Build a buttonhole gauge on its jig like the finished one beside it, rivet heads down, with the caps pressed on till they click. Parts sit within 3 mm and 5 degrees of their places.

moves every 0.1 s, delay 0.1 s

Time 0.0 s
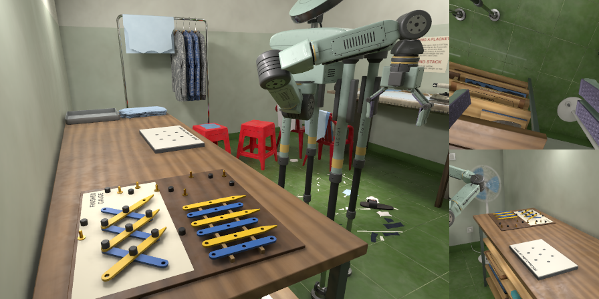C519 R623548447500600500567500425120e542515475

hold
B503502498
B511506492
B523512484
B534518477
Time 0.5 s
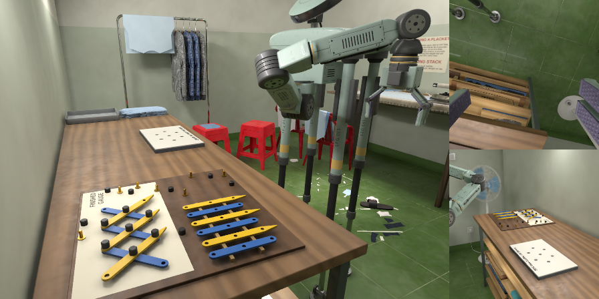C519 R618547443500600500565500424120e537515472

B543523471
B550527466
B554528463
B557529461
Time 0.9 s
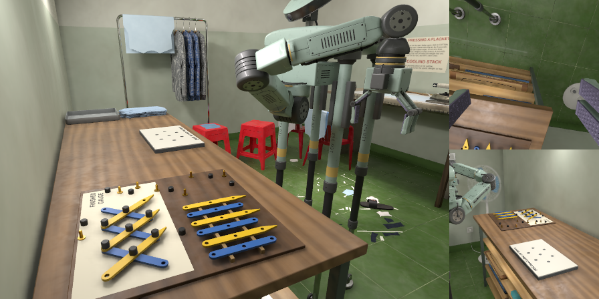C519 R596548422500600500557500418120e518515459

B556529462
B554528463
B549525466
B541521472
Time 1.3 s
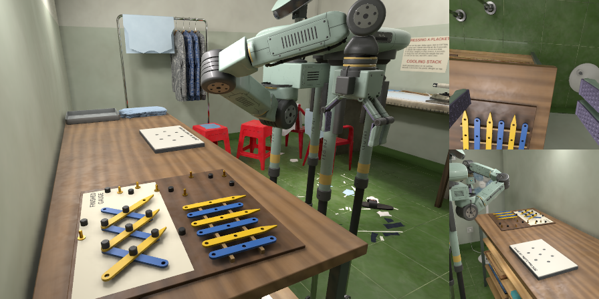C519 R568548401500600500548500412120e495515447

B530516479
B520511485
B509505493
hold
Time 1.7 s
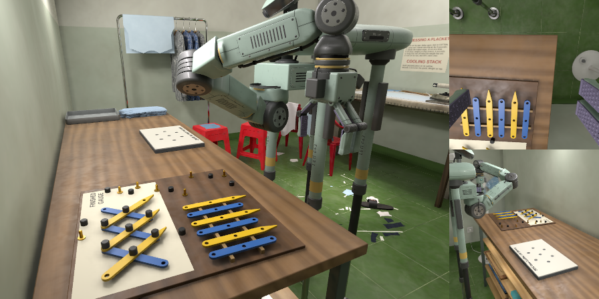C519 R555548394501600500543500410120e485515443

hold
hold
hold
hold
hold
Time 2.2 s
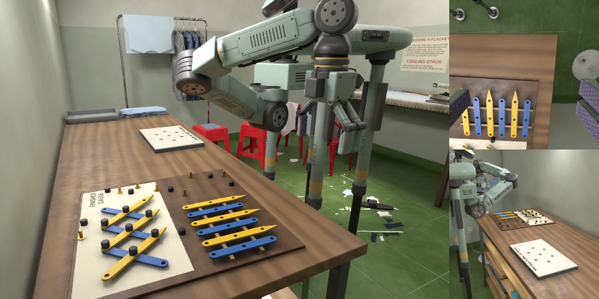C519 R556548394500600500543500410120e485515444

R492503507500500500460
R484508515500500500460
R475512523500500500460
R469514528500500500460
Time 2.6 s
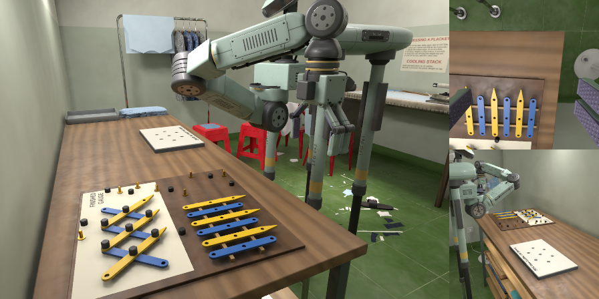C519 R550551400500600500544500410110e479517449

R465515531500500500460
R465516532501500500460
R464516532501500500460e473505547
R464516532501500500460e475504552
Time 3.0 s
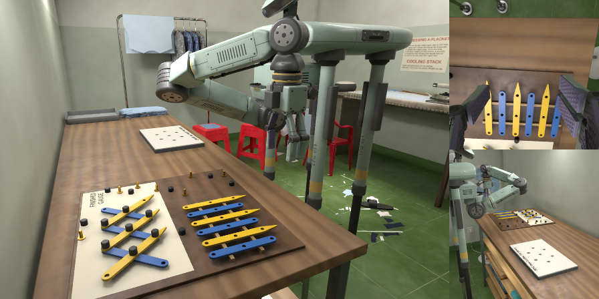C519 R535558414500600499543499410074e465523466

R464516533501500500460e479503555
R465517533500500500460e482506557
R464516533500500501466e485510556
R465515532e491506558
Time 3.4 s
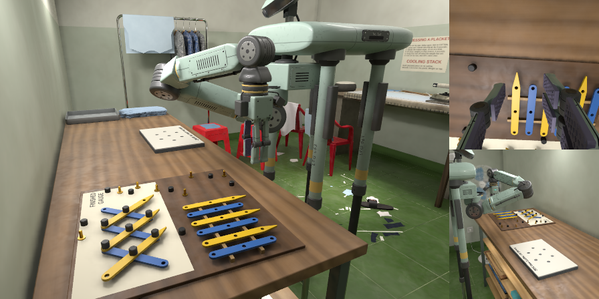C519 R520565428500600499544499410038e457526491

R465516531e496505559
R468515529501500500500e502501558
R474512523e504502545
R482507516
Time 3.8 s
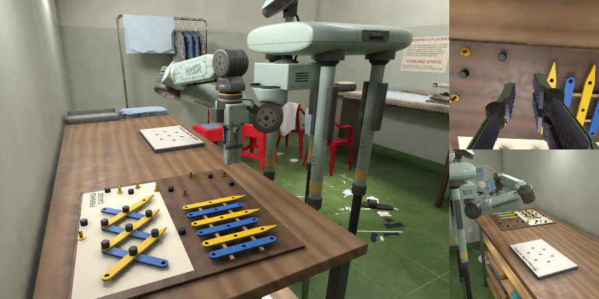C519 R506571440500600499544499410022e457528515

R491504508
hold
hold
hold
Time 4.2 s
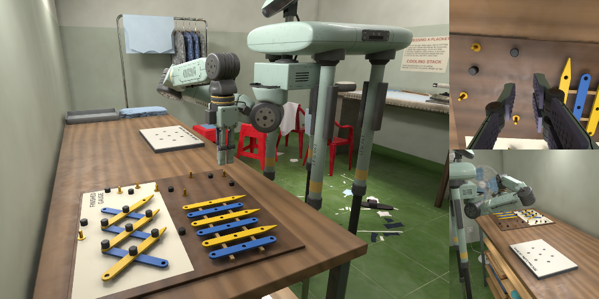C519 R504572442500600500544500410022e457529518

R491499507
R480500516e508500529
R470500524e515496546
R464500529e522493554
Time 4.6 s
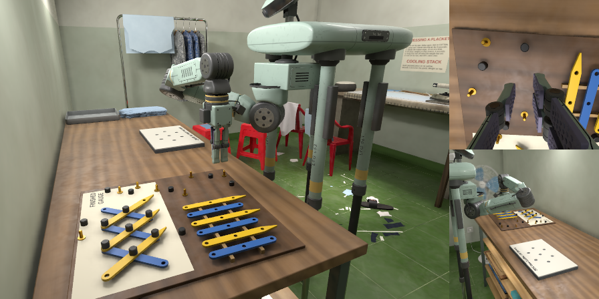C519 R496572449500600500544500410022e461529530

R460501531e523500552
R460504532e525500547
R465516528e521506538
R473527521501500501500
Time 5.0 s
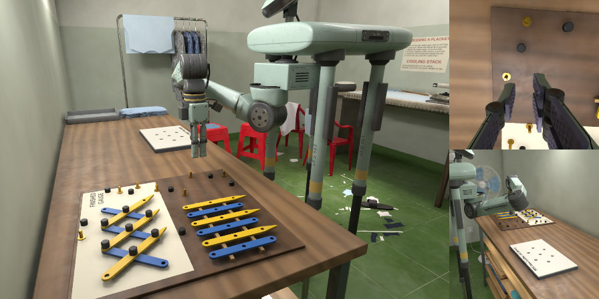C519 R480575462501600500543499410022e471530550

R486530511
R496524503
R500514500
R500504500
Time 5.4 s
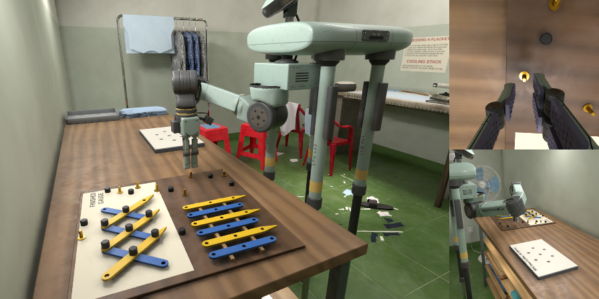C519 R476585465500600500544500410022e472536554

hold
hold
R500508499
R500516499
R500516500
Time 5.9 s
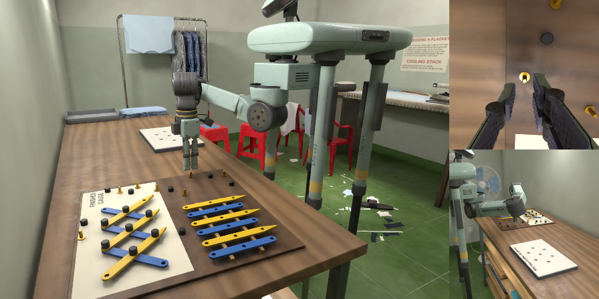C519 R476587465500600500544500410022e471538554

R500510500
R500506500
R500505500
hold
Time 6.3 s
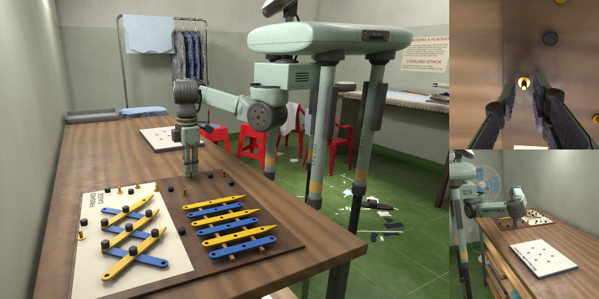C519 R476592465500600500544500410022e471540554

hold
R500500500500500500478
hold
hold
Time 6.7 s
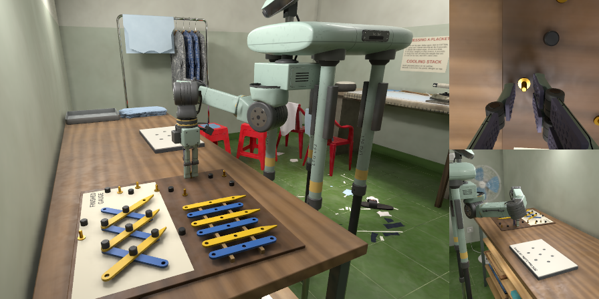C519 R476592465500600500544500410021e471540554

hold
hold
hold
hold
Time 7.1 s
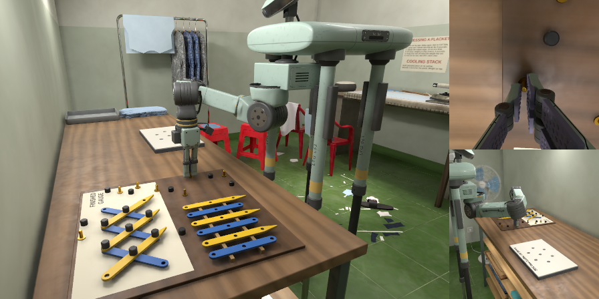C519 R476592465500600500544500410006e471540554

hold
hold
hold
R500488500
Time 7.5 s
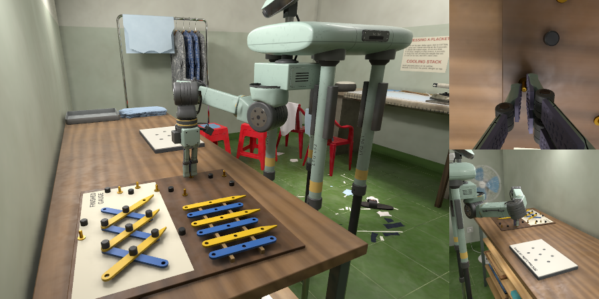C519 R476592465500600500544500410005e471540554

R500474501
R499461504
R497455508500501500500e510478506
R493464520500505500500e524472518
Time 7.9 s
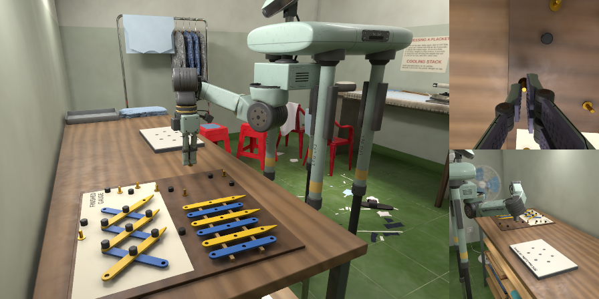C519 R476577466500600500543500410005e473533555

R489476532500509500500e533480530
R485489543500512499500e536498536
R483497548500513499500e542500537
R482500552501513500500e548496536
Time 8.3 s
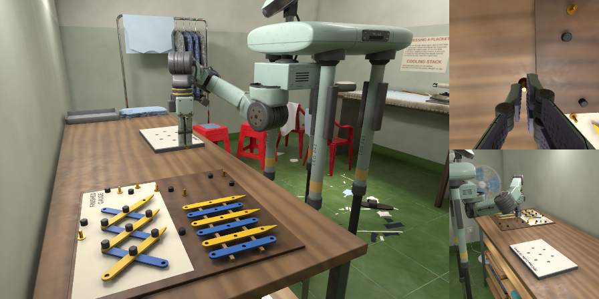C519 R470571483501600499528499404005e489529570

R482500552501513501500e545500531
R482500552501513500500e545497525
R482500551501513500500e544492519
R482500552501514500500e539497516
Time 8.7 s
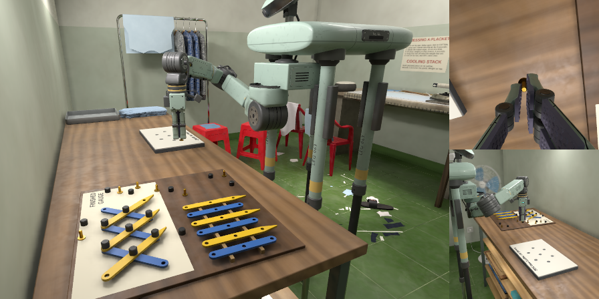C519 R462571506500600500509500400005e509527581

R482500551500513500500e530506513
R482500550500513500500e526505510
R482500551501513501500e529491505
R483500550501513501500e526489503
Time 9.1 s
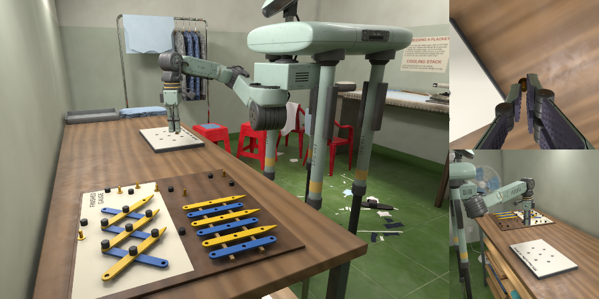C519 R455571528501600499489499401005e523528585

R482500550501513501500e517495502
R481500551501513500500
R482500552501513500500
R482500551501513500500
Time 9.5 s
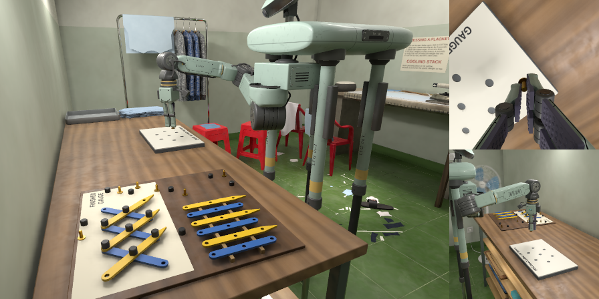C519 R448571550500600499470500405005e528528586

R482500549501513500500
R481500550501513500500
R482501549501513501500
R485506541501512501500
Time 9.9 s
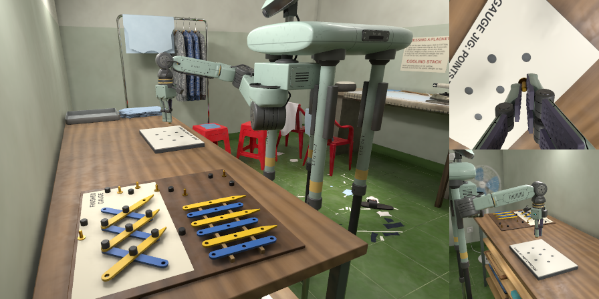C519 R440571572501600499452500412005e527529587

R487511534501510501500
R491516521
R495519511
R498513503
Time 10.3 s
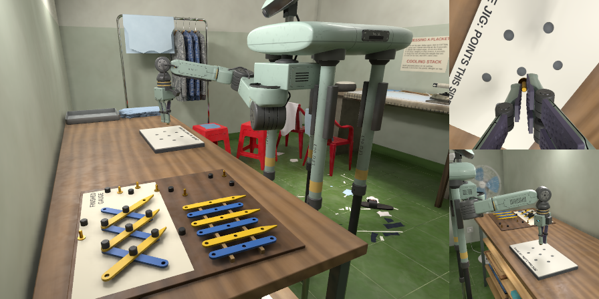C519 R437577582500600500445500417005e526532587

R499505500500500500500
hold
hold
R501508500
R503516500
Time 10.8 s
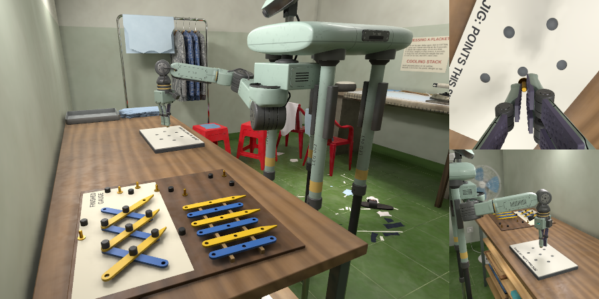C519 R437579582500600500445500417005e526534588

R503520500
R501518500
R500511500
hold
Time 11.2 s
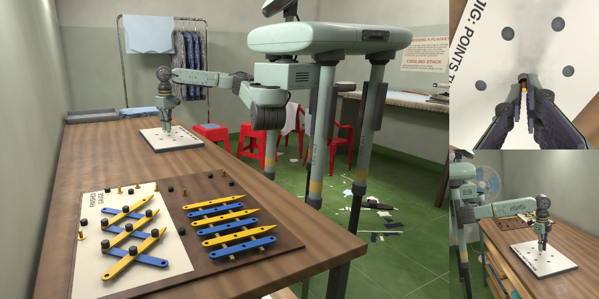C519 R437587582500600500445500417005e527537589

hold
hold
R501502500
R501505500
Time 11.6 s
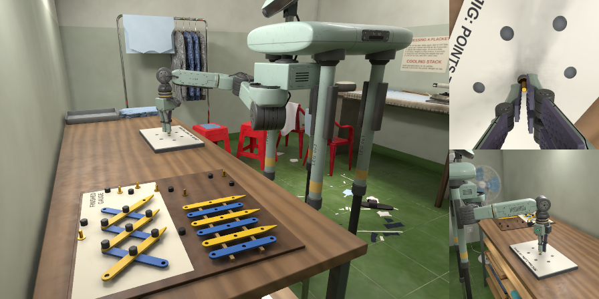C519 R438587582500600500445500417005e527537589

R501506501
R500505501
R500504500
R500504499
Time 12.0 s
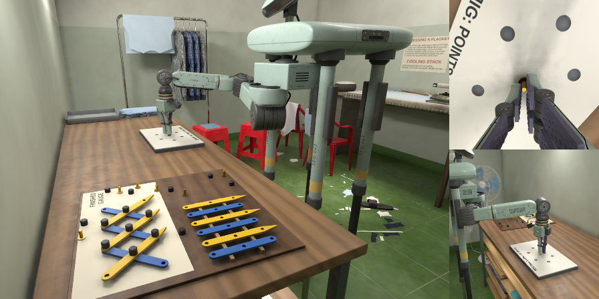C519 R438589583500600500445500417005e527538589

hold
hold
hold
R500500500500500500516
hold
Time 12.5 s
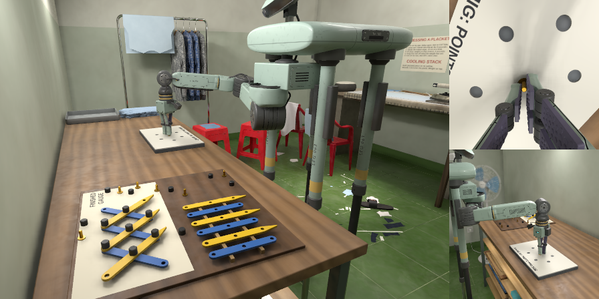C519 R438590582500600500445500417006e527539589

hold
hold
hold
hold
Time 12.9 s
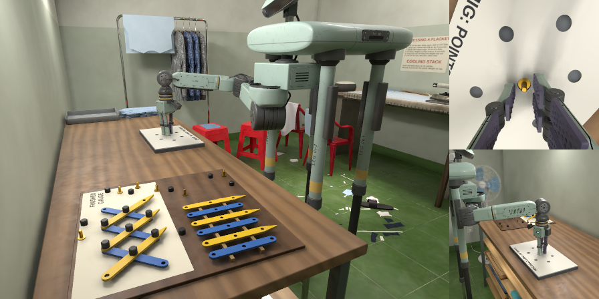C519 R438590582500600500445500417022e527539589

R500493500
R500482500
R500471492
R500466479500501500500
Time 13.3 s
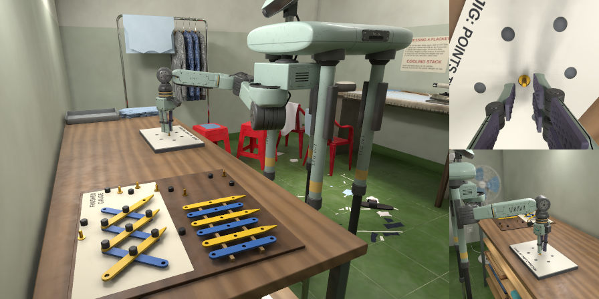C519 R438583581500600500445500417022e527535588

R501472465500504500500e495479494
R501485454500507500500
R501496447500508500500
R501500445500508500500
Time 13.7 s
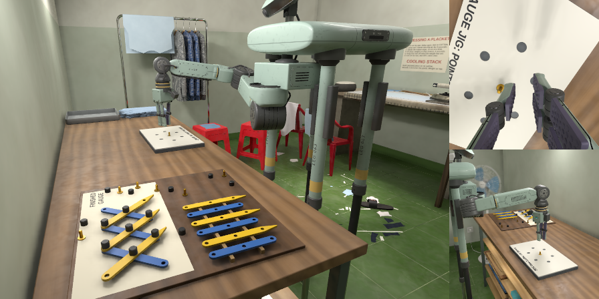C519 R438575563500600501438500422022e524528586

R501500444499508500500
R501500446499507499500
R501500445499507499500
R501500445499507500500
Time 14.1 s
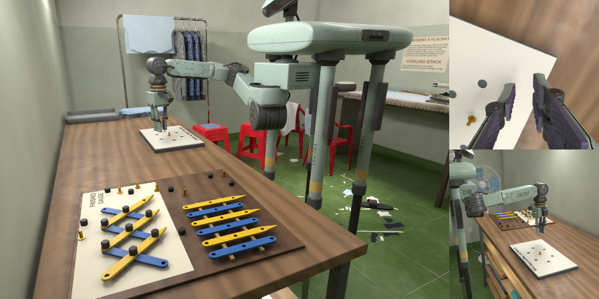C519 R438575539500600501429501429022e517525583

R501500444499507500500e477487486
R501500446500507500500e474489484
R501500446500507500500e468503486
R501500446499507500500e466505484
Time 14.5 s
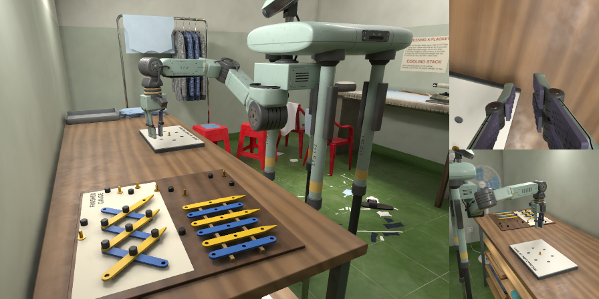C519 R438575515500600501422501437022e504522576

R501500446499507500500
R501500446499508500500e466499476
R501500446499508500500e463506475
R501500445499507500500e464502470
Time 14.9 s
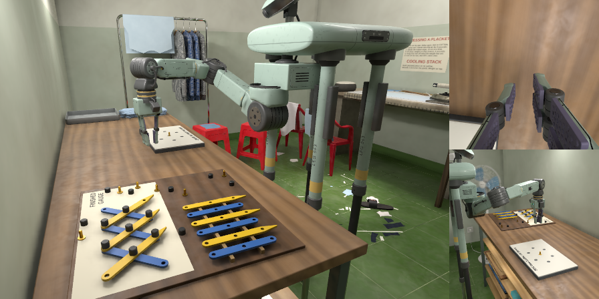C519 R439575492500600500416501446022e489522566

R501500444500507501500e467497466
R501500445500507501500e465505464
R501500446499507500500e467507463
R501500444499508500500
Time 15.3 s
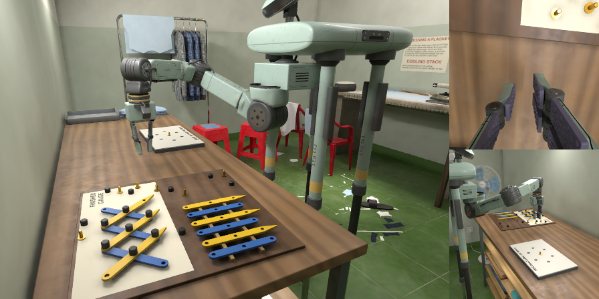C519 R439575468500600500410500456022e474523550

R501507449500507500500
R501517456500506500500
R500525469499504501500
R500525485
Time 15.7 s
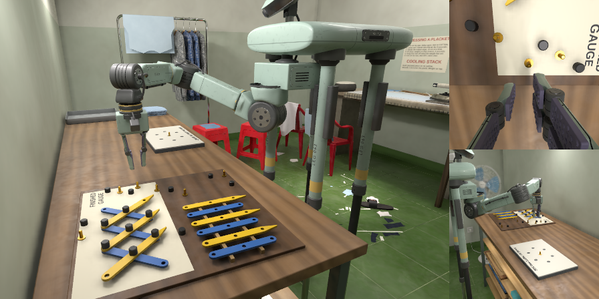C519 R439582449500600501407501464022e465523535

R500519496
R500509500
hold
hold
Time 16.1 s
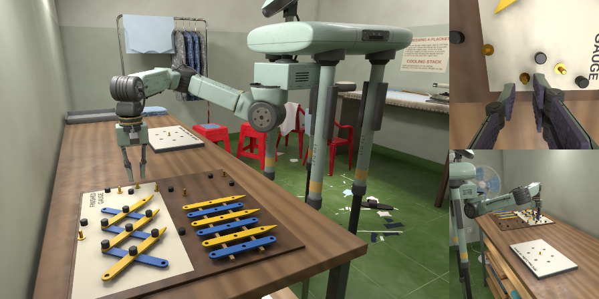C519 R439587448500600500407500464022e464525535

hold
hold
R500506500
R499511500
R499512500
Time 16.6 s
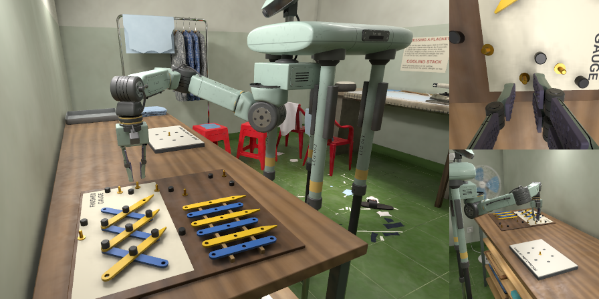C519 R439588448500600500407500464022e464526535

R500510500
R500507500
R500504500
hold
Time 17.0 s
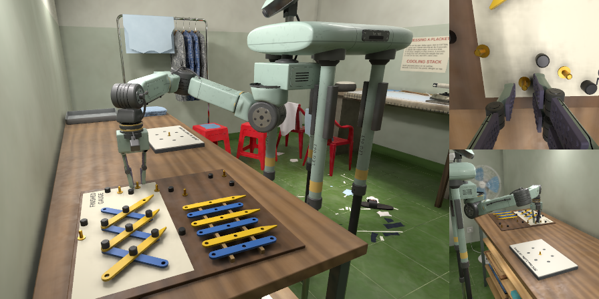C519 R439592448500600500407500464022e463528535

hold
R500500500500500500478
hold
hold
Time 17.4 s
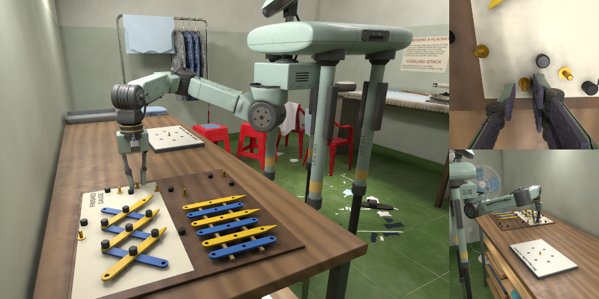C519 R439592448500600500407500464017e463528535

hold
hold
hold
hold
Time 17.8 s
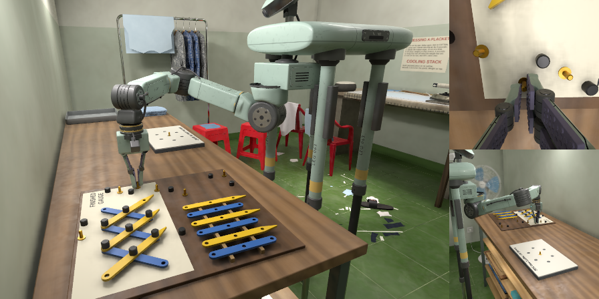C519 R439592448500600500407500464006e463528535

hold
hold
hold
R500488500
R500475502
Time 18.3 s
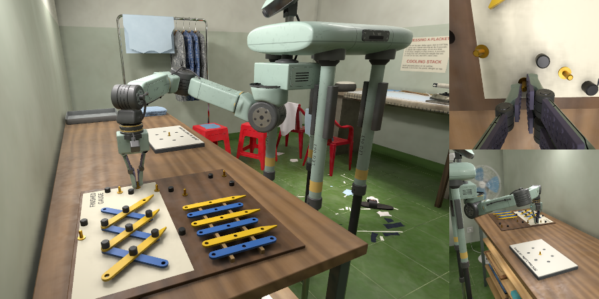C519 R439590448500600500407500464005e463527535

R499464510
R498461522
R497473536
R496487548
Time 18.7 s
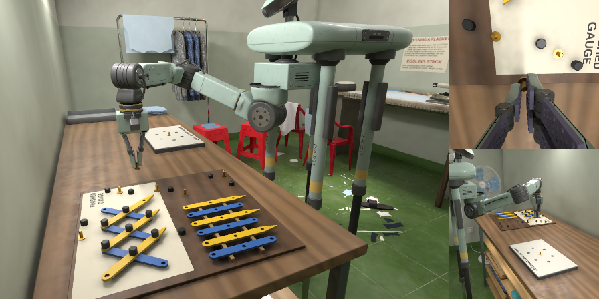C519 R438576456499600500407499464005e469521542

R496497554
R496500554
R496501554
R496500554
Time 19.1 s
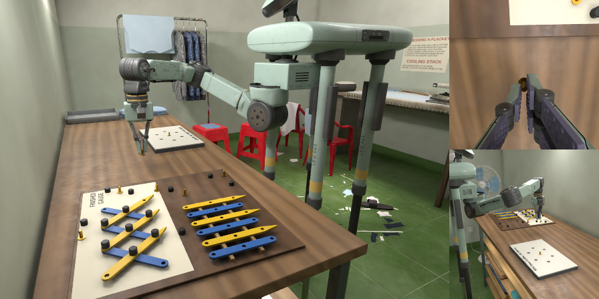C519 R437575480499600499407499464005e480524559

R496500555
R496500555
R496500555
R496500555
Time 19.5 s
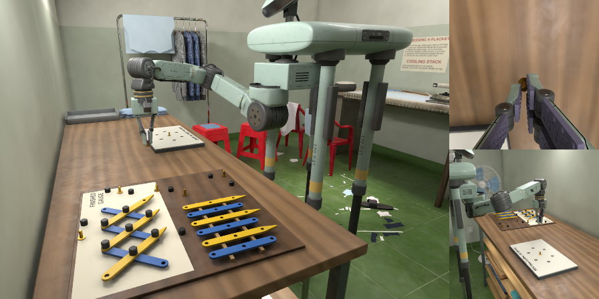C519 R435575503500600499407499464005e493528572

R496500555
R496500553
R496500554
R496500554
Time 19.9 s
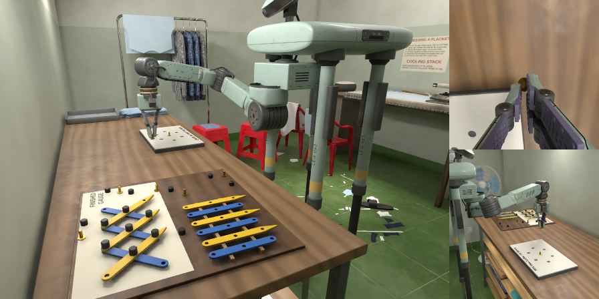C519 R434575527500600499407500464005e505532580

R496500554e522502510
R496501554e524490507
R496500554e521489505
R496499553e516498505
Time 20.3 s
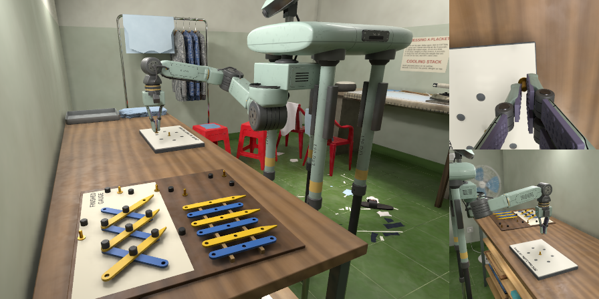C519 R432575550500600499407500464005e515530584

R496500554e511502504
R496500555e508505504
R496500554501500500500e506505503
R495500555e501502501
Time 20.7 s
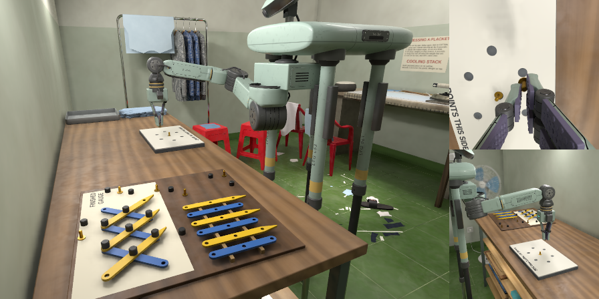C519 R431575573500600499407500464005e519532586

R495500555
R496502553
R497513547
R497523539
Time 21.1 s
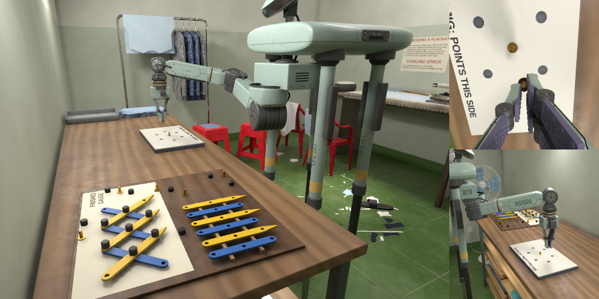C519 R430577596500600499407500464005e518534586

R497527524
R498523508
R499515501
hold
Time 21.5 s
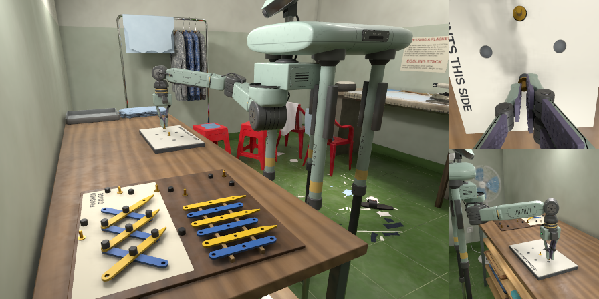C519 R429587602500600500407500464005e517539586

hold
hold
R499503499
R499506500
R500506500
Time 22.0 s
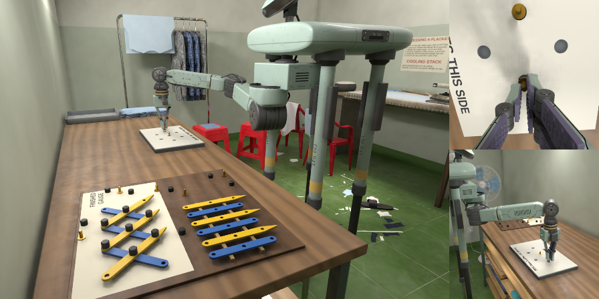C519 R429588602500600500407500464005e517539587

R500505500
R500504500
R500504500
hold
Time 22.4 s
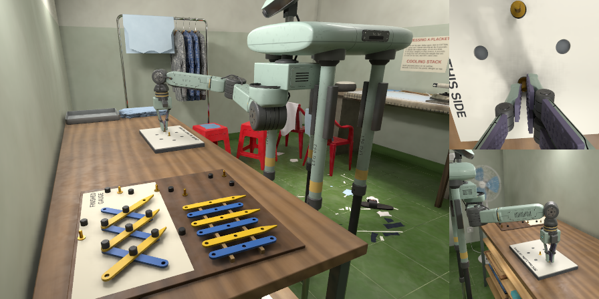C519 R429590602500600500407500464005e517540587

hold
R500500500500500500516
hold
hold
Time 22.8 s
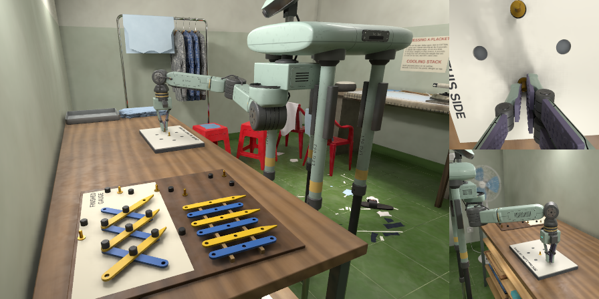C519 R429590602500600500407500464010e517540587

hold
hold
hold
R500498500
R500488499
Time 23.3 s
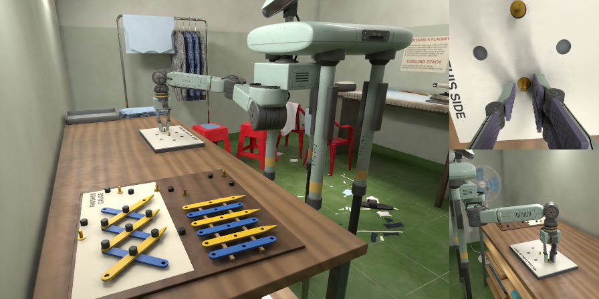C519 R429590602500600500407500464022e517540587

R501476497
R503467485
R505467471
R507479458
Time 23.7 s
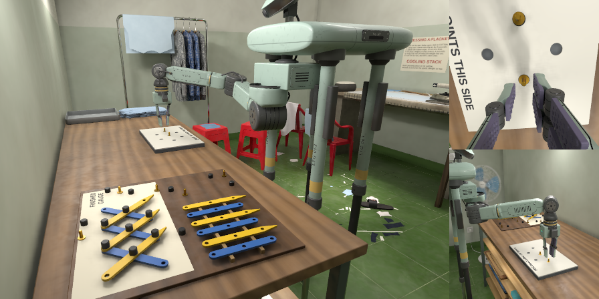C519 R430579598500600500407500464022e519534586

R508491450
R509499446
R509500444
R510501445
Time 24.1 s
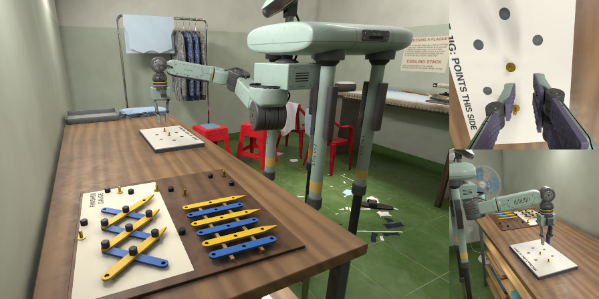C519 R433575576500600501407500464022e522531586

R509500444
R509500444
R509500444
R510501444
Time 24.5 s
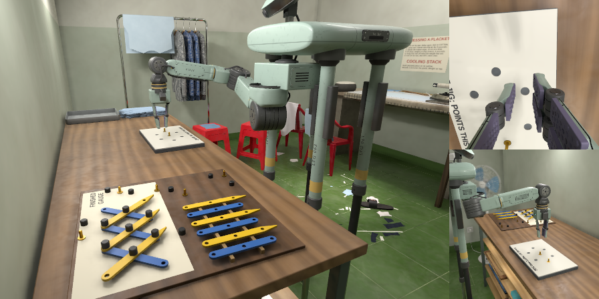C519 R437575553500600501407500464022e519529585

R509500444
R509500443
R509500445
R509501446
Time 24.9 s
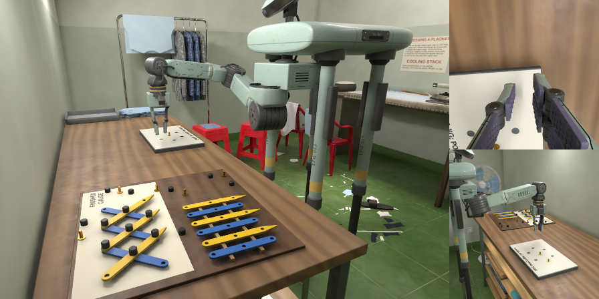C519 R441575529500600501407500464022e512526581

R509500444
R509500444
R509500444
R509500444e467496478
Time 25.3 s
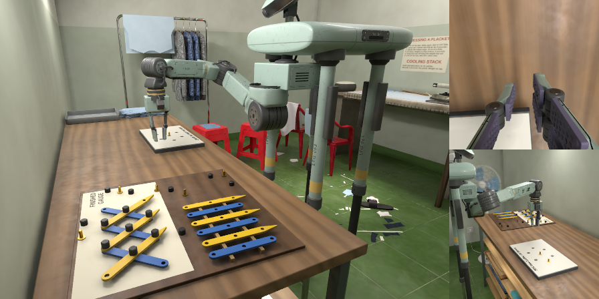C519 R445575505500600501407500464022e500521573

R509500445e463504476
R509500446e465501473
R509500445e465497467
R509500445e462505464
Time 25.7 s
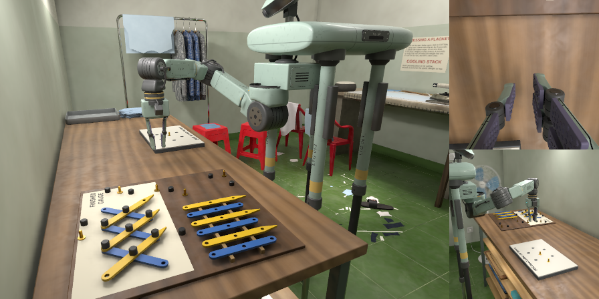C519 R448575481500600501407500464022e484521561

R509500445e464506461
R509501445
R509502446
R508511452
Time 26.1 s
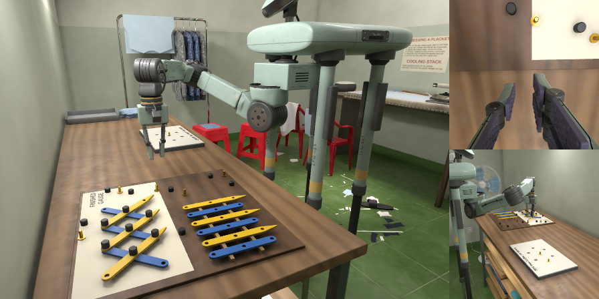C519 R452576458500600501407500464022e470521543

R507521458
R504526474
R502524489
R501515499
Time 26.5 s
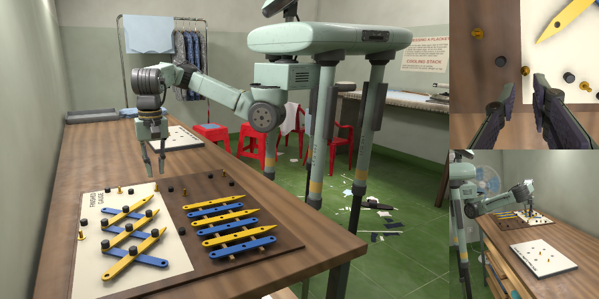C519 R455584443500600501407501464022e464523532

hold
hold
hold
hold
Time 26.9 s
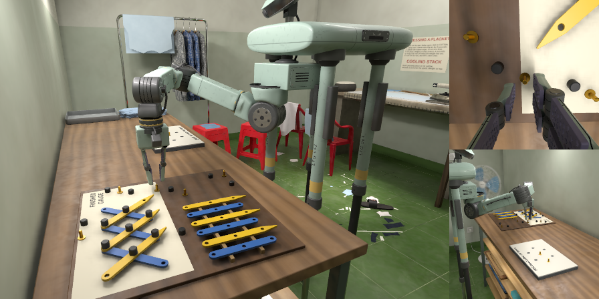C519 R455587443500600500407500464022e464524533

hold
R499505500
R499510500
R500512500
R500510500
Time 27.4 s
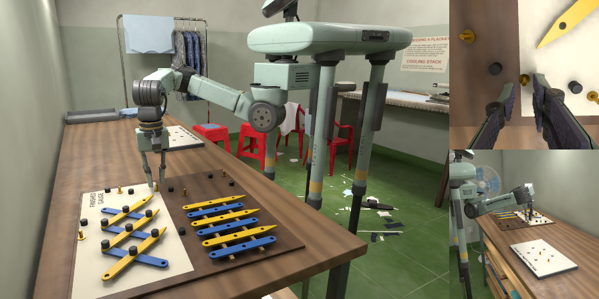C519 R454590443500600500407500464022e463525533

R500507500
R500504500
R500502500
hold
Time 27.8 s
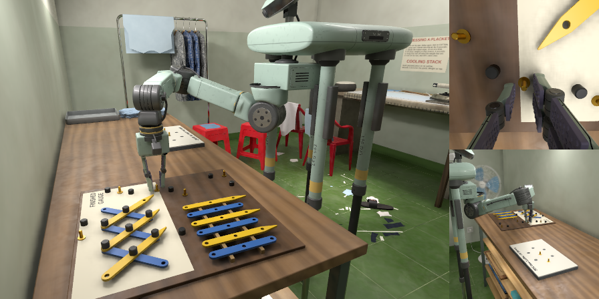C519 R454592443500600500407500464022e463526533

hold
R500500500500500500478
hold
hold
hold
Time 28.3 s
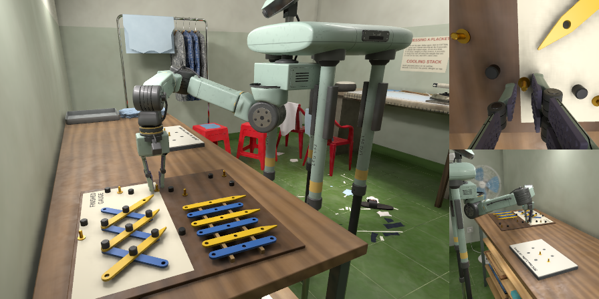C519 R454592443500600500407500464012e463526533

hold
hold
hold
hold
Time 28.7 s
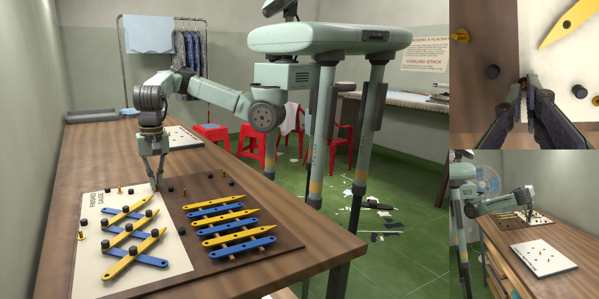C519 R454592443500600500407500464006e463526533

hold
hold
R500488500
R500475501
R499464510
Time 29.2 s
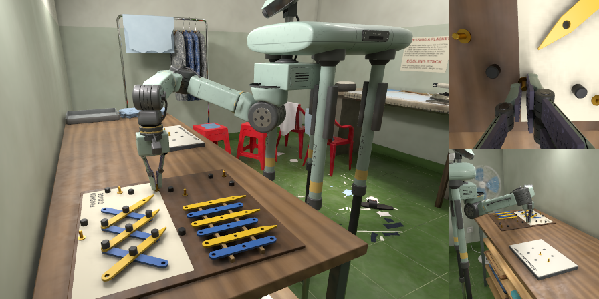C519 R454589443500600500407500464006e464524533

R498461522
R497473537
R497488548
R496497554
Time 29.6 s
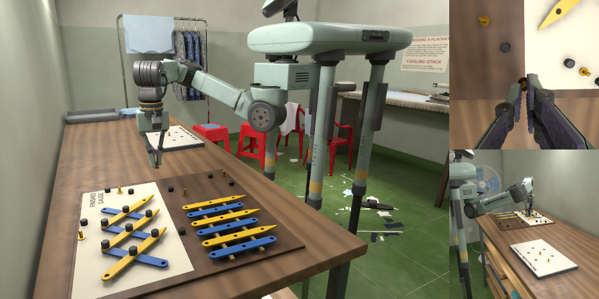C519 R454576454500600500407500464006e472521546

R496500555
R496501555
R496500554
R496500553
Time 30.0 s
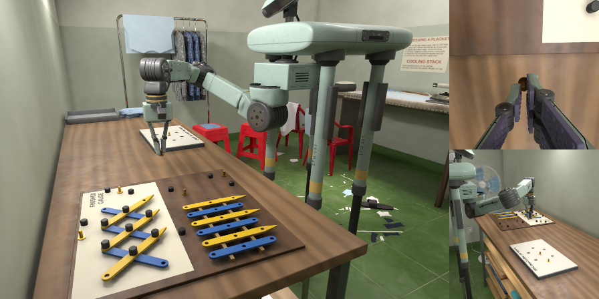C519 R452575478500600499407500464006e485526565

R496501555
R496501555
R496500555e537509526
R496500554e542496522
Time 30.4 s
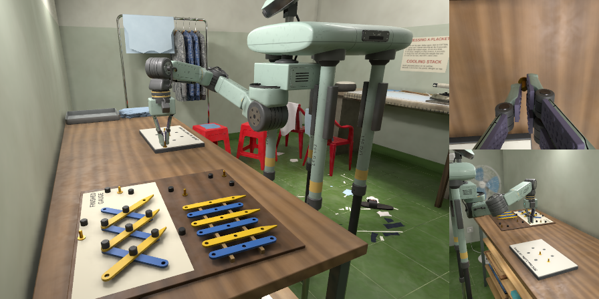C519 R451575501500600499407500464006e501531578

R496500555e542495519
R496500555e537502516
R496500555e532506513
R496500554e533495509
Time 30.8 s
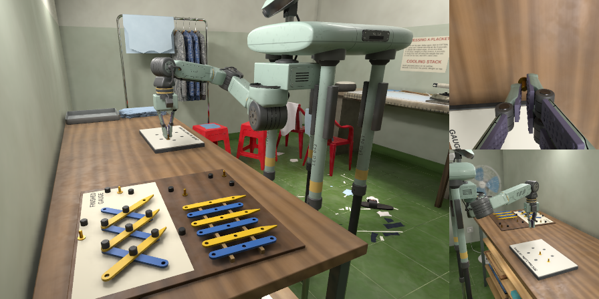C519 R449575525500600499407500464006e517532585

R496500554e531492506
R496500554
R495500555
R496500553e516504504
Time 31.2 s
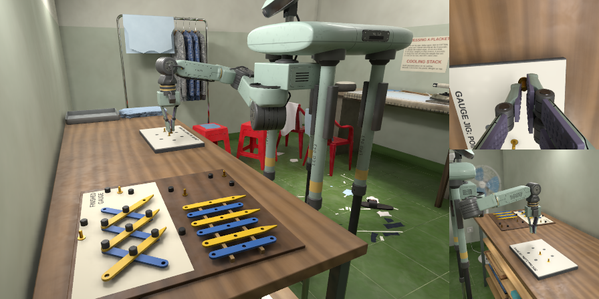C519 R448575548500600499407500464006e529532588

R496500554e517491500
R496500555e514490499
R496499555e508497500
R496500553
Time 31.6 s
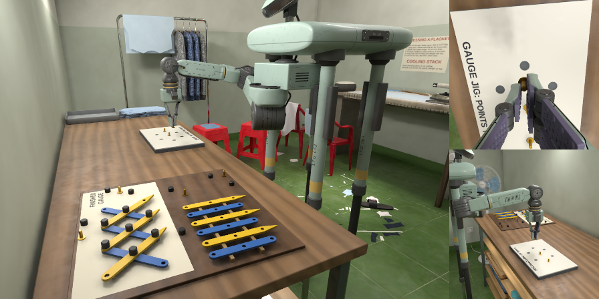C519 R446575572500600499407500464006e534530588

R496503553
R496513548
R496523539
R497527524
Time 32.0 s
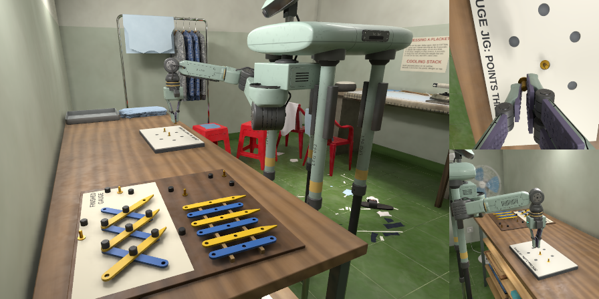C519 R445579594500600499407500464006e534534589

R498524509
R499514501
R500505499
hold
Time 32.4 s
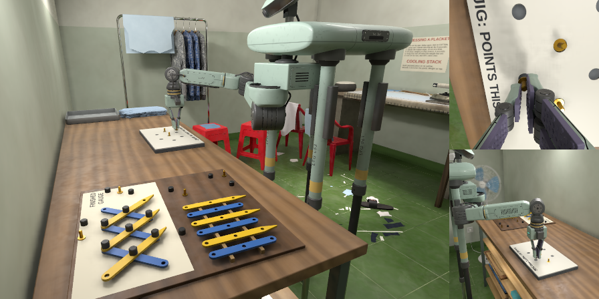C519 R445587598500600500407500464006e534537590

hold
R500503500
R500505500
R500506500
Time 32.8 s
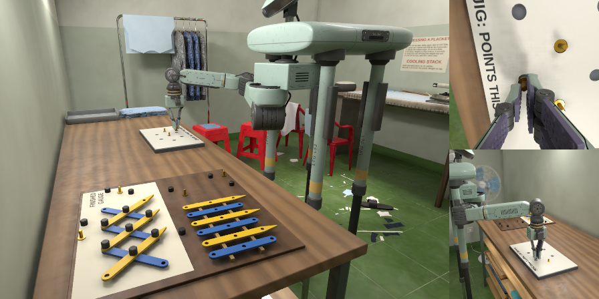C519 R445588598500600500407500464006e534538590

R500504500
R500504500
R500504500
hold
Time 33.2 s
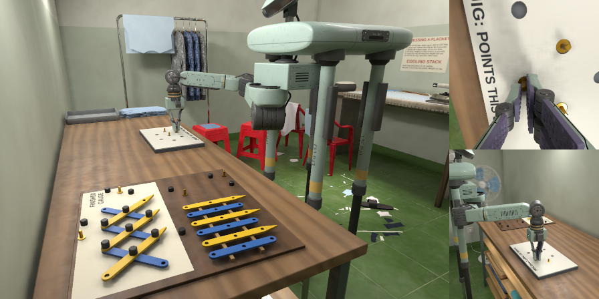C519 R445590598500600500407500464006e534539590

hold
hold
R500500500500500500516
hold
hold
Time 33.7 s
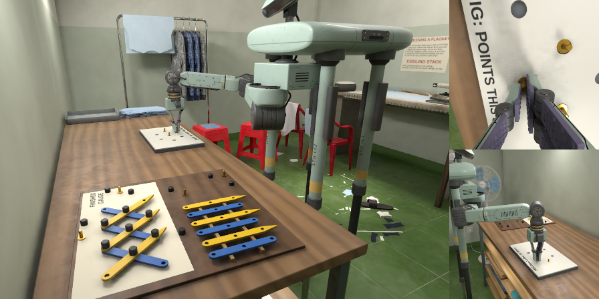C519 R445590598500600500407500464009e534539590

hold
hold
hold
R500493499
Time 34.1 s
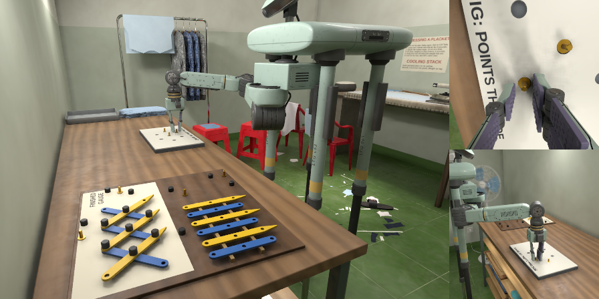C519 R445590598500600500407500464022e534539590

R500481499
R499470492
R498466479500498500500
R496472465500495500500
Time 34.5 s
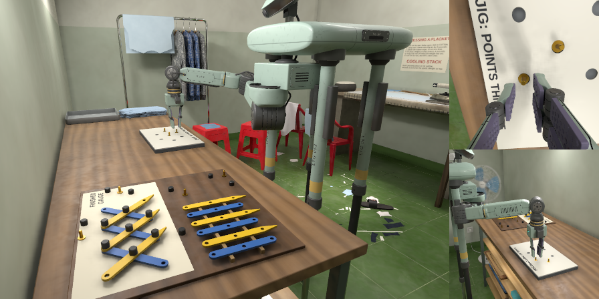C519 R445581596500600500407500464022e534533589

R495486457500490500500
R495496450500487500500
R495500446500487499500
R494500444499488499500
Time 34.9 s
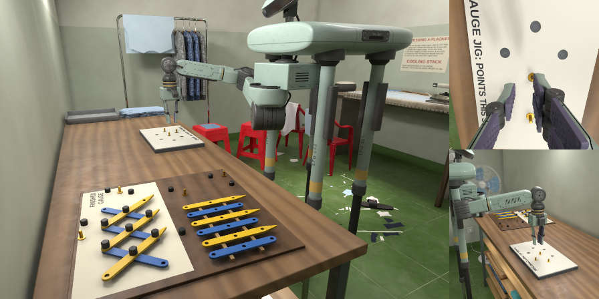C519 R442575576500600501414500450022e530531587

R494500444499489500500
R494501443499489500500
R495500445499489500500
R494500443499488500500
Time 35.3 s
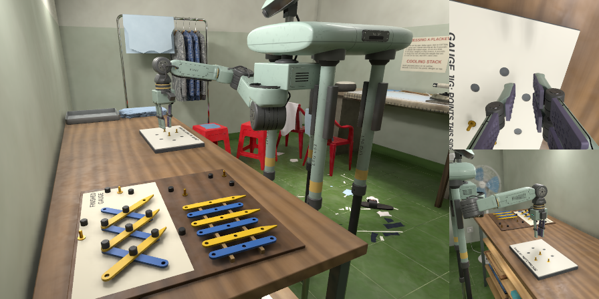C519 R440575552500600500423500436022e521530585

R494500443500488500500
R494500444500489500500
R495500443499489500500
R495500443499488500500e467493482
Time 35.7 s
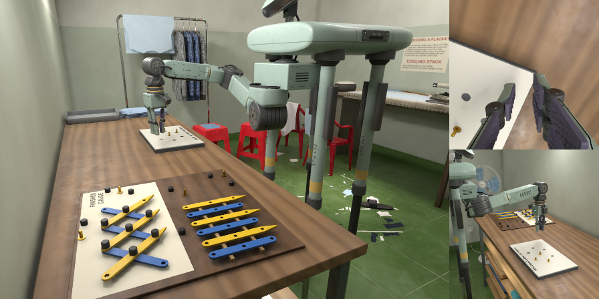C519 R437575527500600501435500424022e507528580

R494500445499488500500
R494500444499488500500
R494500444500489500500
R494500444500489500500
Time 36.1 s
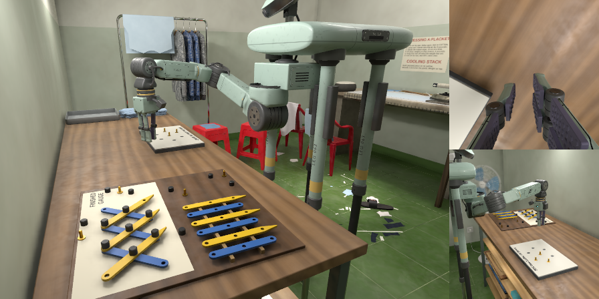C519 R434575503500600500450500413022e491525569

R494500444499489500500
R495500445499489500500
R495500444499489501500
R494500443500488501500
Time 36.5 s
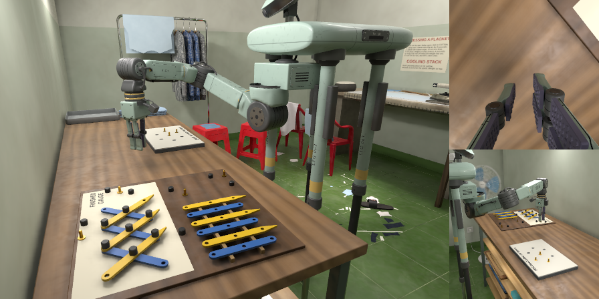C519 R432575479501600500465500406022e476524554

R494500444500488500500
R494500443499488500500
R495501447499488501500
R495507452499489501500
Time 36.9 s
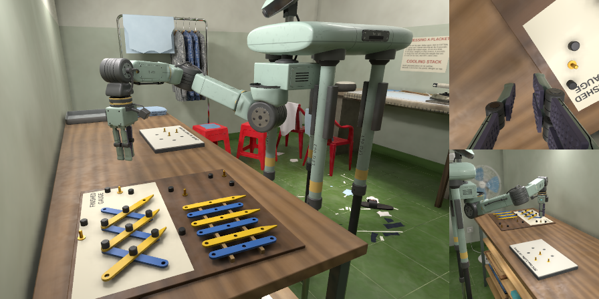C519 R429575454501600500482500402022e464524534

R496516458499491501500
R497524471500495500500
R498526485500498500500
R499520495
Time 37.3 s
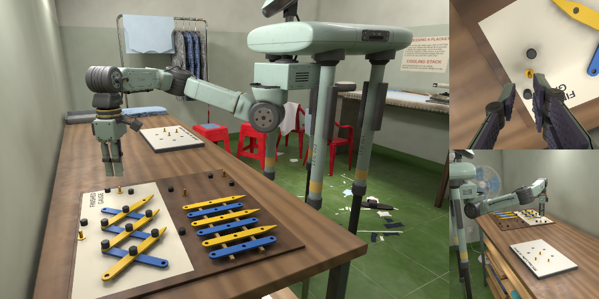C519 R428583439501600501493501400022e459529523

R500510500
hold
hold
R500500500
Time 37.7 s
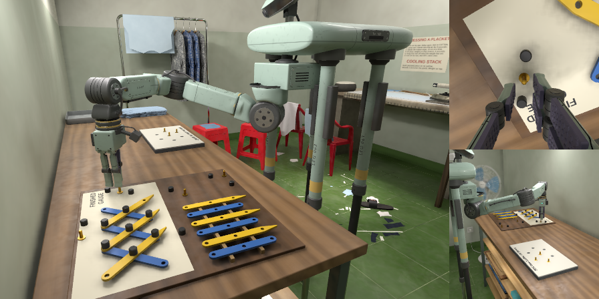C519 R427587438500600500493500400022e458530523

R500503500
R499508500
R499511500
R500510500
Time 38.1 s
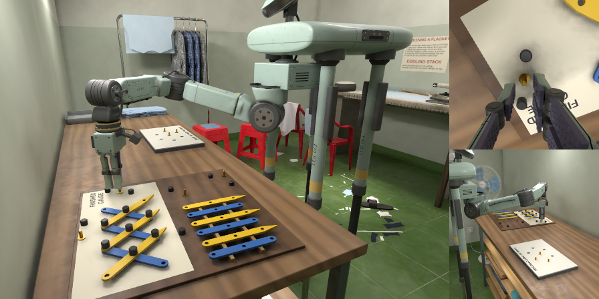C519 R427590438500600500493500400022e458532523

R501508500
R500506500
hold
R500501500
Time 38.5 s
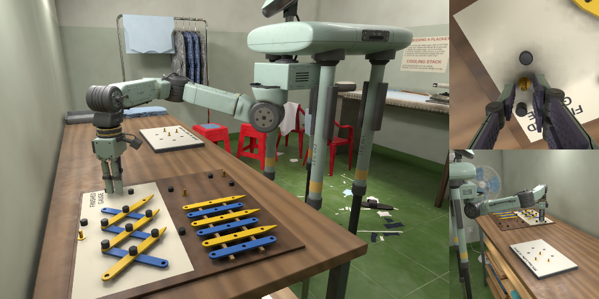C519 R427592438500600500493500400022e458533523

R500500500500500500478
hold
hold
hold
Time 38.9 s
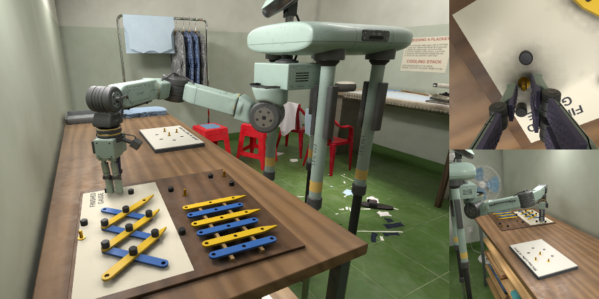C519 R427592438500600500493500400008e458533523

hold
hold
hold
hold
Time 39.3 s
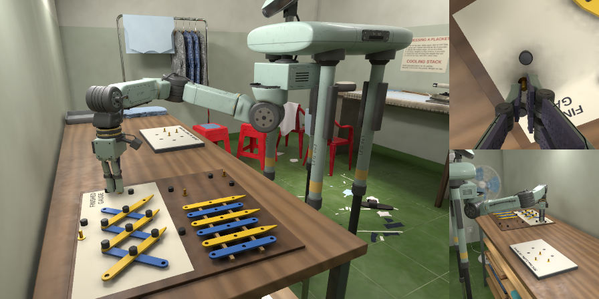C519 R427592438500600500493500400006e458533523

hold
hold
R500487500
R500474502
R500464512
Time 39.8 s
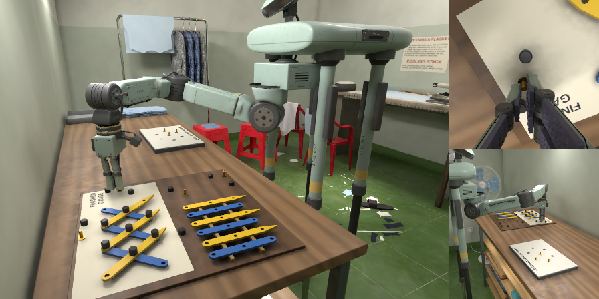C519 R427587438500600500493500400006e458530523

R499462524500501500500
R498472539500504500500
R498488550500506500500e518491540
R497498555500506499500
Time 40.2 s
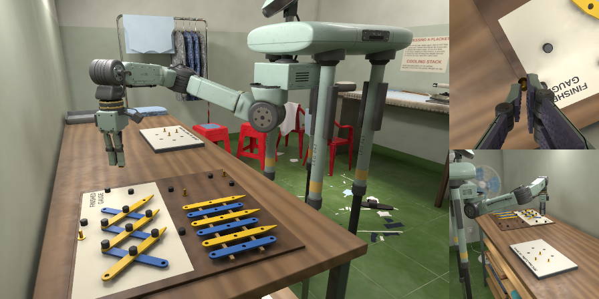C519 R427575454499600500488500401006e465525536

R497500556500506499500
R497500556501506500500
R498500557501506500500
R498500556500506500500
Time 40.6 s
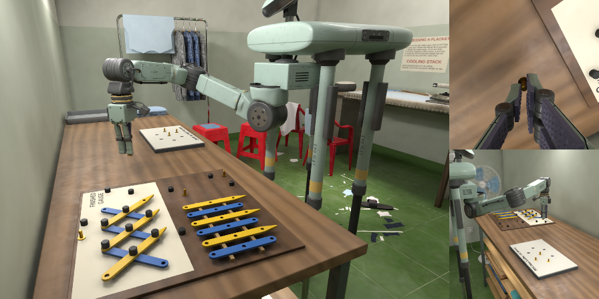C519 R426575478499600500480500402006e475526554

R497501556500506499500
R497500556501505499500
R497500555501505500500
R497500556501506500500
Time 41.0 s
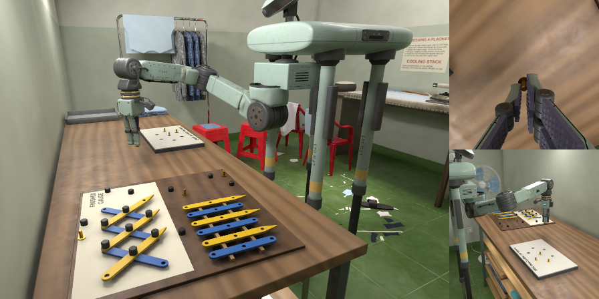C519 R425575502500600500472499404006e487528567

R497500556500506500500
R497500555500505500500
R497500556501505500500
R498500556501506500500
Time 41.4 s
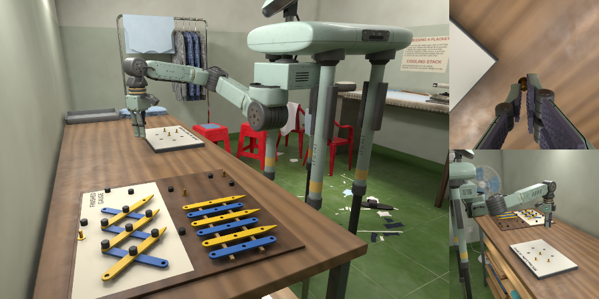C519 R424575526500600499464499407006e498530576

R498500557501506500500
R497500557500506500500
R497500556500506500500e517500508
R497500555501505500500
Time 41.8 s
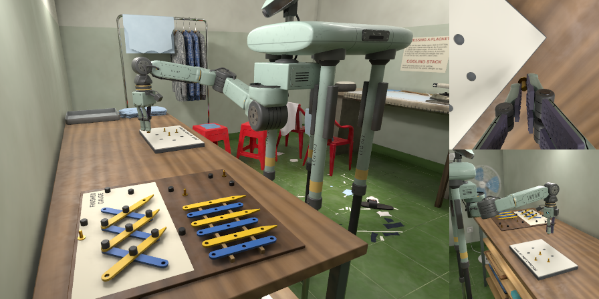C519 R423575551500600499456499410006e507532581

R497500554501505500500
R497500555501506500500
R498502556501506500500
R498511550501505500500
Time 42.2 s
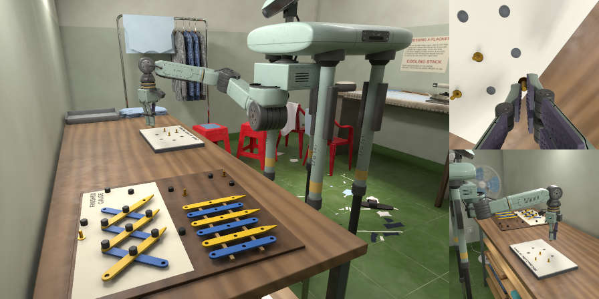C519 R422576575500600499448500414006e510533583

R498522541501504501500
R498527525
R499524510
R499515501500500500500
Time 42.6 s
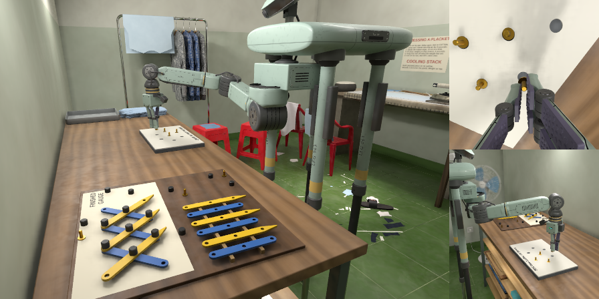C519 R422586587500600500445500416006e511538584

R499505500
hold
R500500499
hold
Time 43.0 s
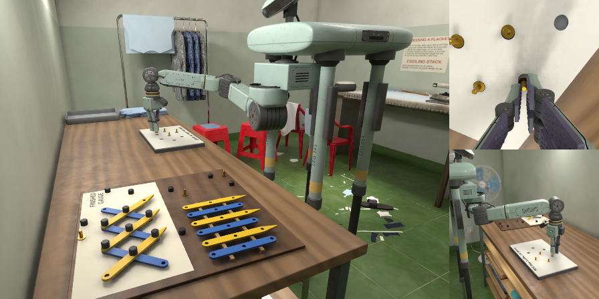C519 R422587587500600500445500416006e511539584

R500503500
R500505501
R501506501
R501505500
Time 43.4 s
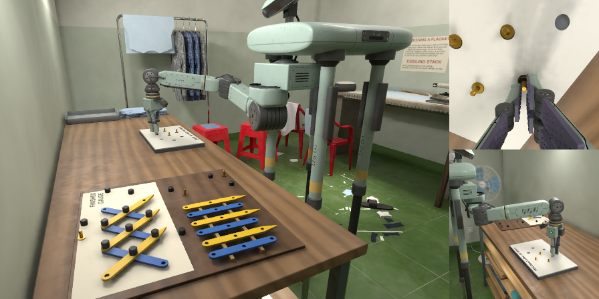C519 R422589587500600500445500416006e512540585

R500504500
R500504500
hold
hold
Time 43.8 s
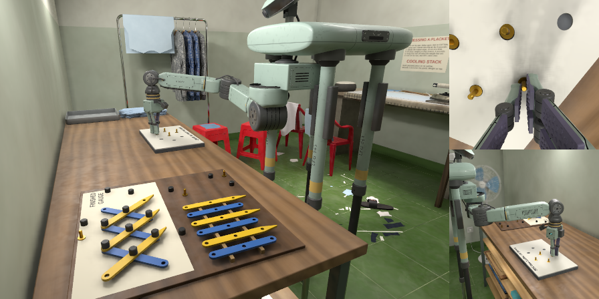C519 R422590587500600500445500416006e512540585

R500500500500500500516
hold
hold
hold
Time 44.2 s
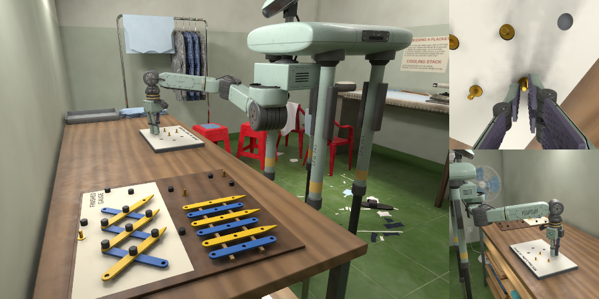C519 R422590587500600500445500416017e512540585

hold
hold
R500498500
R500488499
R501476497
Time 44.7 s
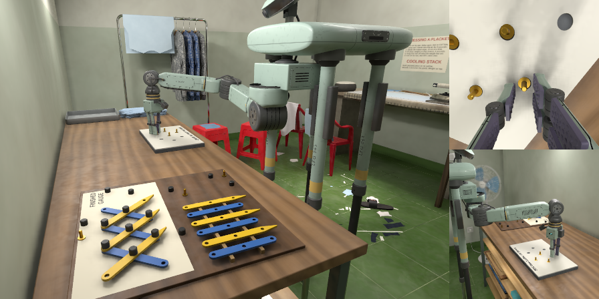C519 R422589587500600500445500416022e512539585

R505467486
R509466473
R514478460
R518492452
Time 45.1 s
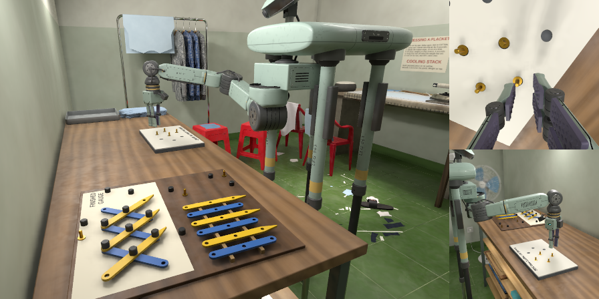C519 R424576579499600500445500416022e514533584

R519499449
R519500448
R520500447
R520501447
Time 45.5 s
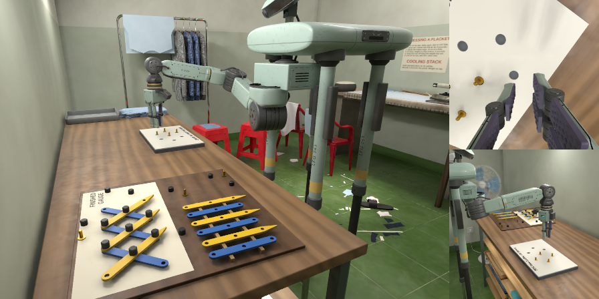C519 R432575557499600500445500416022e517531585

R519501447
R518500447
R518500447
R519500447e487489492
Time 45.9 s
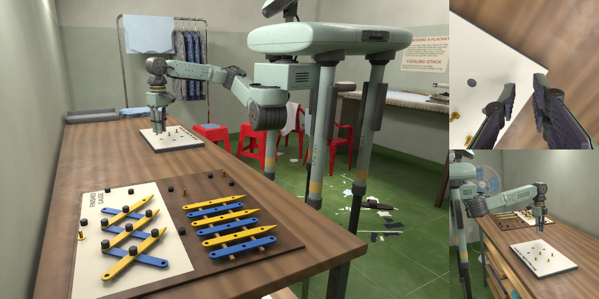C519 R440575534499600501445500416022e514528583

R519501448
R519501448
R519501447
R518500447
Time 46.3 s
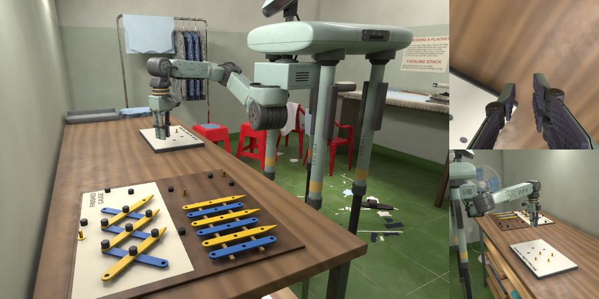C519 R448575512499600501445500416022e507523578

R519500447
R519500448e467499479
R519500446e463501475
R518500448e461504471
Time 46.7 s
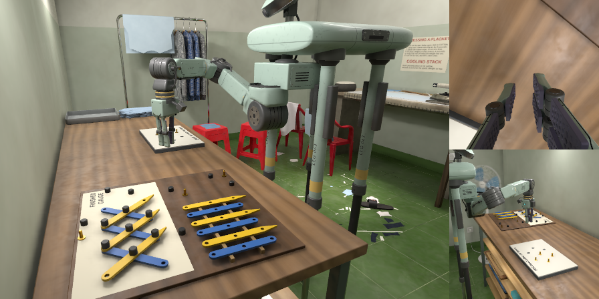C519 R457575489500600500445500416022e493521569

R518500449e460506467
R519500447
R519500448e465499458
R519500448e465503454
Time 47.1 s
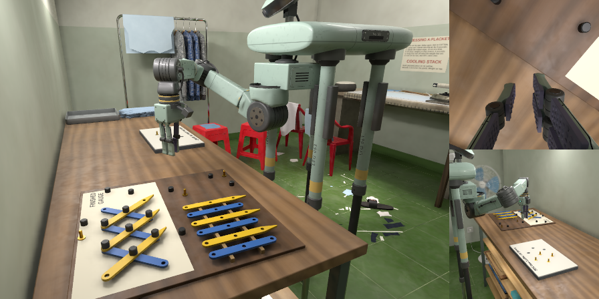C519 R464575466500600500445500416022e477521553

R519500447e469499451
R518502448e472502449
R517511453e474511451
R514522461e479515459
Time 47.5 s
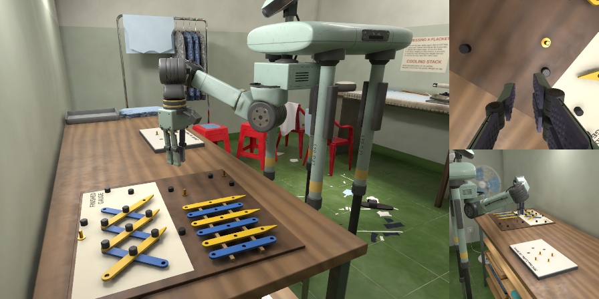C519 R472576444500600500445500416022e464523531

R509526475
R504524490
R500515498
hold
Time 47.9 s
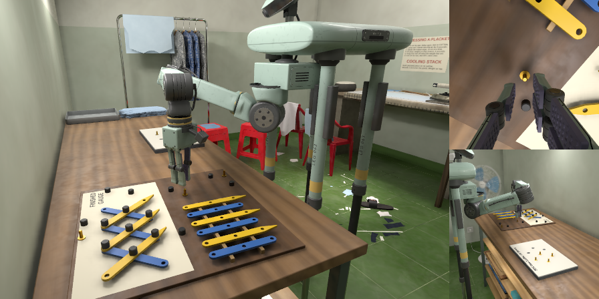C519 R475586435500600500445500416022e460527524

hold
R500500501
R500501501
R500505500
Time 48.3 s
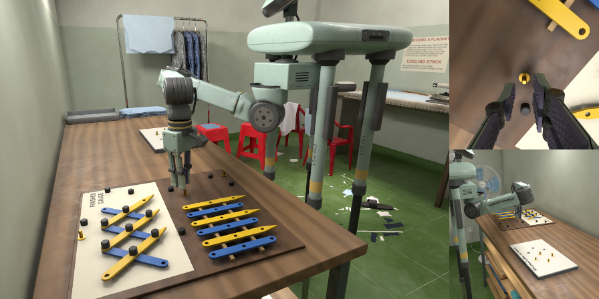C519 R475587435500600500445500416022e460527524

R500510499
R499511499
R499509500
R500507501
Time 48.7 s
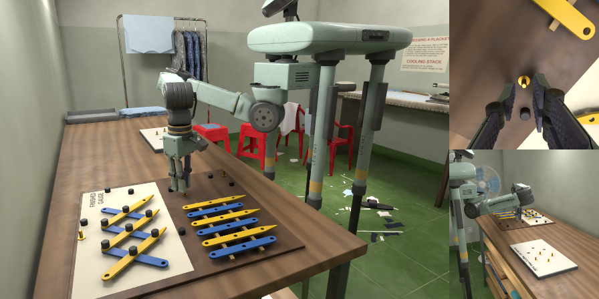C519 R475590435500600500445500416022e459529524

R500505501
R500502500
hold
R500500500500501500478
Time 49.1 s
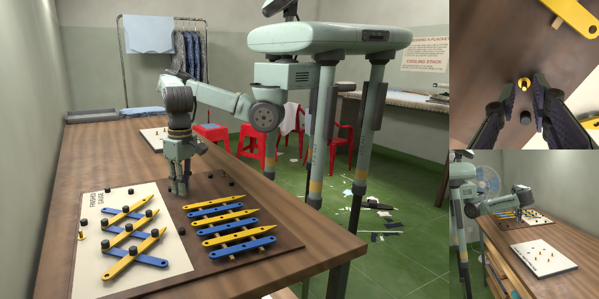C519 R475592435500600500445500416022e459529524

R500500500
R500500500500500500500
hold
hold
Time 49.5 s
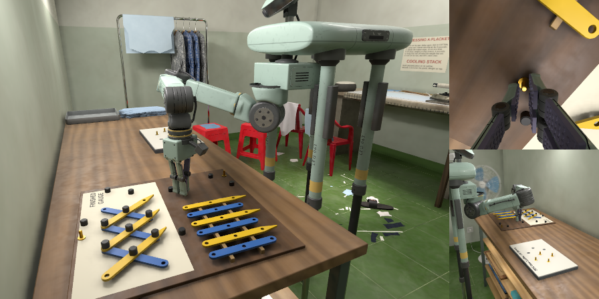C519 R475592435500600500445500417006e459529524

hold
hold
hold
hold
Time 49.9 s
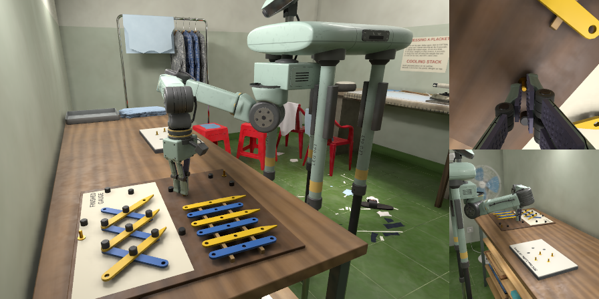C519 R475592435500600500445500417005e459529524

hold
R500487500
R500474502
R498465511
R496463521
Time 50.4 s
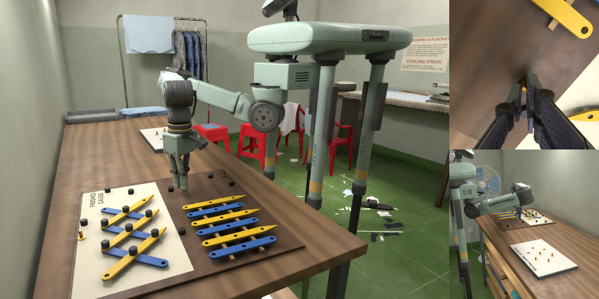C519 R475585436500600500445499417005e461525526

R494472536
R492488548
R491497555
R491500556
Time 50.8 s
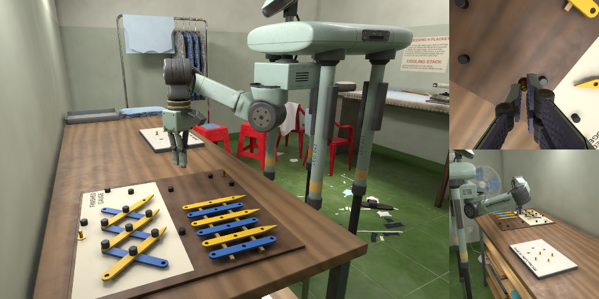C519 R472575453499600499445499417005e469527546

R491501554
R491501554e538507549
R491501555e545500546
R491500554e545504541
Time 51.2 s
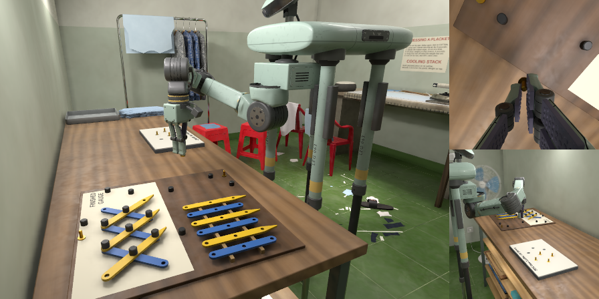C519 R469575476500600499445499417005e485531567

R491501555e550500537
R491501555e551498532
R492500555e554493527
R491500553e547500521
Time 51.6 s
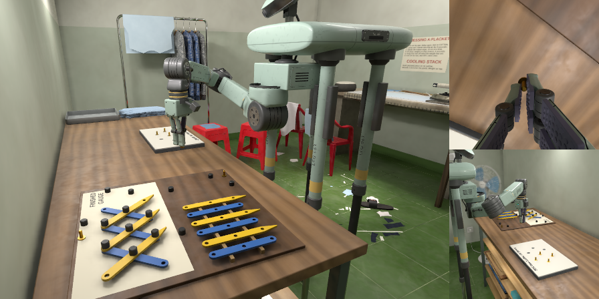C519 R465575500500600499445499417005e508531581

R491500553e545499516
R491500554e543497512
R491500554e537502510
R491500555e535500507
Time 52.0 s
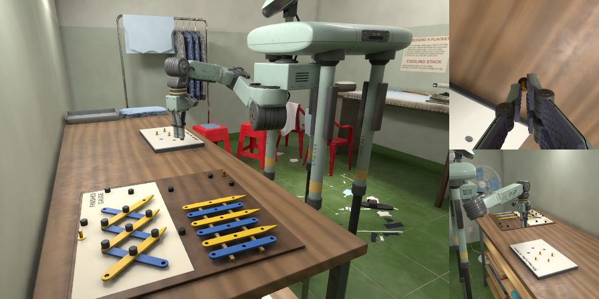C519 R462575523500600499445499417005e526531587

R491500554e532493503
R491500554e525497502
R491500554
R491500554e514505502
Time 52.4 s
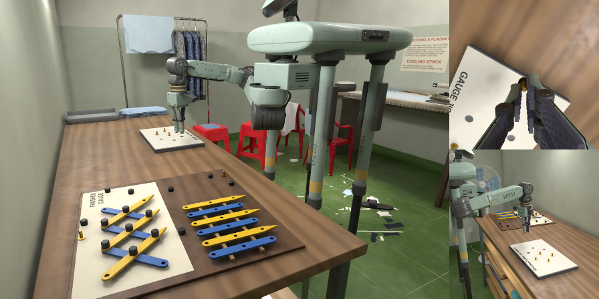C519 R458575546500600499445499417005e538532589

R490500555e510506502
R490502553e504512503
R492513547e502522505
R493523540e498528505
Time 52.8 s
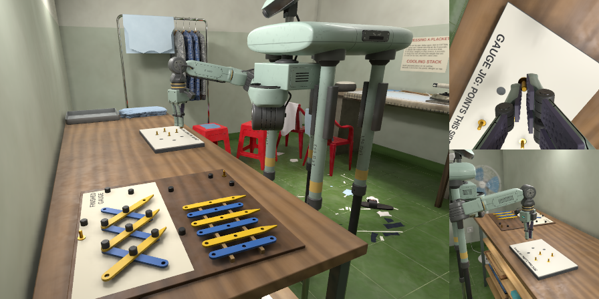C519 R455576570500600499445499417005e541537590

R495527524e498528504
R497525509e498526503
R499514501e497516501
Re498505500
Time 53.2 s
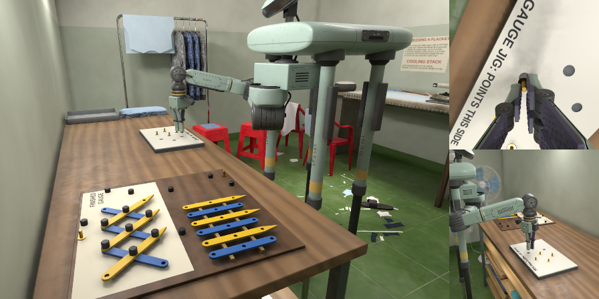C519 R453587578500600499445500417005e540547591

hold
hold
R499504499
R499506499
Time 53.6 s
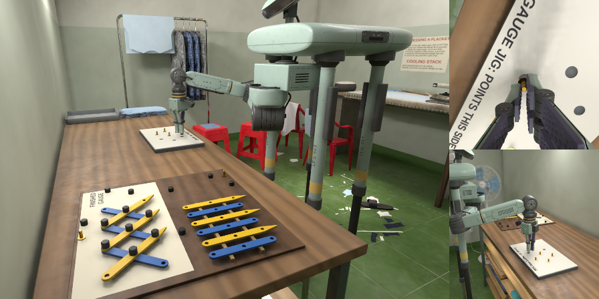C519 R453587578500600500445500417005e540548591

R500506499
R500505500
R500504500
R500503500
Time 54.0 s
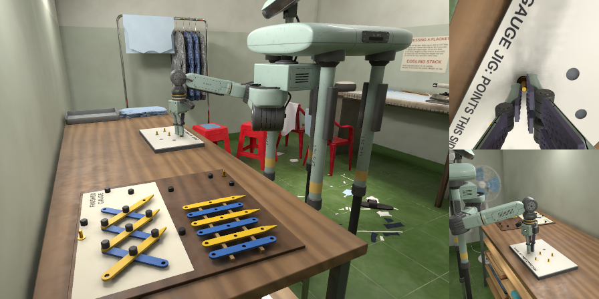C519 R453589578500600500445500417005e540549591

R500502500
hold
hold
R500500500500500500516
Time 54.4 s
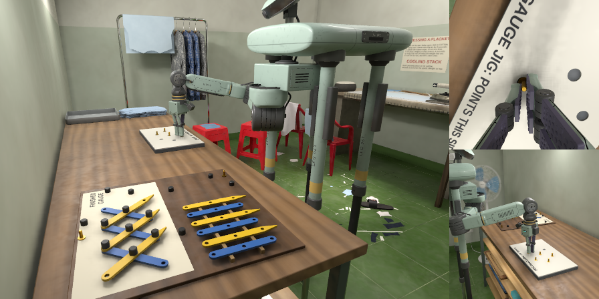C519 R453590578500600500445500417005e540549591

hold
hold
hold
hold
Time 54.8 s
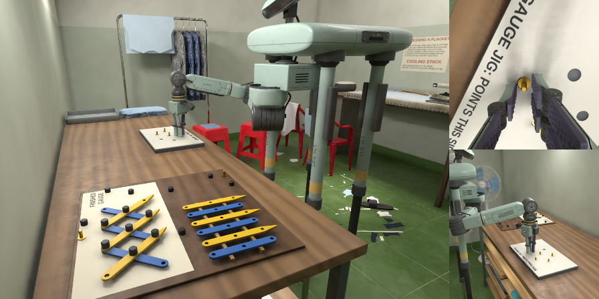C519 R453590578500600500445500417022e540549591

hold
R500498500
R500488500
R500476497e499477498
R498468486e499455494
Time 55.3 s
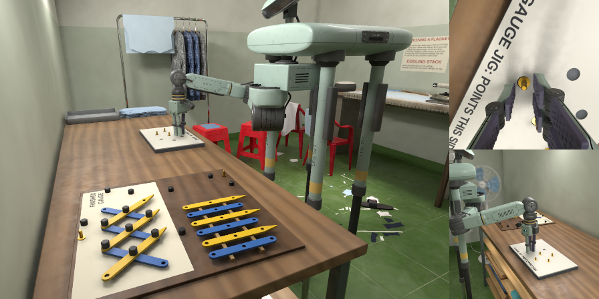C519 R453587578500600500445500417022e540545591

R496466472e496452492
R495478459500502500500e489470493
R493491450500503500500
R493499447500503500500
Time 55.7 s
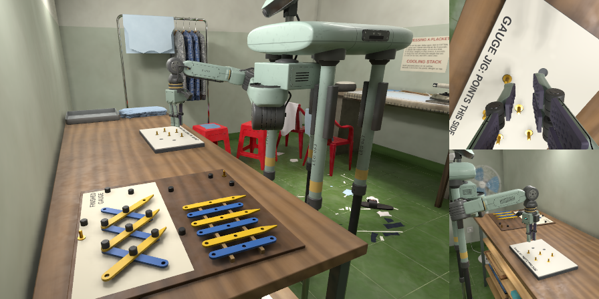C519 R451575565500600500443500418022e536530588

R493499445
R493500445499502500500
R493500445499502500500
R493500445499502500500e466495490
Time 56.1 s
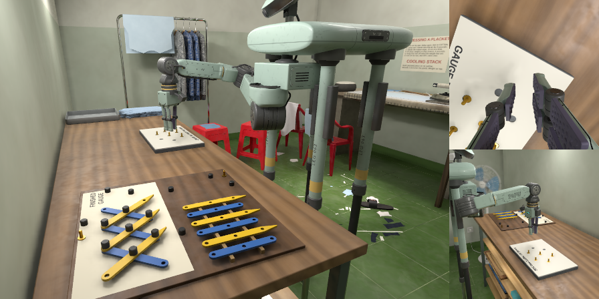C519 R448575541500600500440500420022e524526585

R493500445499502500500e463497488
R493501446499502500500
R493500447500502500500
R493500447500502500500
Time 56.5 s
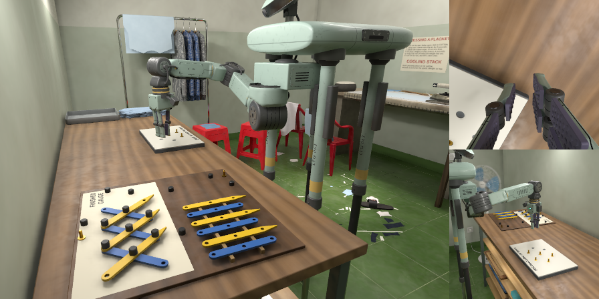C519 R445575518500600500438500422022e507523578

R493500446499502500500
R493500445499502500500e460498473
R493500445499502501500e457507471
R493500447499502501500
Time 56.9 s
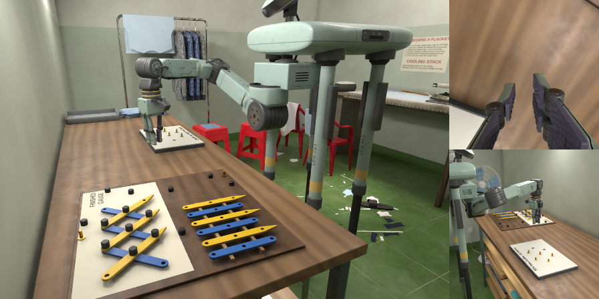C519 R441575494500600501436501423022e490522567

R493500446499502500500
R493500446500502500500
R493500445500502500500e467500458
R493500445499502501500e469503457
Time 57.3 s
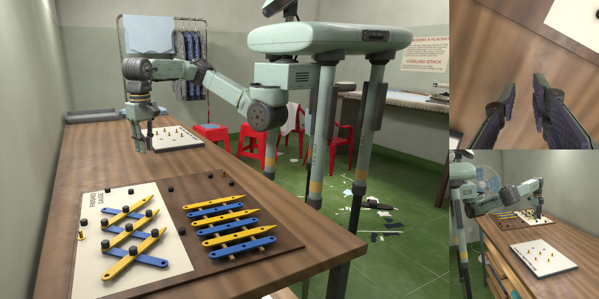C519 R438575471500600501433501426022e474521549

R493500447499502501500
R493500446499502501500
R493500445500502501500
R493500447500502500500
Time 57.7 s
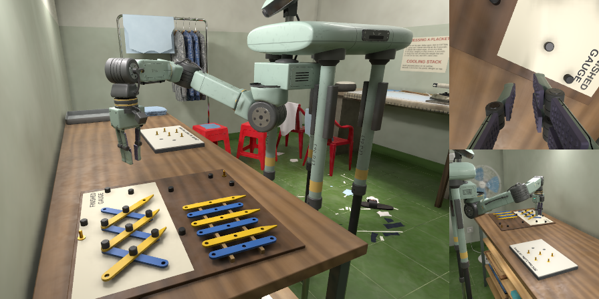C519 R435575447500600500431500428022e464521529

R493499446499502500500
R492500446499502501500
R492500445499502501500
R493500445499502501500
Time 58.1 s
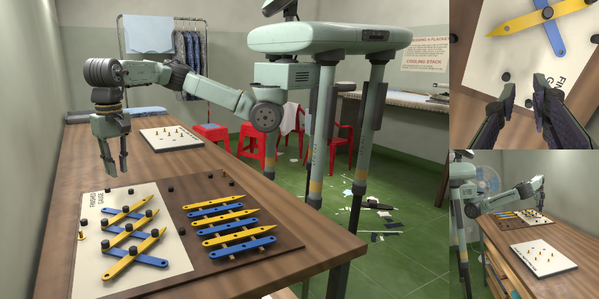C519 R432575424500600500429501430022e458522506

R493500447500502501500
R492500446500503501500
R492503448
R493512452499502501500
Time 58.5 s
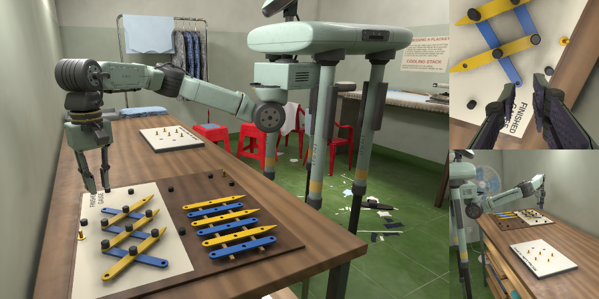C519 R429575400500600501426501433022e460525481

R494522461
R496526476
R497524490
R498515499
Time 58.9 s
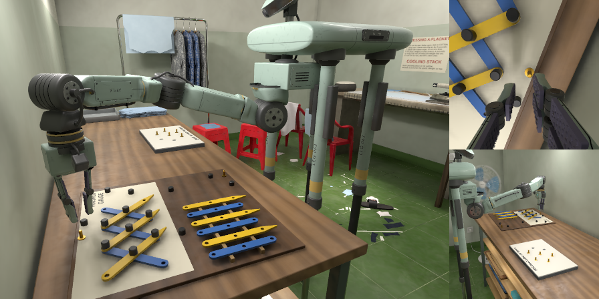C519 R427584386500600501425501434022e462531468

hold
hold
hold
hold
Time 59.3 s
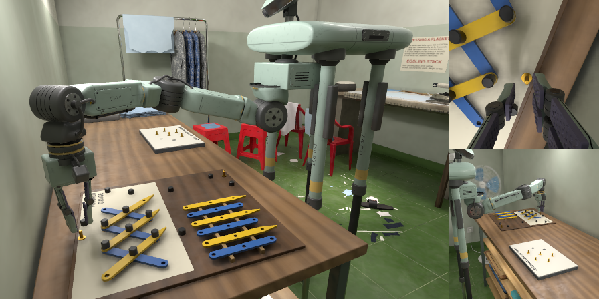C519 R427586386500600500425500434022e461532469

R498502499
R497505498
R497508498
R499509499
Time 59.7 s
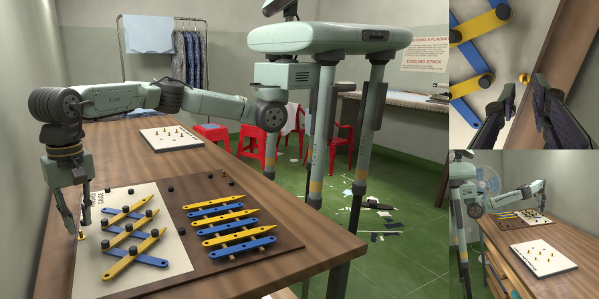C519 R426588385500600500425500434022e461533468

R500509500
R500508500
R500505500
R500503500
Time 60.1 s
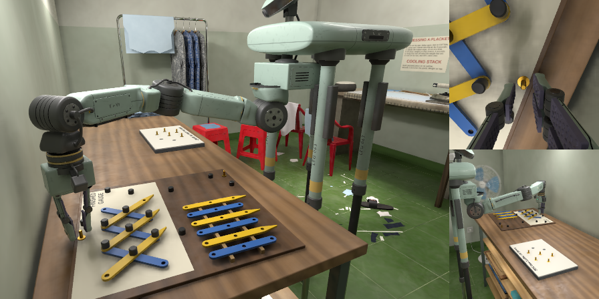C519 R426592385500600500425500434022e461535468

hold
R500501500
R500500500500500500478
hold
R500500500
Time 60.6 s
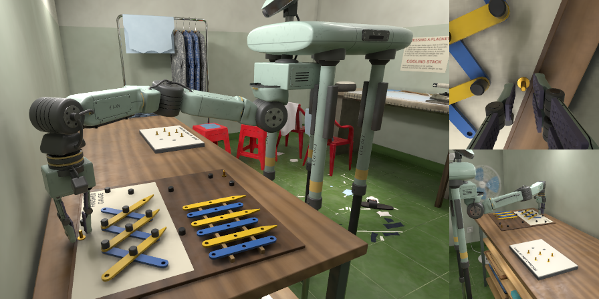C519 R426592385499600500425500434021e461535468

hold
hold
hold
hold
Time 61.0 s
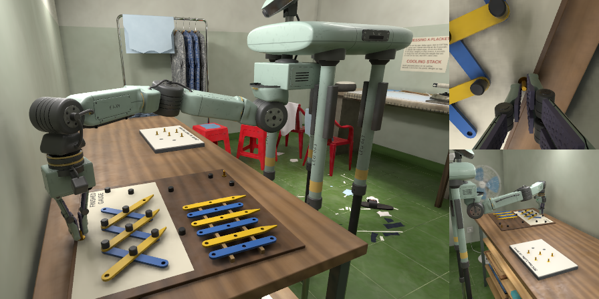C519 R426592385499600500425500434006e461535468

hold
hold
hold
R500488500
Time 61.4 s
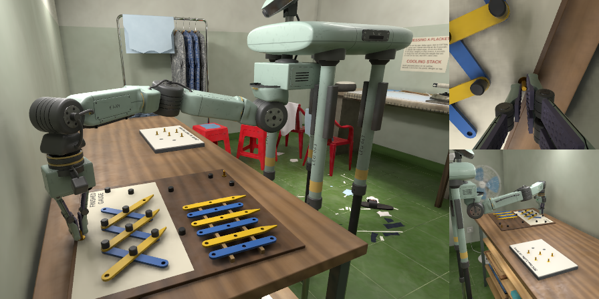C519 R426592385499600500425500434005e461535468

R500474502
R501463511
R501462523
R500473539
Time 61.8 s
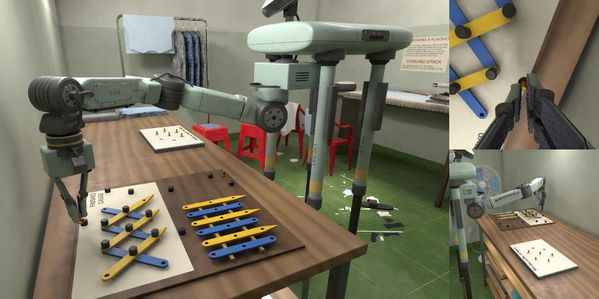C519 R426578390499600500425499434005e461528473

R501488550
R501497555
R501499556
R501501555
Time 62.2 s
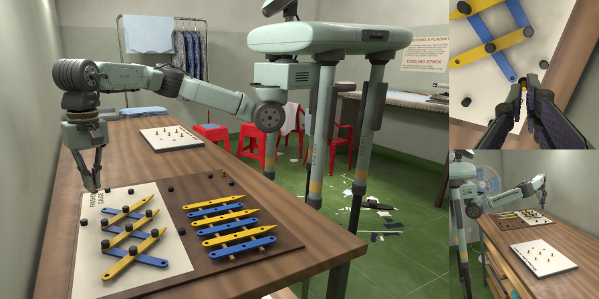C519 R427575412499600499425499434005e458523497

R501501556
R501500555
R501500556
R501501556e513496549
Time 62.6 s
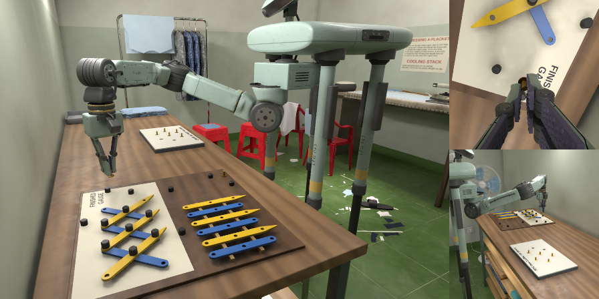C519 R427575436499600500425499434005e461522520

R501501557
R501500555
R501501557
R501500555
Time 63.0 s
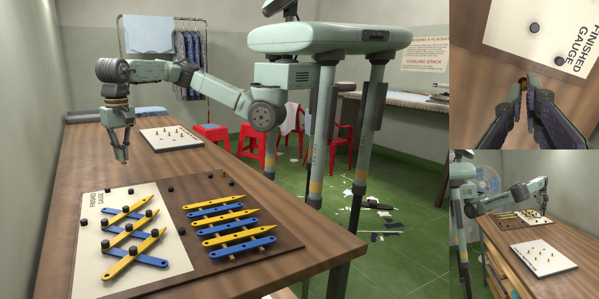C519 R428575460499600500425499434005e469521541

R500500556
R500500555
R501501555
R501500556
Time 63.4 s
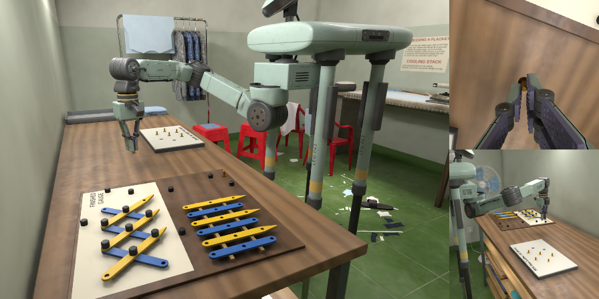C519 R428575484499600500425499434005e480523559

R501500556
R501500556
R501500556
R501500555
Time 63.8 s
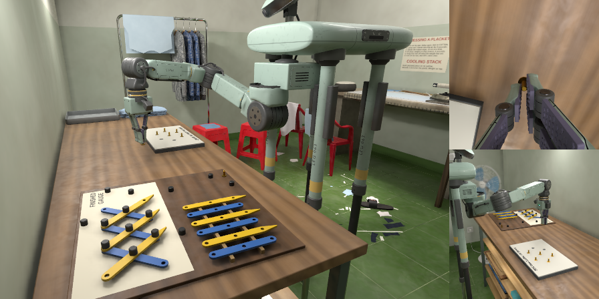C519 R429575508499600500425499434005e493527572

R501500556
R501500554
R501500556
R501500554e525503513
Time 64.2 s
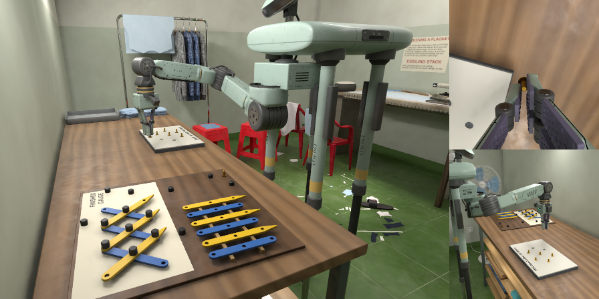C519 R430575532499600500425499434005e506530580

R501500555
R501500556
R501502555
R501512548
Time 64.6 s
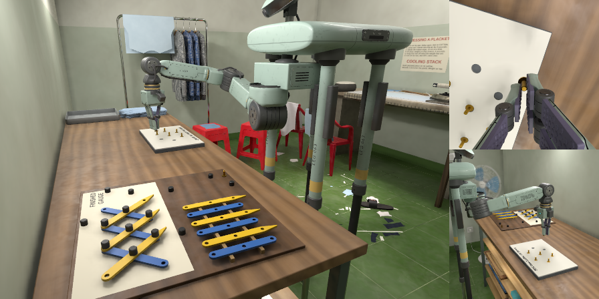C519 R431575556499600499425499434005e515532584

R501523540
R500528526
R499523510
R500515502
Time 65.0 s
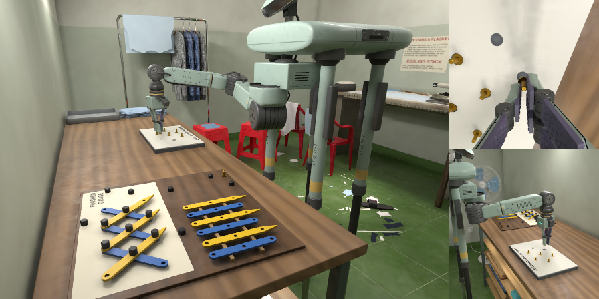C519 R431586568500600500425500434005e519538587

R500505500500501500500
hold
hold
R500503499
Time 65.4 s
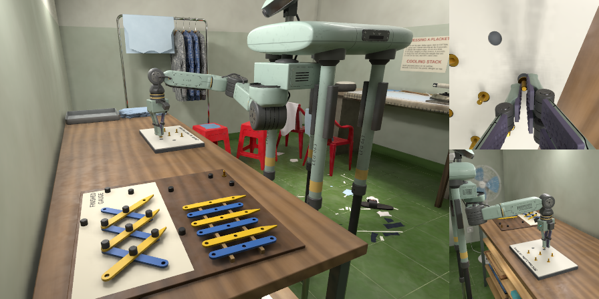C519 R431587568500600500425500434005e519539587

R501505500
R501506500
R501504500
R500504500
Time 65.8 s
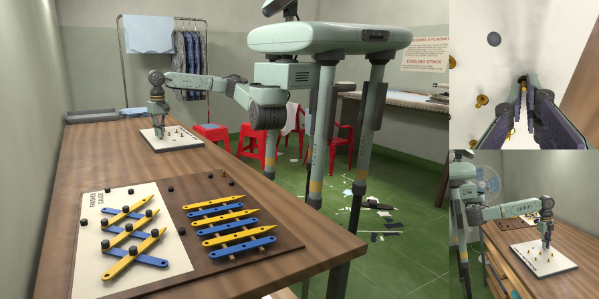C519 R431589568500600500425500434005e519540587

R500503500
R500502500
hold
hold
R500501500500500500516
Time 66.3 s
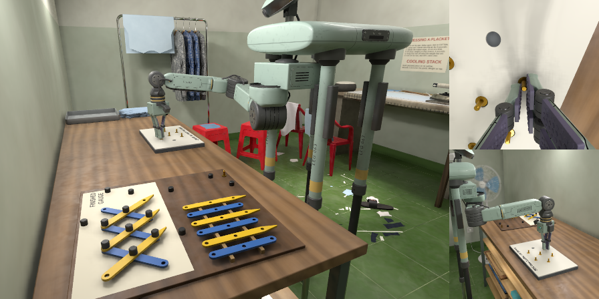C519 R431590568500600500425500434005e519540587

hold
hold
hold
hold
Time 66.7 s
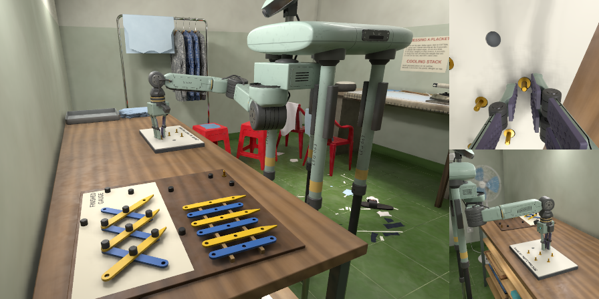C519 R431590568500600500425500434022e519540587

hold
R500495500
R500487500
R500477500
R500471500
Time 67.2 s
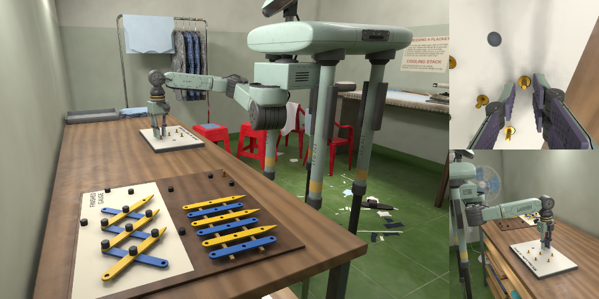C519 R431586568499600500425499434022e519538587

R499471500
R500476500
R500485500
hold
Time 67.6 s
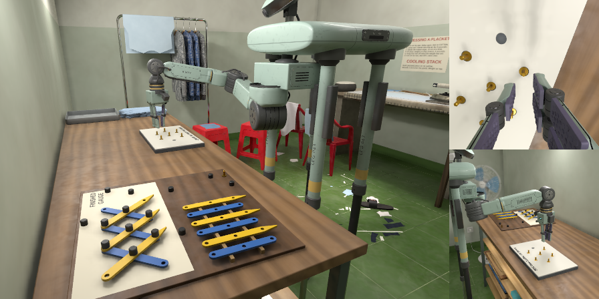C519 R431575568499600500425499434022e518533586

hold
hold
R500500500
B500499500
B500496500
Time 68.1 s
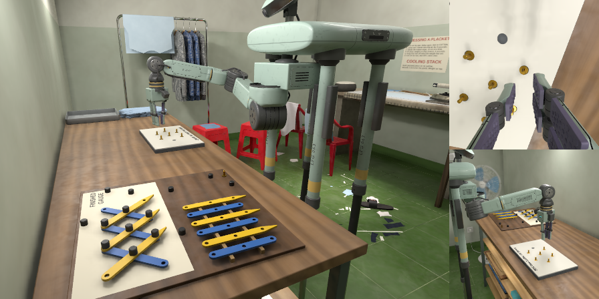C519 R431574568500600500425500434022e518532586

B500489500
B501481500
B502474500
B502468501
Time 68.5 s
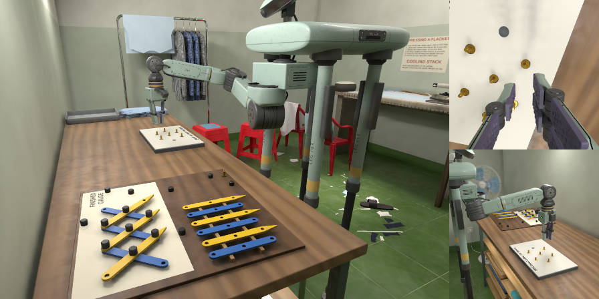C519 R429574573499600500425500434022e515532592

B502464501
B503462500
B503461500
B503463500
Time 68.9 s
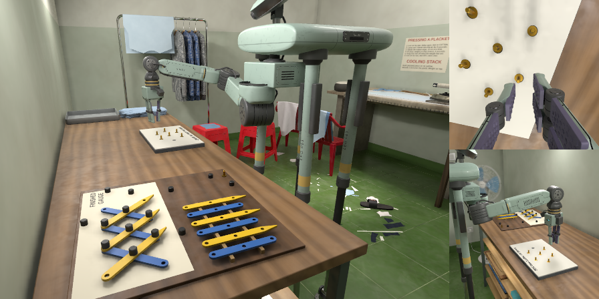C519 R421574586500600500425500434022e507532606

B502465501
B502469501
B502474500
B501482500
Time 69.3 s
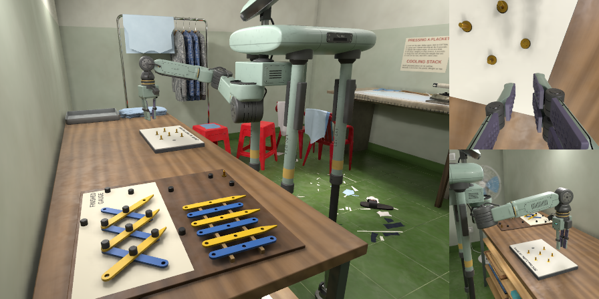C519 R413574599500600500425499434022e500532618

B500490500
hold
hold
hold
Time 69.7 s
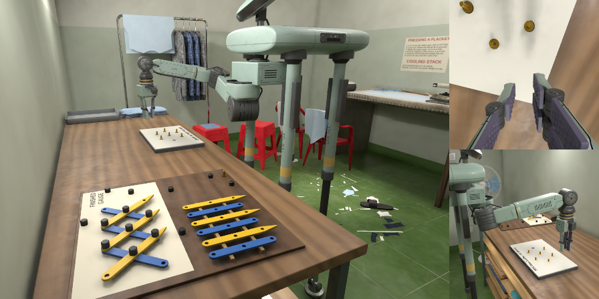C519 R412574602500600500425500434022e498532620

hold
hold
R505500489
R511500477
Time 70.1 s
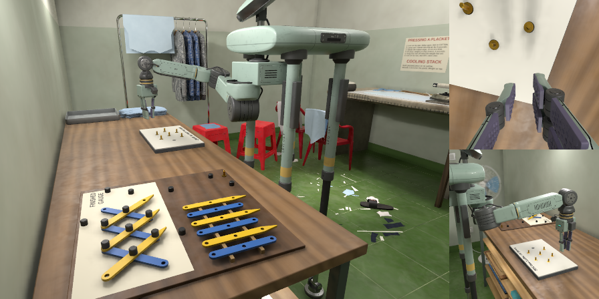C519 R412575600500600500425500434022e499532620

R517500465
R521500458
R523500453
R523500452
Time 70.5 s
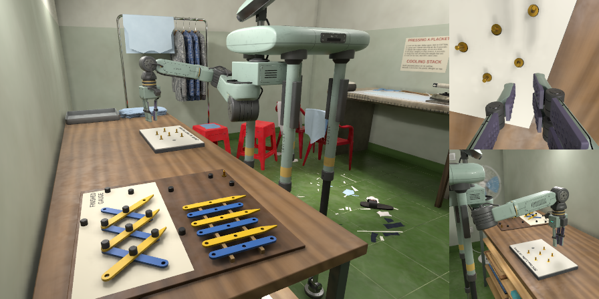C519 R421575583499600500425500434022e502531620

R523500451
R523500451
R523500452
R523500451
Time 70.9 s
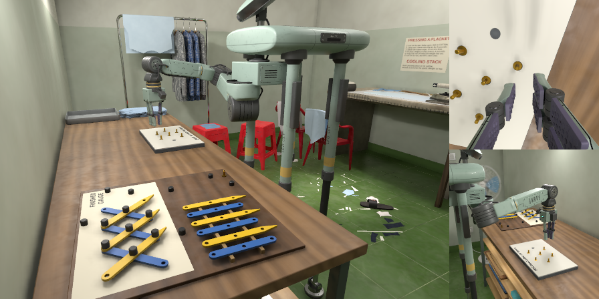C519 R430575563499600501425500434022e500528619

R524500450e487486491
R523500451
R523500451
R523500451
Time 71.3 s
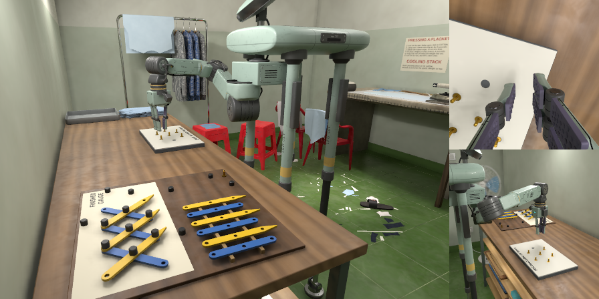C519 R440575541499600501425500434022e493522614

R524500451e470494484
R524500450e463500481
R524500452e463498477
R525500453e460501474
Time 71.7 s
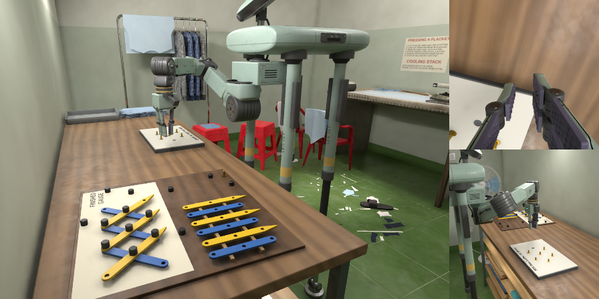C519 R451575520499600501425500434022e478519606

R527500454e460500470
R529500454e458503465
R532500455e461499460
R532500458e462502456
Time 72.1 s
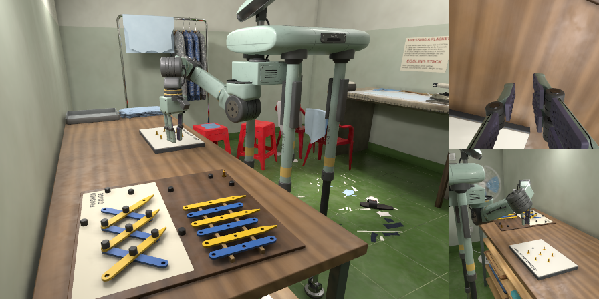C519 R463575501499600500425500434022e461519591

R535500460e462506451
R537500463e468503449
R541500466e473500447
R543500469e477501443
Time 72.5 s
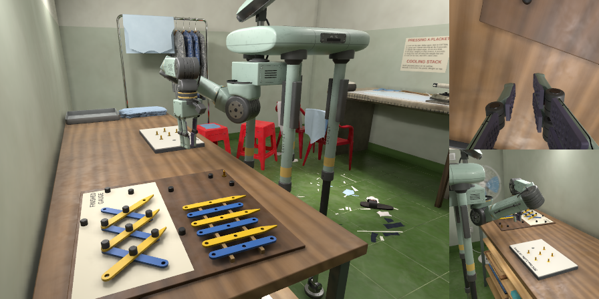C519 R479575485499600500425500434022e447519568

R545500471e479504439
R545502472e486500438
R541512475e488507440
R534522480e492510448
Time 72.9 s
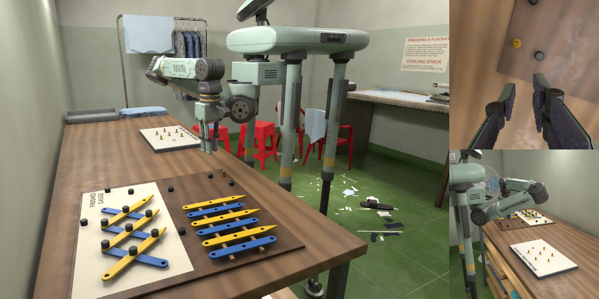C519 R498577473499600500425500434022e440520542

R521526487
R508523495
R502514499
hold
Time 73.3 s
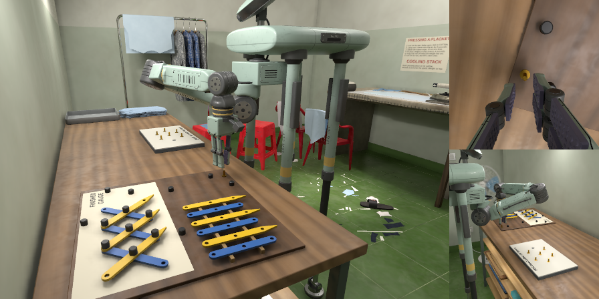C519 R503586469500600500425500434022e439523532

hold
hold
R499506499
R500512498
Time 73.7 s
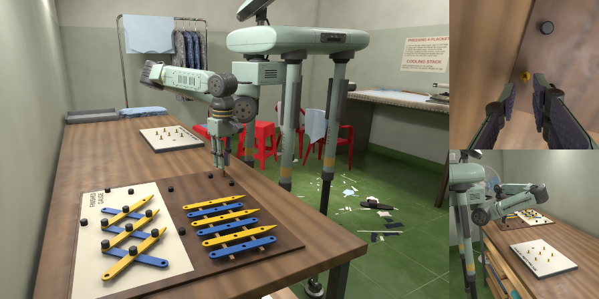C519 R503587469500600500425500434022e438523532

R500512498
R500510499
R500507500
R500504500
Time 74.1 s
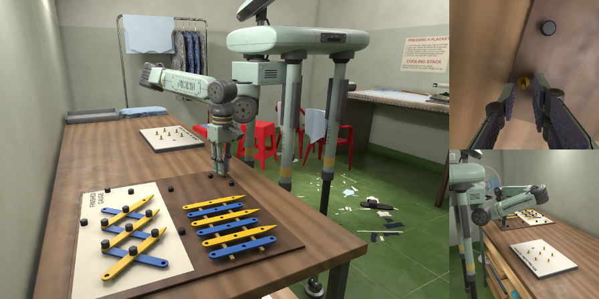C519 R503592469500600500425500434022e438524531

R500502500
hold
hold
R500500500500500500478
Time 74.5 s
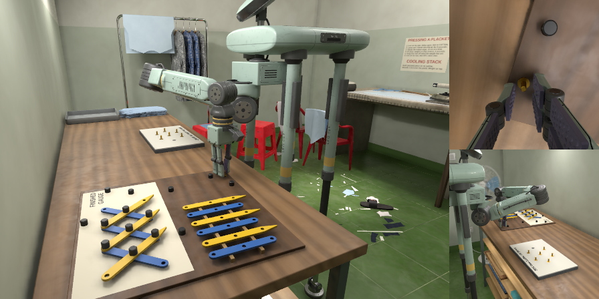C519 R503592469500600500425500434022e438525531

hold
hold
hold
hold
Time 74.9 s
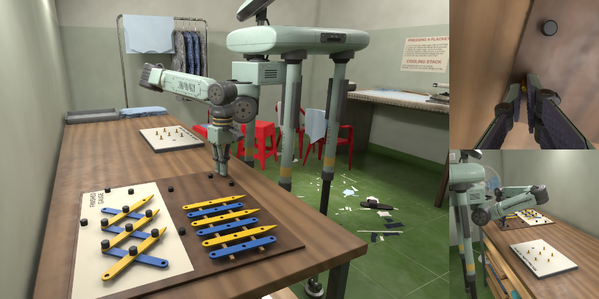C519 R503592469500600500425500434006e438525531

hold
hold
hold
hold
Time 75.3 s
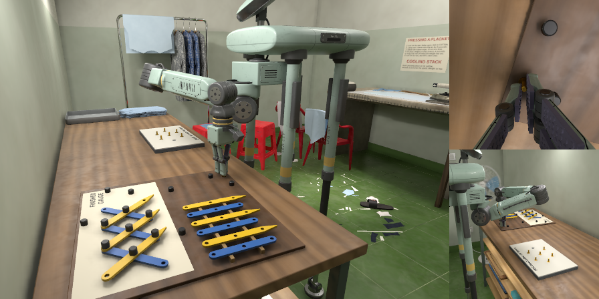C519 R503592469500600500425500434005e438525531

hold
R500488500
R499474500
R497462502
R492457506
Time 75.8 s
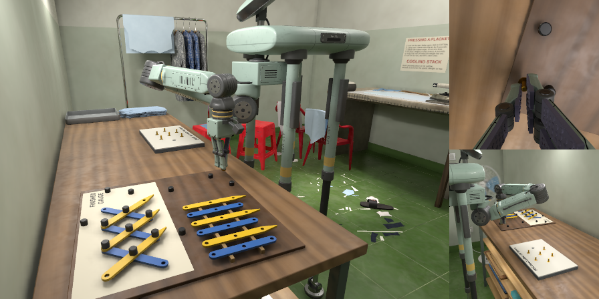C519 R503582469500600500425499434005e439521533

R479463514500500500500
R467477522
R459489527
R455497530
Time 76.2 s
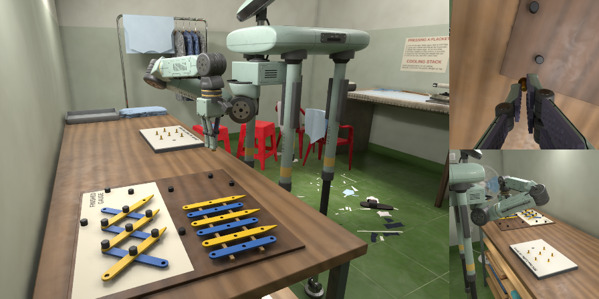C519 R490571477500600499425499434005e439525551

R455501531e511514559
R456501533e522501563
R460500537e529496562
R464500540e534496559
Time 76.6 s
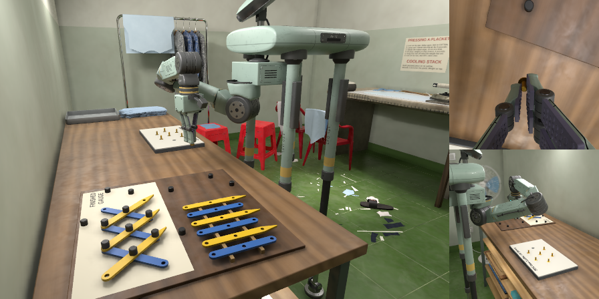C519 R472571491500600499425500434005e447529577

R466500543e536501556
R471500544e539502550
R475500548e546498548
R479500549e549497543
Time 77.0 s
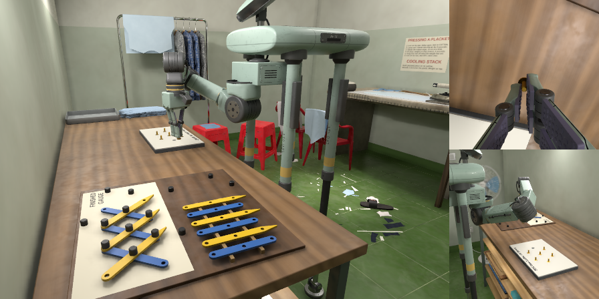C519 R460571511500600499425499434005e465529600

R482500551e554496540
R484501551e552501534
R487500551e552499528
R488500552e554494522
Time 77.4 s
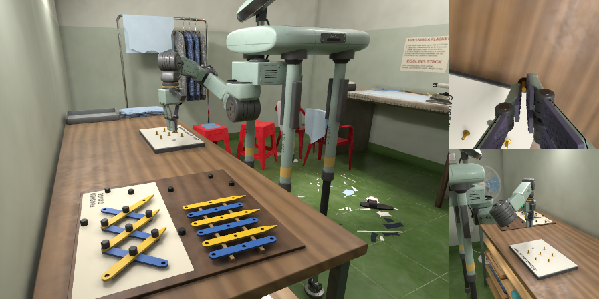C519 R453571533500600499425499434005e488529615

R489500554e553496518
R490501551e546497512
R489506550e542498509
R490510544e530506507
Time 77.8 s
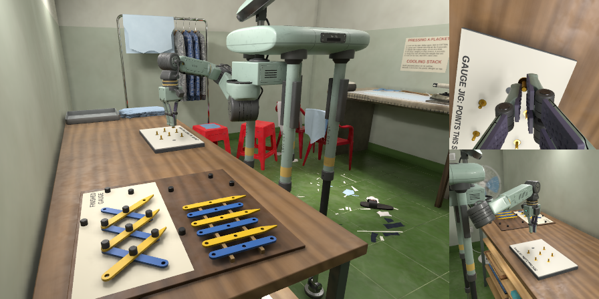C519 R448572555500600499425499434005e509528621

R493516531
R497519514
R499513504
hold
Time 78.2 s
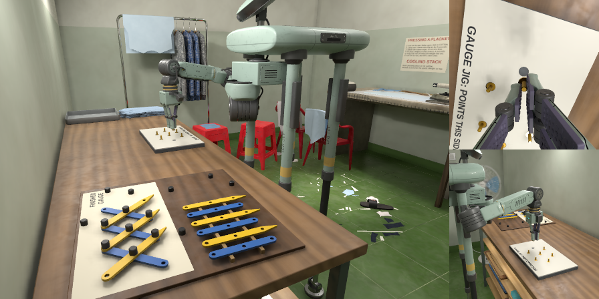C519 R447579564500600499425499434005e514533623

hold
hold
hold
R500500499
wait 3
R501509499
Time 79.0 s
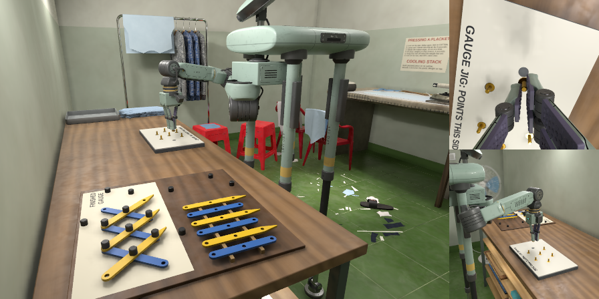C519 R447579564500600499425499434005e514533623

R501517498
R501519499
R500516500
R500510500
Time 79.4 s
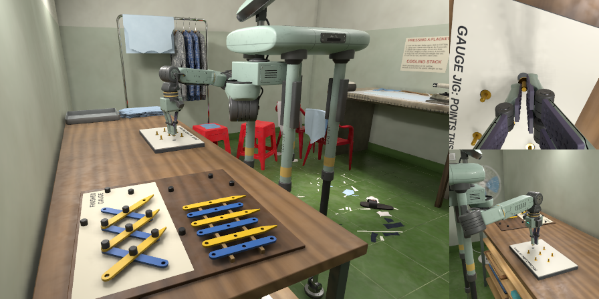C519 R447586564500600499425499434005e514537624

hold
hold
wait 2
R500503500
R501506501
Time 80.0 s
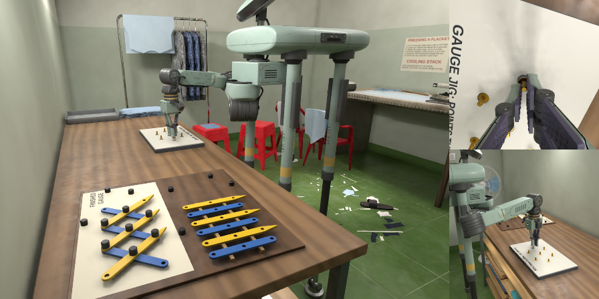C519 R447587563499600499425499434005e514538624

R501506501
R500504500
R500504500
R500504500
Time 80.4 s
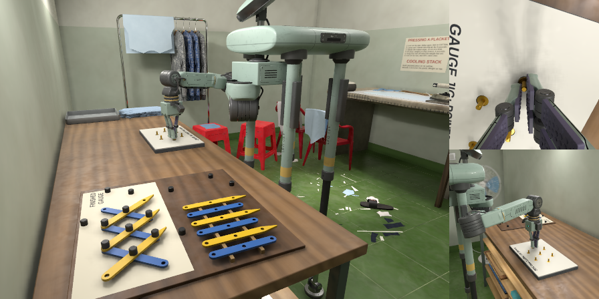C519 R447589564500600499425499434005e514539624

hold
hold
R500501500500500500518
hold
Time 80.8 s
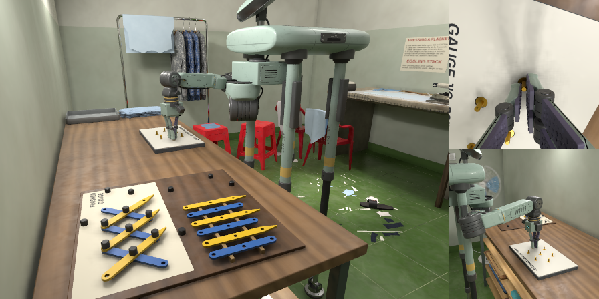C519 R447590564500600499425499434006e514539624

hold
hold
hold
hold
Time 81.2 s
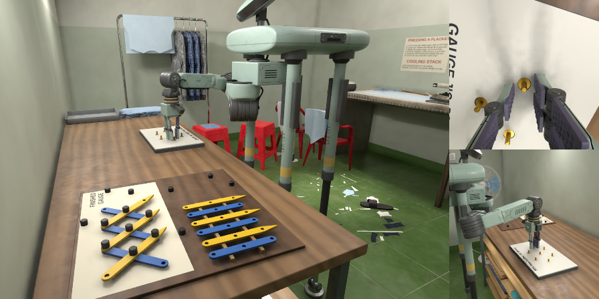C519 R447590564500600499425499434024e514539624

R500497500
R500488499
R500477497
R501469489500502499500
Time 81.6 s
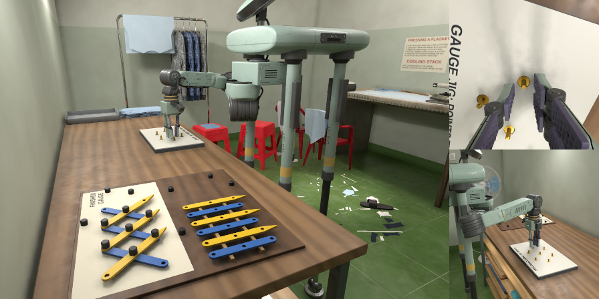C519 R447585563499600499425499434024e514537624

R502467479500504499500
R504478469500510500500e484472490
R505491461500515500500
R506498453500517500500
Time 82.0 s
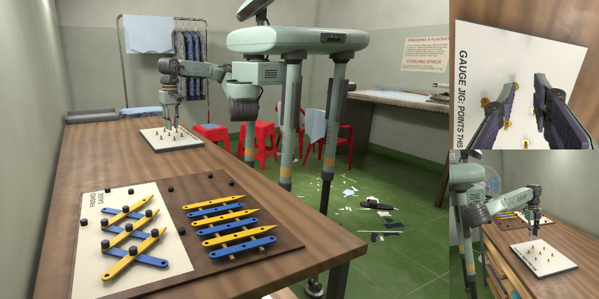C519 R449575551500600500417500445024e506525620

R507500448500518500500e463480482
R508500447499517500500e456490481
R509500446499517500500e448501479
R511500447499515500500e445507475
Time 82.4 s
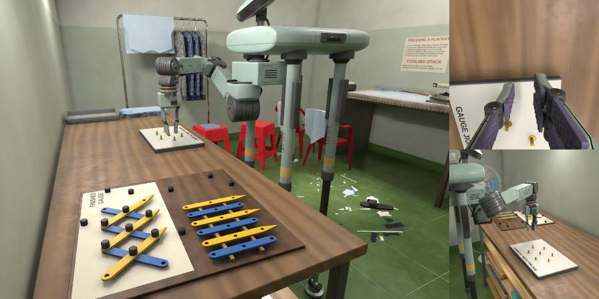C519 R452575528500600500405500468024e487519611

R512500448499514500500e446507470
R513500450499514500500e450502465
R514500453499515500500e455502463
R514500457499516500500e462500462
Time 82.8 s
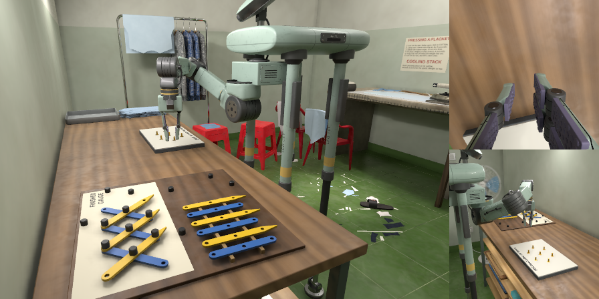C519 R457575506499600500401500489024e465520596

R513501459499518500500e467499461
R514500458499519500500e468500457
R516500455499519500500e469500452
R518500454499518500500e471502448
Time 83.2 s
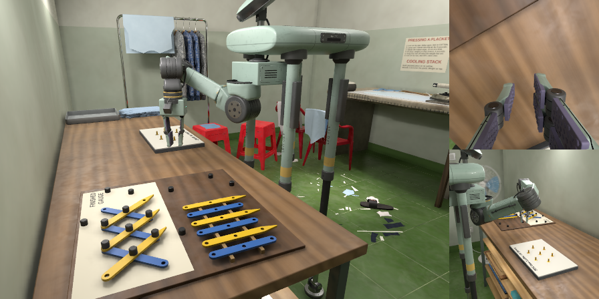C519 R463575488500600500401500515024e451520577

R519500452499519500500e472506442
R520500451500519500500e478502441
R520500451499518500500e484501440
R520499450499518500500e489501441
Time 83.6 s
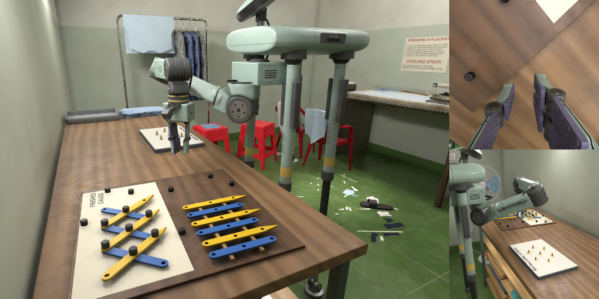C519 R472575467499600500409499542024e441520551

R521500450499518500500e493504439
R521500450499518500500e497506441
R521500449499518500500e504499443
R520500451499518500500e507502446
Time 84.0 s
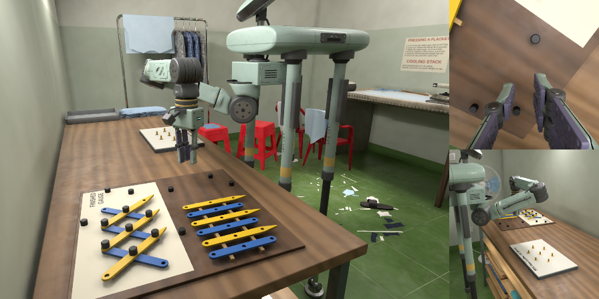C519 R480575445500600501423499564024e440521525

R520499451499518500500e509507446
R520500450499518500500e514503448
R519501451499518500500e519497452
R518500455499519500500
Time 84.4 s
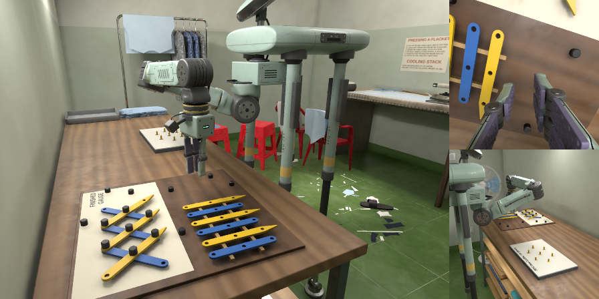C519 R489575424500600501443499582024e446522502

R515502462499518500500
R513510467499513500500
R510518473499508500500
R506522482
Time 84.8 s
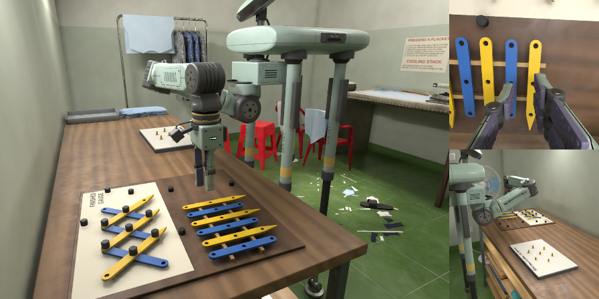C519 R495579409500600501461499592024e453522489

R502522491
R501514498499500500500
R500504500
hold
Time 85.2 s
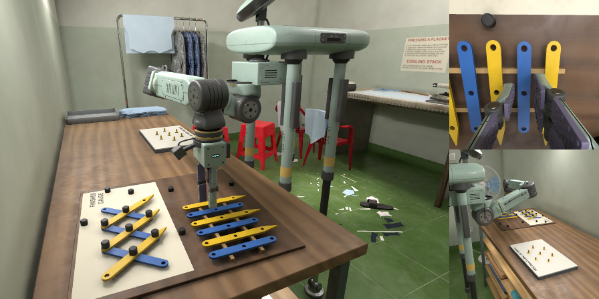C519 R496585407500600500462500592024e453525486

hold
R500506500
R500511500
R500512500
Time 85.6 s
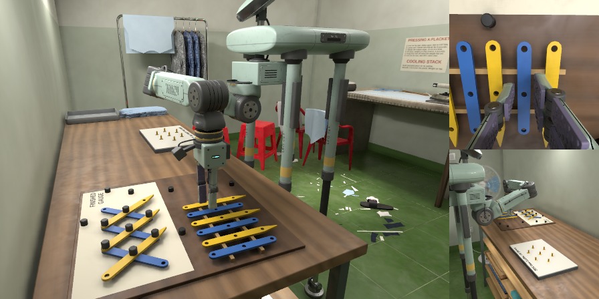C519 R496588407500600500462500592024e453526486

R500510500
R500507500
R500505500
hold
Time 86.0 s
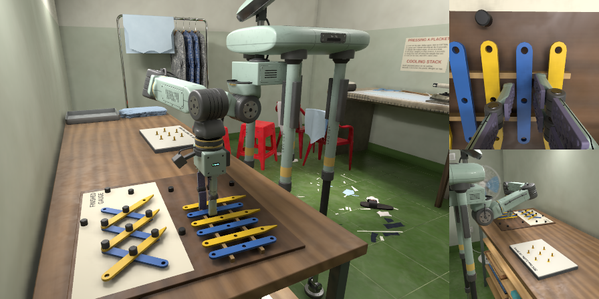C519 R496591407500600500462500592024e452528486

hold
R500500500500500500476
hold
hold
hold
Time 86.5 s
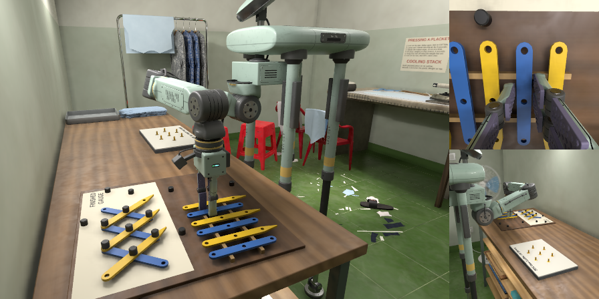C519 R496591407500600500462500592019e452528486

hold
hold
hold
hold
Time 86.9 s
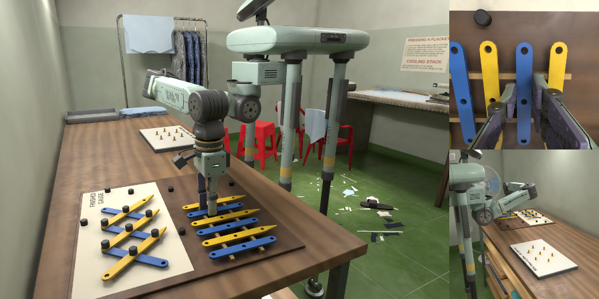C519 R496591407500600500462500592018e452528486

R500487500
R499474502
R496464512
R491465524
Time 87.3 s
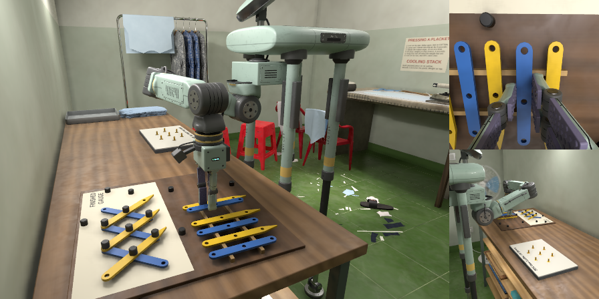C519 R496584408500600500461500592018e452523489

R486475537500503500500e484490535
R483489547500506500500e475508541
R481499552501507499500e474513545
R480500552501506499500e479507548
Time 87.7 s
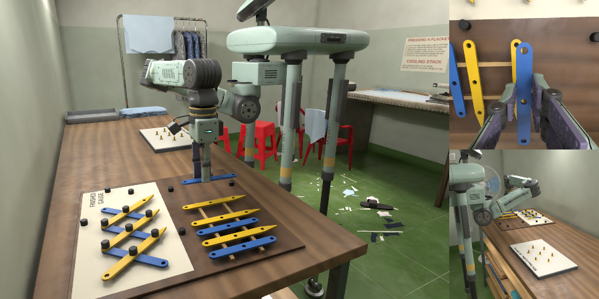C519 R490575424500600498467501594018e444523506

R480500552501505500500e484503551
R481501552501505500500
R481501553502505500500
R480501553501505500500
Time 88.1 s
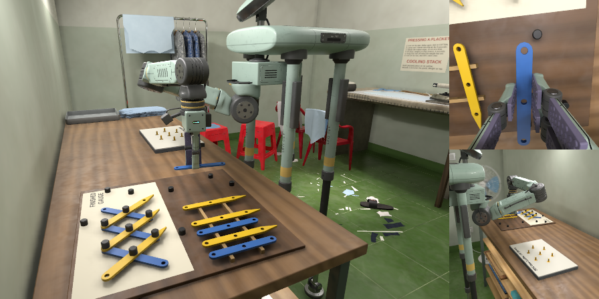C519 R482575447500600499474501597018e438524529

R481501552501505499500
R480501553501505499500e504503562
R480500553501505500500e509504562
R481500552501506500500e512510560
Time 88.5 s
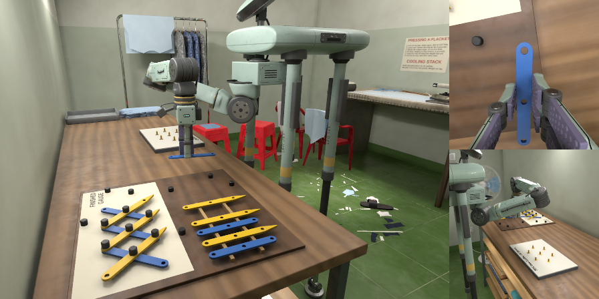C519 R473575469500600499481501598018e440526556

R481501552501505500500
R481501552501505499500
R481500552501505499500e529507560
R480500553501505500500e541495562
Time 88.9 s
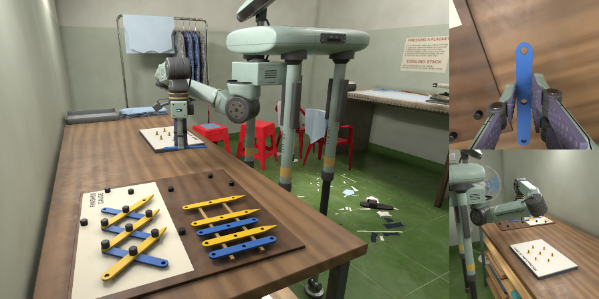C519 R465575491500600499489501599018e449531582

R481500551501505500500e542499555
R481500551501505500500e545502551
R480500552500505500500e550502547
R481500552501505500500e552497540
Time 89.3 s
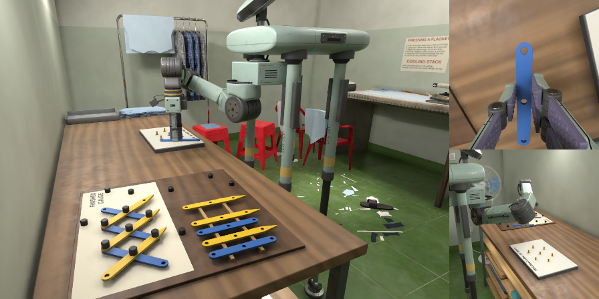C519 R457575514500600499496501600018e470532605

R481500551501505500500e551498534
R481500551501505500500e551494527
R481500551501505500500e547495521
R481500551501505501500e541500516
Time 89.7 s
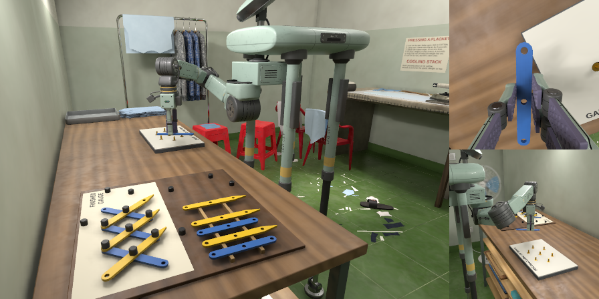C519 R450575536501600499503501600018e491530617

R480500552500505500500e541494512
R480500552500506500500e535496509
R480499552501506501500e526503507
R481500551501505501500e519508506
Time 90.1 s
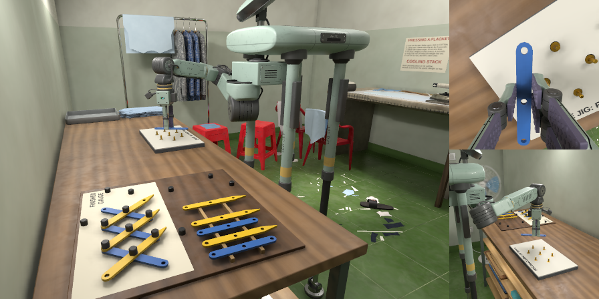C519 R441575559500600499512501599018e506531621

R481500550501505500500e518497503
R480500552501505500500e516490500
R480500551501505500500e511493500
R481501550501505501500
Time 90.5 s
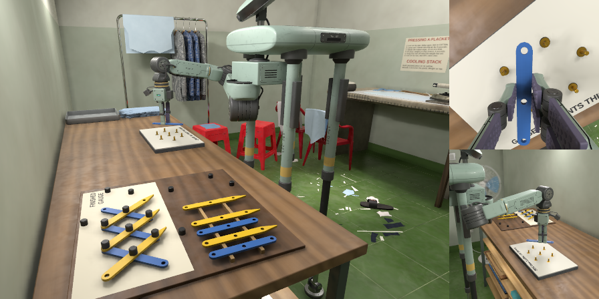C519 R433575581501600499519501598018e513529622

R482508548501505501500
R484516542500504500500
R488521527
R494521511501501501500
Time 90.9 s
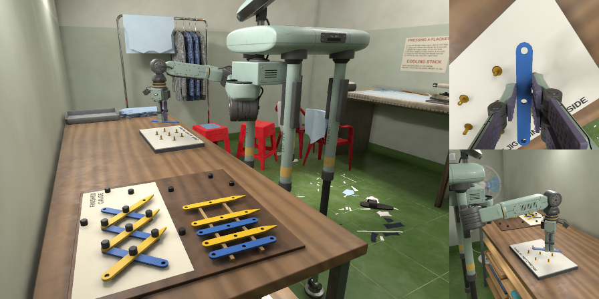C519 R427580600501600499525501597018e513533623

R498514502
hold
hold
hold
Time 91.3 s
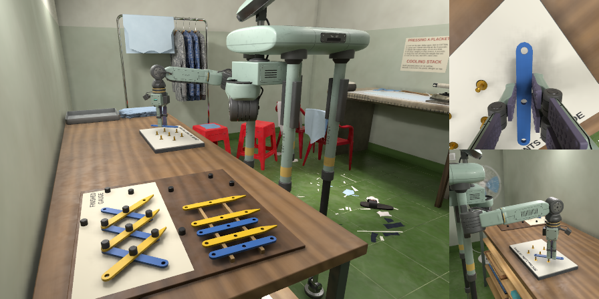C519 R426584602500600500526500597018e513535623

R499503500
R500505501
R500506501
R500505500
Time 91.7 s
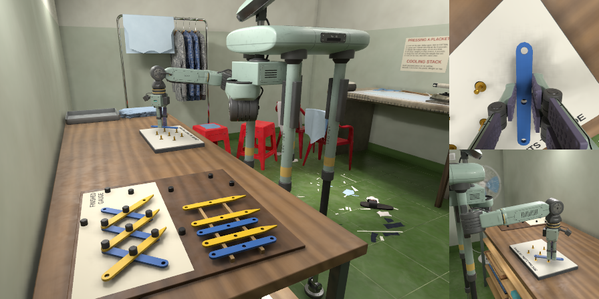C519 R426586602500600500526500597018e513536624

R500505500
R500506500
R500507500
R500507500
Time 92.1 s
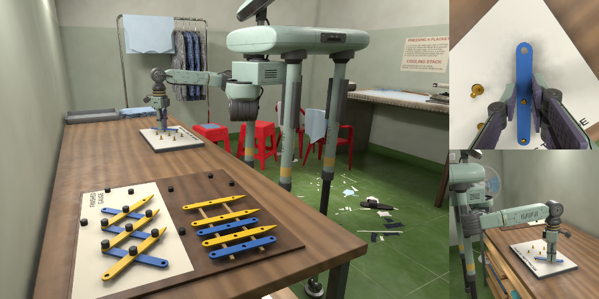C519 R426589602500600500526500597018e513537624

R500506500
R500505500
hold
hold
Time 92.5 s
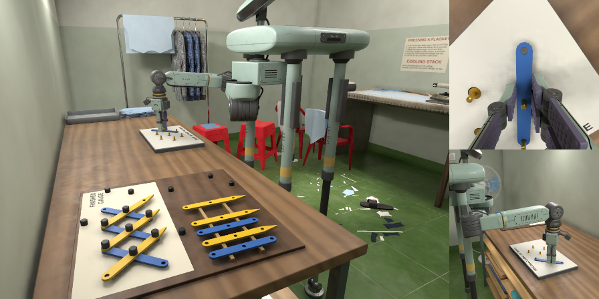C519 R426591602500600500526500597018e513538624

hold
hold
R500501500500500500510
R500501500500500500506
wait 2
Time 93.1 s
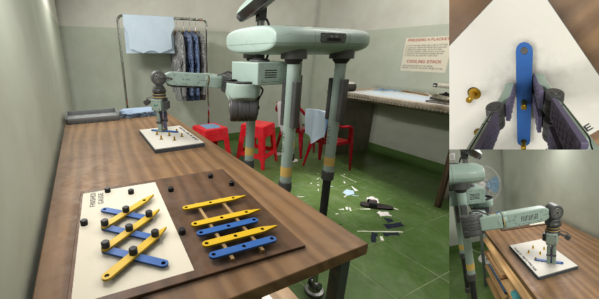C519 R426591602500600500526500597024e513538624

R500493500
R500481500
R503469493
R508463480
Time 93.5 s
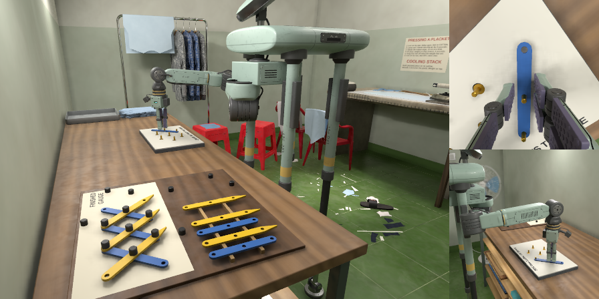C519 R426583601500600500526500597024e513534623

R513470466500498500500
R517485455500495499500
R519496449500494499500
R519500446499494500500
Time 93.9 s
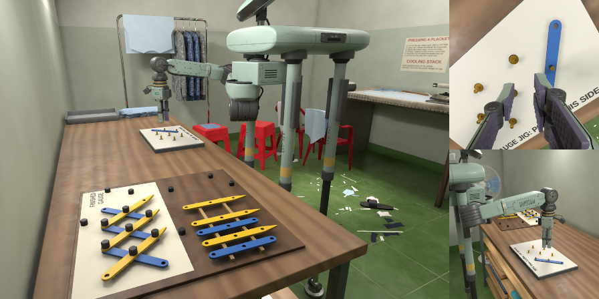C519 R433575583500600501520500598024e513528622

R520501446499495500500
R520501447499496499500
R520500446499495499500
R520500447499495500500
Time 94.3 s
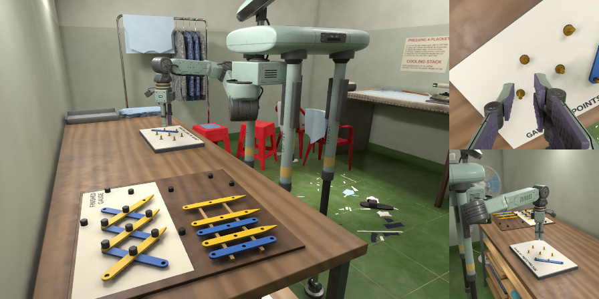C519 R441575560500600500513500599024e508524620

R521501445499495500500
R520501446499495499500
R519500446499495499500e461496486
R520500445499495500500e454502483
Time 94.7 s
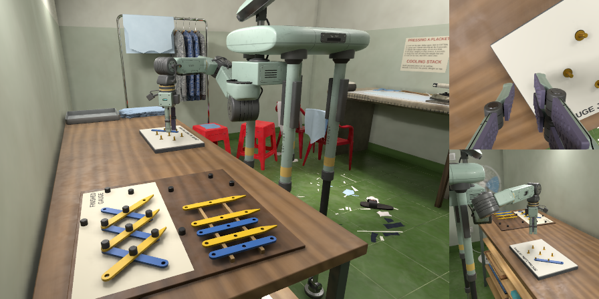C519 R449575537500600500506500600024e495519614

R520501446499496500500e450505479
R520500446499496500500e447504472
R519500447499495500500e446503465
R520500445499495500500e446501458
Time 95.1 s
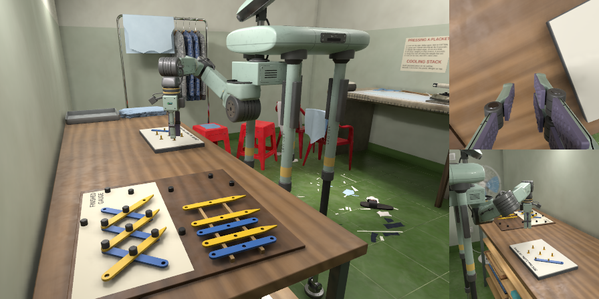C519 R458575514499600500499500600024e473520603

R520500446499495499500e449501452
R520500446499495499500e452502446
R520500446499495500500e456503441
R520500446499496500500e462503437
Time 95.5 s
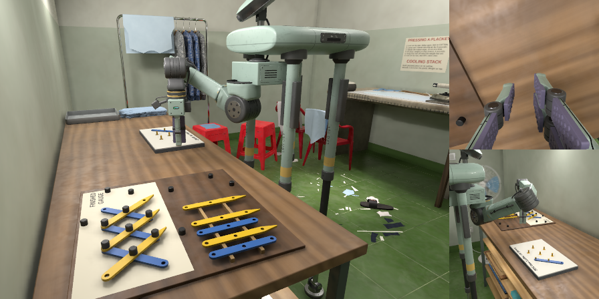C519 R466575491500600500492500600024e452520580

R520500446499496500500e467506434
R520501446499495500500e473508432
R519501446499495500500e483501434
R519500446499495500500e491497436
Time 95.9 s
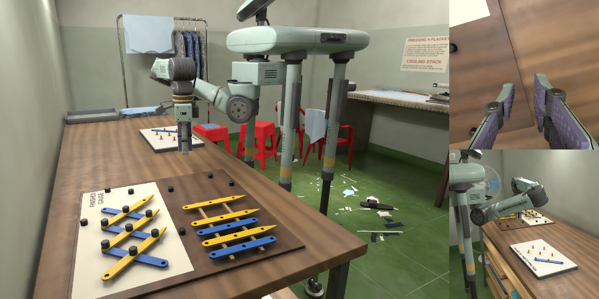C519 R475575468500600500485500599024e441521551

R520499446499495500500e492507434
R519500447499495500500e497510435
R519501446499495500500e504504439
R519500448499496500500e510499445
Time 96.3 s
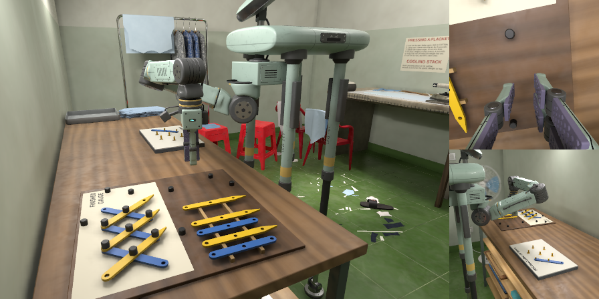C519 R483575445500600501478499597024e439523523

R520499447499496500500
R520500445499495500500
R519500445499495500500
R518500446499495500500
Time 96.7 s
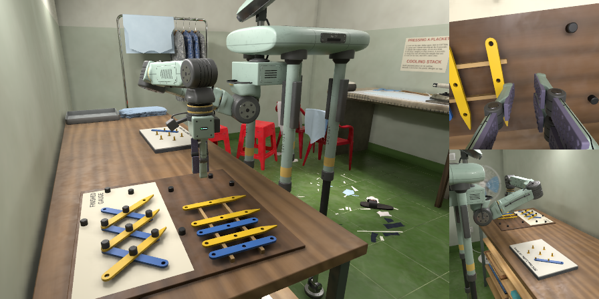C519 R492575422500600501471499596024e447522499

R519500446499495500500
R519500446499495500500
R517505449498496501500
R516514453498496501500
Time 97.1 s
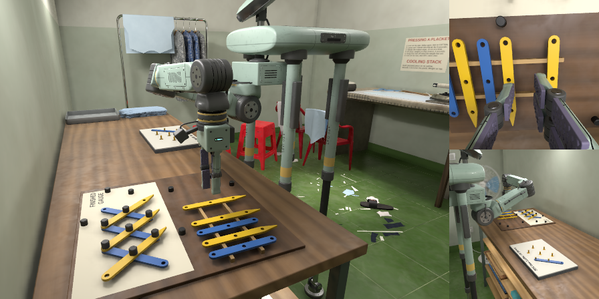C519 R500576399500600501465499594024e460524479

R511521464499497500500
R505524480499498500500
R500519493
R498509499
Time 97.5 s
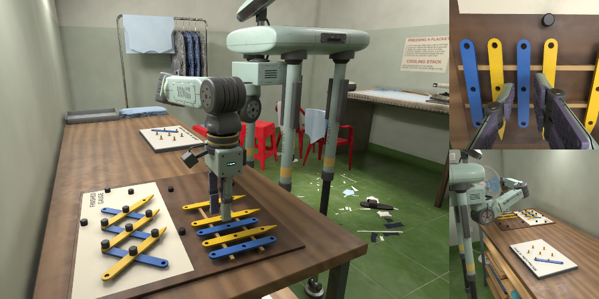C519 R504585389500600500461499592024e466529470

hold
R499500500
hold
R499503500
R499508500
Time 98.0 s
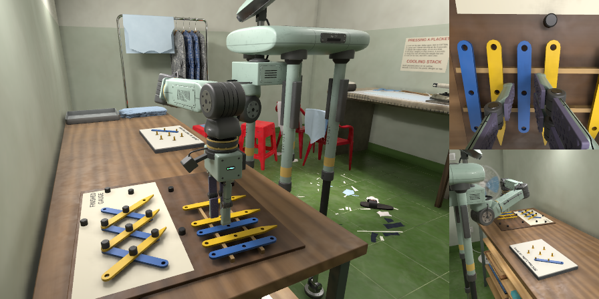C519 R503585389500600500462500592024e465530471

R499511500
R499511499
R500508500
R500506500
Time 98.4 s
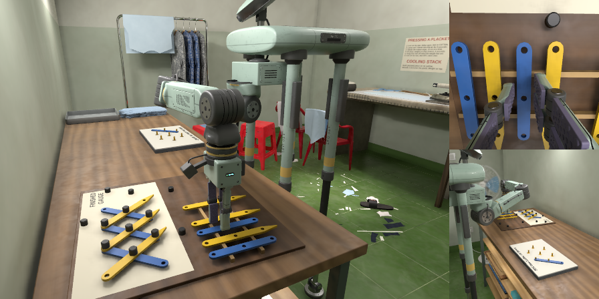C519 R503590389500600500462500592024e464532471

R500503500
hold
R500500500500500500476
hold
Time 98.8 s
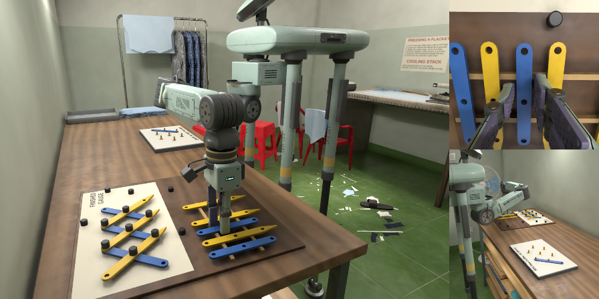C519 R503591389500600500462500592024e464532471

hold
hold
hold
hold
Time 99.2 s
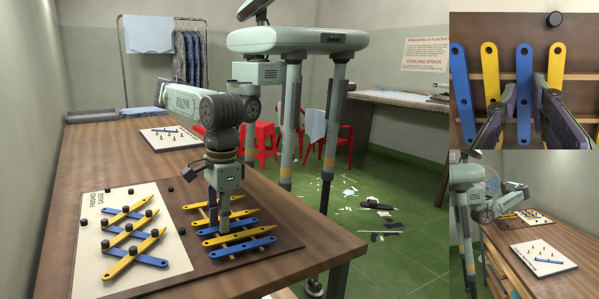C519 R503591389500600500462500592018e464532471

hold
hold
R500488500
R500475502
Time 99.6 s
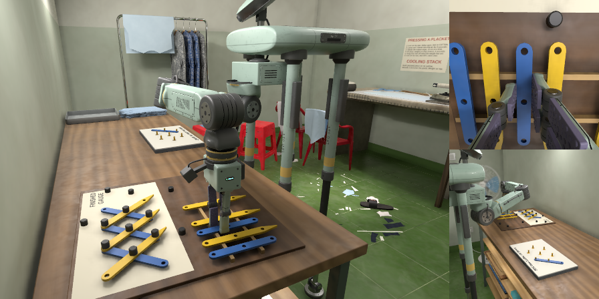C519 R503591389500600500462500592018e465531471

R496465512e496486508
R491464523500501500500
R486475537500503500500
R483489547501506500500
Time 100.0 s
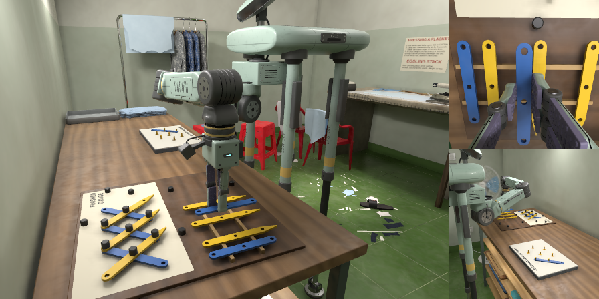C519 R501576395500600499463501593018e459525479

R481498551501507499500
R481500551501506499500
R481501552501505500500
R482500552501505500500
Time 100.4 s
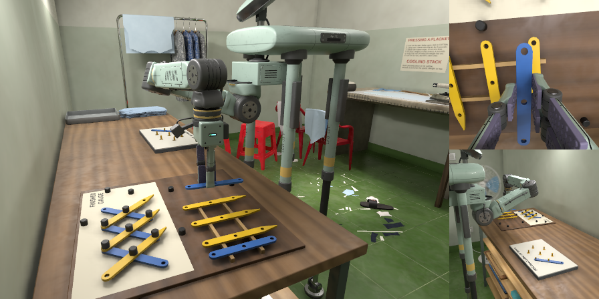C519 R493575417500600499471501596018e447522499

R481500552501505499500e480501549
R481500552501505499500e483503550
R481501553501505500500e486503553
R482501552501505500500
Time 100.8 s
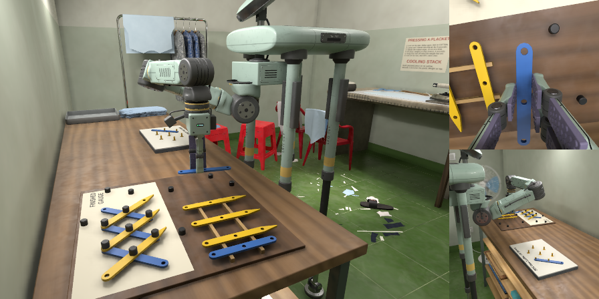C519 R485575440500600498478501598018e440522522

R481501551502505499500
R481500551501505499500
R481500551501505500500
R481500552501505500500e503513559
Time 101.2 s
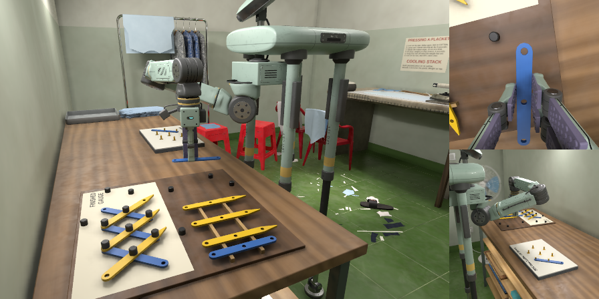C519 R477575462500600499485501599018e439524547

R482501551501505500500
R481501551501505500500
R481500553501505500500
R481500552501505499500e529504564
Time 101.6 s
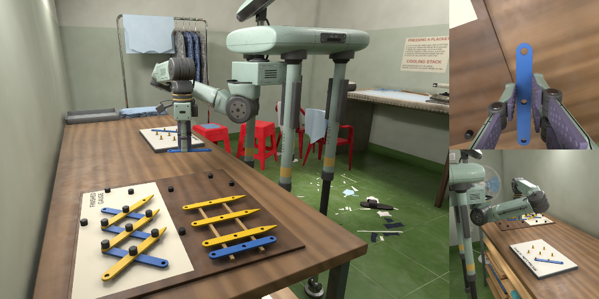C519 R470575484499600499493501600018e444530573

R481500552501505499500e535503562
R482500551501505500500e541500557
R481500552501505500500e545502553
R481500551501505500500e550498548
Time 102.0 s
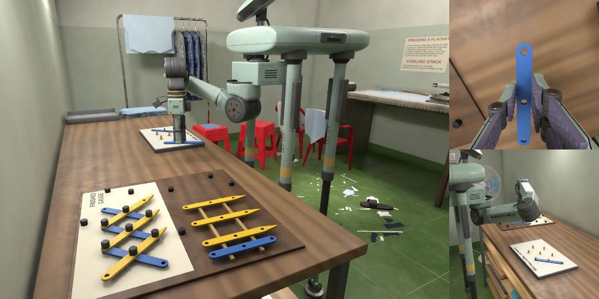C519 R462575506500600499500501600018e462531598

R481500552500505500500e555497544
R481500552500505500500e558492537
R481500552501506500500e552499530
R481500552501506500500e549500524
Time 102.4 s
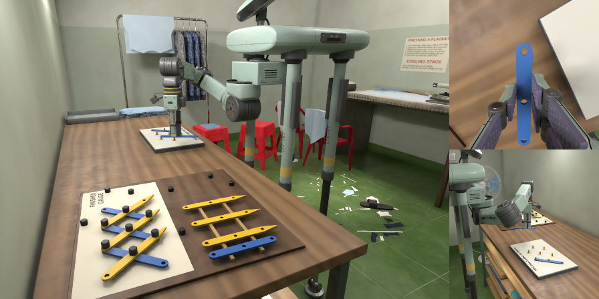C519 R454575528500600499508501600018e485531614

R481500552501505500500e546499519
R481499551501505501500e540499514
R481500551501505501500e538494509
R481500552500505500500e534494506
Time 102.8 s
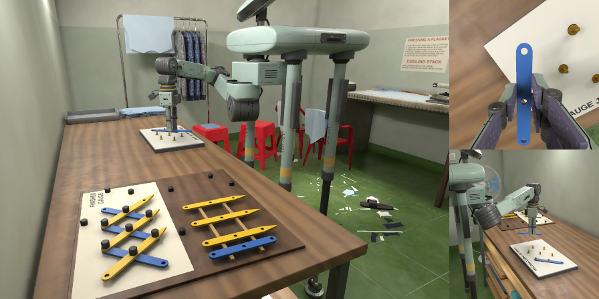C519 R446575551500600499516501599018e504530621

R481500550500505500500
R481501550501505501500
R482507548501505501500
R484514541501504500500e511504503
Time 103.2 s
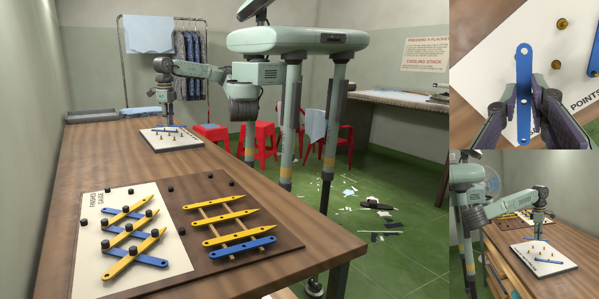C519 R439576573500600499523501597018e513533623

R490520526501503500500e509495500
R495521512e505497500
R498513503
R499505500
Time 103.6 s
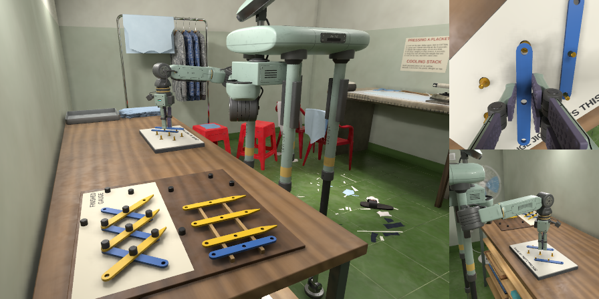C519 R435584583500600500526500596018e515532623

hold
hold
R500502500
R500505500
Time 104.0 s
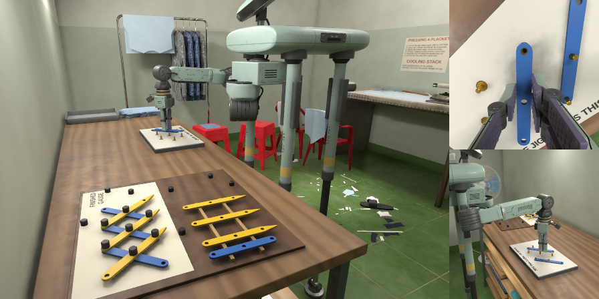C519 R435585583500600500526500596018e515533623

R500505500
R500504500
R500505500
R500507500
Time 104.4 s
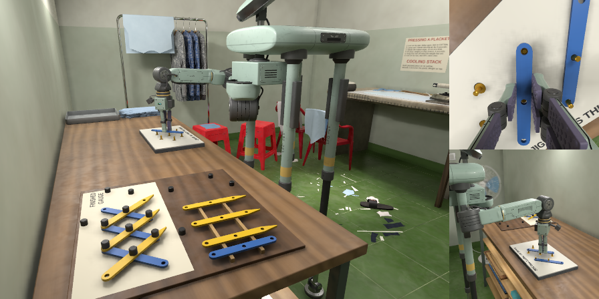C519 R435587583500600500526500596018e515534623

R500507500
R500507500
R500506500
R500505500
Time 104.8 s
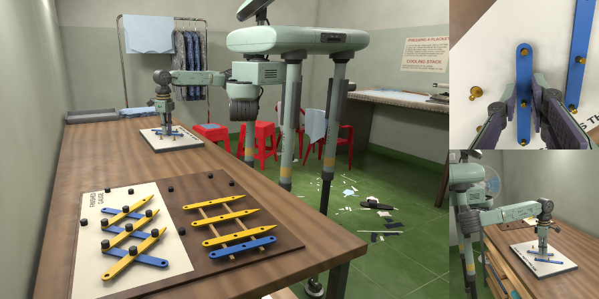C519 R435590583500600500526500596018e515535624

hold
hold
hold
R500501500500500500510
R500501500500500500506
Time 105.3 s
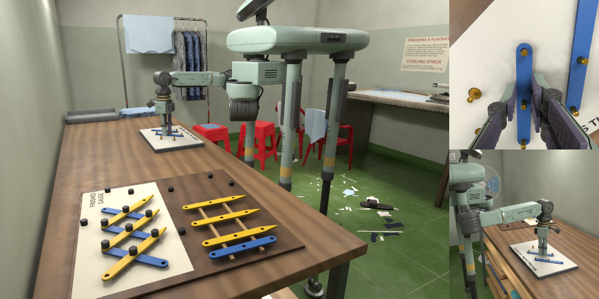C519 R435590583500600500526500596018e516535624

hold
hold
R500493499
R500480499
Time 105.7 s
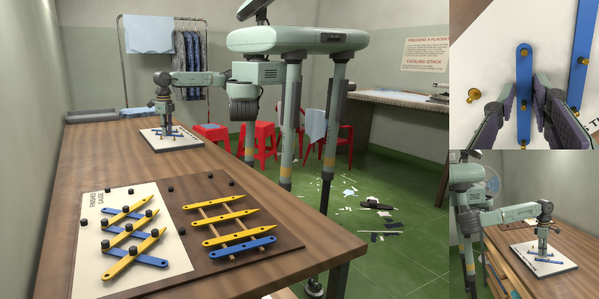C519 R435590583500600500526500596024e515535624

R503470493
R508464480500499500500
R512471466500498500500
R516484455500495499500
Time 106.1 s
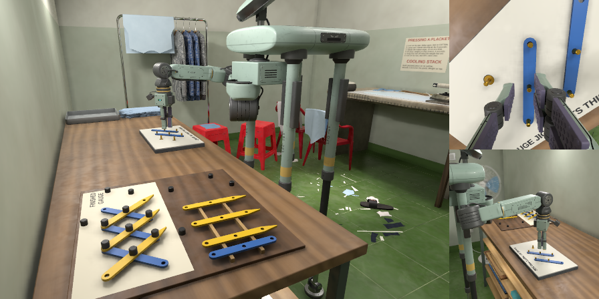C519 R437577577499600500525500597024e514527622

R519496449500494499500
R520500446500494500500
R520501446499495500500
R519501447499495500500
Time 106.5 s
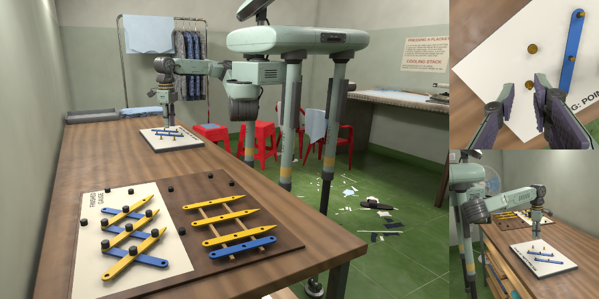C519 R445575555499600501518499598024e507522618

R520501447499495499500e465496489
R520500447499496499500e457502487
R520500445499495500500e453499481
R520500445499495500500e448500475
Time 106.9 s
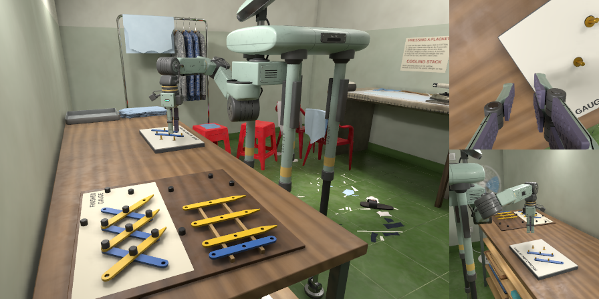C519 R453575532500600500511500599024e490519612

R519501447499495500500e444506470
R519501447499495499500e444504463
R519500447499496499500e446502456
R519500446499496500500e449499449
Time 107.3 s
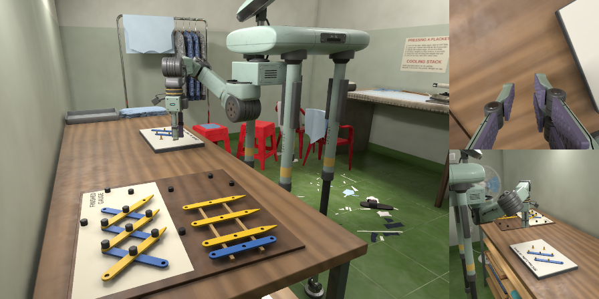C519 R461575510500600500504500600024e466520597

R519501446499495500500e452501443
R519500447499495500500e458503440
R520500446499495500500e462506435
R520500446499495500500e469505433
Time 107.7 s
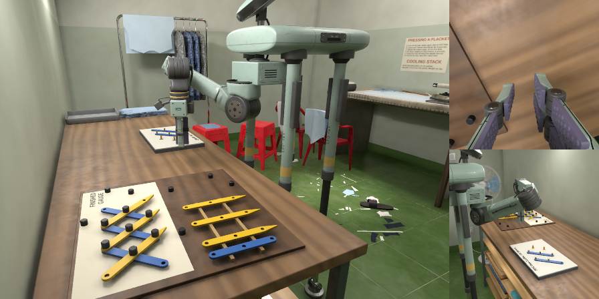C519 R469575486500600500497500600024e447520570

R519500447499495500500e480498435
R519500447499495500500e485502435
R519500446499495500500e488508433
R519500446499495500500e494505437
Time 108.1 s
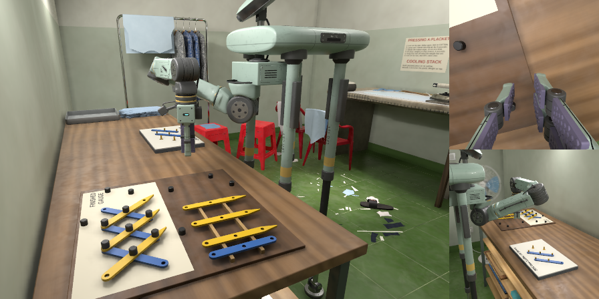C519 R478575463500600500489500599024e439521541

R519500447499496500500e502499440
R518500448499496500500
R519500446499495500500
R519500447499495500500
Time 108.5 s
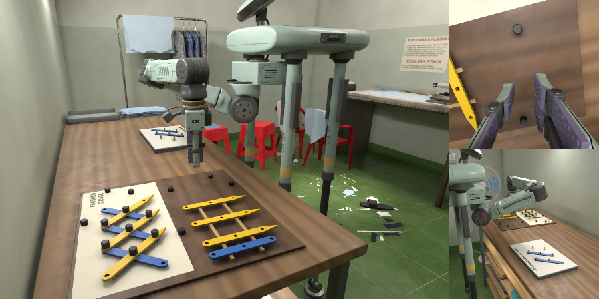C519 R486575440500600501483499598024e442520515

R519500447499495500500
R518500447499495500500
R518500447499495500500
R518500447498495500500
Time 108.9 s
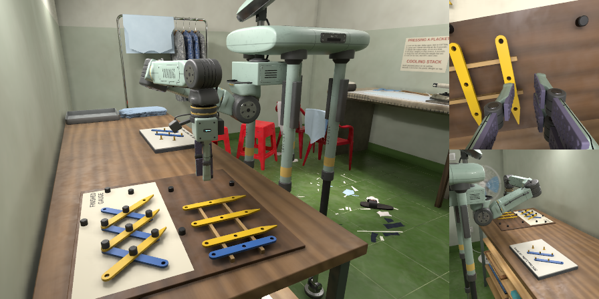C519 R494575417500600501475499597024e451521493

R518500447498495501500
R518500446499496501500
R517500447499496500500
R517500447499495500500
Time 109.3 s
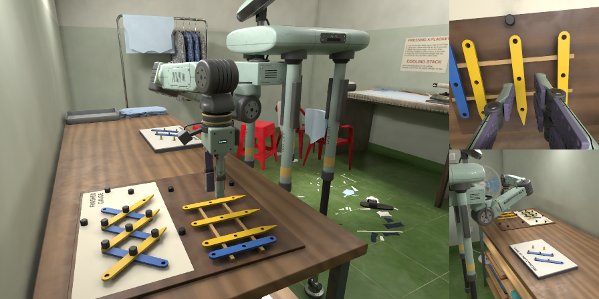C519 R503575395500600501469499595024e465524473

R517505449499495500500
R516514453499495500500
R510521464
R504524480498498501500
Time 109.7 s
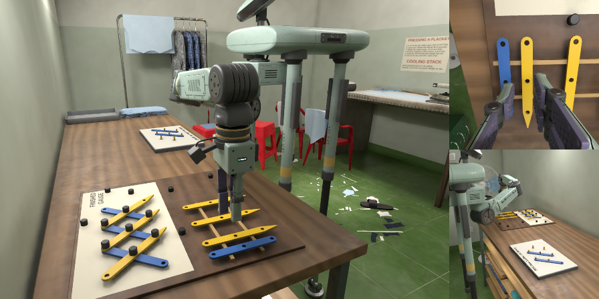C519 R510579374501600501462499593024e484530458

R500520492
hold
hold
hold
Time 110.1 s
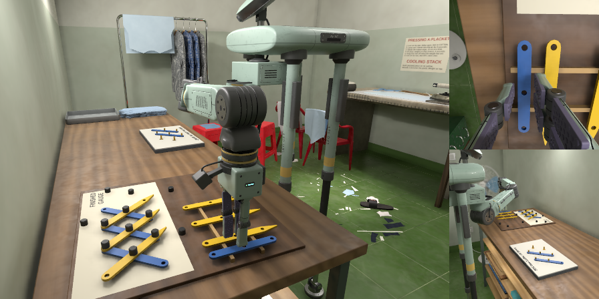C519 R511586371500600500461500592024e484532457

hold
hold
R499506500
R499511500
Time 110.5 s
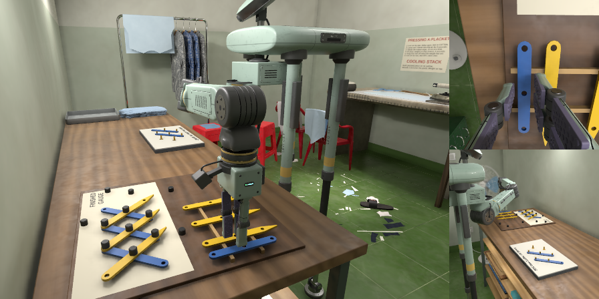C519 R511586371500600500461500592024e484533457

R499512500
R500509500
R500507500
R500505500
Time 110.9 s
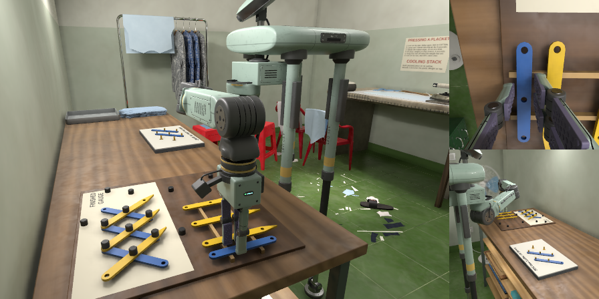C519 R511590371500600500461500592024e483535457

hold
hold
R500500500500500500476
hold
hold
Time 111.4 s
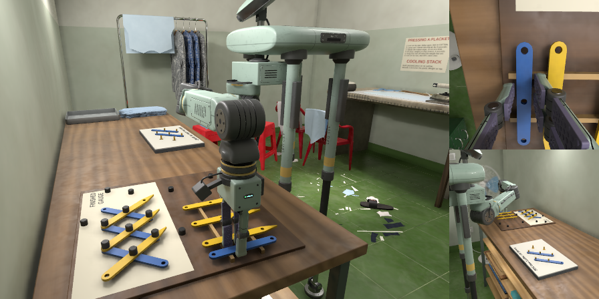C519 R511591371500600500461500592022e483535457

hold
hold
hold
hold
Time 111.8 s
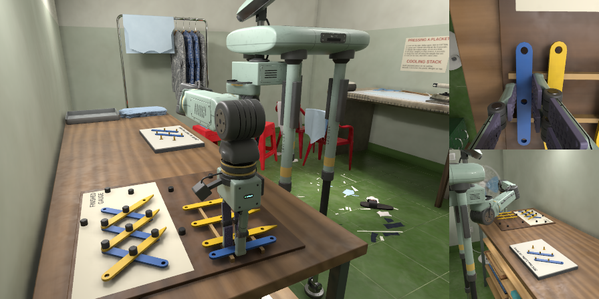C519 R511591371500600500461500592018e483535457

hold
R499487500
R499473503
R495464514500501500500
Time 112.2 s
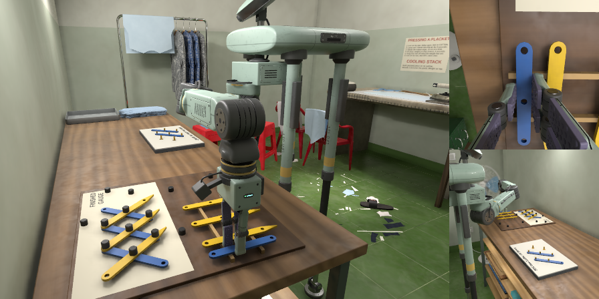C519 R510587371500600500461500592018e483532457

R489464526500502500500
R483476538500504500500
R480490549501506499500
R477499554501506499500
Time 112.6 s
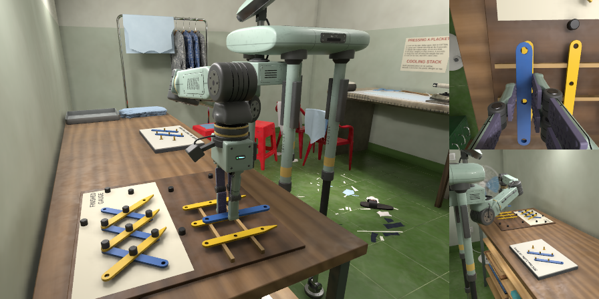C519 R505575383499600499465501594018e469524470

R477500554501506499500
R478500554502505500500
R479500553502505500500e466503543
R478500554501506500500e467508545
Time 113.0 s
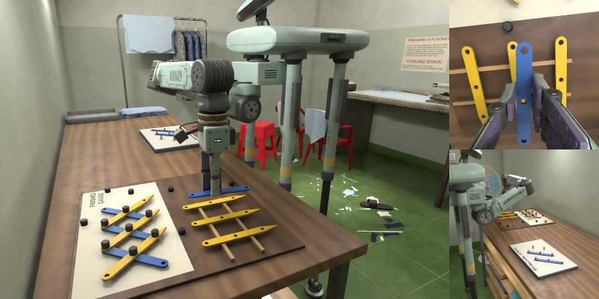C519 R496575407499600499473501596018e453521489

R477501553501506499500
R478500553501505499500
R478500554501505500500
R478500553501505500500
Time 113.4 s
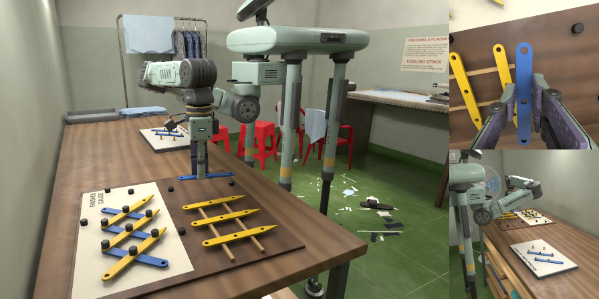C519 R487575429500600498481501598018e442522512

R477501554501505499500e487504556
R478501553501506499500e490507557
R478500553501506500500e494507558
R478500553501505500500e499508559
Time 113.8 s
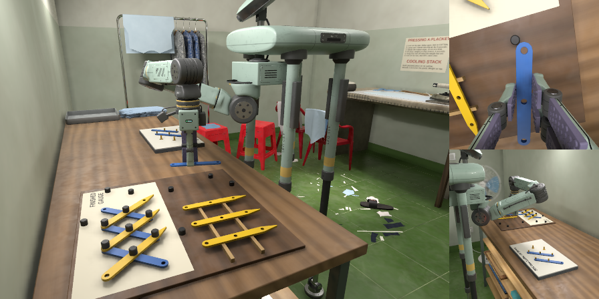C519 R478575452500600499489501599018e438524537

R477500554501505500500e504507563
R477500554501506499500e511503565
R478500553501506499500
R479500554501506500500
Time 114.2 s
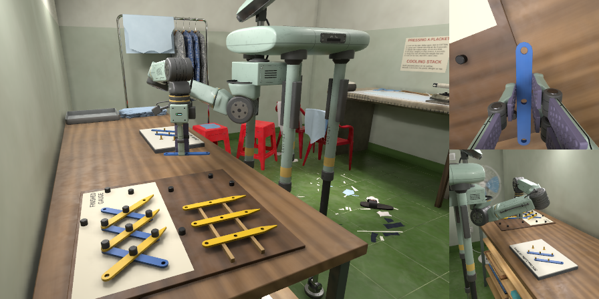C519 R468575475500600499497501600018e442526565

R478500554501506500500
R479500554501507500500e530510560
R480500554501507500500e536507557
R481500556501506500500e546500558
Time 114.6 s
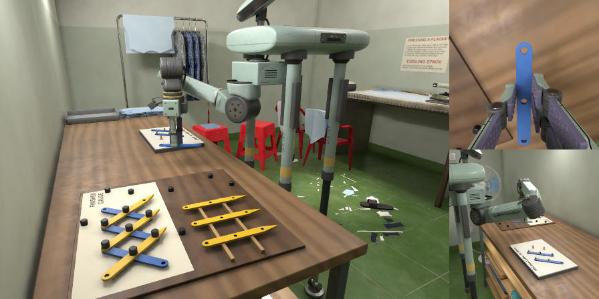C519 R460575498500600499507501600018e455531590

R483500555500504500500e549501551
R484500554500504500500e553497544
R484500554501504500500e553499539
R486500555501504500500e555496532
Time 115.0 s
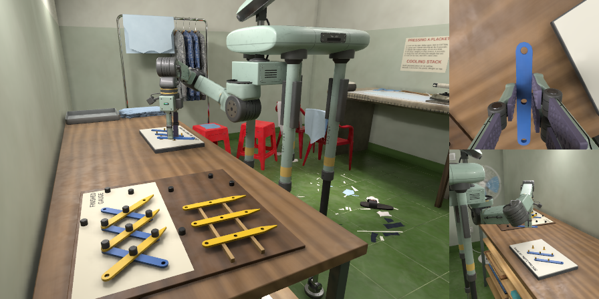C519 R453575522500600499514501599018e478531610

R487500557501504500500e556498528
R489499556501505500500e555494521
R489501555500505500500e549499516
R490507553500505500500e541509514
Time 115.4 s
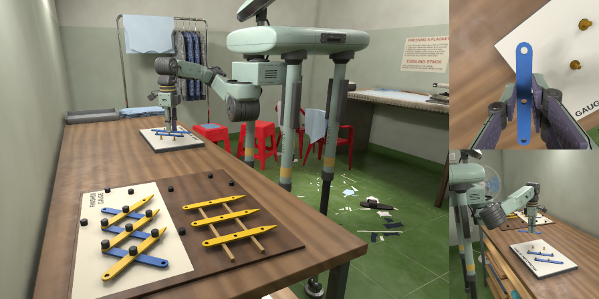C519 R448575546500600499520501598018e501530620

R491514548501505500500e534508510
R494520531e524498504
R497521514e513498502
R499514504
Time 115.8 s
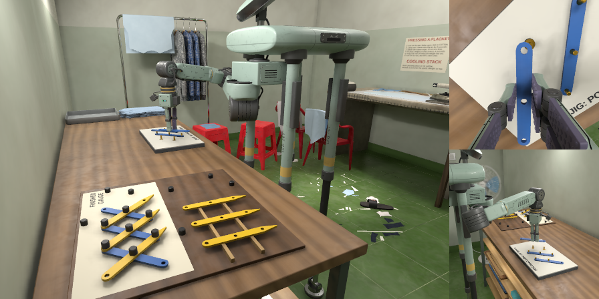C519 R445582563500600500525500597018e512532623

hold
hold
R500500500
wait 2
R500500500500501500500
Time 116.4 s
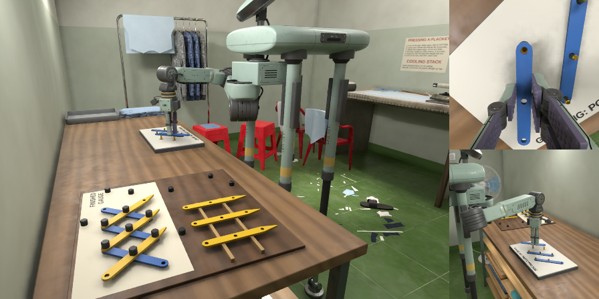C519 R445584564500600500525500597018e512533623

hold
hold
R500503500
R500505501
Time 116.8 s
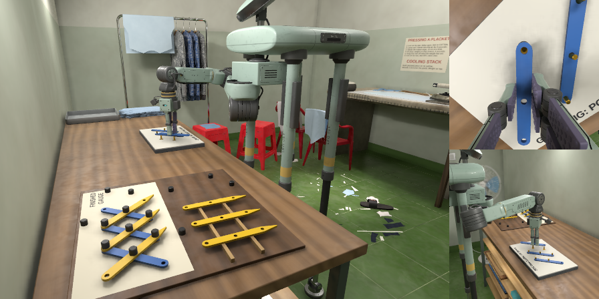C519 R445584564500600500526500597018e512533623

R500505501
R500505500
R500505500
R500506500
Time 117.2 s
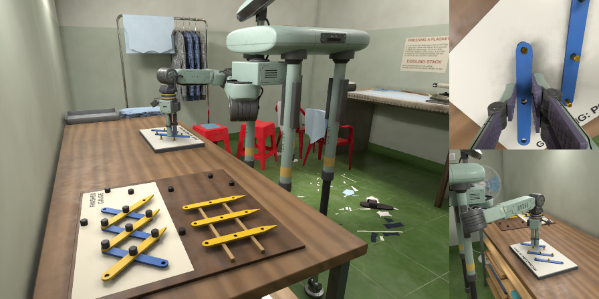C519 R445587564500600500526500597018e512534623

R500507500
R500508500
R500507500
R500505500
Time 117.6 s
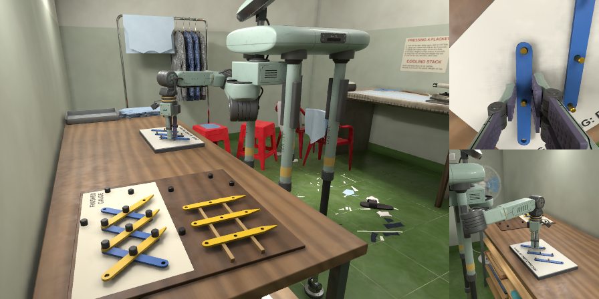C519 R444590564500600500526500597018e512535623

hold
hold
R500501500500500500510
R500501500500500500506
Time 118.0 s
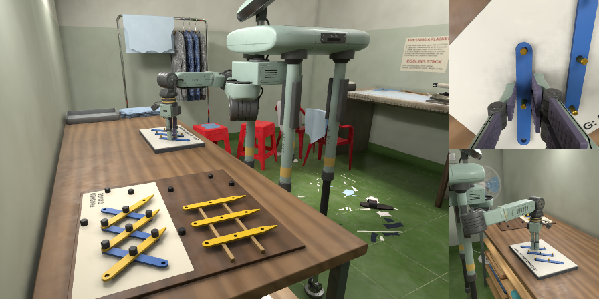C519 R444591564500600500526500597018e512535623

hold
hold
R500493499
R500482499
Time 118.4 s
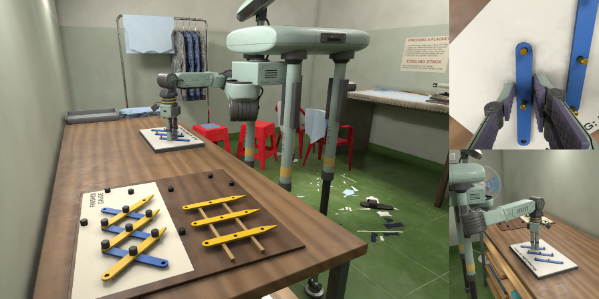C519 R444590564500600500526500597024e512535623

R502472494
R506464483
R510469470500498500500
R514483458500494500500
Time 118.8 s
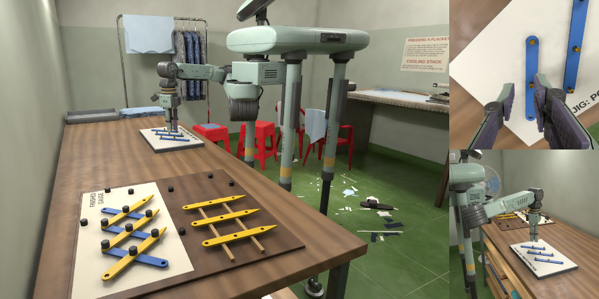C519 R447576556499600500525500597024e510527621

R516496452500491499500
R517500448499491499500
R517500448499493500500
R517500449499494500500e457493481
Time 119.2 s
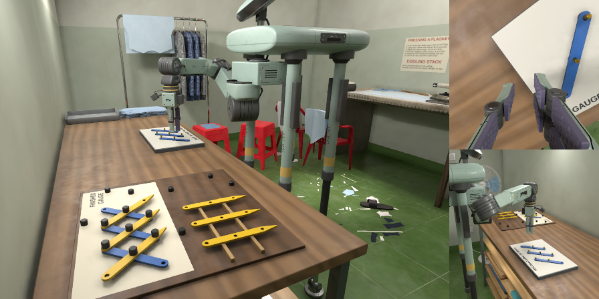C519 R454575535500600500513500599024e496520615

R517500449499493500500e450500477
R516501448499493499500e444504471
R517501448499494499500e445502464
R517501448499494500500e445503457
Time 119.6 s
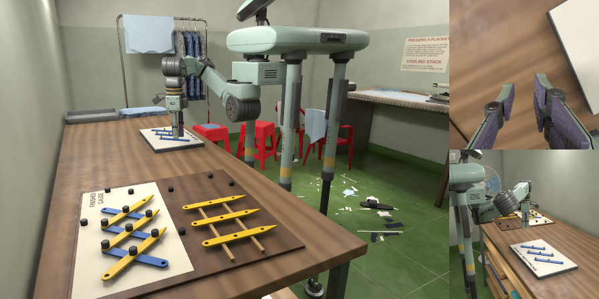C519 R461575513500600500504500600024e473519602

R517500448499493500500e449501451
R517500448499493500500e451504446
R517500448499493500500e457503442
R516500449499493500500e462506439
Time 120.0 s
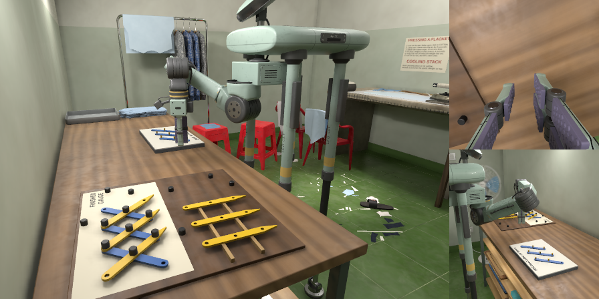C519 R468575491500600500493500600024e452520579

R516500449499494500500e468507437
R517501448499494500500e477501437
R517501449500494500500e485496439
R517499449499493500500e486508436
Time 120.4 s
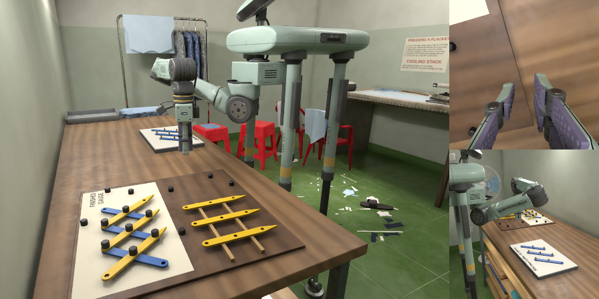C519 R475575469500600501484499599024e441520552

R516500448499493500500e491509437
R516501448499493500500e498503441
R516500449499494500500
R517499449499494500500
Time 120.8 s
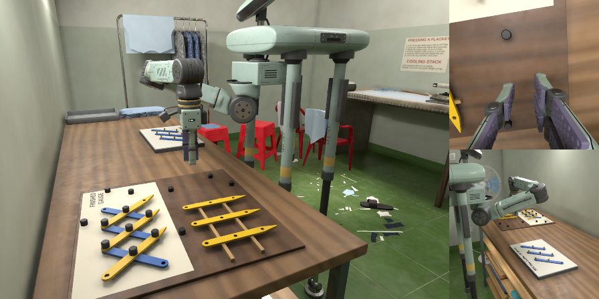C519 R482575446500600500474500597024e439522525

R516500449499493500500
R516500449499493500500
R514505452499493500500
R512514457499494501500
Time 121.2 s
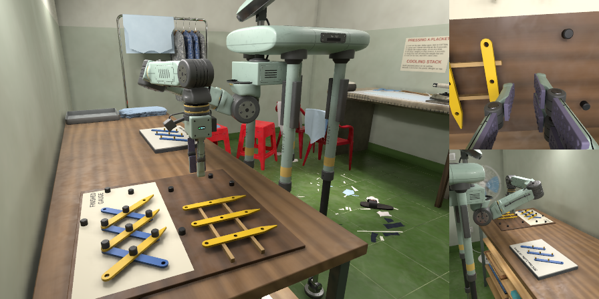C519 R489576424500600501465499593024e445522503

R509522468499496501500e509514471
R505524483
R500518494
R498509499
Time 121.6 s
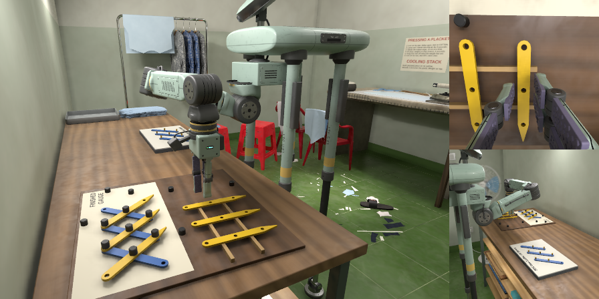C519 R492585415500600501461499592024e448527494

R499502500
hold
hold
hold
R500505501
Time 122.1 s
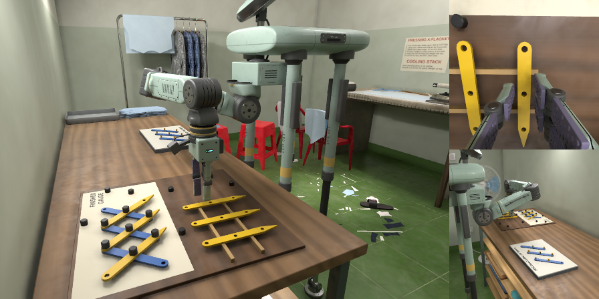C519 R492586415500600500461500592024e448527494

R501511501
R500512501
R500510500
R500506500
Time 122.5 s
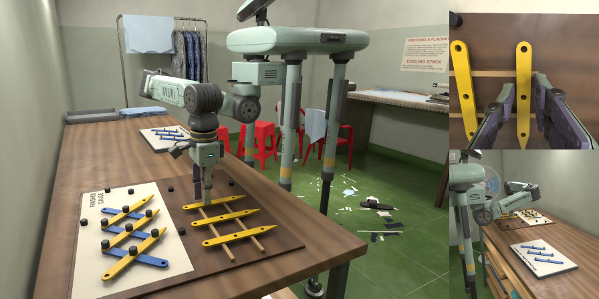C519 R492589416499600500461500592024e447529494

R500504500
R500502500
hold
R500500500500500500476
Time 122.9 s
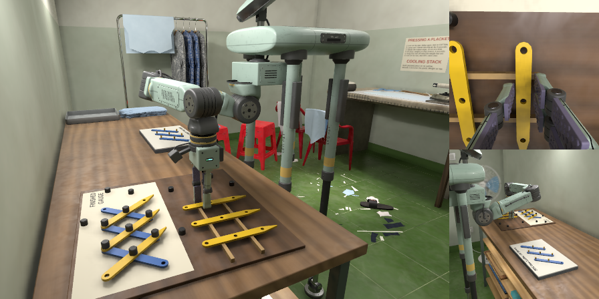C519 R492591416500600500461500592024e447529494

R500500500
hold
hold
hold
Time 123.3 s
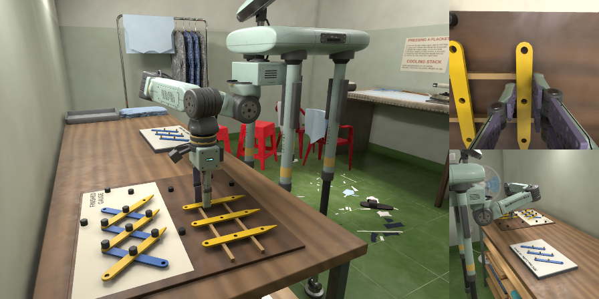C519 R492591416500600500461500592019e447529494

hold
hold
hold
R500488500
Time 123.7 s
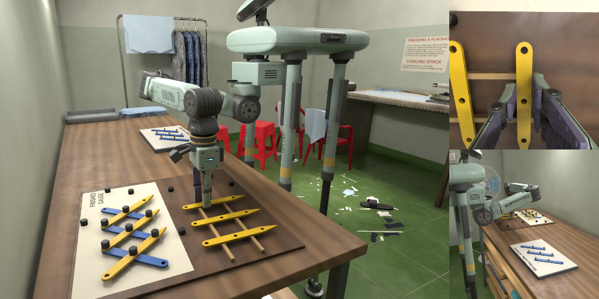C519 R492591416500600500461500592018e447529494

R499475502
R496465512
R492464523
R487476535500497499500
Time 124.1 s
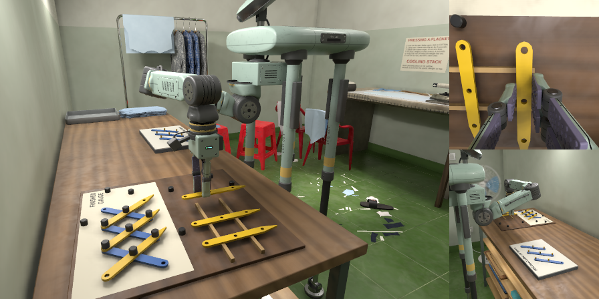C519 R491580419500600499461500592018e446523500

R483489546500493499500e482500545
R481498551501492500500e481507549
R482500551501493500500
R482501552501493500500
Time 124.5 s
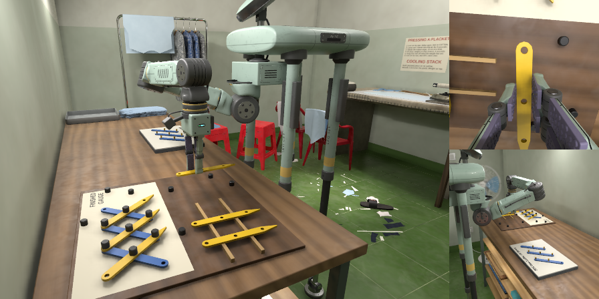C519 R484575438500600499453501588018e439524521

R481501552501493500500
R481501552501493500500
R481500551501494499500
R481500552502494499500e501517555
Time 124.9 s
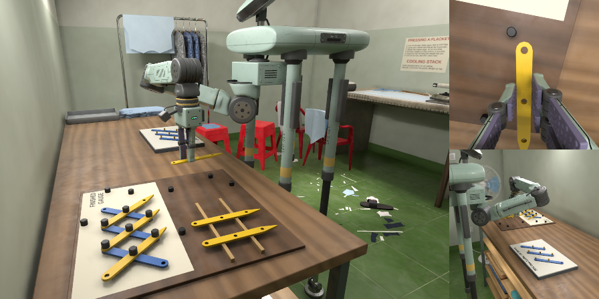C519 R476575460500600498445501583018e437528545

R481500552501493500500e509509558
R481501552501493500500e516503562
R482500552501494500500e524497564
R482500552501494500500e529500563
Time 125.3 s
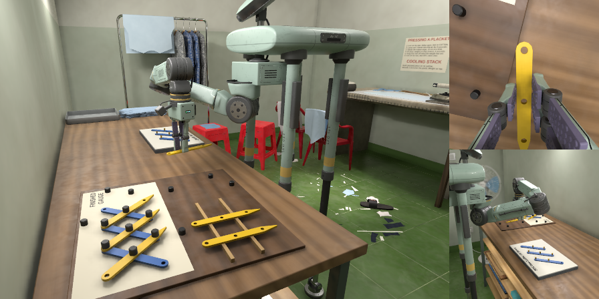C519 R468575483500600499437501578018e444531572

R481500552501494500500e535500563
R481501551501494500500e539501557
R481500551501493500500e545498554
R481500551500493500500e551496550
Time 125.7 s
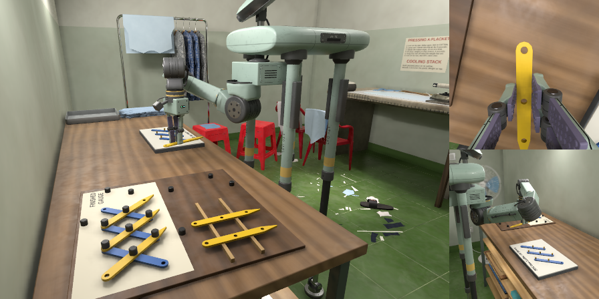C519 R461575505500600499430500572018e461531597

R481500552500494500500e553497544
R482500552501494500500e553496537
R482500552501494500500e548502529
R481500551501493500500e547499524
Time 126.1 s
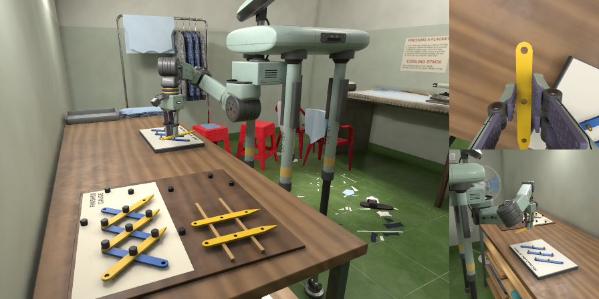C519 R453575527500600499424501565018e484531614

R481500550501493500500e542501519
R481500551501494500500e541496514
R481500552500494500500e537498511
R481499551501494501500e533493507
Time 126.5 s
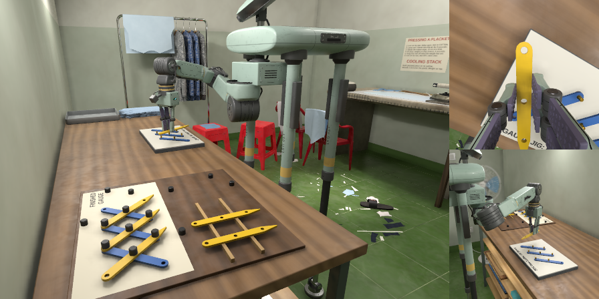C519 R445576549501600499418501557018e502531620

R481500550501494501500e526497505
R481500551501493501500e519505505
R482500550500493500500e516501503
R481500552501494500500e514493500
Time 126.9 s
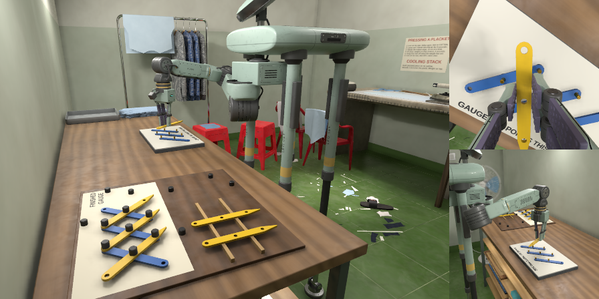C519 R437575571500600499413501549018e511531622

R481501550501494500500e507497500
R482507546501494501500
R485515539501494501500
R490521525
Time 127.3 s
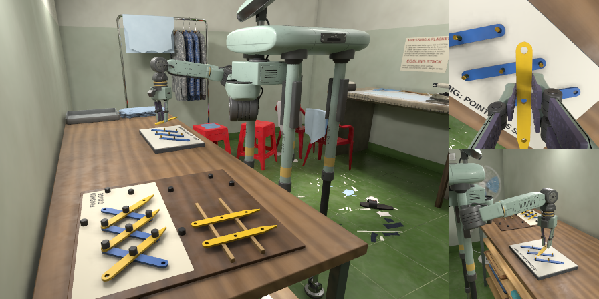C519 R430577593500600499409500541018e514533623

R495521511
R497513502
hold
R500500499
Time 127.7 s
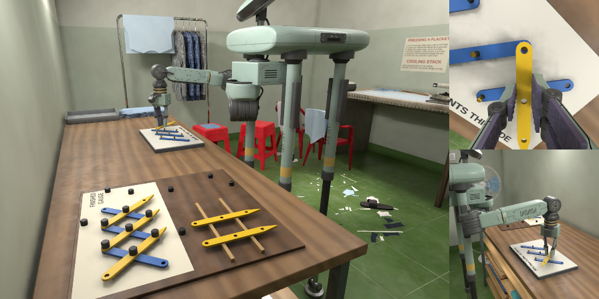C519 R428584597500600500408500539018e514536624

hold
R500500500
R499503500
R500505500
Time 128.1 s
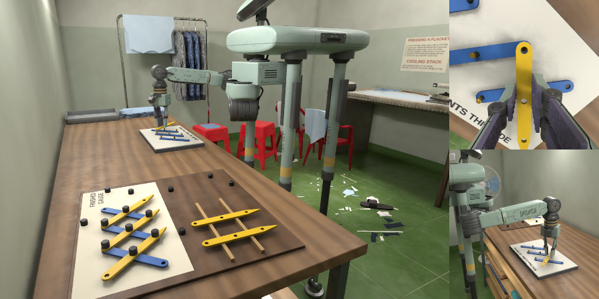C519 R428584597500600500408500539018e514537624

R500505499
R500504499
R500505500
R500506500
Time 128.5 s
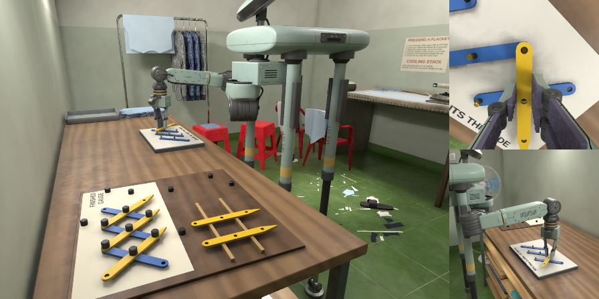C519 R428587597500600500408500539018e514538624

R500507500
R500507500
hold
hold
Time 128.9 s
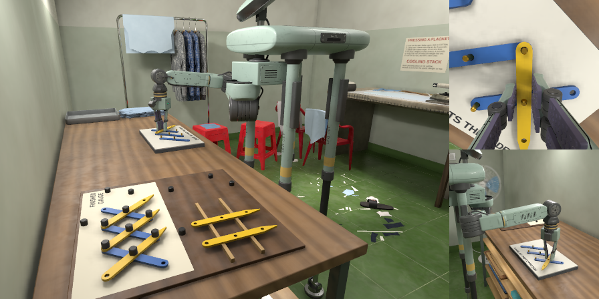C519 R428589597500600500408500539018e514539624

R500501500500500500510
R500501500500500500506
hold
hold
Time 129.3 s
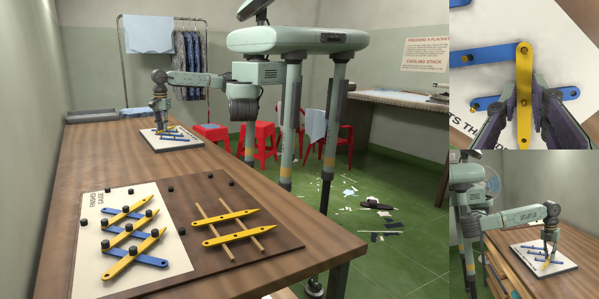C519 R428590597500600500408500539024e514539624

R500497500
R500487500
R501476497
R506469484500501500500
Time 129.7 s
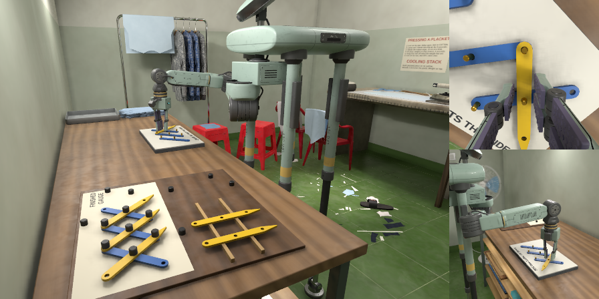C519 R428586597500600500408500539024e514536624

R511469471500502500500
R515479458500504500500
R518492451500506499500
R519499449499507499500
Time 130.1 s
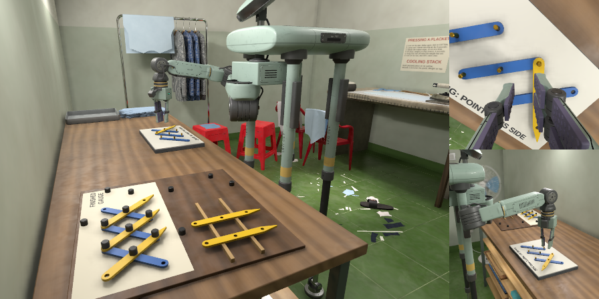C519 R433575583499600500410499543024e513529622

R519500447499507500500
R519501448499506500500
R520501446499506500500
R520501447499506499500
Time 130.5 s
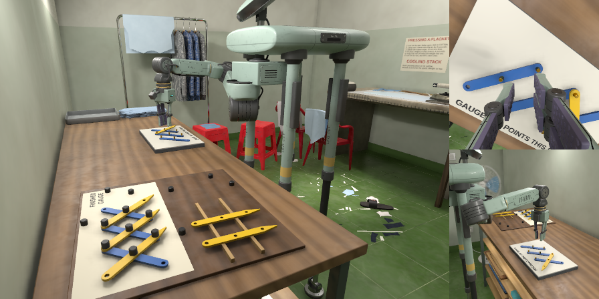C519 R441575561499600500415499552024e508523619

R519500448499506499500e472490489
R519500447499506500500e466495488
R519500447499506500500e459500486
R519500447499506500500e454502482
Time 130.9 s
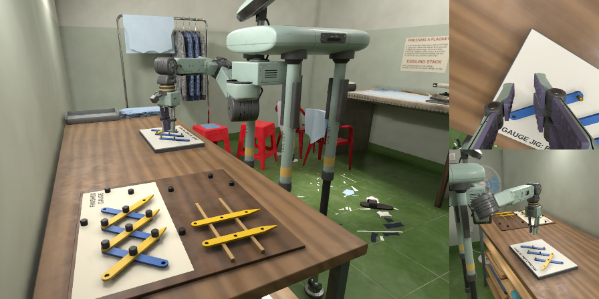C519 R450575538499600500420499559024e494520614

R519500446499506500500e448504476
R519500446499506499500e449498469
R519500447499506499500e449498464
R519500448499506500500e449501458
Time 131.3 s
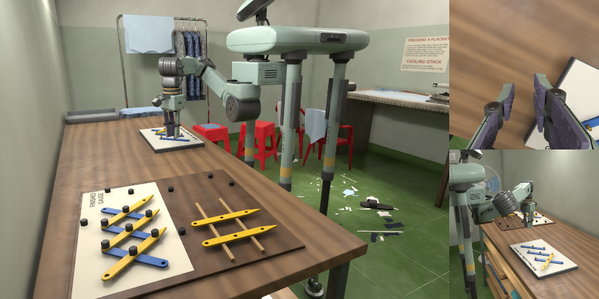C519 R458575515500600501425500566024e472519601

R519500447499505500500e450501452
R519500447499506500500e453503446
R519500447499506500500e456507441
R519501447499506500500e462507437
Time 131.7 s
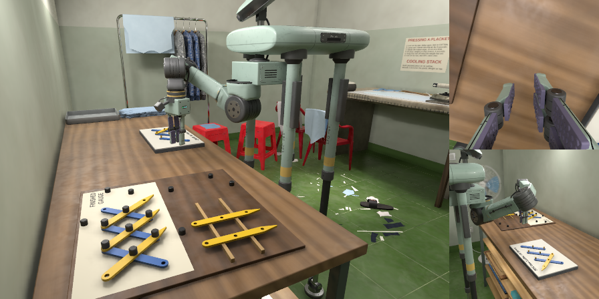C519 R466575492500600500431499573024e451520578

R519500447499506500500e468508435
R519500446499506500500e478500435
R519500447499506500500e484501435
R519500447499506500500e489504436
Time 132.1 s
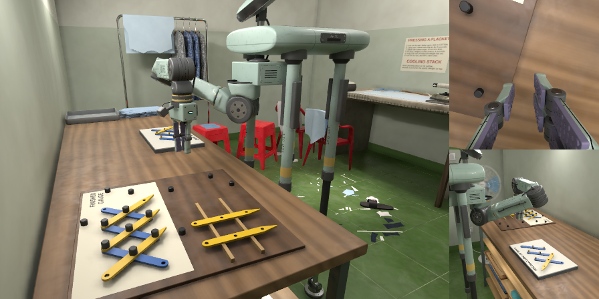C519 R474575469500600500438499578024e440521550

R519500447499506500500e496500439
R519500446499506500500e502497440
R519500447499506500500e503507440
R518500448499506500500e506509443
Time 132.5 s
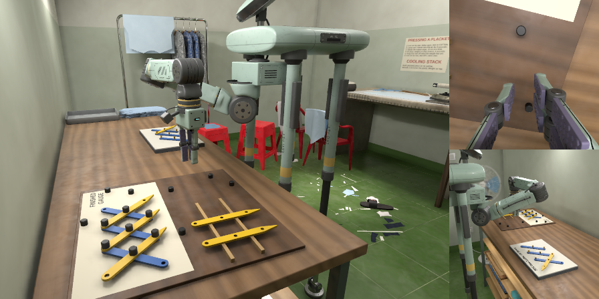C519 R482575447500600501445499584024e440522523

R518500447499506500500e512503446
R519500447499506500500
R519500448499506500500
R518500448499506500500
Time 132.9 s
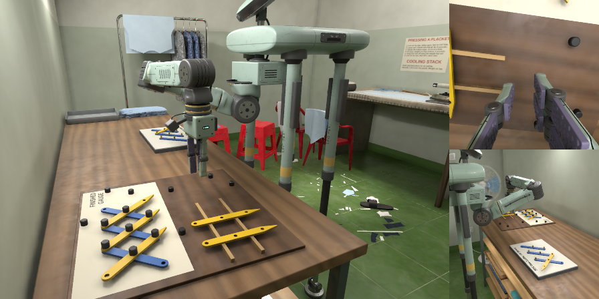C519 R490576424500600501453499588024e447522499

R518501448499506500500
R516509452499505501500
R513518459499505501500
R507523474
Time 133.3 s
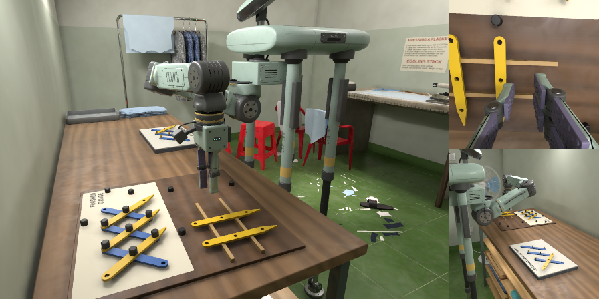C519 R498578403500600501460499592024e458524481

R502523488
R499514497
hold
R499500500
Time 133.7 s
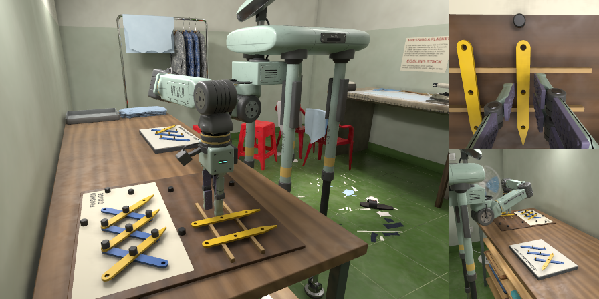C519 R500586398500600501462499592024e459527478

hold
hold
hold
R499505499
R499510499
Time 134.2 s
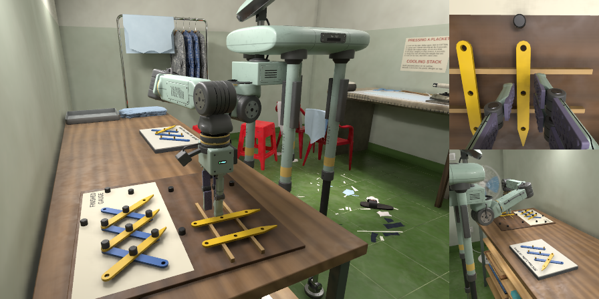C519 R499586397500600500462500592024e459527478

R500512500
R500510500
R500507500
R500505500
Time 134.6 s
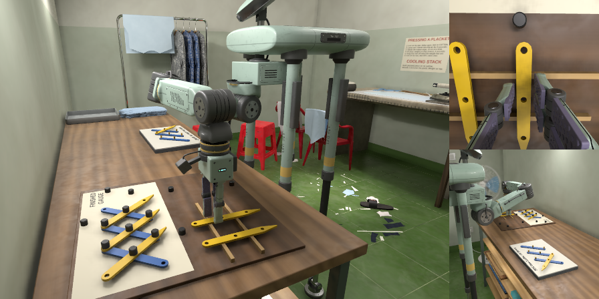C519 R499591397500600500462500592024e458529478

hold
hold
R500500500500500500476
hold
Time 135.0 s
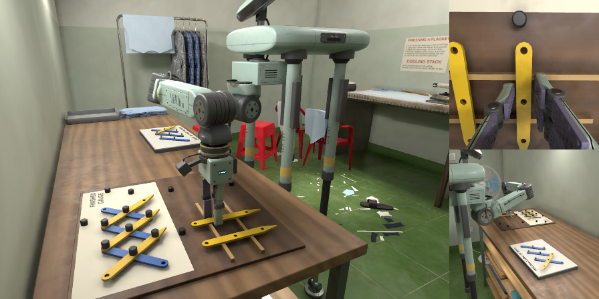C519 R499591397500600500462500592023e458530478

hold
hold
hold
hold
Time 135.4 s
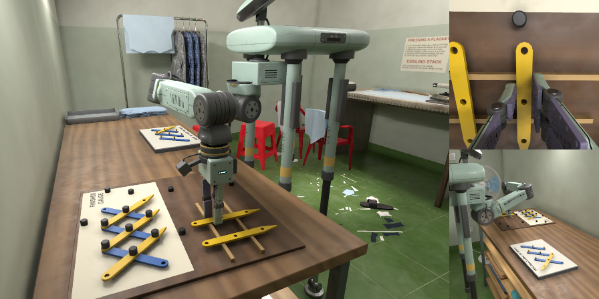C519 R499591397500600500462500592018e458530478

hold
hold
R500487500
R499473503
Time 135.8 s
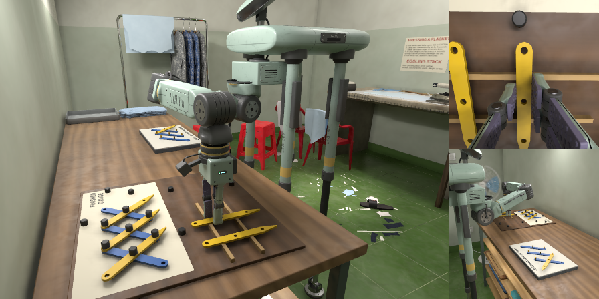C519 R499590397500600500462500592018e458529478

R495463514
R491463526500498500500e487484525
R486476539500495499500
R483491549500493500500
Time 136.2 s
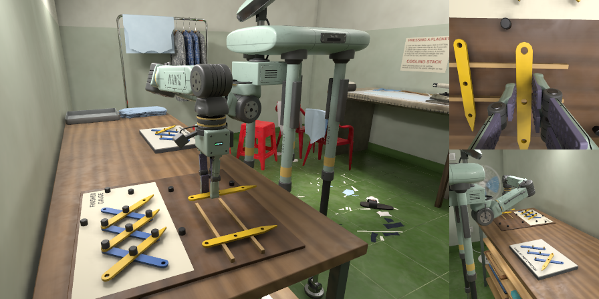C519 R496576408500600499459501591018e453522488

R481499553501492500500
R481500553501493500500
R481500554501493499500
R481501554502493499500e481507551
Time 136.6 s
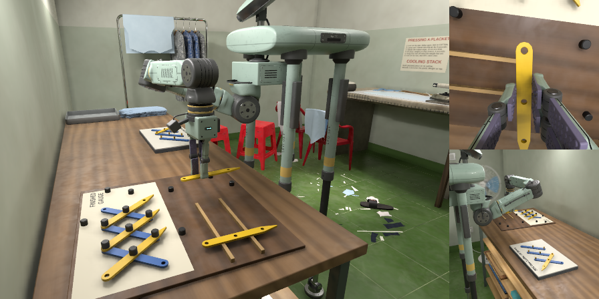C519 R488575431500600498449501586018e443521510

R481501555502493500500e484508552
R481501555501493500500e487510555
R480500556501493500500e490512558
R480501556501493500500
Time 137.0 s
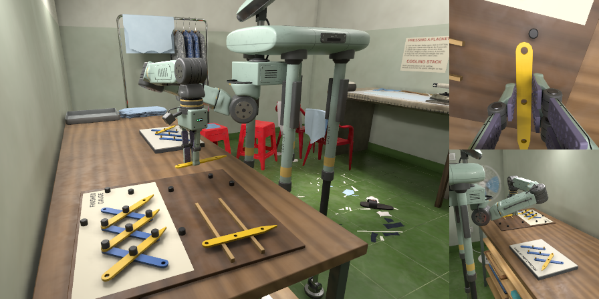C519 R480575454500600499441501580018e437526534

R481501554501494500500
R481500555501493500500
R481500554501493499500e514503565
R481501554501493499500e521501567
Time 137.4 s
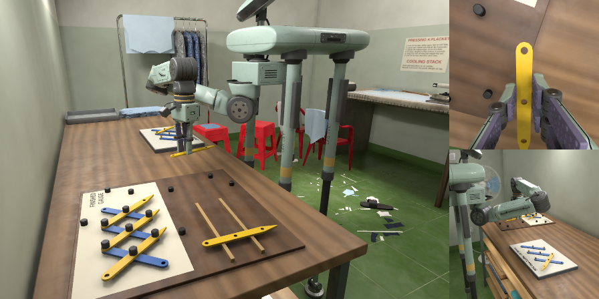C519 R472575477500600499433501574018e440530561

R481500555501493500500e528500568
R481500556501493500500e533505566
R481500554501494500500e539503562
R481500553501494500500e546500558
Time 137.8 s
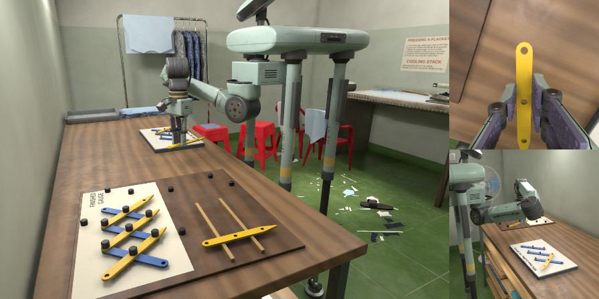C519 R464575501500600499426501567018e454532589

R481500555501493500500e552500555
R481500555501493500500e555500548
R481500553501493500500e555498540
R480500554501494500500e555498533
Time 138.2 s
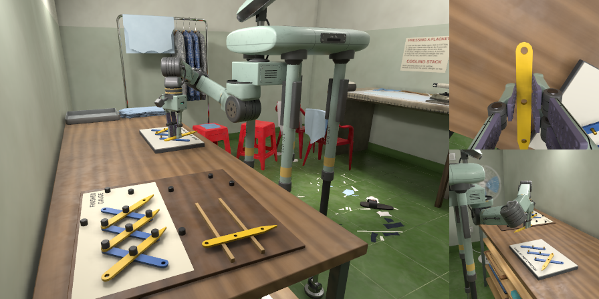C519 R456575524500600499420501559018e478532610

R480500554501494500500e554496527
R480500554501493500500e553494522
R480499555501493501500e547495515
R481500554501493501500e541497511
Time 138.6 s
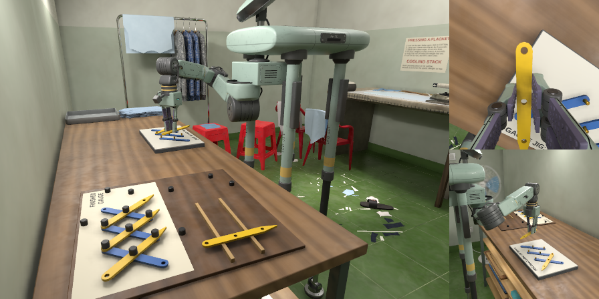C519 R448575547500600499414500551018e500531620

R481500553500493500500e534497507
R480501554500493500500e527500505
R482507549501494500500e522497503
R484514544501494501500e516501502
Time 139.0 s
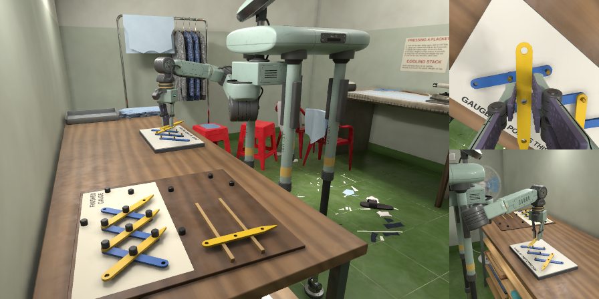C519 R441577570501600499410501543018e513531622

R489520528e509508503
R494522513
R497515503
hold
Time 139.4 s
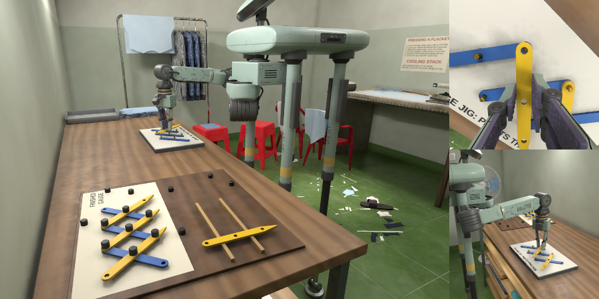C519 R438584578500600499408500540018e515534623

hold
R500500500
R500501500
R500503500
R500505500
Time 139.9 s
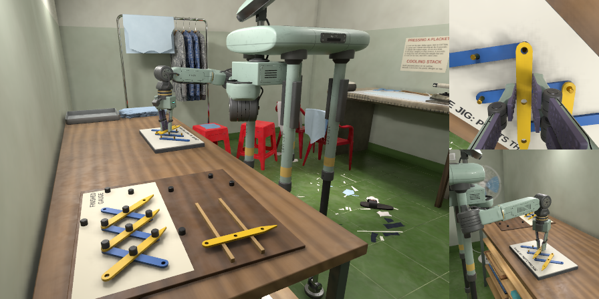C519 R438585578500600500408500540018e515534623

R500505500
R500504500
R500505500
R500506500
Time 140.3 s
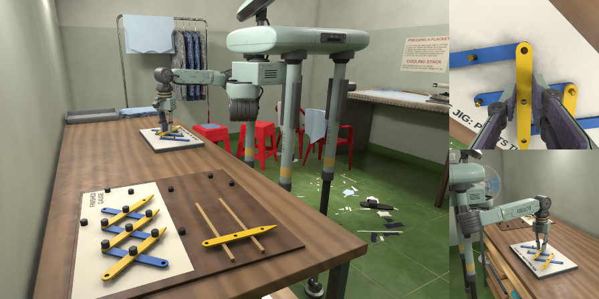C519 R438587578500600500408500540018e515535624

R500507500
R500506500
R500504500
R500501500
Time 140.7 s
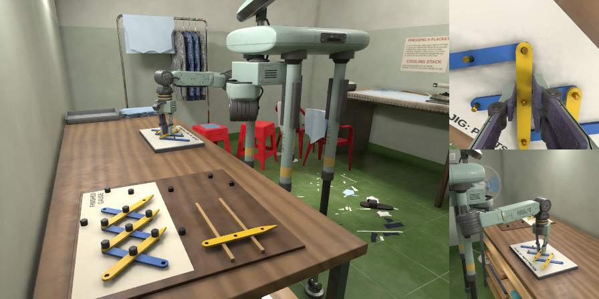C519 R438589578500600499408500540018e515537624

hold
hold
R500501500500500500510
R500501500500500500506
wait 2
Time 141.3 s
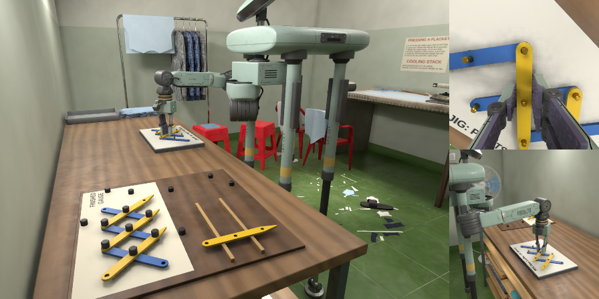C519 R438590578500600499408500540024e515537624

R500494500
R500482499
R503471492
R508466479500501500500
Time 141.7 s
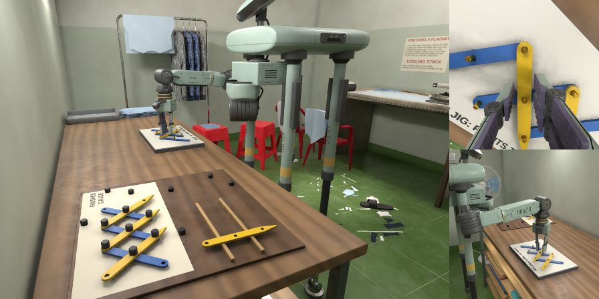C519 R438584578500600499408500540024e515533623

R512473465500503499500
R516487455500505499500
R518497450500507500500
R518500448500507500500
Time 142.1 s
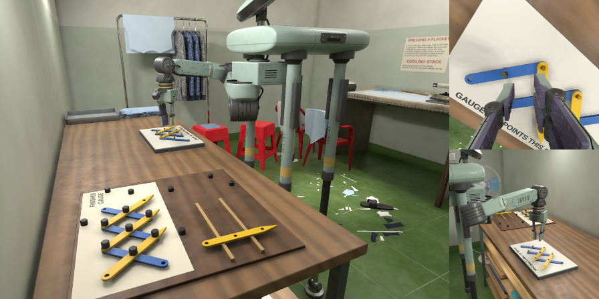C519 R443575562500600500411500545024e510524620

R519500447499506500500
R519500446499506500500e466493489
R519500447499506500500e460497487
R519501447499506499500e454500483
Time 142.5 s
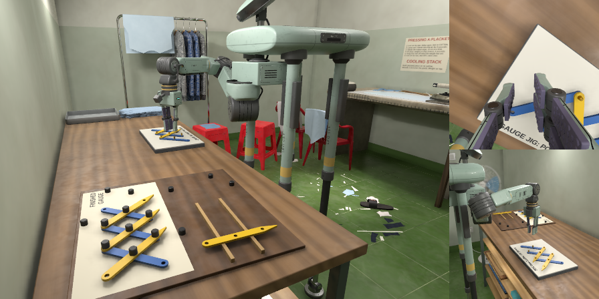C519 R451575539499600501415499553024e496519615

R519501448499506499500e449503478
R519501446499506500500e445502471
R518500448499506500500e446501465
R518500448499506500500e446503459
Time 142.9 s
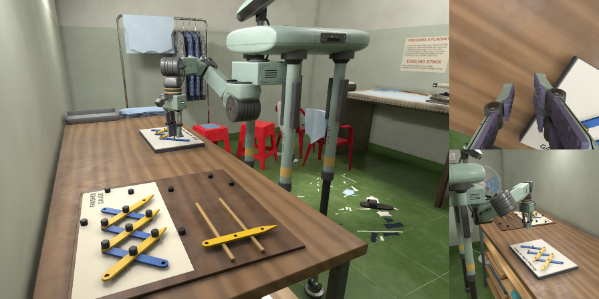C519 R459575516500600501420499561024e474519602

R518500447499506500500e449501452
R518500448499505499500e453502447
R519500448499506499500e456504442
R519500448499506500500e462504439
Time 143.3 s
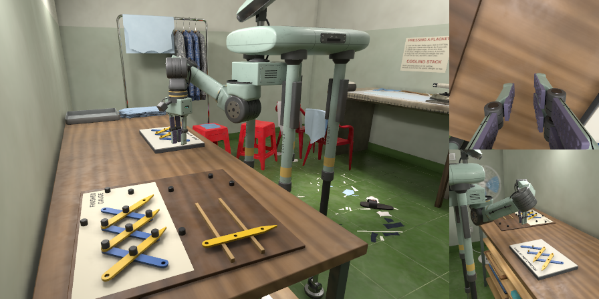C519 R467575493500600500426500567024e452519579

R518500448499506500500e467508436
R518500448499506500500e476504436
R518501448499506500500e481506435
R519500448499506500500e489502436
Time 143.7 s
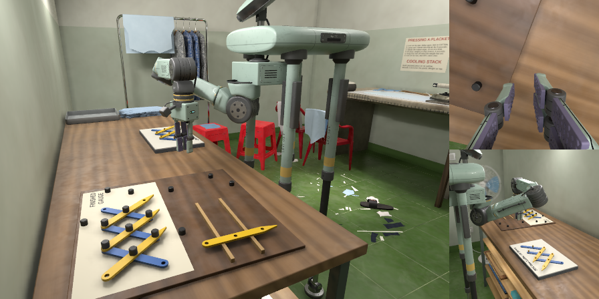C519 R475575471500600500432500574024e440521551

R519500447499506500500e496498438
R518500447499506500500e499505437
R518500448499506500500e502507441
R518500447499506500500e509501443
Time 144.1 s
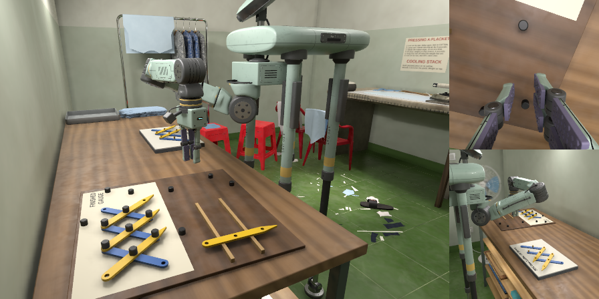C519 R483575448500600500439500579024e439522524

R518500447499505501500e514495448
R518500449499505501500e517496451
R518500447499506500500
R517500447499506500500
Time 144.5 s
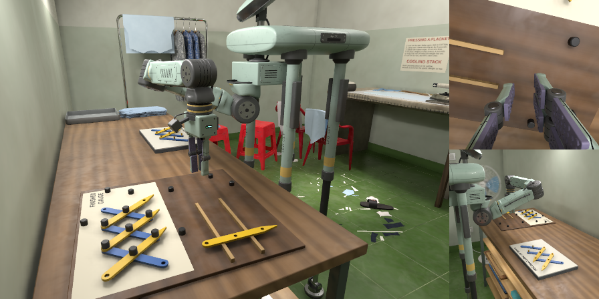C519 R491575426500600501446499584024e447521500

R517499446499506500500
R517499448499506500500
R518500447499506500500
R517500447498506501500
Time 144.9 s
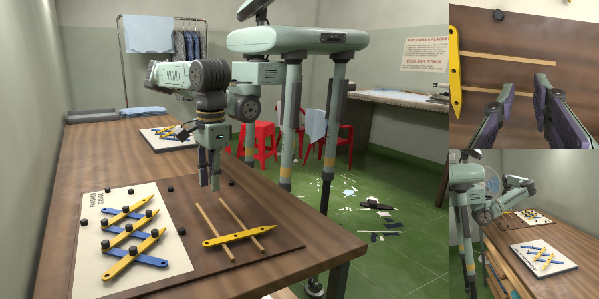C519 R499575403501600501454499589024e460522480

R516505450498506501500
R515514454498505500500
R510522466499504500500
R503524481
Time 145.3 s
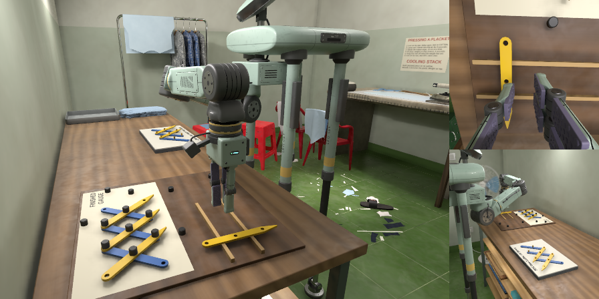C519 R507579383500600501461500592024e474527465

R499519493
R498509499
R498502500
hold
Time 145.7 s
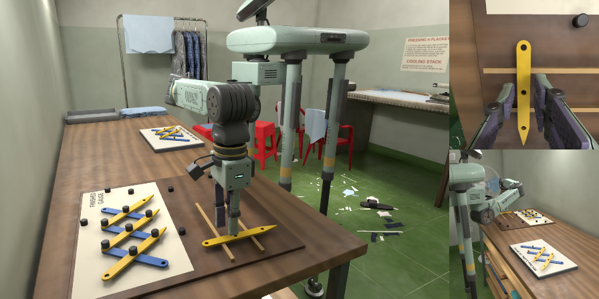C519 R507586380500600500462500592024e474529464

hold
hold
R500505500
R500510499
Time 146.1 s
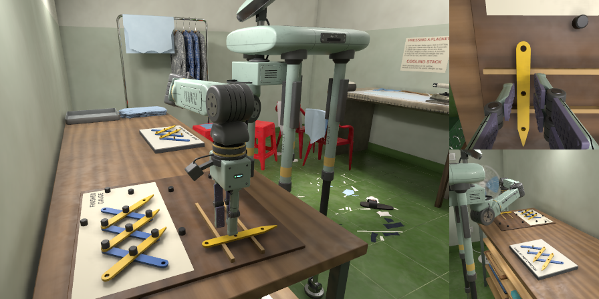C519 R507586380500600500462500592024e474530464

R500512499
R500510500
R500507500
R499505500
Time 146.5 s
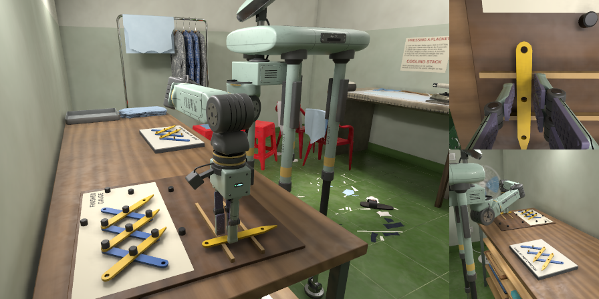C519 R507591379500600500462500592024e473532464

hold
hold
R501500500500500500476
hold
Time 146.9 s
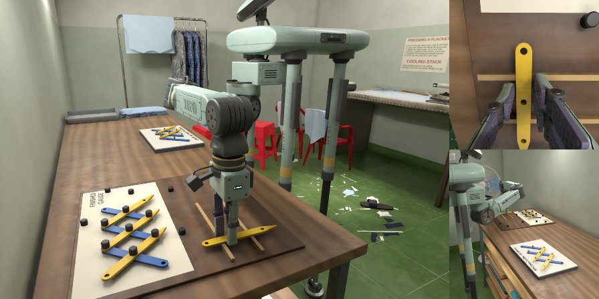C519 R507591379500600500462500592024e473532464

R500500500
hold
hold
hold
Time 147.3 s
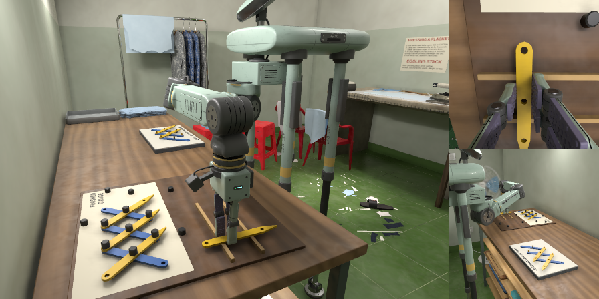C519 R507591379500600500462500592018e473532464

hold
hold
R500487501
R499473503
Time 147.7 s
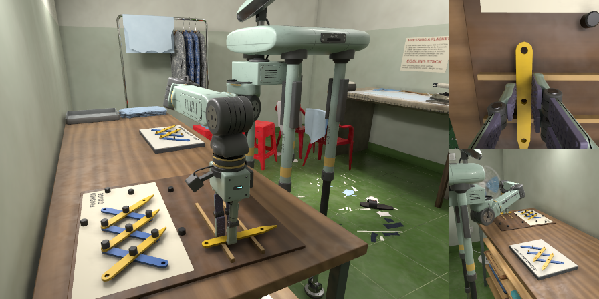C519 R507589380500600500462500592018e473531464

R495464513500499500500
R490464525500498500500
R484475538500495500500
R480489548501493500500
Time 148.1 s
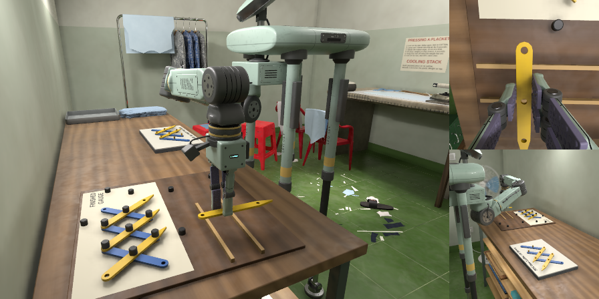C519 R503576390499600499458501591018e466523473

R478498552501492499500e461497542
R478500553501493499500
R477501554501493500500
R478501553501493500500
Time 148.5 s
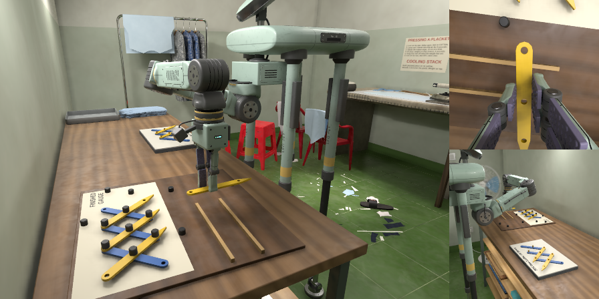C519 R494575412500600498449501586018e451521492

R478500553501493500500
R478500554502493499500
R478500552502493499500
R478501552501493500500e484507553
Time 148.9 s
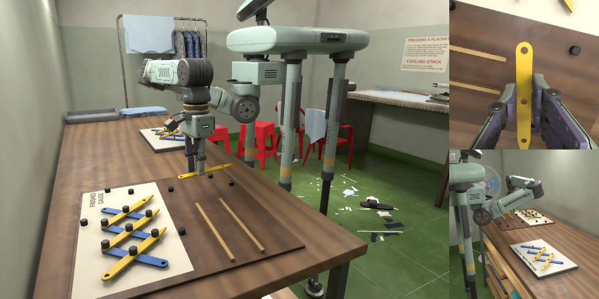C519 R485575434500600499440501580018e442521514

R478501554501493500500e486511556
R478500553501494500500e490512556
R478500553501494500500
R478500554501493499500
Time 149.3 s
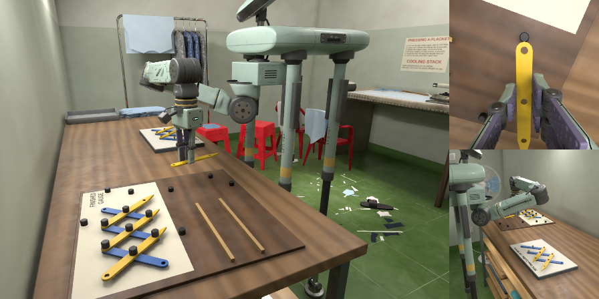C519 R475575457499600499433500574018e438526539

R478500552501493499500
R478501552501493500500
R478501554501493500500e517505564
R479500553501492500500e523501564
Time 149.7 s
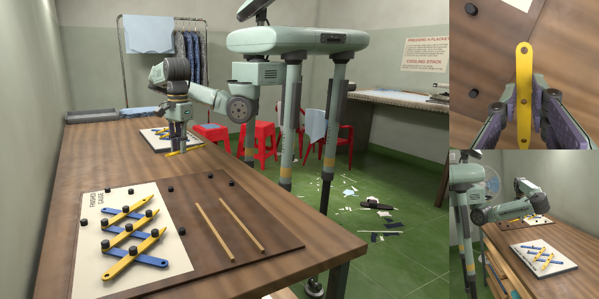C519 R466575480500600499426501567018e442531566

R480499553501492500500e530499563
R480500553501491500500e537497562
R481500554501492500500e541500557
R482500555501493500500e546501555
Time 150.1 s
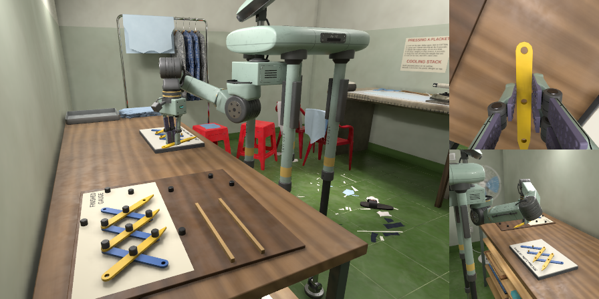C519 R458575503500600499418500557018e457531592

R484500554500494500500e550500548
R484500555501495500500e555495544
R487500554501495500500e556495537
R488500556501495500500e556499532
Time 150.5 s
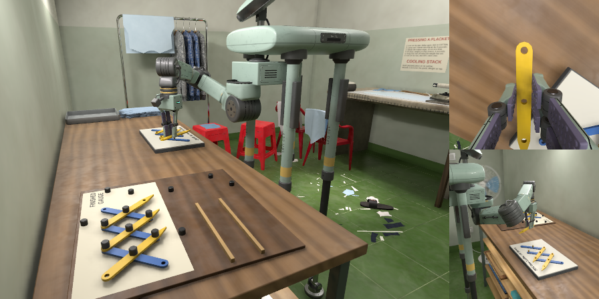C519 R452575527500600499414500550018e480530611

R490500556500494500500e555502526
R490501555501494500500e551503521
R491507553501494500500e548500515
R493514546501494500500e540502511
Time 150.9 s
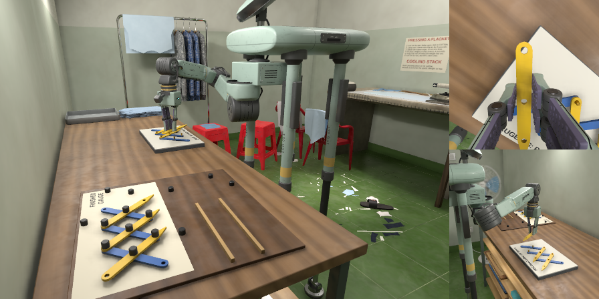C519 R448577550500600499410501543018e503532621

R495520531501496500500e524507507
R498522514e510511505
R499515503e502506502
hold
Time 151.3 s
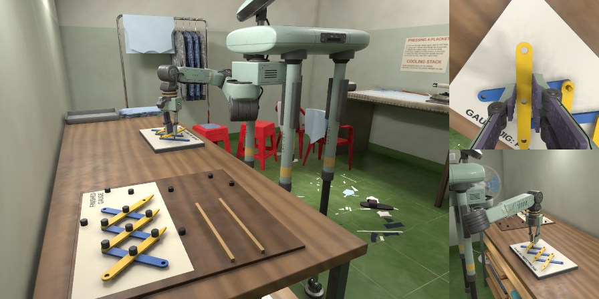C519 R447585559500600500408500539018e510535623

hold
hold
R500502500
R500505500
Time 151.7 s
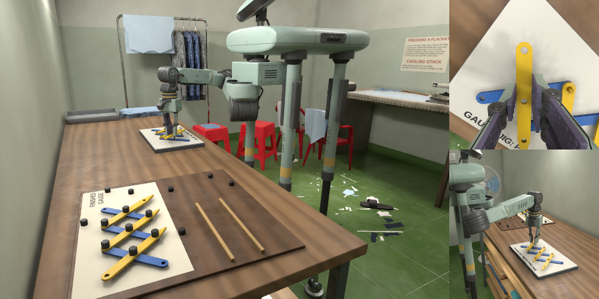C519 R447585559500600500408500540018e510535623

R500506500
R500505500
R500505500
R500506500
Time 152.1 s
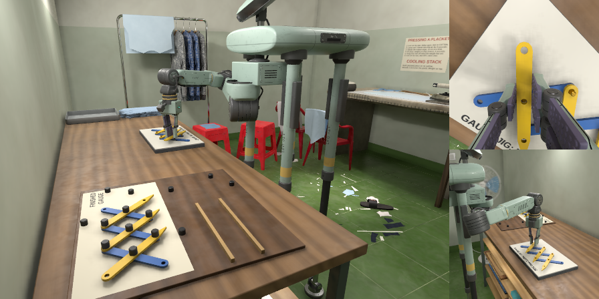C519 R447587559500600500408500540018e509536623

R500507500
R500506500
hold
R500501500
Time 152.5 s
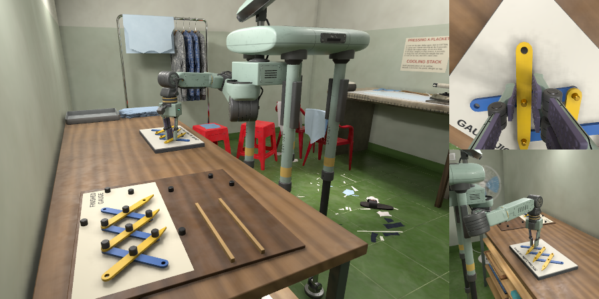C519 R447589559500600500408500540018e509537623

hold
hold
R500501500500500500510
hold
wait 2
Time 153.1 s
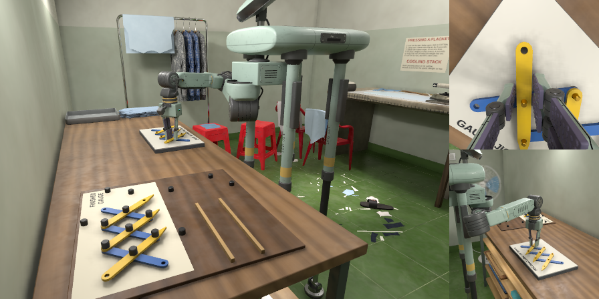C519 R447590559500600500408500540028e509537623

hold
hold
R500494500
R500482499
R502472492
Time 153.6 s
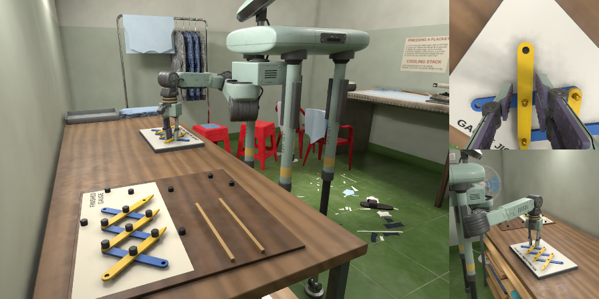C519 R447588559500600500408500540028e509536623

R504467480
R506473466
R509486454
R510496449
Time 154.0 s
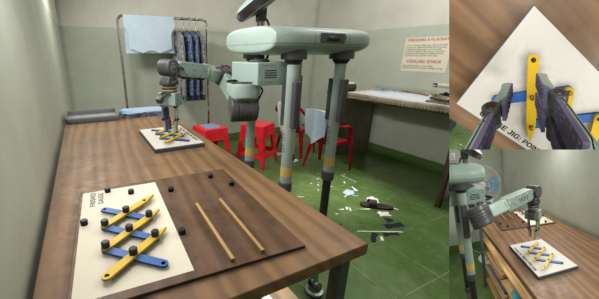C519 R449576548500600500408500540028e501526618

R510500448
R512501447499500500500e457488477
R513501447e453494474
R515500447e448501469
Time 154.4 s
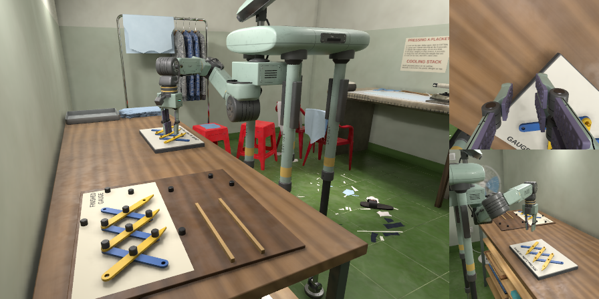C519 R453575525500600500408500540028e482520608

R518500450e451501466
R521500451e453501462
R524500451e454502456
R527501454e456507452
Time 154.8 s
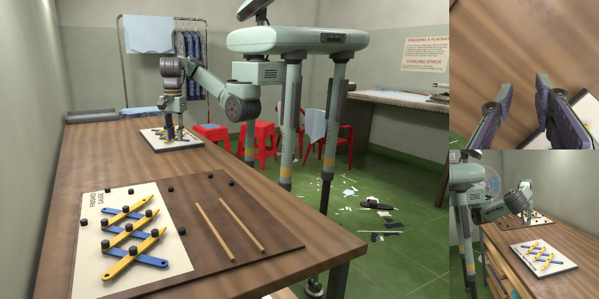C519 R461575504500600501408500540028e461519591

R530501455e462502448
R532500458e468501446
R536500459e473498443
R537500461e476502439
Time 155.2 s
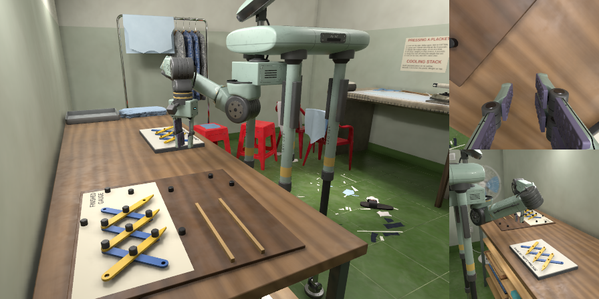C519 R475575485500600500408500540028e446519567

R537501461e478507435
R533508465e484510439
R529520470e491507448
R521527479
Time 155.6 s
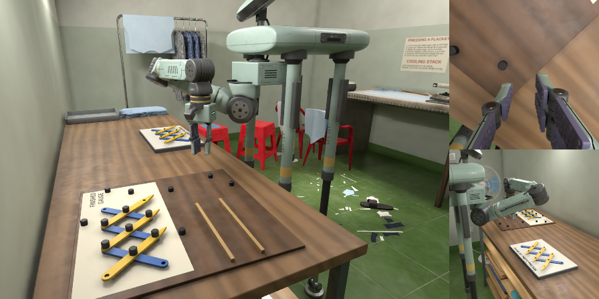C519 R489578469500600501408500540028e439522541

R510527489
R502519497
hold
hold
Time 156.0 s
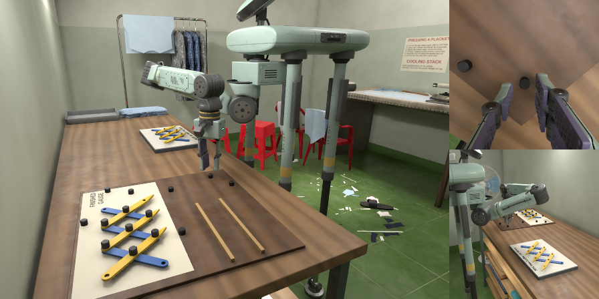C519 R494587464500600500408500540028e438523536

R500500500
hold
R500503501
R499508501
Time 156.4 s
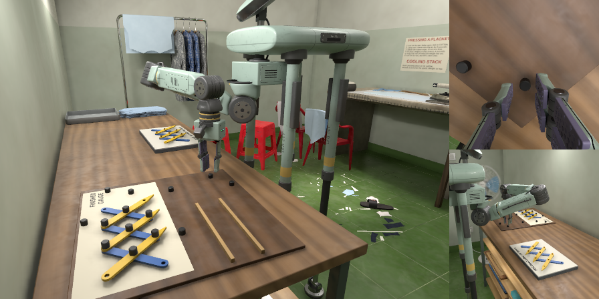C519 R494588464500600500408500540028e438524536

R499511501
R500511500
R500508500
R500505500
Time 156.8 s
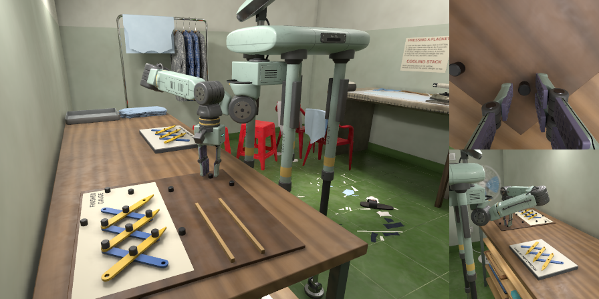C519 R494592465500600500408500540028e438525536

R500503500
hold
hold
R500500500500500500472
hold
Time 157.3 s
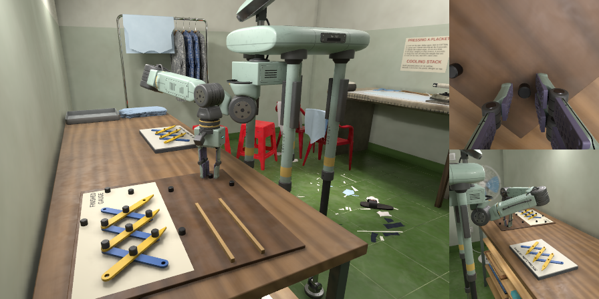C519 R494593465500600500408500540028e437526535

hold
hold
hold
hold
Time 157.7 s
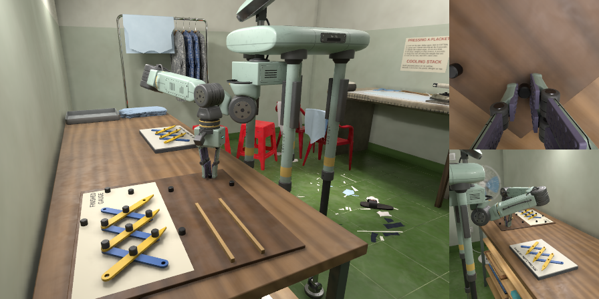C519 R494593465500600500408500540014e437526535

hold
hold
hold
hold
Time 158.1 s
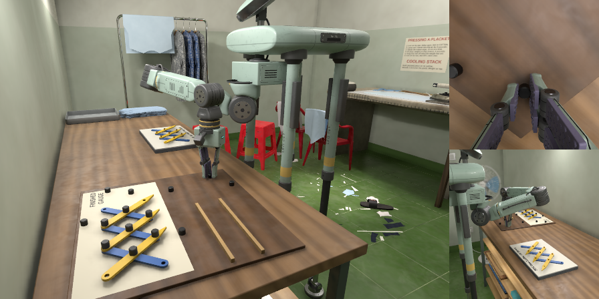C519 R494593465500600500408500540014e437526535

R500488501
R499475501
R495463505
R489459511
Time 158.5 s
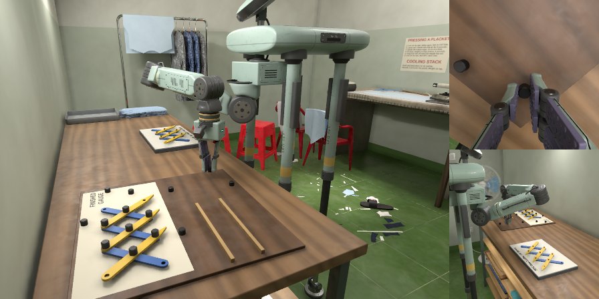C519 R493584466500600500408500540014e439522538

R479468523e502502537
R469483533e501515550
R464495538
R462499540
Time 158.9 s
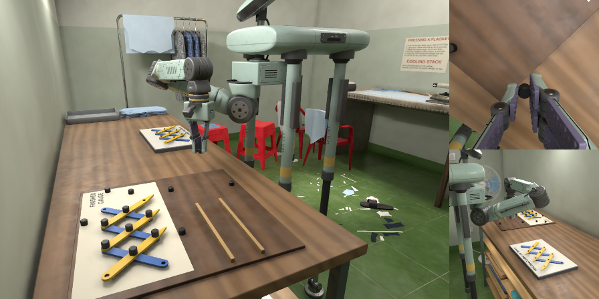C519 R481575478501600499408501540014e440526558

R463500540e517513559
R464500542e525506560
R467500543e532500559
R470501545e537499555
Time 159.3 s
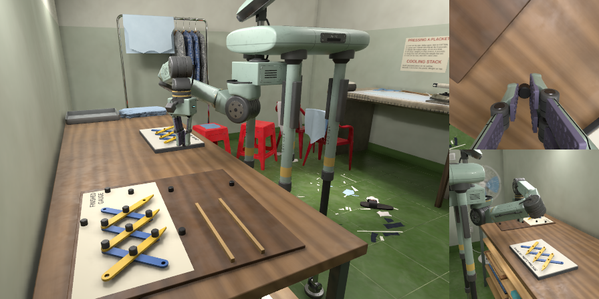C519 R466574496501600499408501539014e451531584

R473501546e543495551
R474500547e544499547
R476500549e547498542
R478500550e546502537
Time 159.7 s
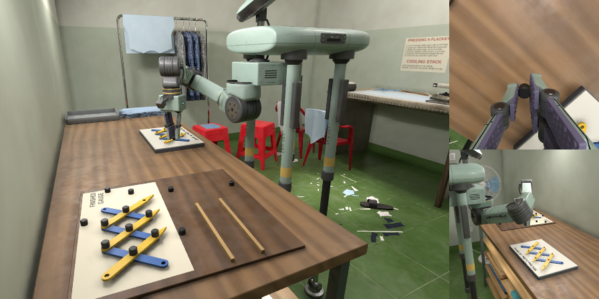C519 R455575516501600499408501540014e470530604

R480500550e549498533
R482500550e546499526
R484500551e548495522
R485500551e543500518
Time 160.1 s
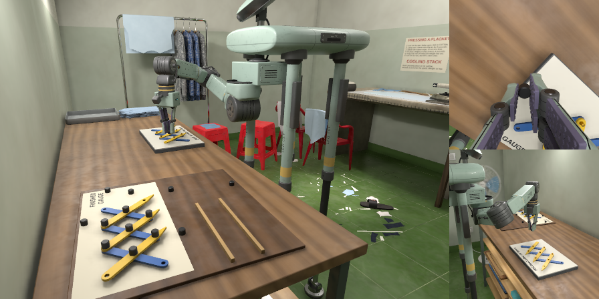C519 R448575538500600499408501540014e491530616

R485500551e540498513
R485500552e538496510
R485500552e531501508
R486500551e528498505
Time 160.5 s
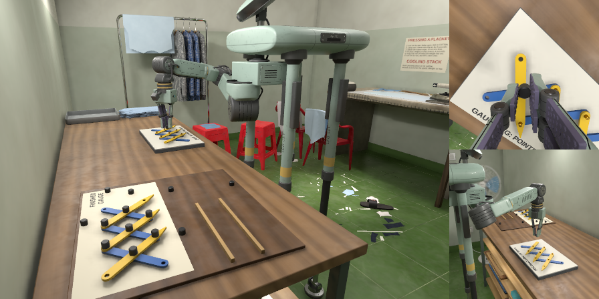C519 R441575561500600499408501540013e507531621

R486500550e525493502
R486500551e519497502
R485500552
R485501551
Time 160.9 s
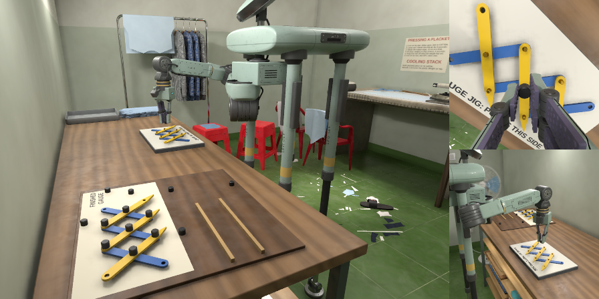C519 R436575583500600499408501540013e515530622

R486505549
R487511544
R491517529
R495519513
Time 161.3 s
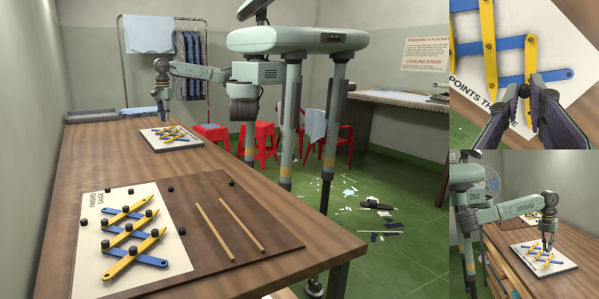C519 R431579601500600499408501540013e517535624

R498512503
R499505500
hold
hold
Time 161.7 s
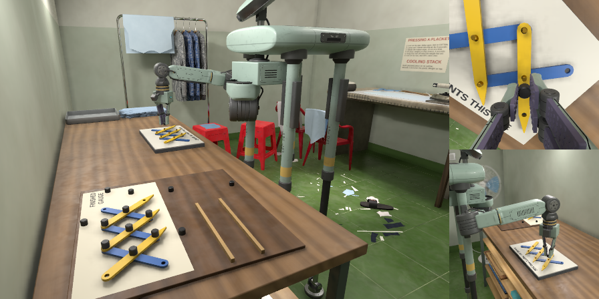C519 R430582602500600500408500540013e517536624

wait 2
R499504496
R498508494
R498508495
R499505498
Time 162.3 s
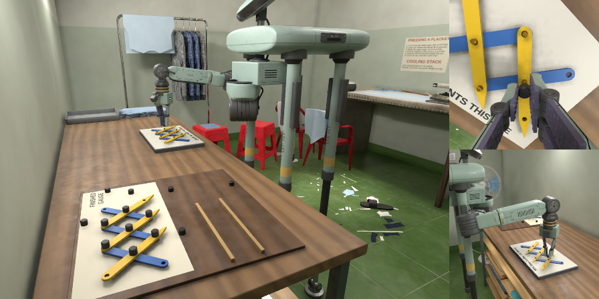C519 R430584601500600500408500540013e516537624

R500504500
R500504500
R500504500
R500504500
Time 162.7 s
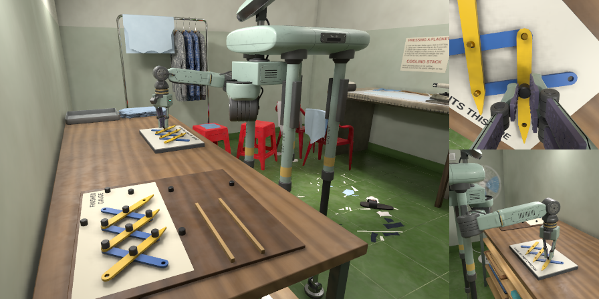C519 R430586601500600500408500540013e516538624

R500504500
R500504500
R500502500
R500500500
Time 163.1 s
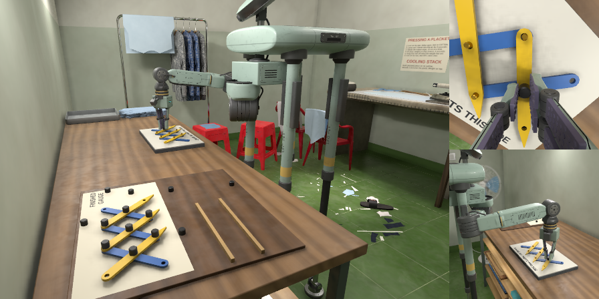C519 R430587601500600500408500540013e516539624

hold
hold
R500500500500500500514
hold
hold
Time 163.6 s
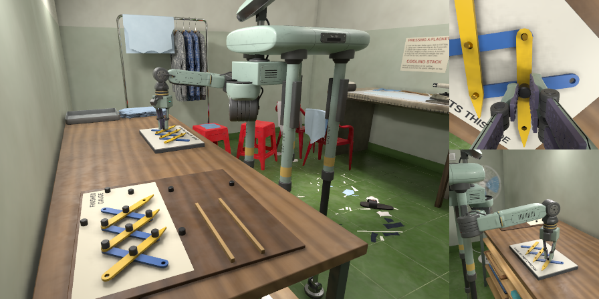C519 R430587601500600500408500540018e516539624

hold
hold
hold
R500494499
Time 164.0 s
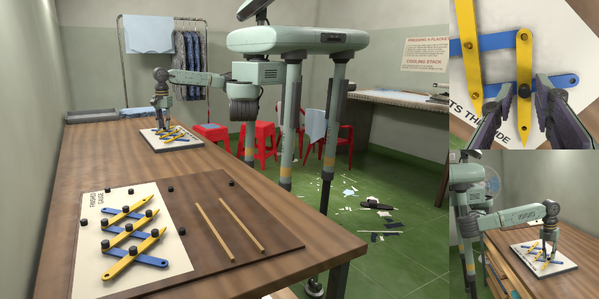C519 R430587601500600500408500540028e516539624

R500482498
R499473488
R499472471
R498479457
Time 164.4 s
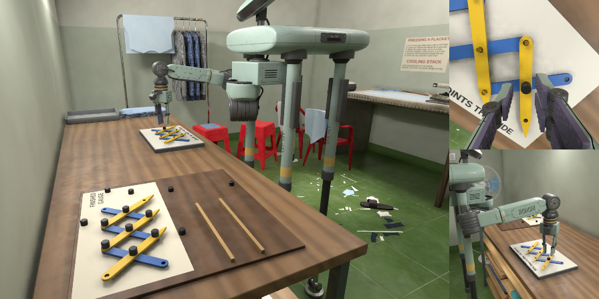C519 R429578595500600500408500540028e514534623

R497490449
R497498446
R497500445
R497500445
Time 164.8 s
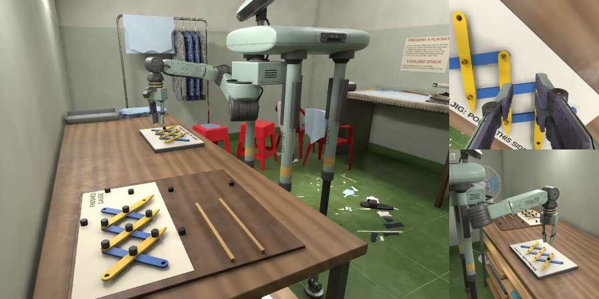C519 R428575572500600500408500540028e503529620

R497500444
R497501446
R497500446
R497500444
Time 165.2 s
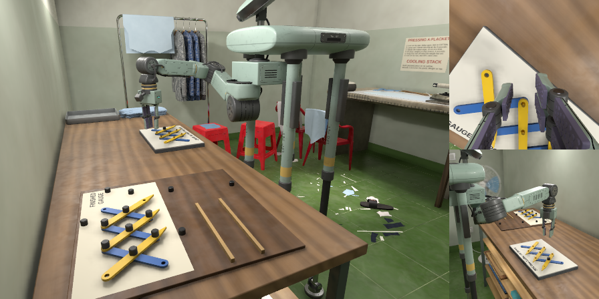C519 R426575548500600500408500540028e488524613

R497500445
R497500446
R497500445e459504472
R497500446e459507469
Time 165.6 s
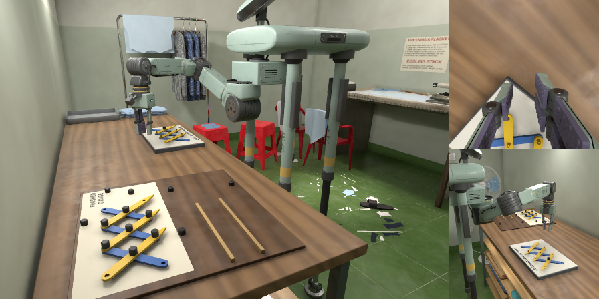C519 R425575525500600500408500540028e471521602

R497500444e462500464
R497500445
R497500446e466503460
R497500446e466511459
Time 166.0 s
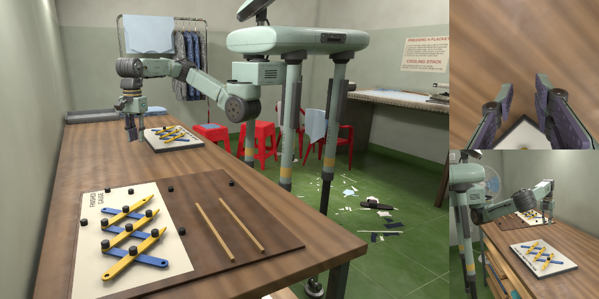C519 R424575501500600500408500540028e455521585

R497500444e469508454
R497500445
R497500445
R497500446
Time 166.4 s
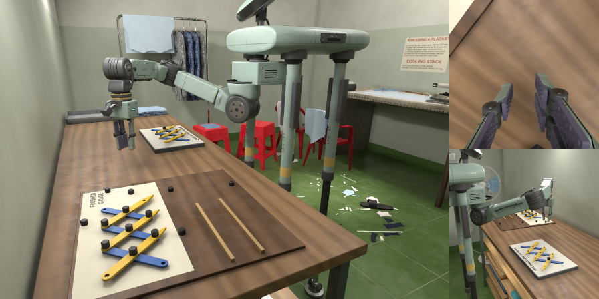C519 R422575477501600500408500540028e444522564

R497500445
R497500445
R497500446
R497507448
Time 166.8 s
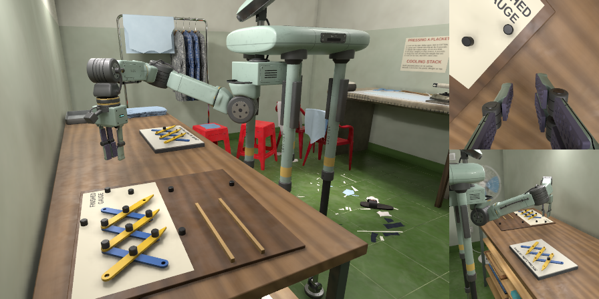C519 R421575453501600500408501540028e439522541

R497520456
R497528469
R498527485
R499520496
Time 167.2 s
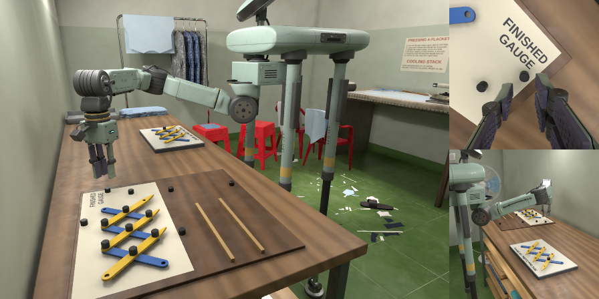C519 R420585439501600500408500540028e437528528

R499510500
hold
hold
hold
R500505501
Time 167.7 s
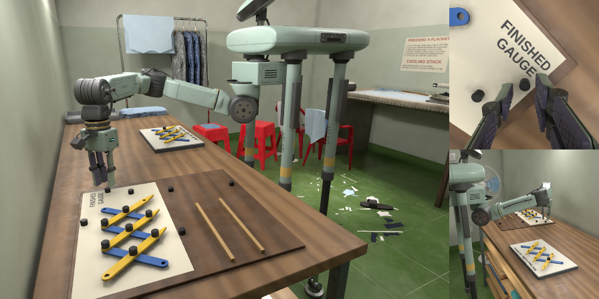C519 R420588439500600500408500540028e437529528

R500510501
R500511501
R500509501
R500506500
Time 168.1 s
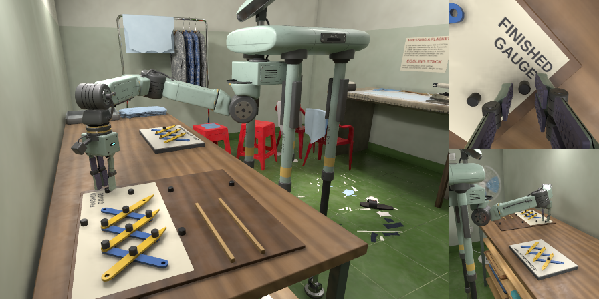C519 R420592440500600500408500540028e436531529

R500505500
hold
hold
R500500500500499500472
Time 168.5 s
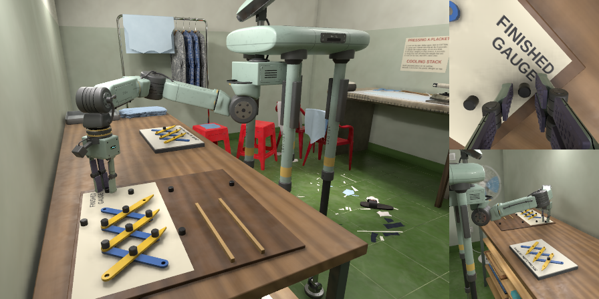C519 R420593440500600500408500540028e436531529

hold
R500500500500500500500
hold
hold
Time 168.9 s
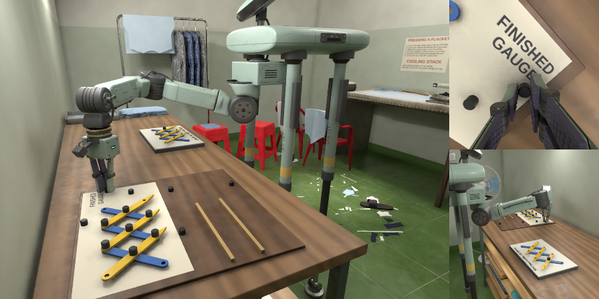C519 R420593440500600500408500539014e436531529

hold
hold
hold
R500487500
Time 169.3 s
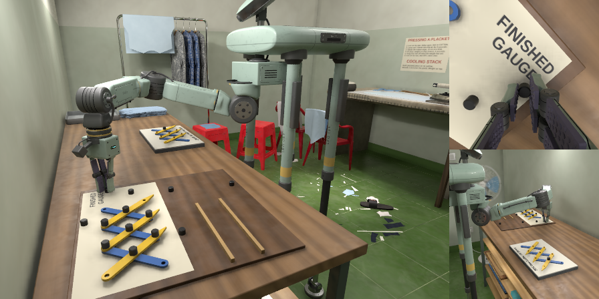C519 R420593440500600500408500539013e436531529

R500474501
R500462508
R500458518
R500468534
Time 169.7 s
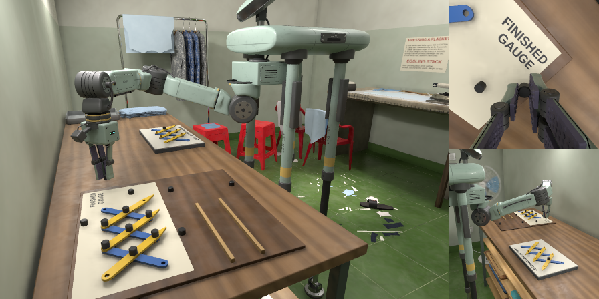C519 R420579443500600500408500539013e438524532

R501483547
R501495554
R501499556
R501501557
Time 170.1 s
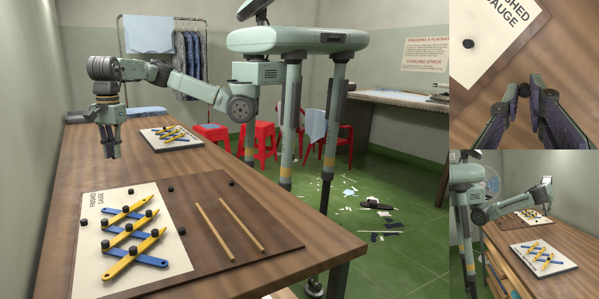C519 R420574465499600499408500539013e441521553

R501501556
R501501556
R501501556
R501501556
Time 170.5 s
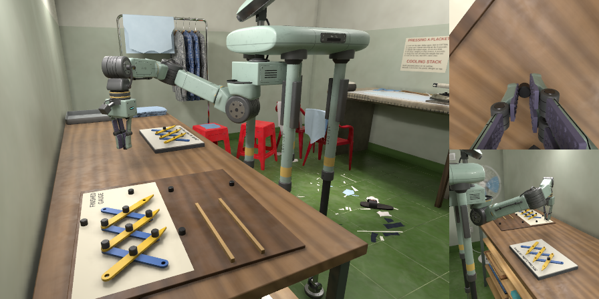C519 R421574489500600499408500539013e448522575

R501501556
R501501555
R501500557
R501500555
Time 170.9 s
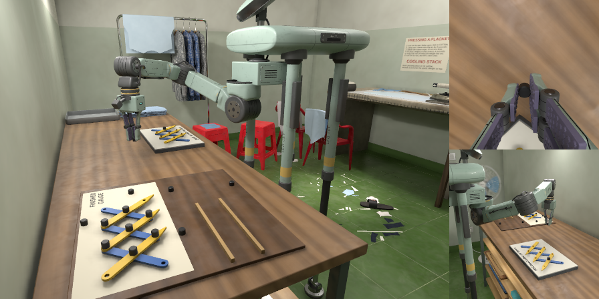C519 R422574513500600499408500539013e461525594

R501500555
R501501556
R501501555
R501500556
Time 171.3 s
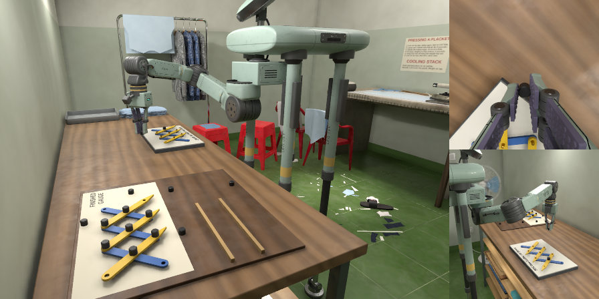C519 R423574537500600499408500539013e476529608

R501500556e539498522
R501500555e539495518
R501500554e535501516
R501500555
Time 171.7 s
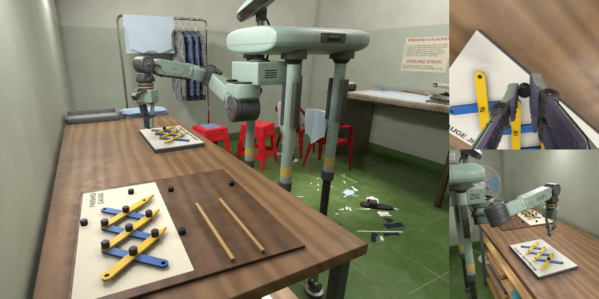C519 R423574561500600499408500539013e492530617

R501501554e531499510
R501505554e531494507
R501510548e525499506
R501516533
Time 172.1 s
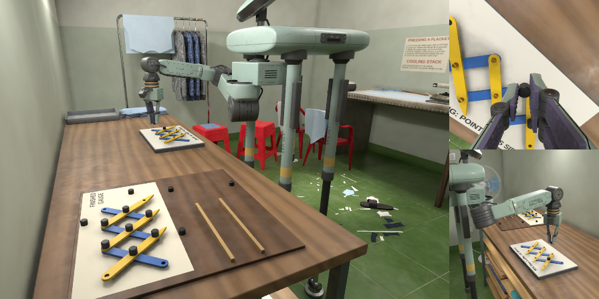C519 R424576583500600499408500539013e505530621

R500519517
R500513505
R500505501
hold
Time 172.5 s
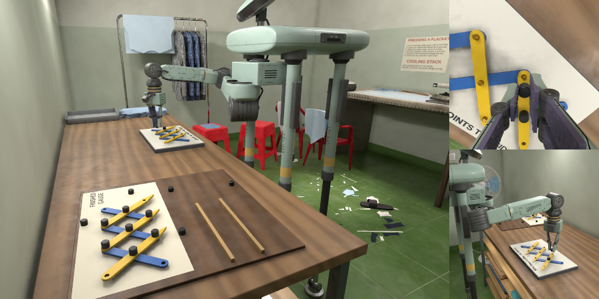C519 R424582588500600500408500539013e507533622

hold
R499504496
R498508494
R498509495
R499506498
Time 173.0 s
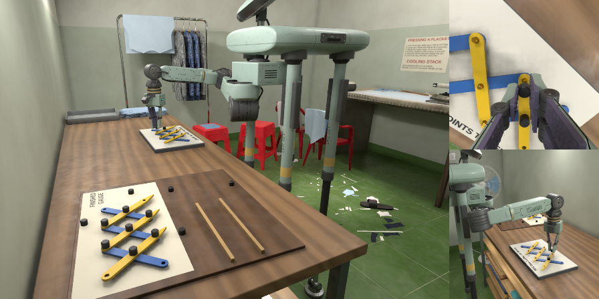C519 R424584586500600500408500539013e506534622

R500504500
R500503500
R500504500
R500504500
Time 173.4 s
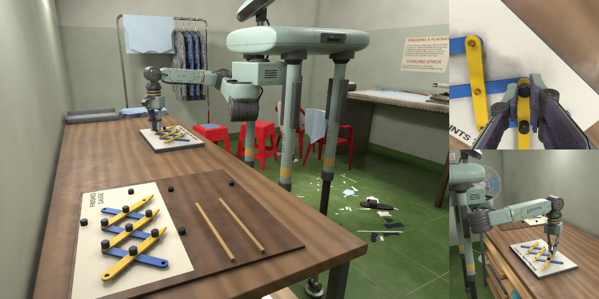C519 R423586586500600500408500539013e506535622

R500505500
R500504500
hold
R500501500
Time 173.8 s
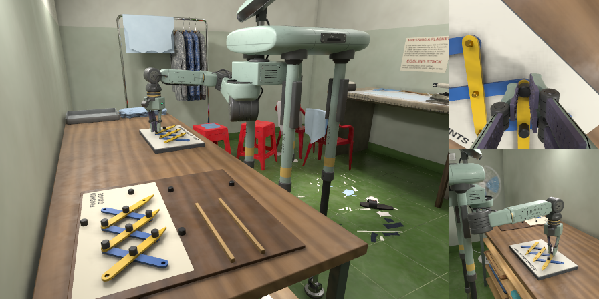C519 R423587586500600500408500539013e506536622

R500500500
hold
hold
R500500500500500500514
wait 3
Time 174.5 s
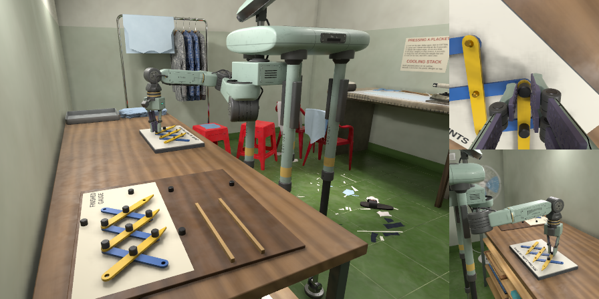C519 R423587586500600500408500539023e506536622

hold
hold
R500496500
R500490500
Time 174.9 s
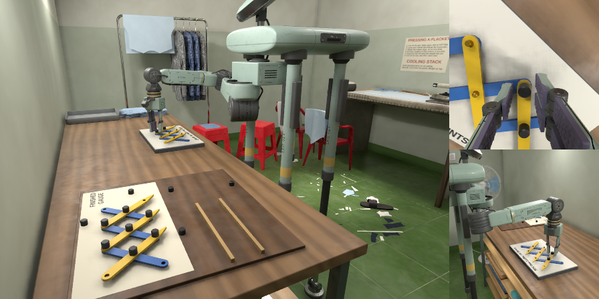C519 R423587586500600500408500539028e506535622

R500482500
R500476500
R500476500
R500481500
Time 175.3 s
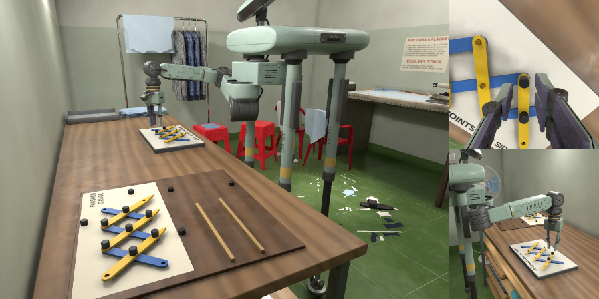C519 R424578586500600500408500539028e506531621

R500488500
R500495500
hold
hold
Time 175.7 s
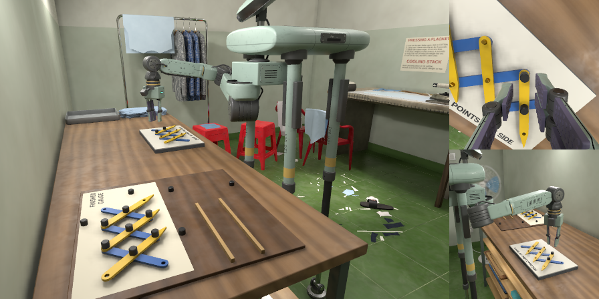C519 R423574586500600500408500539028e506529621

B499503500
B496509500
B492518500
B488527500
B486533499
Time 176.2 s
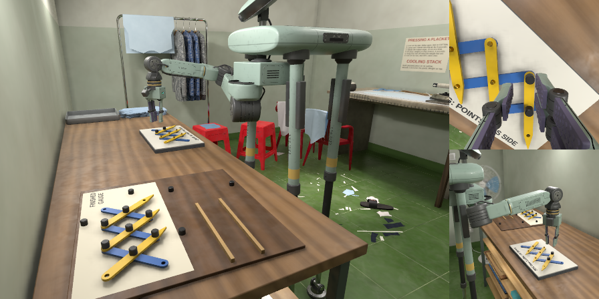C519 R428575583500600500408500539028e511530616

B485535499
B485534500
B486530500
B489524500
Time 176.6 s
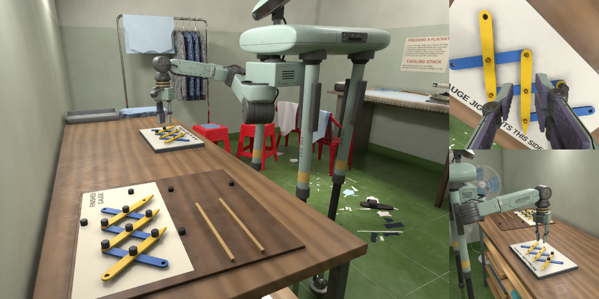C519 R440574572500600500408500539028e523529606

B493515500
B498506500
hold
hold
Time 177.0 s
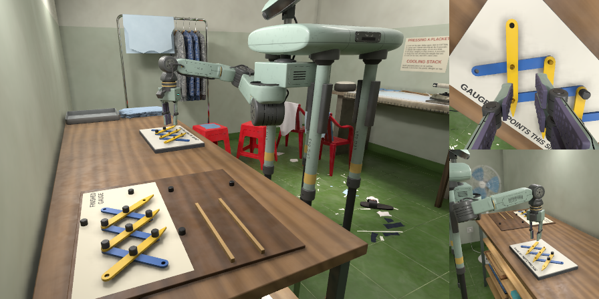C519 R445574568500600500408500539028e527529603

hold
hold
hold
R502500488
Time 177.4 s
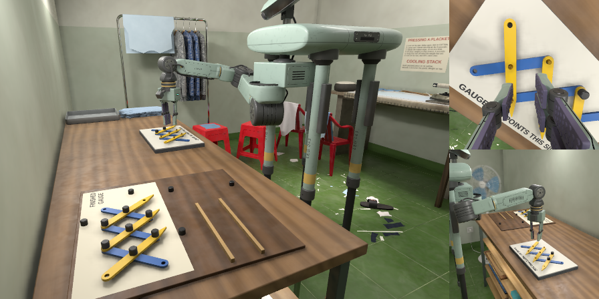C519 R444575569500600500408500539028e526529603

R505500475
R507500462
R508500454
R509500449
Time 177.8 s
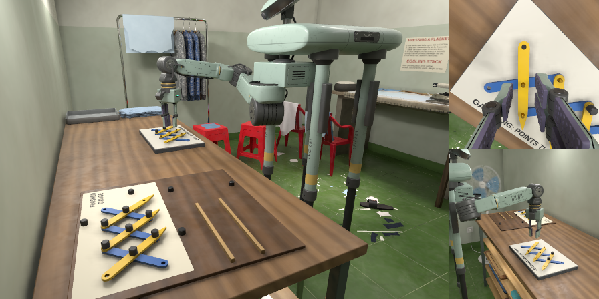C519 R447575554500600500408500539027e522527601

R509500447
R509500446
R509500446
R510500446
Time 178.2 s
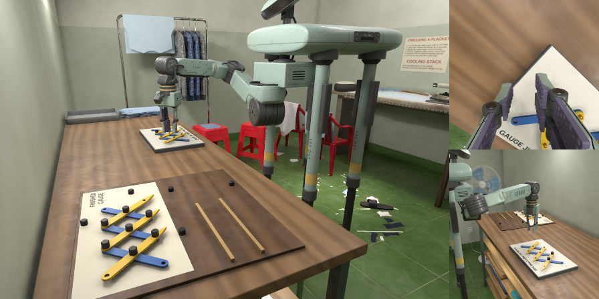C519 R451575531500600500408500539028e512522596

R510500447e467496482
R509500448e463503481
R509501446e462500476
R509501447e464495472
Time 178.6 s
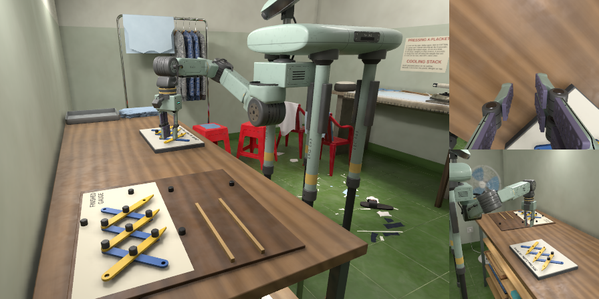C519 R455575508500600500408500539028e497521587

R510500448e460505470
R510500447e460505466
R509501447e465499462
R509500447e464504458
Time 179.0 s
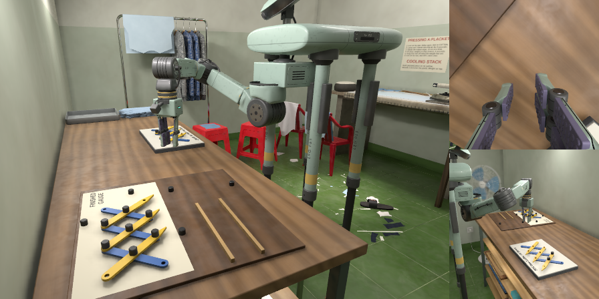C519 R458575485500600500408500539028e480521572

R509500446e466505455
R509500447e472500453
R510500447e478494451
R509500448e479502451
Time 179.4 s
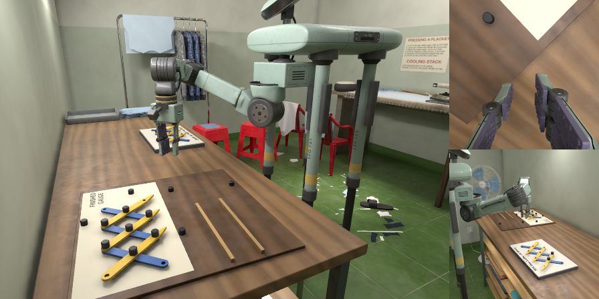C519 R462575462500600501408500539028e467521552

R509503448e479510450
R508515454e483513456
R507525464e488512465
R503528479
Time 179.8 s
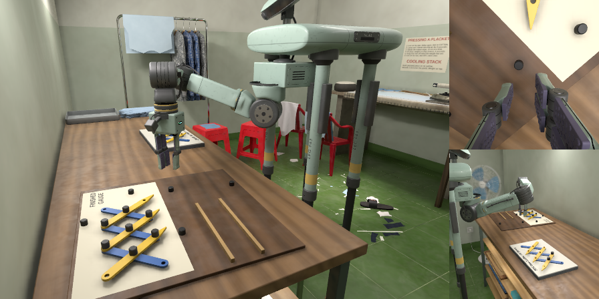C519 R466581442500600501408500539028e460525532

R501524492
R500514500
hold
hold
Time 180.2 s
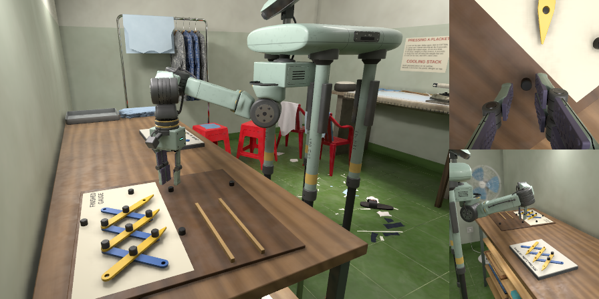C519 R466587440500600500408500539028e458528530

R500500500
R500501500
R499506501
R498511502
R499512501
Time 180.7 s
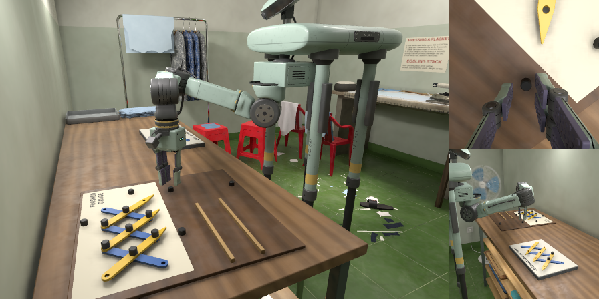C519 R466589441500600500408500539028e458529531

R500510500
R500507500
R499504500
hold
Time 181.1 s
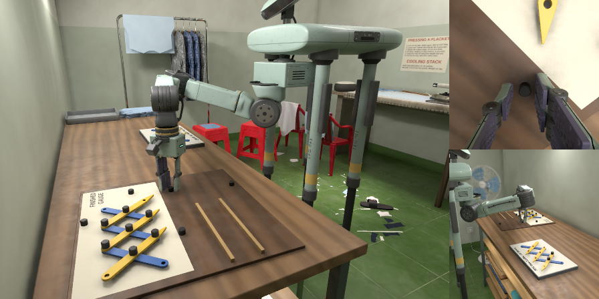C519 R466593441500600500408500539027e458530531

R500500500
R500500500500500500472
hold
R500500500
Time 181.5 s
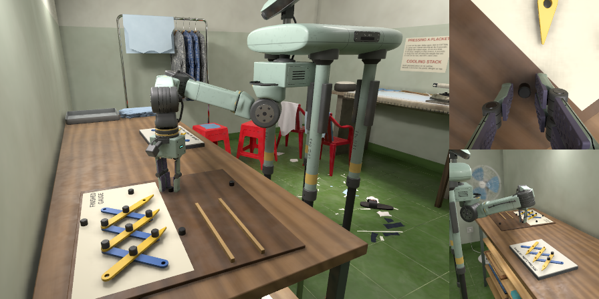C519 R465593441500600500408500539024e458530531

hold
hold
hold
hold
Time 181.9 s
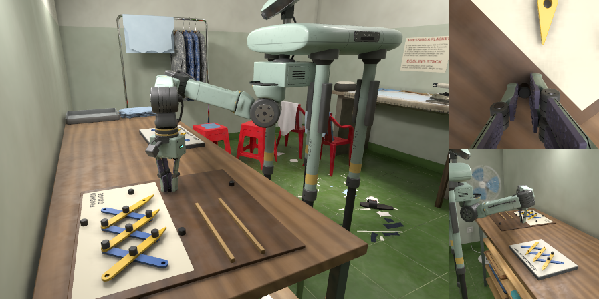C519 R466593441500600500408500539014e458530531

hold
R500487500
R500473501
R500458502
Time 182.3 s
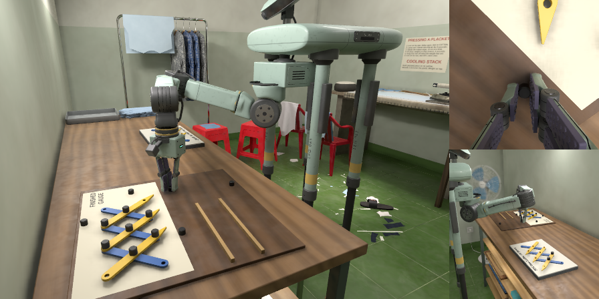C519 R465589441500600500408500539014e459528531

R499452506
R497457521
R495468538
R494484550
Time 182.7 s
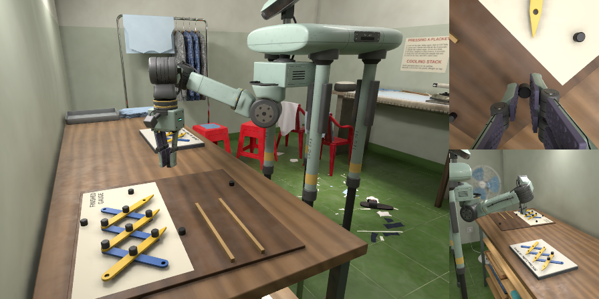C519 R465571447500600499408500539014e463521539

R493495555
R493501556e517513551
R492502557e520515551
R492501557e523515548
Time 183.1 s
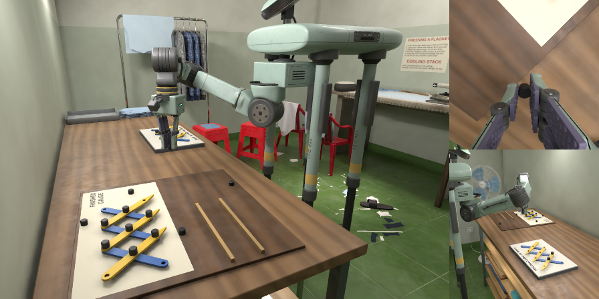C519 R462569470500600499408500539014e471525562

R493500556e528511546
R493501556e538500546
R493501557e540501543
R492500557e544498540
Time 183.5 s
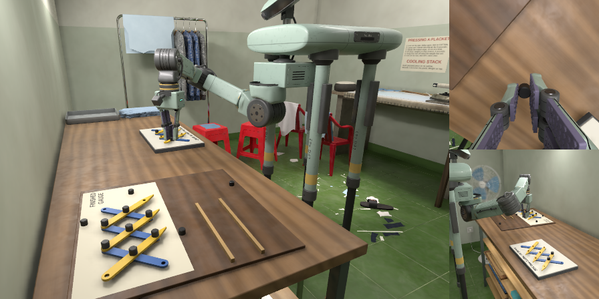C519 R459569494500600499408500539014e486528582

R492501557e545498535
R493501557e544500530
R493500556e545497525
R492500557e543499522
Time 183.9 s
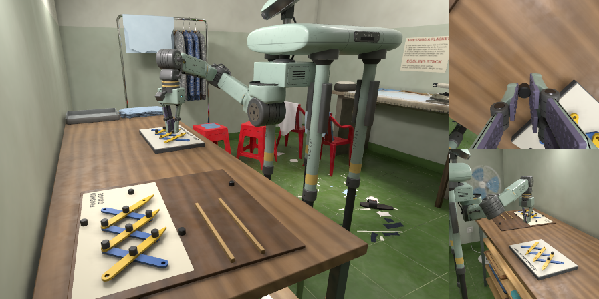C519 R456569519500600499408500539014e505527595

R493500557e541497517
R492500556e539495513
R492500557e534500511
R493500555e527505509
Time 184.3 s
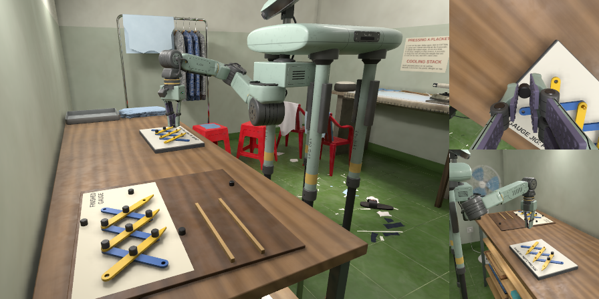C519 R453569543500600499408500539014e522527601

R493501555e527496505
R493500556e524494503
R492499556e518500503
R492500555
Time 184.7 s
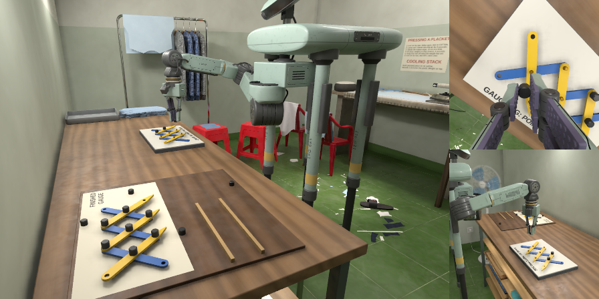C519 R450569568500600499408501539014e532527603

R492501555
R492505555
R493510549e507497500
R495517533e506495499
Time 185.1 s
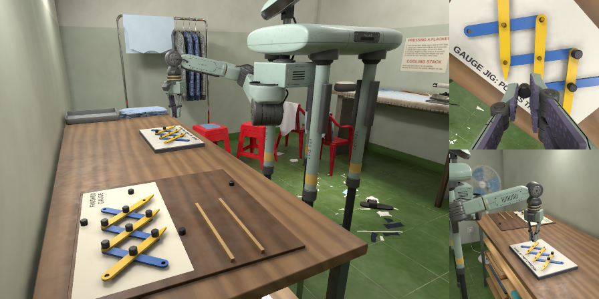C519 R447570591500600499408501539014e535529604

R497519517
R498514505
hold
R500500499
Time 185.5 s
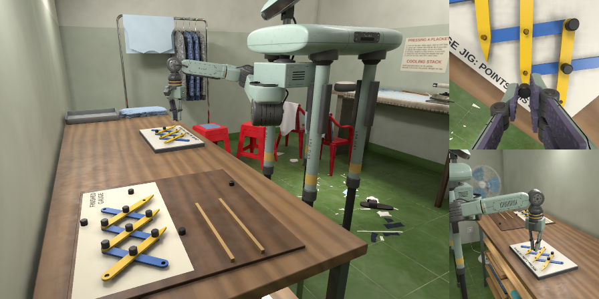C519 R447576598500600500408500539014e536530604

hold
R500501500
R499506500
R499512500
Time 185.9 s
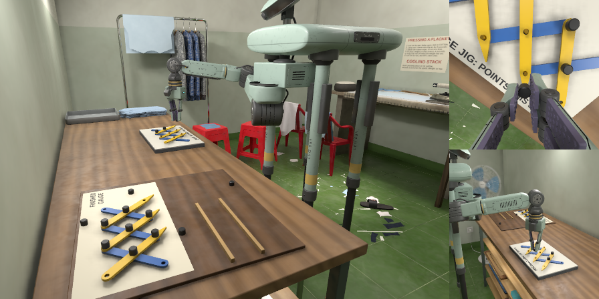C519 R447577598500600500408500539014e536530605

R499514500
R500512500
R500507500
hold
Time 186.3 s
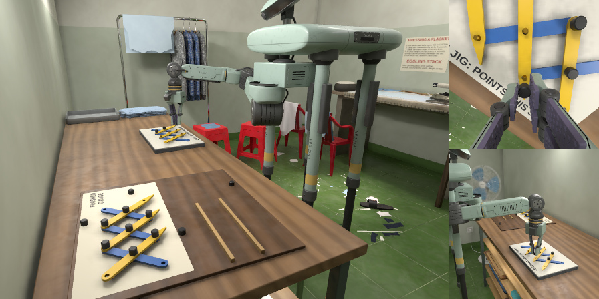C519 R446582598500600500408500539014e536532605

hold
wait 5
R499504497
R498508495
R498508496
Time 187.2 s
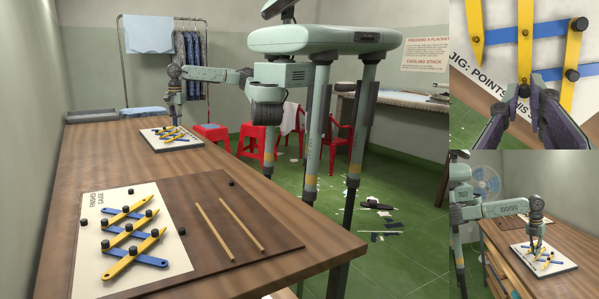C519 R446584597500600500408500539014e535533605

R499505498
R500503499
R500504500
R500504500
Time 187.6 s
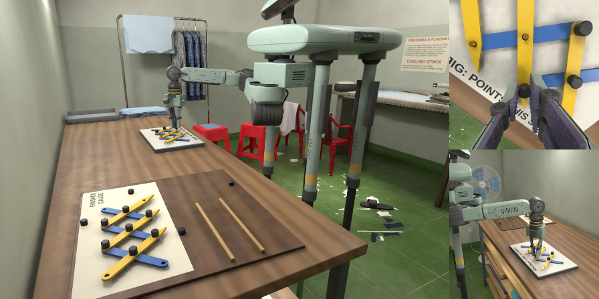C519 R446586596500600500408500539014e535534605

R500504500
R500504500
R500505500
R500502500
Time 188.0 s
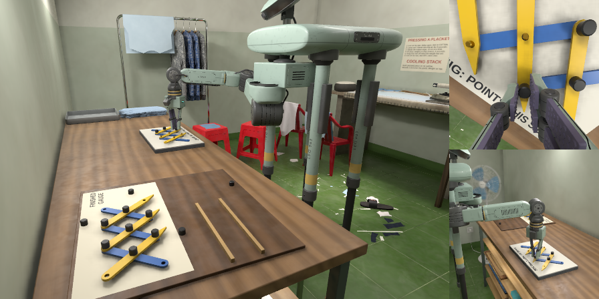C519 R446587596500600500408500539014e535535606

R500500500
hold
hold
R500500500500500500514
hold
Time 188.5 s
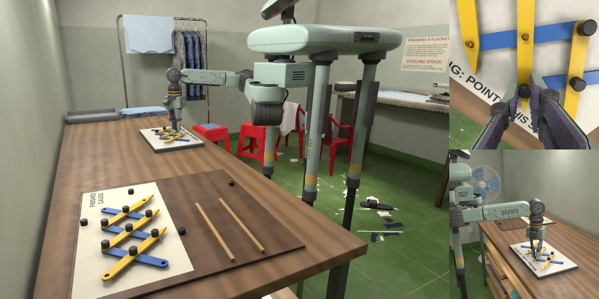C519 R446587596500600500408500539015e535535606

hold
hold
hold
hold
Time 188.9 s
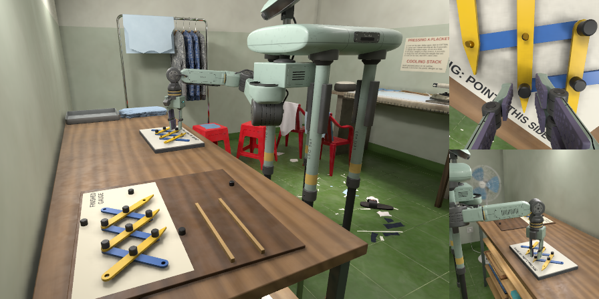C519 R446587596500600500408500539028e535535606

R500494499
R500482498
R499474488
R499472472
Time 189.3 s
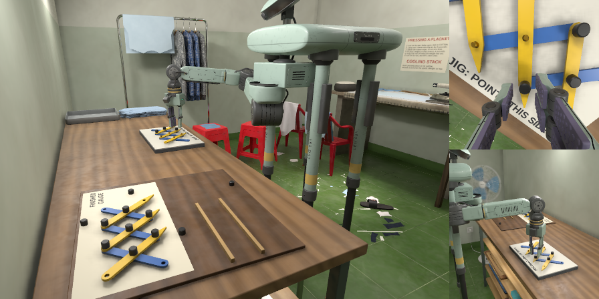C519 R445581594500600500408500539028e535532605

R498479458
R498490450
R498498447
R498500446
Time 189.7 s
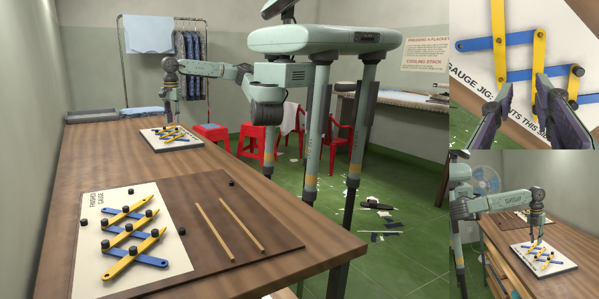C519 R444575574500600500408500539028e529526603

R498500446
R498500445
R497500446
R497500446
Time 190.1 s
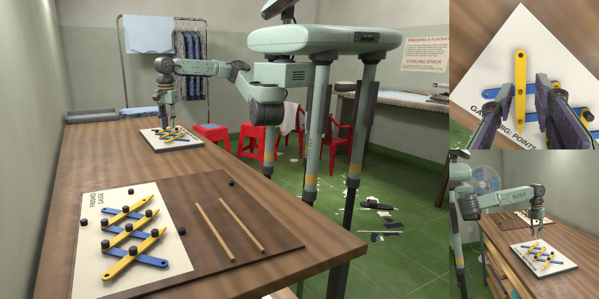C519 R443575550500600500408500539028e519523599

R498500446
R498500446e465504487
R498500446e462506484
R498500446e464499479
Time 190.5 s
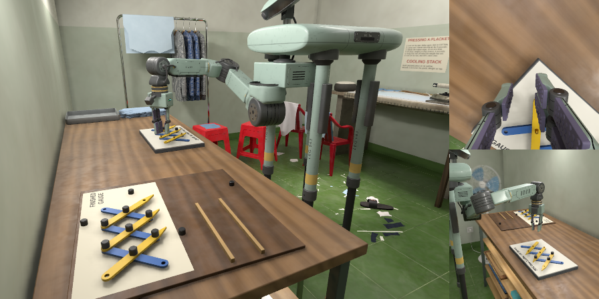C519 R442575527500600500408500539028e504522592

R498500446
R497500445e462502474
R497500445e459509471
R498500445e462505467
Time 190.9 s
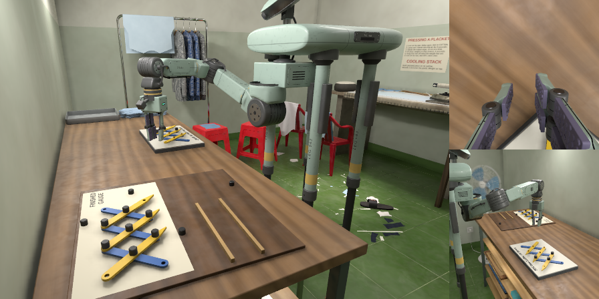C519 R441575504500600500408500539028e487522580

R498500445
R498500445
R497500446
R497500446
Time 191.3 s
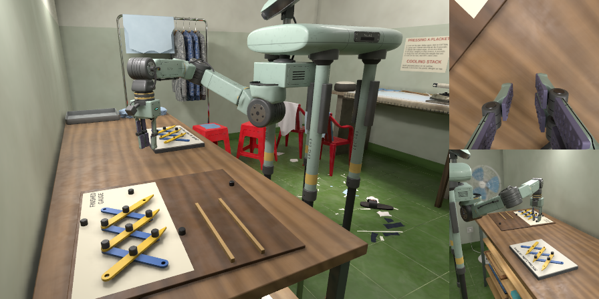C519 R440575480501600500408500539028e474520563

R498500445e472511456
R498500446e474514454
R498501445e479507451
R498500445
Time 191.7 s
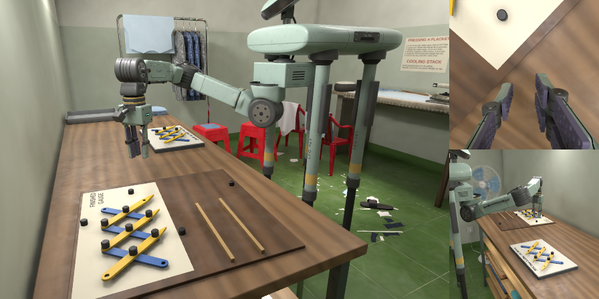C519 R438575456501600500408501539028e463523543

R498507450
R497520457
R498528469
R499527486
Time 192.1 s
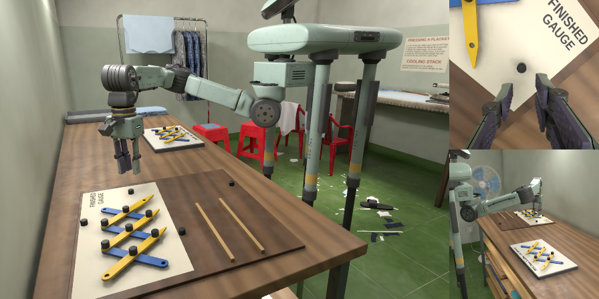C519 R438582438501600501408500539028e458527525

R499519497
R499509500
hold
hold
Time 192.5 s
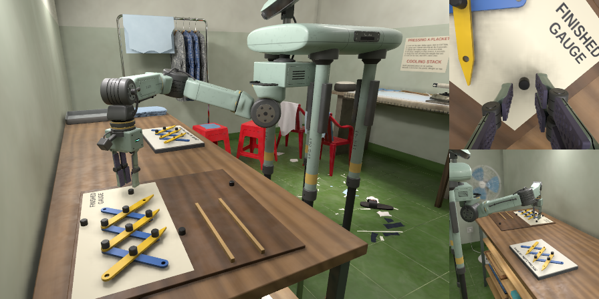C519 R437587437500600500408500539028e457529525

hold
R500506500
R500511500
R500512501
R500509501
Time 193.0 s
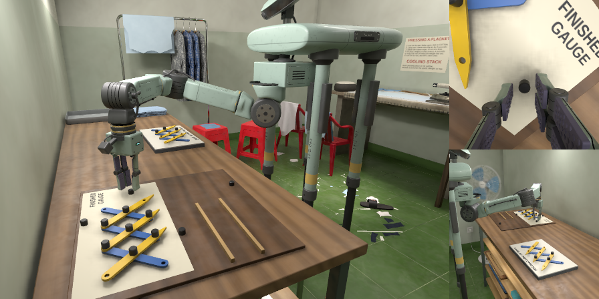C519 R437591437500600500408500539028e457531525

R500507500
R500505500
hold
hold
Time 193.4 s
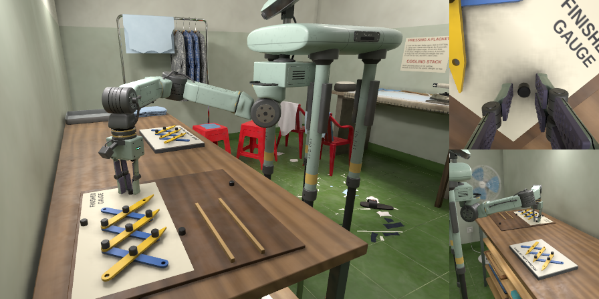C519 R437593437500600500408500539028e457531525

R500500500500500500472
hold
hold
hold
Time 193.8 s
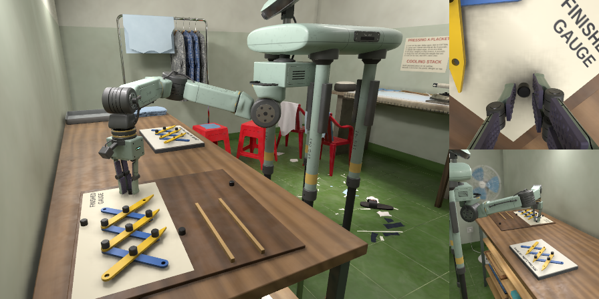C519 R437593437500600500408500539015e457532525

hold
hold
hold
hold
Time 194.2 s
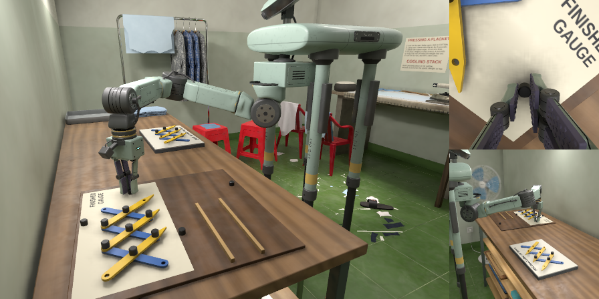C519 R437593437500600500408500539014e457532525

R500488500
R500474501
R500461507
R500458517
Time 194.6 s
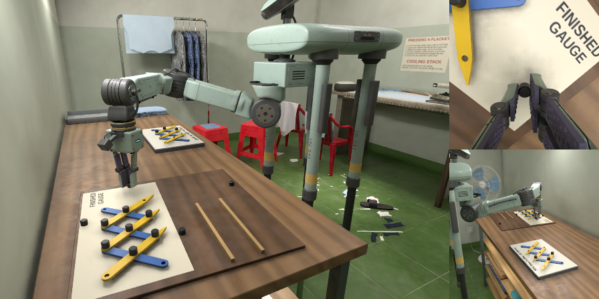C519 R438583438500600500408500539014e458527526

R500469533
R501484546
R500495554
R500499555
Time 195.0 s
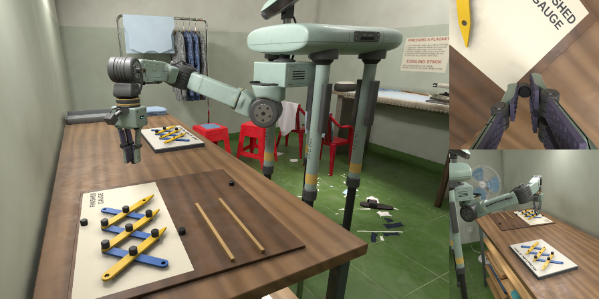C519 R438574456499600499408500539014e463522543

R501501554
R501501556
R500500556
R500500556
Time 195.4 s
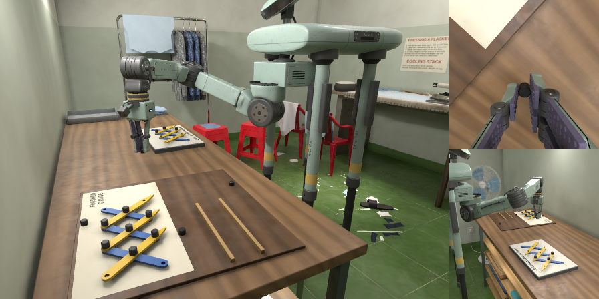C519 R438574480500600499408500539014e472524564

R500500554
R500501554
R500501556
R501500555e530512533
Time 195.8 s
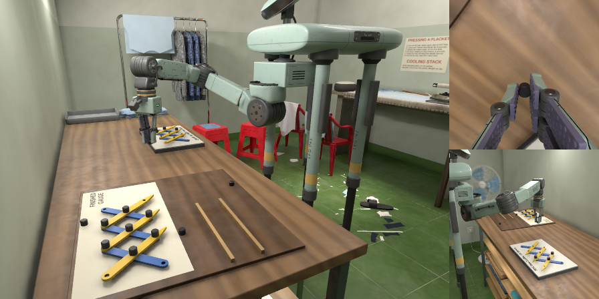C519 R439574503500600499408500539014e485527580

R500500555
R500500554
R500500554e536498524
R500500555e539491521
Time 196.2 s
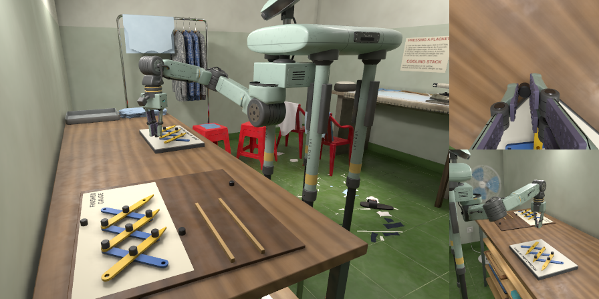C519 R439574527500600499408500539014e499531593

R501500556e536495518
R501500556
R500500554
R500500554
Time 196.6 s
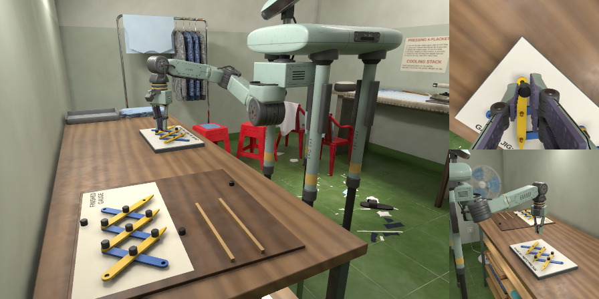C519 R439574551500600499408500539014e514531600

R500500555e528492507
R500501554e526489505
R500504551
R500511548
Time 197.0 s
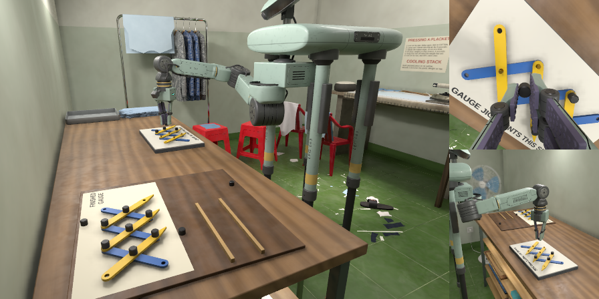C519 R440575574500600499408500539014e524530603

R500517533
R500519515
R500513505
hold
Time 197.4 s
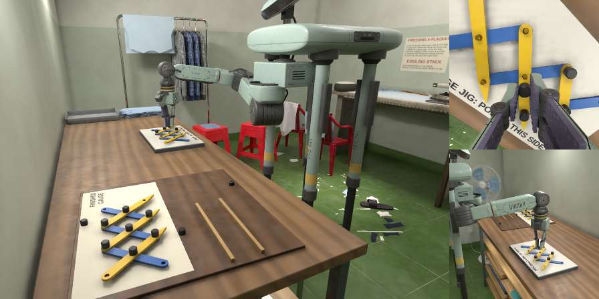C519 R440582583500600500408500539014e527534604

R500500499
hold
hold
hold
R498504497
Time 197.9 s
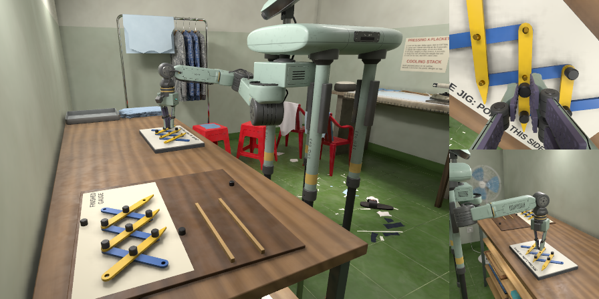C519 R440582583500600500408500539014e527534604

R497508494
R498509495
R499506498
R500504500
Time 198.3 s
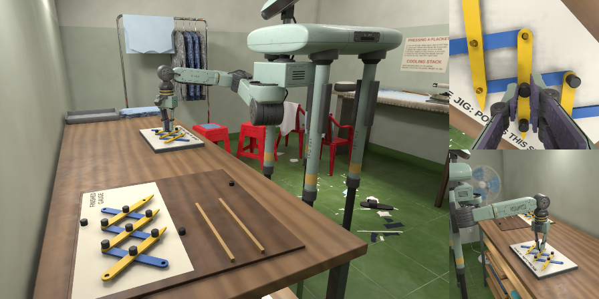C519 R439585582500600500408500539014e526536604

R500503500
R500504500
R500504500
R500505500
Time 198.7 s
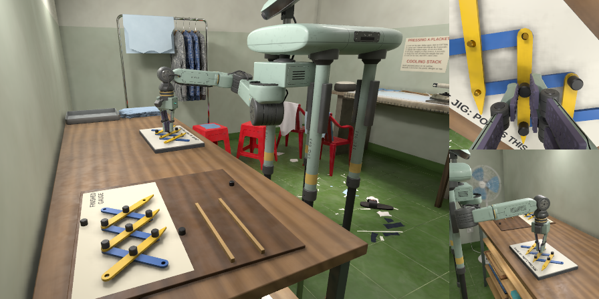C519 R439586582500600500408500539014e526536605

R500504500
hold
R500500500
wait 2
R500500500500500500514
hold
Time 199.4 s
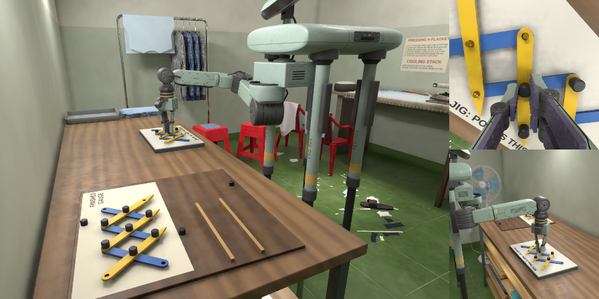C519 R439587582500600500408500539014e526537605

hold
hold
hold
hold
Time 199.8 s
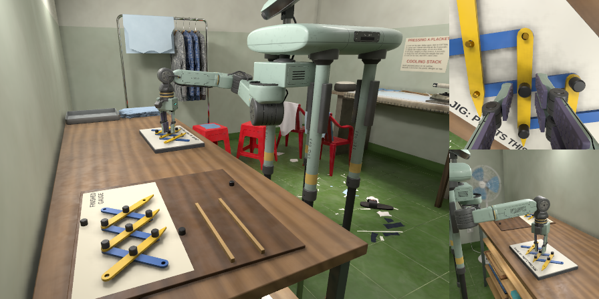C519 R439587582500600500408500539028e526537605

R501493499
R501482498
R505474488
R511473473
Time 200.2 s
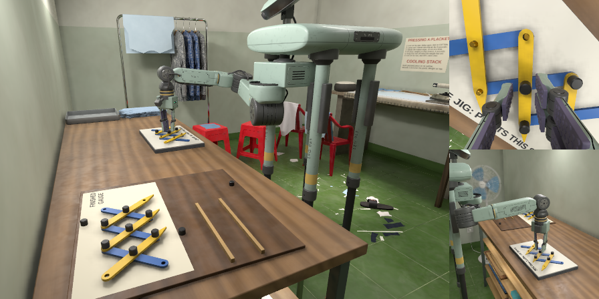C519 R439582581500600500408500539028e526533604

R517479460
R520490453
R521498449
R521501449
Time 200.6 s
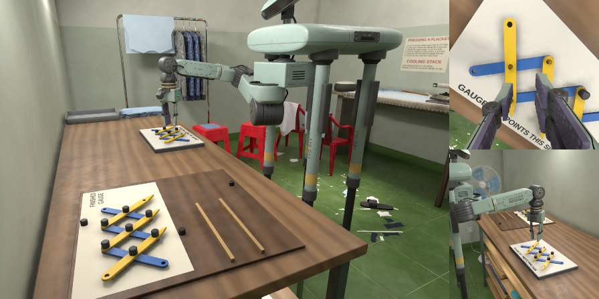C519 R447575563500600500408500539028e526528603

R521501448
R521500449
R522500448
R522500448
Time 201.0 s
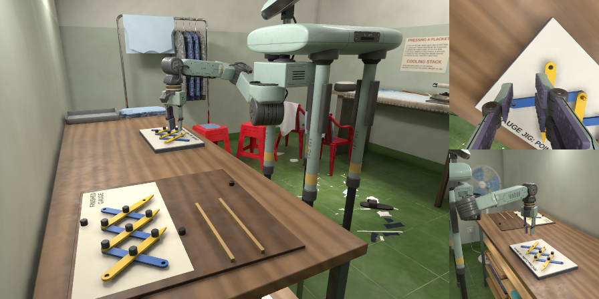C519 R456575541500600501408499539028e522524600

R521500448
R521501448e472493487
R522501448e466500486
R522500448e463498482
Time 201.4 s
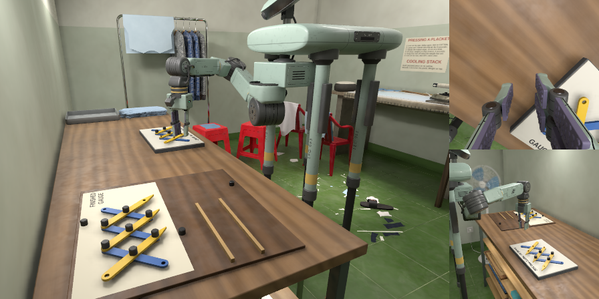C519 R465575519500600501408499539028e510520594

R522500450e459502478
R524500449e456501473
R525500451e455504469
R527500451e457500464
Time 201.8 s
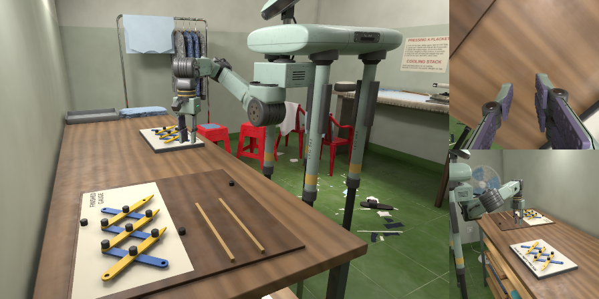C519 R474575497500600501408500539028e492520583

R529500451e456502458
R530500453e460498453
R532500455e462501449
R534500457e464506445
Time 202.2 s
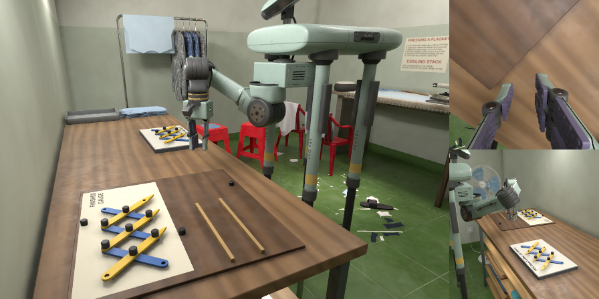C519 R487575477500600501408500539028e474519563

R536501459e470504442
R538501459e475502437
R536507463e480504440
R531519468e485507446
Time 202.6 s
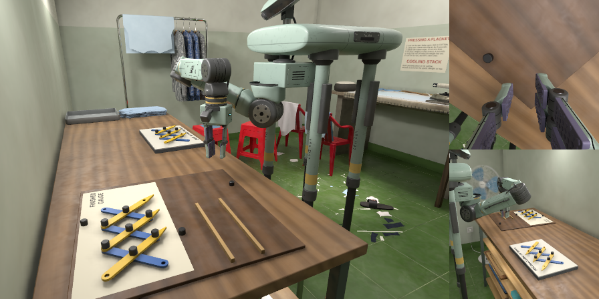C519 R503576459500600501408500539028e462520536

R522527478e487518459
R512528489e489524476
R503521497e494518492
R500509500
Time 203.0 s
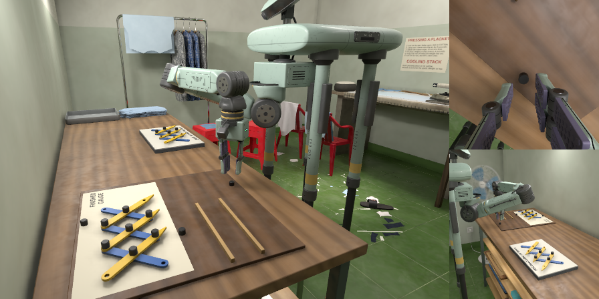C519 R511586451500600501408500539028e458527524

hold
hold
hold
R499505499
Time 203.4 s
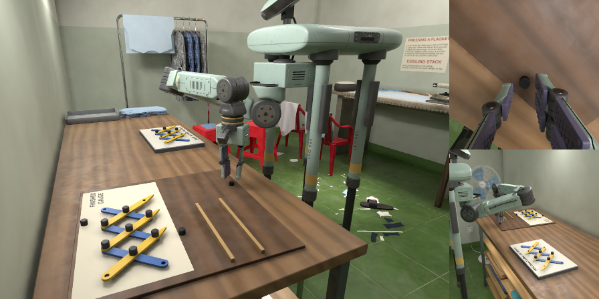C519 R511588451500600500408500539028e458528525

R499510498
R499512499
R500510500
R500507500
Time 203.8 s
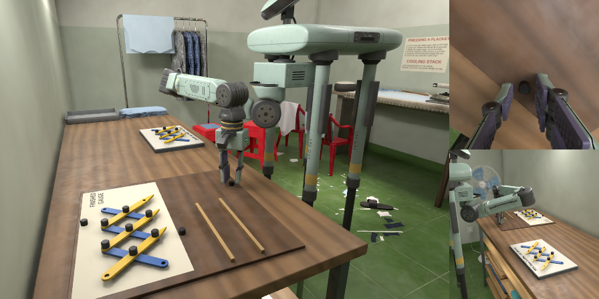C519 R510592450500600500408500539028e457529524

R500504500
hold
hold
R500500500500500500472
hold
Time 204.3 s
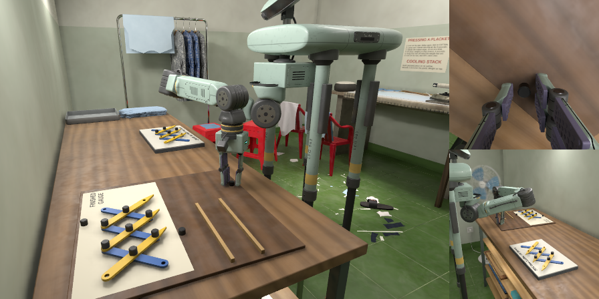C519 R510593450500600500408500539028e457530524

hold
hold
hold
hold
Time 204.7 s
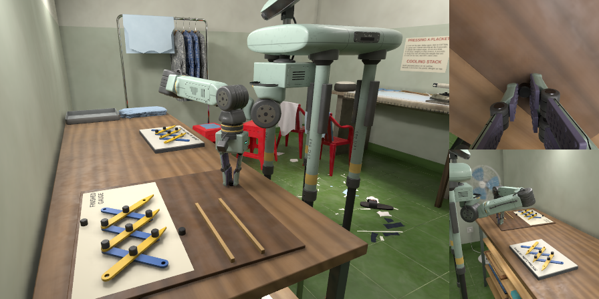C519 R510593450500600500408500539014e457530524

hold
hold
hold
hold
R500488500
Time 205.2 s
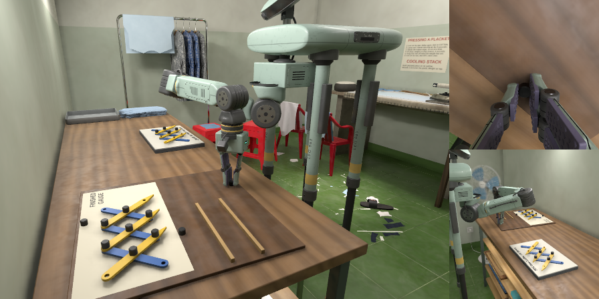C519 R510593450500600500408500539014e457530524

R499475500
R495463504
R489459511
R478469521e504501533
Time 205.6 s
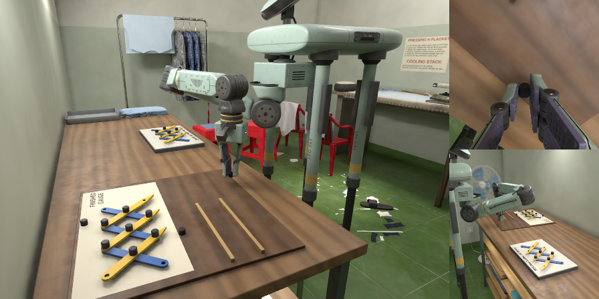C519 R509581452500600500408500539014e459525529

R468483531e504513546
R462494537e508517555
R462498539e518506560
R464500541e524502559
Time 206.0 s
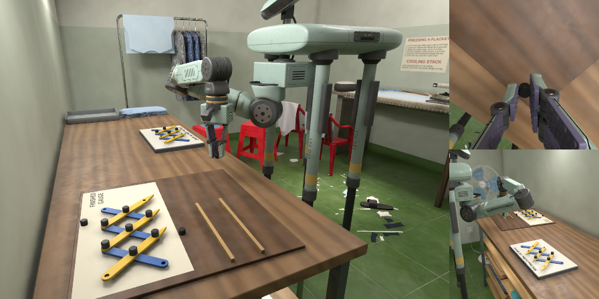C519 R495574465501600499408501539014e464530551

R466500542e530498557
R467501543e533500553
R469501544e537499550
R471500544e537501544
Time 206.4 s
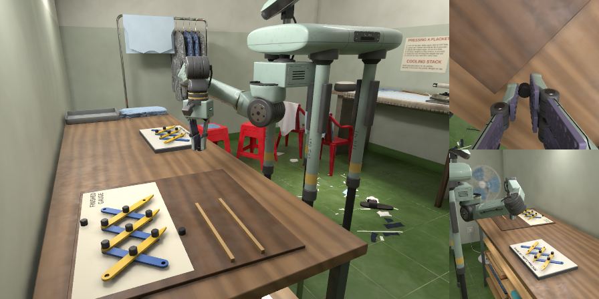C519 R481574483501600499408501539014e478530574

R471500546e541496540
R472500545e538500534
R473500545e537499528
R473500546e537498525
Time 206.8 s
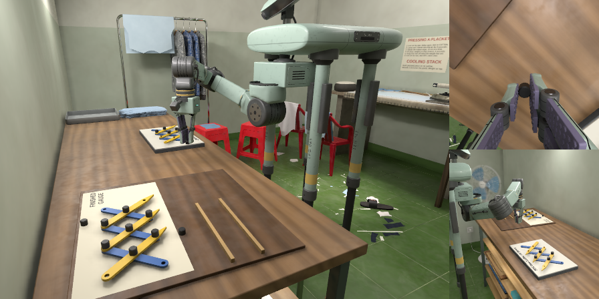C519 R469574503501600499408501539014e495531590

R474500547e534500521
R475500546e532495516
R474500546e528496513
R475499546e521502510
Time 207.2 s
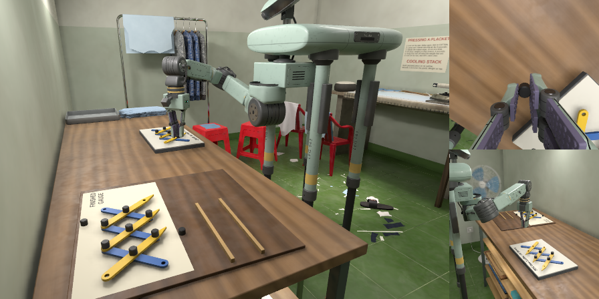C519 R458574523501600499408501539014e509530597

R474500547e520499508
R474500547e519492505
R474500547e513497504
R474500546e506503503
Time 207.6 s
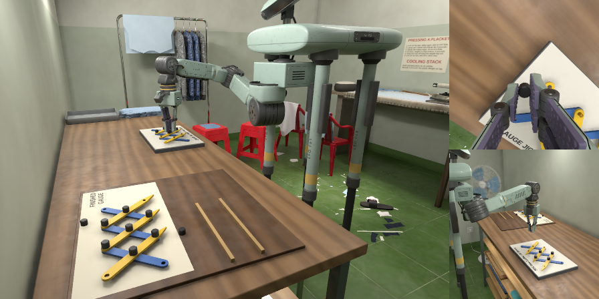C519 R447574543501600500408501539014e516529600

R473501546
R475505543
R478511539
R484517527
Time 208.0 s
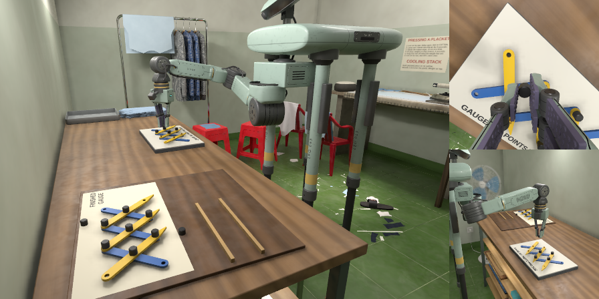C519 R437576563501600499408501539014e517532601

R491519513
R497512502
hold
R500501499
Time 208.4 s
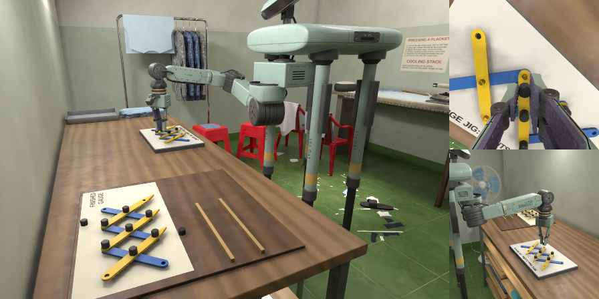C519 R433582568500600500408500539014e516535602

hold
hold
hold
R498504497
R497508494
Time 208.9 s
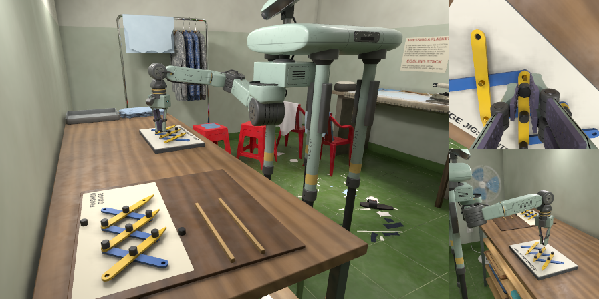C519 R433582568500600500408500539014e516536602

R498508495
R499505498
R500504500
R500504500
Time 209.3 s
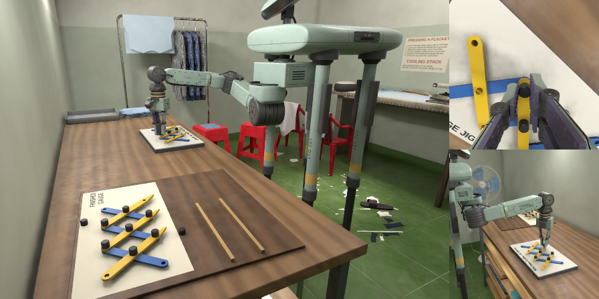C519 R432585567500600500408500539014e515537602

R500504500
R500504501
R500505500
R500505500
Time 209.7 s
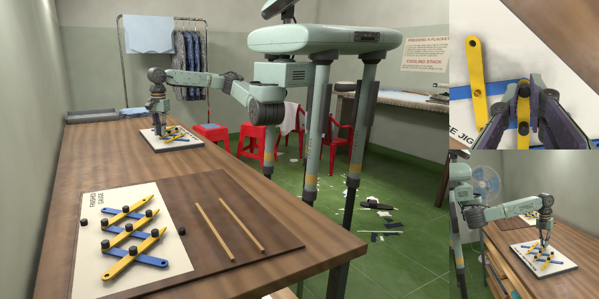C519 R433587567500600500408500539014e515538602

hold
R500500500
hold
hold
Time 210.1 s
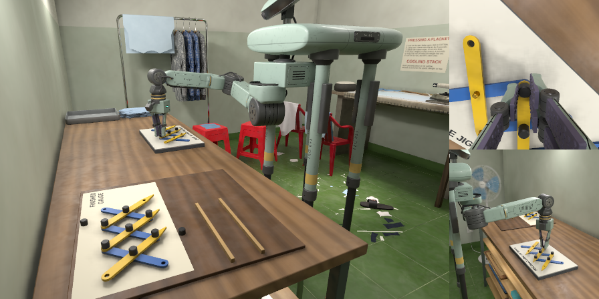C519 R433587567500600500408500539014e515538602

R500500500500500500514
hold
hold
hold
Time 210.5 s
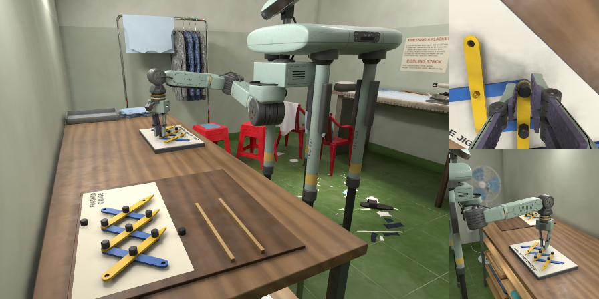C519 R433587567500600500408500539024e515538602

hold
hold
R500494499
R500482498
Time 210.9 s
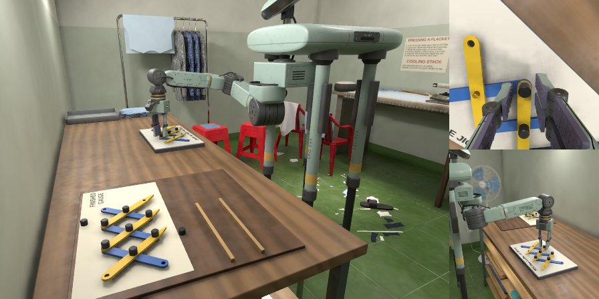C519 R433586567500600500408500539028e515537602

R499474488500499500500
R499473473500498500500
R498479458500497500500
R498489449500496500500
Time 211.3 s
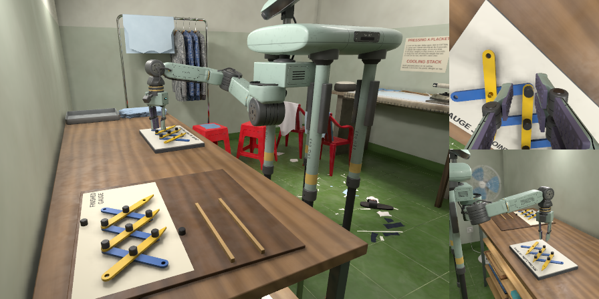C519 R432576556500600500407500537028e510531599

R497497447500495500500
R497500447500496500500
R498501446500496500500
R498501446499496500500
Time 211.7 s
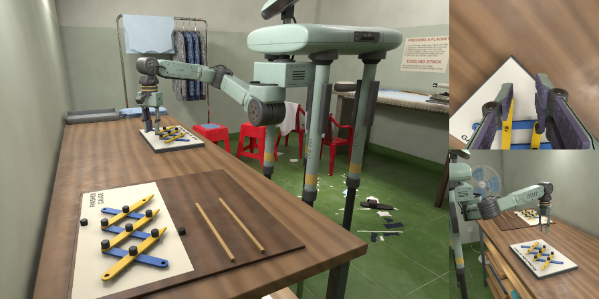C519 R431575533500600501405500531028e498528591

R497500445499496500500
R497500446499496500500
R497500447500496500500
R498500446500496500500
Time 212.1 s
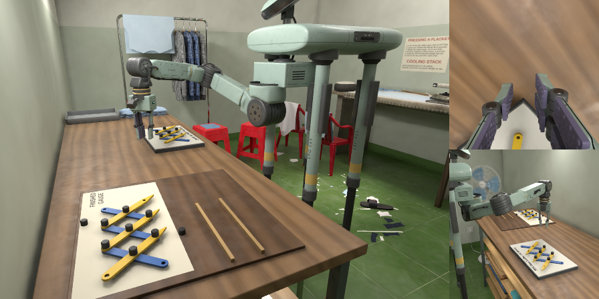C519 R429575510500600500403500525028e485526580

R498500445499496500500
R497500446499496500500
R497500447500496501500
R498500447500496501500
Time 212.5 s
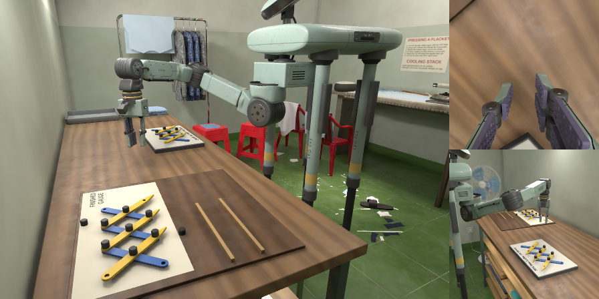C519 R428575486500600501402500519028e472524564

R498500447499496500500
R497500445499496500500
R497500446500496501500
R498499446500496501500
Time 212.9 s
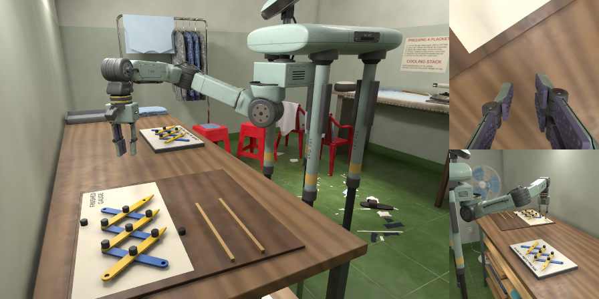C519 R427575463500600501401500513028e463524544

R498499447499496501500
R497500447499496500500
R497501447499496500500
R497500446500496501500
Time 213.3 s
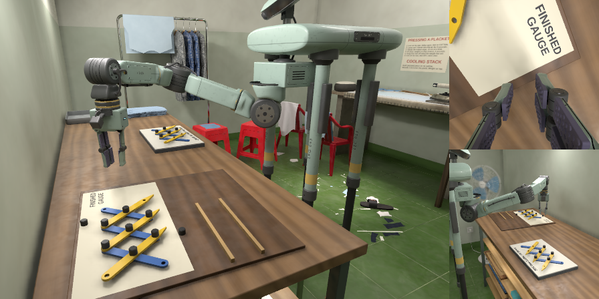C519 R425575440501600500400501507028e459525523

R497500446500496501500
R497500445499496501500
R496501446499496501500
R497501446499495501500
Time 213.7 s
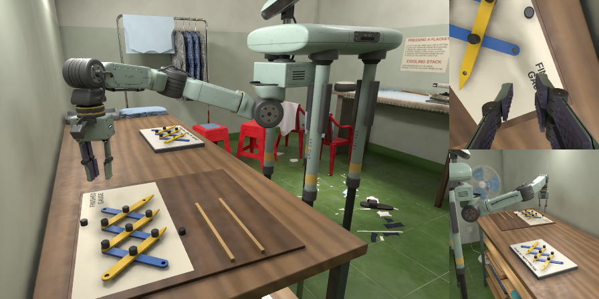C519 R424575416500600500400500501028e460527498

R497508451499495501500
R497520457
R497528471500499501500
R498528485
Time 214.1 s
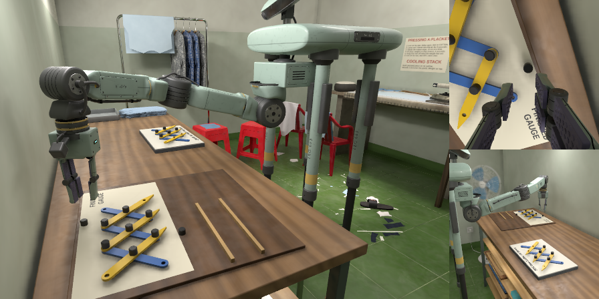C519 R423582398500600500400500497028e467533476

R498520496
hold
hold
R499500501
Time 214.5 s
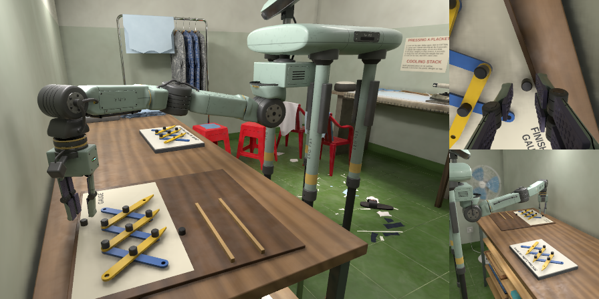C519 R423587397500600500400500496028e466536476

hold
hold
R499502501
R497504501
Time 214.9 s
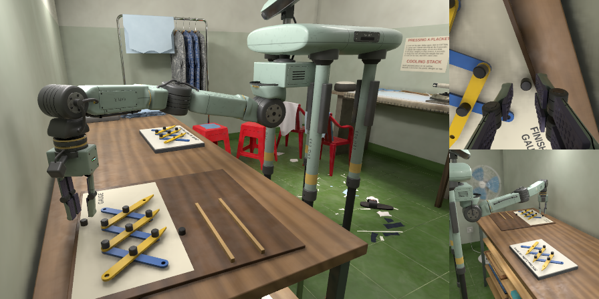C519 R423588397500600500400500497028e466536476

R497507501
R499509500
R500509500
R500508500
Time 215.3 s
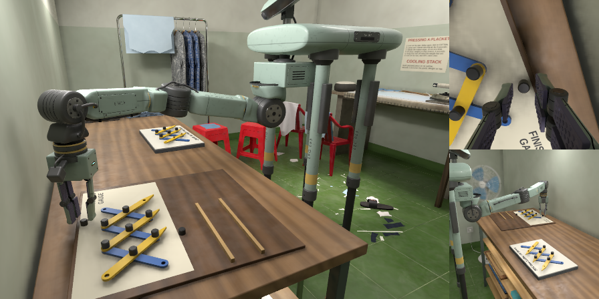C519 R422591397500600500400500497028e465538476

R500506500
R500504500
hold
hold
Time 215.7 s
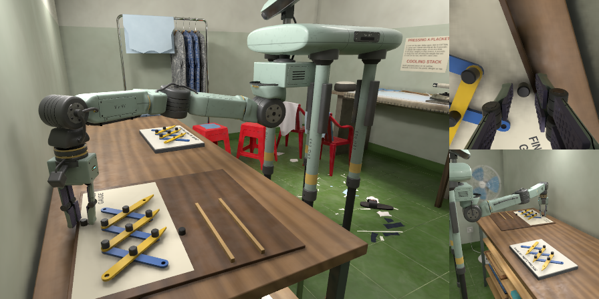C519 R422593397500600500400500497028e465538477

R501500500500500500472
hold
R500500500
hold
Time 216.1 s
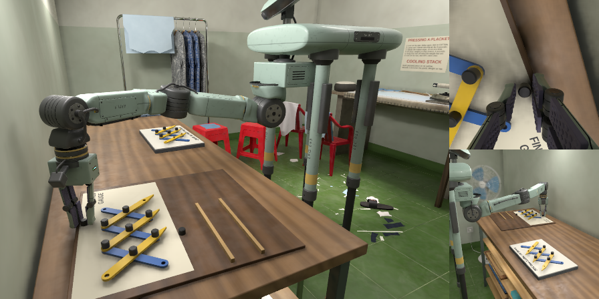C519 R422593397500600500400500497014e465538477

hold
hold
hold
hold
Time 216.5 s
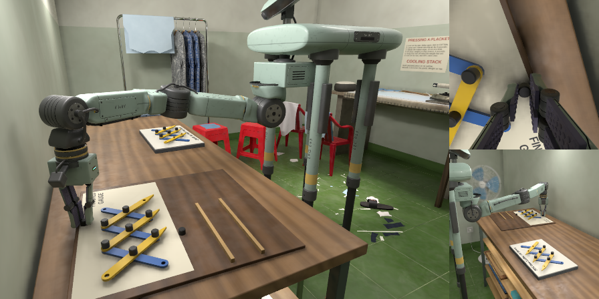C519 R422593397500600500400500497014e465538477

R500488500
R500474501
R502461508
R503458517
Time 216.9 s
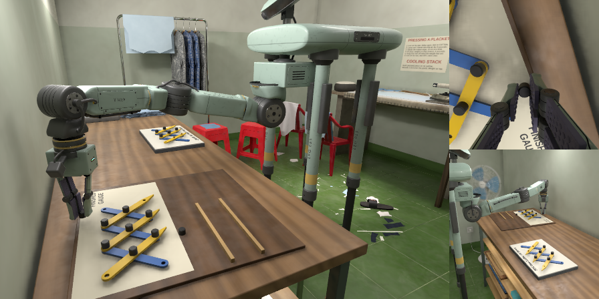C519 R422583399499600500400499496014e466534477

R505468533
R508484547
R508495554
R509499555
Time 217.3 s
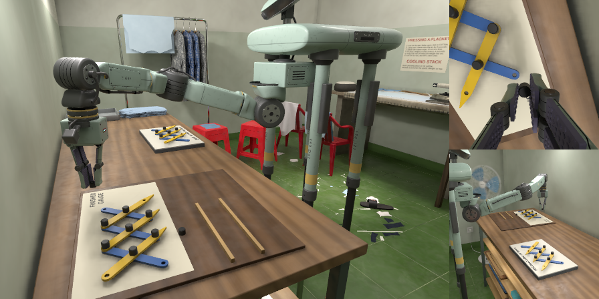C519 R425574417498600500400498496013e460526500

R509501556
R510501556
R509500557
R509500556
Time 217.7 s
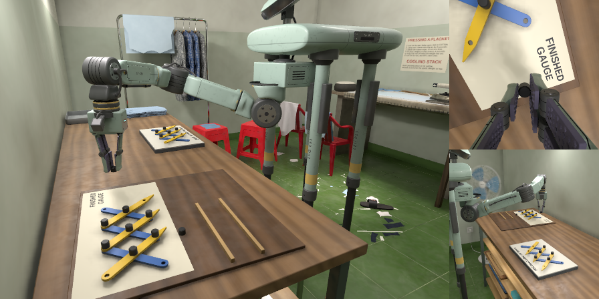C519 R430574440498600500400498496013e459524526

R509501554
R510501556
R509500556
R509500557
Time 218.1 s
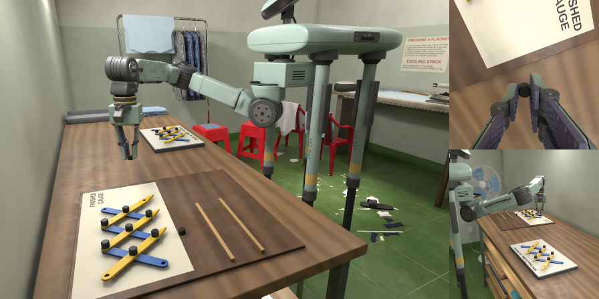C519 R434574464499600500400499497013e465523549

R509501556
R509501556
R509500556
R509500555
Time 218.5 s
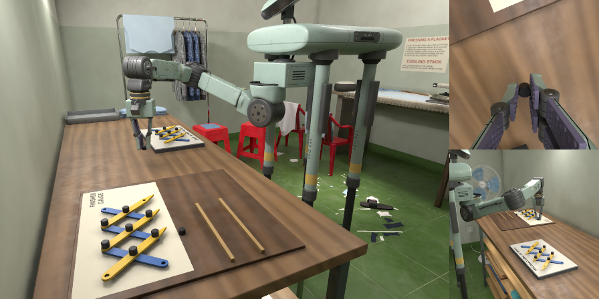C519 R438574487499600500400499497013e476525569

R509500556
R509500554
R509501555
R509501556
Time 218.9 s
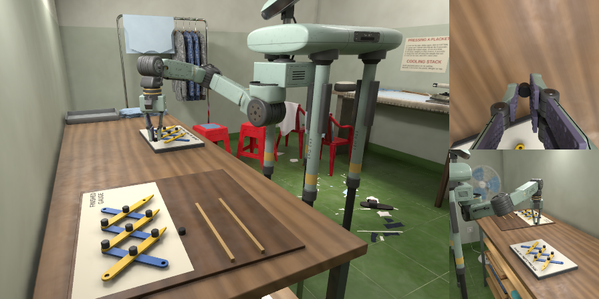C519 R442574511499600500400499496013e491528586

R509500556
R509500555e543501526
R509500554e545492520
R509500554e543498518
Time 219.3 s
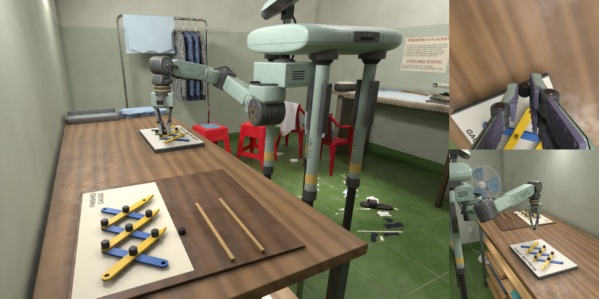C519 R447574535499600500400499496013e510529598

R509500555e540505516
R509500554e542495511
R509500554e540493508
R509500554e534502507
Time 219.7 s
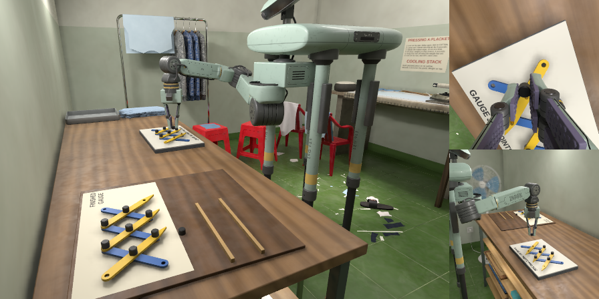C519 R451574558499600500400499496013e528529603

R509505554e530510507
R508510548
R505516532
R503520516
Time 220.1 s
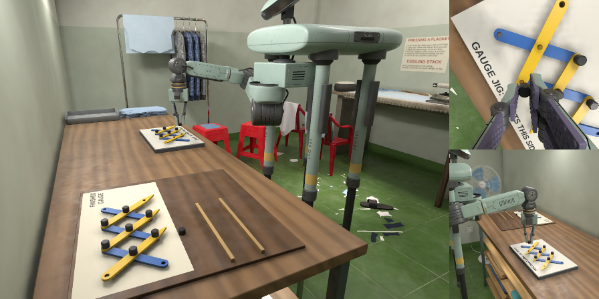C519 R454578578499600499400499497013e539534606

R501514505
R500504501
hold
hold
R500505496
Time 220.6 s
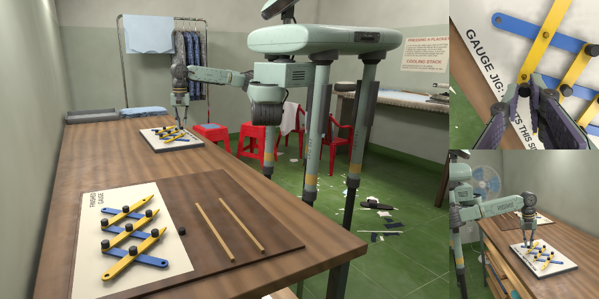C519 R454582579499600500400499496013e540536606

R500509493
R500508495
R500505498
R500504500
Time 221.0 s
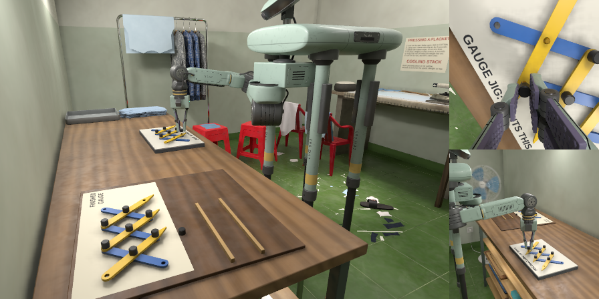C519 R454585578500600500400500496013e539537607

R500504500
R500504500
R500504500
R500506500
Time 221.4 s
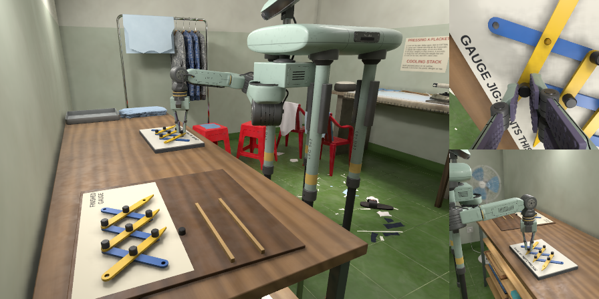C519 R454586577499600500400499497013e539538607

R500507500
R500502500
R500501500
hold
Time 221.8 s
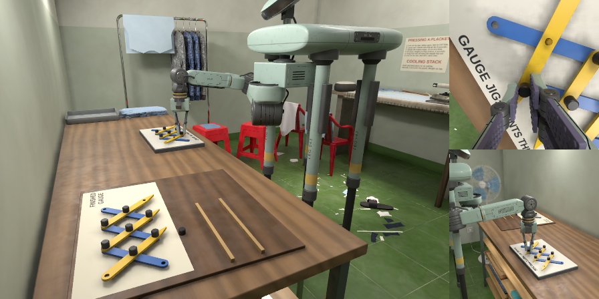C519 R454587578499600500400499497013e540538607

hold
R500500500500499500514
hold
hold
hold
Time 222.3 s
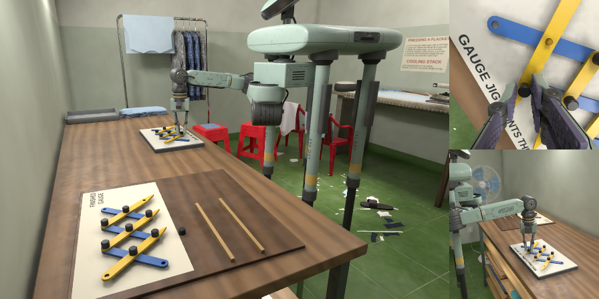C519 R454587578499600500400499496025e540539607

hold
hold
R500494499
R501482497
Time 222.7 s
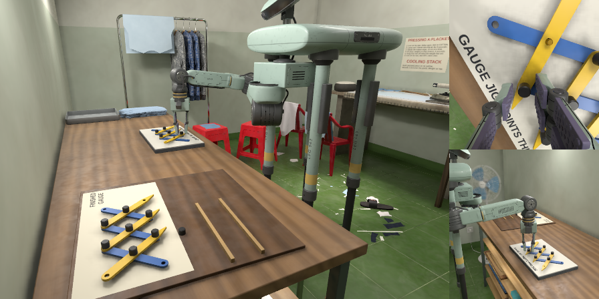C519 R454586577499600500400499496028e539538607

R502473487
R504472470
R506480456
R508491448
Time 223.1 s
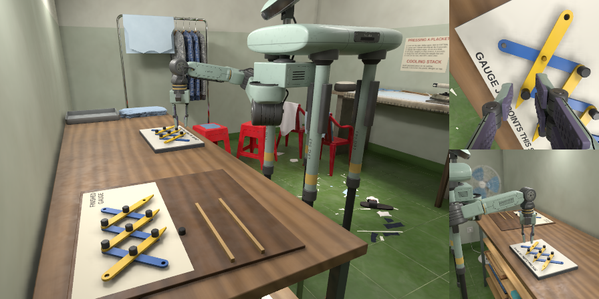C519 R456576566499600500400499496028e536531605

R509498444
R508501444
R508501443
R508500443e471483488
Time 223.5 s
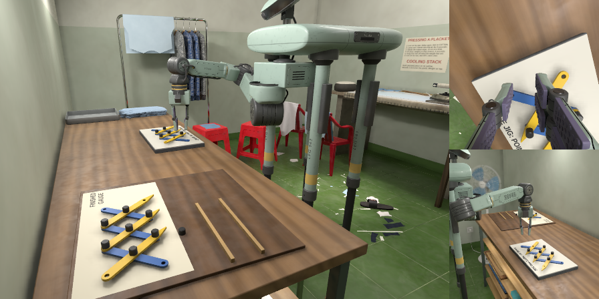C519 R460575542499600501400499496028e526526602

R508500444
R508500445
R508500443e455499482
R508500444e452501478
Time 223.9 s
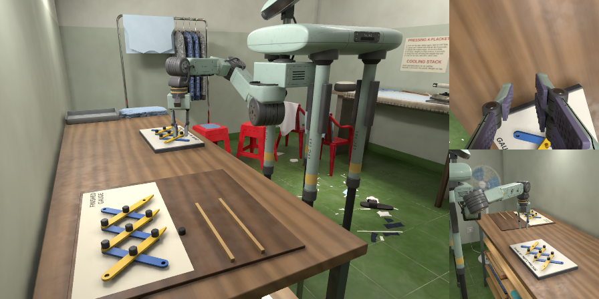C519 R463575518499600501400499496028e510520594

R507501444e451502473
R508500444e450503468
R508500445e450507464
R508500443e451505458
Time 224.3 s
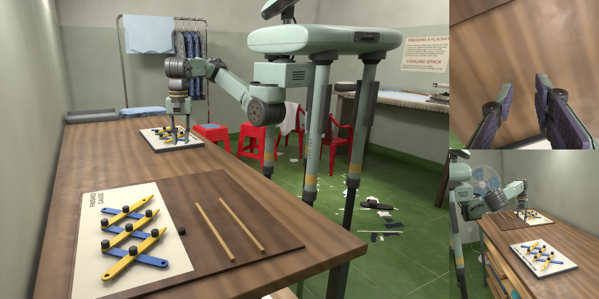C519 R466575494499600501400500496028e488521581

R508501444e460497454
R508500444e463499451
R508500444e464505448
R508500444e470501447
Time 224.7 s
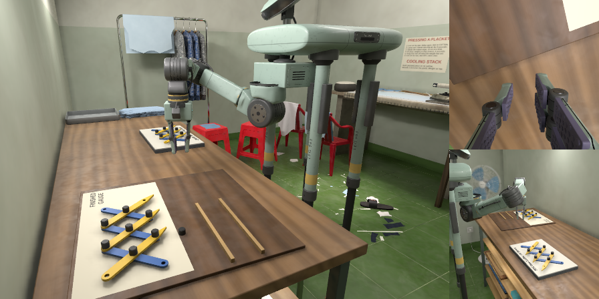C519 R469575470500600501400500496028e471521559

R508500444e477497445
R508500445e478507444
R508500444e481510443
R507500445
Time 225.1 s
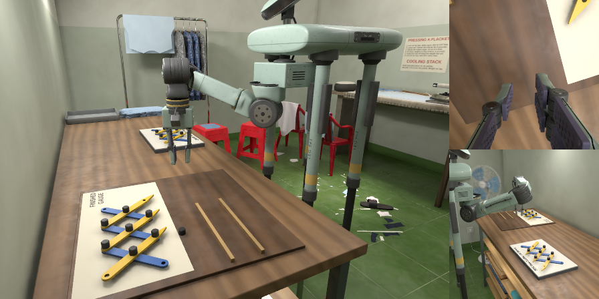C519 R473575445500600501400500496028e461523534

R508500444
R508500445
R507500444
R507500445
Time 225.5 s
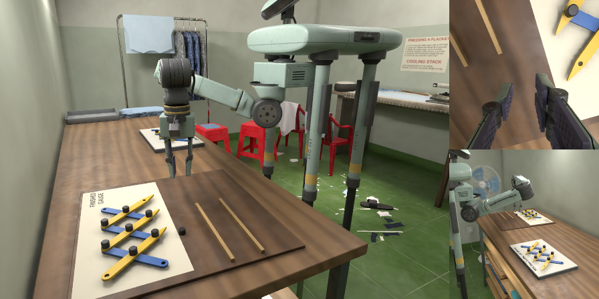C519 R476575421500600501400500496028e460522509

R507500444
R507500444
R507507448
R506519454
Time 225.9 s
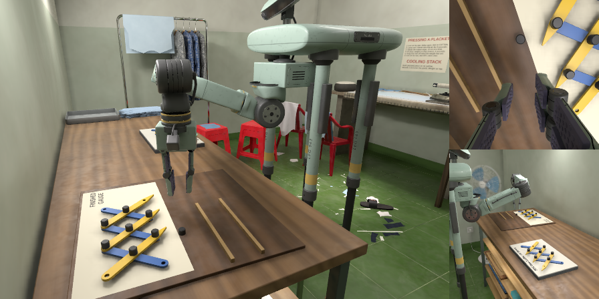C519 R480576397500600501400500496028e465523486

R503527468
R500527484
R499520496
R498509500
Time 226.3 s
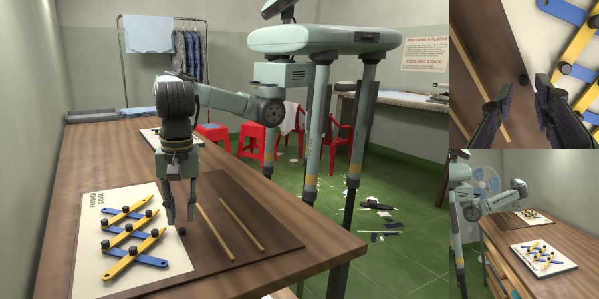C519 R481587388500600501400500496028e467529477

hold
hold
R500500500
R501503500
R501508499
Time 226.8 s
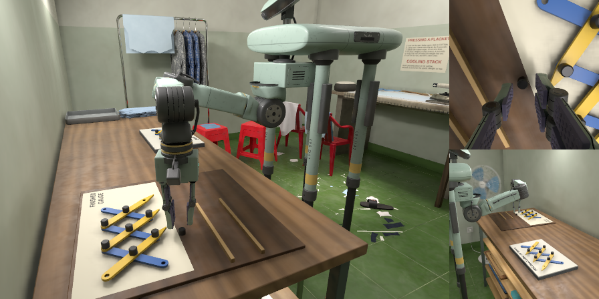C519 R480587388500600500400500496028e467529478

R501512499
R501511500
R500508500
R499505500
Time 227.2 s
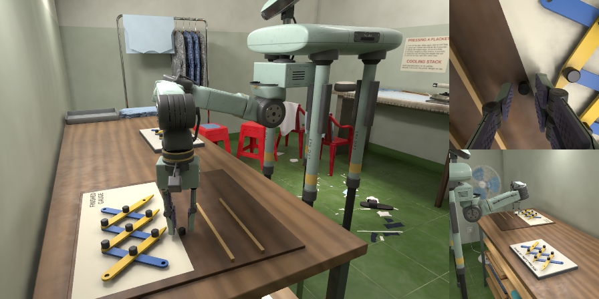C519 R481592388500600500400500496028e467531477

R500503500
hold
hold
R500500500500500500472
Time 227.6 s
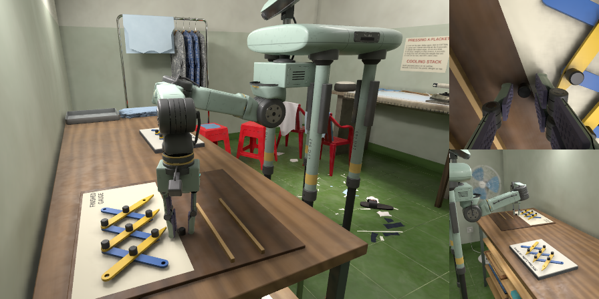C519 R481593388499600500400499496028e466532477

hold
hold
hold
hold
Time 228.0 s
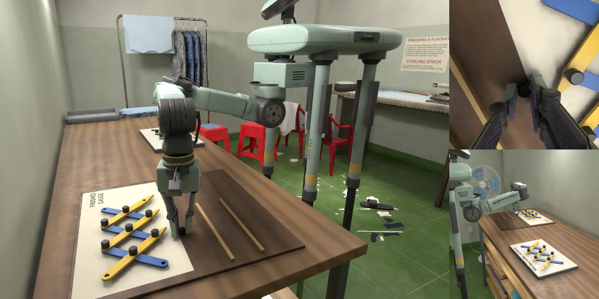C519 R481593388499600500400499496014e466532477

hold
hold
hold
hold
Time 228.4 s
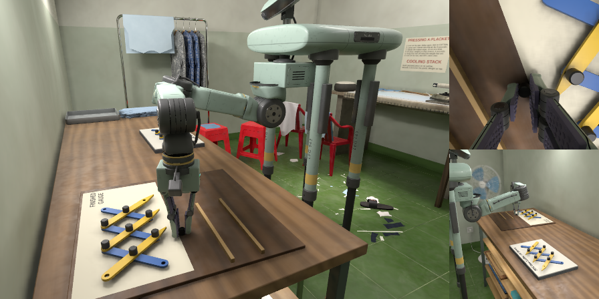C519 R481593388499600500400499496013e466532477

hold
R500488500
R500475501
R499463507
R497458516
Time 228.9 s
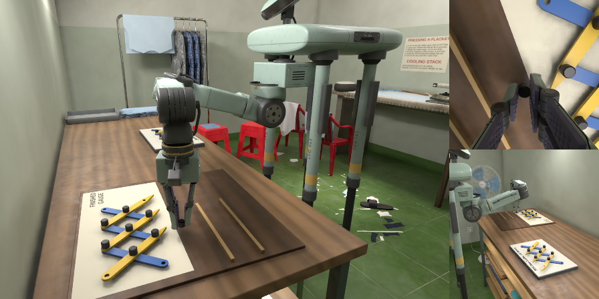C519 R481584389499600500400499496013e467527479

R493468531
R491483545
R489494553
R490499553
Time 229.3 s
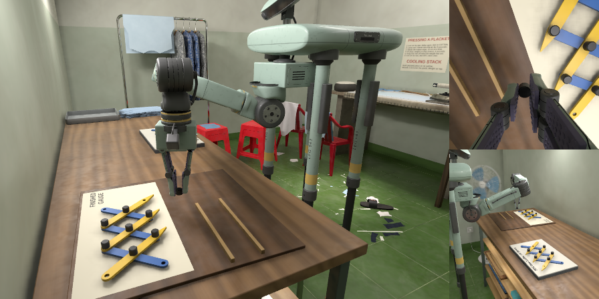C519 R478574406499600499400499496013e463521496

R490501554
R490501553
R489501554
R489501554
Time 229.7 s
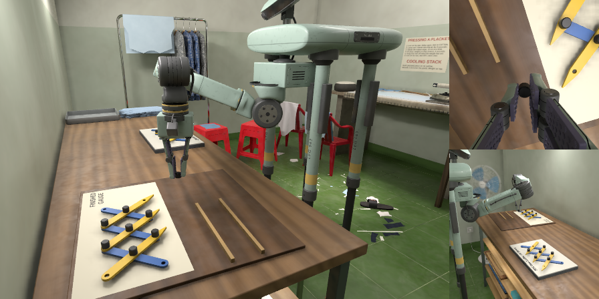C519 R473574429499600499400499496013e460521519

R489501554e501508554
R489501554
R489501555
R490500554
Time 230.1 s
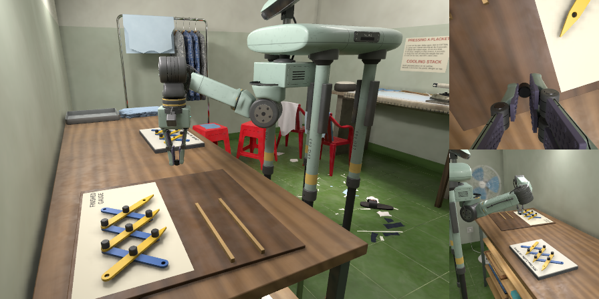C519 R469574452499600499400499496013e462524542

R489500555
R489501553
R490501553
R490501554
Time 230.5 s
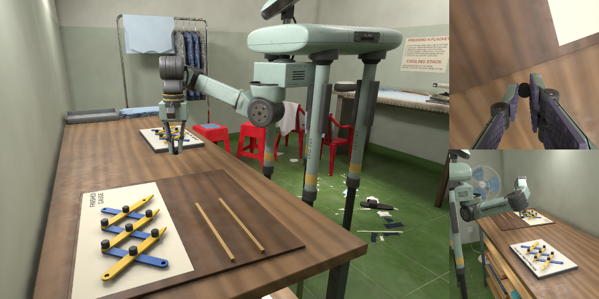C519 R465574476499600499400499496013e471528565

R490500553e532505545
R489500553e538498543
R489500554e539502540
R489500553e541500536
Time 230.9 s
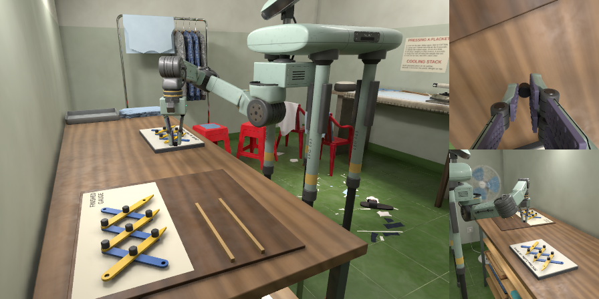C519 R461574498499600499400499496013e487531584

R489500554e544496532
R490500554e543498528
R490500553e543495523
R489500552e539497519
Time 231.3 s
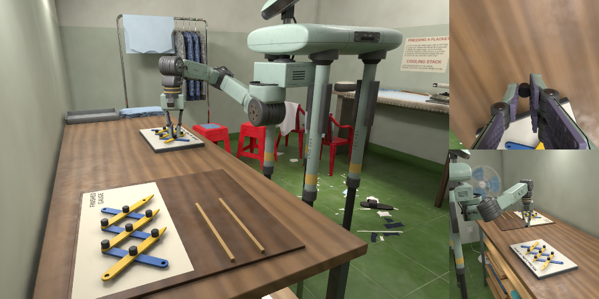C519 R456574521500600499400499496013e506530596

R489500554e535505517
R490500554e534501513
R490500554e533494509
R490500552e526498507
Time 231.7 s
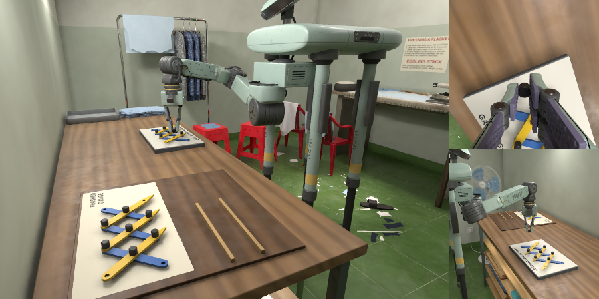C519 R452574545500600499400500496013e521530602

R490505550e520507507
R491511545
R494517531
R496519515
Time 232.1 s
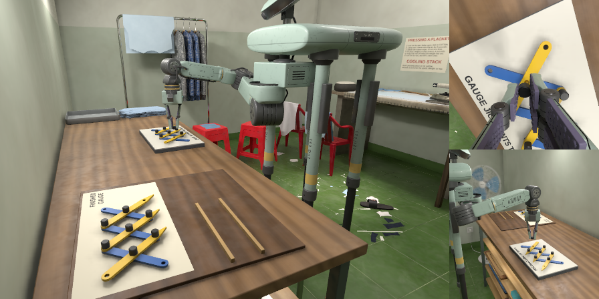C519 R449578563500600499400500496013e528534604

R498513505
R500504501500500500500
hold
R500500499
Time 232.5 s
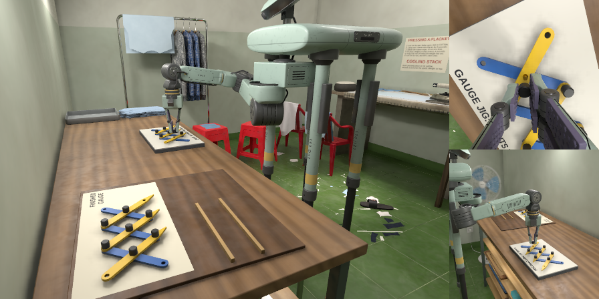C519 R448582564500600500400500496013e528536605

hold
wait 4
R499505496
R499509493
R500508495
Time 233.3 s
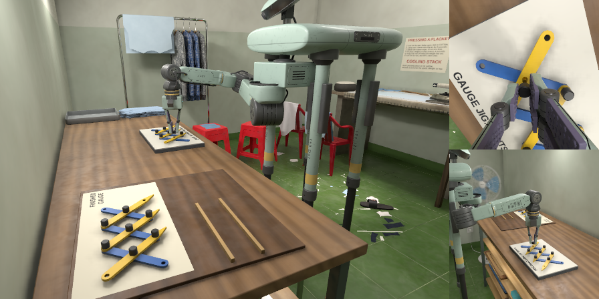C519 R448584563500600500400500496013e527536605

R500505498
R500503500
R500503500
R500504500
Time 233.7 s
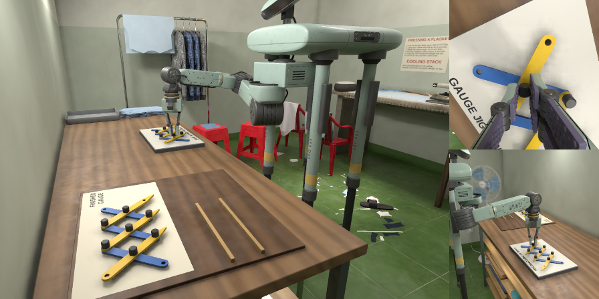C519 R448586562500600500400500496013e527537605

R500505500
R500506500
R500505500
hold
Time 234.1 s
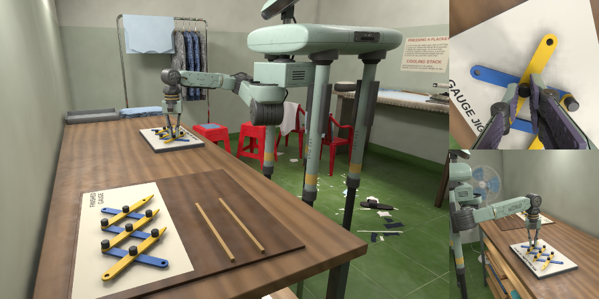C519 R448587562500600500400500496013e527538605

R500501500
hold
hold
R500501500500500500514
hold
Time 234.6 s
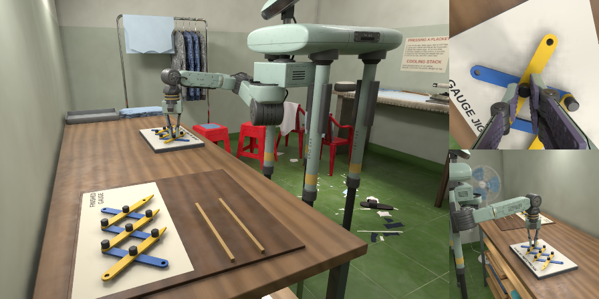C519 R448587562500600500400500496015e527538605

R500500500
hold
hold
hold
R499497500
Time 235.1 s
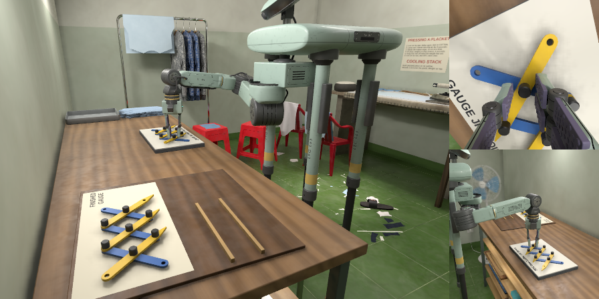C519 R448587562500600500400500496028e527538605

R498490500
R498489499500500500472
R499494499
hold
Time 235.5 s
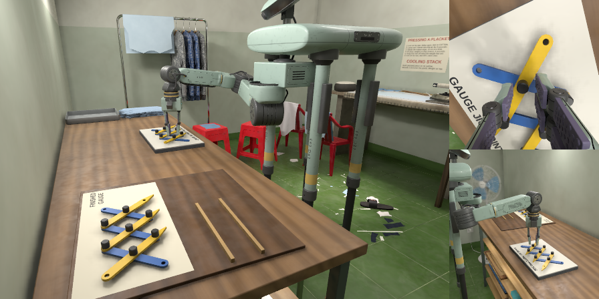C519 R448584562499600500400499496024e527536605

hold
hold
hold
hold
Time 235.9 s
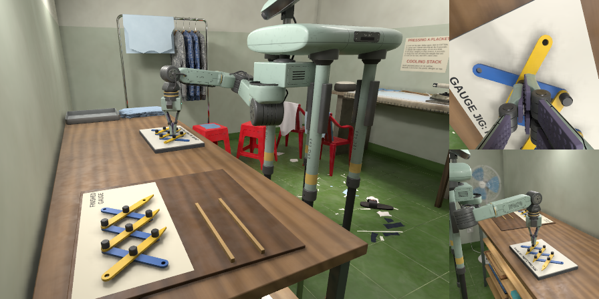C519 R447584562499600500400499496000e527536605

hold
R500502500
R500507500
R500511500
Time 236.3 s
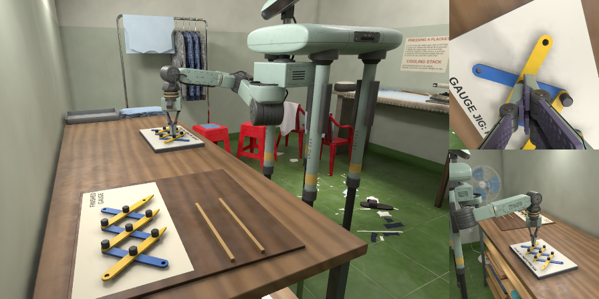C519 R447585562499600500400499496000e527537605

R500511500
R500514501
R499517500
R499519500
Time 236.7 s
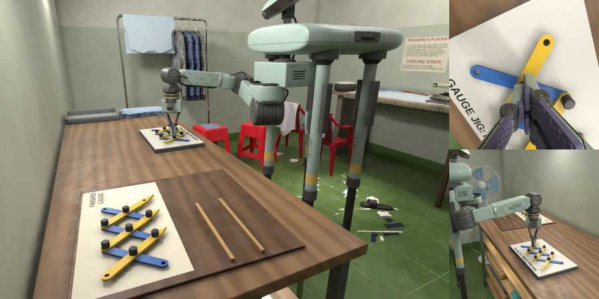C519 R448586562499600500400499496000e527538605

hold
hold
R498502500500500500500
hold
hold
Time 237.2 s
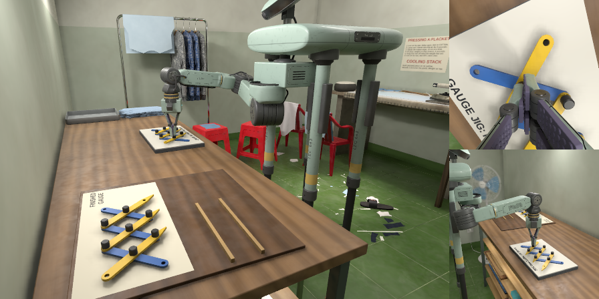C519 R447586562499600500400499496000e526537605

hold
hold
R500506500500500499500
R500509500499500499500
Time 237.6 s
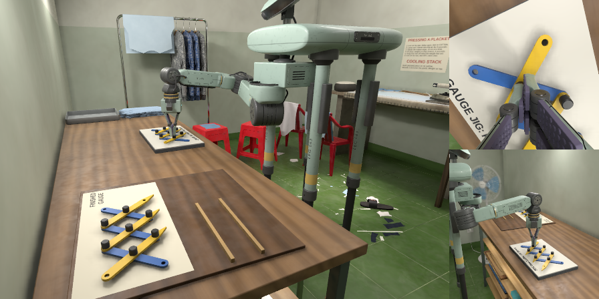C519 R447586562499600500400499496000e526537605

R500511500
R501514500
R501516500500500499500
R501518500
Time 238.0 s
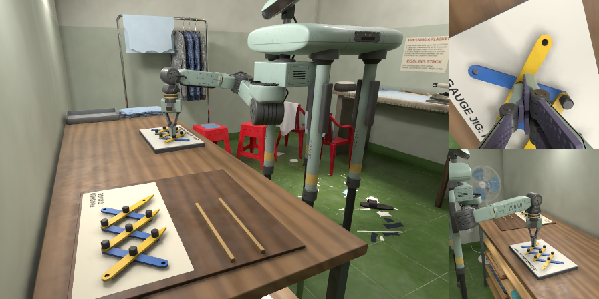C519 R447586562499600500400499496000e526538605

R501519500
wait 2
R501514500
R501508500
R501503500
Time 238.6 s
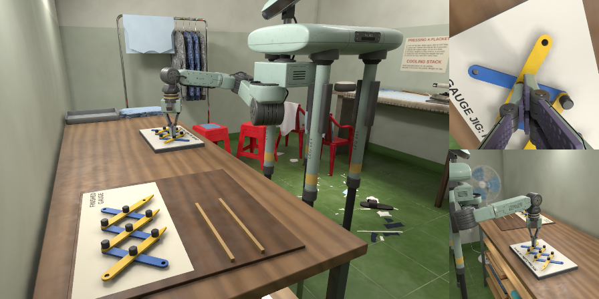C519 R447586562499600500400499495000e526537605

R501498501
R503493507
R507490515
R512492527
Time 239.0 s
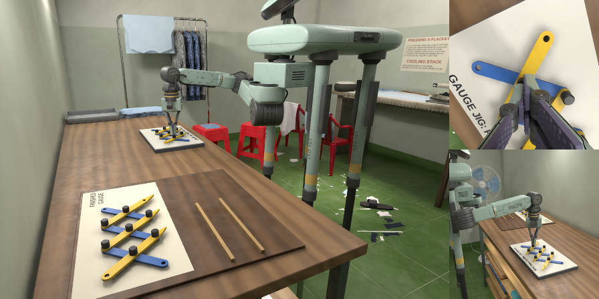C519 R449583565500600500400500495000e529537605

R515498535
R513505529
R508510518
R503511508
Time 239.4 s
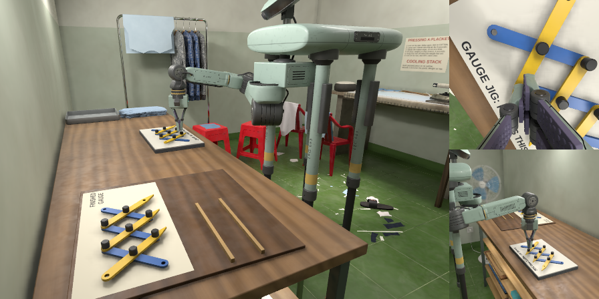C519 R454585577500600499400500495000e538539607

R501510503
R500510500
R500514500
R500516500
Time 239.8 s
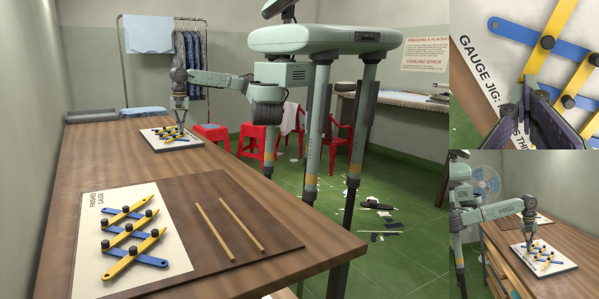C519 R454586577499600500400499495000e538540607

R500519500
hold
hold
R498502500500500500500
hold
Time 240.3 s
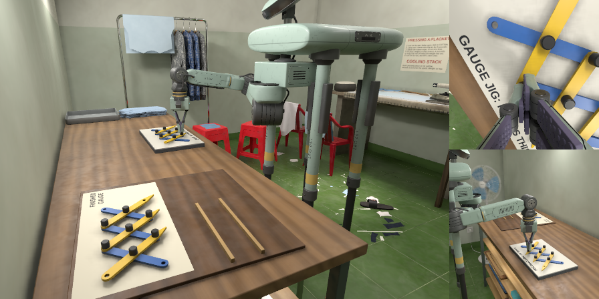C519 R454586577499600500400499495000e538540607

R499502500
hold
hold
R500500500
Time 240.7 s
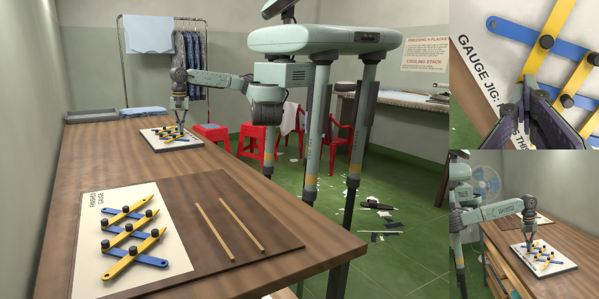C519 R454586577499600500400499495000e539540607

R499498501
R495493509
R491490519500500499500
R485493532e494482496
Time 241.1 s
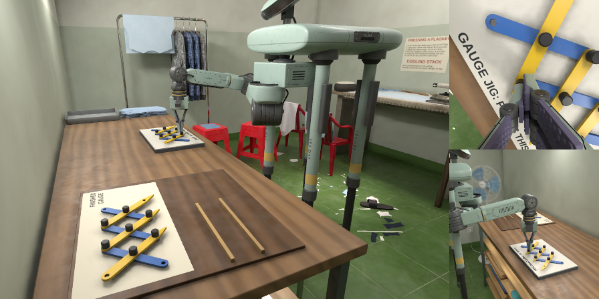C519 R452584580499600500400499495000e538539607

R481499540e492483496
R483505536500500500500
R489510523
R494511511
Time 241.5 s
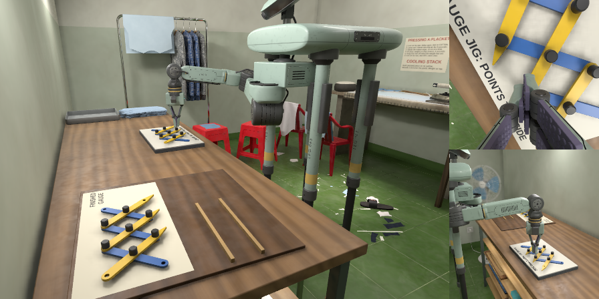C519 R446584595500600499400500495000e534536606

R498509503
R500509500
R500511500
R500513500
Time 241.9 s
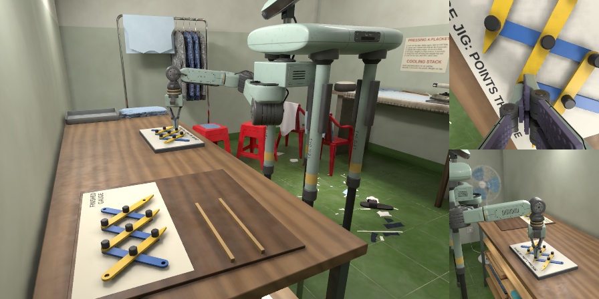C519 R445586596500600500400500495000e534536606

R500515500
R500517500
R500518500
hold
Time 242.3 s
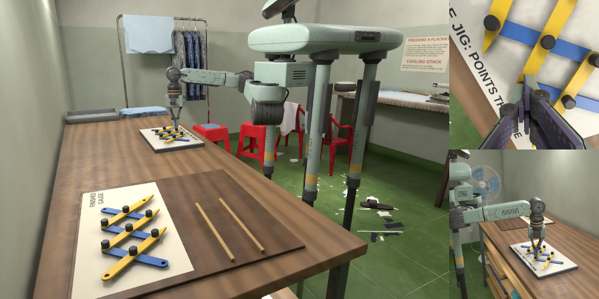C519 R445586596499600500400499495000e534537606

hold
R500514500
R500509500
R500503500
R499498500
R493493502
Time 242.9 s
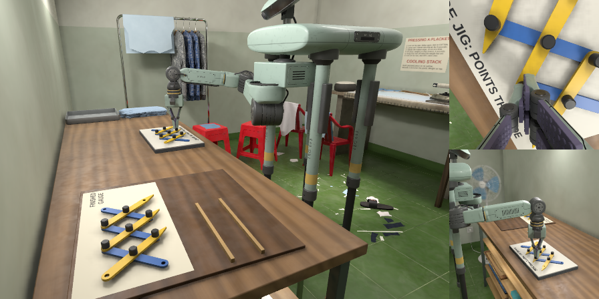C519 R445586597500600499400500495000e534536606

R484490504
R472494506
R465499508
R470505507
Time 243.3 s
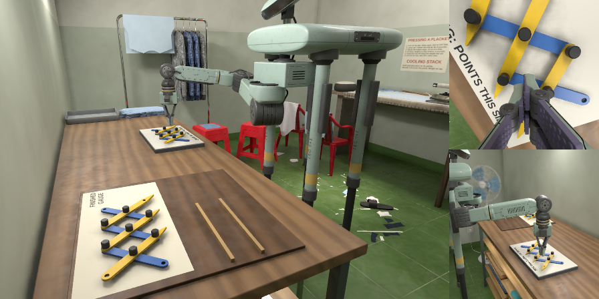C519 R434583599500600499400500495000e523535604

R481509505
R491510502
R497509500
R500509500
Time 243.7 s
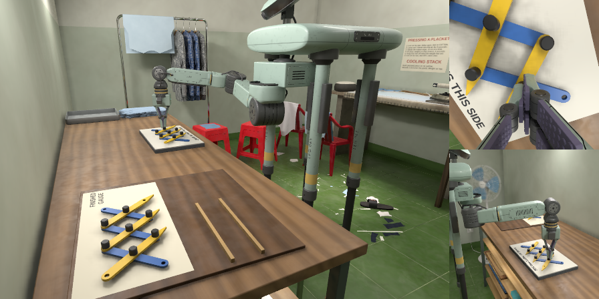C519 R429586601500600499400500495000e518536603

R500511500
R500514500
R500516500
R500517500
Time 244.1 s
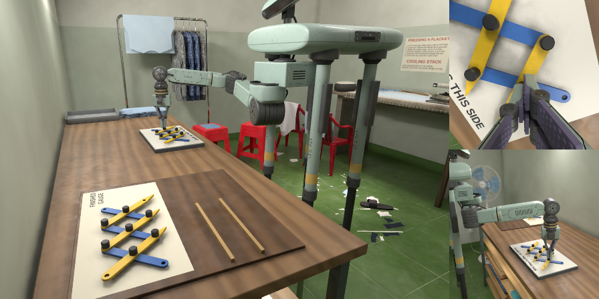C519 R429586601499600500400499495000e519537603

R500518500
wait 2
R499514500
R500509499
R500504499
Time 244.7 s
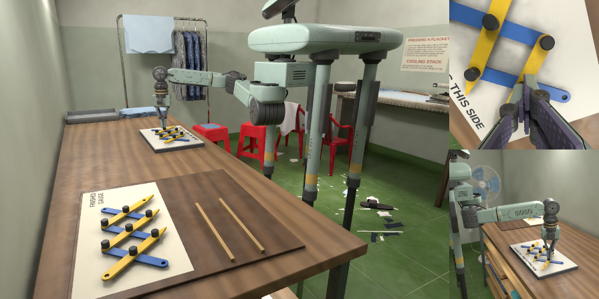C519 R429586601500600500400500495000e519537603

R499498498
R497493493
R494490485
R490493474
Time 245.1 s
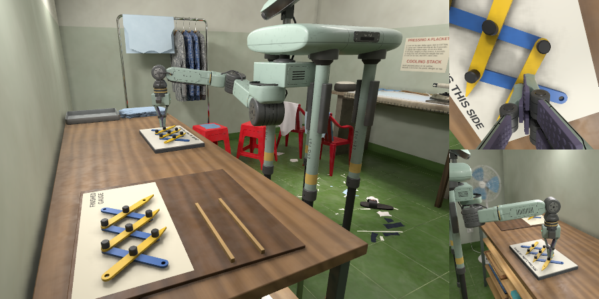C519 R428583598500600499400500495000e517535602

R487498467
R488505471
R493509483
R497510492
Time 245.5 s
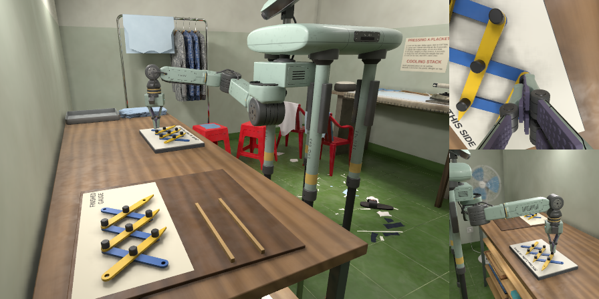C519 R423585586500600500400500495000e512535600

R499509497
R500509500
R500511500
R500513500
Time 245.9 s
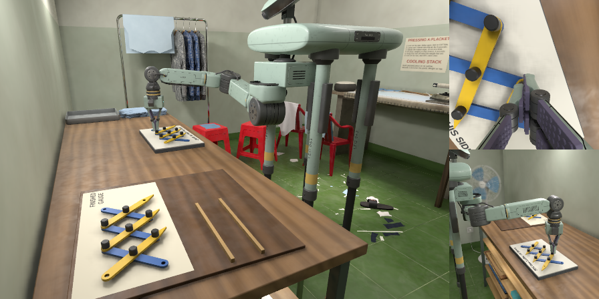C519 R423586586499600500400499495000e511536600

R500515500
R500517500
R500518500
hold
hold
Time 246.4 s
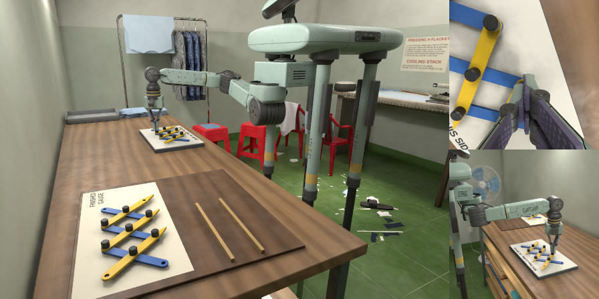C519 R423586586499600500400499495000e511536600

R500514500
R500509500
R500503500
R501498499
R504493491
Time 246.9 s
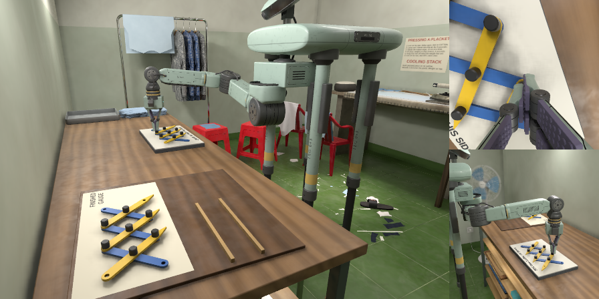C519 R423586585500600500400500495000e511536600

R510490481
R516492468
R520498460
R517505465
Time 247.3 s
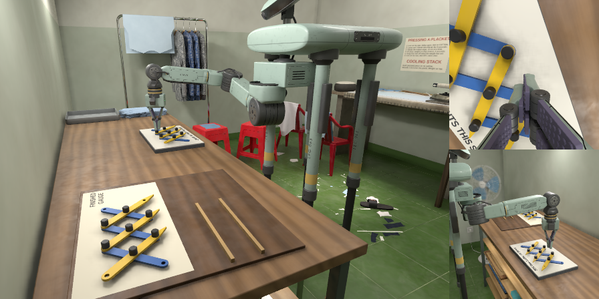C519 R429583573500600500400500495000e514533601

R511509478
R506511488
R502509496
R500508500
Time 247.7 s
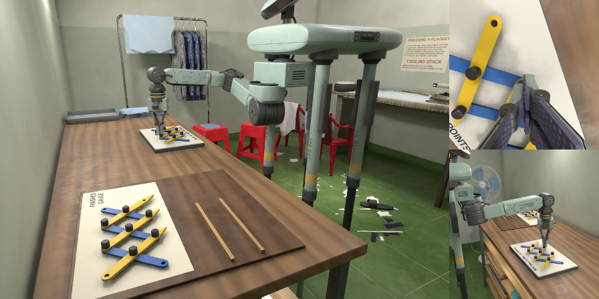C519 R432585567500600500400500496000e515534601

R499511500
R500513500
R500515500
R500517500
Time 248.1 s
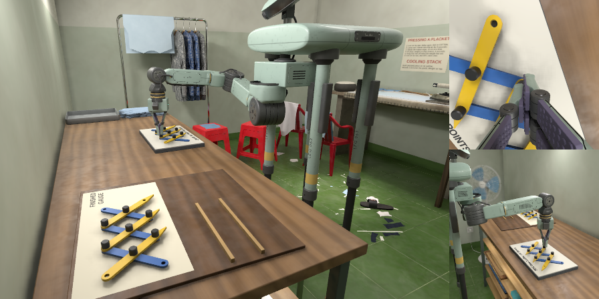C519 R432586567499600500400499496000e515534601

R500518499
hold
hold
R500513500
R500508500
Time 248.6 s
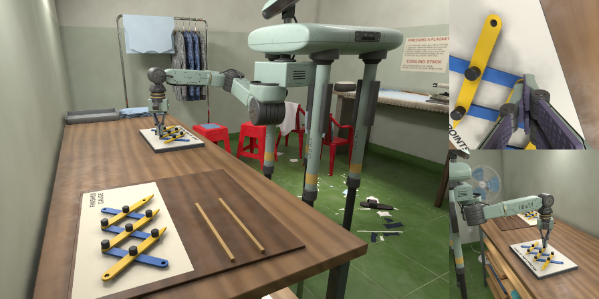C519 R432586567499600500400499496000e515534601

R500503499
R500498500
R503493506
R506490515
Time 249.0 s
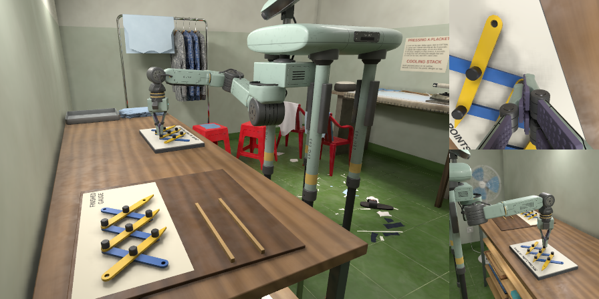C519 R432585568500600500400500495000e516533601

R511492527
R514499534
R512505529
R507509517
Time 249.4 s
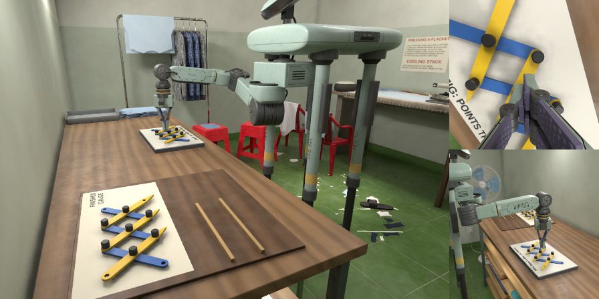C519 R438583580500600499400500496000e524534604

R503510507
R501510503
R500508501
R500511500
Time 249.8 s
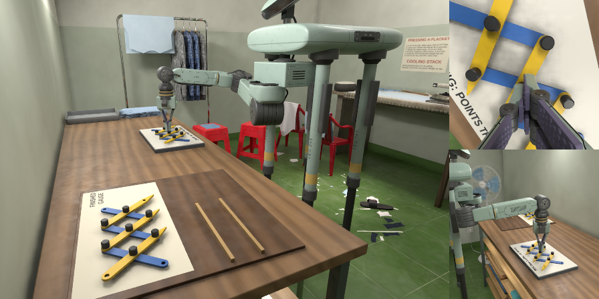C519 R438586581499600499400499495000e525535604

R500513500
R500515500
R500517500
R500518500
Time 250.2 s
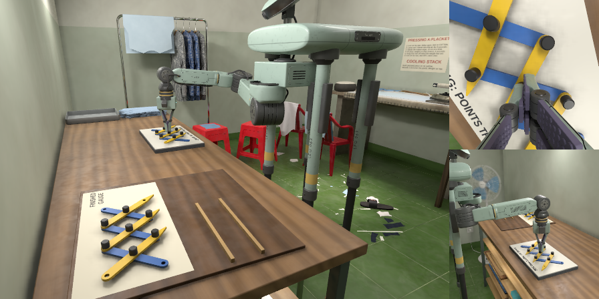C519 R438586581499600500400499495000e525536604

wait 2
R500506500
R500492500500500499540
R501472494500500499540
R502456486500500500540
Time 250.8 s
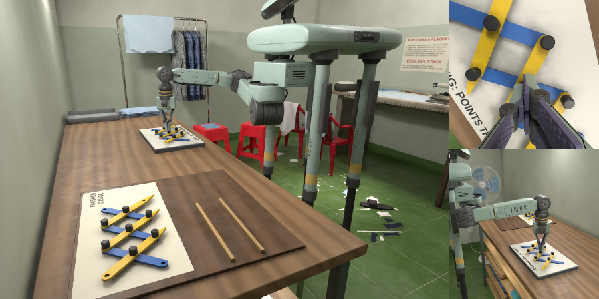C519 R438584581500600500400500495000e525533604

R502461471500500500540
R503475460500500500540
R503485462500500500540
R502491473500500500534
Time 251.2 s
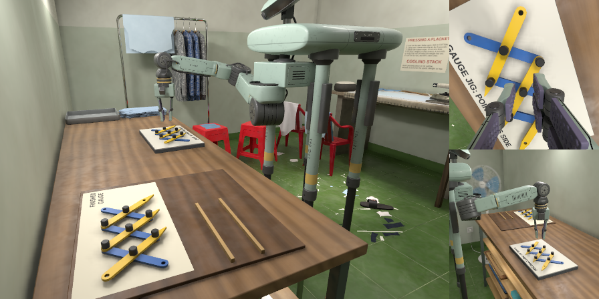C519 R439569568500600500400500495031e522525601

R501495485
R500499495
hold
hold
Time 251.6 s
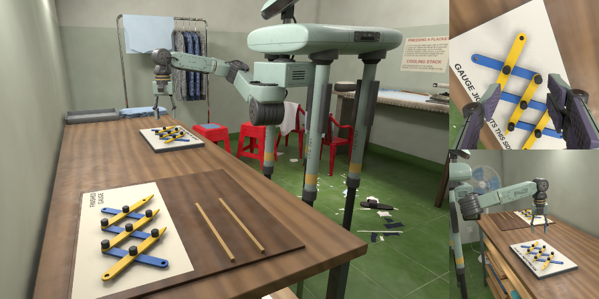C519 R440567563500600500400500495060e520524600

hold
hold
hold
hold
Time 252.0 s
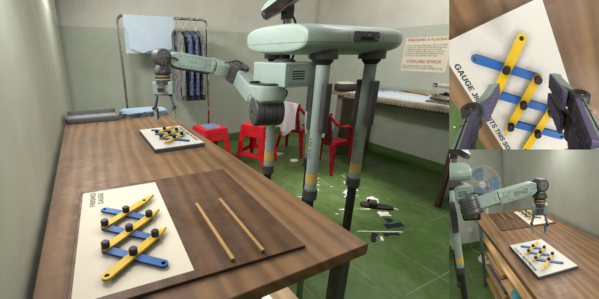C519 R440567563500600500400500495060e520524600

hold
hold
hold
hold
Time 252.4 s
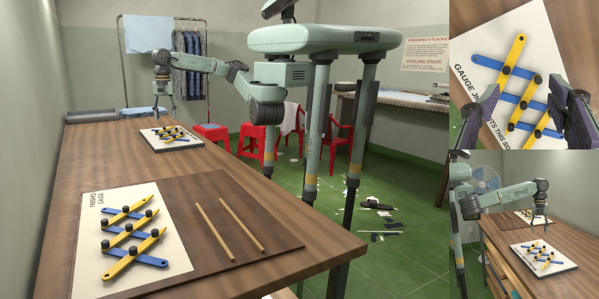C519 R440567563500600500400500495060e520524600

done
